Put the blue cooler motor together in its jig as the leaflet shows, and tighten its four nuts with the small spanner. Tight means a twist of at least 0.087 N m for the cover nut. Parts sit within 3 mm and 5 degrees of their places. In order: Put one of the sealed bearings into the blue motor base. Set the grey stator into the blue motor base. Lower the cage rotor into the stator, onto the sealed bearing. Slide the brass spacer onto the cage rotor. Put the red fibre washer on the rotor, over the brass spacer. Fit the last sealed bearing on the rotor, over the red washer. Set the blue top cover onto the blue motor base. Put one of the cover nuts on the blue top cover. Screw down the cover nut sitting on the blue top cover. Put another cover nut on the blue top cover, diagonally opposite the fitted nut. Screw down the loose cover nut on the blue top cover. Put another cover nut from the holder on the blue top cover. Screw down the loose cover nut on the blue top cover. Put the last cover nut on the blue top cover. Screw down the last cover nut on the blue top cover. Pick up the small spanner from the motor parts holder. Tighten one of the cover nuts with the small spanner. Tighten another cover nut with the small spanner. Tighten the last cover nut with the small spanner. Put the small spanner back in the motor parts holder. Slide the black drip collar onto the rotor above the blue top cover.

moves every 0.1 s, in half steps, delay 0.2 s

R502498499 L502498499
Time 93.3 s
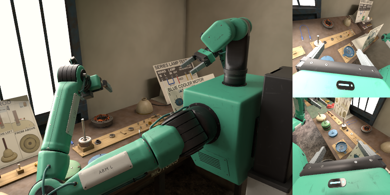C520 R544576545417553481475497597110e628620599 L445586494516556581597475499110e434622384

hold
L503502505499500498500
L504506514497502495500
L504512523497504490500e494502525
L505516532496504489500e492500526
L509522542492504486500e489500537
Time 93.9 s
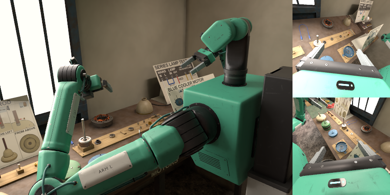C520 R544576545417553481476497597110e628620599 L446588496518557580596472498110e433622387

L515526552490506483500e488498549
L518532561487506482500e486496555
L522538568485508483500e486494562
L527544572481508484500e486490569
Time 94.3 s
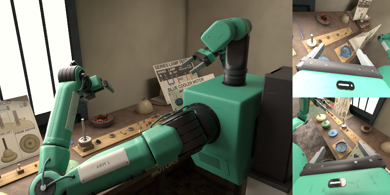C520 R544576545417553481476497597110e628619599 L447592505527559576593462497110e432622394

L532550576476508484500e486484574
L538554580475506485500e488478577
L541560580472504489500e490470581
L544566577470504492500e493464581
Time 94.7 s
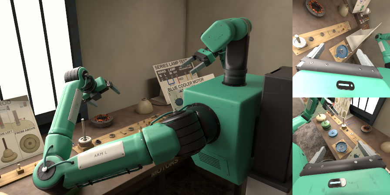C520 R544576546417553481476497597110e628619599 L454604523540566563586449499110e428618413

L541568573467504496500e497456588
L537572566466500502500e501452588
L529574557466498506500e504446581
L520574549467496511500e509444576
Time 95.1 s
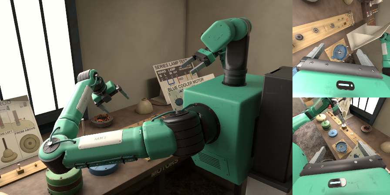C520 R544576546417553481476497597110e628619599 L462617538546576547583445507110e427611427

L508570540467494515500e513438576
L498564532469492519500e516436570
Re497504499 L484556524473490521500e518438561
L473548516477488523500e520438553
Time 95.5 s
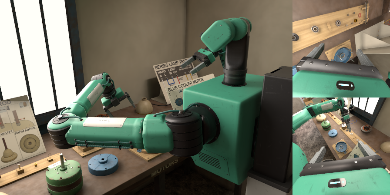C520 R544576546417553481476497597110e628619599 L466636550537590524587458524110e430596447

L465540512479486524500e522442548
L458530509481488523500e524450548
L456520505483488522500e524454539
L457512502487490522500e522458533
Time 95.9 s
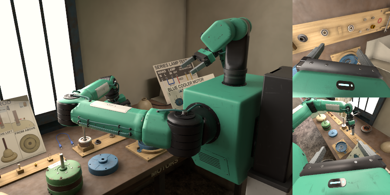C520 R544576546417553481476497597110e628619599 L460646554519598510590478538110e434583458

L462506499491490520500e519466528
L466500497493492516500e516474523
L475498497496494512500e512482516
L485498498e507492512
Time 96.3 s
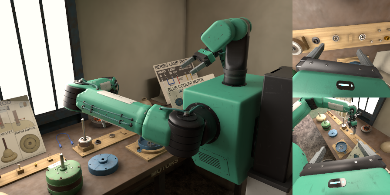C520 R544576546417553481476497597110e628619599 L451649555504600502588496547110e438575463

L495498499499500503500
hold
hold
hold
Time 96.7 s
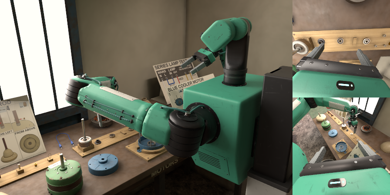C520 R544576546417553481476497597110e628619599 L447649555500600500588500548110e439573464

hold
L500498496
L501496495
L501496495
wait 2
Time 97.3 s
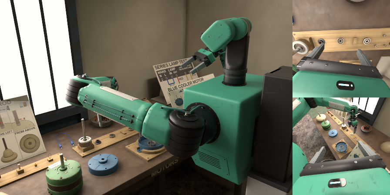C520 R544576546417553481476497597110e628619599 L448648555500600500588500548110e439573464

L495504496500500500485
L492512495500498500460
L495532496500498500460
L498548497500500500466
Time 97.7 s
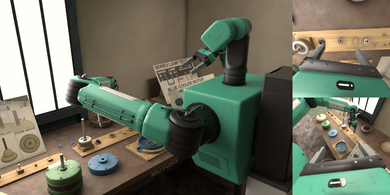C520 R544576546417553481476497597110e628619599 L447650555500600500587500549082e439574463

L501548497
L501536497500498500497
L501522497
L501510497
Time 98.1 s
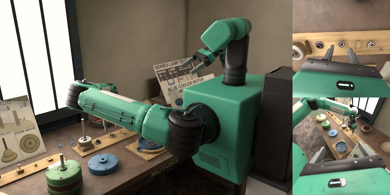C520 R544576546417553481476497597110e628619599 L447659555500600499587500549045e439579465

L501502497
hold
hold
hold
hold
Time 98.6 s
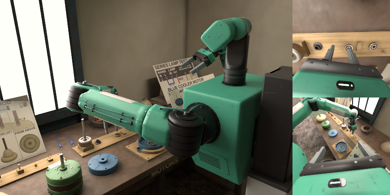C520 R544576546417553481476497597110e628619599 L447661555500600499587500549045e439580465

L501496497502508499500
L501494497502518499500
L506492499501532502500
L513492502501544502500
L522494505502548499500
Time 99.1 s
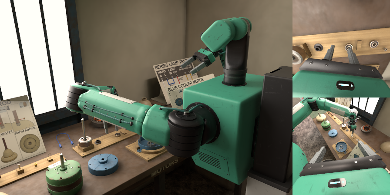C520 R544576546417553481476497597110e628619599 L447660555500600500593500537045e438580465

L527498507502550499500
L526502505502550499500
L521504504500548500500
L513506502500540500500
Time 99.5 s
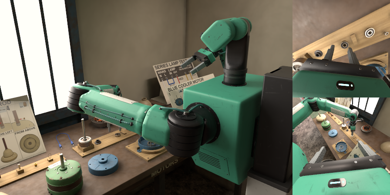C520 R544576546417553481476497597110e628619599 L452660556500600500600500500045e439581466

L506504499502528499500e503502505
L502502496502516499500
L501498497501508502500
hold
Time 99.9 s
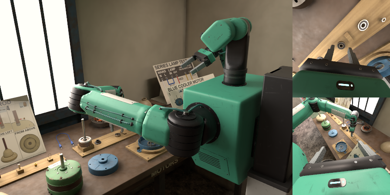C520 R544576546417553481476497597110e628619599 L454661557501600500597499478045e440581467

L501498497500500500500
hold
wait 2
L499512498
L499524498
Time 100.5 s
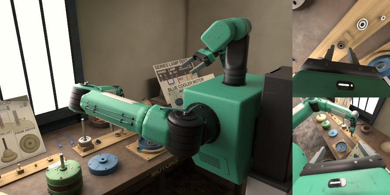C520 R544576546417553481476497597110e628619599 L454661557500600500597500476045e440581467

L499524498
L499516498
L501510497
hold
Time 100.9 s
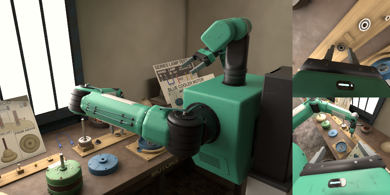C520 R544576546417553481476497597110e628619599 L454666557500600500597500477045e440584468

L501498497
L501496497500500500496
hold
L501498497500500500496
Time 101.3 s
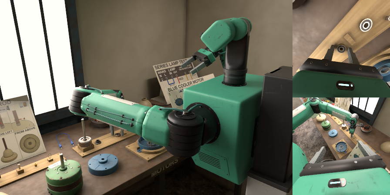C520 R544576546417553481476497597110e628619599 L454667557500600500597500476045e440584468

L501498497502500499496
L501498497502500499496
L499498498500500500496
L501500497500500500496
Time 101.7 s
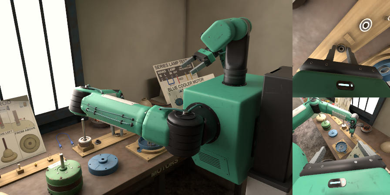C520 R544576546417553481476497597110e628619599 L454667557500600500597500477035e440584468

L501500497500500500496
hold
L501498497500500500496
hold
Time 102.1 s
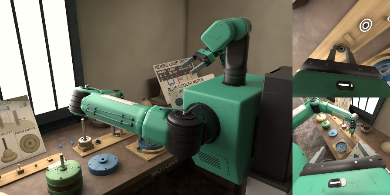C520 R544576546417553481476497597110e628619599 L454667557500600500597500477031e440585468

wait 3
L501488497
L500472496500498500500
L501448495500492500500
L511432491500490500500
L537430476500488500500
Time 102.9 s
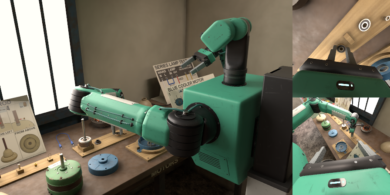C520 R544576546417553481476497597110e628619599 L454664557500600500597500477031e440583468

L561438459500486500500
L572448450498486501500
L579456448497486499500
L580460447499486498500e502462485
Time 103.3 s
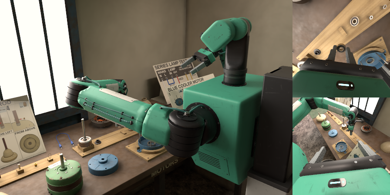C520 R544576546417553481475497597110e628620599 L463649551500600501599500488031e438572462

L580460447500486500500e503462486
L582460446500486500500e507464491
L582462446499486498500e509466495
L582470446497486499500e512468500
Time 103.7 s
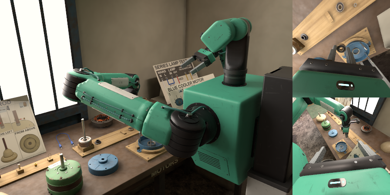C520 R544576546417553481475497597110e628620599 L478641542500600501600500497031e439565459

L579486448497484499500e513476506
L556530464499484498500e507502515
L528570481499484498500
L508588490499486498500
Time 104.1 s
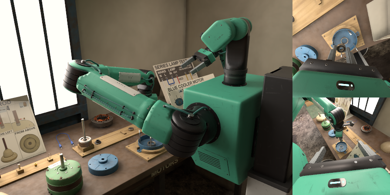C520 R544576546417553481475497597110e628620599 L496636531500600500600500508031e441558459

L502580496500488500500
L501558497501492502500
L501538497501494502500
L501522497502496499500
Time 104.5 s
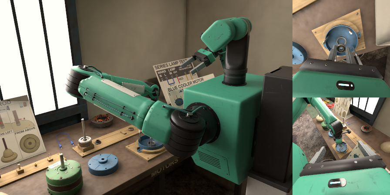C520 R544576546417553481475497597110e628620599 L500654528500600499598500519031e441567464

L499510498
L499502498
hold
hold
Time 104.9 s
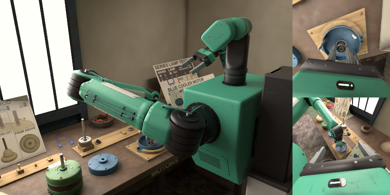C520 R544576546417553481476497597110e628619599 L500658529501600500598499522031e441569465

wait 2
L501502497
L501506497501500502500
L501508497
L502510499499500503500
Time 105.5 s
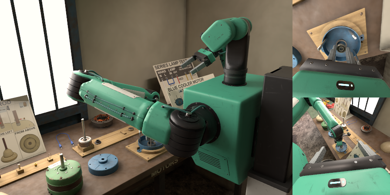C520 R544576546417553481476497597110e628620599 L500659529500600500598500521031e441569465

L500510500
L500510500
L501510497
L500510496
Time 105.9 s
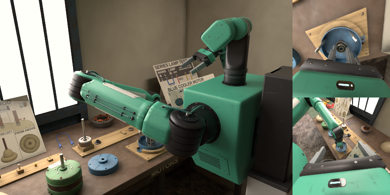C520 R544576546417553481476497597110e628619599 L500662529499600500598501521031e441570466

L500508496
L500508496
hold
hold
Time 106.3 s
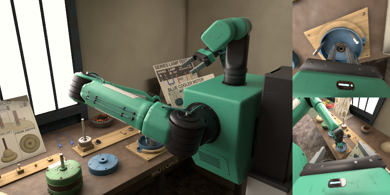C520 R544576546417553481476497597110e628619599 L500664529499600500598501521031e441571467

L501502497500500500510
L501502497500500500506
hold
L500496496
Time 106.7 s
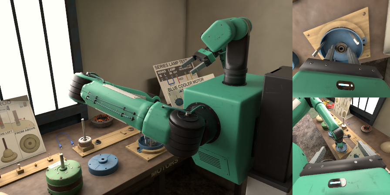C520 R544576546417553481476497597110e628620599 L500664529499600500598501521037e441571467

L500492496500500500485
L501492497
hold
L501502497
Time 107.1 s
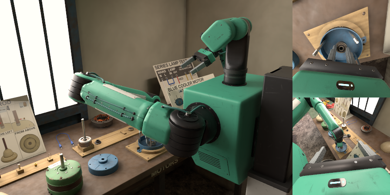C520 R544576546417553481476497597110e628620599 L500663529499600500598501521030e441571467

L499506498
L499510498
L501498497
hold
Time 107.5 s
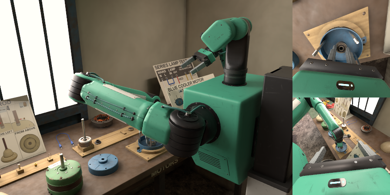C520 R544576546417553481475497597110e628619599 L500664529499600500598501521030e441571467

hold
hold
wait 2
L499494498500500500507
L499488498
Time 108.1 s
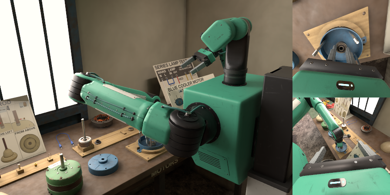C520 R544576546417553481476497597110e628619599 L500664529499600500598501521030e441571467

L501486497
L502486499
L499488503
L499492505
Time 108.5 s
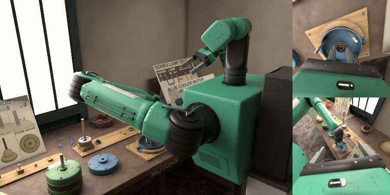C520 R544576546417553481476497597110e628619599 L500661529499600500598501521031e441570466

L499496503
L500498500
hold
hold
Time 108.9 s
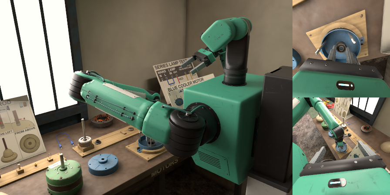C520 R544576546417553481476497597110e628619599 L500661530499600500598501521031e442570467

L499500498
L499504498
L501508497
L501508497
L501506497
hold
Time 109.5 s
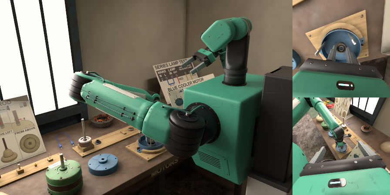C520 R544576546417553481476497597110e628619599 L500662530499600500598501521031e442571467

hold
hold
L499504498
hold
hold
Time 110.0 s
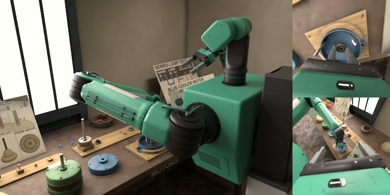C520 R544576546417553481476497597110e628620599 L500662530499600500598501521031e442571467

hold
L501498497
L500492496
L501492490
L501494486
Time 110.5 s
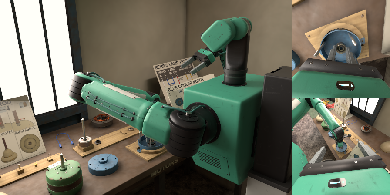C520 R544576546417553481476497597110e628620599 L500662530499600500598501521031e442571467

hold
L501498495
hold
hold
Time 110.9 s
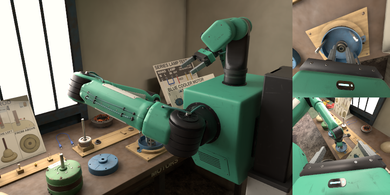C520 R544576546417553481476497597110e628619599 L500661528499600500598501521031e441570466

hold
L501498497500500500504
hold
L502500499
L502504499
L499508498
L499508498
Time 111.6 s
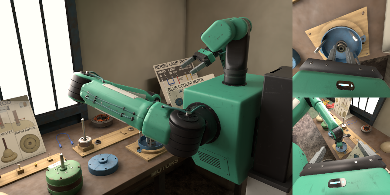C520 R544576546417553481476497597110e628619599 L500662529499600500598501521030e441571466

L501510497
L501508497
hold
hold
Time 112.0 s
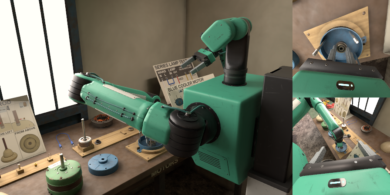C520 R544576546417553481476497597110e628619599 L500664529499600500598501521030e441572467

L501498497
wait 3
L501498497500500500510
L501498497500500500506
hold
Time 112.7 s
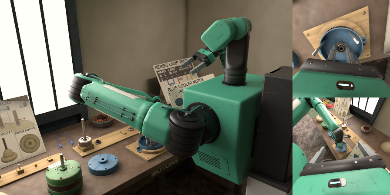C520 R544576546417553481476497597110e628620599 L500664529499600500598501521032e441572467

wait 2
L499496498
L499494498500500500485
L501494497
hold
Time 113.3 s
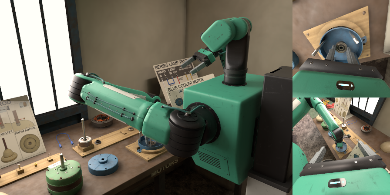C520 R544576546417553481476497597110e628619599 L500664529499600500598501521036e441572467

hold
L499500498
L499504498
L501508497
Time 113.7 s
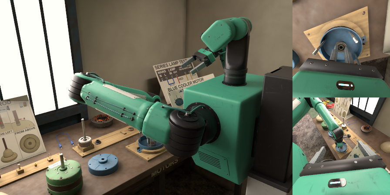C520 R544576546417553481476497597110e628619599 L500663529499600500598501521021e441572467

L501510497
L501510497
L501498497
hold
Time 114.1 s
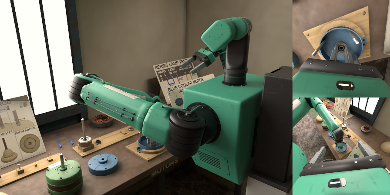C520 R544576546417553481475497597110e628620599 L500664529499600500598501521021e441572467

hold
hold
hold
hold
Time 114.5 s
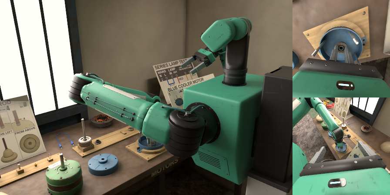C520 R544576546417553481476497597110e628620599 L500664529499600500598501521021e441572467

L498486497
L500470496500498500503
L501446497500490500500
L501424497500482500500
L496406498500476500500
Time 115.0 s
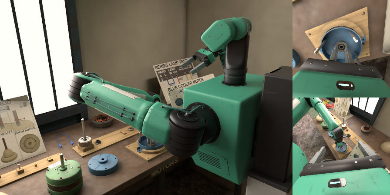C520 R544576546417553481476497597110e628619599 L500661528499600500598501522024e441571466

L487402498500472500504
L457418502500470500500
L426442505500470500500e486476453
L405464505502472499500e482488450
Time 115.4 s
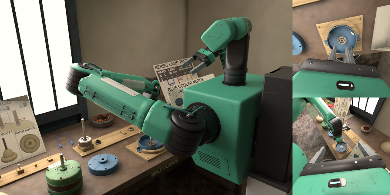C520 R544576546417553481475497597110e628620599 L499642529499600500592501539028e441561461

L398476505500474500504
L396480506501474502500
L397480508501474502500
L397480508500474500500
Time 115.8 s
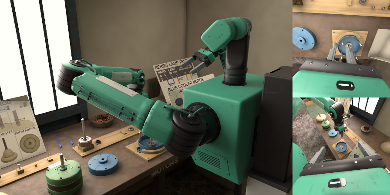C520 R544576546417553481476497597110e628620599 L477633531499600500580501559032e436558448

L399480507500474500504
L397480508501474502500
L397480508501474502500
L397480508501472502500e499502498
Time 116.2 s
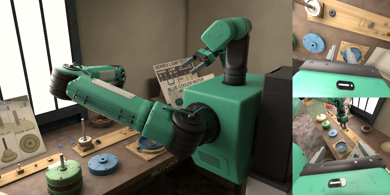C520 R544576546417553481476497597110e628620599 L454629533499600500567501574036e434559442

L397480508501472502504e501500502
L399478507501474502500
L399480507500474500500
L397482508500474500500
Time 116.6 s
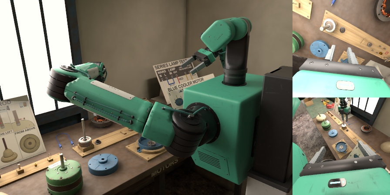C520 R544576546417553481476497597110e628619599 L434625534499600500552501585040e434559441

L399486507501474502504
L415512506501470502500
L435544504501468502500
L463570501501472502500
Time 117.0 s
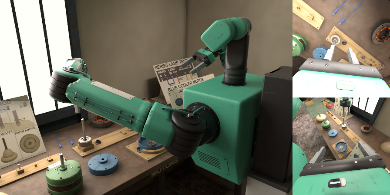C520 R544576546417553481476497597110e628619599 L409621536499600500532500595044e434563446

L488578500501476502500
L500564500501482502500
L503544498500488500503
L503524498500494500500
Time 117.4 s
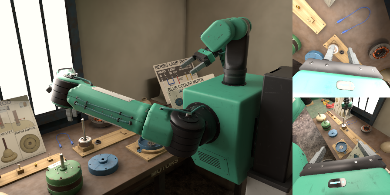C520 R544576546417553481476497597110e628619599 L402636537499600500512500599044e433570448

L502512499
hold
hold
hold
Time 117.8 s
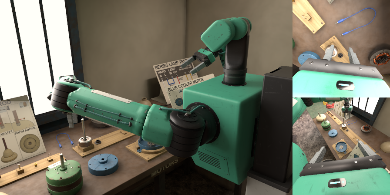C520 R544576546417553481476497597110e628619599 L403641537499600500508500600047e432572449

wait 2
B502500495
B507500482
B514500464
B519500450
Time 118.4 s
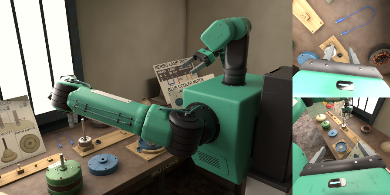C520 R545576547417553483478497597110e630619599 L404641542499600500510500599047e432572453

B522500443
B522500443
B519501450
B513501465
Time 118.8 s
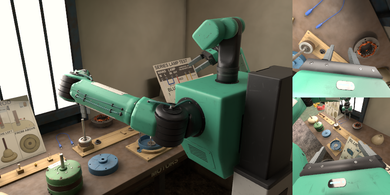C520 R555576559415553496494497600110e648620595 L415642577499600500526500596047e428572484

B506500483
hold
hold
hold
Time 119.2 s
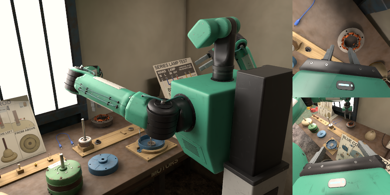C520 R561576562415553502500497600110e655619593 L422641589499600500532500595047e428572496

hold
L499504499
L500512497
L500532494
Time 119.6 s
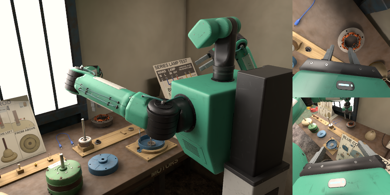C520 R560576562415553502500497600110e655619593 L422641589499600500533500595047e429572496

L500550497
L500548497500498500500
L501534499
L500520497
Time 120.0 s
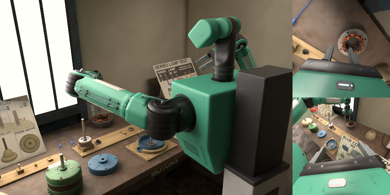C520 R560576562415553502500497600110e655619593 L421651589499600500532500595047e428577497

L500508497
hold
L501500499
hold
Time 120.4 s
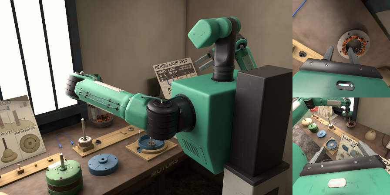C520 R560576562415553502500497600110e655619593 L421654589499600500532500595047e428578497

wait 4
L501498499
hold
hold
hold
L504510499
L506526500
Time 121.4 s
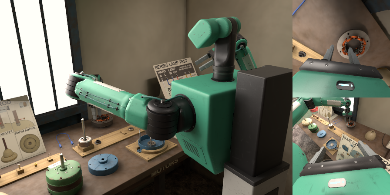C520 R560576562415553502500497600110e655619593 L422654589499600500532500595047e428578497

L503548500
L500558497
L500546497
L500526497
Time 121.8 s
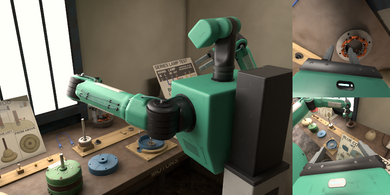C520 R561576562415553502500497600110e655619593 L422661589499600500532500595047e428583499

hold
hold
L500498497500500500460
L500498497500500500460
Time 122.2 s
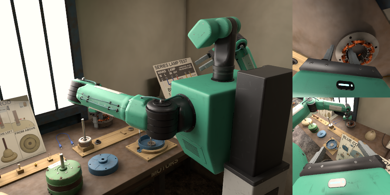C520 R560576562415553502500497600110e655619593 L422667589499600500532500595047e429585499

L501498499500500500460
L501498499500500500490
L501498499500500500490
L501498499500500500490
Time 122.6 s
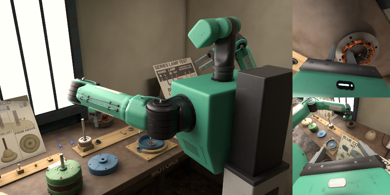C520 R560576562415553502500497600110e655619593 L422667589499600500532500595033e429585499

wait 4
L501486499
L501470499
L501436499500504500500
L507404496506508500500
L528388474508512500500
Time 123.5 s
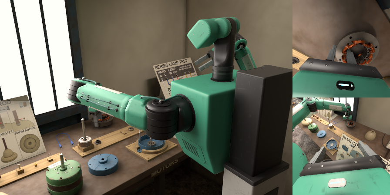C520 R560576563415553502500497600110e655619593 L422663589498600496533504594033e429583499

L549404450507514499500e476440448
L566432436506512497500e474452441
L573454429504508499500e476466442
L575464425504508499500e477472441
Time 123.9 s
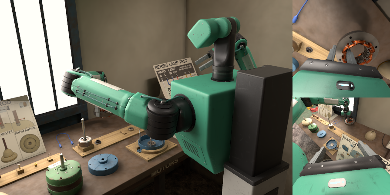C520 R560576562415553502500497600110e655619593 L429647582497600498541503591033e426573492

L577468425504506499500e480476444
L579470423506506497500e484480451
L579474423504508496500e487482453
L577476422503506497500e490484459
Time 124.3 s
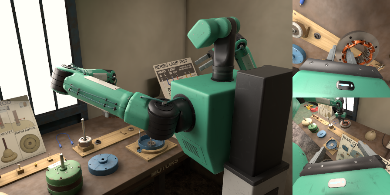C520 R560576562415553502500497600110e655619593 L445642566496600498546503589033e421566480

L577476422504506499500e493486465
L579476423506506497500e494486466
L579478423504506496500e496488470
L579480423503506497500e497486475
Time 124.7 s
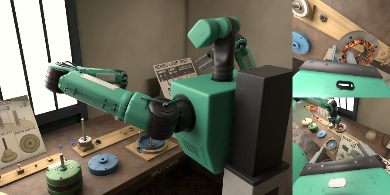C520 R560576562415553502500497600110e655619593 L464639547496600499551503586033e419561470

L579480423503506497500e500486480
L579482423504506499500e501486487
L577484425506508497500e504484490
L570492432504512496500e504490499
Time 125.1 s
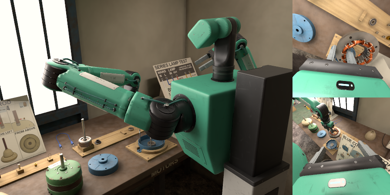C520 R560576562415553502500497600110e655619593 L478637532496600498554504584033e419558467

L558500442503514497500e504498507
L534512466503510497500e503506508
L514520489e499512504
L503512500e496516499
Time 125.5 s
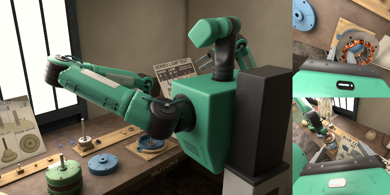C520 R560576562415553502500497600110e655620593 L492639518496600498562504578033e421556469

L501500501e494512494
Le496506490
hold
L503488497507502496500
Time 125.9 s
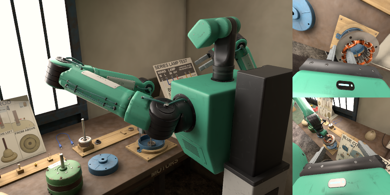C520 R560576562415553502500497600110e655619593 L492643519496600498562504578033e421558471

hold
L501490499507500496500
hold
hold
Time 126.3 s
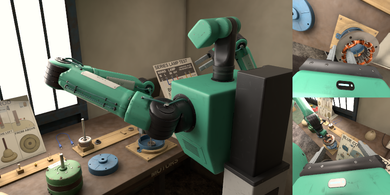C520 R560576562415553502500497600110e655619593 L492643518497600500563502578033e420558470

L503488500504500496500
hold
hold
L504492501506500494500
L507496504507500493500
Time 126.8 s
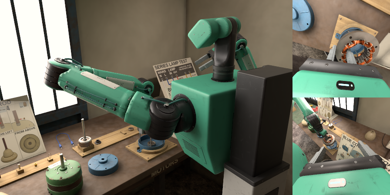C520 R560576562415553502500497600110e655619593 L492643518497600500563502578033e420558469

L507498504507500493500e501506504
Re500502500 L504500501e501504504
L503500500e503508500
Re494504509 L503500497e501512496
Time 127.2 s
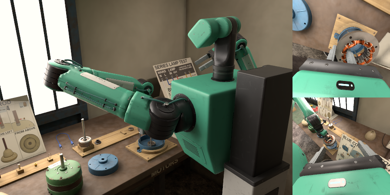C520 R560576562415553502500497600110e655619592 L493644520499600501563500578033e419559471

L501498499e501508496
L500500497e500512497
Re497502506 L501498499e501510499
L503502497e504512496
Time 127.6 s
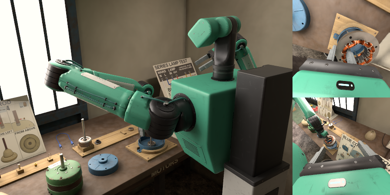C520 R560576562415553502500497600110e656619592 L493647520499600501563500578033e419560472

L501500499e503510497
L501498499e501508499
Re497502508 L503500497e501508496
L501500499e503510494
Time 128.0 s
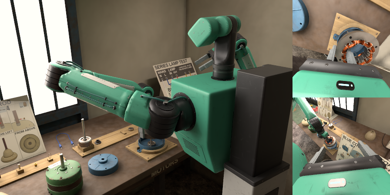C520 R560576562415553502500497600110e655619592 L493649520499600501563500578033e419561473

Re496502507 L501498499e501510496
L501496499e501508499
Re497504506 L503500497e500510497
L501500499e503510497
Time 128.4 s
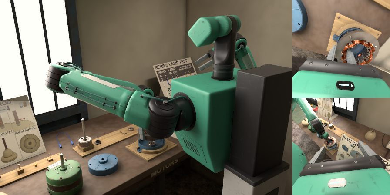C520 R560576562415553502500497600110e655620592 L493652520500600501563500578033e419563474

Re496504507 L501502499e501512496
L501498499e503508497
Re497504506 L503498497e500510497
L501498499e499506496
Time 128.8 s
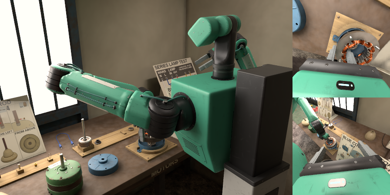C520 R560576562415553502500497600110e655619592 L493654520500600501563500578033e419564474

Re496504507 L501502499e500510497
L501498499
L503500497
L501496499
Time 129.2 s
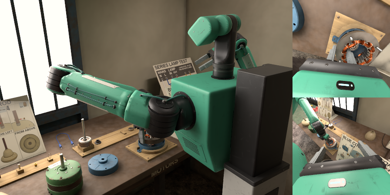C520 R560577562415553502500497600110e655620593 L493657519500600501563500578033e419566475

L501500499
L503500500504500496500
L503500500
L501496499
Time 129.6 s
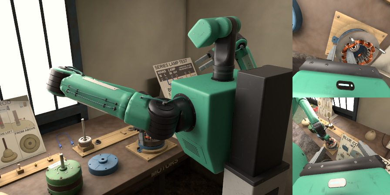C520 R560576562415553502500497600110e655620593 L493659519500600501563499578033e419568476

hold
hold
L501490499504500496513
L501498499500500500500
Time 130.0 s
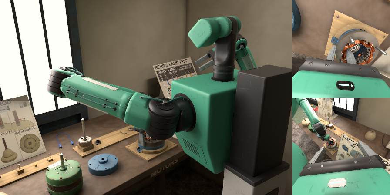C520 R560576562415553502500497600110e655620593 L493660520500600501563499578033e419568476

hold
hold
hold
hold
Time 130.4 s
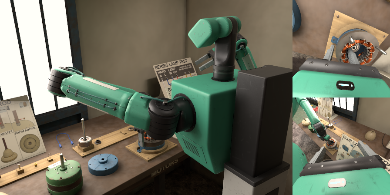C520 R561576562415553502500497600110e655620593 L493660520500600501563500578046e419568476

L500498497
hold
hold
R500494497 L500496497
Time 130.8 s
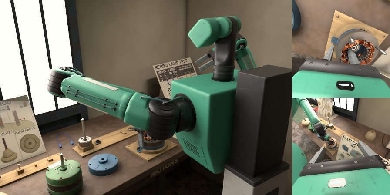C520 R560576562415553502500497600110e655620593 L493660520500600501563499578046e419568476

R500486497e500490500 L500488497e501488501
R501476496e501480499 L501476499e501474501
R501466496e501468499 L501464499e501466501
R500456497e499460501 L500456497e500460500
R500446497e496450504 L499448499e500452497
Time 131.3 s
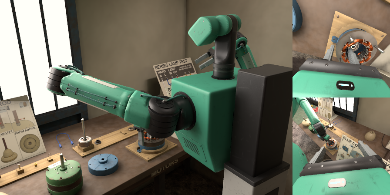C520 R560574562415553502500497600110e655617593 L493657520500600501563499578046e419565476

R500446497e496450504 L500446497e500452497
R500452497e497456503 L500452497e500458500
R500456497e499460499 L501456499e500460500
R501458499e499462499 L501458499e500460503
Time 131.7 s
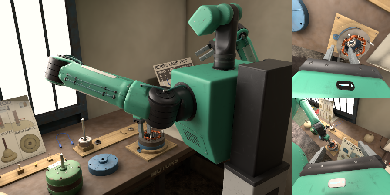C520 R560562562415553502500497600110e654604594 L493645519500600501563499578046e419553475

R501456499e499462499 L501458499e501458501
R501456496e499460501 L500456497e500460500
R501458496e500462500 L500458497e500462500
R500458497e500462500 L500460497e500462500
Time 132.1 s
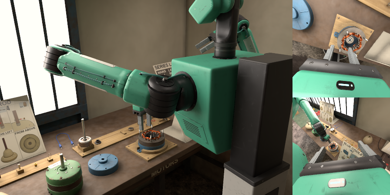C520 R561553562415553502500497600110e654595594 L493636520500600501563499578046e419543475

R500458497e497462500 L500460497e500462500
R500458497e497462500 L500458497e500462500
R500458497e499462499 L501458499e499460501
R500458497e501462499 L501458499e500460503
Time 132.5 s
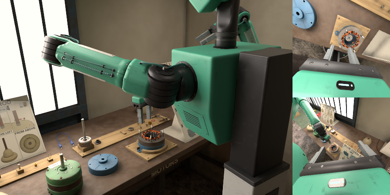C520 R561545562415553502500497600110e654588594 L493628520500600501563499578046e419537475

R500456497e500460500 L500458497e501458501
R501458496e499462499 L500460497e500460500
R501464496e500468497 L500464497e500464503
R500474497e503476494 L500472497e500470506
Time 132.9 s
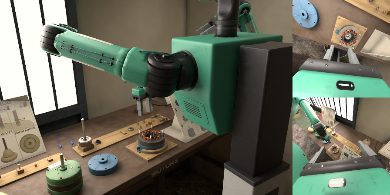C520 R560535562415553502500497600110e654577594 L493618520500600501563499578046e419526475

R500484497e501486496 L501484499e500482506
R500492497
hold
hold
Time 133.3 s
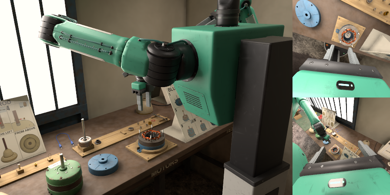C520 R561530562415553502500497600110e655573593 L493613520500600501563499578046e419521476

hold
L500496497
B498497499
L500498497 B493487499
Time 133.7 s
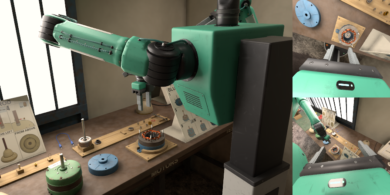C520 R560530562415553502500497600110e655573593 L493613520500600501563499578046e419521476

B485473499
B479463498
B478460498
B481465498
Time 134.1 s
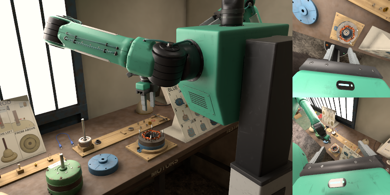C520 R571530562415553502501497600110e667573593 L504614520501600501563499578046e431521477

B488477499
hold
hold
hold
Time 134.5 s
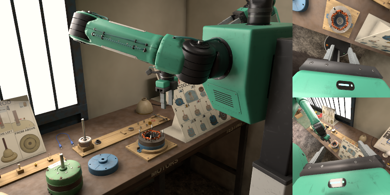C520 R587530563415552502501497600110e679573593 L519613521499600501564500577046e442521478

hold
hold
hold
hold
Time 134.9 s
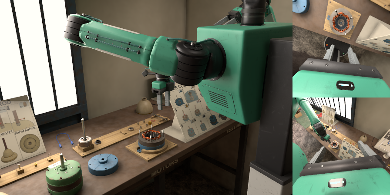C520 R584530563415553502501497600110e679573593 L516613521500600501563499577046e442521478

hold
hold
hold
L500486497503500503500
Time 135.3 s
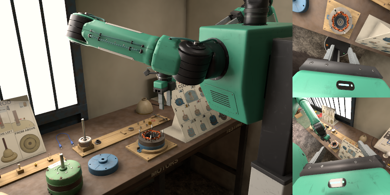C520 R584530563415553502501497600110e679573593 L516613521500600501563499577046e442521478

L492474500504500507497
L465464502507498510500
L438460504509498511500
L414468502510498513500e481488420
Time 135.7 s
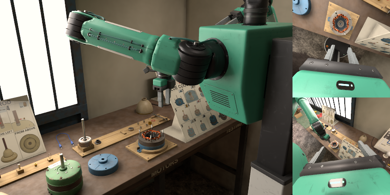C520 R584530563415553502501497600110e679573593 L515610521497600503563500577043e442519477

L398482504509498511497e481500414
L394492506507498510500e479510410
L393498507507500510500e485520418
L393504507506500508500e483538422
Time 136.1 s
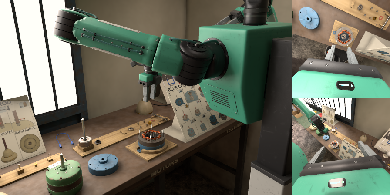C520 R584530563415553502501497600110e679573593 L492604523488599510562499578040e437518455

L394508506506498508500e486548431
L395510504506498508500
L394512506504500507497
L395514507504500507500
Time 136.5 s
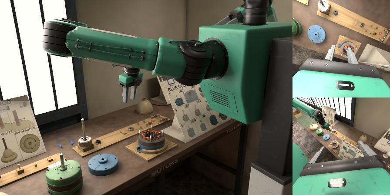C520 R584530563415553502501497600110e679573593 L472605524483598514562500579040e435524442

L397516506506498508500e498536462
L397518506506498508500
L397520506506498508500
L398522507507498510500
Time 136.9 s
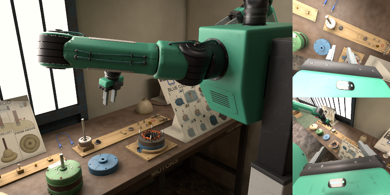C520 R584530563415553502501497600110e679573593 L448609526478596516561500579037e434532431

L401528507509498511496
L412534507509498511500
L427538507509498511497e497512506
L452534503509500511500e499504507
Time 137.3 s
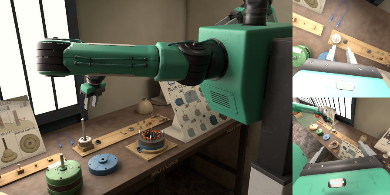C520 R584530563415553502501497600110e679573593 L426615527471594521560501580033e434536426

L477528503507500510500e499504507
L492516503e499510507
L499508501503500503500e499510504
Le499510501
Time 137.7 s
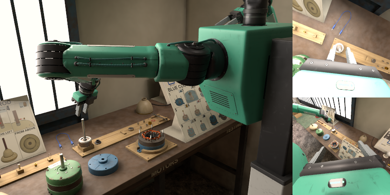C520 R584530563415553502501497600110e679573593 L416623528465590525560501580033e434539427

hold
hold
hold
hold
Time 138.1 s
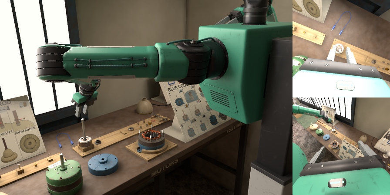C520 R584530563415553502501497600110e679573593 L416623528465590526560501580033e434540426

hold
hold
L504496499
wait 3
L501504496
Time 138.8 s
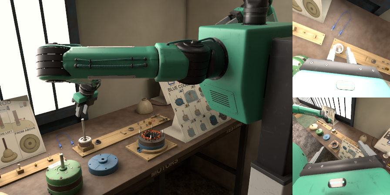C520 R584530563415553502501497600110e679573593 L417623528465590526560501580033e434540426

L503514491500498500500
L504530490
L504544490
L503546494
L501542499
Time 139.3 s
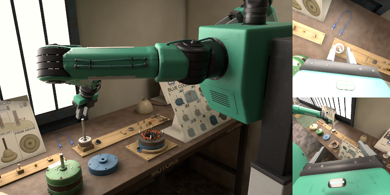C520 R584530563415553502501497600110e679573593 L417628527464590525559501581033e434542427

L503526500
L501512499e499498513
hold
L501498499
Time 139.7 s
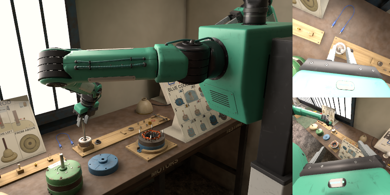C520 R584530563415553502501497600110e679573593 L417636527465590525559501580033e433544429

hold
L501498499500500500467
hold
hold
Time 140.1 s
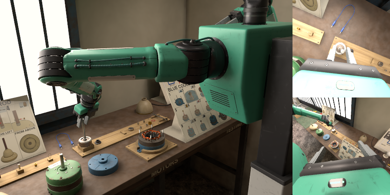C520 R584530563415553502501497600110e679573593 L417636527465590526559501580029e433543430

hold
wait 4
L503486497
L503470497501502501500
L503442500501508501500
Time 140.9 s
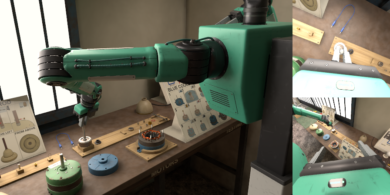C520 R584530563415553502501497600110e679573593 L417636527465590525559501580011e433543429

L506422500499516501500
L511426503500526503500
L518438504503532503500
L533452504503536500500
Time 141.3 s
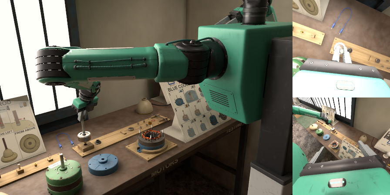C520 R584530563415553502501497600110e679573593 L417627527466590527564501577011e434541425

L548462502500536500500
L569468503501536501500e504492487
L588470505501536501500e503490494
L600472503501534501500e501494499
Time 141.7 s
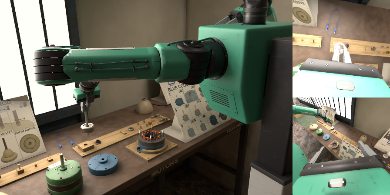C520 R584530563415553502501497600110e679573593 L425617527475590536583501555011e436540418

L606478503500532500500e499496504
L602482502500534500500e499494513
L598484500500536500500
L599484502501534501500
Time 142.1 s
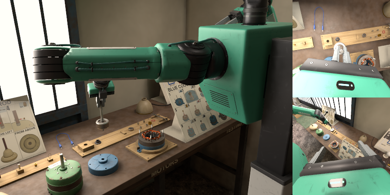C520 R584530563415553502501497600110e679573593 L446612529485590541595501532011e436539418

L602484502501530501500
L606486500500530500500
L610486501500532500500e492480551
L606490500500534500500e494480555
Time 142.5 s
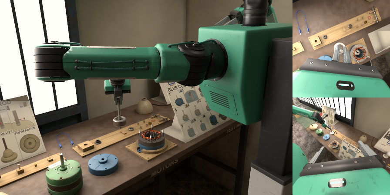C520 R584530563415553502501497600110e679573593 L468610529495590544600502508011e435538423

L598492500500536500500e495482557
L585496499500536500500
L571500499500536500500
L554506496500536500500
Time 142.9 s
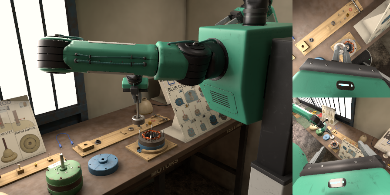C520 R584530563415553502501497600110e679573593 L490609530506590543598502482011e433534435

L538510498500536500500
L523524497501534501500e499500518
L510536496501530501500e499506513
L503536497500522500500e499508513
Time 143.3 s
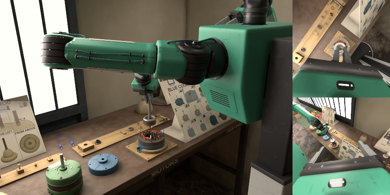C520 R584530563415553502501497600110e679573593 L500612530518590539590502456011e433534441

L500530497
L500518497500504500500
L501506496
L503498497
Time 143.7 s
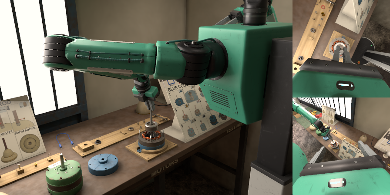C520 R584530563415553502501497600110e679573593 L501621530523590537583502444011e433536443

hold
hold
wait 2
L500496497
L500502497
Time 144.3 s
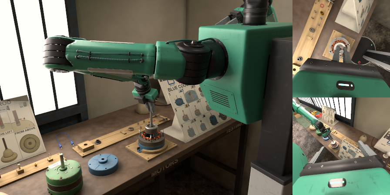C520 R584530563415553502501497600110e679573593 L501621530523590536583502444011e433537443

L497506497500500497500
L499506499
L500504497
L503504497e500510503
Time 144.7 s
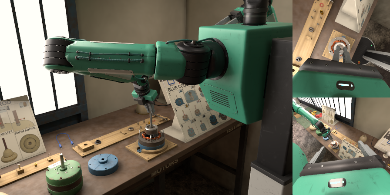C520 R584530563415553502501497600110e679573593 L500623530524590536583500444011e433537443

L503506497e499514499
Re497500500 L501506496e499516501
L500506497e500512500
L500506497e500510500
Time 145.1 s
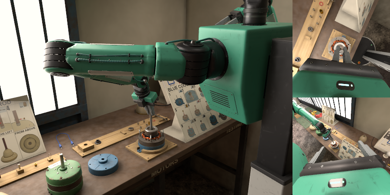C520 R584530563415553502501497600110e679573593 L501626530524590536583501444011e433541443

L503506497
L503506497
L501506499
L500506497
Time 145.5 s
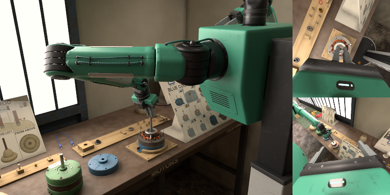C520 R584530563415553502501497600110e679573593 L501628530524590536583501444011e433543443

L500506497
L500506497
L501506499
L501506499
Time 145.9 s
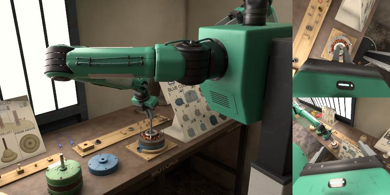C520 R584530563415553502501497600110e679573593 L500631530524590536583500444011e432544444

L501506499
L501506496
L501506496
L500506497
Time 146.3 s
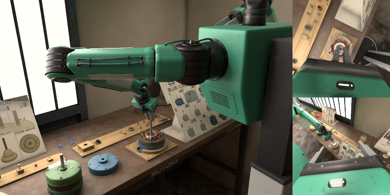C520 R584530563415553502501497600110e679573593 L500633530524590536583501444011e432545445

L501506499
L501502499
L500494497
hold
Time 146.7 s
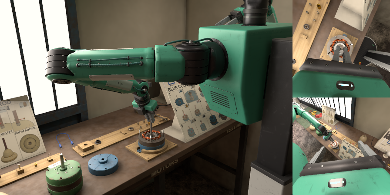C520 R584530563415553502501497600110e679573593 L501635530524590536583501444011e433546445

L501496499
hold
hold
hold
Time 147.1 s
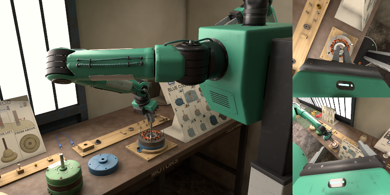C520 R584530563415553502501497600110e679573593 L501635530524590536583500444011e433546445

L501498499500500500519
hold
hold
hold
hold
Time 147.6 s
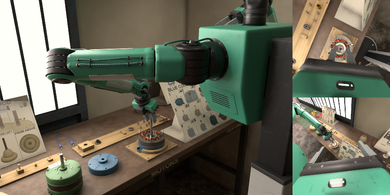C520 R584530563415553502501497600110e679573593 L501635530524590536583500444030e433546445

hold
hold
hold
L500500497
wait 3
L500484497
L500468497
L503442497500498500500
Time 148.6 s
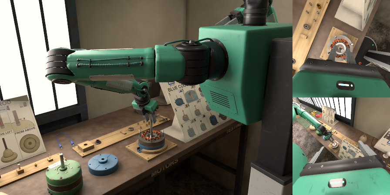C520 R584530563415553502501497600110e679573593 L500635530524590536583500444030e433546445

L504428504500496500500
L499458541501490501500e502476535
L498502579500486500500
L497530600500484500500
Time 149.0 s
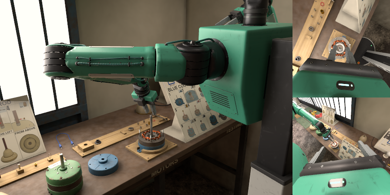C520 R584530562415553502501497600110e679573593 L500623533522590538585501447030e433541445

L497542603500484500500
L498546599501486499500e520522600
L498546596503486500500
L497548595503486500500
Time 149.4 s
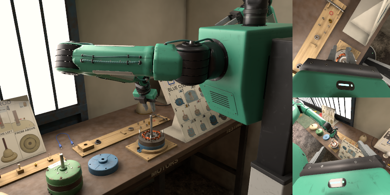C520 R584530563415553502501497600110e679573593 L499631555519590539590500457030e436544467

L498550596503488500503
L496554596501488501500e536536583
L495560591501486501500e541542579
L498564579503484500500e540546567
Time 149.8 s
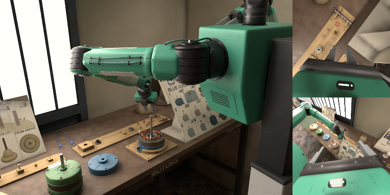C520 R584530563415553502501497600110e679573593 L499642577515590541594500466033e442552485

L498566562501484499500
L496554538501486501500
L496540518501490501500
L497524506503494500500
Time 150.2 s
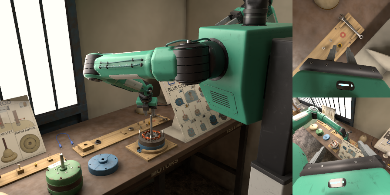C520 R584530563415553502501497600110e679573593 L499654590511590543597500475033e449559495

L497514500503496500500
L500504497500498500500
hold
hold
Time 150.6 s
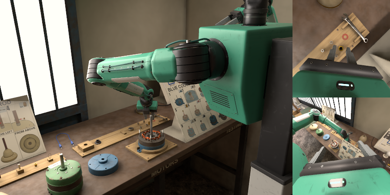C520 R584530563415553502501497600110e679573593 L498659592509589544598500479033e451564498

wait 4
L499498496
hold
hold
hold
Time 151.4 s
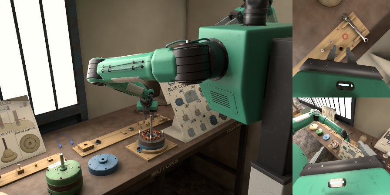C520 R584530563415553502501497600110e679573593 L498659592509590544598500479033e451564498

L501506499
L501516499
L501526499
L500532497
L500524497
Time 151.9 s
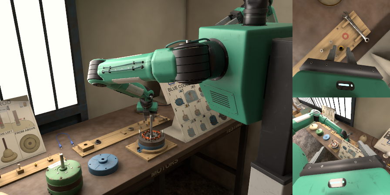C520 R584530563415553502501497600110e679573593 L498663592509590544598500479033e452566498

L500512497
L499502499
L500500497
hold
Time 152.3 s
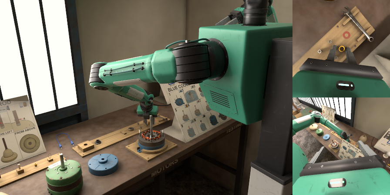C520 R584530563415553502501497600110e679573593 L498667592509590544598500479033e453569498

L500498497500500500496
hold
L500498497500500500496
hold
L501498499500500500496
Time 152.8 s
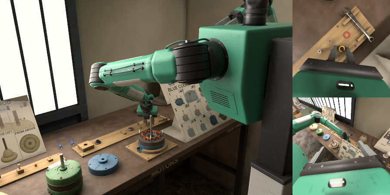C520 R584530563415553502501497600110e679573593 L498667592509590544598500479025e453569498

hold
L500498497501500501496
hold
L500498497500500500496
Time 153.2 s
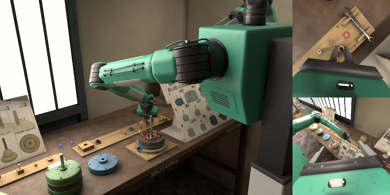C520 R584530563415553502501497600110e679573593 L498667592509590543598500479021e453569498

hold
hold
hold
L500484497
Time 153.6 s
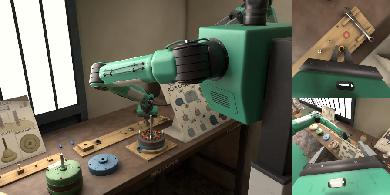C520 R584530563415553502501497600110e679573593 L498667592509590544598501479019e453569498

L500468497500502500500e494478500
L500444492500508500500e487460496
L504424479500512500500e479448485
L504416453501514499500e466444461
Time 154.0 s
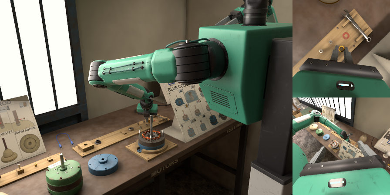C520 R584530563415553502501497600110e679573593 L498660591510590543597501477019e451564498

L502422429500514500500e460448444
L500430414500512500500e461454437
L503434408500510500500
L503440405499510499500
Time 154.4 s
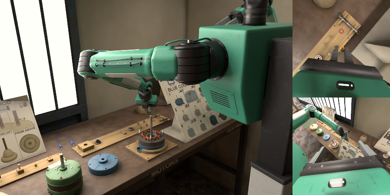C520 R584530563415553502501497600110e679573593 L499645581513589543595501468019e445555490

L503440405499512499500
L502442404500512500500e475460420
L503444402500512500500
L503446402499512501500
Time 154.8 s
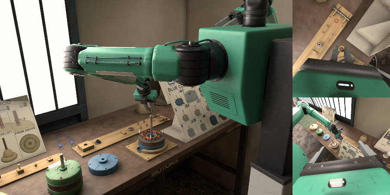C520 R584530563415553502501497600110e679573593 L499630558517589542592501460019e436544468

L503454400497512500500
L502466404499514499500
L502482412500514500500
L503502436500514500500e501498445
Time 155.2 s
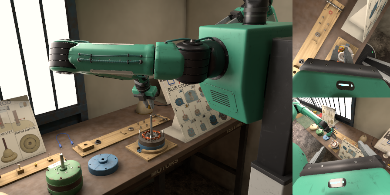C520 R584530563415553502501497600110e679573593 L499620537521589540588501452019e433540447

L504518465500512500500e500502475
L501520487500508500500
L501512496
L501504499
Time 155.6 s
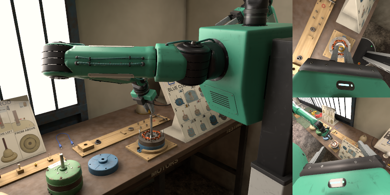C520 R584530563415553502501497600110e679573593 L500622529524589539583502445019e433541439

hold
hold
hold
hold
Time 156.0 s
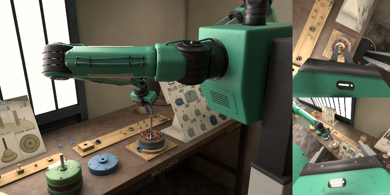C520 R584530563415553502501497600110e679573593 L500623528524589538583502444019e433541438

hold
hold
hold
L503498500
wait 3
L501502499
L504506499499500501500
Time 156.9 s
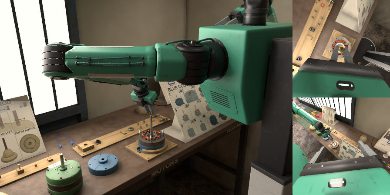C520 R584530563415553502501497600110e679573593 L500623529524589538583502444019e433541439

L504508499
L504508499
L503510497
L501510499
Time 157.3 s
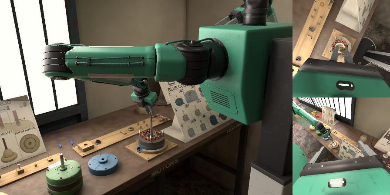C520 R584530563415553502501497600110e679573593 L500625529523590538583502444019e433542440

L501506499
hold
hold
L501508499
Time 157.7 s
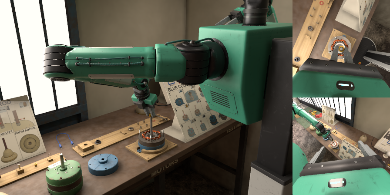C520 R584530563415553502501497600110e679573593 L500627529524590538583502444019e432543441

L501522499
L500536497
L499546499
L500550500e500522520
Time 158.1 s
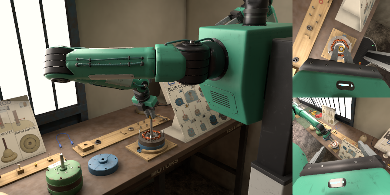C520 R584530563415553502501497600110e679573593 L500632529524590538583502444019e432545442

L501550499e502520524
L501550499
L501550499
L500542500
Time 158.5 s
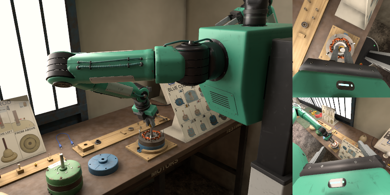C520 R584530563415553502501497600110e679573593 L500642529524590538583502444019e433549445

L500532497
L500520497
L501510499
hold
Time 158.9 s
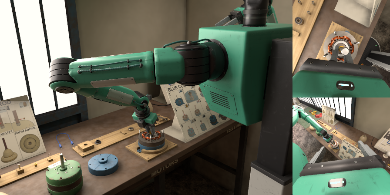C520 R584530563415553502501497600110e678573594 L500651529524590538583502444019e433555448

hold
hold
L500498500500500500510
hold
L501498499
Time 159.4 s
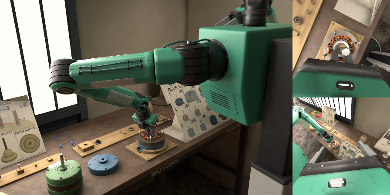C520 R584530563415553502501497600110e679573594 L500651529524590537583502444023e433555448

hold
hold
hold
L501488499
L501472499e499480499
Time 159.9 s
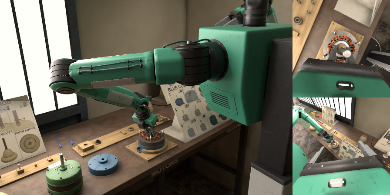C520 R584530563415553502501497600110e679573594 L500651529524590537583502444029e433555448

L501446499e497468489
L503424497e497458483
L501406496e495452476
L500404503e500454477
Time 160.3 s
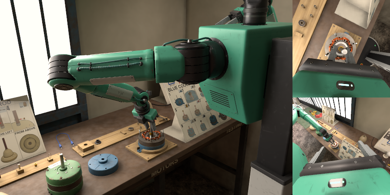C520 R584530563415553502501497600110e679573593 L500640529524590538583502444029e433549445

L492436528500496500500e500466508
L482476555500492500500e500482540
L474506581500492500500e502498564
L469526592501490499503e507504576
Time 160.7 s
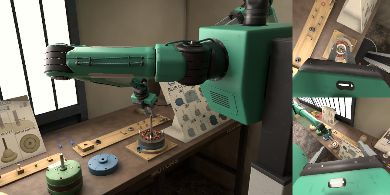C520 R584530563415553502501497600110e679573593 L498627535523590538584502446029e433542446

L472532595501488499500
L476532594500488500500
L486534595500490500500
L494536598503490500500
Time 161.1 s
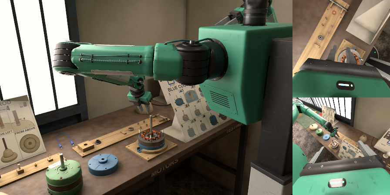C520 R584530563415553502501497600110e679573593 L492632553520589540588501452032e434543459

L505536598503488500500e529526590
L514536595500488500500e537522594
L525536592500488500500
L534536592501488501500
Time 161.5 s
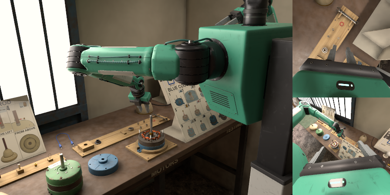C520 R584530563415553502501497600110e679573593 L492640575518589541591501459032e439548477

L538540587501490501500
L538546582503490500503
L532554567501490499500
L525558552501490499500e553542557
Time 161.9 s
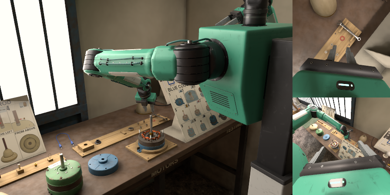C520 R584530563415553502501497600110e679573593 L500650597514589543595501468032e452557500

L516552530501490501500e539536535
L507538513501492501500e524530518
L501524501
L500510497
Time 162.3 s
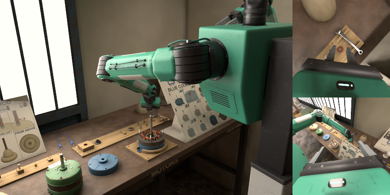C520 R584530563415553502501497600110e679573593 L504661605511589544597500474035e460565508

L499504496
hold
hold
hold
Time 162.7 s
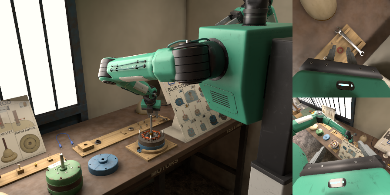C520 R584530563415553502501497600110e679573593 L504662605511589544597501474035e461566509

hold
hold
hold
L499498496
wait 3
L500504497
L500510497
L500514497
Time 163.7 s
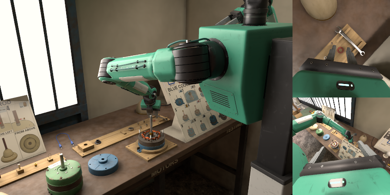C520 R584530563415553502501497600110e679573593 L504662605511589544597501474035e461566508

L500512497
L500508497
L500504497
hold
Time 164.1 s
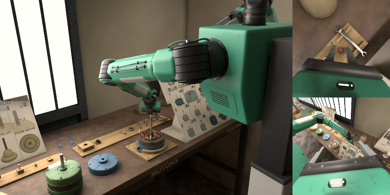C520 R584530563415553502501497600110e679573593 L504666605511589544597501474035e461568509

hold
hold
L500500497
L500502497
L500504497
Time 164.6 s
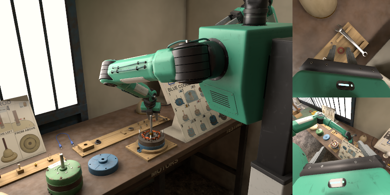C520 R584530563415553502501497600110e679573593 L504666605511589544597501474035e462569509

L500504497
L500504497
L500498497
hold
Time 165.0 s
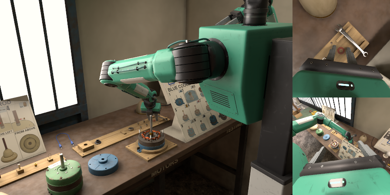C520 R584530563415553502501497600110e679573593 L504667605511589544597501474035e462569509

hold
hold
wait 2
L500498497500498500489
hold
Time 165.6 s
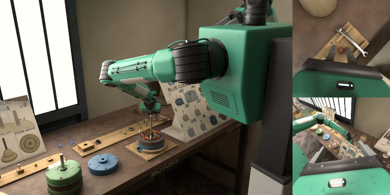C520 R584530563415553502501497600110e679573593 L504667605511589544597501474035e462569509

hold
L500498497500500500497
hold
L500498497501500499496
L500498497501500499509
hold
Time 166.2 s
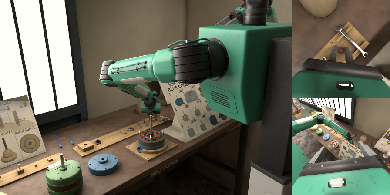C520 R584530563415553502501497600110e679573593 L504667605511589544597500475025e462569509

hold
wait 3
L500484497501502501500
L500466497
L497440492500506500500
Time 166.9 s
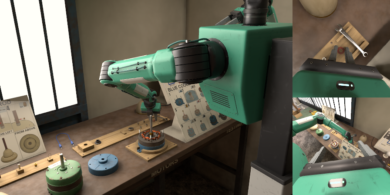C520 R584530563415553502501497600110e679573593 L504666605511589545597501475025e461569508

L493422476500510500500
L482418452500512500500
L469428428500510500500e445448438
L462438413499508499500e442448424
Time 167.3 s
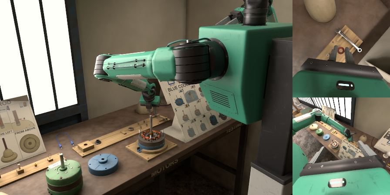C520 R584530563415553502501497600110e679573593 L503653602513589544595501470025e457562506

L461444406499508499500e445454416
L466448403500510500500e452460414
L473450401500510500500
L485450398499510499500
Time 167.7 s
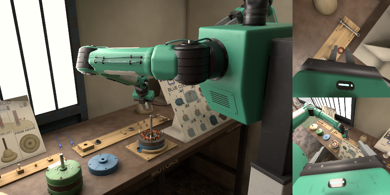C520 R584530563415553502501497600110e679573593 L494639581516589544593501463025e442549485

L494448397499512499500
L506448400499512501500
L516450398499510501500e483474417
L526454399499510499500e488478418
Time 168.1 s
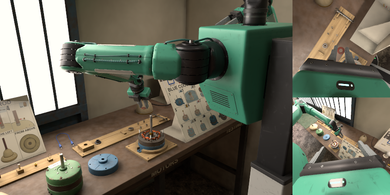C520 R584530563415553502501497600110e679573593 L492627560519589542590501456025e435543464

L533458401499510499500e492484422
L536474403500510500500e495494428
L533492412500512500500
L523514439499510499500
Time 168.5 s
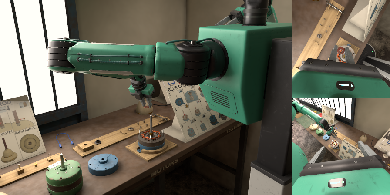C520 R584530563415553502501497600110e679573593 L497619541522589541587501450025e433539450

L512528467497508500500
L506524489
L503512497500502500500
hold
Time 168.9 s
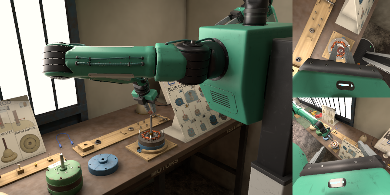C520 R584530563415553502501497600110e679573593 L501623530525589539583501445025e433541440

hold
L500498497
hold
hold
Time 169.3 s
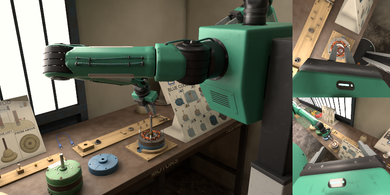C520 R584530563415553502501497600110e679573593 L501624530525589539583501444025e433542440

hold
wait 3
L503500500
hold
hold
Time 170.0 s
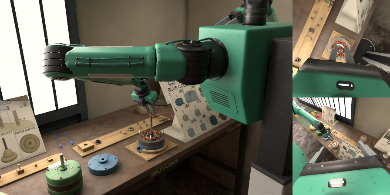C520 R584530563415553502501497600110e679573593 L501624530525589539583501444025e433542441

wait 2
L503502497
L501508499
L501510499
L501510499
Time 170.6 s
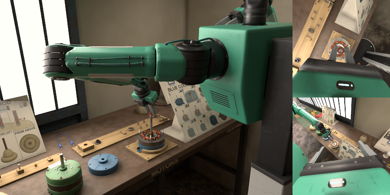C520 R584530563415553502501497600110e679573593 L501624530525589539583501444025e433543441

L500510497
L500510497
hold
hold
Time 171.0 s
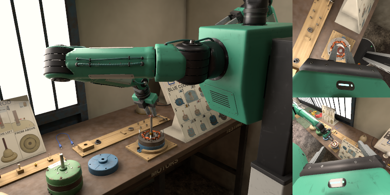C520 R584530563415553502501497600110e679573593 L501627530525589539583501444025e432544442

L501510499
L501524499
L501540499e500514520
L501550499
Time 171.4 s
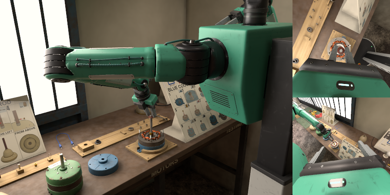C520 R584530563415553502501497600110e679573593 L501628530525589539583501444025e432545442

L501554499
L501554499
L501548499
L500538497
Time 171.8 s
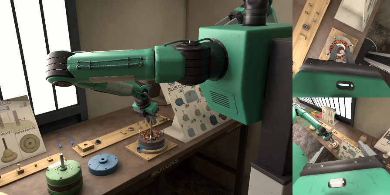C520 R584530563415553502501497600110e679573593 L501639530525589538583501444025e433549445

L501524499
L500512500
Le500496508
hold
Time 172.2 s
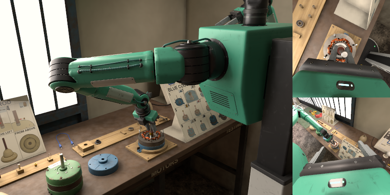C520 R584530563415553502501497600110e679573593 L501648530525589538583501444025e433555448

hold
hold
L501498499500500500510
hold
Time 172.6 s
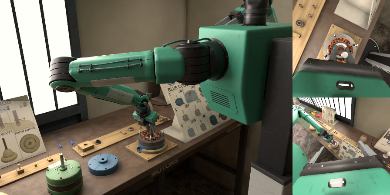C520 R584530563415553502501497600110e679573593 L501648530525589538583501444025e433554448

hold
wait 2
L503486497
L501470496
L500446497
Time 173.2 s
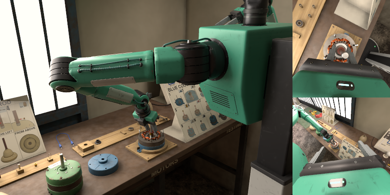C520 R584530563415553502501497600110e679573593 L501648530525589538583501444035e433554448

L501424499e497460483
L503412497e500450480
L501414501500498500500
L488450521500488500500
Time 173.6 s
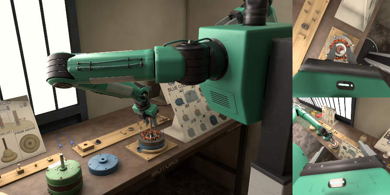C520 R584530563415553502501497600110e679573593 L501637530525589539583501444035e433548445

L472494543500476500503
L461522557499468501500
L457530564499464501504e502514552
Re499504501 L457534567500464500500e504516554
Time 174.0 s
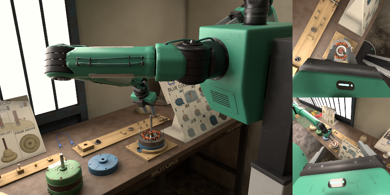C520 R584530563415553502501497600110e679573593 L497627536520589541589501455038e433545447

L456532568500464500500e505520552
L454534567500464500500e509526556
L453538568500464500500e509528554
L453542568500464500500e513532558
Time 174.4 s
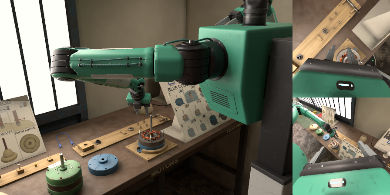C520 R584530563415553502501497600110e679573593 L487635552508589544598500481039e434549458

L454546564500464500504e516536558
L461548554501464501500e518538554
L467550543501462501500
L474552533500462500500
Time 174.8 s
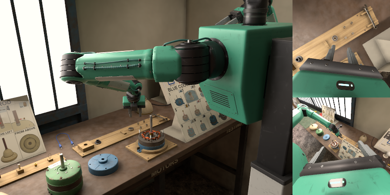C520 R584530563415553502501497600110e679573593 L477645566497589545600500507043e437556470

L480552523500466500500
L487546513500472503500
L493536504500478503500
L496522499500484500500
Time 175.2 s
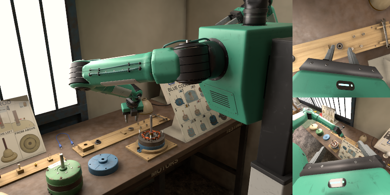C520 R584530563415553502501497600110e679573593 L472656573485590542594500533043e441565477

L499508499
L500502497500498500500
hold
hold
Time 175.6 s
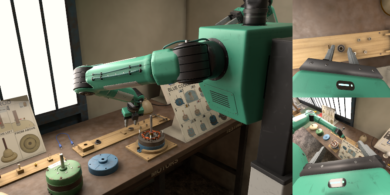C520 R584530563415553502501497600110e679573593 L471660574481590540591500542043e442568479

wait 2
L501504499
L503512500e506504511
L501522501e507508513
L500526500e507514510
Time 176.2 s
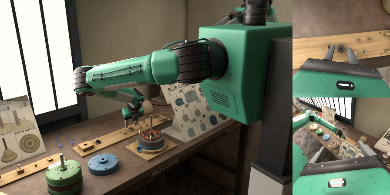C520 R584530563415553502501497600110e679573593 L471662574481590540591500542043e442568479

L500522497
L501510499
L501502499
hold
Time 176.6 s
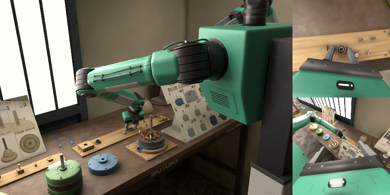C520 R584530563415553502501497600110e679573593 L471666574481590540591500542043e443570480

L500498497500500500496
hold
L500498497501500501496
hold
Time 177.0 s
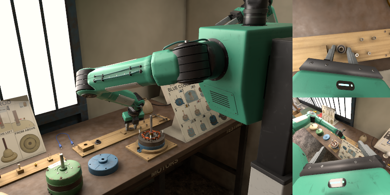C520 R584530563415553502501497600110e679573593 L471666574481590540591500542039e443570480

L501498499500500500496
L501498499
L501498499500500500496
hold
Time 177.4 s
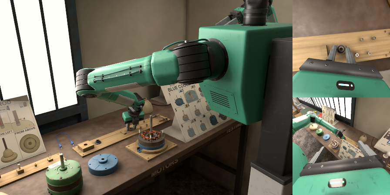C520 R584530563415553502501497600110e679573593 L471666574481589540591500542031e443571480

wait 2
L500486497500502500500
L501470499500506500500
L504454496500516500500
L507442490500526500500e483456480
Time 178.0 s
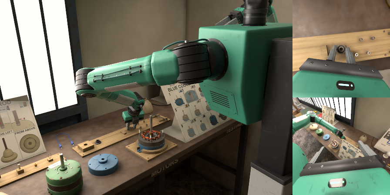C520 R584530563415553502501497600110e679573593 L472664574482589541592500540030e443569480

L517434474501534499500e480448472
L531430457501536499500
L539430440500534500500
L543428430500532500500
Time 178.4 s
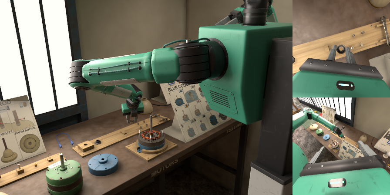C520 R584530563415553502501497600110e679573593 L475650569491589544598500518030e438559472

L547430426500532500500e481454439
L550432423500534500500e485456441
L549434422500534500500e488460438
Re500502500 L549436422500534500500e492462439
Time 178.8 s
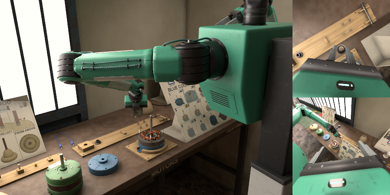C520 R584530563415553502501497600110e679573593 L485635554502589545600501494030e434549459

L550438420500536500500e496464441
L550446423500536500500
L543466433499536499500
L535486447499536499500
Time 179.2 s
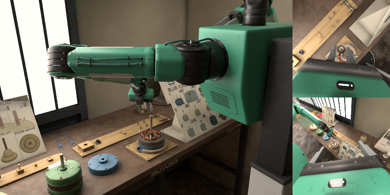C520 R584530563415553502501497600110e679573593 L495622537513589544595502468030e433542445

L522502466500532500500
L512514481500524500500
L506514491500516500500
L503508497500508500500
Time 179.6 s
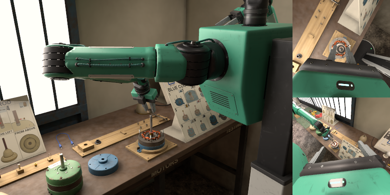C520 R584530563415553502501497600110e679573593 L500621530522589540586502449030e433542439

hold
hold
hold
hold
hold
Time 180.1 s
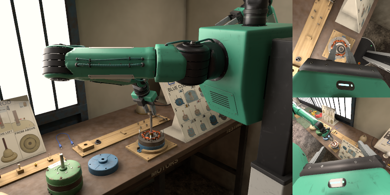C520 R584530563415553502501497600110e679573593 L500623529524589538583501444030e433543439

L500500497e502494507
L500504497
L500508497
L501510496
L503510497
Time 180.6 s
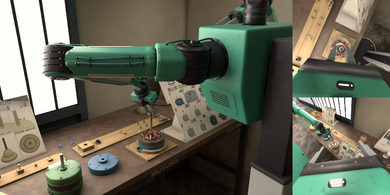C520 R584530563415553502501497600110e679573593 L500625529524589538583501444030e433542440

L501510499
L501506499
hold
hold
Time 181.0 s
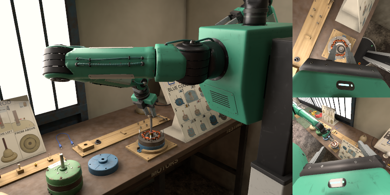C520 R584530563415553502501497600110e679573593 L500627529524589538583501444030e433543440

L501510499
L501524499
L500540497
L499548499
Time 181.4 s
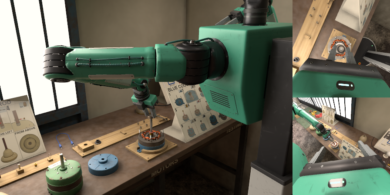C520 R584530563415553502501497600110e679573593 L500629529524589538583501444030e432545441

L500554500e500522523
L501552499
L501546499
L501536499
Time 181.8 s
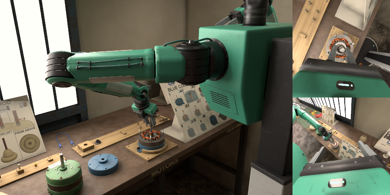C520 R584530563415553502501497600110e679573593 L500640529524589538583501444030e433548444

L500524497
L500512497
hold
hold
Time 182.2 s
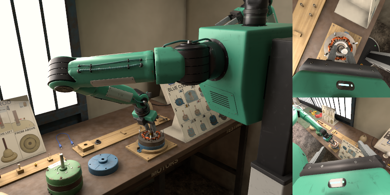C520 R584530563415553502501497600110e679573593 L500647529524589538583501444030e433553446

hold
L501498499500500500510
hold
hold
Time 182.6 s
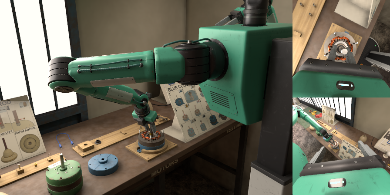C520 R584530563415553502501497600110e679573593 L500647529524589538583501444034e433553446

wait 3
L501486499
L501468499
L501442499e498468490
L501422496e498456484
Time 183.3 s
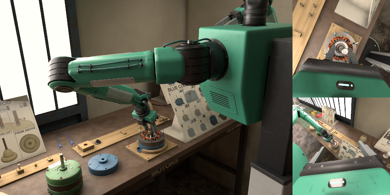C520 R584530563415553502501497600110e679573593 L500646529524589538583501444040e433553446

L501410496499498501500e498454476
L497416494499492501500e500466472
L476456482499478499500e502486455
L451498467499464499503
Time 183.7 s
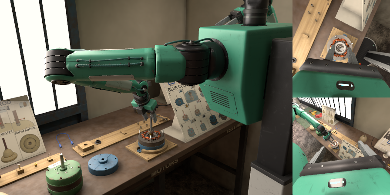C520 R584530563415553502501497600110e679573593 L500628529523589538584502445040e433543440

L439518457499456499500
L439522457499454499500
L439522457497454500500
L439522457497454500500
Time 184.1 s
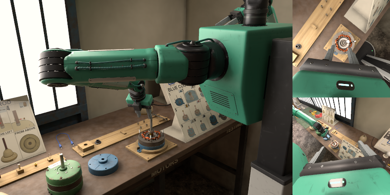C520 R584530563415553502501497600110e679573593 L489627522513590542595500470043e434546424

L440522458497454500500
L439522457497454500504
L434524453499456501500
L430526449499458501500
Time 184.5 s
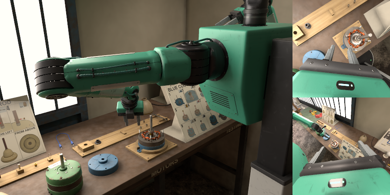C520 R584530563415553502501497600110e679573593 L476633513499590543600499505043e438549410

L430530446499456499500
L433532449499454499500
L439534454497454500500
L446534458497456500503
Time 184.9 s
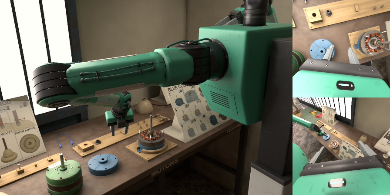C520 R584530563415553502501497600110e679573593 L460639502486591539593498537047e442549399

L454534464497456500500
L461534468497454500500
L471534475497454500500
L480532480497456500500
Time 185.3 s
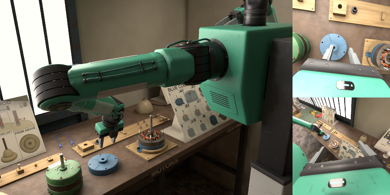C520 R584530563415553502501497600110e679573593 L449647493474592531575499566050e442550398

L490526487499464499500
L496520493499474499503
L499512496499484501500
L501504499499492501500
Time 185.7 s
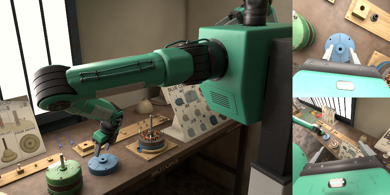C520 R584530563415553502501497600110e679573593 L445654490467592521552499585052e440552404

L501500499
hold
hold
hold
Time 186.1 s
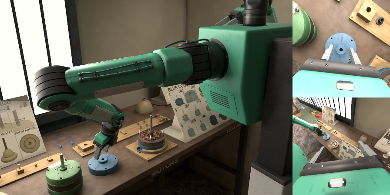C520 R584530563415553502501497600110e679573593 L444655490466592518547500588053e440552405

hold
L504506499
L507514498
L506524500e490502521
L504528499
L503522500
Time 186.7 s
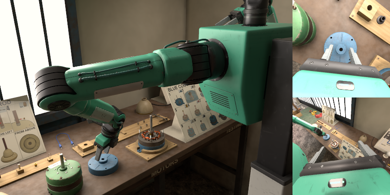C520 R584530563415553502501497600110e679573593 L445657490466592519548500588053e439553407

L503512497
hold
L503500497
L501500499501500499493
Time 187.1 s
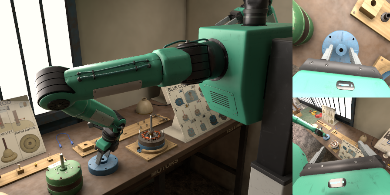C520 R584530563415553502501497600110e679573593 L445662490466592519548500588053e438554410

hold
L501498499500500500493
hold
L501498499500500500493
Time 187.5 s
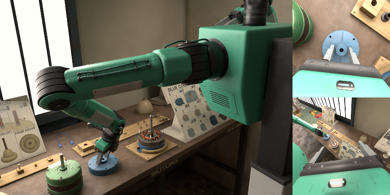C520 R584530563415553502501497600110e679573593 L445662490466592519548499588040e438554410

hold
hold
hold
L503486500500504500500
L503470500500510500500
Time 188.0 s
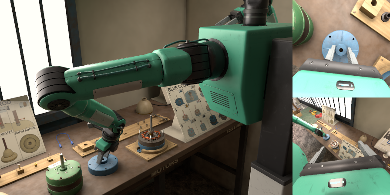C520 R584530563415553502501497600110e679573593 L445662489466592519548499588039e438554410

L504442501501522501500
L506420503501538501500
L510420504501548501500
L514430508501552501500
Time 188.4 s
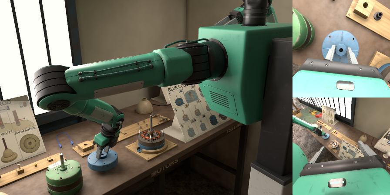C520 R584530563415553502501497600110e679573593 L446651490470592524562500579039e442550400

L524436518501552501500
L537438528500552500500
L550438538500554500500
L561438543501554501500
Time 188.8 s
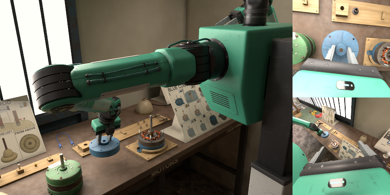C520 R584530563415553502501497600110e679573593 L451637494481592534587500549039e446548391

L570440549501550501500
L577442553500548500500
L580448556500548500500
Re500504500 L579450557500546500500e467490574
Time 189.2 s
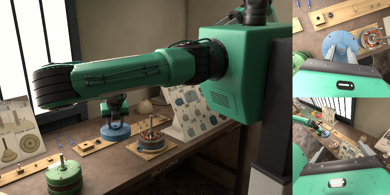C520 R584530563415553502501497600110e679573593 L465625504495592538599500513039e443548397

L580452556500544500500
L580452556501542501500
L581456554501542499500
L580458553501546499500e480480601
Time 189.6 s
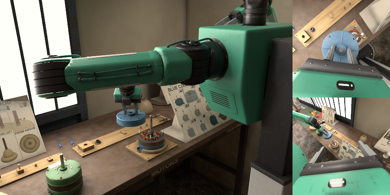C520 R584530563415553502501497600110e679573593 L482615517507592538598501479039e436546415

L571470547500550500500e484480596
L558482537501552501500e491484581
L541496524503552500500e496496555
L526514511501550499500e499502541
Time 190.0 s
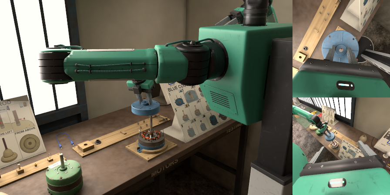C520 R584530563415553502501497600110e679573593 L497609528521592532583501445039e433542435

L513544501501542499500e500514531
L503566497500530500500
L500562497500514500500
L500542497
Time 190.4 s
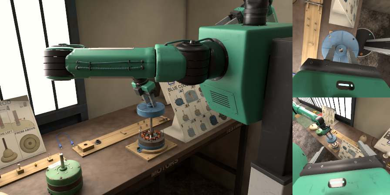C520 R584530563415553502501497600110e679573593 L501616529529592525564500423039e432543441

L501522496
L503510497
L501502499
hold
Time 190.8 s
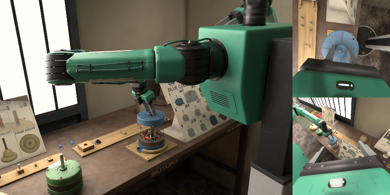C520 R584530563415553502501497600110e679573593 L501625529530592524561500421039e432548443

hold
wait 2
L501498499500502500500
L501500499
L500504497
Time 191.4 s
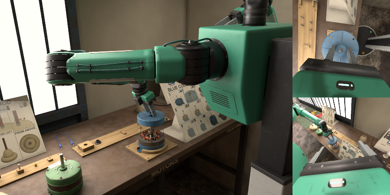C520 R584530563415553502501497600110e679573593 L501625529530592523561500421039e432548443

L501506496
L503508497
L501508499
L501508499
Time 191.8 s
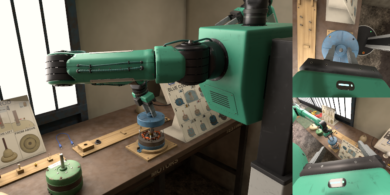C520 R584530563415553502501497600110e679573593 L501626529530592523560500420039e432548443

L501506499
hold
L500498497
hold
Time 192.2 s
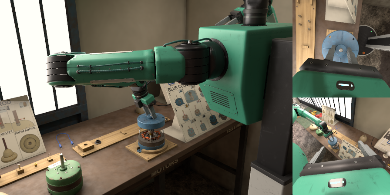C520 R584530563415553502501497600110e679573593 L501629529530592523560500420039e433550444

hold
L501508499
L501522499
L501536499
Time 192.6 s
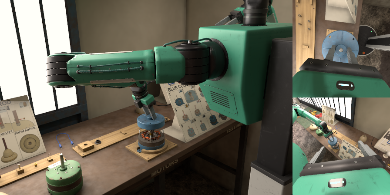C520 R584530563415553502501497600110e679573593 L501629529530592523560500420039e433550444

L500544497499500499500e502514516
L499540499e502512516
L501532499e502514513
L501520499e503512511
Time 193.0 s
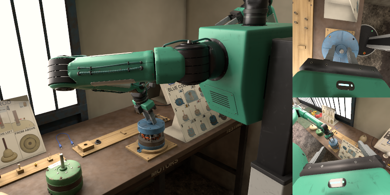C520 R584530563415553502501497600110e679573593 L501638529531592522560499420039e433553447

L500508497e501506504
Le501500504
hold
hold
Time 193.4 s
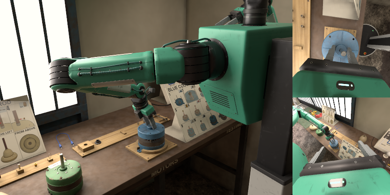C520 R584530563415553502501497600110e679573593 L501642529531592522560499420039e433555447

L501498499
hold
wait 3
L503500497501498501500
L503504497
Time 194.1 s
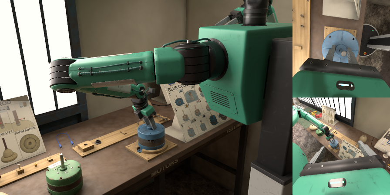C520 R584530563415553502501497600110e679573593 L501642529531592522560499420039e433554448

L501506499
L501508499
L501508499
L501508499
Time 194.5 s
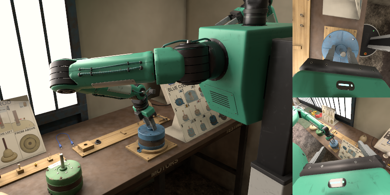C520 R584530563415553502501497600110e679573593 L501644529530592523561500420039e433556448

L500508497
L500508497
L501504499
L501496499
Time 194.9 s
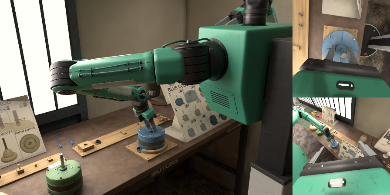C520 R584530563415553502501497600110e679573593 L501646529530592523560500420039e433557448

hold
hold
hold
hold
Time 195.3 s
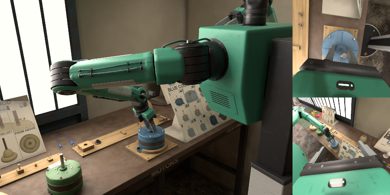C520 R584530563415553502501497600110e679573593 L501646529530592523560500420039e433557449

hold
L501500499500500500510
hold
L500498497
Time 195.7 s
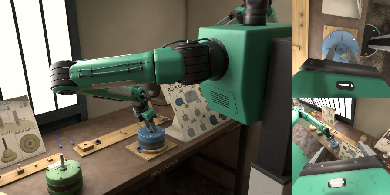C520 R584530563415553502501497600110e679573593 L501646529530592523561500420039e433557449

L500496497
hold
hold
hold
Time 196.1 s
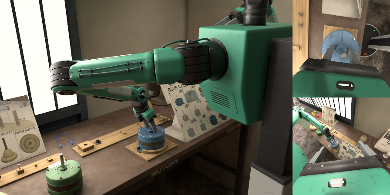C520 R584530563415553502501497600110e679573593 L501646529530592523560500420049e433557448

L501488499
L501470499
L501444499
L501422496
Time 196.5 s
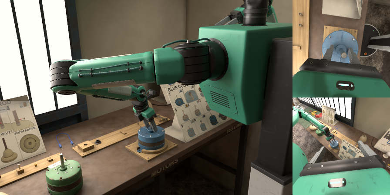C520 R584530563415553502501497600110e679573593 L501644529530592523560500420049e433556448

L501406496499502501500e497458486
L501402499499506504494e499454496
L500420511497512509500e502462518
L498450528493516513496e501470548
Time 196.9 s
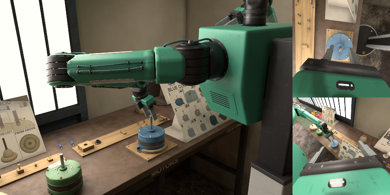C520 R584530563415553502501497600110e679573593 L501627529530593523560500420047e433550444

L492490557493518513500e507484582
L490524582493516513497e513498604
L490546591494514511500e518512607
L493550591497512511497e524518604
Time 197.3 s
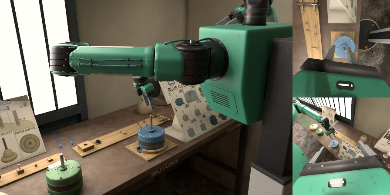C520 R584530563415553502501497600110e679573593 L499620538524596516550502413036e433543453

L491552586497512511500e531520600
L490552585497512511496e537522597
L488556586497512511500
L490560585497512511497
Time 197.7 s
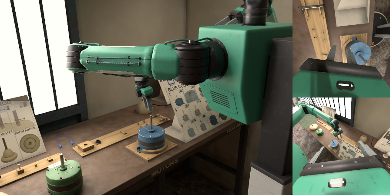C520 R584530563415553502501497600110e679573593 L497632561516598509540502408029e440547481

L490568579497512511500
L490574571497514511496
L491576555496516513500
L492574540497514514500
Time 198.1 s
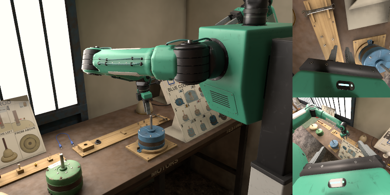C520 R584530563415553502501497600110e679573593 L495647578509600504530501405022e451556499

L493560521499510513500
L496544507500508508500
L497526500499506504500
L497512497500502503497
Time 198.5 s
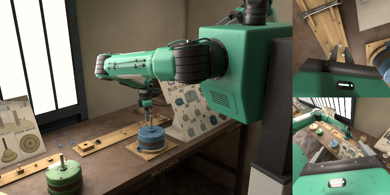C520 R584530563415553502501497600110e679573593 L494660585501600501522501402022e459563507

L499502499
hold
hold
L500498497
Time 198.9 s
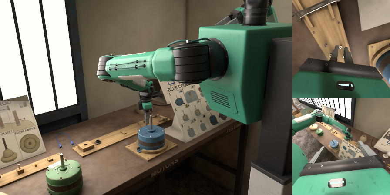C520 R584530563415553502501497600110e679573593 L494662585499600501521501402019e460564508

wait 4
L497498497
hold
hold
hold
L499508499500502500500
L499516499
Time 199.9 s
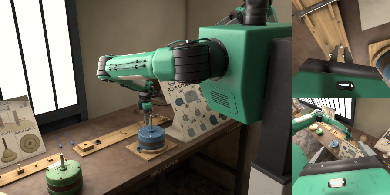C520 R584530563415553502501497600110e679573593 L493662585499600501521501402019e459564508

L499516499500502500500
L499512499
hold
L499502496
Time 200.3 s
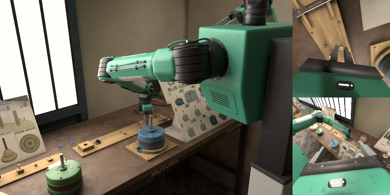C520 R584530563415553502501497600110e679573593 L493665585499600501520501402019e460566508

L499498496500500500497
L500498497
L499498499500500500497
hold
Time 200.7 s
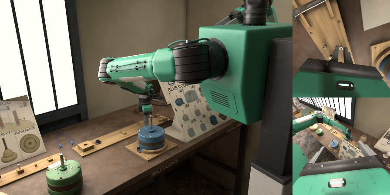C520 R584530563415553502501497600110e679573593 L493666585499600501519501402016e460566508

L500498497500500500497
hold
L500498497501500499497
hold
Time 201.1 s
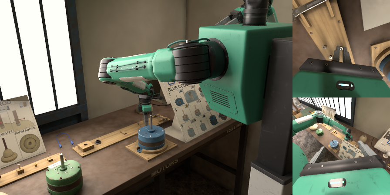C520 R584530563415553502501497600110e679573593 L493666585499600500519501402010e461566508

L500498497
hold
hold
L500488497500498500500e501490504
L500478497500492500500
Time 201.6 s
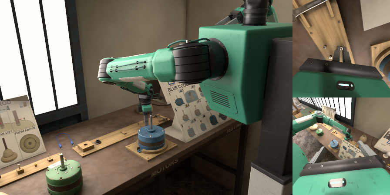C520 R584530563415553502501497600110e679573593 L493666585500600501519501402009e460566508

L500468497500476500500
L499464496499458501500
L499462496499444501500
L500468492500436500500
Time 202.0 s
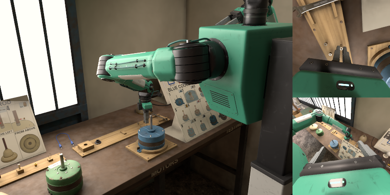C520 R584530563415553502501497600110e679573593 L493660585499600501537501407009e459562508

L498472484500432500500
L497472477499430499500
L495474468499430499500
L494474458499430501500
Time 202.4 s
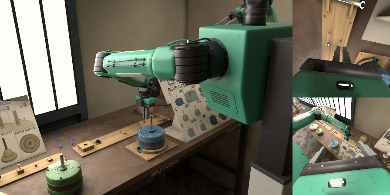C520 R584530563415553502501497600110e679573593 L493654582499600501577501436009e456558505

L494474449499432501500
L492472442500432500500e471474464
L492474434500430500500e468478455
L492472428499430499500e467482448
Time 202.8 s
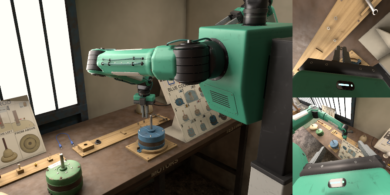C520 R584530563415553502501497600110e679573593 L491648572499600501599501483009e450553498

L492476428499430499500
L492478436497430500500
L494480435497430500500
L492480431499432501500
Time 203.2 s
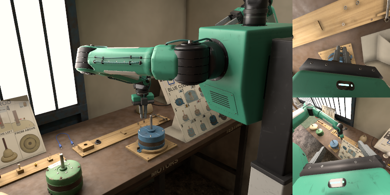C520 R584530563415553502501497600110e679573593 L490643559499600501596500529009e444550488

L492482431500432500500
L494486435500430500500
L494490441497430500500e485498455
L494494449497432500500e488498461
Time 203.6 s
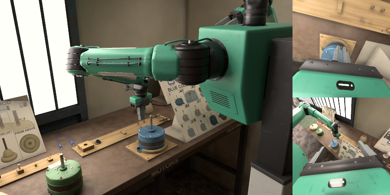C520 R584530563415553502501497600110e679573593 L488639543499600501563500578009e437549473

L495498456499430499500e491504463
L497504463500430500500e493510468
L497508469500432500500e497512477
L498512473499432499500
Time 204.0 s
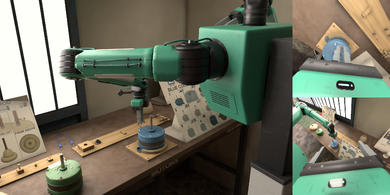C520 R584530563415553502501497600110e679573593 L487639534500600500522500598009e435549466

L498514482497438500500
L500514489499446501500
L500512494500458500500
L500510497500472500500
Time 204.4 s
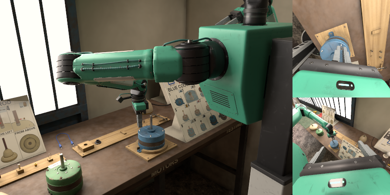C520 R584530563415553502501497600110e679573593 L486642530500600500469500595009e434553460

L501506499500484500500
L501500499500492500500
hold
hold
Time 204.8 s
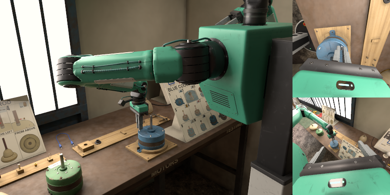C520 R584530563415553502501497600110e679573593 L486644530500600500455500589009e434554460

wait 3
L501502499
L501504499501500501500
L501506499
L503508497
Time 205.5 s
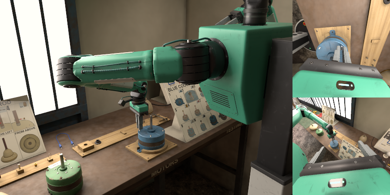C520 R584530563415553502501497600110e679573593 L486644530500600500455500589009e434555460

L501510499
L501506499
L501498499
hold
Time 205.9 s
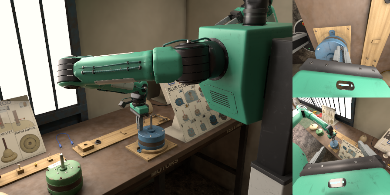C520 R584530563415553502501497600110e679573593 L486646530499600500455500589009e435555460

hold
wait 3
L501498496500546500500
L501498496501592501500e500484508
L501498496501608501500
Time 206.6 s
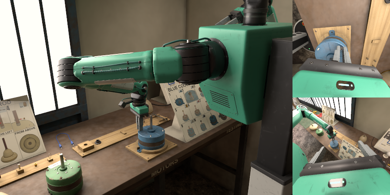C520 R584530563415553502501497600110e679573593 L486646530499600500468500595009e435555460

L501498496500610500500
L501498496500610500500e500484508
L501498496500610500500
L500498497500610500500e500484508
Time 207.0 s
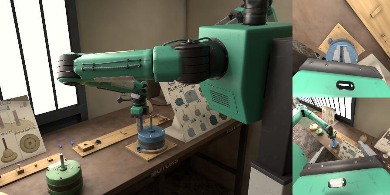C520 R584530563415553502501497600110e679573593 L486646529499600500547500588009e435552462

L500498497500610500500
L500498497500610500500e502480513
L500498497500610500500
L500498497500610500500e502484510
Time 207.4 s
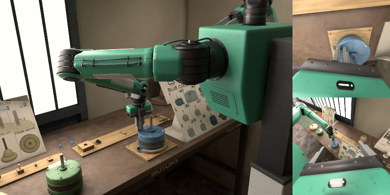C520 R584530563415553502501497600110e679573593 L486646529499600500594501534009e435549463

L499498499500610500500
L500498500500610500500e503480514
L501498499500608500500
L500498500500610500500e501502504
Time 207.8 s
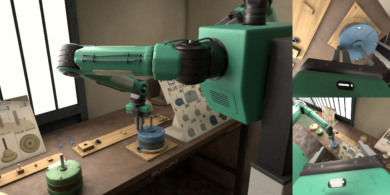C520 R584530563415553502501497600110e679573593 L485646529499600500583501445009e435544466

L501498499499610499500
L503498500500610497500
L503498500501610499500
L503498500500610500500e499510499
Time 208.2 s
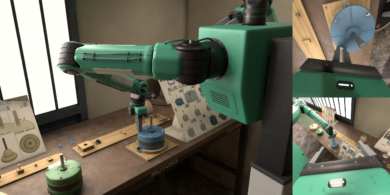C520 R584530563415553502501497600110e679573593 L485646529499600500516500401009e436544466

L503498500500610500500
L504498499500610500500
L504498499500610500500
L504498499500610500500e499506499
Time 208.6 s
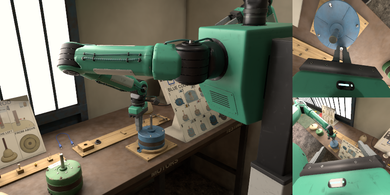C520 R584530563415553502501497600110e679573593 L485646530499600500446499416009e435544466

L504498499499610499500
L504498499499610499500
L506498497500602500509e503488511
L504498496500564500500
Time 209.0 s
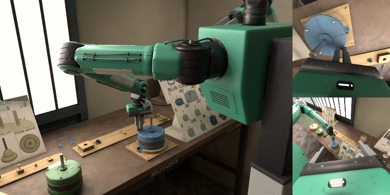C520 R584530563415553502501497600110e679573593 L486646530499600500400499493009e436544467

L501498496
hold
hold
hold
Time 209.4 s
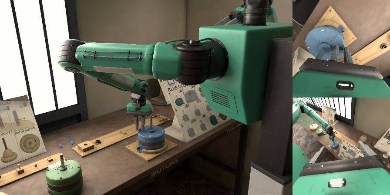C520 R584530563415553502501497600110e679573593 L486646530499600500402499522018e436543468

hold
L500498497
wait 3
L501498499500456500500
L501498499500412500500e499514496
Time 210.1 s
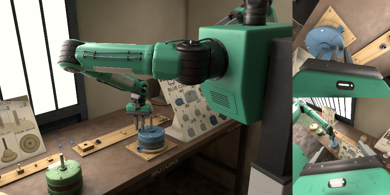C520 R584530563415553502501497600110e679573593 L486646529499600500402499521018e436543467

L500500497500394500500
L500500497500394500500e497514494
L500500497500394500500
L501500499500394500500
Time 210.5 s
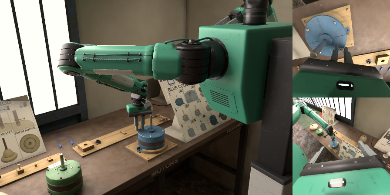C520 R584530563415553502501497600110e679573593 L486646529499600500408499460018e435545466

L501500499501392501500
L501498499501392501500e498514493
L500498497500394500500
L500498497500394500500
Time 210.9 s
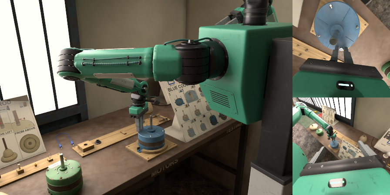C520 R584530563415553502501497600110e679573593 L486646530499600500475500403018e435549464

L501500499500394500500e498516493
L501500499500394500500
L499498499500394500500
L500498500501392501500e500514494
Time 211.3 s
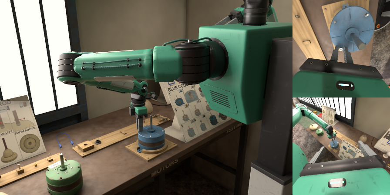C520 R584530563415553502501497600110e679573593 L486646529499600500552500415018e435553462

L501498499501392501500
L501498499500394500500
L501500496500394500500e501516496
L500498497500394500500
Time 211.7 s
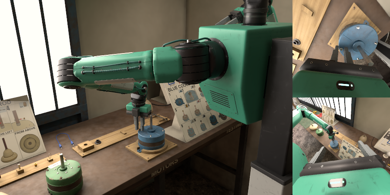C520 R584530563415553502501497600110e679573593 L486646530499600500598501479018e435557459

L501498499500394500500
L501498499500394500500e501514496
L501500499500394500500
L499498499499392501500
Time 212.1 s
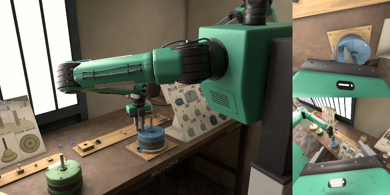C520 R584530563415553502501497600110e679573593 L486646529499600500583500556018e435560458

L500498497499392501500e501516496
L501498499501394501500
L501500499500394500500
L500498497500400500500e501512496
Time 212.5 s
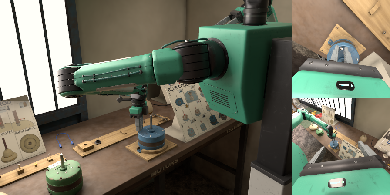C520 R584530563415553502501497600110e679573593 L486646529499600500527500596018e435562457

L500498497500438500500
hold
hold
L501500499500500500491
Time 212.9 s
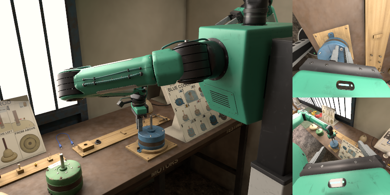C520 R584530563415553502501497600110e679573593 L486646529499600500470500595018e435565455

hold
L501498499500500500497
L500498497
L500498497500508500500
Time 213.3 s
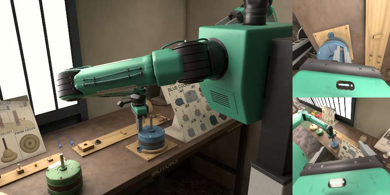C520 R584530563415553502501497600110e679573593 L486646530499600500470500595010e435565455

L500498497500546500500
L500498497500586500500e499486510
L501498499501604501500
L501498499501608501500
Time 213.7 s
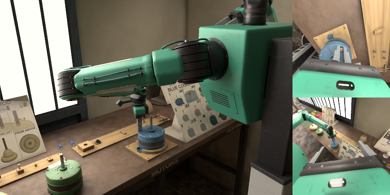C520 R584530563415553502501497600110e679573593 L486646530499600500503500600009e435564456

L501498499500608500500e499480513
L500498497500608500500
L500500497500608500500
L500500497500608500500
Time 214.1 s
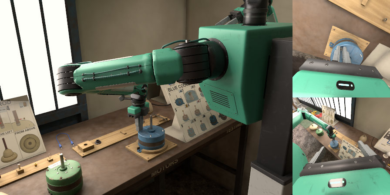C520 R584530563415553502501497600110e679573593 L486646530499600500574500567009e435560458

L500498497500608500500e500484511
L500498497500608500500
L500500497500608500500e502482516
L500500497500608500500
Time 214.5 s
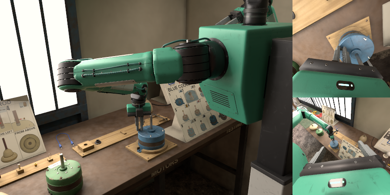C520 R584530563415553502501497600110e679573593 L486646530499600500600501491009e435557459

L500500497500608500500
L500500497500606500500e502484513
L500500497500608500500
L501500499500608500500
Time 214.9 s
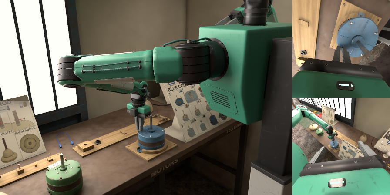C520 R584530563415553502501497600110e679573593 L486646530499600500570501428009e435555461

L501500499500608500500e502480516
L501500499500608500500
L501500499500608500500
L501500499500608500500
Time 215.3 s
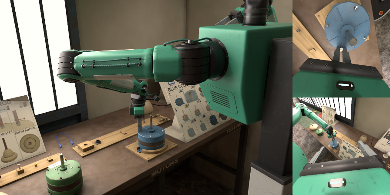C520 R584530563415553502501497600110e679573593 L486646530499600500486500401009e435549463

L501500499500608500500e502482513
L501500499500608500500
L501500499500608500500
L501500499500608500500e504482516
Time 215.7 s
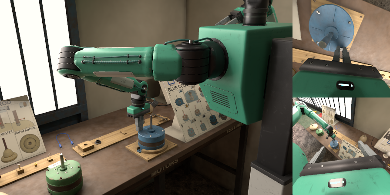C520 R584530563415553502501497600110e679573593 L486646529499600500424499435009e435547465

L501500499500608500500
L501500499500600500509
L501500499500562500500
L501498499500522500500
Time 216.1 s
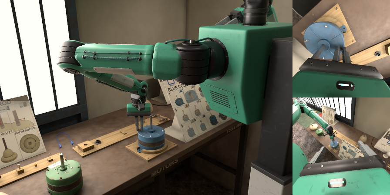C520 R584530563415553502501497600110e679573593 L486646529499600500402499518017e436543467

hold
hold
hold
L501498499500454500500e499502499
L500498497500410500500
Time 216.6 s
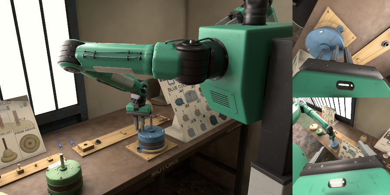C520 R584530563415553502501497600110e679573593 L486646529499600500404499528018e436543468

L500500497500394500500
L500500497500394500500
L500500497500394500500e500512497
L501498499500394500500
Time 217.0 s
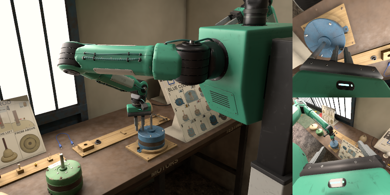C520 R584530563415553502501497600110e679573593 L486646529499600500406499465018e435546465

L501498499500394500500
L501498499500394500500
L500500497500394500500
L500500497501392501500e500516494
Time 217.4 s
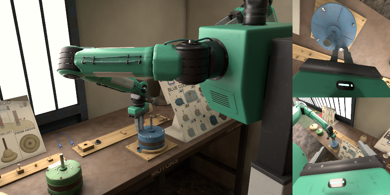C520 R584530563415553502501497600110e679573593 L486646529499600500451500413018e435548464

L501498499500392500500
L501498499500394500500
L501498499500394500500e500516494
L501498499500394500500
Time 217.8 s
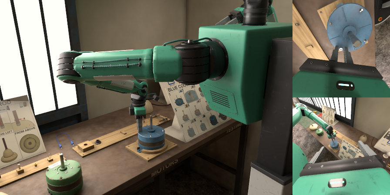C520 R584530563415553502501497600110e679573593 L486646530499600500538500408018e435553461

L500498497500394500500
L499500499500394500500e501514496
L500500497499392501500
L501498499500392503500
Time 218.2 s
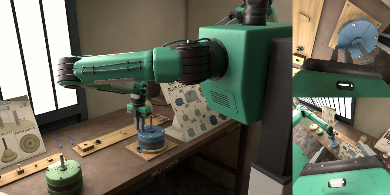C520 R584530563415553502501497600110e679573593 L486646529499600500589501454018e435556460

L501498499501394501500
L501498499500394500500e501516496
L500500497500394500500
L500498500500394500500e500512494
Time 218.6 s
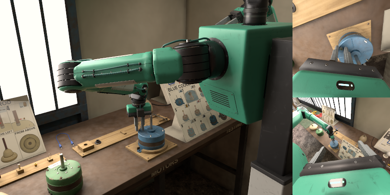C520 R584530563415553502501497600110e679573593 L486646529499600500595501533018e435559458

L501498499500394500500
L501498499500394500500
L500500497500394500500e501512496
L500498497500400500500
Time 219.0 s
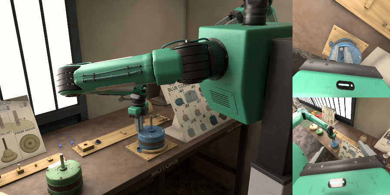C520 R584530563415553502501497600110e679573593 L486646530499600500542500591018e435562457

L500498497499438501500
L501500499499478501500
hold
L501498499500500500491
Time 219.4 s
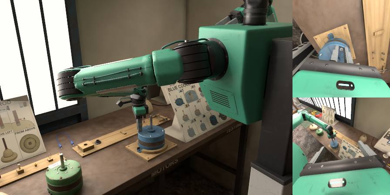C520 R584530563415553502501497600110e679573593 L486646529499600500477500597018e435565456

hold
hold
L500498497501500501497
hold
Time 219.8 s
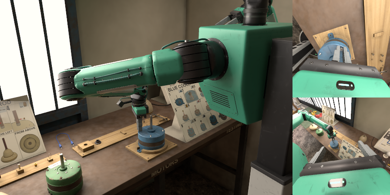C520 R584530563415553502501497600110e679573593 L486647530499600500475500597010e435565456

hold
L500498497500508500500
L500498497500546500500
L500498497500584500500
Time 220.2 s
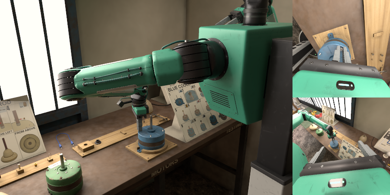C520 R584530563415553502501497600110e679573593 L486647530498600500475499597009e435565456

L500498497500602500500e499484510
L500498497500608500500
L500498497500608500500e499482510
L500498497500606500500
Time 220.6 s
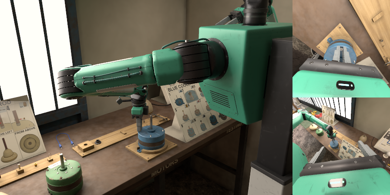C520 R584530563415553502501497600110e679573593 L486647530499600501537500593009e435562457

L500498497500606500500
L500498497500606500500e499482510
L500498497500606500500
L501498499500606500500
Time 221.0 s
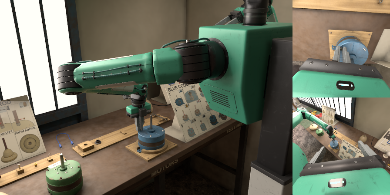C520 R584530563415553502501497600110e679573593 L486647530499600501593501538009e435559458

L501498499500606500500e500480514
L501498499500608500500
L500498497500608500500
L500498497500606500500e500486508
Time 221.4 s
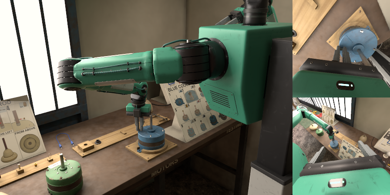C520 R584530563415553502501497600110e679573593 L486647530499600500591501459009e435555461

L500498497500606500500
L501498499500606500500e500484511
L501498499500606500500
L501498499500606500500e502484513
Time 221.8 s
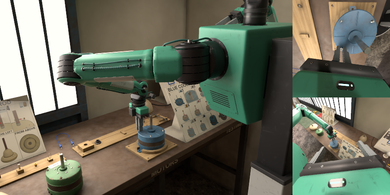C520 R584530563415553502501497600110e679573593 L486647530499600500534500406009e435552462

L501498499500606500500
L501498499500608500500e502480513
L501498499500608500500
L501498499500606500500e502482516
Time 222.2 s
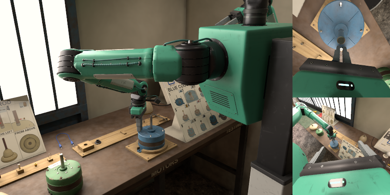C520 R584530563415553502501497600110e679573593 L486647529499600500456500410009e435548464

L501498499500606500500
L503500497500606500500e504482516
L503500497500606500500
L503500497500600500509
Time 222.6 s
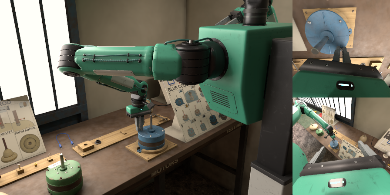C520 R584530563415553502501497600110e679573593 L486647529499600500405499470009e436544467

L503498497500562500500
L503498497500522500500
hold
hold
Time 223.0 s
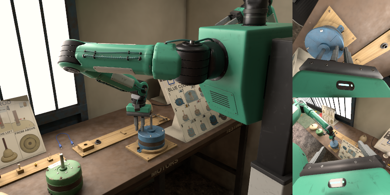C520 R584530563415553502501497600110e679573593 L486647529499600500404499527018e436542468

hold
L500500500500454500500e499506499
L500498500500410500500
L500498497500394500500
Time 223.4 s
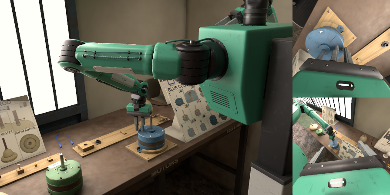C520 R584530563415553502501497600110e679573593 L486647530499600500401499514018e436543468

L500498497500394500500e497514494
L500500497500394500500
L501500499500394500500
L501500496500392500500
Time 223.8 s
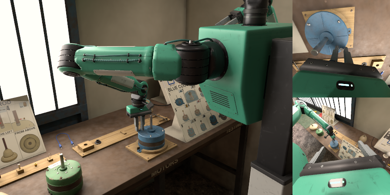C520 R584530563415553502501497600110e679573593 L486646530499600500415499447018e435546466

L500498497501392501500e498512493
L501498499501394501500
L501498499500394500500
L500500497500394500500
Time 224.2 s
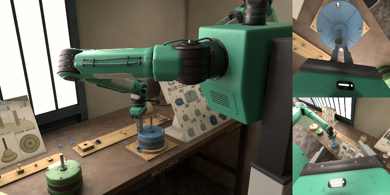C520 R584530563415553502501497600110e679573593 L486647529499600500490500401018e435550464

L499498499500394500500e500514494
L501498499500394500500
L501498499501394501500
L501500499501394501500e500514494
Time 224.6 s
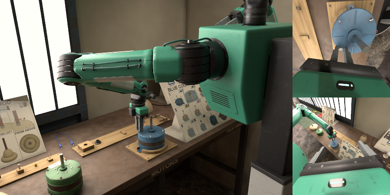C520 R584530563415553502501497600110e679573593 L486647529499600500564500423018e435554461

L500498497500392500500
L500498497500392500500
L501500499500394500500
L501500499500394500500e500514494
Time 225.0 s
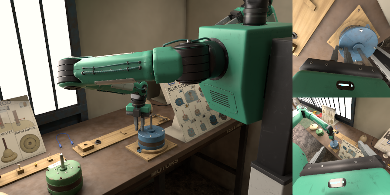C520 R584530563415553502501497600110e679573593 L486647529499600500599501484018e435556460

L499498499501394501500
L501498499501394501500
L501498499500394500500e501514496
L500498497500394500500
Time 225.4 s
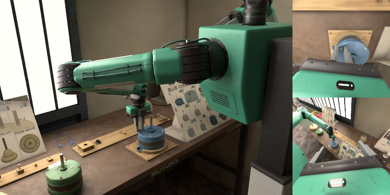C520 R584530563415553502501497600110e679573593 L486647529499600501574500567018e435561457

L501498499500392500500
L501500499500392500500e503518497
L499498499500400500500
L500498497500438500500
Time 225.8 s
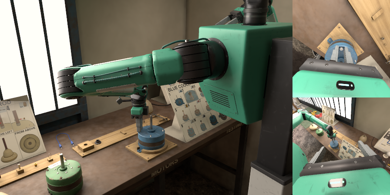C520 R584530563415553502501497600110e679573593 L486647529499600501502499600018e435564456

hold
L501500499
L501500499500500500491
hold
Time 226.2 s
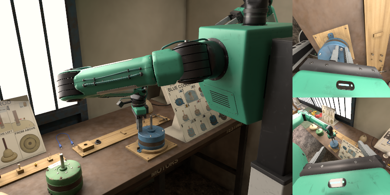C520 R584530563415553502501497600110e679573593 L486647529499600501475499597018e435565455

hold
L500498497500500500497
hold
hold
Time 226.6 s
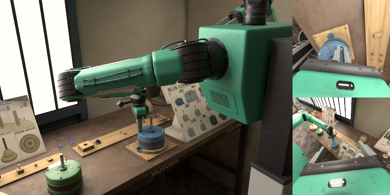C520 R584530563415553502501497600110e679573593 L486647530499600501475499597009e435566455

L500498497500508500500
L500498497500546500500e500490508
L501498499500586500500
L501498499500604500500
L501498499500606500500e499484513
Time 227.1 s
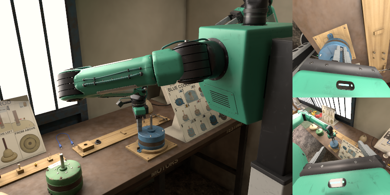C520 R584530563415553502501497600110e679573593 L486647530499600501489499599009e435565456

L500498497500606500500
L500498497500608500500e499484510
L500498497501608501500
L500498497501606501500e500484511
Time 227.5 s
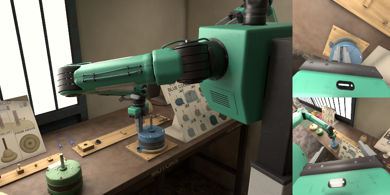C520 R584530563415553502501497600110e679573593 L486647530499600500563500578009e435561457

L501498499500606500500
L501498499500606500500e500480514
L500498497500606500500
L500498497500608500500
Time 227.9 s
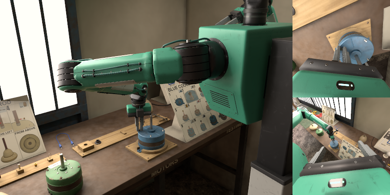C520 R584530563415553502501497600110e679573593 L486647530499600500600501499009e435557460

L500498497500608500500e502484513
L500498497500606500500
L501498499500606500500
L501498499500606500500e500482511
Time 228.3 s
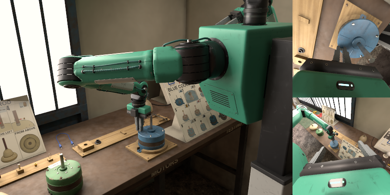C520 R584530563415553502501497600110e679573593 L486647530499600500575501434009e435554461

L501498499500606500500
L501498499500608500500
L501498499500608500500e502482513
L501498499500606500500
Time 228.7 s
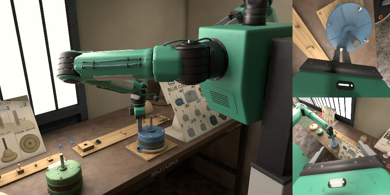C520 R584530563415553502501497600110e679573593 L486647530499600500494500400009e435550463

L501498499500606500500e502480513
L501498499500608500500
L501498499500608500500
L501498499500606500500e504482516
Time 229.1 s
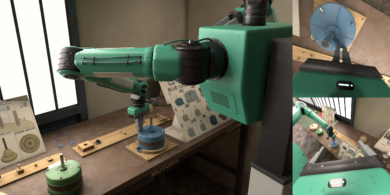C520 R584530563415553502501497600110e679573593 L486647529499600500424499435009e435546466

L501498499500606500500
L501498499500600500509
L501498499500562500500
L501498499500522500500
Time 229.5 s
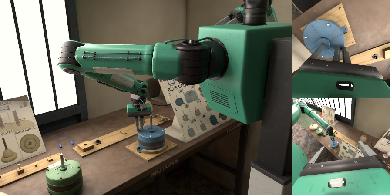C520 R584530563415553502501497600110e679573593 L486647529499600500400499510009e436543468

hold
hold
hold
L500498497500454500500e500502500
L500498497500410500500
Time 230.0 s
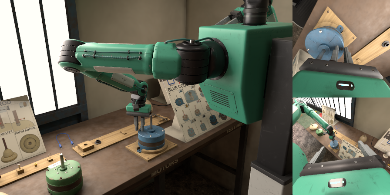C520 R584530563415553502501497600110e679573593 L486647530499600500404499528018e436543468

L501500499500394500500
L501500499500394500500
L500498497500394500500e500518494
L500498497501394501500
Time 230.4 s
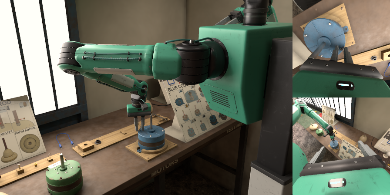C520 R584530563415553502501497600110e679573593 L486647530499600500403499475018e436545467

L501498499501394501500
L501498499500392500500e498516493
L500500497500392500500
L500500497500394500500
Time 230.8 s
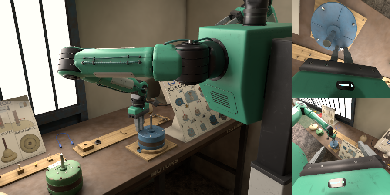C520 R584530563415553502501497600110e679573593 L486647530499600500459500409018e435549464

L500500497500394500500e498512493
L501498499500394500500
L501498499500394500500
L501498499501394501500
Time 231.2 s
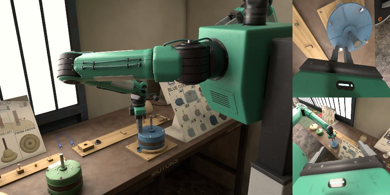C520 R584530563415553502501497600110e679573593 L486647529499600500538500408018e435552462

L501498499501394501500e500514494
L500498497500392500500
L500500497500392500500
L501500499500394500500
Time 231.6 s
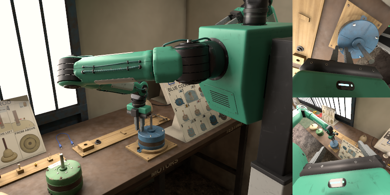C520 R584530563415553502501497600110e679573593 L486647530499600500593501463018e435556460

L501498499500394500500e501512499
L499498499500394500500
L501498499500394500500
L501500499500394500500
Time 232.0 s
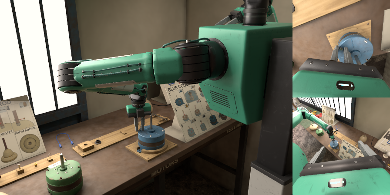C520 R584530563415553502501497600110e679573593 L486647529499600500591501542018e435559458

L500498497499394501500e501514496
L500498497499392501500
L501498499501392501500
L501500499501400501500e503516497
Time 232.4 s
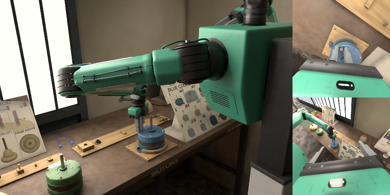C520 R584530563415553502501497600110e679573593 L486647529499600500533500594018e435563456

L500500497500438500500
hold
hold
L501498499500500500491
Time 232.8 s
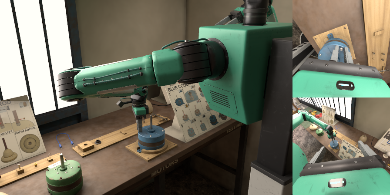C520 R584530563415553502501497600110e679573593 L486647529499600500476499597018e435565455

hold
hold
L501498499500502500497
hold
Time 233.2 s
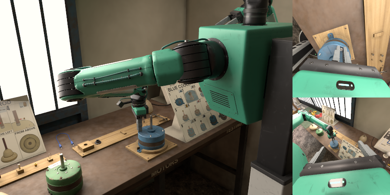C520 R584530563415553502501497600110e679573593 L486647529499600500475499597010e435565455

L501498499500500500500
L501498499500506500500
L501498499500544500500
L501498499500584500500e497484509
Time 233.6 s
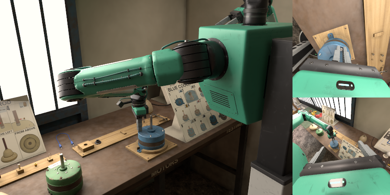C520 R584530563415553502501497600110e679573593 L486647529499600500476500597009e435565456

L501498499500604500500
L501498499500606500500
L503498497500606500500e499484510
L503498497500606500500
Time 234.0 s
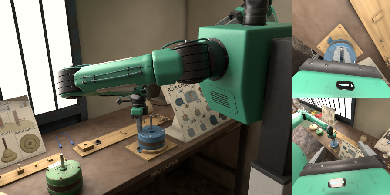C520 R584530563415553502501497600110e679573593 L486647530499600500537500593009e435562457

L503498497500608500500e499484510
L503498497500608500500
L501498496500606500500e500482511
L501498496500606500500
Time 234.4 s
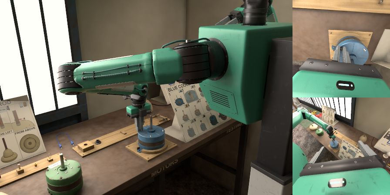C520 R584530563415553502501497600110e679573593 L486647530499600500589501547009e435560458

L501498496500606500500
L501498496499606499500e500482511
L501498496499606499500
L500498497500606500500
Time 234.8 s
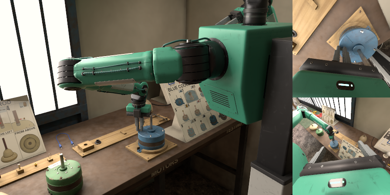C520 R584530563415553502501497600110e679573593 L486647530499600501591501459009e435555461

L500498497500606500500e502484513
L500498497500606500500
L500498497500608500500e502482513
L500498497500608500500
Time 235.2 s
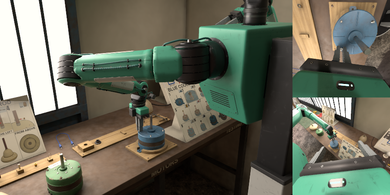C520 R584530563415553502501497600110e679573593 L486647530499600500534501406009e435552462

L500498497500606500500
L501498499500606500500e504482518
L501498499500606500500
L501500499500606500500
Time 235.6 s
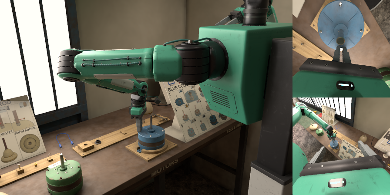C520 R584530563415553502501497600110e679573593 L486647529499600500456500410009e435548464

L501500499500606500500e503486517
L501500499500606500500
L501500499500606500500e504482516
L501500499500600500509
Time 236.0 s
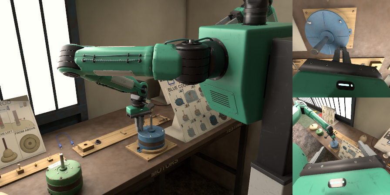C520 R584530563415553502501497600110e679573593 L486647529499600500408499460009e435545466

L501500499500562500500
L501498499501522501500
hold
hold
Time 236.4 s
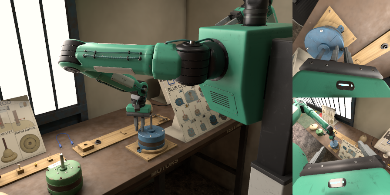C520 R584530563415553502501497600110e679573593 L486647530499600500404499526018e436542468

hold
hold
hold
hold
L501498499500456500500
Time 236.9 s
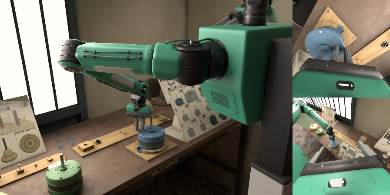C520 R584530563415553502501497600110e679573593 L486647529498600500404498527018e436542468

L501498499500410500500e497512494
L500498497500394500500
L500498497500394500500
L499498499500394500500e498516493
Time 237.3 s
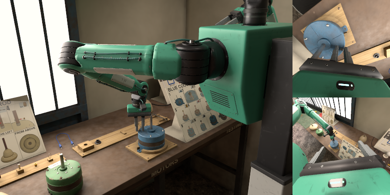C520 R584530563415553502501497600110e679573593 L486647529499600500401499484018e436544467

L500498500501394499500
L501498499500394500500
L503498497500394500500e500518494
L500500497501392501500
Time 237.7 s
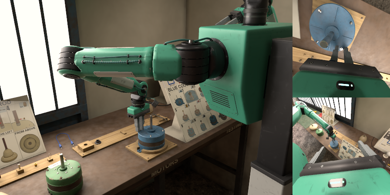C520 R584530563415553502501497600110e679573593 L486647530499600500451499413018e435548464

L500498497501392501500
L500500497500394500500e500516494
L501500499500394500500
L501498499500394500500
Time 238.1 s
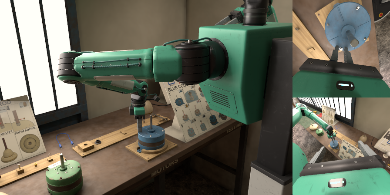C520 R584530563415553502501497600110e679573593 L486647529499600500529500404018e435552462

L501498499500394500500e500514494
L501498499500394500500
L499498499501394501500
L500500497501392501500e500512494
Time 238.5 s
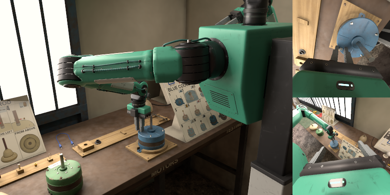C520 R584530563415553502501497600110e679573593 L486647530499600500589501455018e435555461

L501498499500392500500
L501498499500394500500
L500500497500394500500
L500498497500394500500
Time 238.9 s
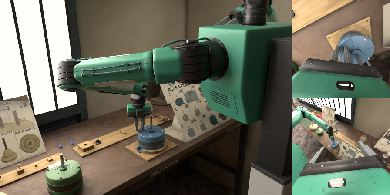C520 R584530563415553502501497600110e679573593 L486647529499600500594501533018e435559459

L501498499500394500500e501512499
L501500499500394500500
L500498500500394500500
L500498497500392500500
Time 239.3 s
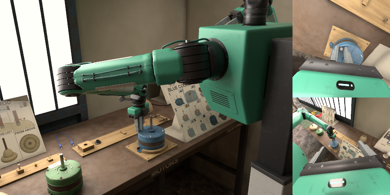C520 R584530563415553502501497600110e679573593 L486647529499600500550500586018e435561457

L500498497499400501500e501510499
L501500499500438500500
hold
hold
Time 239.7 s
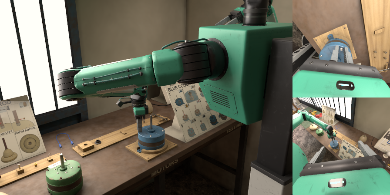C520 R584530563415553502501497600110e679573593 L486647529499600500476499597018e435565456

L500498497500500500491
L500498497
hold
L501498499500500500497
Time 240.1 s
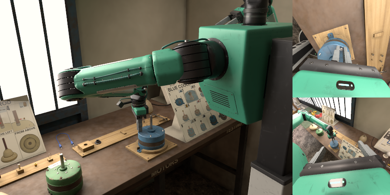C520 R584530563415553502501497600110e679573593 L486647529499600500475499597010e435565456

hold
hold
L501498499500508500500
L501498499500546500500
L501498499500586500500
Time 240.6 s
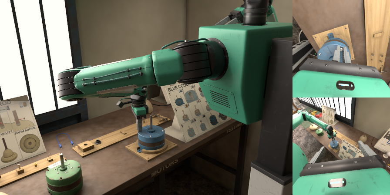C520 R584530563415553502501497600110e679573593 L486647529499600500475499597009e435565456

L501498499500604500500e497484509
L501498499500606500500
L503498497500608500500e497482509
L503498497500608500500
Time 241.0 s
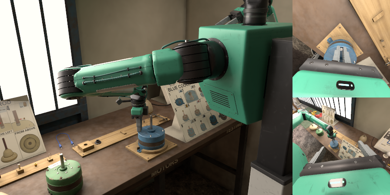C520 R584530563415553502501497600110e679573593 L486647530499600500528500596009e435563457

L503498497500608500500e497482509
L503498497500608500500
L501498496500608500500e500484511
L501498496501606499500
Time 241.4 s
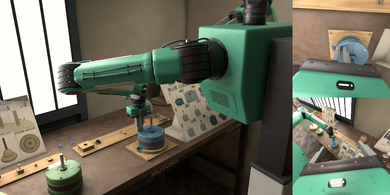C520 R584530563415553502501497600110e679573593 L486647530499600500593501537009e435559459

L501498496500606500500e500482511
L501498496500608500500
L500498497500608500500
L500498497500606500500e502482513
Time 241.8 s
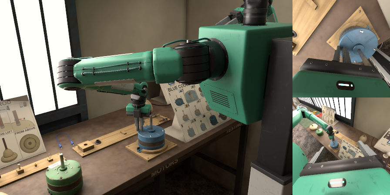C520 R584530563415553502501497600110e679573593 L486647530499600501595501468009e435556460

L500498497500606500500
L500498497500608500500
L500498497500608500500e502482513
L500498497500608500500
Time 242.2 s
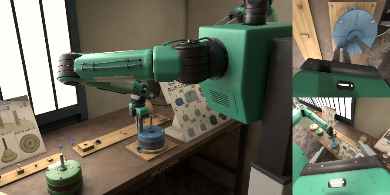C520 R584530563415553502501497600110e679573593 L486647530499600501542501409009e435552462

L501498499500608500500
L501498499500608500500e503480517
L501498499500606500500
L501498499500606500500
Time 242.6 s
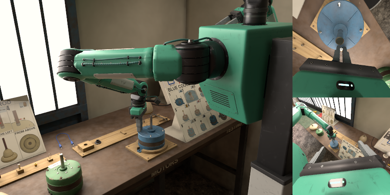C520 R584530563415553502501497600110e679573593 L486647529499600500453500412009e435548465

L501498499501608501500
L501498499501608501500e504482516
L501498499500608500500
L501498499500600500500
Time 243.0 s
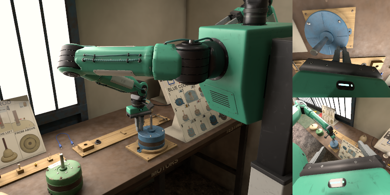C520 R584530563415553502501497600110e679573593 L486647529499600500404499473009e436544467

L501498499500562500500
L501498499500522500509
hold
hold
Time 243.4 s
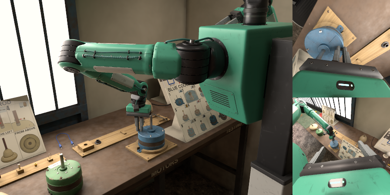C520 R584530563415553502501497600110e679573593 L486647529499600500405499530010e436543468

hold
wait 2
L501488499500498500500e503492506
L501476499500492500500e501484501
L501462499500474500500
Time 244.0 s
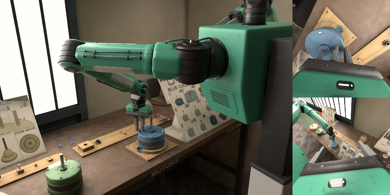C520 R584530563415553502501497600110e679573593 L486647529499600500405499530018e436542468

L500458500500456500500
L502468510500444500500
L499482524500436500500
L501498545500432500500
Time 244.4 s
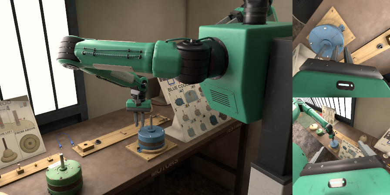C520 R584530563415553502501497600110e679573593 L486640530499600500401499512018e436539466

L501508562500432500500e516512555
L500520578500432500500e522514569
L498528588500434500500
L500532586500434500500
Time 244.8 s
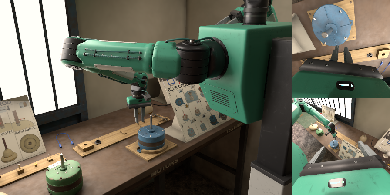C520 R584530563415553502501497600110e679573593 L486640541499600500410499457018e439541476

L500534583501434501500
L498536582501434501500
L498538576503432500500
L499540566503432500500
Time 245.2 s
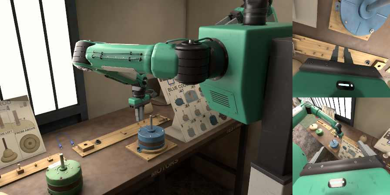C520 R584530563415553502501497600110e679573593 L485647561499600499442499419018e446549491

L498542554501432501500
L498538537501438501500e527530535
L499532521503444500503e520522525
L499524510501458499500e511518511
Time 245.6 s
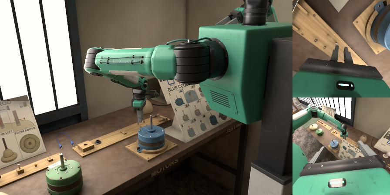C520 R584530563415553502501497600110e679573593 L485656575499600499490499401018e452556501

L499516504500472500500
L500508500501484501500
L500504497501492501500
hold
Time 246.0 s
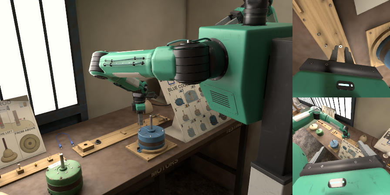C520 R584530563415553502501497600110e679573593 L485661577499600500518500402021e454559503

hold
hold
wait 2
L499508499
L499516499
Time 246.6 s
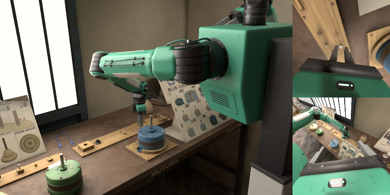C520 R584530563415553502501497600110e679573593 L485662577499600500520500402021e454559503

L499518499500502500500
L499512499
L500506497
hold
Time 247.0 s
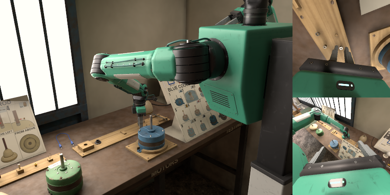C520 R584530563415553502501497600110e679573593 L485665577499600500519500402021e455561503

L501498499
L501498499500500500497
hold
L500498497500500500497
L500498497500500500497
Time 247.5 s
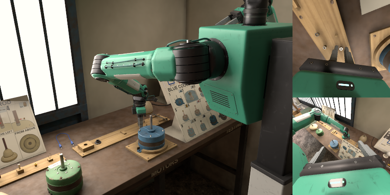C520 R584530563415553502501497600110e679573593 L485666577499600500519500402018e455561503

L500498497501500499497
L500498497501500499497
L500498497500500500497
L500498497500500500497
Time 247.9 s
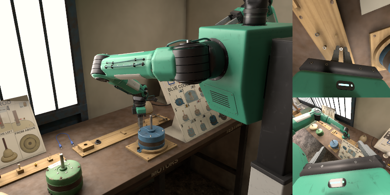C520 R584530563415553502501497600110e679573593 L485666577499600500519500402014e455562503

hold
L500498497500500500497
hold
hold
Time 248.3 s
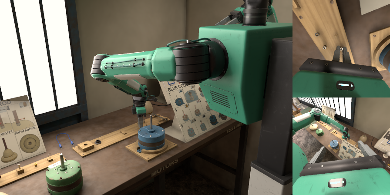C520 R584530563415553502501497600110e679573593 L485666577499600500519500402009e455562503

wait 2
L500488497500496500500
L500476497500490500500
L500462497500474500500
L500454497500456500500
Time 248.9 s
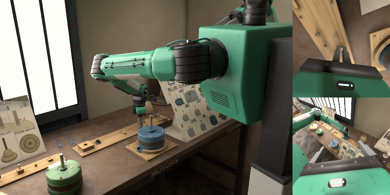C520 R584530563415553502501497600110e679573593 L485664577499600500521500402009e454560503

L503458494500442500500
L506466489500432500500
L511470477499428501500
L518470467499428501500
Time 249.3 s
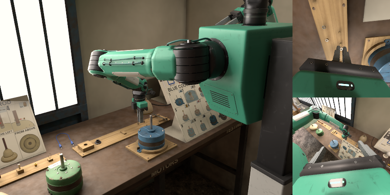C520 R584530563415553502501497600110e679573593 L485657577499600500549501413009e453556501

L525468457500428500500
L530468446499428499500e484474479
L536468434499428499500e483474475
L542468429499430501500
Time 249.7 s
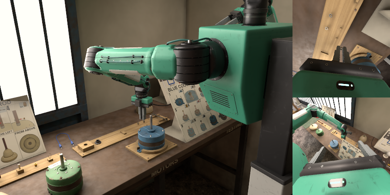C520 R584530563415553502501497600110e679573593 L490649569499600500590501456009e448550496

L542472426499428501500
L540476430499428499500
L542476429499428499500
L541476426499428501500
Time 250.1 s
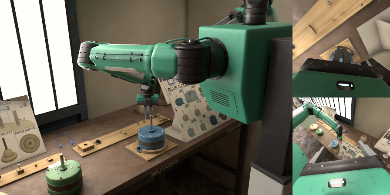C520 R584530563415553502501497600110e679573593 L498643554499600500600501509009e444547489

L542482429499428501500
L537488436499428499500e493502485
L532494444499428499500e496510487
L526500453499428501500e496518490
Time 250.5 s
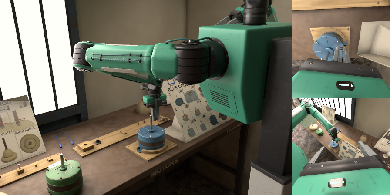C520 R584530563415553502501497600110e679573593 L507639539499600500581500559009e442547484

L522506460499428501500e494524489
L517512469500430500500e496524490
L512516476500434500500
L507518484499442499500
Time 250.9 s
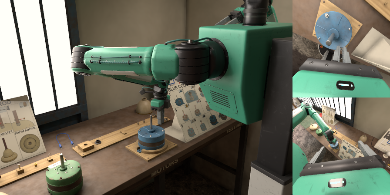C520 R584530563415553502501497600110e679573593 L513639530500600500539500592009e441551481

L503514491499456499500
L501512496500470500500
L503506497500482500500
L501502499500492500500
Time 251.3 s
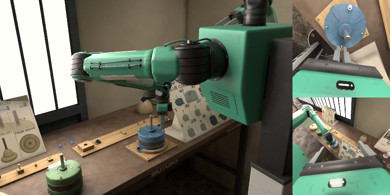C520 R584530563415553502501497600110e679573593 L514643528500600500501500600009e440557480

hold
hold
hold
hold
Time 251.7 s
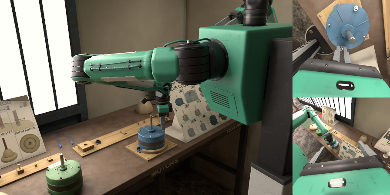C520 R584530563415553502501497600110e679573593 L514644528500600500495500600009e441557480

hold
L501500499
L503502500
L503506500
L501510499
L500510497
L500498497
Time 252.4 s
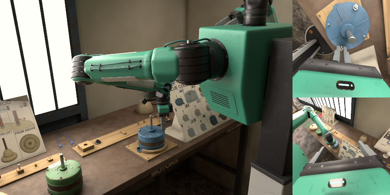C520 R584530563415553502501497600110e679573593 L515645528500600500495500600009e441558480

hold
hold
hold
hold
hold
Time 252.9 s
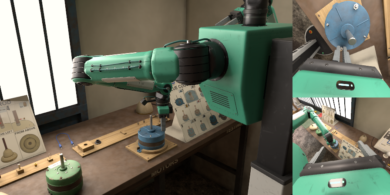C520 R584530563415553502501497600110e679573593 L515646528500600500495500600009e441558480

L500494497
L500492497
L500492497
hold
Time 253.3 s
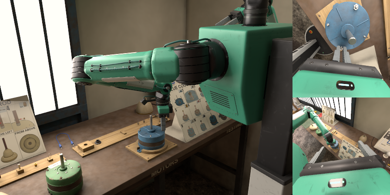C520 R584530563415553502501497600110e679573593 L515645528500600500495500600009e441558480

L501496499
hold
hold
hold
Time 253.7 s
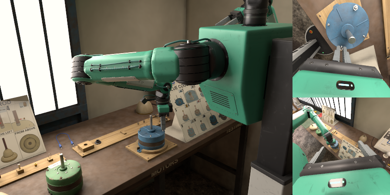C520 R584530563415553502501497600110e679573593 L515644528500600500495500600009e441558480

hold
L500500497
L500504497
L501508499
L501510499
L501508499
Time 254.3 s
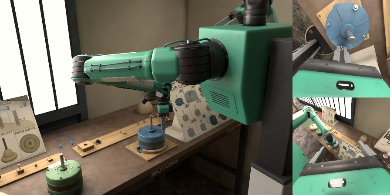C520 R584530563415553502501497600110e679573593 L515645528500600500495500600009e441558480

L501504496501500499500
L500498497
L500498497500500500500
hold
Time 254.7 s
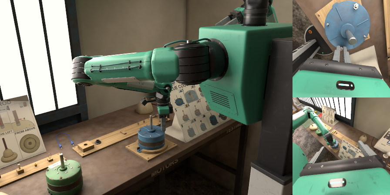C520 R584530563415553502501497600110e679573593 L515646528500600501495499600009e441559480

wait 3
L501498496500544500500
L501500496501590501500e504474518
L501500496501608501500
L501500496500608500500
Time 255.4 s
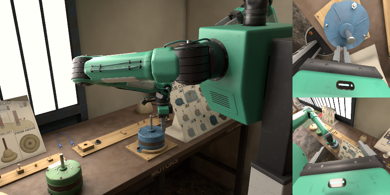C520 R584530563415553502501497600110e679573593 L515646528500600501518499598009e441556482

L500500497500608500500e506472517
L500500497500610500500
L500500497500610500500e509468520
L500500497501608499500e507466518
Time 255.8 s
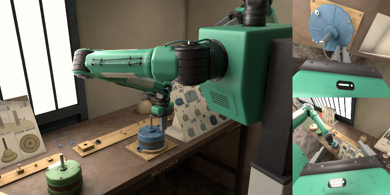C520 R584530563415553502501497600110e679573593 L514646528499600500584500554009e442550485

L501500499501608499500
L501500499500608500500e509468520
L501500499500608500500e506494508
L501500499501610499500
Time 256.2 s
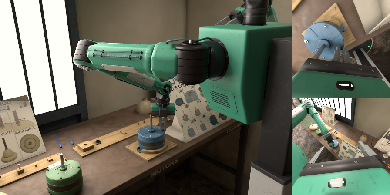C520 R584530563415553502501497600110e679573593 L514646528499600500599501485009e444545488

L501500499500610497500e496502496
L501500499500608500500e499502501
L503500500501608499500
L504500499501608499500e500502500
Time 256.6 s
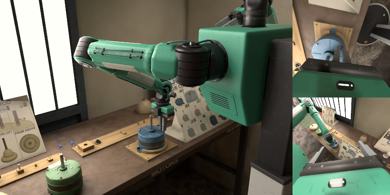C520 R584530563415553502501497600110e679573593 L514646528499600500548500412009e444543489

L504500499499608499500
L504500499499608499500e500508500
L504500499501610499500e499506499
L504500499501610499500e503502503
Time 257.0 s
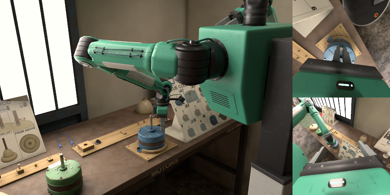C520 R584530563415553502501497600110e679573593 L514646528499600500469499405009e445542490

L504500499499608499500e499506501
L506500497499608499500
L506500497501608499500e501500501
L504498496501608499500e500506497
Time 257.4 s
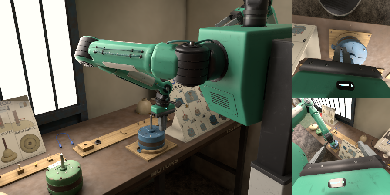C520 R584530563415553502501497600110e680573593 L514646528499600500409499458009e445542490

L504498496499610499500
L504500496499602499509
L504500496500562500500
L501498496500522500500
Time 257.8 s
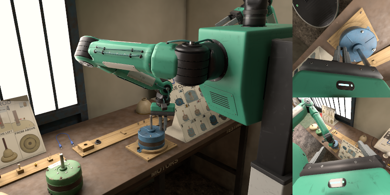C520 R584530563415553502501497600110e679573593 L514646528499600500407499538009e446540491

hold
hold
hold
hold
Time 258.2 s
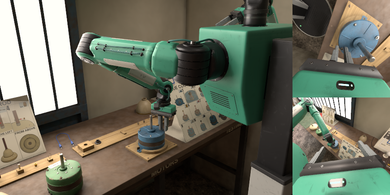C520 R584530563415553502501497600110e679573593 L515646528499600500416499554018e446540492

hold
hold
L500500497500462500500
L500500497500422500500e491518489
L500500497500408500500
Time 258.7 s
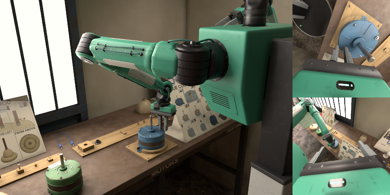C520 R584530563415553502501497600110e679573593 L515646528499600500414499551018e446540492

L500500497500408500500
L500502497500408500500
L499500499501408501500
L500500497500408500500
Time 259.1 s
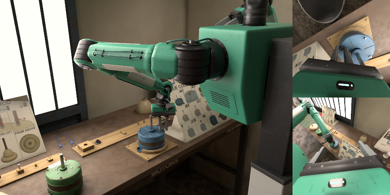C520 R584530563415553502501497600110e679573593 L515646528499600500403499476018e444547488

L500498497500408500500e494524486
L500498497500408500500
L501498499500408500500
L500500500500408500500
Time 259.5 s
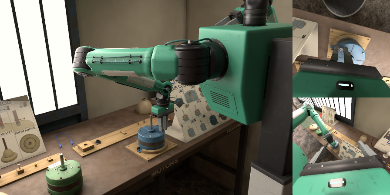C520 R584530563415553502501497600110e679573593 L514646528499600500434500425018e442551485

L499500499501414501500e500522492
L500500497501446501500
hold
hold
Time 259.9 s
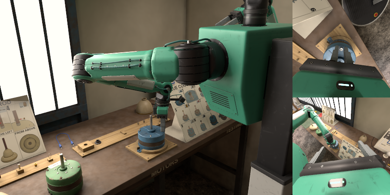C520 R584530563415553502501497600110e679573593 L514646528499600500492500400018e441557482

L500498497500500500491
hold
hold
L500498497500502500497
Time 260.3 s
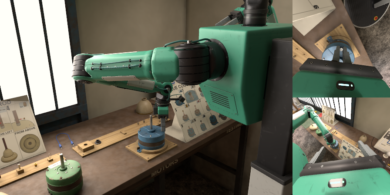C520 R584530563415553502501497600110e679573593 L515646528499600500496500400010e441557482

L500498497500508500500
L500498497500540500500
L500498497500576500500e503474514
L500498497500594500500
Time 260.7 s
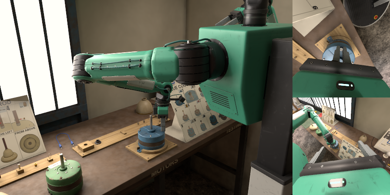C520 R584530563415553502501497600110e679573593 L514646528499600500483500402009e441556482

L501498499500598500500
L501498499500598500500
L501498499501598499500e509472517
L501498499501596499500
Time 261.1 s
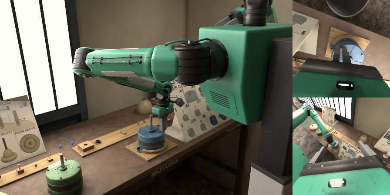C520 R584530563415553502501497600110e679573593 L514646528499600500428499431009e442552485

L501498499500596500500
L501498499500598500500e512472520
L503498497500598500500
L503498497500596500500
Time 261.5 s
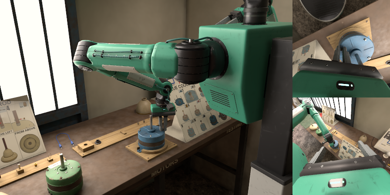C520 R584530563415553502501497600110e679573593 L514646528499600501400499506009e444544489

L504498499500590500509e513470521
L504498499500556500500
L501498499500520500500
hold
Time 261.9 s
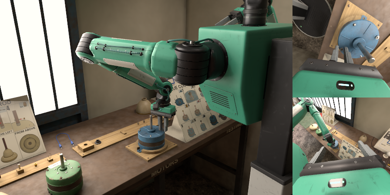C520 R584530563415553502501497600110e679573593 L515646528499600500421499562018e447539493

hold
hold
hold
hold
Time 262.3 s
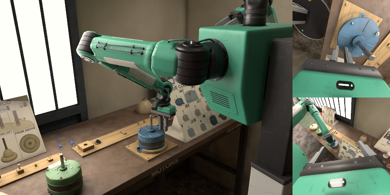C520 R584530563415553502501497600110e679573593 L515646528499600500422499563018e447539493

L500500497500462500500
L500500497500422500500
L499498496500408500500
L500498497500408500500
L501498499500408500500
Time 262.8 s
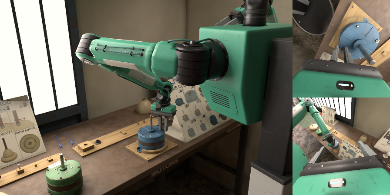C520 R584530563415553502501497600110e679573593 L515646528499600500405499530018e445543490

L500500497500408500500e494526486
L500500497500408500500
L499498499501408501500
L500500497500408500500e494526486
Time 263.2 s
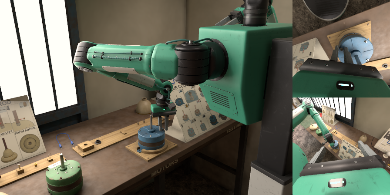C520 R584530563415553502501497600110e679573593 L515646528499600500407499462018e443549486

L501500499500408500500
L500498500500408500500
L500498497500414500500
L500498497500446500500
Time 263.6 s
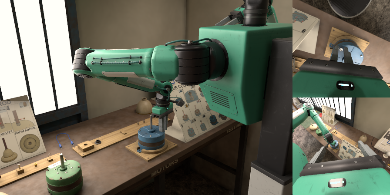C520 R584530563415553502501497600110e679573593 L515646528499600500446500416018e442553484

hold
hold
L500500497501500501491
hold
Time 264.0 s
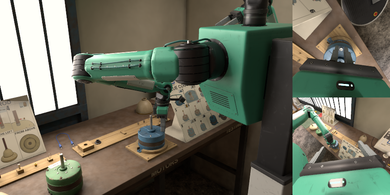C520 R584530563415553502501497600110e679573593 L515646528500600500485500401018e441557482

hold
L500500497500500500497
hold
hold
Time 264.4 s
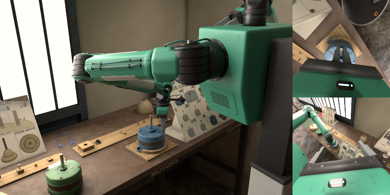C520 R584530563415553502501497600110e679573593 L515646528499600501485501401009e441557482

L500500497500508500500
L500500497500540500500e503482511
L500500497500574500500
L500500497500590500500
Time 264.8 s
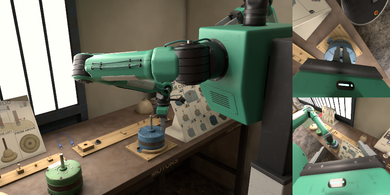C520 R584530563415553502501497600110e679573593 L515646528499600501472501404009e442555483

L500500497500592500500
L501500499500592500500e509474520
L501500499500592500500
L501500499500592500500
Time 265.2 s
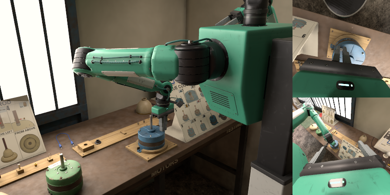C520 R584530563415553502501497600110e679573593 L514646528499600501423500436009e442551485

L501500499500594500500e510472518
L501500499500594500500
L503500500500592500500
L503500500501592499500e510470518
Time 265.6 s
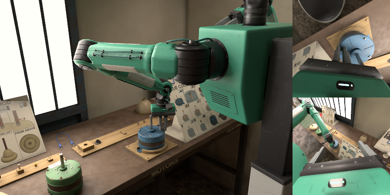C520 R584530563415553502501497600110e679573593 L514646528499600500400499501009e444545488

L504500499501586499509
L504500499500554500500
hold
hold
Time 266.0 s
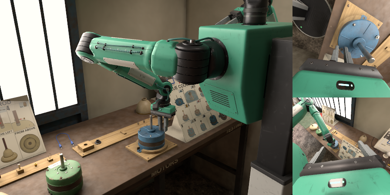C520 R584530563415553502501497600110e679573593 L515647528499600500422499563018e447539493

hold
hold
hold
hold
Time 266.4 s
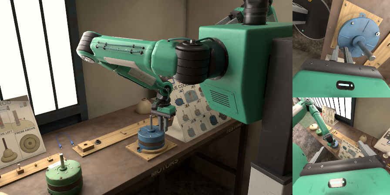C520 R584530563415553502501497600110e679573593 L515646528499600500423499563018e447539493

L499498499500462500500
L499498499500424500500
L500500497500410500500
L500500497500408500500
L500500497500408500500e490526485
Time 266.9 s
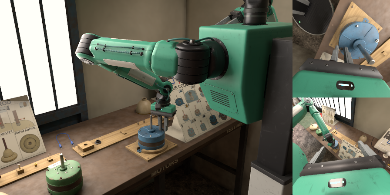C520 R584530563415553502501497600110e679573593 L515646528499600500405499531018e445543490

L500498497501408501500
L501498499500408500500
L500498497500408500500
L499500496500408500500e494522486
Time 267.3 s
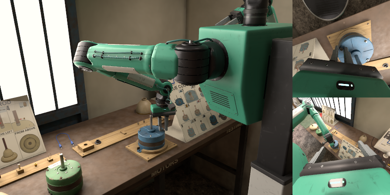C520 R584530563415553502501497600110e679573593 L515646528499600500407499463018e443549486

L500500497500408500500
L500498500500408500500
L500498497500414500500
L500500497500446500500
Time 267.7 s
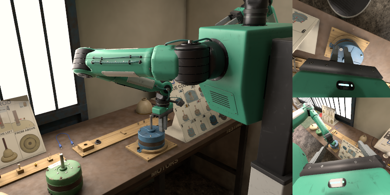C520 R584530563415553502501497600110e679573593 L515646528500600500453500412018e442554483

hold
hold
L501498499501500501491
hold
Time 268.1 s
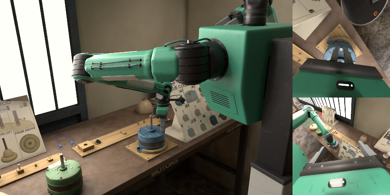C520 R584530563415553502501497600110e679573593 L514647528500600500484500401018e441557482

L500498497500500500500
L500498497500500500497
hold
hold
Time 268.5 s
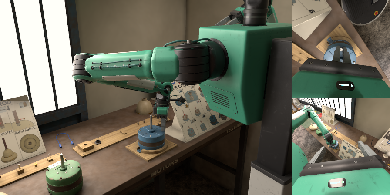C520 R584530563415553502501497600110e679573593 L515646528499600500484500401009e441557482

L500498497500506500500
L500498497500540500500
L500498497500574500500e504474516
L500498497500590500500
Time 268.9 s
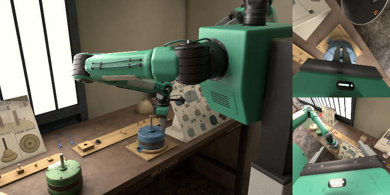C520 R584530563415553502501497600110e679573593 L515646528499600500478500402009e441557482

L500498497500592500500
L501498499500592500500e506474517
L501498499500592500500
L501498499500592500500e507472518
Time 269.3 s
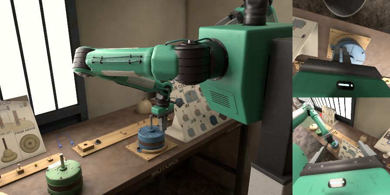C520 R584530563415553502501497600110e679573593 L514646528499600500423500437009e442551485

L501498499500592500500
L501498499500592500500
L503498500501592499500e510470518
L503498500501592499500
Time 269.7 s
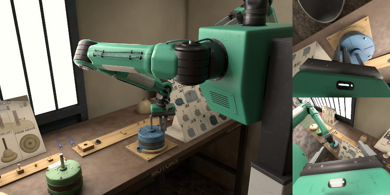C520 R584530563415553502501497600110e679573593 L514646528499600500400499501009e444545488

L504498499500586500509
L504498499500554500500
L501498499500520500500
hold
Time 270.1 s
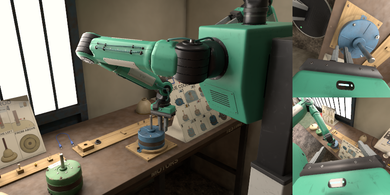C520 R584530563415553502501497600110e680573593 L515646528499600500421499561018e446540492

hold
hold
hold
hold
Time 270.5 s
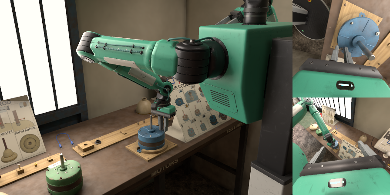C520 R584530563415553502501497600110e680573593 L515646528499600500423499564018e447539493

L500500497500462500500
L500500497500422500500
L500500497500408500500e491524486
L499498499500408500500
L500498497500408500500
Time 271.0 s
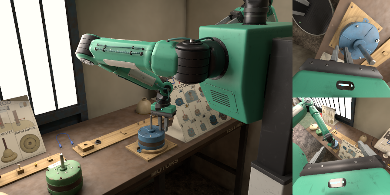C520 R584530563415553502501497600110e679573593 L515646528499600500405499531018e445543490

L500498497500408500500
L501500499501408501500
L500500497501408501500
L500498497500408500500e494522486
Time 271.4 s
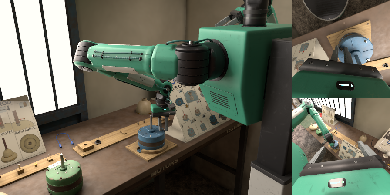C520 R584530563415553502501497600110e679573593 L515646528499600500407499463018e443549487

L500498500500408500500
L501500499500408500500
L500500497500414500500
L500498497500446500500
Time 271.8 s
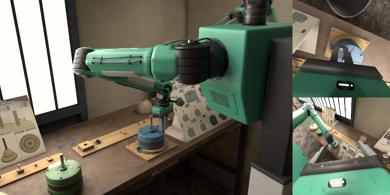C520 R584530563415553502501497600110e679573593 L515646528499600500445500417018e442553484

hold
hold
L500498497500500500491
hold
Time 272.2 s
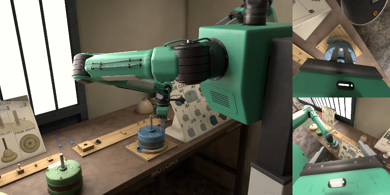C520 R584530563415553502501497600110e679573593 L515646528500600500483500401018e442557482

L500498497500500500497
hold
L500498497501508501500
L500498497501540501500e502484510
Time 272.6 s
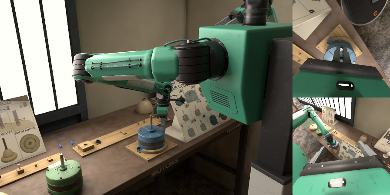C520 R584530563415553502501497600110e679573593 L515646528500600500484500401009e441557482

L500498497500572500500
L500498497500588500500
L500498497500592500500e506470517
L501500499500592500500
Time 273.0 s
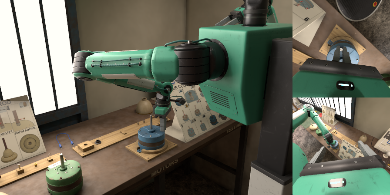C520 R584530563415553502501497600110e679573593 L515646528499600500449500414009e442553484

L501500499500592500500
L501500499500592500500
L501500499500592500500e509472517
L501500499500592500500
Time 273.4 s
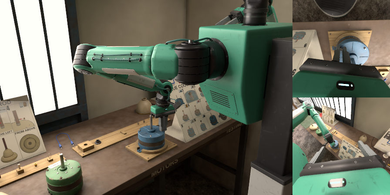C520 R584530563415553502501497600110e679573593 L514646528499600500406499467009e443547487

L503500500500592500500
L503500500500592500500e513474521
L504500499501586499509
L504500499501554499500
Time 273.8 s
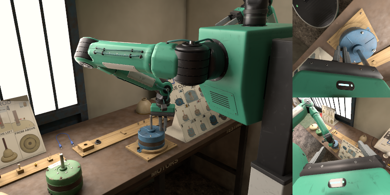C520 R584530563415553502501497600110e679573593 L514646528499600500404499527009e445543490

L501498499500518500500
hold
hold
hold
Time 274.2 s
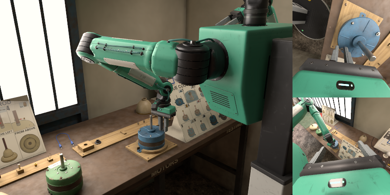C520 R584530563415553502501497600110e679573593 L515647528499600501423499564018e446539492

L500500497500500500500
hold
hold
L500498497500462500500
L500498497500422500500e493522487
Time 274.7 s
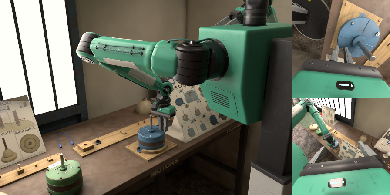C520 R584530563415553502501497600110e679573593 L515647528499600500423499563018e446539492

L500500497500408500500
L499498499500408500500
L499498499500408500500
L500500497500408500500
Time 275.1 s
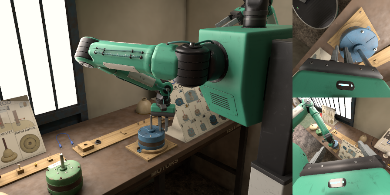C520 R584530563415553502501497600110e679573594 L514646528499600500400499505018e444545489

L501498499500408500500e494520489
L501498499500408500500
L500500497500408500500
L500500497500408500500
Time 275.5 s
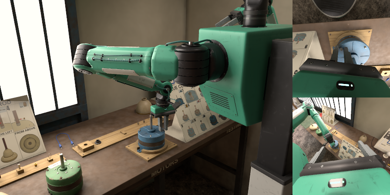C520 R584530563415553502501497600110e679573594 L515646528499600500420500440018e443550486

L500498497500408500500
L500498497500414500500
L500500497501446501500
hold
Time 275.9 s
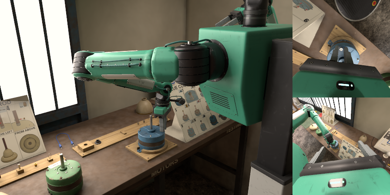C520 R584530563415553502501497600110e679573594 L514646528500600500476500403018e441556482

L501498499500498500500
L501498499500500500491
hold
hold
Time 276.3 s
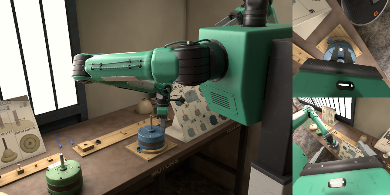C520 R584530563415553502501497600110e679573594 L515646528499600500484500401018e441557482

L500500497500500500497
hold
hold
L500500497500508500500
L500500497500540500500e503486508
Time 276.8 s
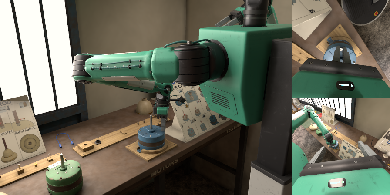C520 R584530563415553502501497600110e679573594 L515646528499600500484500401009e441557482

L500500497500574500500
L500500497500588500500e506474517
L500500497500592500500
L501500499500592500500
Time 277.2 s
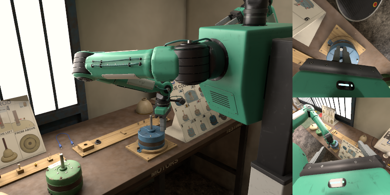C520 R584530563415553502501497600110e679573593 L515647528499600501449500414009e442553484

L501500499500592500500e509472520
L501500499500592500500
L501500499500594500500
L501500499500592500500e510474518
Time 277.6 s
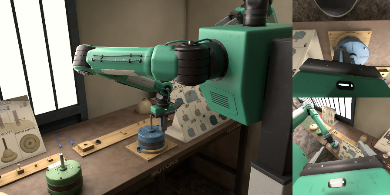C520 R584530563415553502501497600110e679573593 L514647528499600500406499467009e444547488

L503500500500592500500
L503500500500592500500
L504500499501586499509e512476517
L504500499501554499500
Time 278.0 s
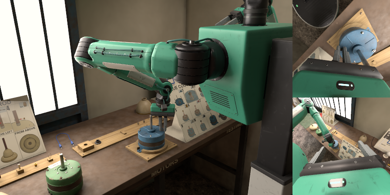C520 R584530563415553502501497600110e679573593 L514647528499600500406499535009e445541491

L503500500500520500500
hold
hold
L500498497
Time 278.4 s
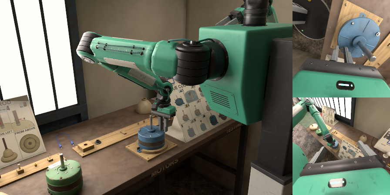C520 R584530563415553502501497600110e679573593 L515647528499600500423499564018e447539493

hold
L500498497
hold
L500498497500494500500
L500498497500460500500
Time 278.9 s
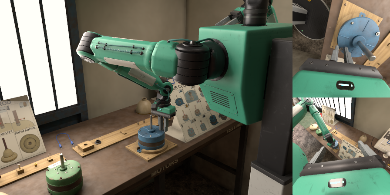C520 R584530563415553502501497600110e679573593 L515647528499600501423499564018e447539493

L500500497500426500500
L500500497500412500500
L500500497500408500500
L500498497500408500500e491524486
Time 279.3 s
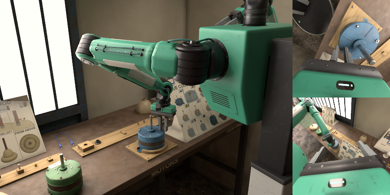C520 R584530563415553502501497600110e679573593 L515647528499600500405499531018e445543490

L499498499500408500500
L501498499500408500500
L500500497500408500500
L500500497500408500500
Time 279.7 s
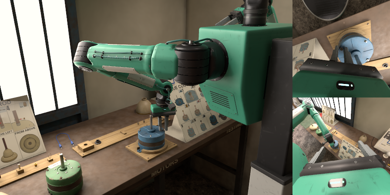C520 R584530563415553502501497600110e679573593 L515647528499600500404499471018e443547488

L500500497500408500500e496522487
L500498497501408501500
L500498497501414501500
L500498497500446500500
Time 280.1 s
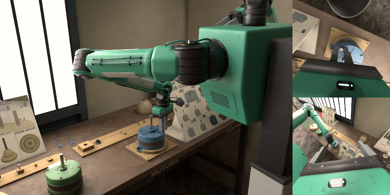C520 R584530563415553502501497600110e679573593 L515647528500600500445500416018e442553484

L501500499
hold
L501498499500500500491
L500498497
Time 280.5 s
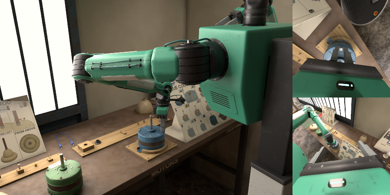C520 R584530563415553502501497600110e679573593 L515647528499600500484500401018e441557482

hold
L500500497500500500497
hold
hold
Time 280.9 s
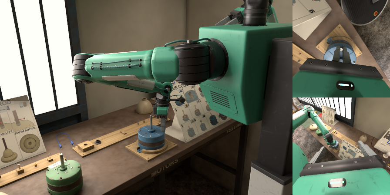C520 R584530563415553502501497600110e679573593 L515647528500600500484500401010e441557482

L500500497500508500500
L500500497500540500500
L500500497500572500500e503476514
L500500497500588500500
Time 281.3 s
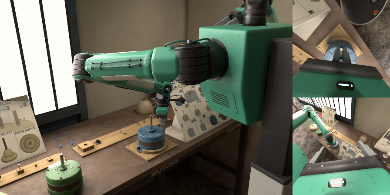C520 R584530563415553502501497600110e679573593 L515647528499600500471500404009e442556483

L500500497500592500500
L501500499501592499500e506470517
L501500499501592499500
L501500499500594500500
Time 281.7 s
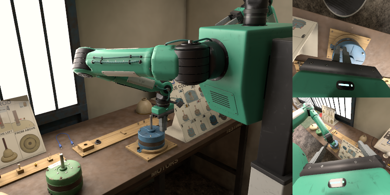C520 R584530563415553502501497600110e679573593 L514647528500600500418500443009e443550486

L501500499500594500500
L501500499500592500500e512476520
L503500500500592500500
L503500500501592499500e510470518
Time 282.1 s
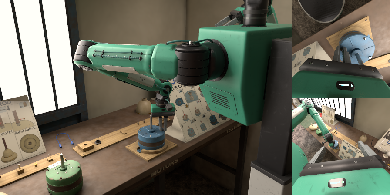C520 R584530563415553502501497600110e679573593 L514647528499600500401499510009e444544489

L503500500501586499509
L504500499500554500500
hold
hold
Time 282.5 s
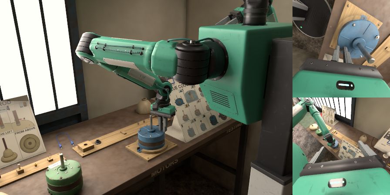C520 R584530563415553502501497600110e679573593 L515647528499600500422499563018e447539493

hold
hold
L499498499500462500500
L499498499500424500500
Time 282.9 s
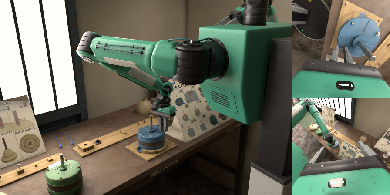C520 R584530563415553502501497600110e679573593 L515647528499600500423499563018e447539493

L500500497500408500500
L500500497501408501500
L500498497501408501500e491524486
L500498497500408500500
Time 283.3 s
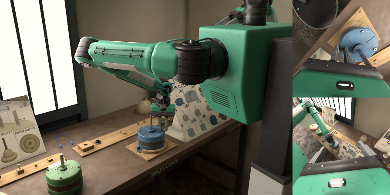C520 R584530563415553502501497600110e679573593 L515647528499600500400499506018e444545489

L501498499500408500500
L500500497500408500500
L500500497500408500500e494526486
L500500497500408500500
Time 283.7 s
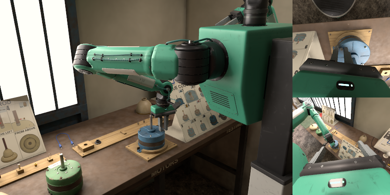C520 R584530563415553502501497600110e679573593 L515647528499600500420499440018e443551486

L500498500500408500500
L500498497500414500500
L500498497501446501500
hold
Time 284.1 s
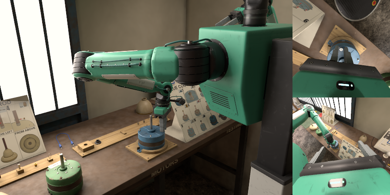C520 R584530563415553502501497600110e679573593 L514647528500600500475500403018e441556482

L501500499500498500500
L500500497500500500491
hold
hold
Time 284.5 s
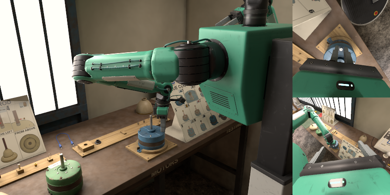C520 R584530563415553502501497600110e679573593 L515647528499600500484500401018e441557482

L500498497500500500497
hold
hold
L500498497500508500500
L500498497500540500500e502480510
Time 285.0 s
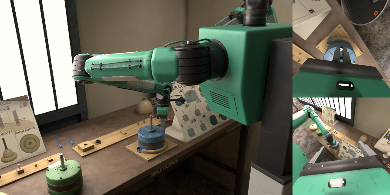C520 R584530563415553502501497600110e679573593 L515647528499600500484500401009e441557482

L500498497500572500500
L500498497500588500500
L501498499500592500500
L501498499500592500500e507472518
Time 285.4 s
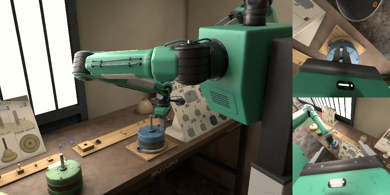C520 R584530563415553502501497600110e679573593 L515647528499600500449500414009e442553484

L501498499500592500500
L501498499500594500500
L501498499500594500500e507472518
L501498499500592500500
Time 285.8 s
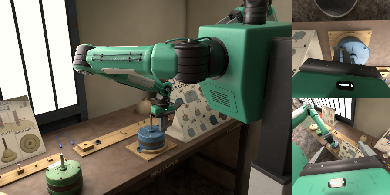C520 R584530563415553502501497600110e680573593 L514647528499600500409499459009e443549487

L503498500500592500500e513472521
L503498500501592499500
L504498499501586499509e512474517
L504498499500554500500
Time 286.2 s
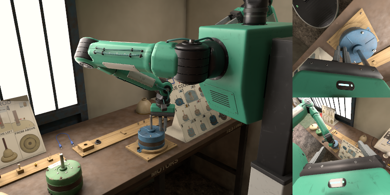C520 R584530563415553502501497600110e679573594 L514647528499600500407499536009e445541491

hold
hold
hold
hold
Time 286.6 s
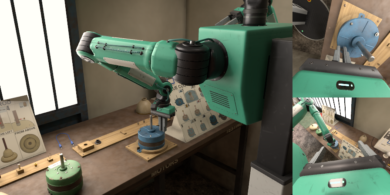C520 R584530563415553502501497600110e679573593 L514647528499600500423499564018e447539493

hold
hold
L499500499500462500500
L500500497500422500500
L500500497500408500500
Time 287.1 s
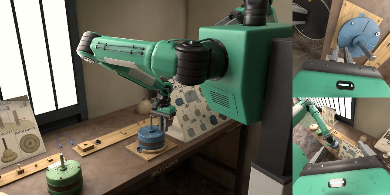C520 R584530563415553502501497600110e679573593 L515647528499600500421499561018e446540492

L500498497500408500500
L500498497500408500500
L500498497501408501500e494520489
L500500497501408501500
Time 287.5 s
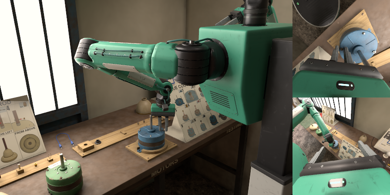C520 R584530563415553502501497600110e679573593 L515647528499600500400499505018e444545489

L499498499500408500500
L500500497500408500500
L501500499500408500500
L500500497500408500500
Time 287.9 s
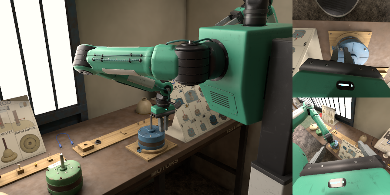C520 R584530563415553502501497600110e679573593 L515647528499600500420499440018e443550486

L499498499500414500500e497518489
L500498497500446500500
hold
hold
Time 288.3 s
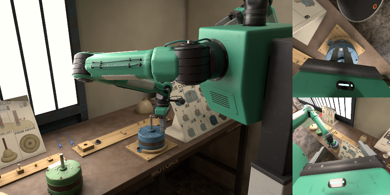C520 R584530563415553502501497600110e679573593 L514647528499600500481500402018e442556482

L501498499501500501491
hold
hold
L500500497500502500497
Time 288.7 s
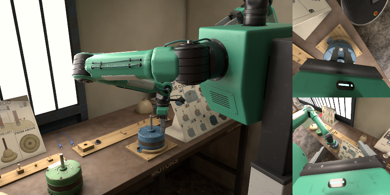C520 R584530563415553502501497600110e679573593 L515647528499600500484500401010e442556482

hold
hold
L500500497500506500500
L500500497499538499500
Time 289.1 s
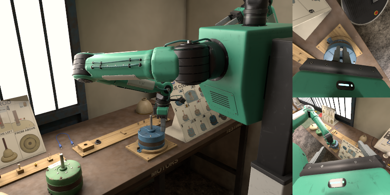C520 R584530563415553502501497600110e679573593 L515647528499600500483500401009e442556483

L500500497499574499500
L500500497501590499500
L501500499501592499500e506472517
L501500499500592500500
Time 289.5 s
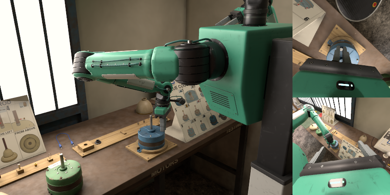C520 R584530563415553502501497600110e679573593 L515647528499600500456500410009e442554483

L501500499500592500500
L501500499500592500500e507472518
L501500499500592500500
L501500499500592500500
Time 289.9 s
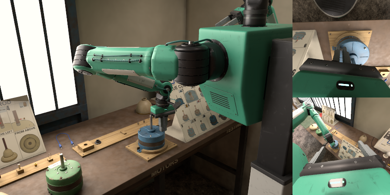C520 R584530563415553502501497600110e679573594 L514647528499600500409499459009e443549486

L503500500501592499500e509472517
L503500500501592499500
L504500499501586499509
L504500499500554500500
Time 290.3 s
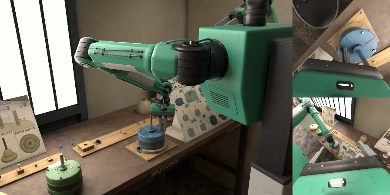C520 R584530563415553502501497600110e679573593 L514647528499600500406499535009e446541491

hold
hold
L499498499501500499500
hold
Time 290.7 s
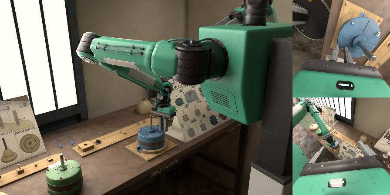C520 R584530563415553502501497600110e679573593 L515647528499600500423499564018e447540493

L500498497
hold
hold
L500500497500462500500
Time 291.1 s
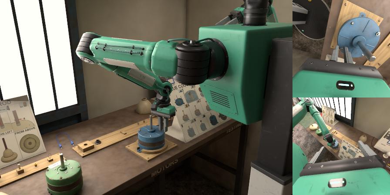C520 R584530563415553502501497600110e679573593 L515647528500600500423500564018e446540492

L500500497499422501500
L500500497499408501500e491522489
L499498499501408501500
L500498497501408501500
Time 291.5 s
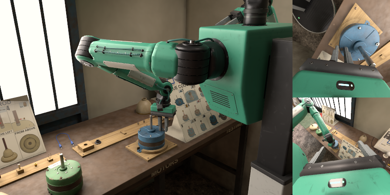C520 R584530563415553502501497600110e679573593 L515647528499600500405499531018e445542491

L500498497500408500500
L500498497500408500500
L499500499500408500500
L500500497500408500500e496524487
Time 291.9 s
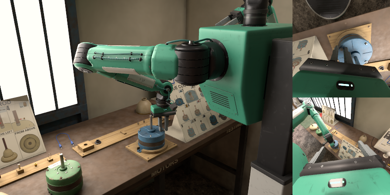C520 R584530563415553502501497600110e679573593 L515647528499600500407499463018e443548487

L501500499500408500500
L501498499500408500500
L500498497500414500500
L500498497501446501500
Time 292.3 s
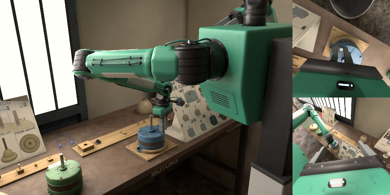C520 R584530563415553502501497600110e679573593 L515647528499600500453499412018e442553484

hold
hold
L500500497500500500491
hold
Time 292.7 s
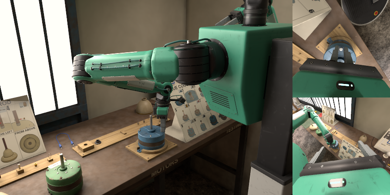C520 R584530563415553502501497600110e679573593 L515647528499600500484500401018e442557482

hold
L500498497500502500497
L500498497500508500500
L500498497500538500500e502482510
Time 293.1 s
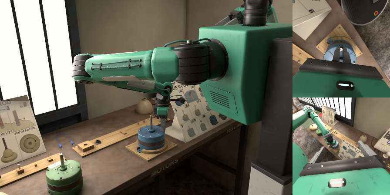C520 R584530563415553502501497600110e679573593 L515647528499600500484500401009e441557482

L500498497500572500500
L500498497500590500500
L501498499500592500500
L501498499500592500500e507472518
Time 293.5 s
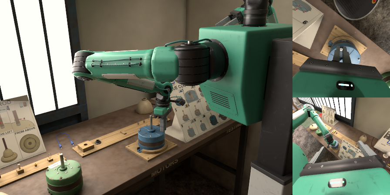C520 R584530563415553502501497600110e679573593 L515647528499600500449500414009e442554483

L501498499500592500500
L501498499500592500500e509470520
L501498499500592500500
L501498499500592500500
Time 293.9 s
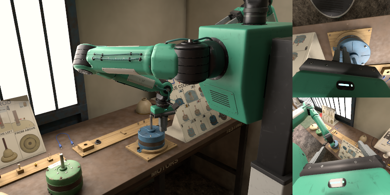C520 R584530563415553502501497600110e679573593 L514647528499600500403499475009e444547488

L503498500501592499500e510470518
L503498500501592499500
L503498500500584500509
L504498499500552500500
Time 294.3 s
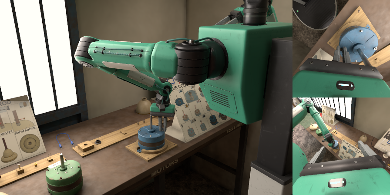C520 R584530563415553502501497600110e679573593 L514647528499600501406499535009e445543490

L501500499500520500500
L500500497
hold
hold
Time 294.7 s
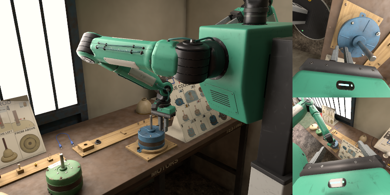C520 R584530563415553502501497600110e680573593 L515647528499600500423499564018e446539493

hold
hold
L500498497500460500500
L500498497500422500500
L500500497500408500500e490524485
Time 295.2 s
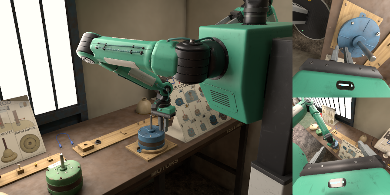C520 R584530563415553502501497600110e680573593 L515647528499600500423499563018e446540493

L499500499500408500500
L499498499500408500500
L500498497500408500500
L501498496500408500500
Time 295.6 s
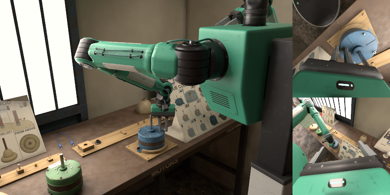C520 R584530563415553502501497600110e679573593 L514647528500600500400500496018e444546488

L500498497500408500500
L499500499500408500500e497522489
L500500500500408500500
L500498500501408501500
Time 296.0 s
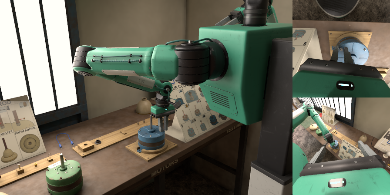C520 R584530563415553502501497600110e679573593 L515647528500600500420500440018e442551485

L500500497499414501500
L501498496500446500500
hold
hold
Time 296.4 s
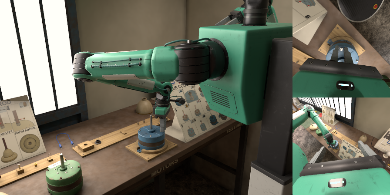C520 R584530563415553502501497600110e679573593 L514647528499600500476500403018e442556482

L499500499500500500491
hold
hold
L500498497500500500497
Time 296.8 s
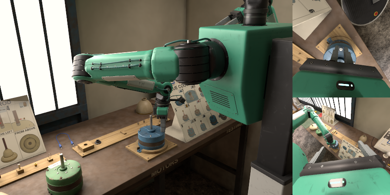C520 R584530563415553502501497600110e679573593 L514647528500600500485500401010e441557482

hold
hold
L500498497500508500500
L500500497500540500500
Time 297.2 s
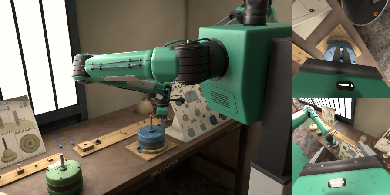C520 R584530563415553502501497600110e679573593 L514647528500600500485500401009e441557482

L501500499500574500500e504474518
L501500499500588500500
L501500499500592500500
L501500499501592499500
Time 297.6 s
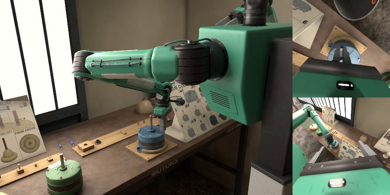C520 R584530563415553502501497600110e679573593 L514647528499600500442500418009e442553484

L501500499501592499500e507470518
L501500499500592500500
L501500499501592501500
L501500499501592499500
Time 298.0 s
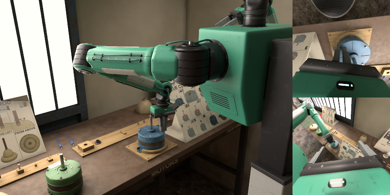C520 R584530563415553502501497600110e679573594 L514647528499600500403499474009e444547488

L503500497501594499500e510470518
L503500497500594500500
L504500499500586500509
L504500499500552500500
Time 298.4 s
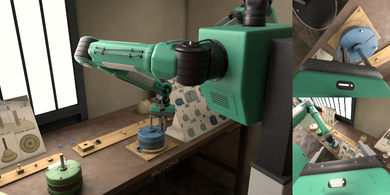C520 R584530563415553502501497600110e679573593 L514647528499600500410499543009e446541491

L501500499500518500500
hold
hold
L500498497
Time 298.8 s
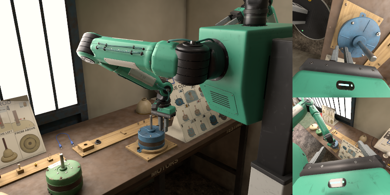C520 R584530563415553502501497600110e679573593 L515647528499600500423499563018e447540493

hold
hold
L500498497500462500500
L500498497500422500500
L500500497500408500500
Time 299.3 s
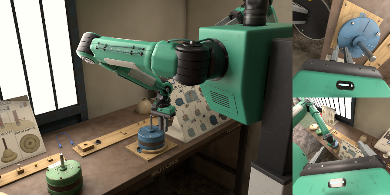C520 R584530563415553502501497600110e679573593 L515647528499600500420499560018e447540493

L499500499501408501500e493526487
L499498499501408501500
L500498497500408500500
L501500496500408500500
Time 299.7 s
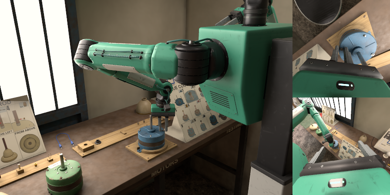C520 R584530563415553502501497600110e679573593 L514647528499600500401499487018e444546488

L500498497500408500500e494524486
L500498497500408500500
L501500499500408500500
L500500500500408500500
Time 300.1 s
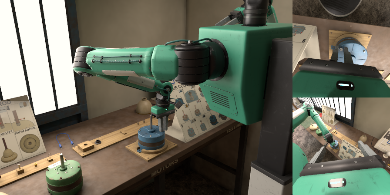C520 R584530563415553502501497600110e679573593 L515647528499600500432499427018e442552485

L499498499500414500500e496518487
L500498497500448500500
L501498499501482501500
hold
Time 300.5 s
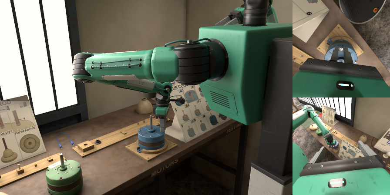C520 R584530563415553502501497600110e679573593 L514647528500600500483500401018e442556482

L500500497500500500491
hold
hold
L500498497500500500497
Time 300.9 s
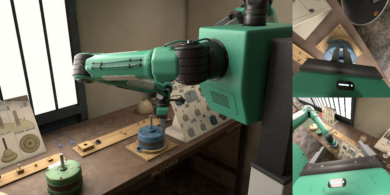C520 R584530563415553502501497600110e679573593 L514647528499600500484500401010e442557482

hold
hold
L500498497500508500500
L500498497501540499500
L501498499501574499500
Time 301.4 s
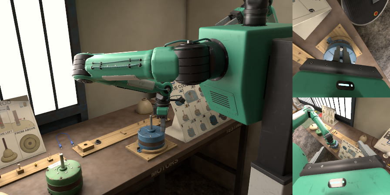C520 R584530563415553502501497600110e679573593 L514647528499600500484500401009e442556482

L501498499500588500500
L501498499500592500500e506468520
L501498499500592500500
L501498499500592500500
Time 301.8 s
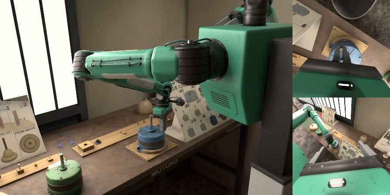C520 R584530563415553502501497600110e679573593 L514647528500600500442500418009e442554484

L501498499500592500500
L501498499501592499500e510470518
L503498497501592499500
L503498497501594501500
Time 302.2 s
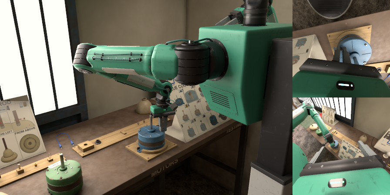C520 R584530563415553502501497600110e679573593 L514647528499600500403499475009e443548487

L503498497500594500500
L504498499500586500509e512472520
L504498499501552499500
L501500499500518500500
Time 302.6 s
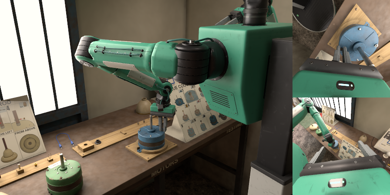C520 R584530563415553502501497600110e679573593 L514647528499600500410499543009e445542491

hold
L500498497500500500500
L500498497
hold
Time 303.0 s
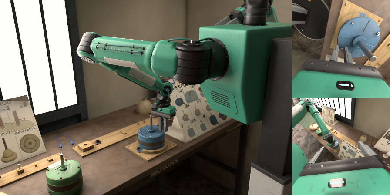C520 R584530563415553502501497600110e679573593 L515647528499600500423499563018e447539493

hold
hold
L500498497500462500500
L500498497500422500500
L500500497500408500500
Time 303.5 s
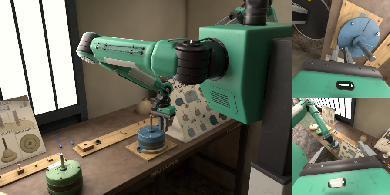C520 R584530563415553502501497600110e679573593 L515647528499600500420499561018e446540492

L500498497500408500500
L500498497500408500500e493522487
L500500497500408500500
L501500499500408500500
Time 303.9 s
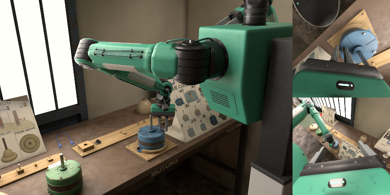C520 R584530563415553502501497600110e679573593 L514647528499600500400499496018e444546488

L499498499500408500500
L500498497500408500500
L500498497501408501500
L500500497501408501500e497522489
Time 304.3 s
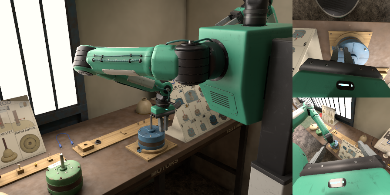C520 R584530563415553502501497600110e679573593 L514647528500600500426500433018e442552485

L500500497500414500500
L500498500500446500500
hold
L500498497500498500500
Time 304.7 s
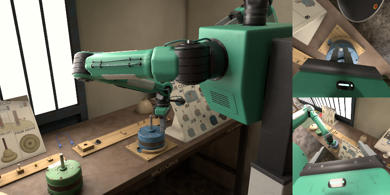C520 R584530563415553502501497600110e679573593 L515647528499600500481500402018e441557482

L500500497500500500491
hold
hold
L500498497500500500497
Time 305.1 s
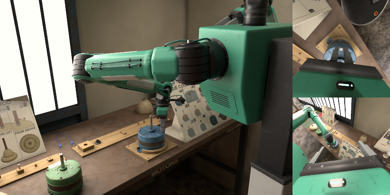C520 R584530563415553502501497600110e679573593 L514647528499600500484500401016e441557482

hold
hold
L500498497500508500500
L500498497500540500500
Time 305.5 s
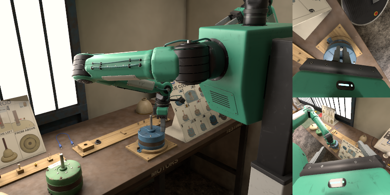C520 R584530563415553502501497600110e679573593 L514647528499600500484500401009e441557482

L501498499500574500500
L501498499500588500500e506476517
L501498499500592500500
L501498499500592500500e506468520
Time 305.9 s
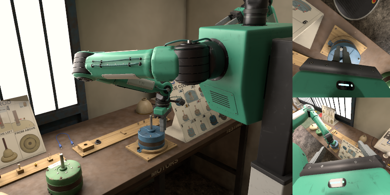C520 R584530563415553502501497600110e679573593 L514647528499600500449500414009e442555483

L501498499500592500500
L501498499500592500500
L501498499501592499500e509470517
L503498497501592499500
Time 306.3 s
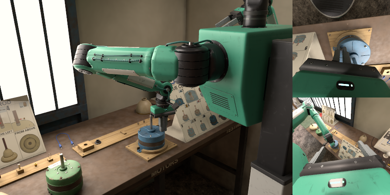C520 R584530563415553502501497600110e679573594 L514647528499600500406499467009e443549487

L503498497500592500500
L503500497500592500500
L504500499500586500509e513474521
L504500499500554500500
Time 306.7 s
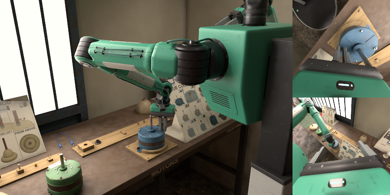C520 R584530563415553502501497600110e679573593 L514647528499600500406499535009e445543490

L501498499500520500500
hold
hold
hold
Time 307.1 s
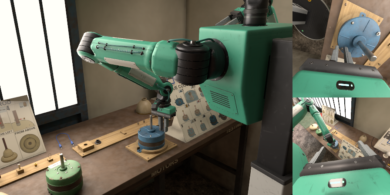C520 R584530563415553502501497600110e679573593 L515647528499600500423499564018e447539493

hold
hold
L500498497500460500500
L500500497500422500500
L499500496500408500500
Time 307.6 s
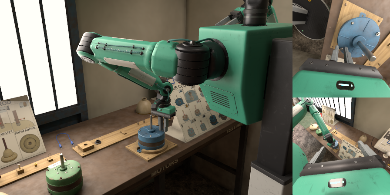C520 R584530563415553502501497600110e679573593 L515647528499600500423499564018e447539493

L499498499500408500500
L500498497500408500500
L500500497500414500500e494520489
L500500497500446500500
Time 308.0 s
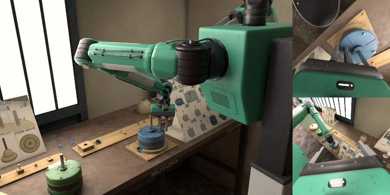C520 R584530563415553502501497600110e679573593 L514647528499600500400499496018e444547488

hold
hold
L501498499501500501491
hold
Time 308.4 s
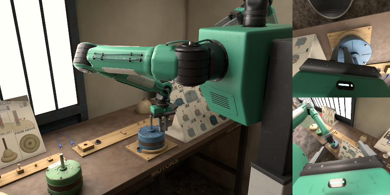C520 R584530563415553502501497600110e679573594 L514647528500600500407500464018e443548487

hold
L501498499499502499497
hold
L501500499501500499500
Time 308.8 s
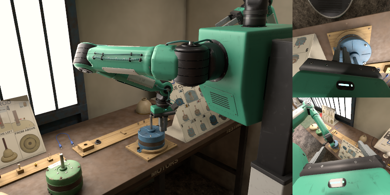C520 R584530563415553502501497600110e679573594 L514647528499600500407499464010e443548487

L501500499503506500500
L501500499500540500500
L503500497500576500500
L503500497501592499500
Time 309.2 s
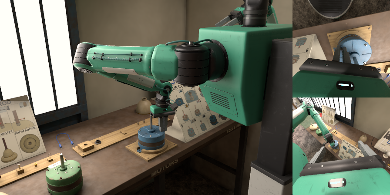C520 R584530563415553502501497600110e679573594 L514647528499600500405499470009e444547488

L503500497501596499500e510468518
L503500497500598500500
L504500499500592500500
L504500499500556500500
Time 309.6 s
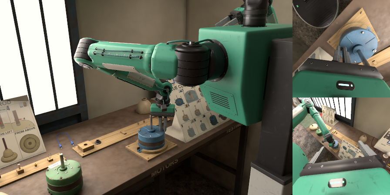C520 R584530563415553502501497600110e679573593 L514647528499600501407499537009e446541491

L503500497500520500509
hold
hold
hold
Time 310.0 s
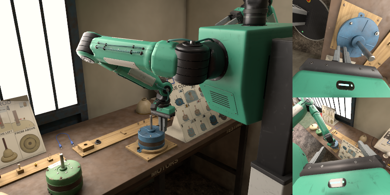C520 R584530563415553502501497600110e679573593 L514647528499600500425499566009e447539493

hold
L501498499
hold
hold
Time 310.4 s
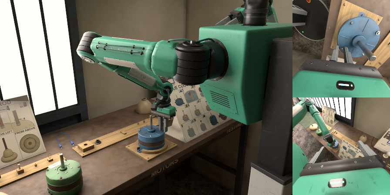C520 R584530563415553502501497600110e679573593 L515647528499600500425499566018e447539493

L500486497500498500500
L499472499500492500500
L499452499500476500500
L496440501500460500500
L483442517500448500500
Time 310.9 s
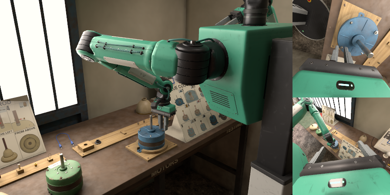C520 R584530563415553502501497600110e679573593 L515644528499600500423499564018e446537492

L465456536500442500500
L447470557500444500500e491484480
L434478570501448499500e497488489
L433484577501446499500
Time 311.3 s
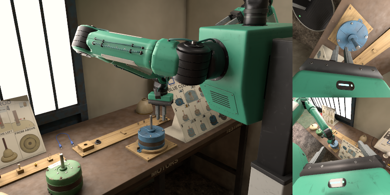C520 R584530563415553502501497600110e679573593 L509632534499600500404499527018e444531485

L437490581500444500500
L447492586500442500500
L457490590500440500500
L470490594500440500500e527504549
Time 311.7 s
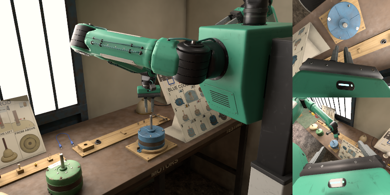C520 R584530563415553502501497600110e679573593 L496629549499600500400499491018e444531486

L479492596501440501500
L490492593501440501500
L500496586500440500500
L502508575500440500500
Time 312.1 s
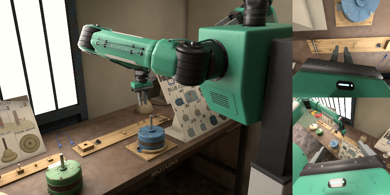C520 R584530563415553502501497600110e679573593 L489628570499600500415499448018e449532495

L502522561501440501500
L501538551501440501500
L501554542500440500500e539538546
L502572535500440500500
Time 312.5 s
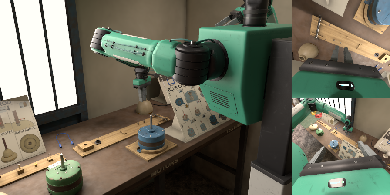C520 R584530563415553502501497600110e679573593 L489629587499600500447499415018e457537507

L502584527501440501500
L502590516501446501500
L499586507501454501500
L499570501501466501500
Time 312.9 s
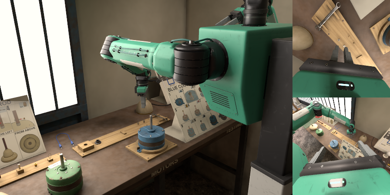C520 R584530563415553502501497600110e679573593 L489647597500600499495499400018e467550517

L500548497503476500500
L500526497503486500500
L500512497500494500500
L500504497
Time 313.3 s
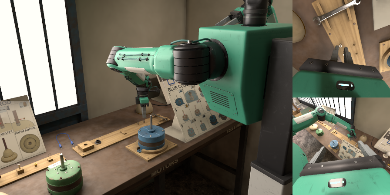C520 R584530563415553502501497600110e679573593 L489660597500600500518500402018e469557519

hold
hold
hold
hold
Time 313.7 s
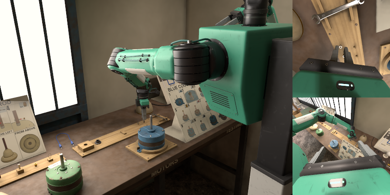C520 R584530563415553502501497600110e679573593 L489662598500600500520500402018e470558519

L499506499
L497516500501502501500
L499518499
L499512499501502499500
L500506497
L499500496500500500500
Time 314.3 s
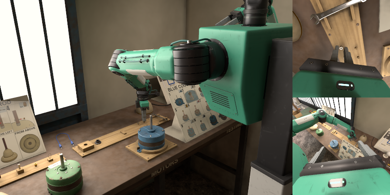C520 R584530563415553502501497600110e679573593 L489665598499600500519501402018e471561520

hold
L500498497500500500497
hold
hold
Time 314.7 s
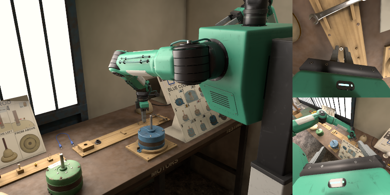C520 R584530563415553502501497600110e679573593 L489665598499600500519500402018e471561520

L500498497500500500497
hold
L500498497500500500497
hold
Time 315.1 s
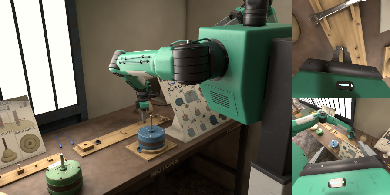C520 R584530563415553502501497600110e679573593 L489665598500600500519500402012e471561520

L499498496500500500497
hold
hold
hold
hold
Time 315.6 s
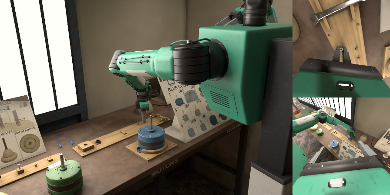C520 R584530563415553502501497600110e679573593 L489665598500600500519500402009e471561520

L500486497500496500500
L500472497500490500500
L500454497500474500500
L500444494500456500500
L491446483500440500500
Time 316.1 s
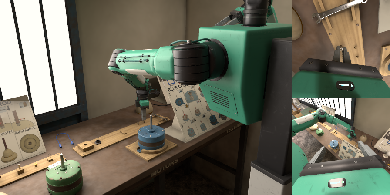C520 R584530563415553502501497600110e679573593 L489660598499600500529500404009e470557519

L483456466500432500500e471456478
L471462444500430500500e459450465
L461464426499430499500
L452470411499436499500e437470430
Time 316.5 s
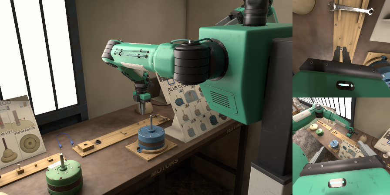C520 R584530563415553502501497600110e679573593 L486650591499600501570501429009e463546514

L451474404499442499500e435480420
L455480406497438500500e441490417
L464480411497432500500e448498419
L475482414499430499500
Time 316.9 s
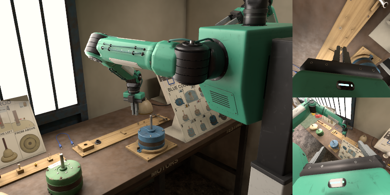C520 R584530563415553502501497600110e679573593 L476645574500600501593500463009e452541501

L488482415500430500500e464496428
L500482417497428500500e468508430
L512482416497428500500
L523482419497430500500
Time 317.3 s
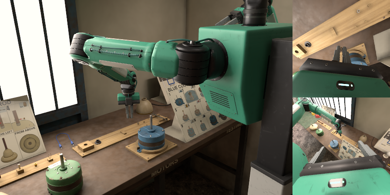C520 R584530563415553502501497600110e679573593 L472641554500600501598500522009e440539479

L534482422499430499500
L549484422497430500500
L558484423499432501500
L567486423499434501500e495498479
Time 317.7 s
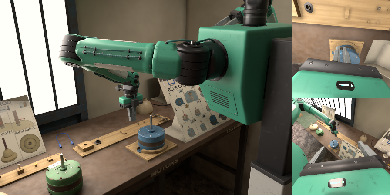C520 R584530563415553502501497600110e679573593 L478638539500600501577499563009e437538469

L570492423499432499500e497504483
L561502431499430499500e497512489
L550514443497430500500
L536524460497436500500e496544496
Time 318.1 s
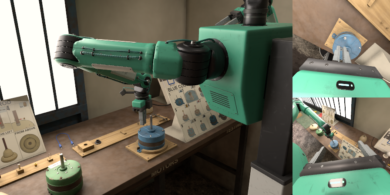C520 R584530563415553502501497600110e679573593 L492636523500600501537499593009e435538462

Re500504500 L524528473499442499500e496556487
L513524484500456500500e497546489
L504518493500470500500e500526497
L503510497500484500500e500508503
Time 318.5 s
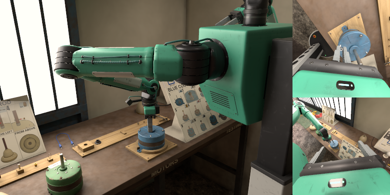C520 R584530563415553502501497600110e679573593 L499642515500600500488500599009e434548460

L501506499500492500500
hold
hold
hold
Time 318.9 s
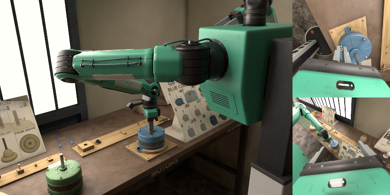C520 R584530563415553502501497600110e679573593 L499644515500600500480500598009e434550460

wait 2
L501500499
L501504496
L501508496
L500510497
L501510499e499516496
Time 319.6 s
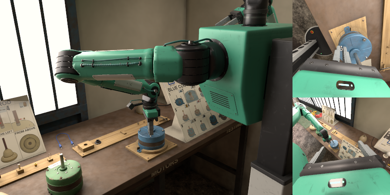C520 R584530563415553502501497600110e679573593 L499644514500600500480500598009e434550460

hold
L501498499
hold
hold
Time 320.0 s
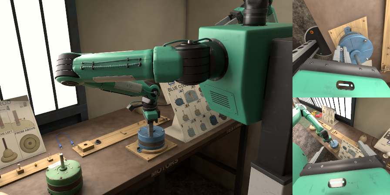C520 R584530563415553502501497600110e679573593 L499646514500600500480500598009e434552460

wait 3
L501498496500546500500e503484514
L501498496501592501500
L501498496501608501500e504478518
L501498496500608500500e503494508
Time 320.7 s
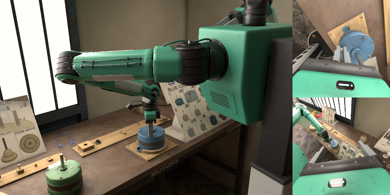C520 R584530563415553502501497600110e679573593 L499646515499600501514500599009e434550461

L501498496500608500500
L501498496500610500500
L501498496500610500500e503498506
L503498497500608500500
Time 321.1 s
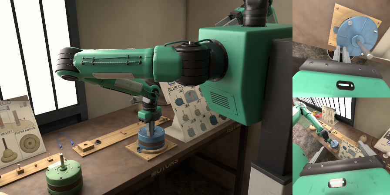C520 R584530563415553502501497600110e679573594 L499646515499600501582500557009e435547463

Re499504499 L501498499500608500500e499506499
L501498499500610500500
L503498497499610499500e500504500
L501498496499610499500
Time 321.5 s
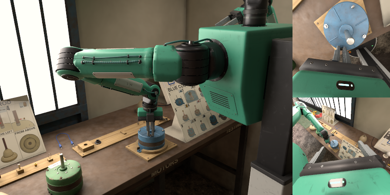C520 R584530563415553502501497600110e679573593 L499646515499600501598501479009e435548463

L503498497500610500500e501500504
L503498497500608500500e499504499
L503498497500608497500
L503498497500610497500e500498500
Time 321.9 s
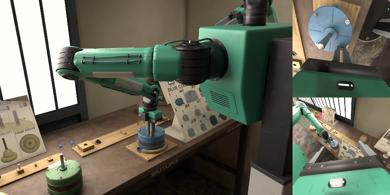C520 R584530563415553502501497600110e679573593 L499646515499600500551501414009e435548463

L503498497500610500500
L503498497500608500500e500498503
L503498497500610500500e499508496
L503498497500610500500
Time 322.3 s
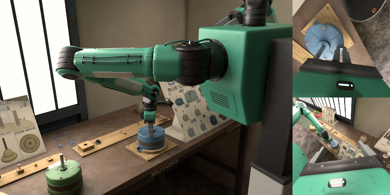C520 R584530563415553502501497600110e679573593 L499646514499600500472500404009e435547463

L503498497499610499500e500504500
L503498497499608499500
L503498497500608500500e499502499
L501500496500610500500
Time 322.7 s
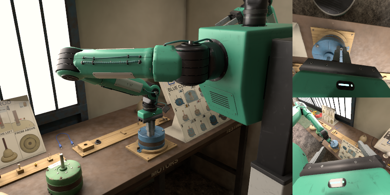C520 R584530563415553502501497600110e679573593 L499646514499600500410499456009e435548463

L503498497499610499500
L503498497499602499509
L503498497500564500500
L501498499
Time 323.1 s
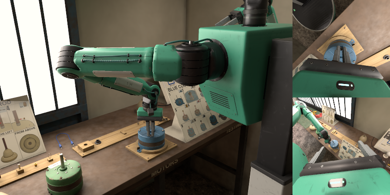C520 R584530563415553502501497600110e679573593 L499646514499600500406499534017e435546465

hold
hold
hold
hold
L500500497500456500500
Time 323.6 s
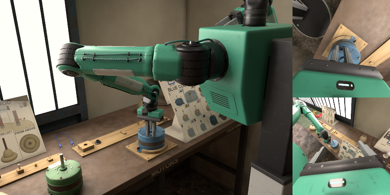C520 R584530563415553502501497600110e679573593 L499646514499600500410499543018e435545465

L500500497500410500500
L499500499500394500500
L499500499500394500500e498526484
L501500499500394500500
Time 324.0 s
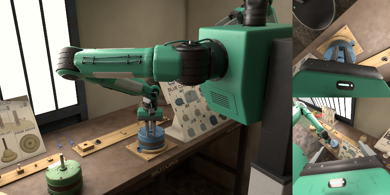C520 R584530563415553502501497600110e679573593 L499646514499600500400499492018e435550462

L501500499501394501500
L501500499501394501500e497520486
L500498497500394500500
L501498499500394500500
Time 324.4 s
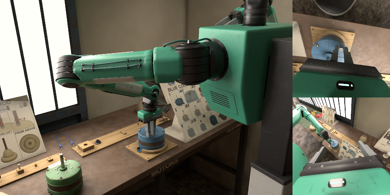C520 R584530563415553502501497600110e679573593 L499646514499600500437499423018e434555459

L501498499500392500500
L500498497500392500500e501516490
L500498497501394501500
L501500499501394501500
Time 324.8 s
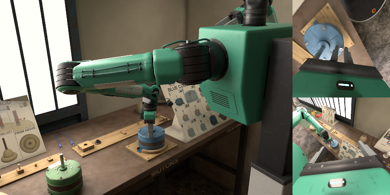C520 R584530563415553502501497600110e679573593 L499646514499600500513500401018e434559456

L501500499500394500500
L500498497500394500500
L501498499500394500500e503518491
L501500499501394501500
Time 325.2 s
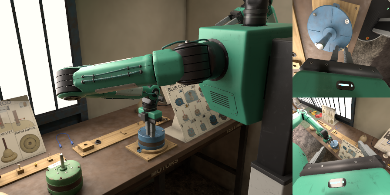C520 R584530563415553502501497600110e679573593 L499646514499600500580500440018e435564453

L500500500501394501500
L500498497500394500500e503516491
L500498497500392500500
L501498499500392500500
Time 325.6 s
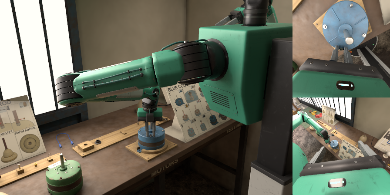C520 R584530563415553502501497600110e679573593 L499646514499600500599501516018e435568450

L501500499500394500500
L500500497499394501500e504516496
L501500499499394501500
L500498500501394501500
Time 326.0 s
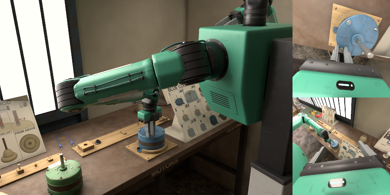C520 R584530563415553502501497600110e679573593 L499646514499600500557500582018e436573448

L501498499500400500500e504516493
L501498499500438500500
hold
L500500497500498500500
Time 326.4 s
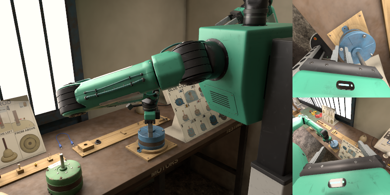C520 R584530563415553502501497600110e679573593 L499646514499600500494500600018e437576447

L500498497500500500491
hold
hold
L503500497500500500497
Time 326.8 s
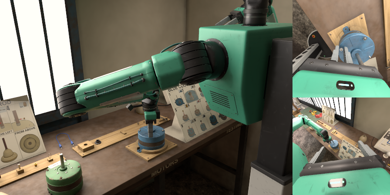C520 R584530563415553502501497600110e679573593 L499646515499600500492500600010e437576447

L503500497500508500500
L503500497500546500500
L503500497500586500500
L503500497500604500500e494482511
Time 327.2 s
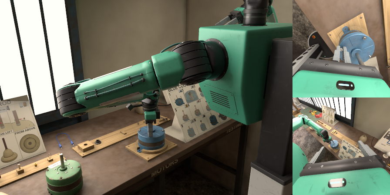C520 R584530563415553502501497600110e679573593 L499646515499600500499500600009e437576447

L503500497499608499500
L501500496499610499500e496480513
L503500494500610500500
L503500494500610500500e496478513
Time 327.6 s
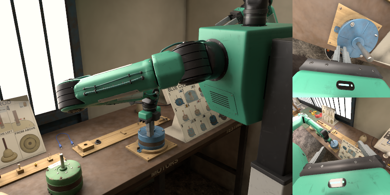C520 R584530563415553502501497600110e679573593 L499646515499600500569500573009e436572449

L503500494499610499500
L500500494499608499500
L500500494500608500500e497478514
L500500494500608500500
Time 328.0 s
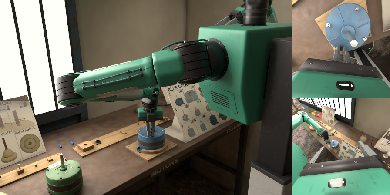C520 R584530563415553502501497600110e679573593 L499646515499600500600501500009e435568451

L500500494499610499500
L500500494499610501500e497480514
L499500496500608500500
L499500496500608500500e499474516
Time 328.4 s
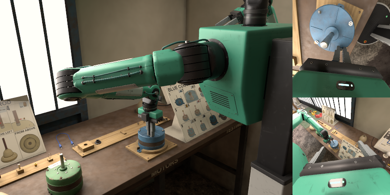C520 R584530563415553502501497600110e679573593 L500646515499600501560501420009e435563454

L499500496500610500500
L499500496499610501500
L499500496499608501500
L497500497500608500500e499472516
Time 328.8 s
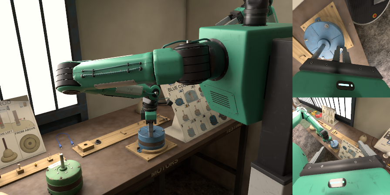C520 R584530563415553502501497600110e679573593 L500646514499600501483500401009e434558457

L499500499500608500500
L499500499500608500500
L499500499500608500500e503476520
L500500500500608500500
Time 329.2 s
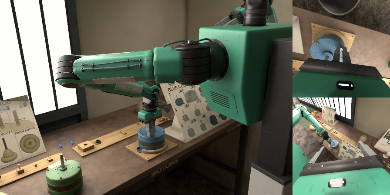C520 R584530563415553502501497600110e679573593 L499646514500600500417500445009e434553460

L500500500500608500500
L501500499500608500500e503472523
L501500499501600501509
L503500500501562501500
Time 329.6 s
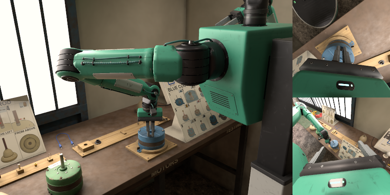C520 R584530563415553502501497600110e679573593 L499646514499600500403499523009e435547464

L503498500500522500500
hold
L500498497
hold
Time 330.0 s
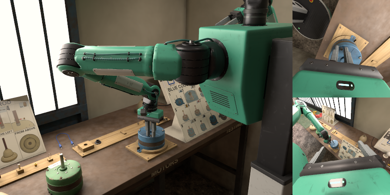C520 R584530563415553502501497600110e679573593 L499646515499600500413499549018e435545465

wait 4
L501500499
hold
hold
hold
L501498499500456500500
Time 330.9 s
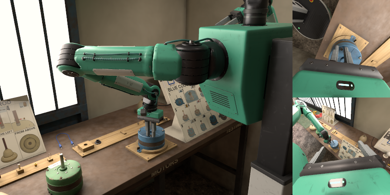C520 R584530563415553502501497600110e679573593 L499647514499600500413499549018e435545465

L501498499500410500500
L500500497500394500500e497522486
L500500497501394501500
L500498497500394500500
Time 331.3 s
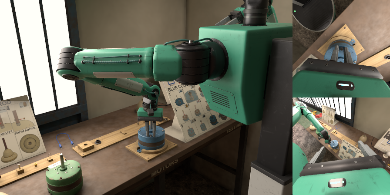C520 R584530563415553502501497600110e679573593 L499647515499600500400499498018e435549463

L501498499500394500500
L500500497500394500500
L500500497501394501500e500520489
L501498499501392501500
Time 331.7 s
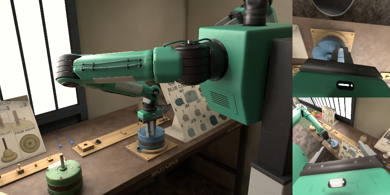C520 R584530563415553502501497600110e679573593 L499647514499600500432500427018e434555459

L503498500500392500500
L500498497500394500500
L500500497500394500500e500516489
L500500497500394500500
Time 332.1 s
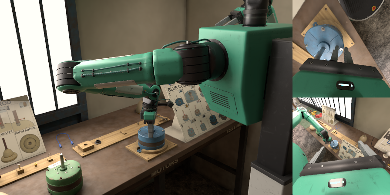C520 R584530563415553502501497600110e679573593 L500647514499600500496500400018e434559457

L500498500500394500500
L501498499500394500500
L501498499501394501500
L501500499501394501500e503518491
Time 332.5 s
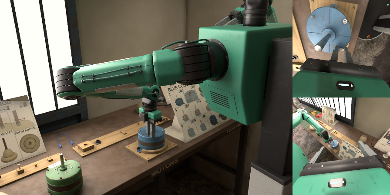C520 R584530563415553502501497600110e679573593 L499646514500600500569500428018e435563454

L500500497500394500500
L500498497500392500500
L500498497499392501500e503518494
L501500499499394501500
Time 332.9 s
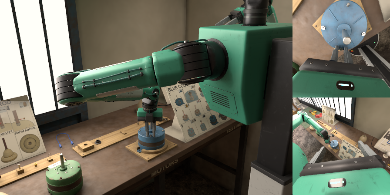C520 R584530563415553502501497600110e679573593 L499647514500600500599500510018e435569450

L501500499500394500500
L500498500501394501500
L500498500501394501500e504516493
L501498499500394500500
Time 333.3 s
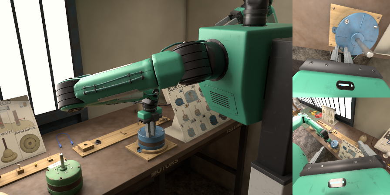C520 R584530563415553502501497600110e679573593 L499647514499600500562500579018e436573448

L500500497500400500500
L500500497500438500500
L501498499500478500500
hold
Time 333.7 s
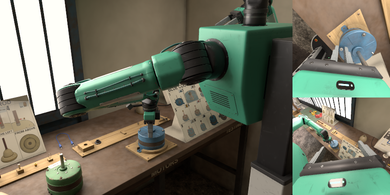C520 R584530563415553502501497600110e679573593 L499647514499600500500500600018e437576446

L501498499500502500491
hold
hold
L500500497500500500497
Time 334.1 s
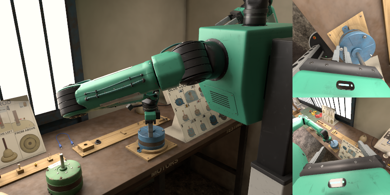C520 R584530563415553502501497600110e679573593 L499646515500600500499500600010e437576446

hold
hold
L500500497500508500500
L501500499500544500500e497488511
L501500499500584500500
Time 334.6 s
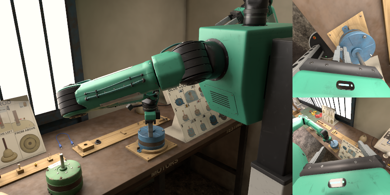C520 R584530563415553502501497600110e679573593 L499646515500600500499500600009e437576446

L501500499500602500500
L501500499500606500500e495480514
L503500497500608500500
L503500497500608500500
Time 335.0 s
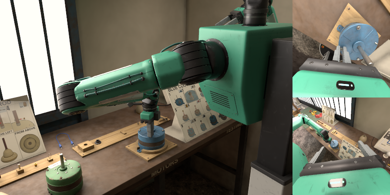C520 R584530563415553502501497600110e679573593 L499647515499600500557500582009e436572449

L503500497501606499500e496480510
L501500496501606499500
L501500496500606500500
L501500496500606500500e497478514
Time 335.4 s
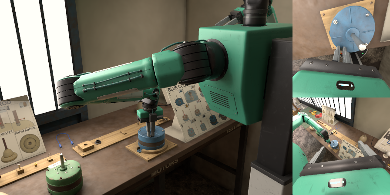C520 R584530563415553502501497600110e679573593 L499647515499600500599501515009e435568451

L503500497500606500500
L503500497499606499500
L503500497499608499500
L503500497499608499500e496474516
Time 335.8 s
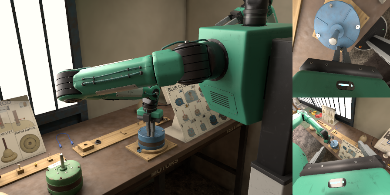C520 R584530563415553502501497600110e679573593 L499647515499600501585501448009e435565453

L503500497500606500500
L503500497500606500500
L503500497499606499500
L503500497499606499500e497476514
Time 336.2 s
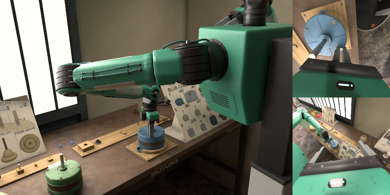C520 R584530563415553502501497600110e679573593 L499647515499600500511501401009e434559456

L503500497499606499500
L503500497500608500500e500476517
L503500497500608500500
L503500497499606499500e502472521
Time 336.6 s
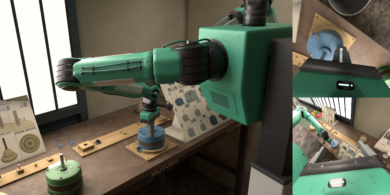C520 R584530563415553502501497600110e679573593 L499647514499600500436499423009e434554459

L503500497499606499500
L503500497500606500500
L503500497500606500500e503472523
L503500497500600500509
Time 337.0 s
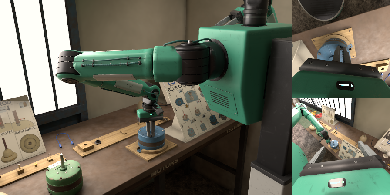C520 R584530563415553502501497600110e679573593 L499647514499600500400499493009e435549463

L503500497499562499500
L503500497499522499500
hold
L500498500
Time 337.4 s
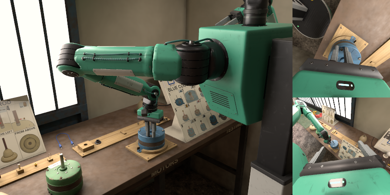C520 R584530563415553502501497600110e679573593 L499647514499600500412499547018e435545465

hold
hold
hold
L501498499501456501500
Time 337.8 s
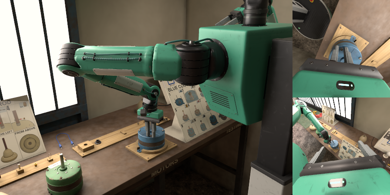C520 R584530563415553502501497600110e679573593 L499647514499600500413500549018e435545466

L501498499501410501500
L500500497500394500500
L500500497500394500500e497526483
L500500497500394500500
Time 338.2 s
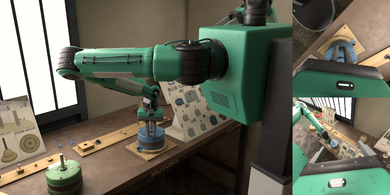C520 R584530563415553502501497600110e679573593 L500647515499600500400499508018e435548464

L501498499500394500500
L500498497500394500500e500518489
L500498497500394500500
L501498499500392500500
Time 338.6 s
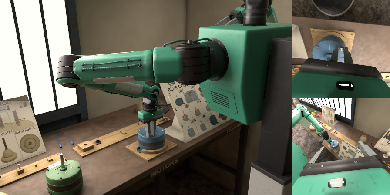C520 R584530563415553502501497600110e679573593 L499647514499600500432499427018e434555459

L501500499500392500500
L500500497501394501500
L500500497501394501500e501518490
L500500497500394500500
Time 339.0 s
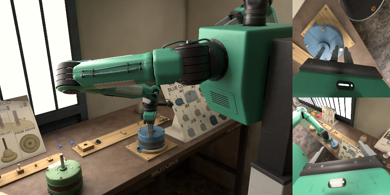C520 R584530563415553502501497600110e679573593 L499647514499600500496500400018e434559457

L500498500500394500500
L501498499500394500500
L501498499500394500500e503518491
L500500497500394500500
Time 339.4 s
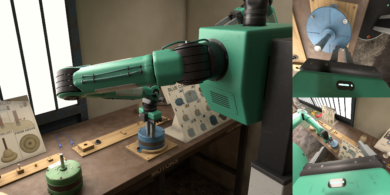C520 R584530563415553502501497600110e679573593 L499647514499600500569500428018e435563454

L500500497499392501500
L501500499499392501500
L501498499501394501500e504516496
L500498497501394501500
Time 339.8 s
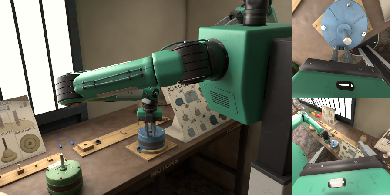C520 R584530563415553502501497600110e679573593 L499647514499600500599501511018e436569451

L501498499500394500500
L501500499500394500500
L500500500501394501500e504518493
L500498500501394501500
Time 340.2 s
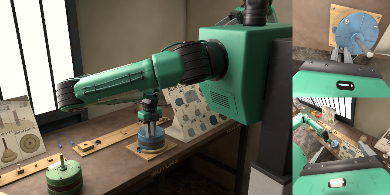C520 R584530563415553502501497600110e679573593 L499647514500600500562500579018e436573448

L501498499500400500500
L501498496500438500500
L500498497500478500500
hold
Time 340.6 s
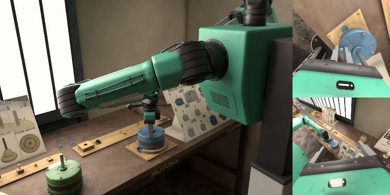C520 R584530563415553502501497600110e679573593 L499647515499600501502499600018e437576447

L501500499500500500491
hold
hold
L500498497500502500497
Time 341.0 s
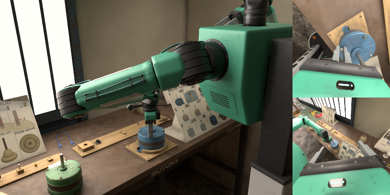C520 R584530563415553502501497600110e679573593 L499647515499600501498499600010e437577446

hold
hold
L500498497500506500500
L500498497500544500500e496486507
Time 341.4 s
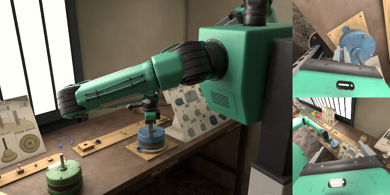C520 R584530563415553502501497600110e679573593 L499647515499600501499499600009e437577446

L500498497500584500500
L501500499500604500500
L501498499500608500500e496480516
L500498497500606500500
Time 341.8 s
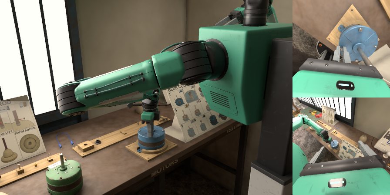C520 R584530563415553502501497600110e679573593 L499647515500600501539500592009e437575447

L500500497500606500500e496480513
L500500497500606500500
L501500499500606500500e495478514
L503500497500608500500
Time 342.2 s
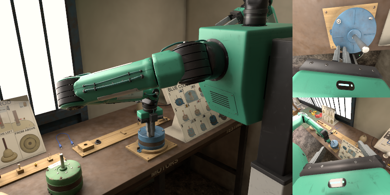C520 R584530563415553502501497600110e679573593 L499647515499600500597501525009e436570450

L503500497500608500500
L503500497500606500500e497480514
L503500497501606499500
L503500497500606497500
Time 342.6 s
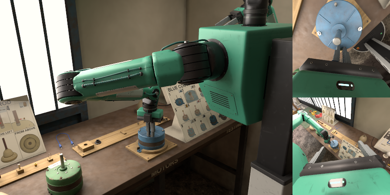C520 R584530563415553502501497600110e679573593 L499647515499600500585501448009e435565453

L503498497499606499500e499480516
L503498497500606500500
L503500497500608500500e497478514
L503500497500608500500
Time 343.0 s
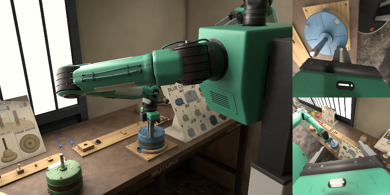C520 R584530563415553502501497600110e679573593 L499647515499600500531500405009e435562455

L503500497500606500500e499478516
L503500497499606499500
L503500497499606499500e500472520
L503500497499606499500
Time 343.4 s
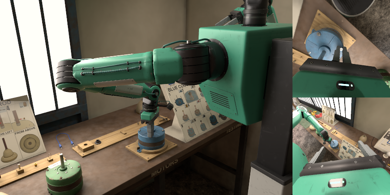C520 R584530563415553502501497600110e679573593 L499647515499600501453500412009e434557458

L503500497500606500500
L503500497500606500500e502476518
L503500497500608500500
L503500497499608499500
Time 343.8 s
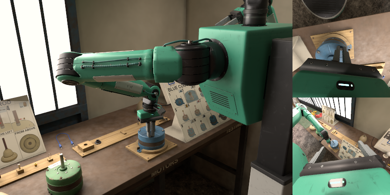C520 R584530563415553502501497600110e679573593 L499647514499600501402499482009e435550462

L503500497499598499509e503476523
L503500497500560500500
L503500497500522500500
L501498499
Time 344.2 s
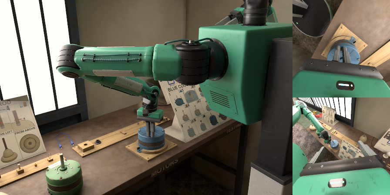C520 R584530563415553502501497600110e679573593 L499647514499600500412499547018e435546466

hold
hold
L500498500500456500500
L501498499500410500500
L500500497500394500500e497526483
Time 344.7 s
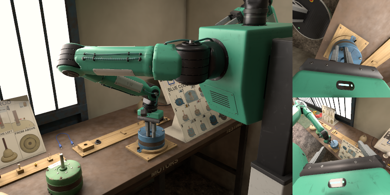C520 R584530563415553502501497600110e679573593 L499647514499600500411499545018e435547465

L500498497500394500500
L500498497500394500500
L501500499500394500500
L501500499501394501500e498522487
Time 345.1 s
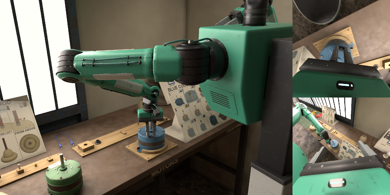C520 R584530563415553502501497600110e679573593 L499647514499600500405499468018e434552461

L501498499501392501500
L500498497500392500500
L500500497500394500500e500518489
L499500499500394500500
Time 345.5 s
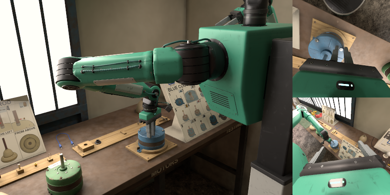C520 R584530563415553502501497600110e679573593 L500647514499600500458500409018e434558457

L500498500500394500500
L501498499500394500500
L501498499500394500500
L501498499500394500500e503518491
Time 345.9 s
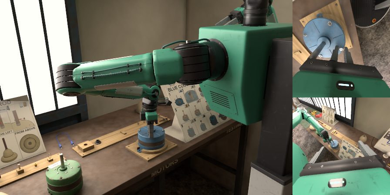C520 R584530563415553502501497600110e679573593 L499647515499600500536500407018e435562454

L500500497501394501500
L501500499501394501500
L501498499500392500500e504520493
L500498497500392500500
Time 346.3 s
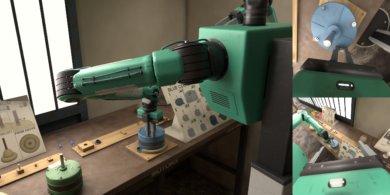C520 R584530563415553502501497600110e679573593 L499647514499600501592501461018e435567452

L500500497499394501500
L501500499499394501500e503516497
L500498500500394500500
L501498499501394501500
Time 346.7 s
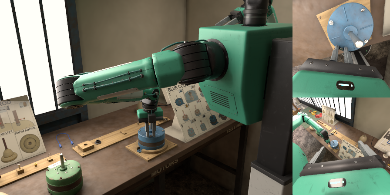C520 R584530563415553502501497600110e679573593 L499647514499600500595501530018e436570450

L500498497501394501500
L501498499500394500500e504518493
L501500499500400500500
L501500499500438500500
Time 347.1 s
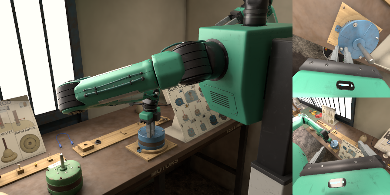C520 R584530563415553502501497600110e679573593 L499647514499600501535500594018e437575447

L501498499500478500500
hold
L501500499500500500491
hold
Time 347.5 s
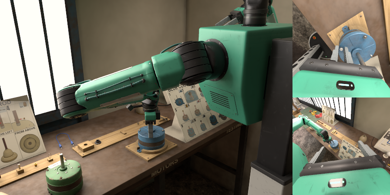C520 R584530563415553502501497600110e679573593 L499647514499600500498500600018e437577447

hold
L500498497500502500497
hold
hold
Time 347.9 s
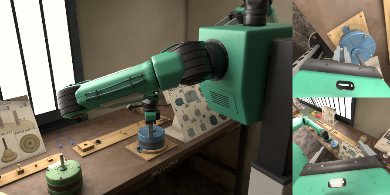C520 R584530563415553502501497600110e679573593 L499647515499600500498500600009e437577447

L500498497500506500500
L500498497500544500500
L500498497500584500500e494480511
L500498497500604500500
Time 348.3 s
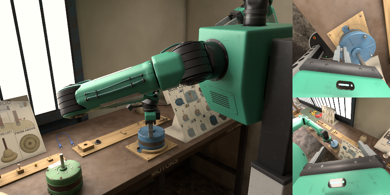C520 R584530563415553502501497600110e679573593 L499647515499600500504500600009e437576447

L500498497500608500500
L500498497500608500500e496480513
L501498499500606500500
L501498499500606500500e495478514
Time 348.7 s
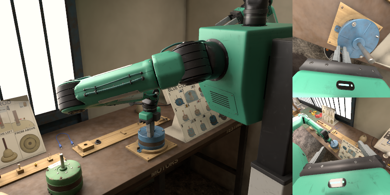C520 R584530563415553502501497600110e679573593 L499647514500600500573500569009e436572449

L501498499500606500500
L501500499501606499500
L501500499501608499500e497480511
L501500499500608500500
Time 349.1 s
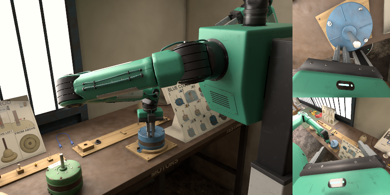C520 R584530563415553502501497600110e679573593 L499647514499600500600501496009e435568451

L501498499500606500500e497480514
L503498497500606500500
L503500497501606499500e497474514
L503500497501606499500
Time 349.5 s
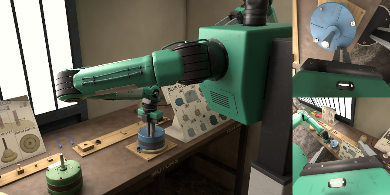C520 R584530563415553502501497600110e679573593 L499647514499600500566501425009e435563454

L503500497500606500500
L503500497500608500500
L503500497499608499500e499478516
L503500497499606499500
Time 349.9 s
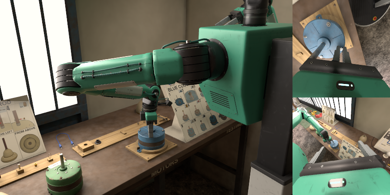C520 R584530563415553502501497600110e679573593 L499647515499600501502501400009e434559456

L503500497500606500500e502474521
L503500497500606500500
L503500497500606500500
L503500497499606499500
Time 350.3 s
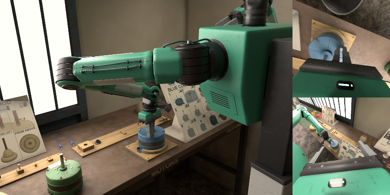C520 R584530563415553502501497600110e679573593 L499647515499600501429500430009e434554459

L503500497500608500500e505472524
L503500497500608500500
L503500497500600500509
L503500497500562500500
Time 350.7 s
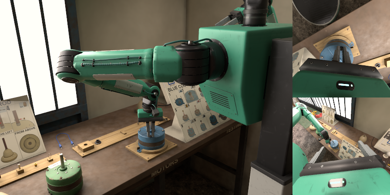C520 R584530563415553502501497600110e679573593 L499647515499600501400499503009e435549463

hold
hold
L501498499500500500500
hold
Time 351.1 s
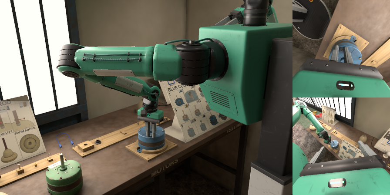C520 R584530563415553502501497600110e679573593 L499647514499600501413499549018e435546465

hold
hold
L499498499500454500500
L499498499500410500500e498516490
L500498497500394500500
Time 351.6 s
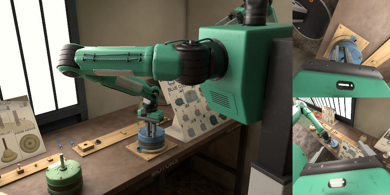C520 R584530563415553502501497600110e679573593 L499647515499600500407499537018e435547465

L501498499500394500500
L501498499500394500500
L500498497500394500500
L500498497500394500500
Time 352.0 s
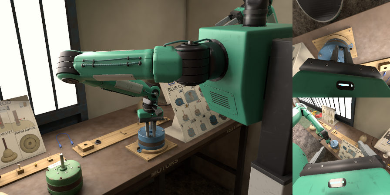C520 R584530563415553502501497600110e679573593 L499647515499600500405499468018e435551462

L501500499500394500500e500520489
L501500499500394500500
L501498499500392500500
L500498497499392501500
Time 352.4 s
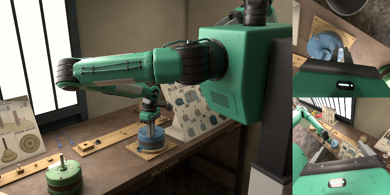C520 R584530563415553502501497600110e679573593 L499647514499600500457500410018e434556458

L500498497501394501500e501518490
L500500497501394501500
L501500499500394500500
L500500500500394500500
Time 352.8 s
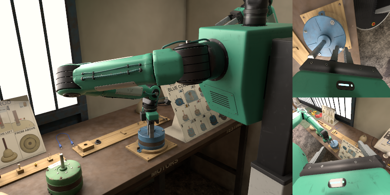C520 R584530563415553502501497600110e679573593 L499647514499600500545501411018e435562455

L501498499500394500500e501516490
L500498497500394500500
L500498497500394503500
L501500499500392503500
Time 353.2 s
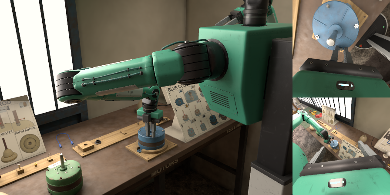C520 R584530563415553502501497600110e679573593 L499647514500600500595500470018e435566452

L501500499500392500500e504518493
L499498499500394500500
L501498499501394501500
L501500499501394501500e504520493
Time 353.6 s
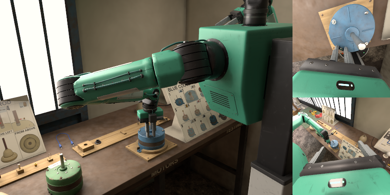C520 R584530563415553502501497600110e679573593 L499647515499600500587501548018e436571450

L501500499500394500500
L501498499500394500500
L500498497500400500500e504514493
L500498497500438500500
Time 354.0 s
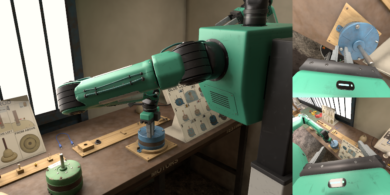C520 R584530563415553502501497600110e679573593 L499647515499600500526500597018e437576447

L501500499500478500500
L501500499
L501498499500502500491
hold
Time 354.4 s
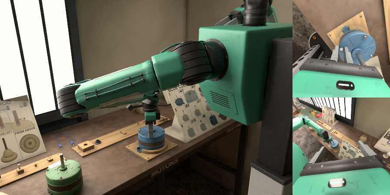C520 R584530563415553502501497600110e679573593 L499647514499600500498500600018e437576447

L501498499500500500500
L500498497500500500497
hold
hold
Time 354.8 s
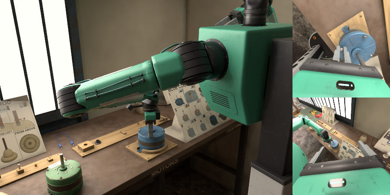C520 R584530563415553502501497600110e679573593 L499647515499600500499500600009e437576447

L500498497500508500500
L500498497500544500500
L501498499500584500500
L501498499500604500500e495480514
L501498499500608500500
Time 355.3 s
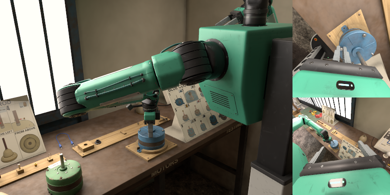C520 R584530563415553502501497600110e679573593 L499647515499600500521500598009e437575448

L501500499500608500500
L501500499500608500500e493476513
L501500496501608499500
L501498496501608499500
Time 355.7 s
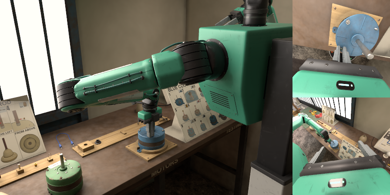C520 R584530563415553502501497600110e679573593 L499647515499600500585501552009e436570450

L503498497500608500500
L503500497500608500500e496478516
L503498497500608500500
L503498497500608500500
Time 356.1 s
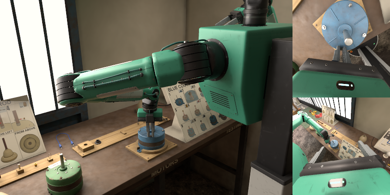C520 R584530563415553502501497600110e679573593 L499647515499600500596501473009e435566452

L503498497499608499500e497478514
L503500497499608499500
L503500497500608500500
L503500497500608500500e497474517
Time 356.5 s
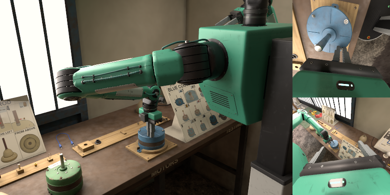C520 R584530563415553502501497600110e679573593 L499647515499600500555501417009e435563454

L503500497499608499500
L503500497499608499500
L503500497499608499500
L503500497500608500500e500478517
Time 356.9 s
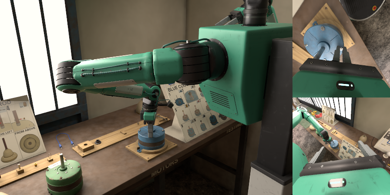C520 R584530563415553502501497600110e679573593 L499647515499600500467500405009e434557458

L503500497500608500500
L503500497499608499500e500470520
L503500497499608499500
L503500497500608500500
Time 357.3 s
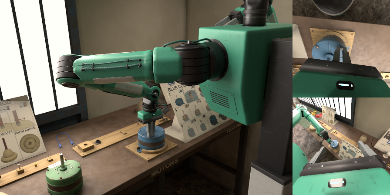C520 R584530563415553502501497600110e679573593 L499647514499600501409499459009e435551461

L503500497500608500500e503472523
L503500497499600499500
L503500497499562499500
L503500497500522500509
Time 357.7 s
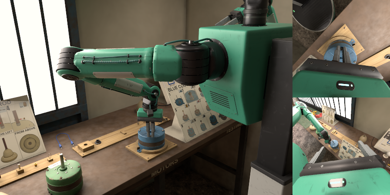C520 R584530563415553502501497600110e679573593 L499647514499600501407499538009e435546465

L503500497500504500500
L501498499
hold
hold
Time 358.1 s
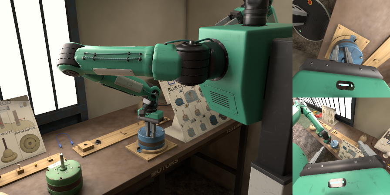C520 R584530563415553502501497600110e679573593 L499647514499600500416499554018e435545466

hold
L501486499500498500500
L501470499500492500500
L499454499500476500500
L496444501500460500500
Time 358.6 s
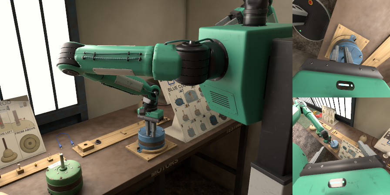C520 R584530563415553502501497600110e679573593 L500644514499600500415499552018e435544465

L483452512500450500500
L466472526500446500500
L447490543500446500500e498492490
L430500555500448500500e500494497
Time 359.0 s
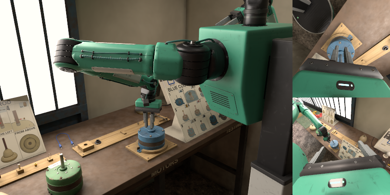C520 R584530563415553502501497600110e679573593 L496635518499600500402499519018e434540460

L422508563501452501500
L423514565501454501500
L432518565500450500500
L443518567500446500500
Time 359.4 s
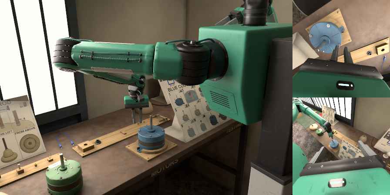C520 R584530563415553502501497600110e679573593 L481636529499600500401499486018e434540459

L456518571501446501500e511510549
L468518573501446501500
L484516577501446501500
L495518579500446500500
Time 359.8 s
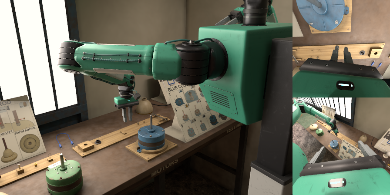C520 R584530563415553502501497600110e679573593 L469641547499600500417499444018e436543470

L510518585500446500500
L522518586501446501500
L534520589501448501500
L541524590501450501500e552528590
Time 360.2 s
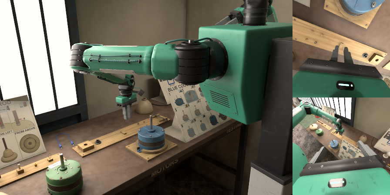C520 R584530563415553502501497600110e679573593 L470645565499600499447499415018e443548486

L542530586501450501500e558530587
L536536577501448501500e558538576
L526542559503448500500e552540562
L519544538501450499500
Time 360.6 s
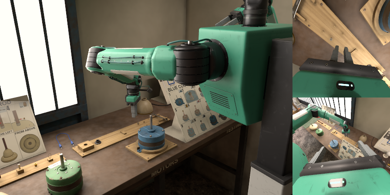C520 R584530563415553502501497600110e679573593 L478652584499600499483499401018e454555504

L512536520500460500500
L504528507501474501500
L500516500501486501500
L499506499503492500500
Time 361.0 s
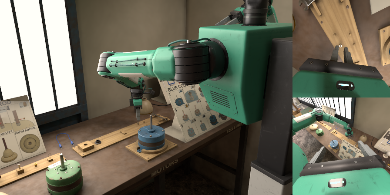C520 R584530563415553502501497600110e679573593 L481660590499600499513500401018e461561510

hold
L500500497
hold
hold
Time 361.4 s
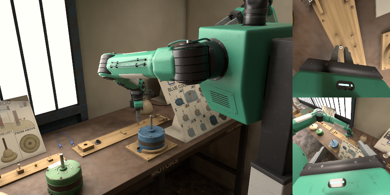C520 R584530563415553502501497600110e679573593 L481662590499600501517501401018e461562510

hold
L497508497500498500500
L497518497500496500500
L497518497
L500512497500498500500
L501506499
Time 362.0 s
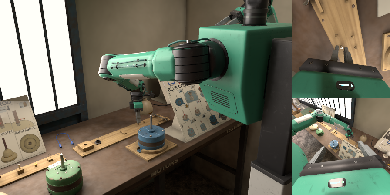C520 R584530563415553502501497600110e679573593 L481664590499600500519500402018e462564510

hold
hold
L499498496500500500497
hold
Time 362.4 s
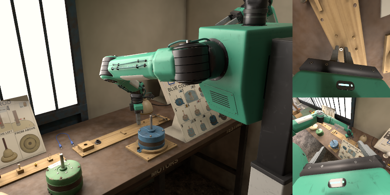C520 R584530563415553502501497600110e679573593 L481666590499600500519500402018e462565511

L500498497500500500497
hold
L500498497500500500497
hold
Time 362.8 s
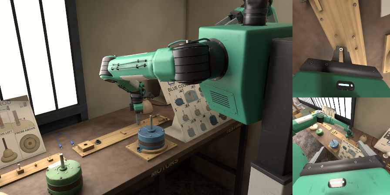C520 R584530563415553502501497600110e679573593 L481666590499600500519500402012e462565511

L499498499500500500497
hold
hold
hold
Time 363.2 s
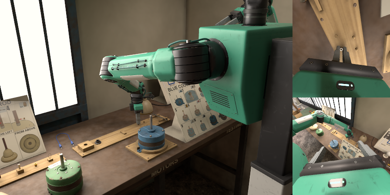C520 R584530563415553502501497600110e679573593 L481666591499600500519500402009e462565511

L501488496500496500500
L501476496500490500500
L500466497500474500500
L500462497500456500500
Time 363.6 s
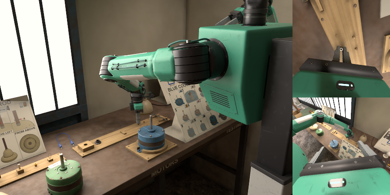C520 R584530563415553502501497600110e679573593 L481664590499600500521500402009e462564511

L500464494500442500500
L503468491500434500500
L505472483499430499500
L511474474499430499500
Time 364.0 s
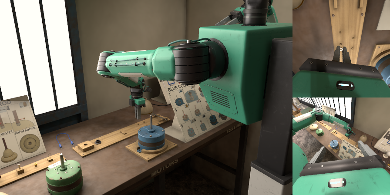C520 R584530563415553502501497600110e679573593 L481656590499600500560501420009e459558509

L514472466499430501500
L516472457499428501500e483466483
L521470447499428499500e477468475
L523470439499428499500e474474469
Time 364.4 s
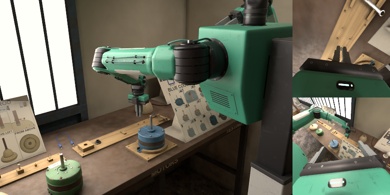C520 R584530563415553502501497600110e679573593 L484651584499600500589501455009e456555506

L527472435497428500500e476472468
L527474435499428501500
L526476436500430500500
L525478437499430499500
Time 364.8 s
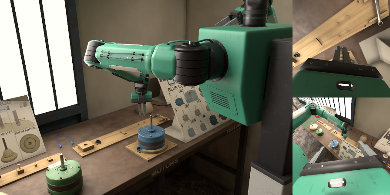C520 R584530563415553502501497600110e679573594 L490645570499600500599500515009e449546498

L528478437497428500500
L526480439497428500500
L523486442499428499500
L521490447500428500500e488494478
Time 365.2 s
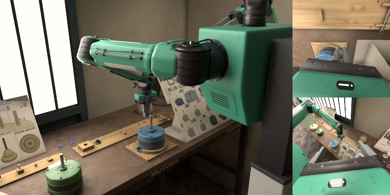C520 R584530563415553502501497600110e679573593 L495640557500600500577500563009e445542491

L519494455499428501500e494494489
L516498460497428500500e494502489
L512506467499428499500e496510490
L510512473499430499500
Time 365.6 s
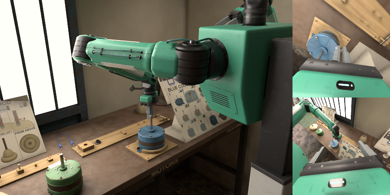C520 R584530563415553502501497600110e679573593 L499639547500600501533500594009e443541486

L507512482499436501500
L504514487499444501500
L504512493500456500500
L501508496500470500500
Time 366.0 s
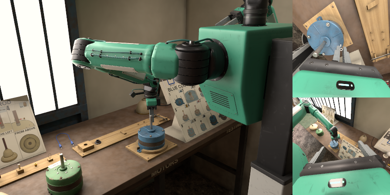C520 R584530563415553502501497600110e679573593 L501642543500600500491500600009e442543485

L501504496500482500500
L500502497500490500500
hold
L501500499
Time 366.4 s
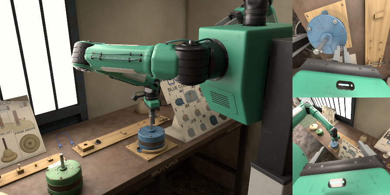C520 R584530563415553502501497600110e679573593 L501644543500600500470500595009e442546484

hold
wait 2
L499500499
L497506497501500499500
L497510497
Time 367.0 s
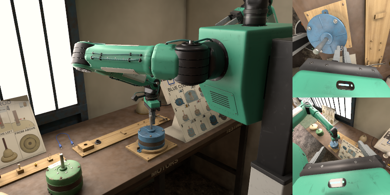C520 R584530563415553502501497600110e679573593 L501644543500600500470500595009e442546484

L499510499
L500508500
L500498497
hold
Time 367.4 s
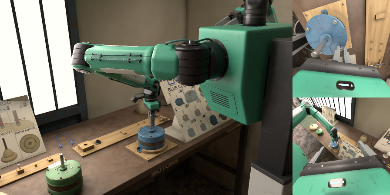C520 R584530563415553502501497600110e679573593 L501645543500600501470499595009e442547484

hold
hold
L501498499
hold
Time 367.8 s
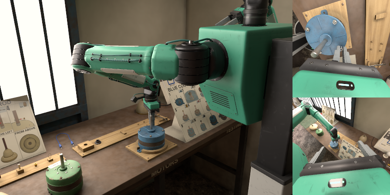C520 R584530563415553502501497600110e679573593 L501645543501600501470499595009e442547484

L501498499
L500494497
L500492497
L500492497
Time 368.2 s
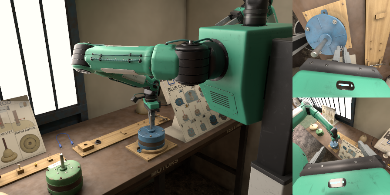C520 R584530563415553502501497600110e679573593 L501645543500600501470499595009e442547484

hold
hold
L501498499
hold
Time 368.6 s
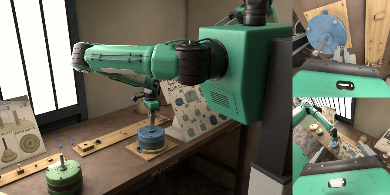C520 R584530563415553502501497600110e679573593 L501644543500600501470499595009e442547484

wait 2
L500500497
L499502499
L499506499499500501500
L501508499
L501510499
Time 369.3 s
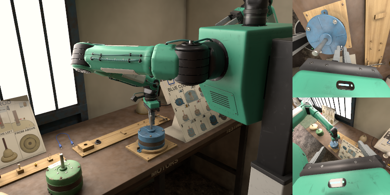C520 R584530563415553502501497600110e679573593 L501645543500600500470500595009e442547484

hold
L500498497
hold
hold
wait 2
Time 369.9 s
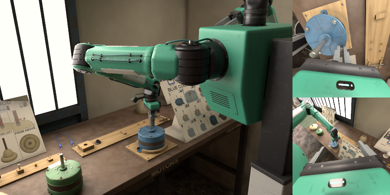C520 R584530563415553502501497600110e679573593 L501646543500600500470500595009e442548484

hold
L501498499500542500500
L501498499501586501500e506488514
L501498499501600501500
L501498499500602500500e504484510
L501498499501602499500
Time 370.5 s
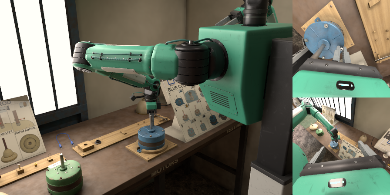C520 R584530563415553502501497600110e679573593 L501646543499600500510500599009e442547485

L501498499501602499500e506482511
L501498499500602500500
L503498500500602500500
L503498500501602499500e506488508
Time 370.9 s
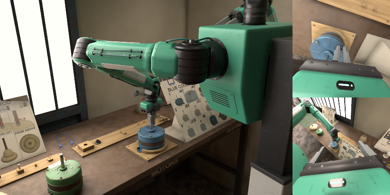C520 R584530563415553502501497600110e680573593 L501646543499600500582501557009e444542488

L503498500501602499500
L503498500501602499500
L503498500501596499509e496516493
L503498500501560499500
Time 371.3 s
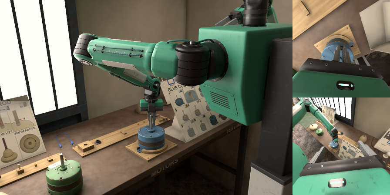C520 R584530563415553502501497600110e679573593 L501646543499600500600501493009e445540489

hold
L501498499
hold
hold
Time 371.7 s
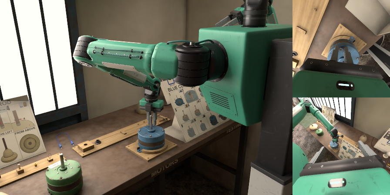C520 R584530563415553502501497600110e679573594 L501646543499600500591501458018e444542488

L500498497500462500500
L500500497500422500500
L500500497500408500500
L500500497500408500500e496516493
L500500497500408500500
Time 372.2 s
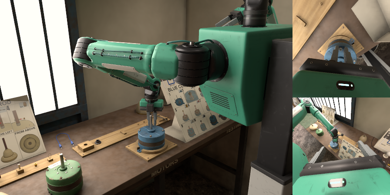C520 R584530563415553502501497600110e679573594 L501646543499600500599501486018e443544487

L500498497500408500500
L500498497499408501500e500510500
L500498497499408501500
L500498500500408500500
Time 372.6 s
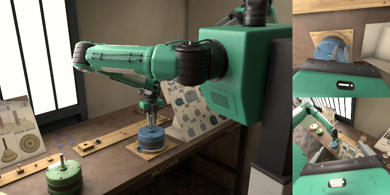C520 R584530563415553502501497600110e679573594 L501646543500600500585500552018e442547485

L501500499500408500500
L500500497499408501500e499516496
L500498497499414501500
L500498497501446501500
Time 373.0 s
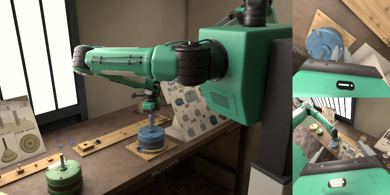C520 R584530563415553502501497600110e679573593 L501646543500600500523500597018e442551484

hold
L500500497500498500500
L501500499500500500491
hold
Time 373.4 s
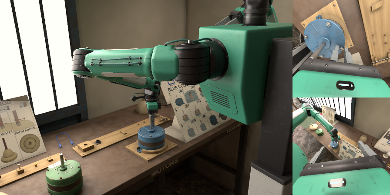C520 R584530563415553502501497600110e679573593 L501646543499600500491499600018e441552483

hold
L500498497500500500497
L500498497500506500500
L500498497500540500500e503488508
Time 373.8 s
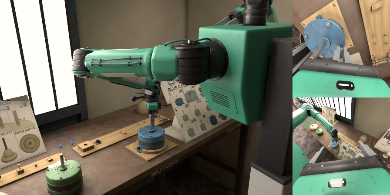C520 R584530563415553502501497600110e679573593 L501646543499600500491500600009e441552483

L501498499500576500500
L501498499500590500500
L501498499501592499500e504482510
L501498499501594499500
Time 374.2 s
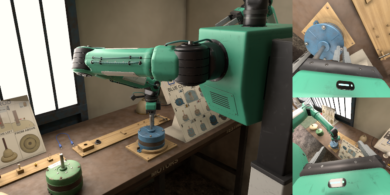C520 R584530563415553502501497600110e679573594 L501646543499600500528500596009e442550484

L501498499501594499500
L501498499500594500500e503490508
L503498500500594500500
L503498500501594499500e507484513
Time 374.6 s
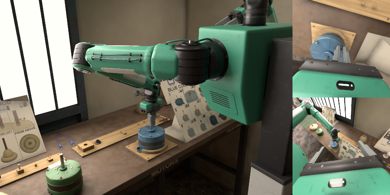C520 R584530563415553502501497600110e679573593 L501646543499600500584501555009e443546486

L503498500501594499500
L503498500501592499500
L504498501501586499509e503490506
L504498501501554499500
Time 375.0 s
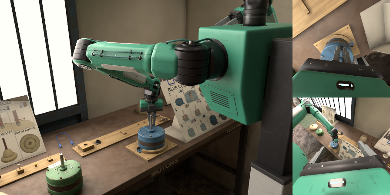C520 R584530563415553502501497600110e679573593 L501646543499600500599501487009e443543487

L501498499500520500500
hold
hold
hold
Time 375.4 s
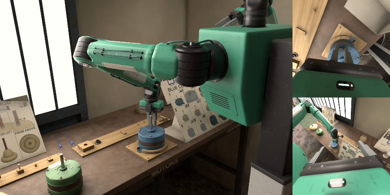C520 R584530563415553502501497600110e679573594 L501646543499600500589501455018e444542488

hold
hold
L501498499500460500500
L500498497500422500500e499508499
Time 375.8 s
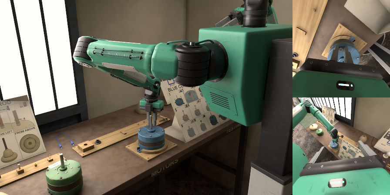C520 R584530563415553502501497600110e679573594 L501646543499600500590501456018e444542488

L500500497500410500500
L500500497500408500500
L500500497500408500500
L499498499501408501500e497514494
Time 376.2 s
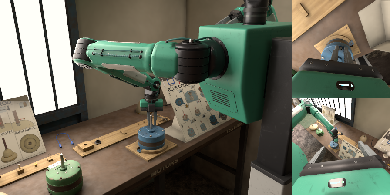C520 R584530563415553502501497600110e679573593 L501646543499600500600501509018e443544487

L501498499501408501500
L501498499500408500500
L500498497500408500500e500514497
L499500496499408501500
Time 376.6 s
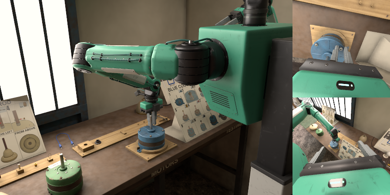C520 R584530563415553502501497600110e679573593 L501646543499600501564500577018e442548485

L500498497500408500500
L501498499500414500500e497512494
L500500497500446500500
L500498500500480500500
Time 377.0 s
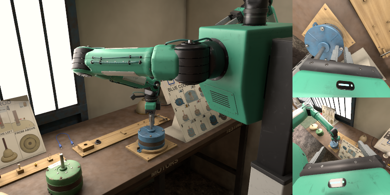C520 R584530563415553502501497600110e679573593 L501646543499600500502500600018e442551483

L501498499
L501498499500500500491
hold
hold
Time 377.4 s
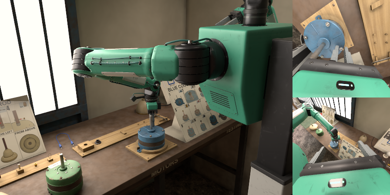C520 R584530563415553502501497600110e679573593 L501646543499600500493500600018e442551483

L500498497500502500497
hold
hold
L500498497500506500500
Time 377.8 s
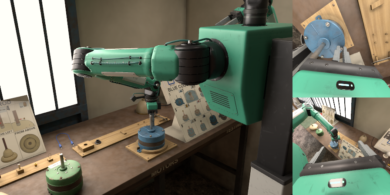C520 R584530563415553502501497600110e679573593 L501646543499600500494500600009e442551483

L500498497500538500500
L500498497500574500500
L501498499501590499500e504486510
L501498499501592499500
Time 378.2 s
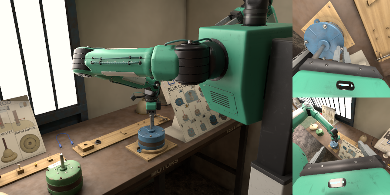C520 R584530563415553502501497600110e679573593 L501646543499600500522500598009e442551484

L501498499500592500500e504482513
L500498500500592500500
L500498500501592499500
L503498500501592499500e506484511
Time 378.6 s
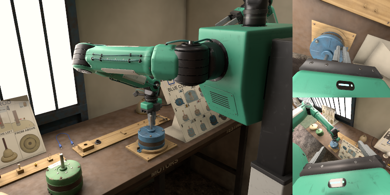C520 R584530563415553502501497600110e679573593 L501646543499600499574501568009e442548485

L503498500503592500500
L503500500501592499500
L503498500501592499500e504488507
L503498500501586499509
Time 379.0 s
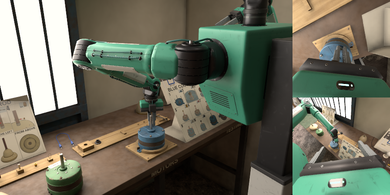C520 R584530563415553502501497600110e679573593 L501646543499600500600501505009e443544487

L504498501501554499500
hold
hold
L499500496500500500500
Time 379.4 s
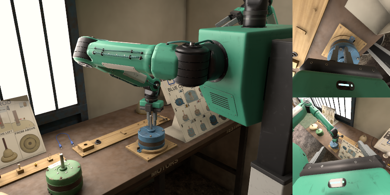C520 R584530563415553502501497600110e679573594 L501646543499600500590501456018e444542488

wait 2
L501498499
hold
L500498497500494500500
L500498497500462500500
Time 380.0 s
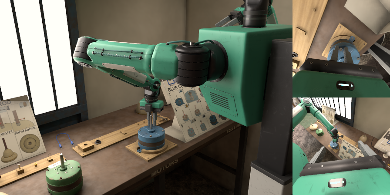C520 R584530563415553502501497600110e679573594 L501646543499600500590501456018e444543488

L500498497500426500500
L500500497500410500500
L500500497500408500500e497514494
L500498497500408500500
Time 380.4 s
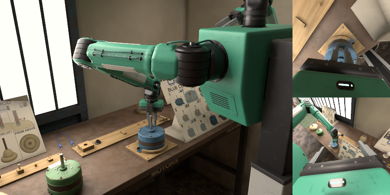C520 R584530563415553502501497600110e679573594 L501646543499600500599500483018e443544487

L501498499501408501500
L501498499499408501500e500510500
L500500497499408501500
L499498499500408500500
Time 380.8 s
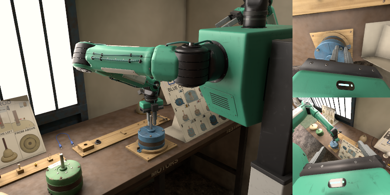C520 R584530563415553502501497600110e678573594 L501646543500600500582500558018e442548485

L500498497500408500500
L500498497500408500500e499512496
L500500497499414501500
L501500499500446500500
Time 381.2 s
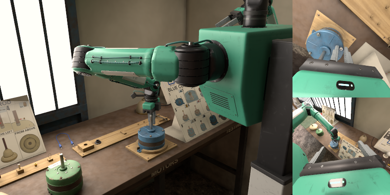C520 R584530563415553502501497600110e679573594 L501646543500600500526500597018e442551483

L501498499500480500500
hold
L500498497500500500491
hold
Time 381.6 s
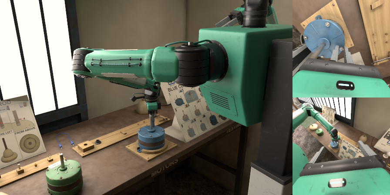C520 R584530563415553502501497600110e679573594 L501646543499600500493500600018e441552483

hold
L500500497500502500497
hold
hold
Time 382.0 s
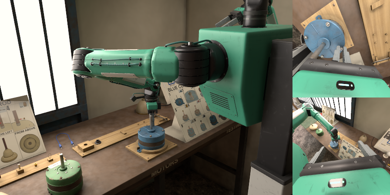C520 R584530563415553502501497600110e679573594 L501646543499600500493500600009e441552483

L501500499500506500500
L501500499500538500500
L501500499500574500500e503490508
L501500499501590499500
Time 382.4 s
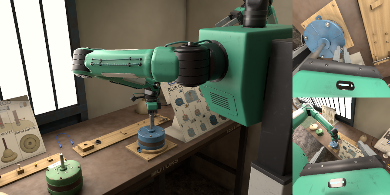C520 R584530563415553502501497600110e679573594 L501646543499600500495500600009e441552483

L501500499501592499500e503484508
L501500499501592499500
L501500499501592501500e503486511
L501500499503592500500
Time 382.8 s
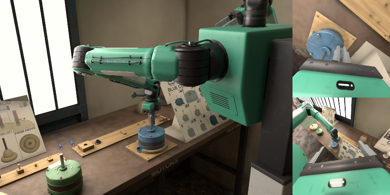C520 R584530563415553502501497600110e679573594 L501646543500600500553500585009e442549484

L503500500501592499500e506484511
L503500500501592499500
L503500500501592499500
L503500500501592499500
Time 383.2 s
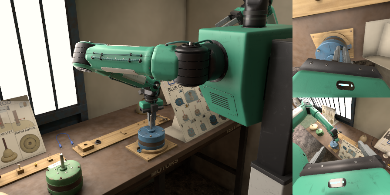C520 R584530563415553502501497600110e679573594 L501646543499600500597501522009e443545486

L503500500501586499509e507486513
L504500501501554499500
hold
L501500496500502500500
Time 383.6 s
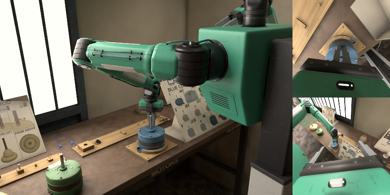C520 R584530563415553502501497600110e679573593 L501646543499600500593501464015e444543488

hold
hold
hold
hold
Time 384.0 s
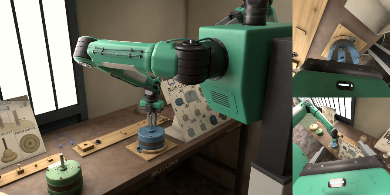C520 R584530563415553502501497600110e679573593 L501647543499600500590501456018e444542488

L501498499500462500500
L499498499500422500500
L499498499500408500500e497514494
L499498499500408500500
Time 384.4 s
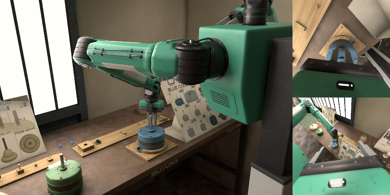C520 R584530563415553502501497600110e679573593 L501646543499600500597501475018e444543488

L500498497500408500500
L500500497500408500500e499514496
L501500499499408501500
L501498499499408501500
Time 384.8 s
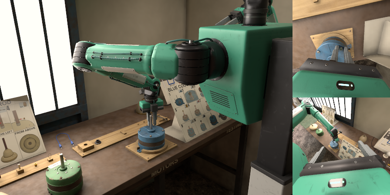C520 R584530563415553502501497600110e679573593 L501646543500600500586500551018e442547485

L500498497500408500500
L500498497500408500500e497516492
L500498497500408500500
L500500497500414500500
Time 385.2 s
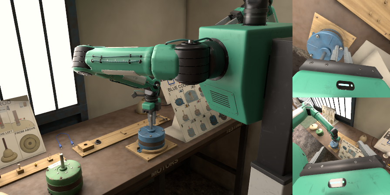C520 R584530563415553502501497600110e679573593 L501646543500600500542500591018e442550484

L500500497500446500500e500506500
hold
hold
L501498499500500500491
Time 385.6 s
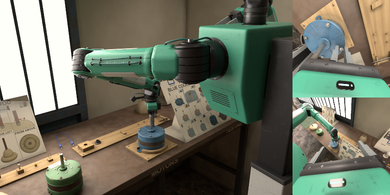C520 R584530563415553502501497600110e680573593 L501647543500600500493500600018e441552483

hold
hold
L500498497500500500497
hold
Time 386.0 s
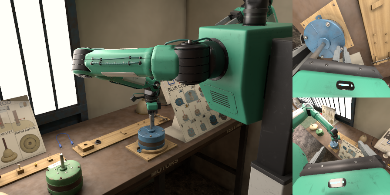C520 R584530563415553502501497600110e679573593 L501646543500600500493500600010e441552483

hold
L500498497501508501500
L500498497501540501500
L501498499500574500500
L501498499500590500500e503488508
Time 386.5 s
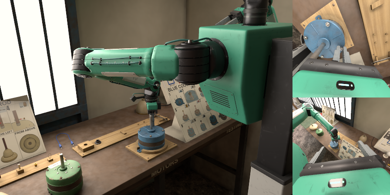C520 R584530563415553502501497600110e679573593 L501646543499600500495500600009e441552483

L501498499500592500500
L501498499500592500500e504480513
L501500499501592499500
L501500499501594499500
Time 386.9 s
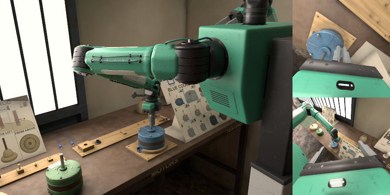C520 R584530563415553502501497600110e679573593 L501646543499600500553500585009e442549484

L503498500501594499500e506486511
L503500500501592499500
L503500500501592499500
L503500500500594500500e504486510
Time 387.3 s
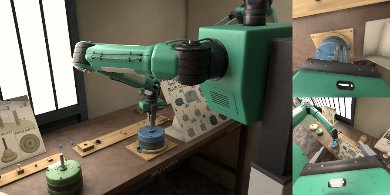C520 R584530563415553502501497600110e679573593 L501646543499600500595501530009e443546486

L503500500500586500509
L504498501501554499500
hold
hold
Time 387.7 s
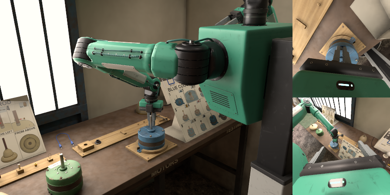C520 R584530563415553502501497600110e679573593 L501646543499600500591501459009e444543488

hold
hold
hold
L499500496500500500500
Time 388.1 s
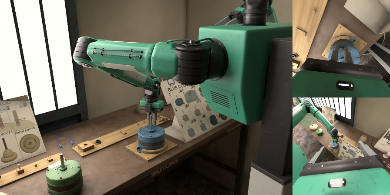C520 R584530563415553502501497600110e679573593 L501646543499600500589501455018e444543488

hold
hold
hold
L501498499500462500500e500504500
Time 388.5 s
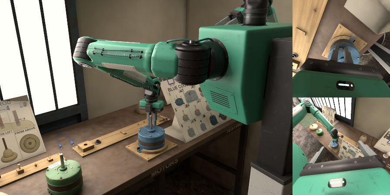C520 R584530563415553502501497600110e679573593 L501647543499600500589501455018e444543488

L500498497500422500500
L500498497500408500500
L500498497500408500500e497514497
L500500497500408500500
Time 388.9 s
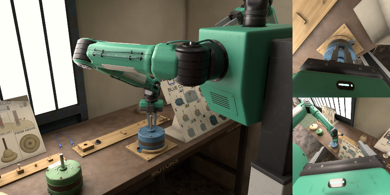C520 R584530563415553502501497600110e679573594 L501646543499600500600501491018e443544487

L501498499500408500500
L501500499499408501500e497512497
L499498499499408501500
L499498499500408500500
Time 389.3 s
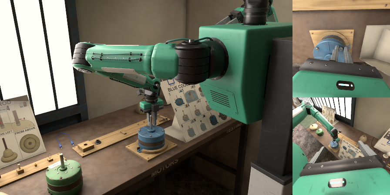C520 R584530563415553502501497600110e679573593 L501647543500600500577500564018e442548485

L500498497501408501500
L501500496499408501500e499516496
L501498499500414500500
L500498500500446500500
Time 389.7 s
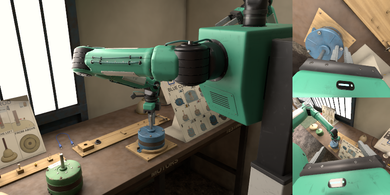C520 R584530563415553502501497600110e679573593 L501646543499600500518500598018e442551484

L500500497
L500500497500498500500
L500500497500500500491
hold
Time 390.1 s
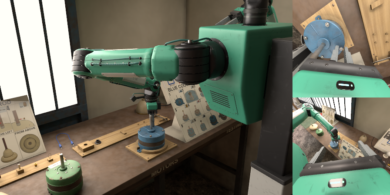C520 R584530563415553502501497600110e679573593 L501647543499600500494500600018e441553483

hold
L501498499501500501497
hold
hold
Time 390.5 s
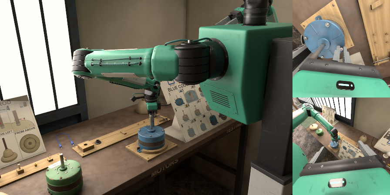C520 R584530563415553502501497600110e679573593 L501647543499600500494500600009e441553483

L501498499500508500500
L501498499500540500500e503490508
L501498499501572499500
L501498499501588499500e504484510
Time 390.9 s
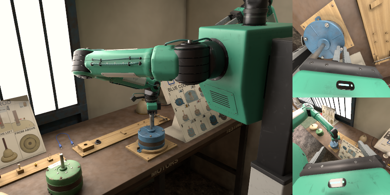C520 R584530563415553502501497600110e679573593 L501647543499600500507500600009e442552483

L501498499500592500500
L501498499500592500500
L501498499501592499500e506484511
L501498499501592499500
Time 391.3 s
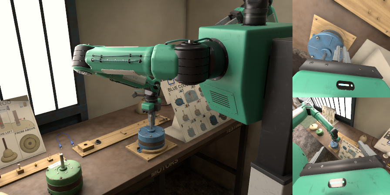C520 R584530563415553502501497600110e679573593 L501647543499600500568501574009e442549485

L503498500501592499500
L503498500501592499500e504490510
L503498500501592499500
Re500502500 L503498500501592499500e506486511
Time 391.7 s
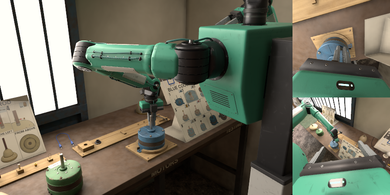C520 R584530563415553502501497600110e679573593 L501647543499600500599501513009e443545487

L503498500501586499509
L504498499501554499500
hold
L500500497500502500500
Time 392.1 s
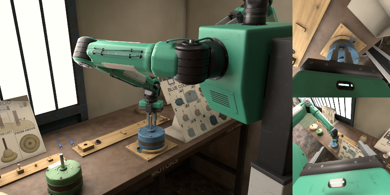C520 R584530563415553502501497600110e680573593 L501647543500600500590500457018e444543488

hold
hold
hold
L500498497500462500500
L500498497500422500500e497512494
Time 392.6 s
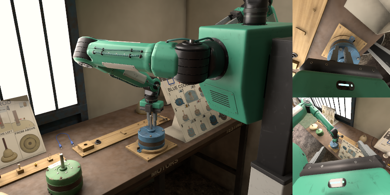C520 R584530563415553502501497600110e680573593 L501647543500600500590500456018e444543488

L500498497500408500500
L500498500500408500500
L499498499499408501500e499510499
L500498497499408501500
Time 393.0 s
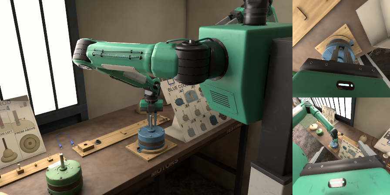C520 R584530563415553502501497600110e680573593 L501647543500600500600500509018e443546486

L501498499501408501500
L500500497501408501500
L500498497500408500500e500514497
L500498497500408500500
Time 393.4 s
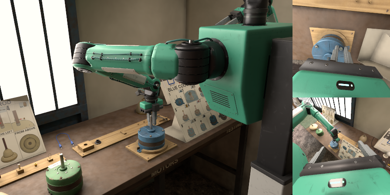C520 R584530563415553502501497600110e679573593 L501647543499600500577500564018e442548485

L500498500500408500500
L500500497499414501500
L500500497500446500500
L500498497500480500500
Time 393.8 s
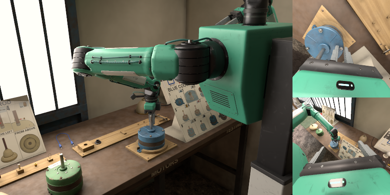C520 R584530563415553502501497600110e680573593 L501647543499600500509500600018e442552483

Le501496504
L501498499500502500491
hold
L500500497500500500500
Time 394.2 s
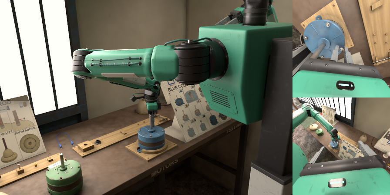C520 R584530563415553502501497600110e680573593 L501646543499600500493500600018e441552483

L500500497500500500497
hold
hold
L500500497500506500500
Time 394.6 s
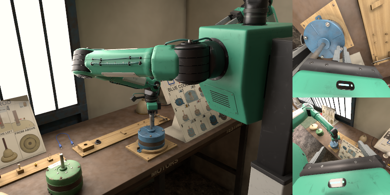C520 R584530563415553502501497600110e680573593 L501646543499600500493500600009e441552483

L500500497500538500500
L501500499500574500500e504486513
L501500499500590500500
L501500499501592499500
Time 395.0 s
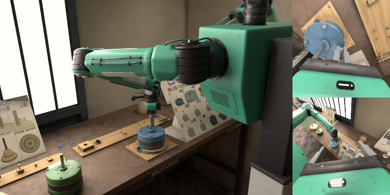C520 R584530563415553502501497600110e680573593 L501646543499600500513500599009e442552483

L501500499501592499500e506484511
L501500499501592499500
L501500499501592499500
L503500500500592500500e504488513
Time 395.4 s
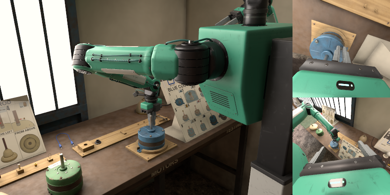C520 R584530563415553502501497600110e679573593 L501647543499600500573500568009e442548485

L503500500500594500500
L503500500501594499500e506484511
L503500500503592497500
L503500500501586499509
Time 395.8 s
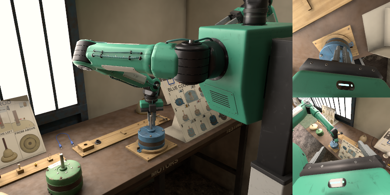C520 R584530563415553502501497600110e680573593 L501647543499600500600501496009e443544487

L504500501501554499500
hold
hold
L500498497500500500500
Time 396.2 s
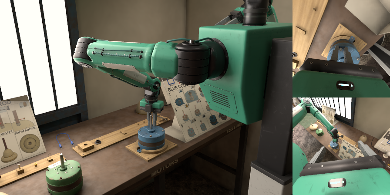C520 R584530563415553502501497600110e680573593 L501647543499600500590501456018e444543488

hold
L500498497
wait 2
L500498497500460500500e500502500
L500498497500422500500
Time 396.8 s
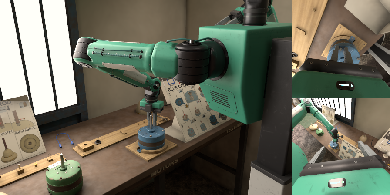C520 R584530563415553502501497600110e680573593 L501647543499600500590501456018e444543488

L500498497500410500500
L500500497500408500500e497514494
L500500497500408500500
L501498499499408501500
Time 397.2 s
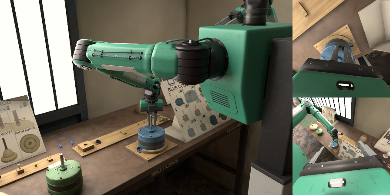C520 R584530563415553502501497600110e679573593 L501647543500600500598500518018e443545486

L501498499499408501500
L499498499501408501500e500512497
L499500499501408501500
L500498497500408500500
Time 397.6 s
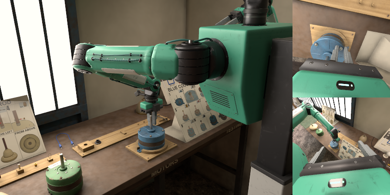C520 R584530563415553502501497600110e680573593 L501647543499600500564500577018e442548485

L500498497500408500500
L500498497500414500500e501514499
L501500499500446500500
L501500499500480500500
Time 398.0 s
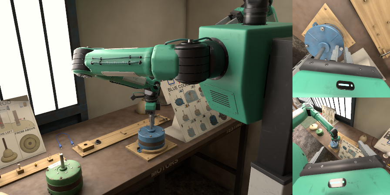C520 R584530563415553502501497600110e680573593 L501647543499600500509500600018e442551483

hold
L500498497500500500491
hold
L500498497500502500497
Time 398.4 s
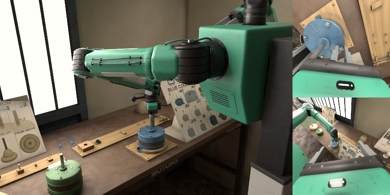C520 R584530563415553502501497600110e680573593 L501647543499600500492500600010e442552483

hold
L500498497500506500500
L501498499500538500500
L501498499500574500500e503490508
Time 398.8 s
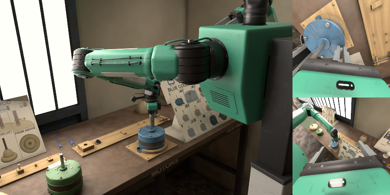C520 R584530563415553502501497600110e680573593 L501647543499600500494500600009e441552483

L501498499500590500500
L501498499501592499500e504484510
L501498499501592499500
Re500502500 L501498499501592499500e506484511
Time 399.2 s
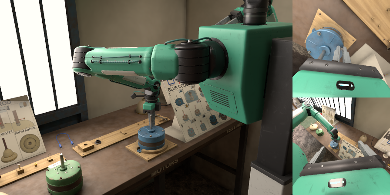C520 R584530563415553502501497600110e680573593 L501647543499600500553500585009e442549484

L501498499501592499500
L503498500500592500500
L503498500501592501500e509486514
L503498500501592499500
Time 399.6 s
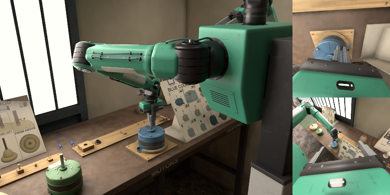C520 R584530563415553502501497600110e680573593 L501647543499600499595501531009e443546486

L503498500501594499500e506484511
Re493506502 L503498500501586499509
L504498501501554499500
hold
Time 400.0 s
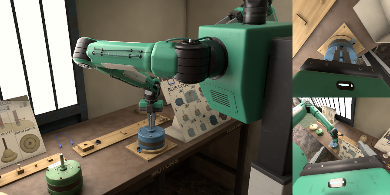C520 R584530563415553502501497600110e680573593 L501647543499600500596501471011e444543488

L500498497
hold
hold
hold
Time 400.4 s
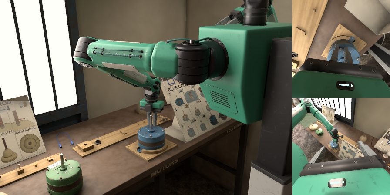C520 R584530563415553502501497600110e679573593 L501647543499600500590501456018e444543488

hold
L500498497500462500500e500502500
L500498497500424500500
L500498497500408500500
L500498497500408500500
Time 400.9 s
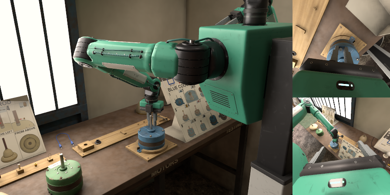C520 R584530563415553502501497600110e679573593 L501647543499600500594501467018e444543488

L499498499500408500500e499512496
L500500500500408500500
L500498500499408501500
L500498497499408501500
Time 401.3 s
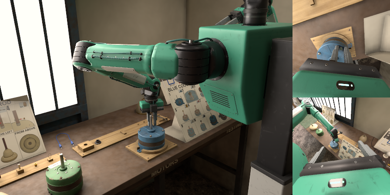C520 R584530563415553502501497600110e679573593 L501647543500600500590500543018e443547486

L500498497501408501500e499512496
L500500497501408501500
L501498499500408500500
L500498497500414500500
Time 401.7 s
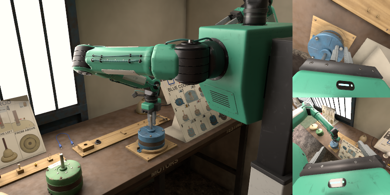C520 R584530563415553502501497600110e679573593 L501647543499600500550500587018e442549484

L500500497500446500500
L501498499500480500500
Le501496504
L500498497500500500490
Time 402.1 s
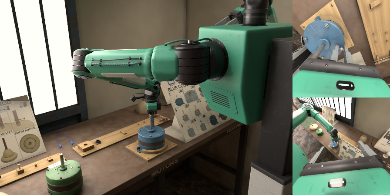C520 R584530563415553502501497600110e679573593 L501647543499600501494499600018e441553483

L500500497
hold
hold
L500500497500508500500
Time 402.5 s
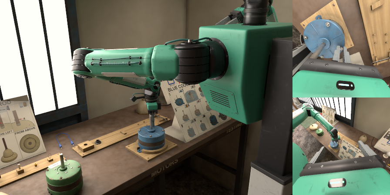C520 R584530563415553502501497600110e679573593 L501647543499600500492499600010e441552483

L500500497500540500500
L501500499500574500500e503488508
L501500499500590500500
L501500499501594499500e506480514
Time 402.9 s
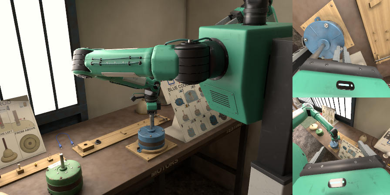C520 R584530563415553502501497600110e679573593 L501647543499600500505500600009e442552483

L501500499501592499500
L501500499500592500500
L501500499500592500500
L503500500501594499500e504488513
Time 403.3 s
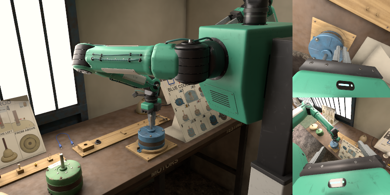C520 R584530563415553502501497600110e679573593 L501647543499600500573501568009e442547486

L503500500501594499500
L503500500501592499500e507486513
L503500500501592499500
L503500500501586499509
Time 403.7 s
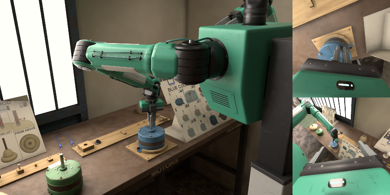C520 R584530563415553502501497600110e679573593 L501647543499600500600501504009e443544487

L504500501501554499500
L503500500501520499500e504494507
hold
hold
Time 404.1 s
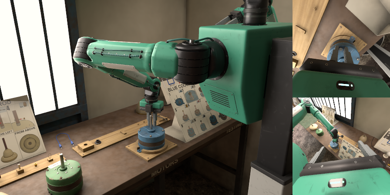C520 R584530563415553502501497600110e679573593 L501647543499600500590501457018e444543488

hold
L500498497500460500500
L500498497500422500500
L500498497500408500500
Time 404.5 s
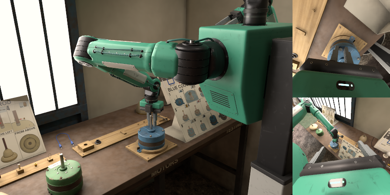C520 R584530563415553502501497600110e679573593 L501647543499600500589501455018e444542489

L500498497499408501500e497516497
L500500497499408501500
L500500497500408500500e499514496
L499498499500408500500
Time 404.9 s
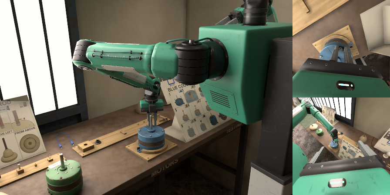C520 R584530563415553502501497600110e679573593 L501647543499600500597501525018e443546486

L500498500500408500500
L500500497501408501500
L500500497499408501500e499516496
L500498497500408500500
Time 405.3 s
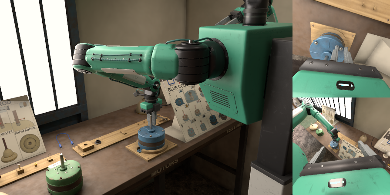C520 R584530563415553502501497600110e679573593 L501647543500600500558500582018e442550484

L500498497500414500500e501512499
L500498497500446500500
hold
L501500499500498500500
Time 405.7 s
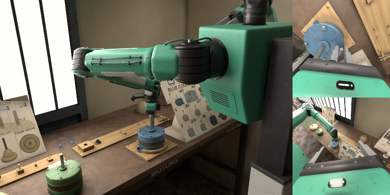C520 R584530563415553502501497600110e679573593 L501647543499600500502500600018e442552483

L501500499500500500490
hold
hold
hold
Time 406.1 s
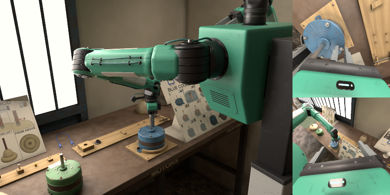C520 R584530563415553502501497600110e679573593 L501647543499600500494500600010e442552483

L500498497500506500500
L500498497500538500500
L500498497500574500500
L501498499500590500500e506484514
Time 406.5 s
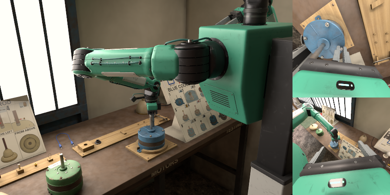C520 R584530563415553502501497600110e679573593 L501647543500600500499500600009e442552483

L501498499500592500500
L501498499501592499500e503484508
L501498499501592499500
L501498499503592500500e506484511
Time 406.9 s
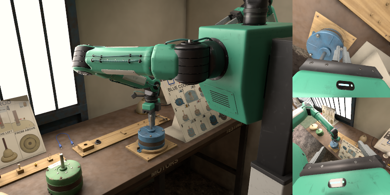C520 R584530563415553502501497600110e679573593 L501647543499600500561501579009e442548485

L503498500501592499500
L503498500500592500500
L503498500501592499500e507484513
L503498500501592499500
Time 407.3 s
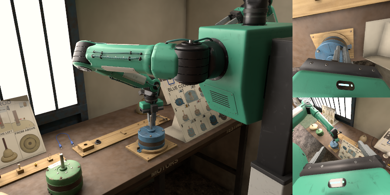C520 R584530563415553502501497600110e679573593 L501647543499600500595501530009e443546486

L503498500501586499508
L504498501501554499500
hold
L500498497500502500500
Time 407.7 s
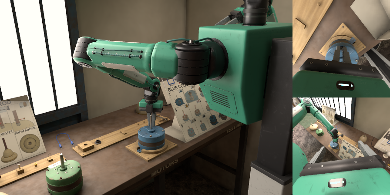C520 R584530563415553502501497600110e679573593 L501647543499600500591501459018e444542488

hold
hold
hold
hold
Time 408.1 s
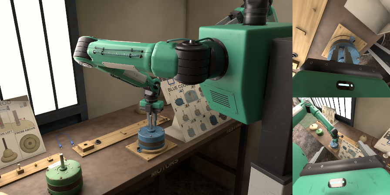C520 R584530563415553502501497600110e679573593 L501647543499600500590501456017e444542488

L501500499500462500500
L501500499500422500500e499508499
L500498497500408500500
L500498497501408501500
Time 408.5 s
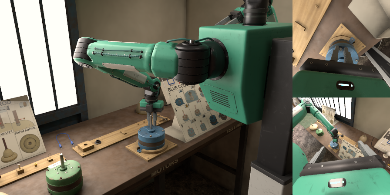C520 R584530563415553502501497600110e679573593 L501647543500600500599500483017e444543488

L500500497500408500500
L499498499500408500500
L499498499499408501500e497514494
L500500497499408501500
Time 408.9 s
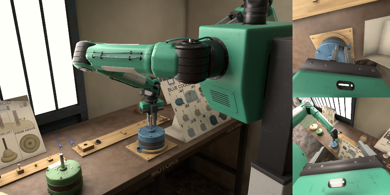C520 R584530563415553502501497600110e679573593 L501647543500600500591500543017e443546486

L501498499500408500500e499514496
L500498497500408500500
L500498497500408500500
L500498497499414501500e499514496
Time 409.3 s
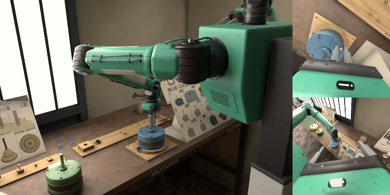C520 R584530563415553502501497600110e679573593 L501647543500600500542500591017e442549485

L501498499499446501500
hold
L500500497
L500500497501500501491
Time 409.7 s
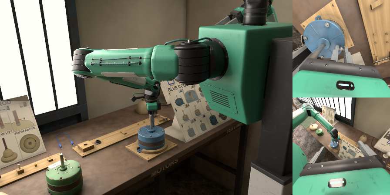C520 R584530563415553502501497600110e679573593 L501647543499600500493500600017e442552483

hold
hold
hold
L500498497500506500500
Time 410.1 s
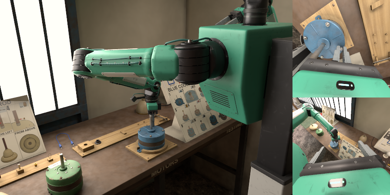C520 R584530563415553502501497600110e679573593 L501647543499600500493500600010e442552483

L500498497501538499500
L500498497501574499500e504484510
L501498499500590500500
L501498499500592500500
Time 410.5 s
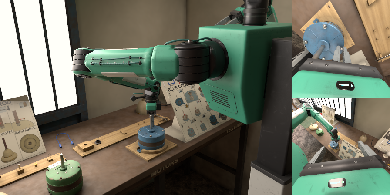C520 R584530563415553502501497600110e679573593 L501647543499600501521499598009e442551484

L501498499500592500500e504488510
L501498499501592499500
L501500499501592499500e506486511
L503498500501592499500
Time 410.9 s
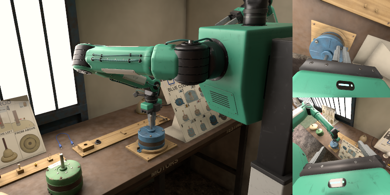C520 R584530563415553502501497600110e679573593 L501647543499600500573501568009e442548485

L503500500500594500500e506486511
L503500500501594499500
L503498500501592499500e507484513
L503498500501586499508
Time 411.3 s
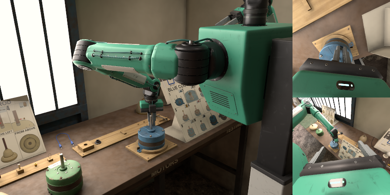C520 R584530563415553502501497600110e679573593 L501647543499600500600501504009e443545487

L504498501501554499500
hold
L500498497
hold
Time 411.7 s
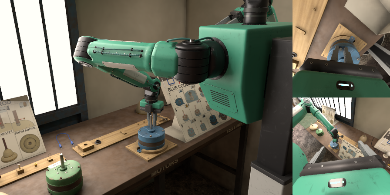C520 R584530563415553502501497600110e679573593 L501647543499600500590501456017e444542489

L500500497500500500500
hold
hold
hold
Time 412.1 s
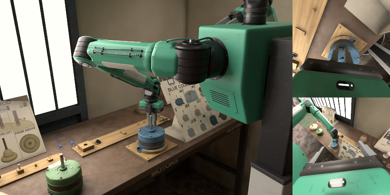C520 R584530563415553502501497600110e679573593 L501647543500600500590500456017e444542488

L500498497500462500500
L500498497500422500500
L500498497500408500500e497510494
L499498499500408500500
L499498499499408501500
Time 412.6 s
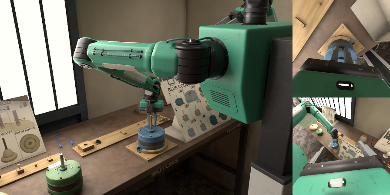C520 R584530563415553502501497600110e679573593 L501647543500600500600500492017e443544487

L500498497499408501500
L500500497501408501500
L500500497501408501500e499514496
L500498497500408500500
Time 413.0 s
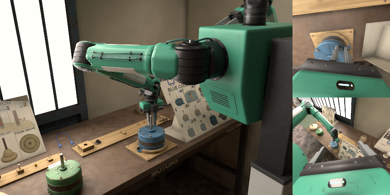C520 R584530563415553502501497600110e679573593 L501647543500600500582500557017e442548485

L501498499500408500500
L500500497499408501500e499516496
L500500497499414501500
L501498499500446500500
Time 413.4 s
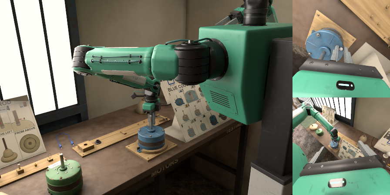C520 R584530563415553502501497600110e679573593 L501647543499600501534500594017e442550484

hold
L500498497500498500500
L500500497500500500491
hold
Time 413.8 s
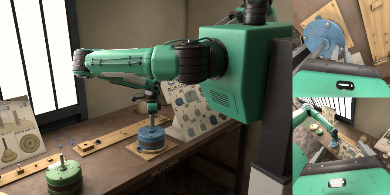C520 R584530563415553502501497600110e679573593 L501647543499600500493500600017e442552483

hold
hold
L500498497500506500500
L500498497500538500500e503488508
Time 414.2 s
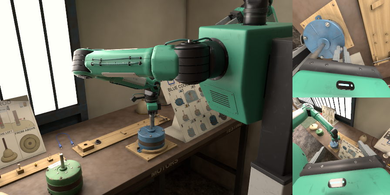C520 R584530563415553502501497600110e679573593 L501647543499600500493500600010e442552483

L500498497500574500500
L501498499500590500500
L501498499501592499500e504486510
L501498499501592499500
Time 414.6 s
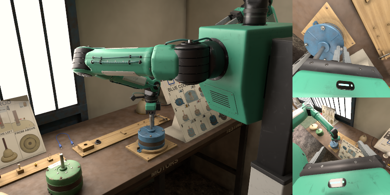C520 R584530563415553502501497600110e679573593 L501647543499600500521500598009e442551484

L501498499501592499500e504484510
L501498499500592500500
L503498500500592500500
L503498500501592499500e507486513
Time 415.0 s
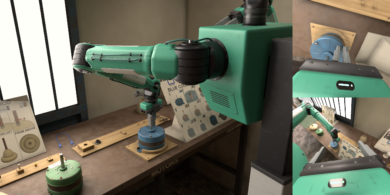C520 R584530563415553502501497600110e679573593 L501647543499600500584501554009e443546486

L503498500501594499500
L503498500501594499500
L503498500501586499508e504490507
L504498501501552499500
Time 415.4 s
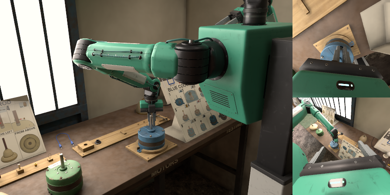C520 R584530563415553502501497600110e679573593 L501647543499600499599501487010e444544488

L503498500501518499500
hold
L499500496500500500500
hold
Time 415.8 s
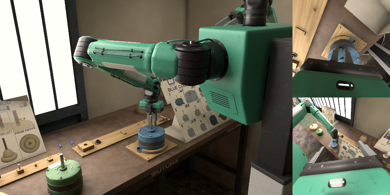C520 R584530563415553502501497600110e679573593 L501647543499600500590501456018e444542489

hold
L501498499
hold
L500498497500494500500
L500498497500462500500
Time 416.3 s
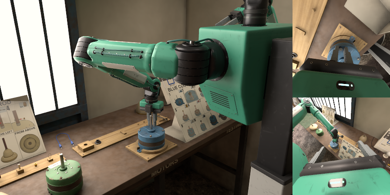C520 R584530563415553502501497600110e679573593 L501647543499600500590501456018e444542488

L500498497500426500500e499508499
L500500497500410500500
L499500499501408501500
L500500497500408500500
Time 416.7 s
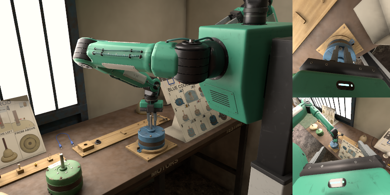C520 R584530563415553502501497600110e680573592 L501647543500600500600500500018e443544487

L499496499500408500500e497512494
L500498497499408501500
L501498499499408501500
L501498499500408500500
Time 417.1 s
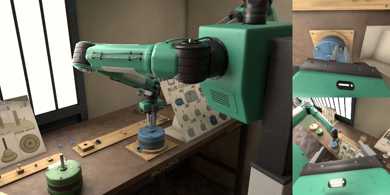C520 R584530563415553502501497600110e679573593 L501647543499600500582500557018e443547486

L500500497500408500500e499512496
L500500497500408500500
L500498497500414500500
L500498497499446501500
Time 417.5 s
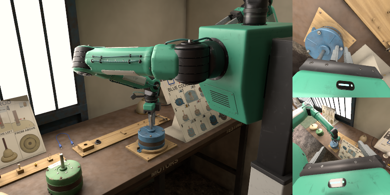C520 R584530563415553502501497600110e679573593 L501647543500600500517500598018e442551484

hold
L501500499500498500500
L500500497500500500491
hold
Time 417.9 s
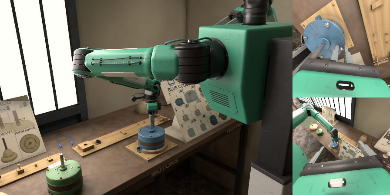C520 R584530563415553502501497600110e679573593 L501647543499600500493500600018e442552483

hold
hold
L500498497500506500500
L500498497501538499500
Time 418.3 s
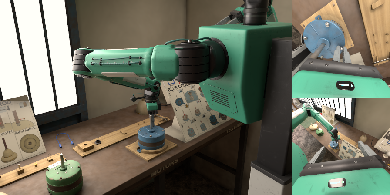C520 R584530563415553502501497600110e679573593 L501647543499600500493500600009e442552483

L501498499501574499500e504488510
L501498499501590501500
L501498499501592501500e506482514
L501498499500592500500
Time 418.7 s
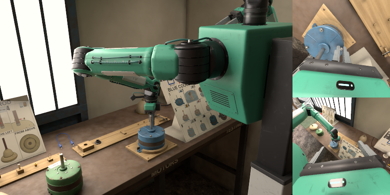C520 R584530563415553502501497600110e679573593 L501647543499600500538500592009e442550484

L501498499501592499500e504484510
L501498499501592499500
L503498500501592499500
L503498500501592499500e507484513
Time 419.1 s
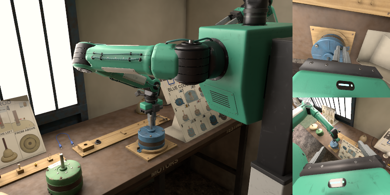C520 R584530563415553502501497600110e679573593 L501647543499600500588501547009e443546486

L503498500501594499500
L503498500500594500500
L503498500501586499509e504490507
L503498500501552499500
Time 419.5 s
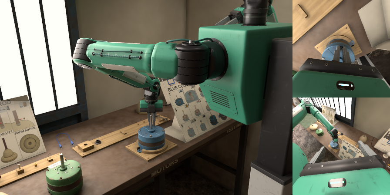C520 R584530563415553502501497600110e679573593 L501647543499600500598501478009e444543488

L503498500501518499500
L501498499
L500498497500500500500
hold
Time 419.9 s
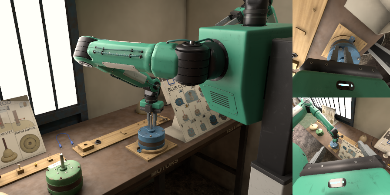C520 R584530563415553502501497600110e679573593 L501647543500600500590500456018e444542489

hold
L501500499
hold
L500498497500494500500
L500498497500462500500
L500498497500426500500
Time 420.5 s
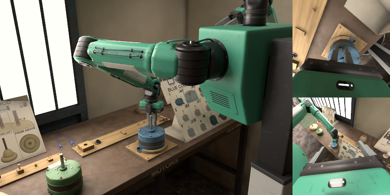C520 R584530563415553502501497600110e679573593 L501647543499600500590500456018e444542489

L500500497500410500500e496514493
L500500497500408500500
L501498499500408500500
L500498497499408501500e497514494
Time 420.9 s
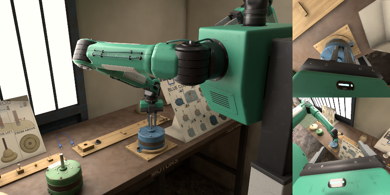C520 R584530563415553502501497600110e679573593 L501647543500600500598500518018e443545487

L500498497499408501500
L499498499501408501500
L500500497501408501500e500514497
L500498497499408501500
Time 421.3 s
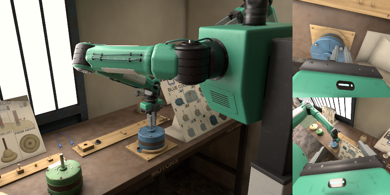C520 R584530563415553502501497600110e679573593 L501647543500600500571500571018e442548486

L501498499500408500500
L500500497500414500500
L500500497500446500500e501506501
L501498499500480500500
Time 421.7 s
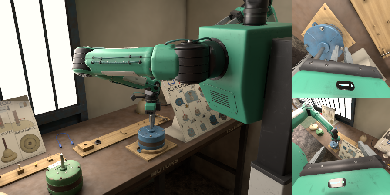C520 R584530563415553502501497600110e679573593 L501647543499600500502500600018e442552483

L501498499
L500498497500500500490
hold
hold
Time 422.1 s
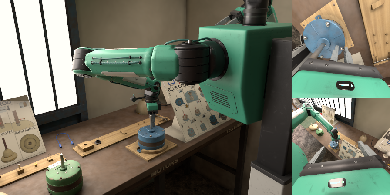C520 R584530563415553502501497600110e679573593 L501647543499600500493500600018e442552484

L500498500
hold
hold
hold
hold
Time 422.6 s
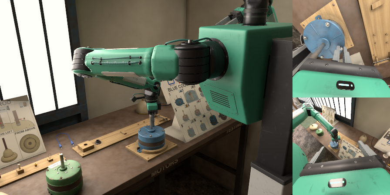C520 R584530563415553502501497600110e679573593 L501647543499600500493500600010e442552484

L500498497500508500500
L500498497500540500500
L500498497500574500500
L501498499501588499500e503486508
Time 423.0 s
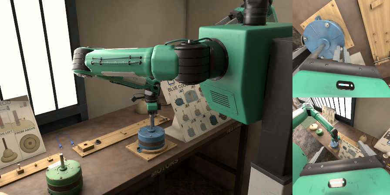C520 R584530563415553502501497600110e679573593 L501647543499600500506500600009e442551484

L501498499501592499500
L501498499501592499500e504484510
L501498499500592500500
L501498499501592501500
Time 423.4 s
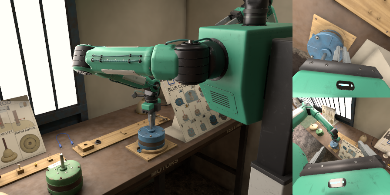C520 R584530563415553502501497600110e679573593 L501647543500600500567500574009e442548485

L503498500501592499500e503488511
L503498500501592499500
L503498500501592499500e507484513
L503498500501594499500
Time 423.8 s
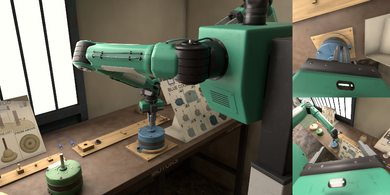C520 R584530563415553502501497600110e679573593 L501647543499600500597501522009e443546487

L503498500501586499509
L503498500501554499500
hold
hold
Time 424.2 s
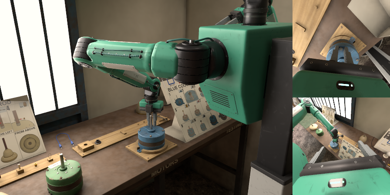C520 R584530563415553502501497600110e679573593 L501647543499600500591501459018e444543488

hold
hold
hold
L501500499500462500500e503500506
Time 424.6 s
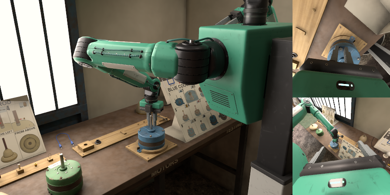C520 R584530563415553502501497600110e679573593 L501647543500600500590500456018e444543488

L501500499500422500500
L500498497500408500500
L499498496499408501500
L499498499499408501500e499514499
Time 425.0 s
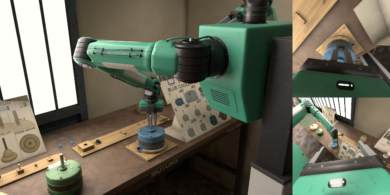C520 R584530563415553502501497600110e680573593 L501647543500600500600500501018e443544487

L500498500501408501500
L501498499501408501500
L500498497500408500500e499512496
L501500496500408500500
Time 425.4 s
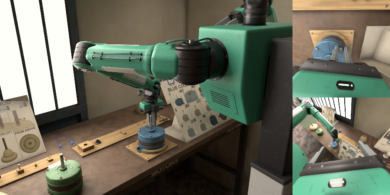C520 R584530563415553502501497600110e679573593 L501647543499600501576500565018e442548485

L500498497500408500500
L500498497500408500500
L499498499500414500500
L500500497499446501500e500508500
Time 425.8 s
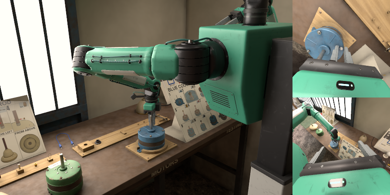C520 R584530563415553502501497600110e679573593 L501647543499600501517499599018e442551483

hold
L501498499500498500500
L501498499500500500490
hold
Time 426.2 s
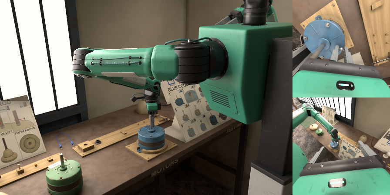C520 R584530563415553502501497600110e679573593 L501647543499600500493500600018e442552483

hold
hold
L500498497500506500500
L500500497501540499500
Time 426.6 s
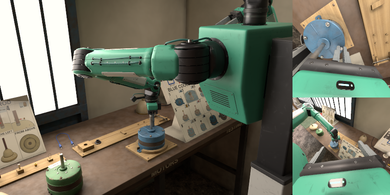C520 R584530563415553502501497600110e679573593 L501647543499600500493500600009e442552483

L500500497501574499500e503484508
L501500499500590500500
L501500499500592500500
L501500499501592499500e504484510
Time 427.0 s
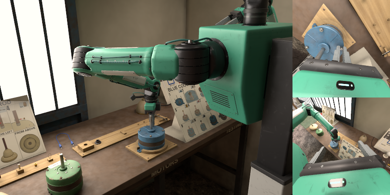C520 R584530563415553502501497600110e679573593 L501647543499600500538500592009e442549485

L501500499501592499500
L501498499500592500500
L501500499501592499500
L503500500501594499500e506484511
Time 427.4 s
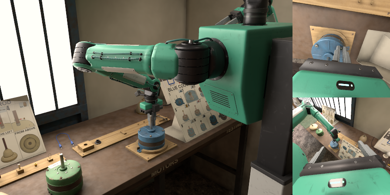C520 R584530563415553502501497600110e679573593 L501647543499600500584501554009e443547486

L503498500501594499500
L503498500501592499500
L503498500501586499500e504492507
L503498500501554499500
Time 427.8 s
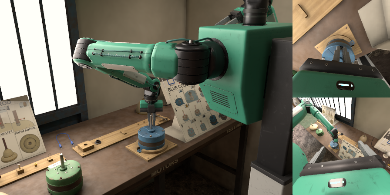C520 R584530563415553502501497600110e679573593 L501647543499600500598501479009e444543488

L504498499501518499508
hold
hold
L501500499500500500500
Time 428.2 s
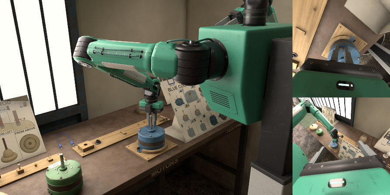C520 R584530563415553502501497600110e679573593 L501647543500600500590500456018e444542488

hold
hold
hold
L500484497500498500500
L500470497500494500500
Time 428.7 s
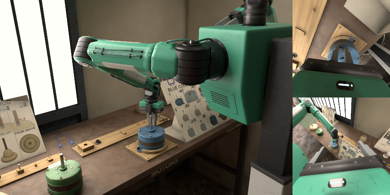C520 R584530563415553502501497600110e679573593 L501647543500600500590500456018e444542489

L500452500501486501500
L499442504500476500503e498464493
L492450526500468500500e506472506
L487470551500466500500
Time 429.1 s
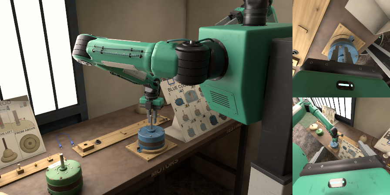C520 R584530563415553502501497600110e679573593 L501641543499600500592501461018e443539487

L481494577500466500500
L477508595500468500500
L480518601500466500500
L489522601500464500503
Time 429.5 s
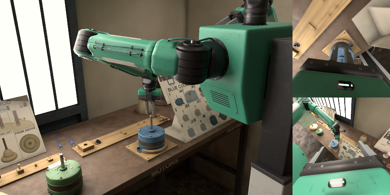C520 R584530563415553502501497600110e679573593 L499634554499600500599501485021e445536490

L501524599501462501500e550528571
L515524599501462501500
L529524596503462500500
L541526593503464500500
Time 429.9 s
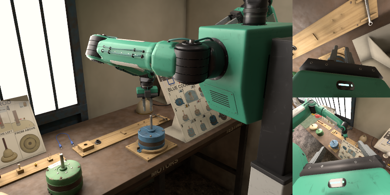C520 R584530563415553502501497600110e679573593 L496640579499600499599501515024e457544508

L549530590501466501500
L555534584501466501503
L549544567501464501500
L537552550501464501500
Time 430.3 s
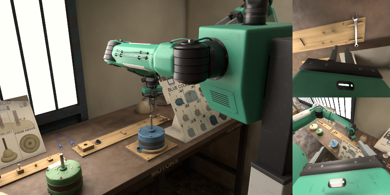C520 R584530563415553502501497600110e679573593 L504645597500600500592501538024e469551519

L523550531503470500500
L510540515503480500500
L501526501501488501500
L500512497500494500500
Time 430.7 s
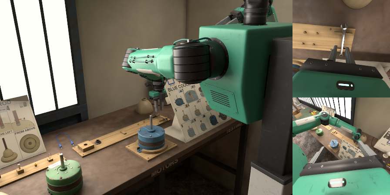C520 R585530563415553502501497600110e679573593 L513655609500600500580501560027e485561528

L500504497
hold
L500498497501500501500
hold
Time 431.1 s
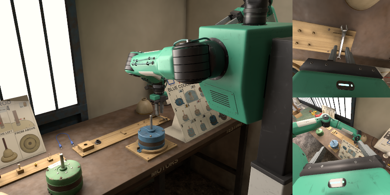C520 R584530563415553502501497600110e679573593 L513659610500600500576500565027e487564529

hold
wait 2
L499496496
hold
hold
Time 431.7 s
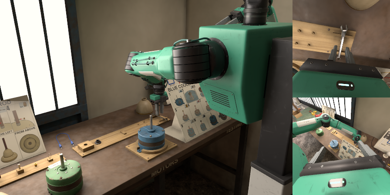C520 R584530563415553502501497600110e679573593 L513659610499600500576501565027e487564529

hold
L497504497
L496512499
L497522500
L499526499
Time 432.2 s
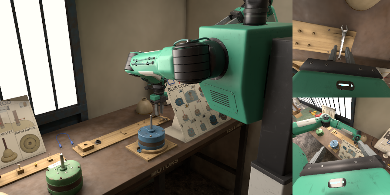C520 R584530563415553502501497600110e679573593 L512661610499600500576501565027e487565529

L500522497
L500510497
L499502496
hold
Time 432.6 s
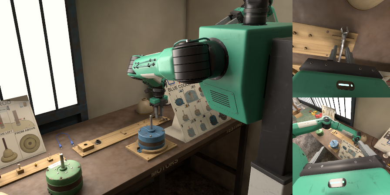C520 R584530563415553502501497600110e679573593 L512665610499600500576501565027e489568529

hold
L500498497500500500473
hold
hold
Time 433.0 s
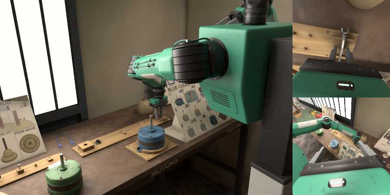C520 R584530563415553502501497600110e679573593 L512666610499600500576501565025e489568529

hold
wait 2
L500484497
L499468496
L493444490500494500500
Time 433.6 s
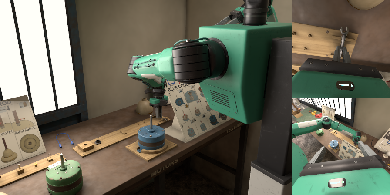C520 R584530563415553502501497600110e679573593 L512665610499600500576501565009e489568529

L487426479500490500500
L471432452500490500500
L452452426499490499500e419444452
L442468410499490499500
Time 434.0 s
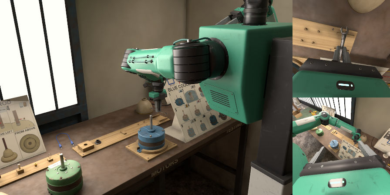C520 R584530563415553502501497600110e679573593 L510653608499600501573501568009e483560528

L439476407499492499500
L439484405499494499500
L442486405499492499500
L448486402499490501500
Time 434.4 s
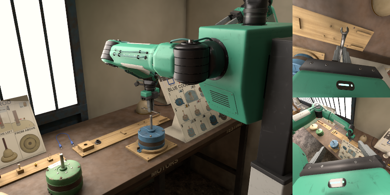C520 R584530563415553502501497600110e679573593 L497647586500600501568500573009e461547511

L458486397499490501500
L477484394499488499500e452470428
L496484393499488499500
L521484395499488501500
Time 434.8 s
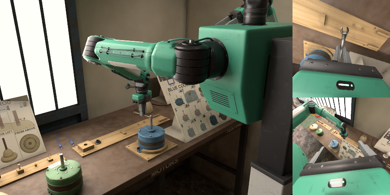C520 R584530563415553502501497600110e679573593 L488644565500600501562500579009e448541495

L545484402499488501500
L565484413497488500500
L578486425497490500500
L587488434499492501500e512494522
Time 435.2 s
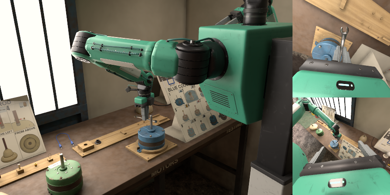C520 R584530563415553502501497600110e679573593 L494641546499600501555500583009e443537486

L593490439500492500500e517498534
L593496442499492499500e522512541
L591502444499492499500e526520548
L583514447500492500500
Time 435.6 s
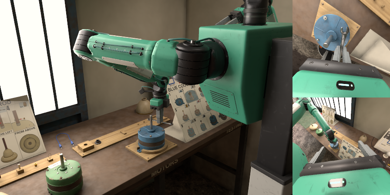C520 R584530563415553502501497600110e679573593 L516639531499600500549500587009e446537491

L572526452500490500500
L548532468499490499500
L525530483499494499500
L508520491500496500500
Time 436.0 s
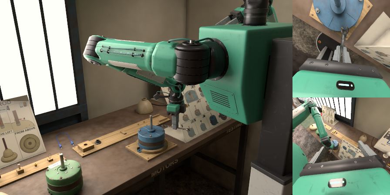C520 R584530563415553502501497600110e679573593 L530643522499600500543500590009e451543499

L501510496e497524494
L500504497e494518492
Le499502499
hold
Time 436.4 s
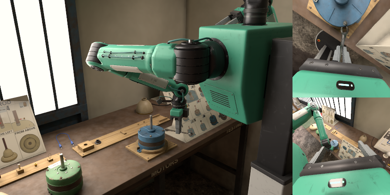C520 R584530563415553502501497600110e679573593 L532647521499600500541501591009e452550501

hold
hold
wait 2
L497502500
L496504501500498500500
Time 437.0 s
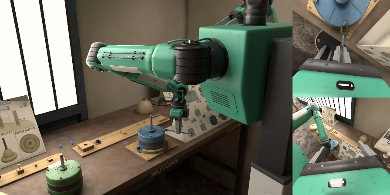C520 R584530563415553502501497600110e679573593 L532647521500600500541501591009e452550501

L493504502
L492502500
L492500500
L487500499
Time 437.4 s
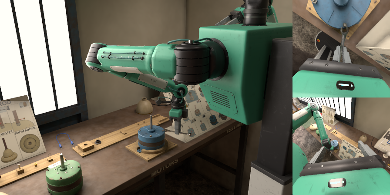C520 R584530563415553502501497600110e679573593 L531648522500600500541500591009e451550500

L487500499
L490500499
hold
hold
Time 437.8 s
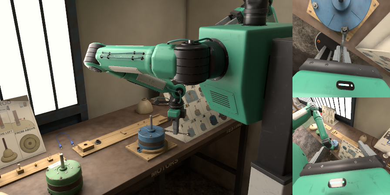C520 R584530563415553502501497600110e679573593 L529648522500600500540501592009e451550499

hold
L500498497
hold
L500498494500506500500
L497498492500514500500
L496498487500520500500
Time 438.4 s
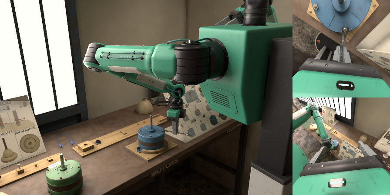C520 R584530563415553502501497600110e679573593 L529648522499600499541501591009e450550499

L493498485500526500500
L491498483500530500500e499482499
L490498485500530500500
L490498485500528500500
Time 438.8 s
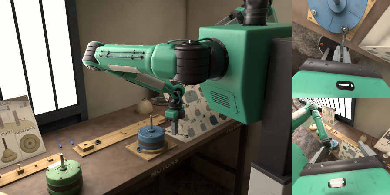C520 R584530563415553502501497600110e679573593 L528648520500600500555501583009e450549498

L489498486500528500500e493504485
L489498486500530500500e486510478
L487498487500528500500e491504483
L489498489501524501500e490502485
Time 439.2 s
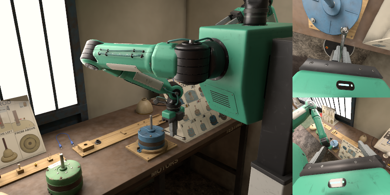C520 R584530563415553502501497600110e679573593 L525648517500600500574500567009e447548495

L491498492500518503500e491510486
L494498494499510501500e494504492
hold
hold
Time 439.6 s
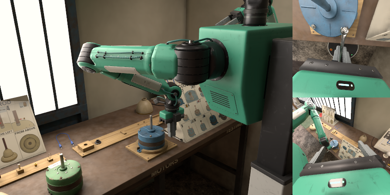C520 R584530563415553502501497600110e679573593 L524648516500600500582500557009e446549492

hold
L503498500500492500500
L506496503501486501500
L504486501
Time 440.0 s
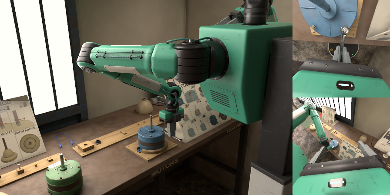C520 R584530563415553502501497600110e679573593 L524648516500600500581500558009e446549492

L500474497500502500500
L489466486500516500500
L476464471500526500500
L456478448500528500500e458496414
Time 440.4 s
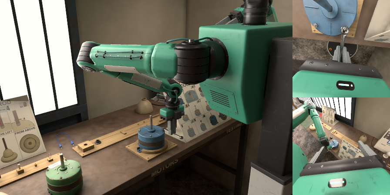C520 R584530563415553502501497600110e679573593 L524644516499600500580501559009e446548492

L437496430499528499500e445526365
L431510427499526499500e452536352
L438518434500526500500e469540360
L457524455501524501500e485540396
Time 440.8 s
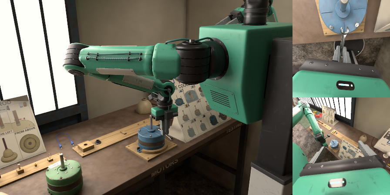C520 R584530563415553502501497600110e679573593 L511641503500600500592500539009e435549465

L477522475501520501500e495522445
L491516489499514501500
L499508496
L501504499500502500500
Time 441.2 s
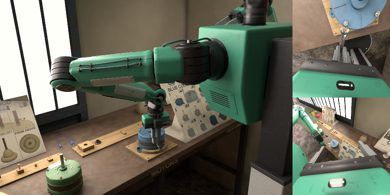C520 R584530563415553502501497600110e679573593 L505646496499600500597501525009e433554451

L501500499
hold
hold
hold
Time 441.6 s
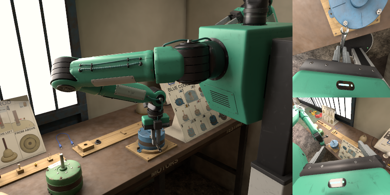C520 R584530563415553502501497600110e679573593 L505647496499600500597501524009e433554451

hold
hold
hold
L503500500
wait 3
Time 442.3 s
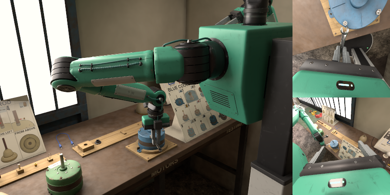C520 R584530563415553502501497600110e679573593 L505647496499600500597501524009e433554451

L500500500
L501502501
L501504504500502500500
L499504507
L499502507
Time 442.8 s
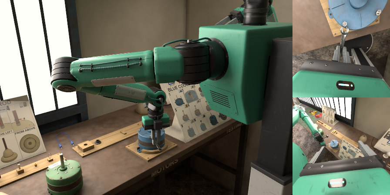C520 R584530563415553502501497600110e679573593 L505647497499600500597501524009e433555452

L497498509
L494498511
L492500514
L497500509
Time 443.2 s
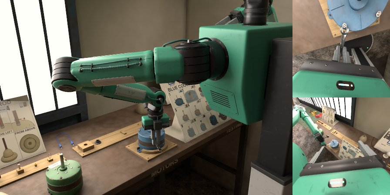C520 R584530562415553502501497600110e679573593 L505648498499600499597501523009e433555453

hold
hold
L500498497503508500500
L494498497501516499500
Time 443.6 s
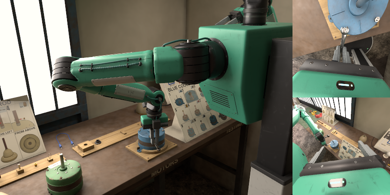C520 R584530563415553502501497600110e679573593 L504648500499600499597501524009e433555453

L491498497500522500500
L489498497500526500500
L489498497500530500500e497504477
L486498497501532501500
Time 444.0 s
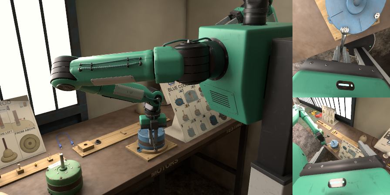C520 R584530563415553502501497600110e679573593 L501648499499600500600501509009e433553451

L487498499501530501500
L486498500500530500500
L487498502500530500500
L487498502501530501500e498498487
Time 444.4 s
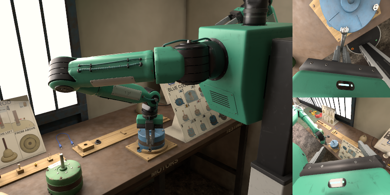C520 R584530563415553502501497600110e679573593 L498648499499600500599501487009e433553447

L489496503501526501500e501506487
L493496502501520501500e500506489
hold
hold
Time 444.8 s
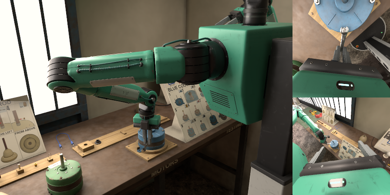C520 R584530563415553502501497600110e679573593 L495648500499600500596501471009e433553444

hold
hold
L506496500500496500500
L510494498500488500500
L508488497
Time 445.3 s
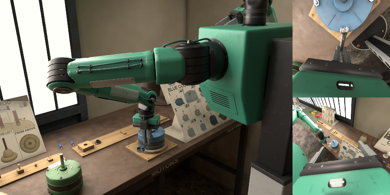C520 R584530563415553502501497600110e679573593 L495648500499600500595501469009e433553444

L503478500501500499500
L490468507501512499500
L475468517500518500500
L451482533500520500500
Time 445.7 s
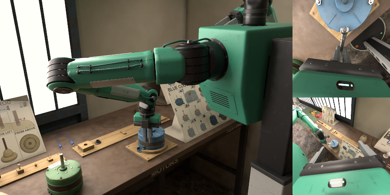C520 R584530563415553502501497600110e679573593 L496645500499600500596501472009e433552442

L434498545500520500500
L434508545500518500500e499486504
L444514537501516501500e499490510
L464516523501516501500
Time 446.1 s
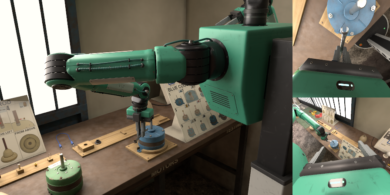C520 R584530563415553502501497600110e679573593 L484642508499600500591501458009e432548441

L482516510500512500500
L493512504500508500500
hold
L501502499501502501500
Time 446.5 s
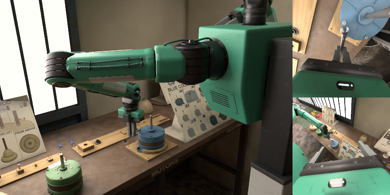C520 R584530563415553502501497600110e679573593 L477646513499600500586501449009e433549443

L501500499
hold
hold
hold
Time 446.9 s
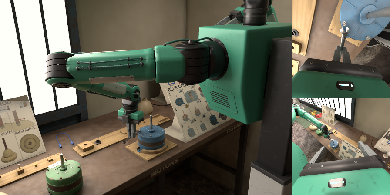C520 R584530563415553502501497600110e679573593 L477647513499600500585501448009e433549443

hold
L501502501
L503504506501502499500
L504502507
L504500507500500500500
L504498507
L504498507
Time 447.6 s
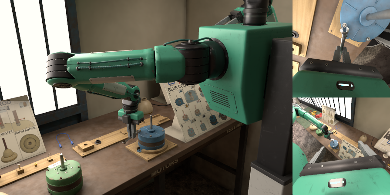C520 R584530563415553502501497600110e679573593 L477647514499600500585501447009e433549445

L503498506
L503500503
L501500501
hold
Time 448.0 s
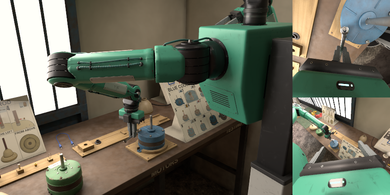C520 R584530563415553502501497600110e679573593 L478647516499600500585501447009e433549447

hold
L499498501500506500500
L494498503500514500500
L492498506500522500500
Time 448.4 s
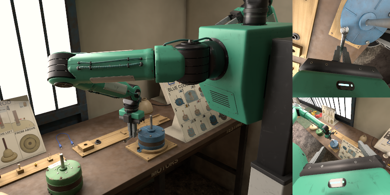C520 R584530563415553502501497600110e679573593 L478648516499600500585501447009e433549447

L490498507501526501500
L490498507501528501500
L489498509500530500500e500490511
L490498510500530500500e500488514
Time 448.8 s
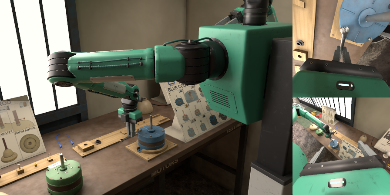C520 R584530563415553502501497600110e679573593 L475648518499600500573501431009e433549448

L490496510501530501500
L492498511501530501500
L492498511501528499500
L496498510501524499500
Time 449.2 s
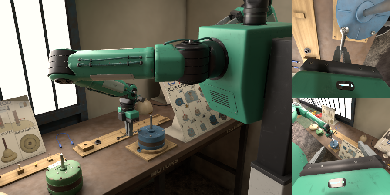C520 R584530563415553502501497600110e679573593 L473648520499600500556501417009e433547450

L496496507501518501500
L499496504501510501500
hold
hold
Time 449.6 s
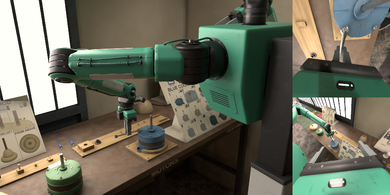C520 R584530563415553502501497600110e679573593 L472648522499600500545500410009e433547451

L504498496501494499500
L504494493501488499500
L504484493
L504476496500502500500
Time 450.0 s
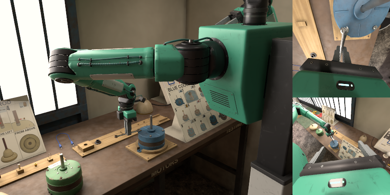C520 R584530563415553502501497600110e679573593 L472647521499600500548501412009e433547450

L504472504499516501500
L507472515499528501500
L516480535500534500500e505486544
L523490553500534500500e508490566
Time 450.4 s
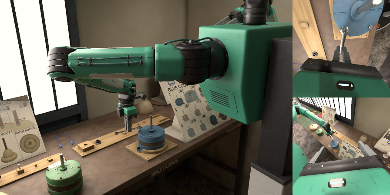C520 R584530563415553502501497600110e679573593 L473642523499600500539501408009e433545450

L528500563500532500500e512496579
L531506566500532500500
L528512558501534499500
L520518545501534499500
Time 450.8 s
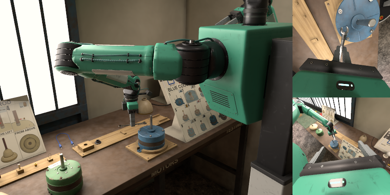C520 R584530563415553502501497600110e679573593 L479642536499600500515500401009e435543466

L512518528503528500500
L507514513501522501500
L503508503500514500500
L501504499500506500500
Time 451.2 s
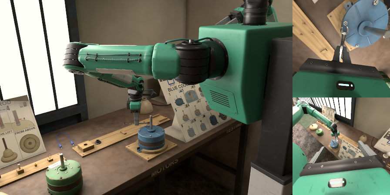C520 R584530563415553502501497600110e679573593 L482645543499600500495500400009e437545473

hold
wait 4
L501500499
L503502497
L506504497
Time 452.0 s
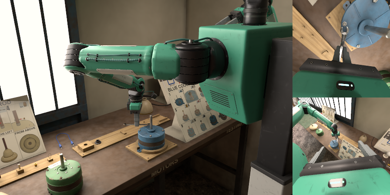C520 R584530563415553502501497600110e679573593 L482646544499600500490500401009e438546475

L507504498
L508502500
L511500500
L511498500
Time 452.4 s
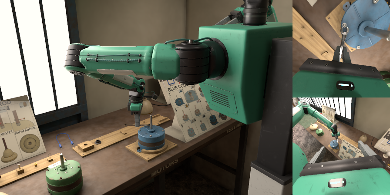C520 R584530563415553502501497600110e679573593 L483648543499600500490500401009e438547476

L510498498
L507498498
hold
hold
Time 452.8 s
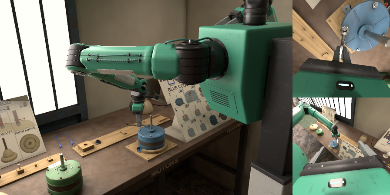C520 R584530563415553502501497600110e679573593 L485648544499600500490500400009e439547477

hold
L501498501500506500500
L500498506500514500500
L502498510501520499500
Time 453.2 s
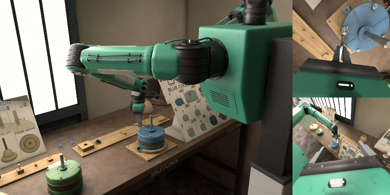C520 R584530563415553502501497600110e679573593 L485648544499600500490500401009e439547477

L503498511503526500500e506492517
L504498513501528501500e507494518
L506498514500528500500e507500518
L507500513500530500500e507500518
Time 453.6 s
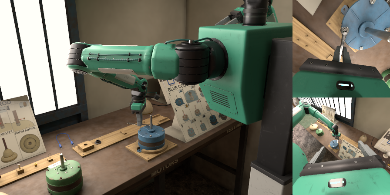C520 R584530563415553502501497600110e679573593 L486648547499600501471500404009e440546480

L507498513503530500500
L509498511503528500500
L509498511500528500500
L509498508500524500500
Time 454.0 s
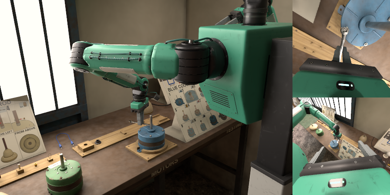C520 R584530563415553502501497600110e679573593 L487648550499600501451500413009e441546483

L507498507500518500500
L506498503500510500500
hold
hold
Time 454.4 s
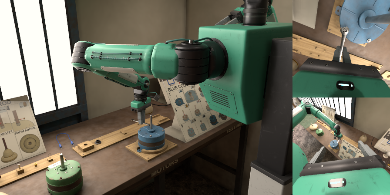C520 R584530563415553502501497600110e679573593 L488648552499600500440500420009e442546485

L500498494501492499500
L497496492501486499500
L497486492500486500500
L499474496500486500500
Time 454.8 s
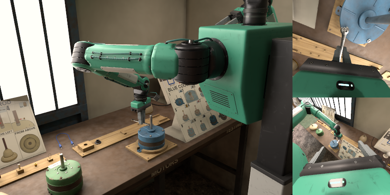C520 R584530563415553502501497600110e679573593 L488648551500600501443500418009e442546484

L500456497500472500500
L501444499500456500500
L501446501500442500500e501472499
L503458506499432501500
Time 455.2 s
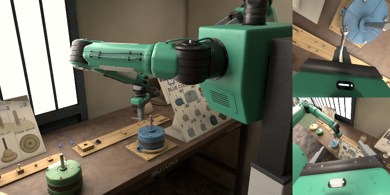C520 R584530563415553502501497600110e679573593 L487639551499600501462501408009e441542481

L509470517499428501500
L513484527500428500500
L519496541500428500500
L523506551500428500500
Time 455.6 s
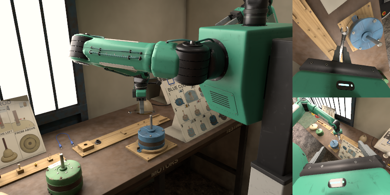C520 R584530563415553502501497600110e679573593 L489633554499600500507501400009e441539482

L528516563500428500500
L532526576500428500500e542520572
L535532582501430501500
L536536583501434501500
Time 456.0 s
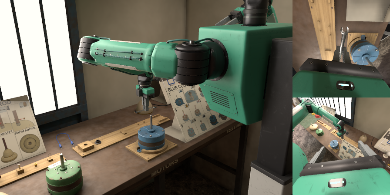C520 R584530563415553502501497600110e679573593 L494635566499600500558500419009e446542493

L536540580501436501500
L534540580503436500500
L535542582503436500500
L535544584500436500500
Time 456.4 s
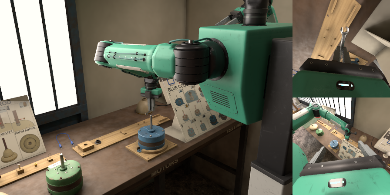C520 R584530563415553502501497600110e679573593 L503645587499600500593501463009e462551512

L534544580501432501500
L531540569501430501500
L522534552501428501500
L513530535501430501500
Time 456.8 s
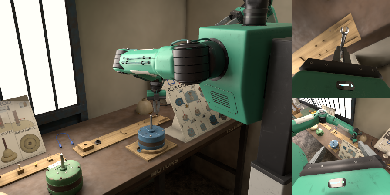C520 R585530563415553502501497600110e679573593 L510655605499600499599501513009e479562525

L506526520501436501500
L502524507501446501500
L500526500500462500500
L500524497500478500500
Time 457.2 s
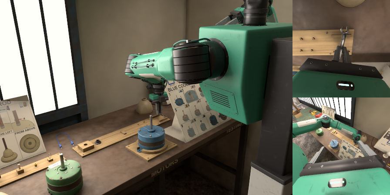C520 R584530563415553502501497600110e679573593 L512661610499600499582501557009e487568529

L500516497
L500508497
L500502497
hold
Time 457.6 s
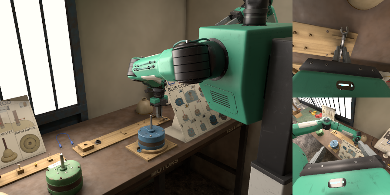C520 R584530563415553502501497600110e679573593 L513665610499600499576501565009e489570529

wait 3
L499496496
L497496494
hold
hold
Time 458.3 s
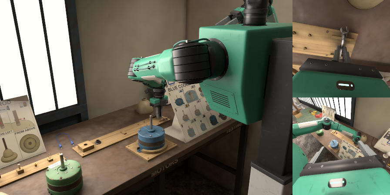C520 R584530563415553502501497600110e679573593 L513665610499600499576501565009e489571529

hold
L500496497500498500518
hold
hold
hold
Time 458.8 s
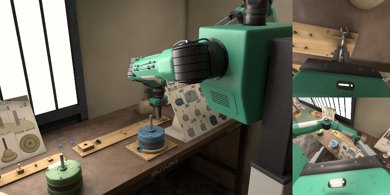C520 R584530563415553502501497600110e679573593 L512665610499600499575501566022e489570529

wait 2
L500484497
L499468496503500500500
L493444493506498506500
L483428483509496508500
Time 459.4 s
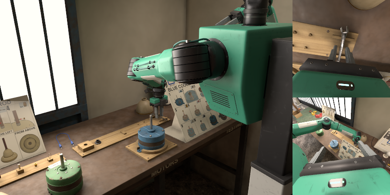C520 R584530563415553502501497600110e679573593 L512663610499600499575501566027e487568528

L456436462509494508500e436436471
L431460439509494508500
L418478426506496508500
L417490425504496507500
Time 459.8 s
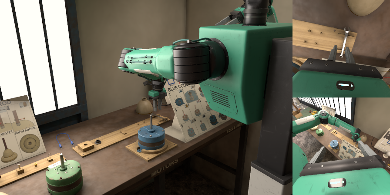C520 R585530563415553502501497600110e679573593 L506651605493600506573501568027e473554522

L418496426506496506500
L417498425507496507500
L417498425507496507500
L417496425506496508500e445478430
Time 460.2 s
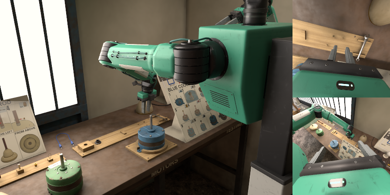C520 R584530563415553502501497600110e679573593 L488649589488599511571501570027e457549507

L417498425506496508500e454476433
L417498425507496507500
L418500426506496506500
L418500426506496506500e455516409
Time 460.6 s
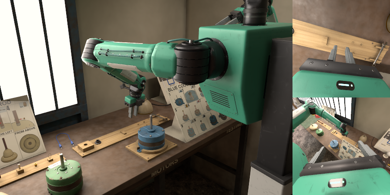C520 R584530563415553502501497600110e679573593 L470648573481597516569502572027e445544491

L418502426506496506500e461520406
L417506425504496507500e471512410
L418510426506496508500e475518408
L420514427509496508500e480526411
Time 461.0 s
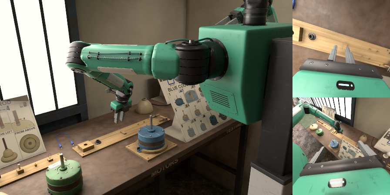C520 R584530563415553502501497600110e679573593 L454649559478596519567501574027e438546475

L427522434510494510500e486524420
L437528444510494510500e492520439
L456530462507494510500
L476526479506496508500
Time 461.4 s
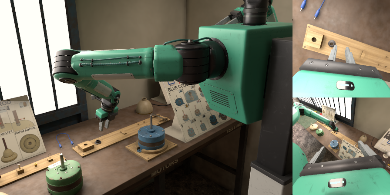C520 R584530563415553502501497600110e679573593 L435653543470592524564501577027e433551452

L491518492506496506500
L499510496
hold
hold
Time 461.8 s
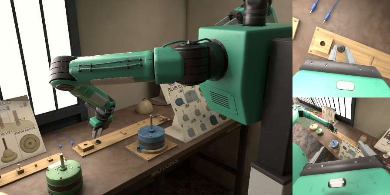C520 R584530563415553502501497600110e679573593 L430659539465590527562500579027e433554450

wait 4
L503498500
hold
L503498500
hold
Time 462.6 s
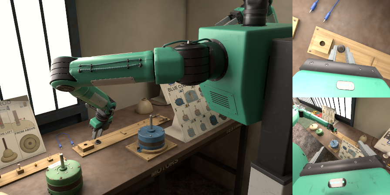C520 R584530563415553502501497600110e679573593 L430659539465590527562500579027e433554450

hold
hold
L503506500500500500503
L503514500500500500506
L503524500
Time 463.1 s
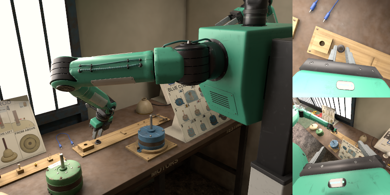C520 R584530563415553502501497600110e679573593 L430659539465590527562500579030e433554450

L501528501
L500522500
L501512499
hold
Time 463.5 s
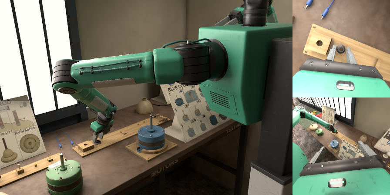C520 R584530563415553502501497600110e679573593 L430665540465590527562500579033e434557453

hold
L501498499500500500495
L501498499
L501498499501500501495
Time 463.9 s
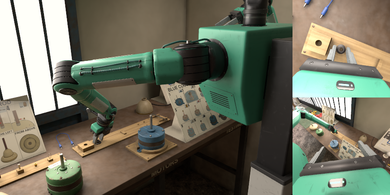C520 R584530563415553502501497600110e679573593 L430666539465590527562500579030e434558453

hold
L501498499500500500495
hold
L501498499500500500495
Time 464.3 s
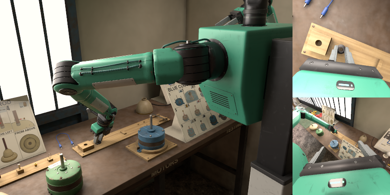C520 R584530563415553502501497600110e679573593 L430666539465590528562500579019e434558453

hold
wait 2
L501486499500504500500e500490506
L501472499500508500500
L503454500500518500500
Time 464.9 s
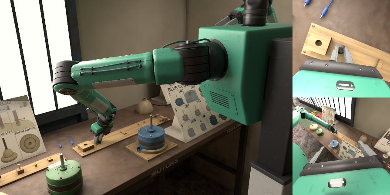C520 R584530563415553502501497600110e679573593 L430666539465590527562500579019e434557453

L508444500500528500500
L517444500500534500500e497482463
L531450497500538500500e498486465
L548448494501538501500
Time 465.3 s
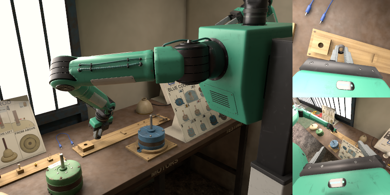C520 R584530563415553502501497600110e679573593 L431656540470590532574500568019e433552446

L564444492501538501500
L579442491500536500500
L588442488499536499500
L589446486500534500500
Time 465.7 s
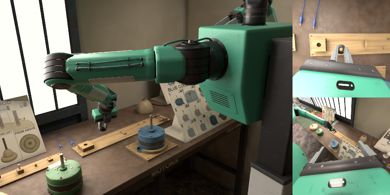C520 R584530563415553502501497600110e679573593 L443644539479589540590501544019e433547438

L588450488501534499500e501478490
L585452488500536500500
L583452486499538499500
L589452483499536499500
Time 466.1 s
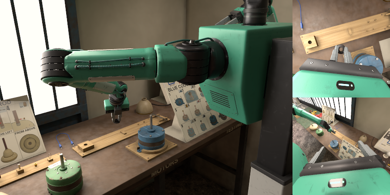C520 R584530563415553502501497600110e679573593 L462633536491589544598501519019e433543434

L593450485500536500500e500482508
L590456485500536500500e502478521
L586464486500538500500e499478521
L576474488500538500500e499482524
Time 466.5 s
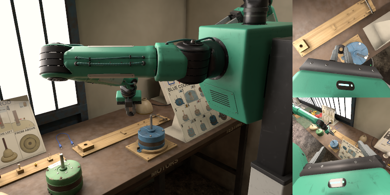C520 R584530563415553502501497600110e679573593 L481623533503590544600501492019e433539435

L565486488499538499500e499488524
L549498489500538497500e500492520
L537510491501538499500e499506513
L524516493500530500500e497520509
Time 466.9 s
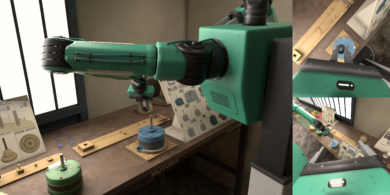C520 R584530563415553502501497600110e679573593 L495618531513590542594501467019e433537439

L513516496500522500500
L506510497500514500500
L503506497500508500500
hold
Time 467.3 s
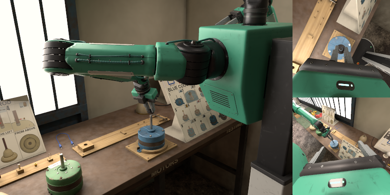C520 R584530563415553502501497600110e679573593 L500622530524590537584501445019e433539441

hold
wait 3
L500502497
L500506497
L500510497
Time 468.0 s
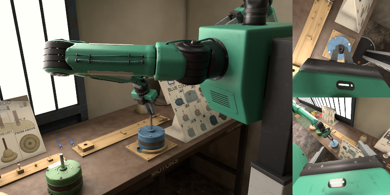C520 R584530563415553502501497600110e679573593 L501622529524590537582501443019e433539441

L500510497
L500510497
L501510499
L501506499500500503500
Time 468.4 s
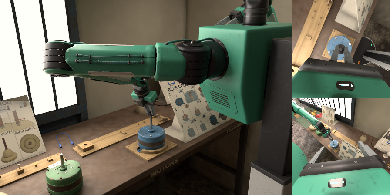C520 R584530563415553502501497600110e679573593 L500625529524590537582501443019e433540442

hold
L503498497500500500500
hold
hold
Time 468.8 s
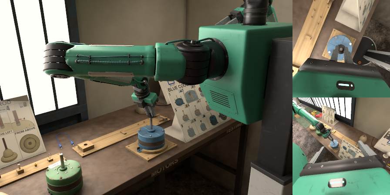C520 R584530563415553502501497600110e679573593 L500626529523590537582502443019e433541442

L501506499
L500516500
L500530500
L500540497
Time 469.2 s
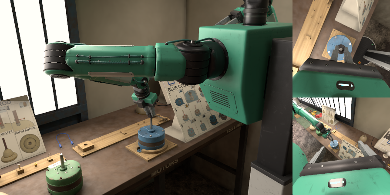C520 R584530563415553502501497600110e679573593 L500627529524590537582501443019e433542443

L500544497
L501546499e500518520
L501540499
L500530497
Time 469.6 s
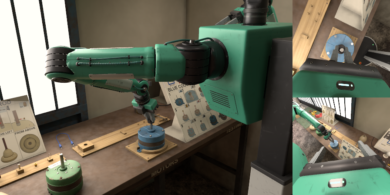C520 R584530563415553502501497600110e679573593 L500635529524590536582501443019e432545445

L500518497
L501508499
L500502500
hold
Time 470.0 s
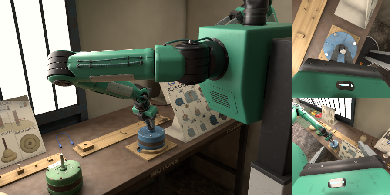C520 R584530563415553502501497600110e679573593 L500642529524590536582501443019e433549447

hold
L501498499500500500510
hold
hold
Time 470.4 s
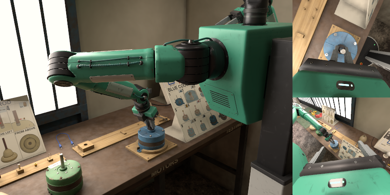C520 R584530563415553502501497600110e679573593 L500642529524590536582501443019e433549447

hold
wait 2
L500486497
L500472497
L503450497
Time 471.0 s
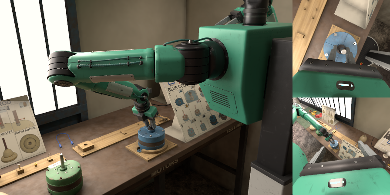C520 R584530563415553502501497600110e679573593 L500642529524590536582501443029e433548447

L503430497500498500506e500464483
L501416499500494500500e501458482
L501414499500488500514e503464480
L494426494499478501500e501472476
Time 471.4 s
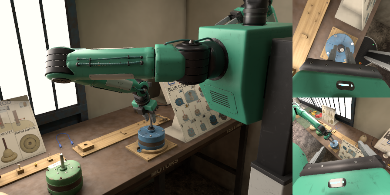C520 R584530563415553502501497600110e679573593 L500632529524590537583501444033e432544444

L484442487497470500513
L467456476497466500500
L449466464497466500512
L437474456499466499500
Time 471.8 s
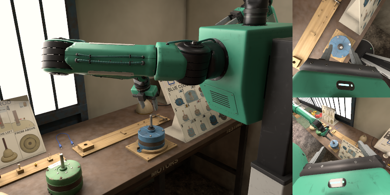C520 R584530563415553502501497600110e679573593 L498616528518590539590501457060e433538438

L434480450499466499512
L436484451499468501500
L440486458499470501505
L454488467497476500500
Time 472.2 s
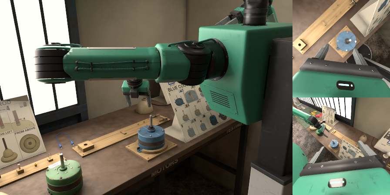C520 R584530563415553502501497600110e679573593 L485610519508591541598499482084e436540418

L469492478497484500500
L483494486499490501500
L491496492
hold
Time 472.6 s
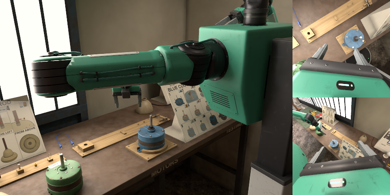C520 R584530563415553502501497600110e679573593 L475608512500591541600499500089e440544404

hold
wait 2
L501498499500498500500
hold
hold
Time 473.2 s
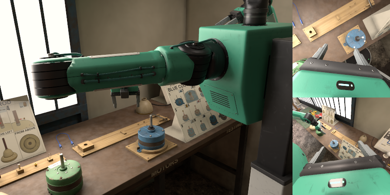C520 R584530563415553502501497600110e679573593 L473607511499591541600500502089e440544403

hold
hold
hold
hold
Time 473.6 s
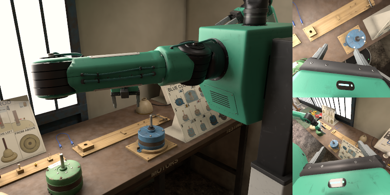C520 R584530563415553502501497600110e679573593 L473607511499591541600500503089e440544403

hold
hold
hold
hold
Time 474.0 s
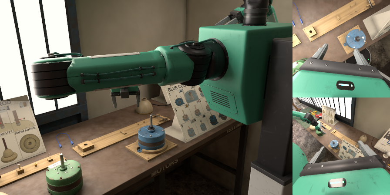C520 R584530563415553502501497600110e679573593 L473607511499591541600500503089e440544403

done
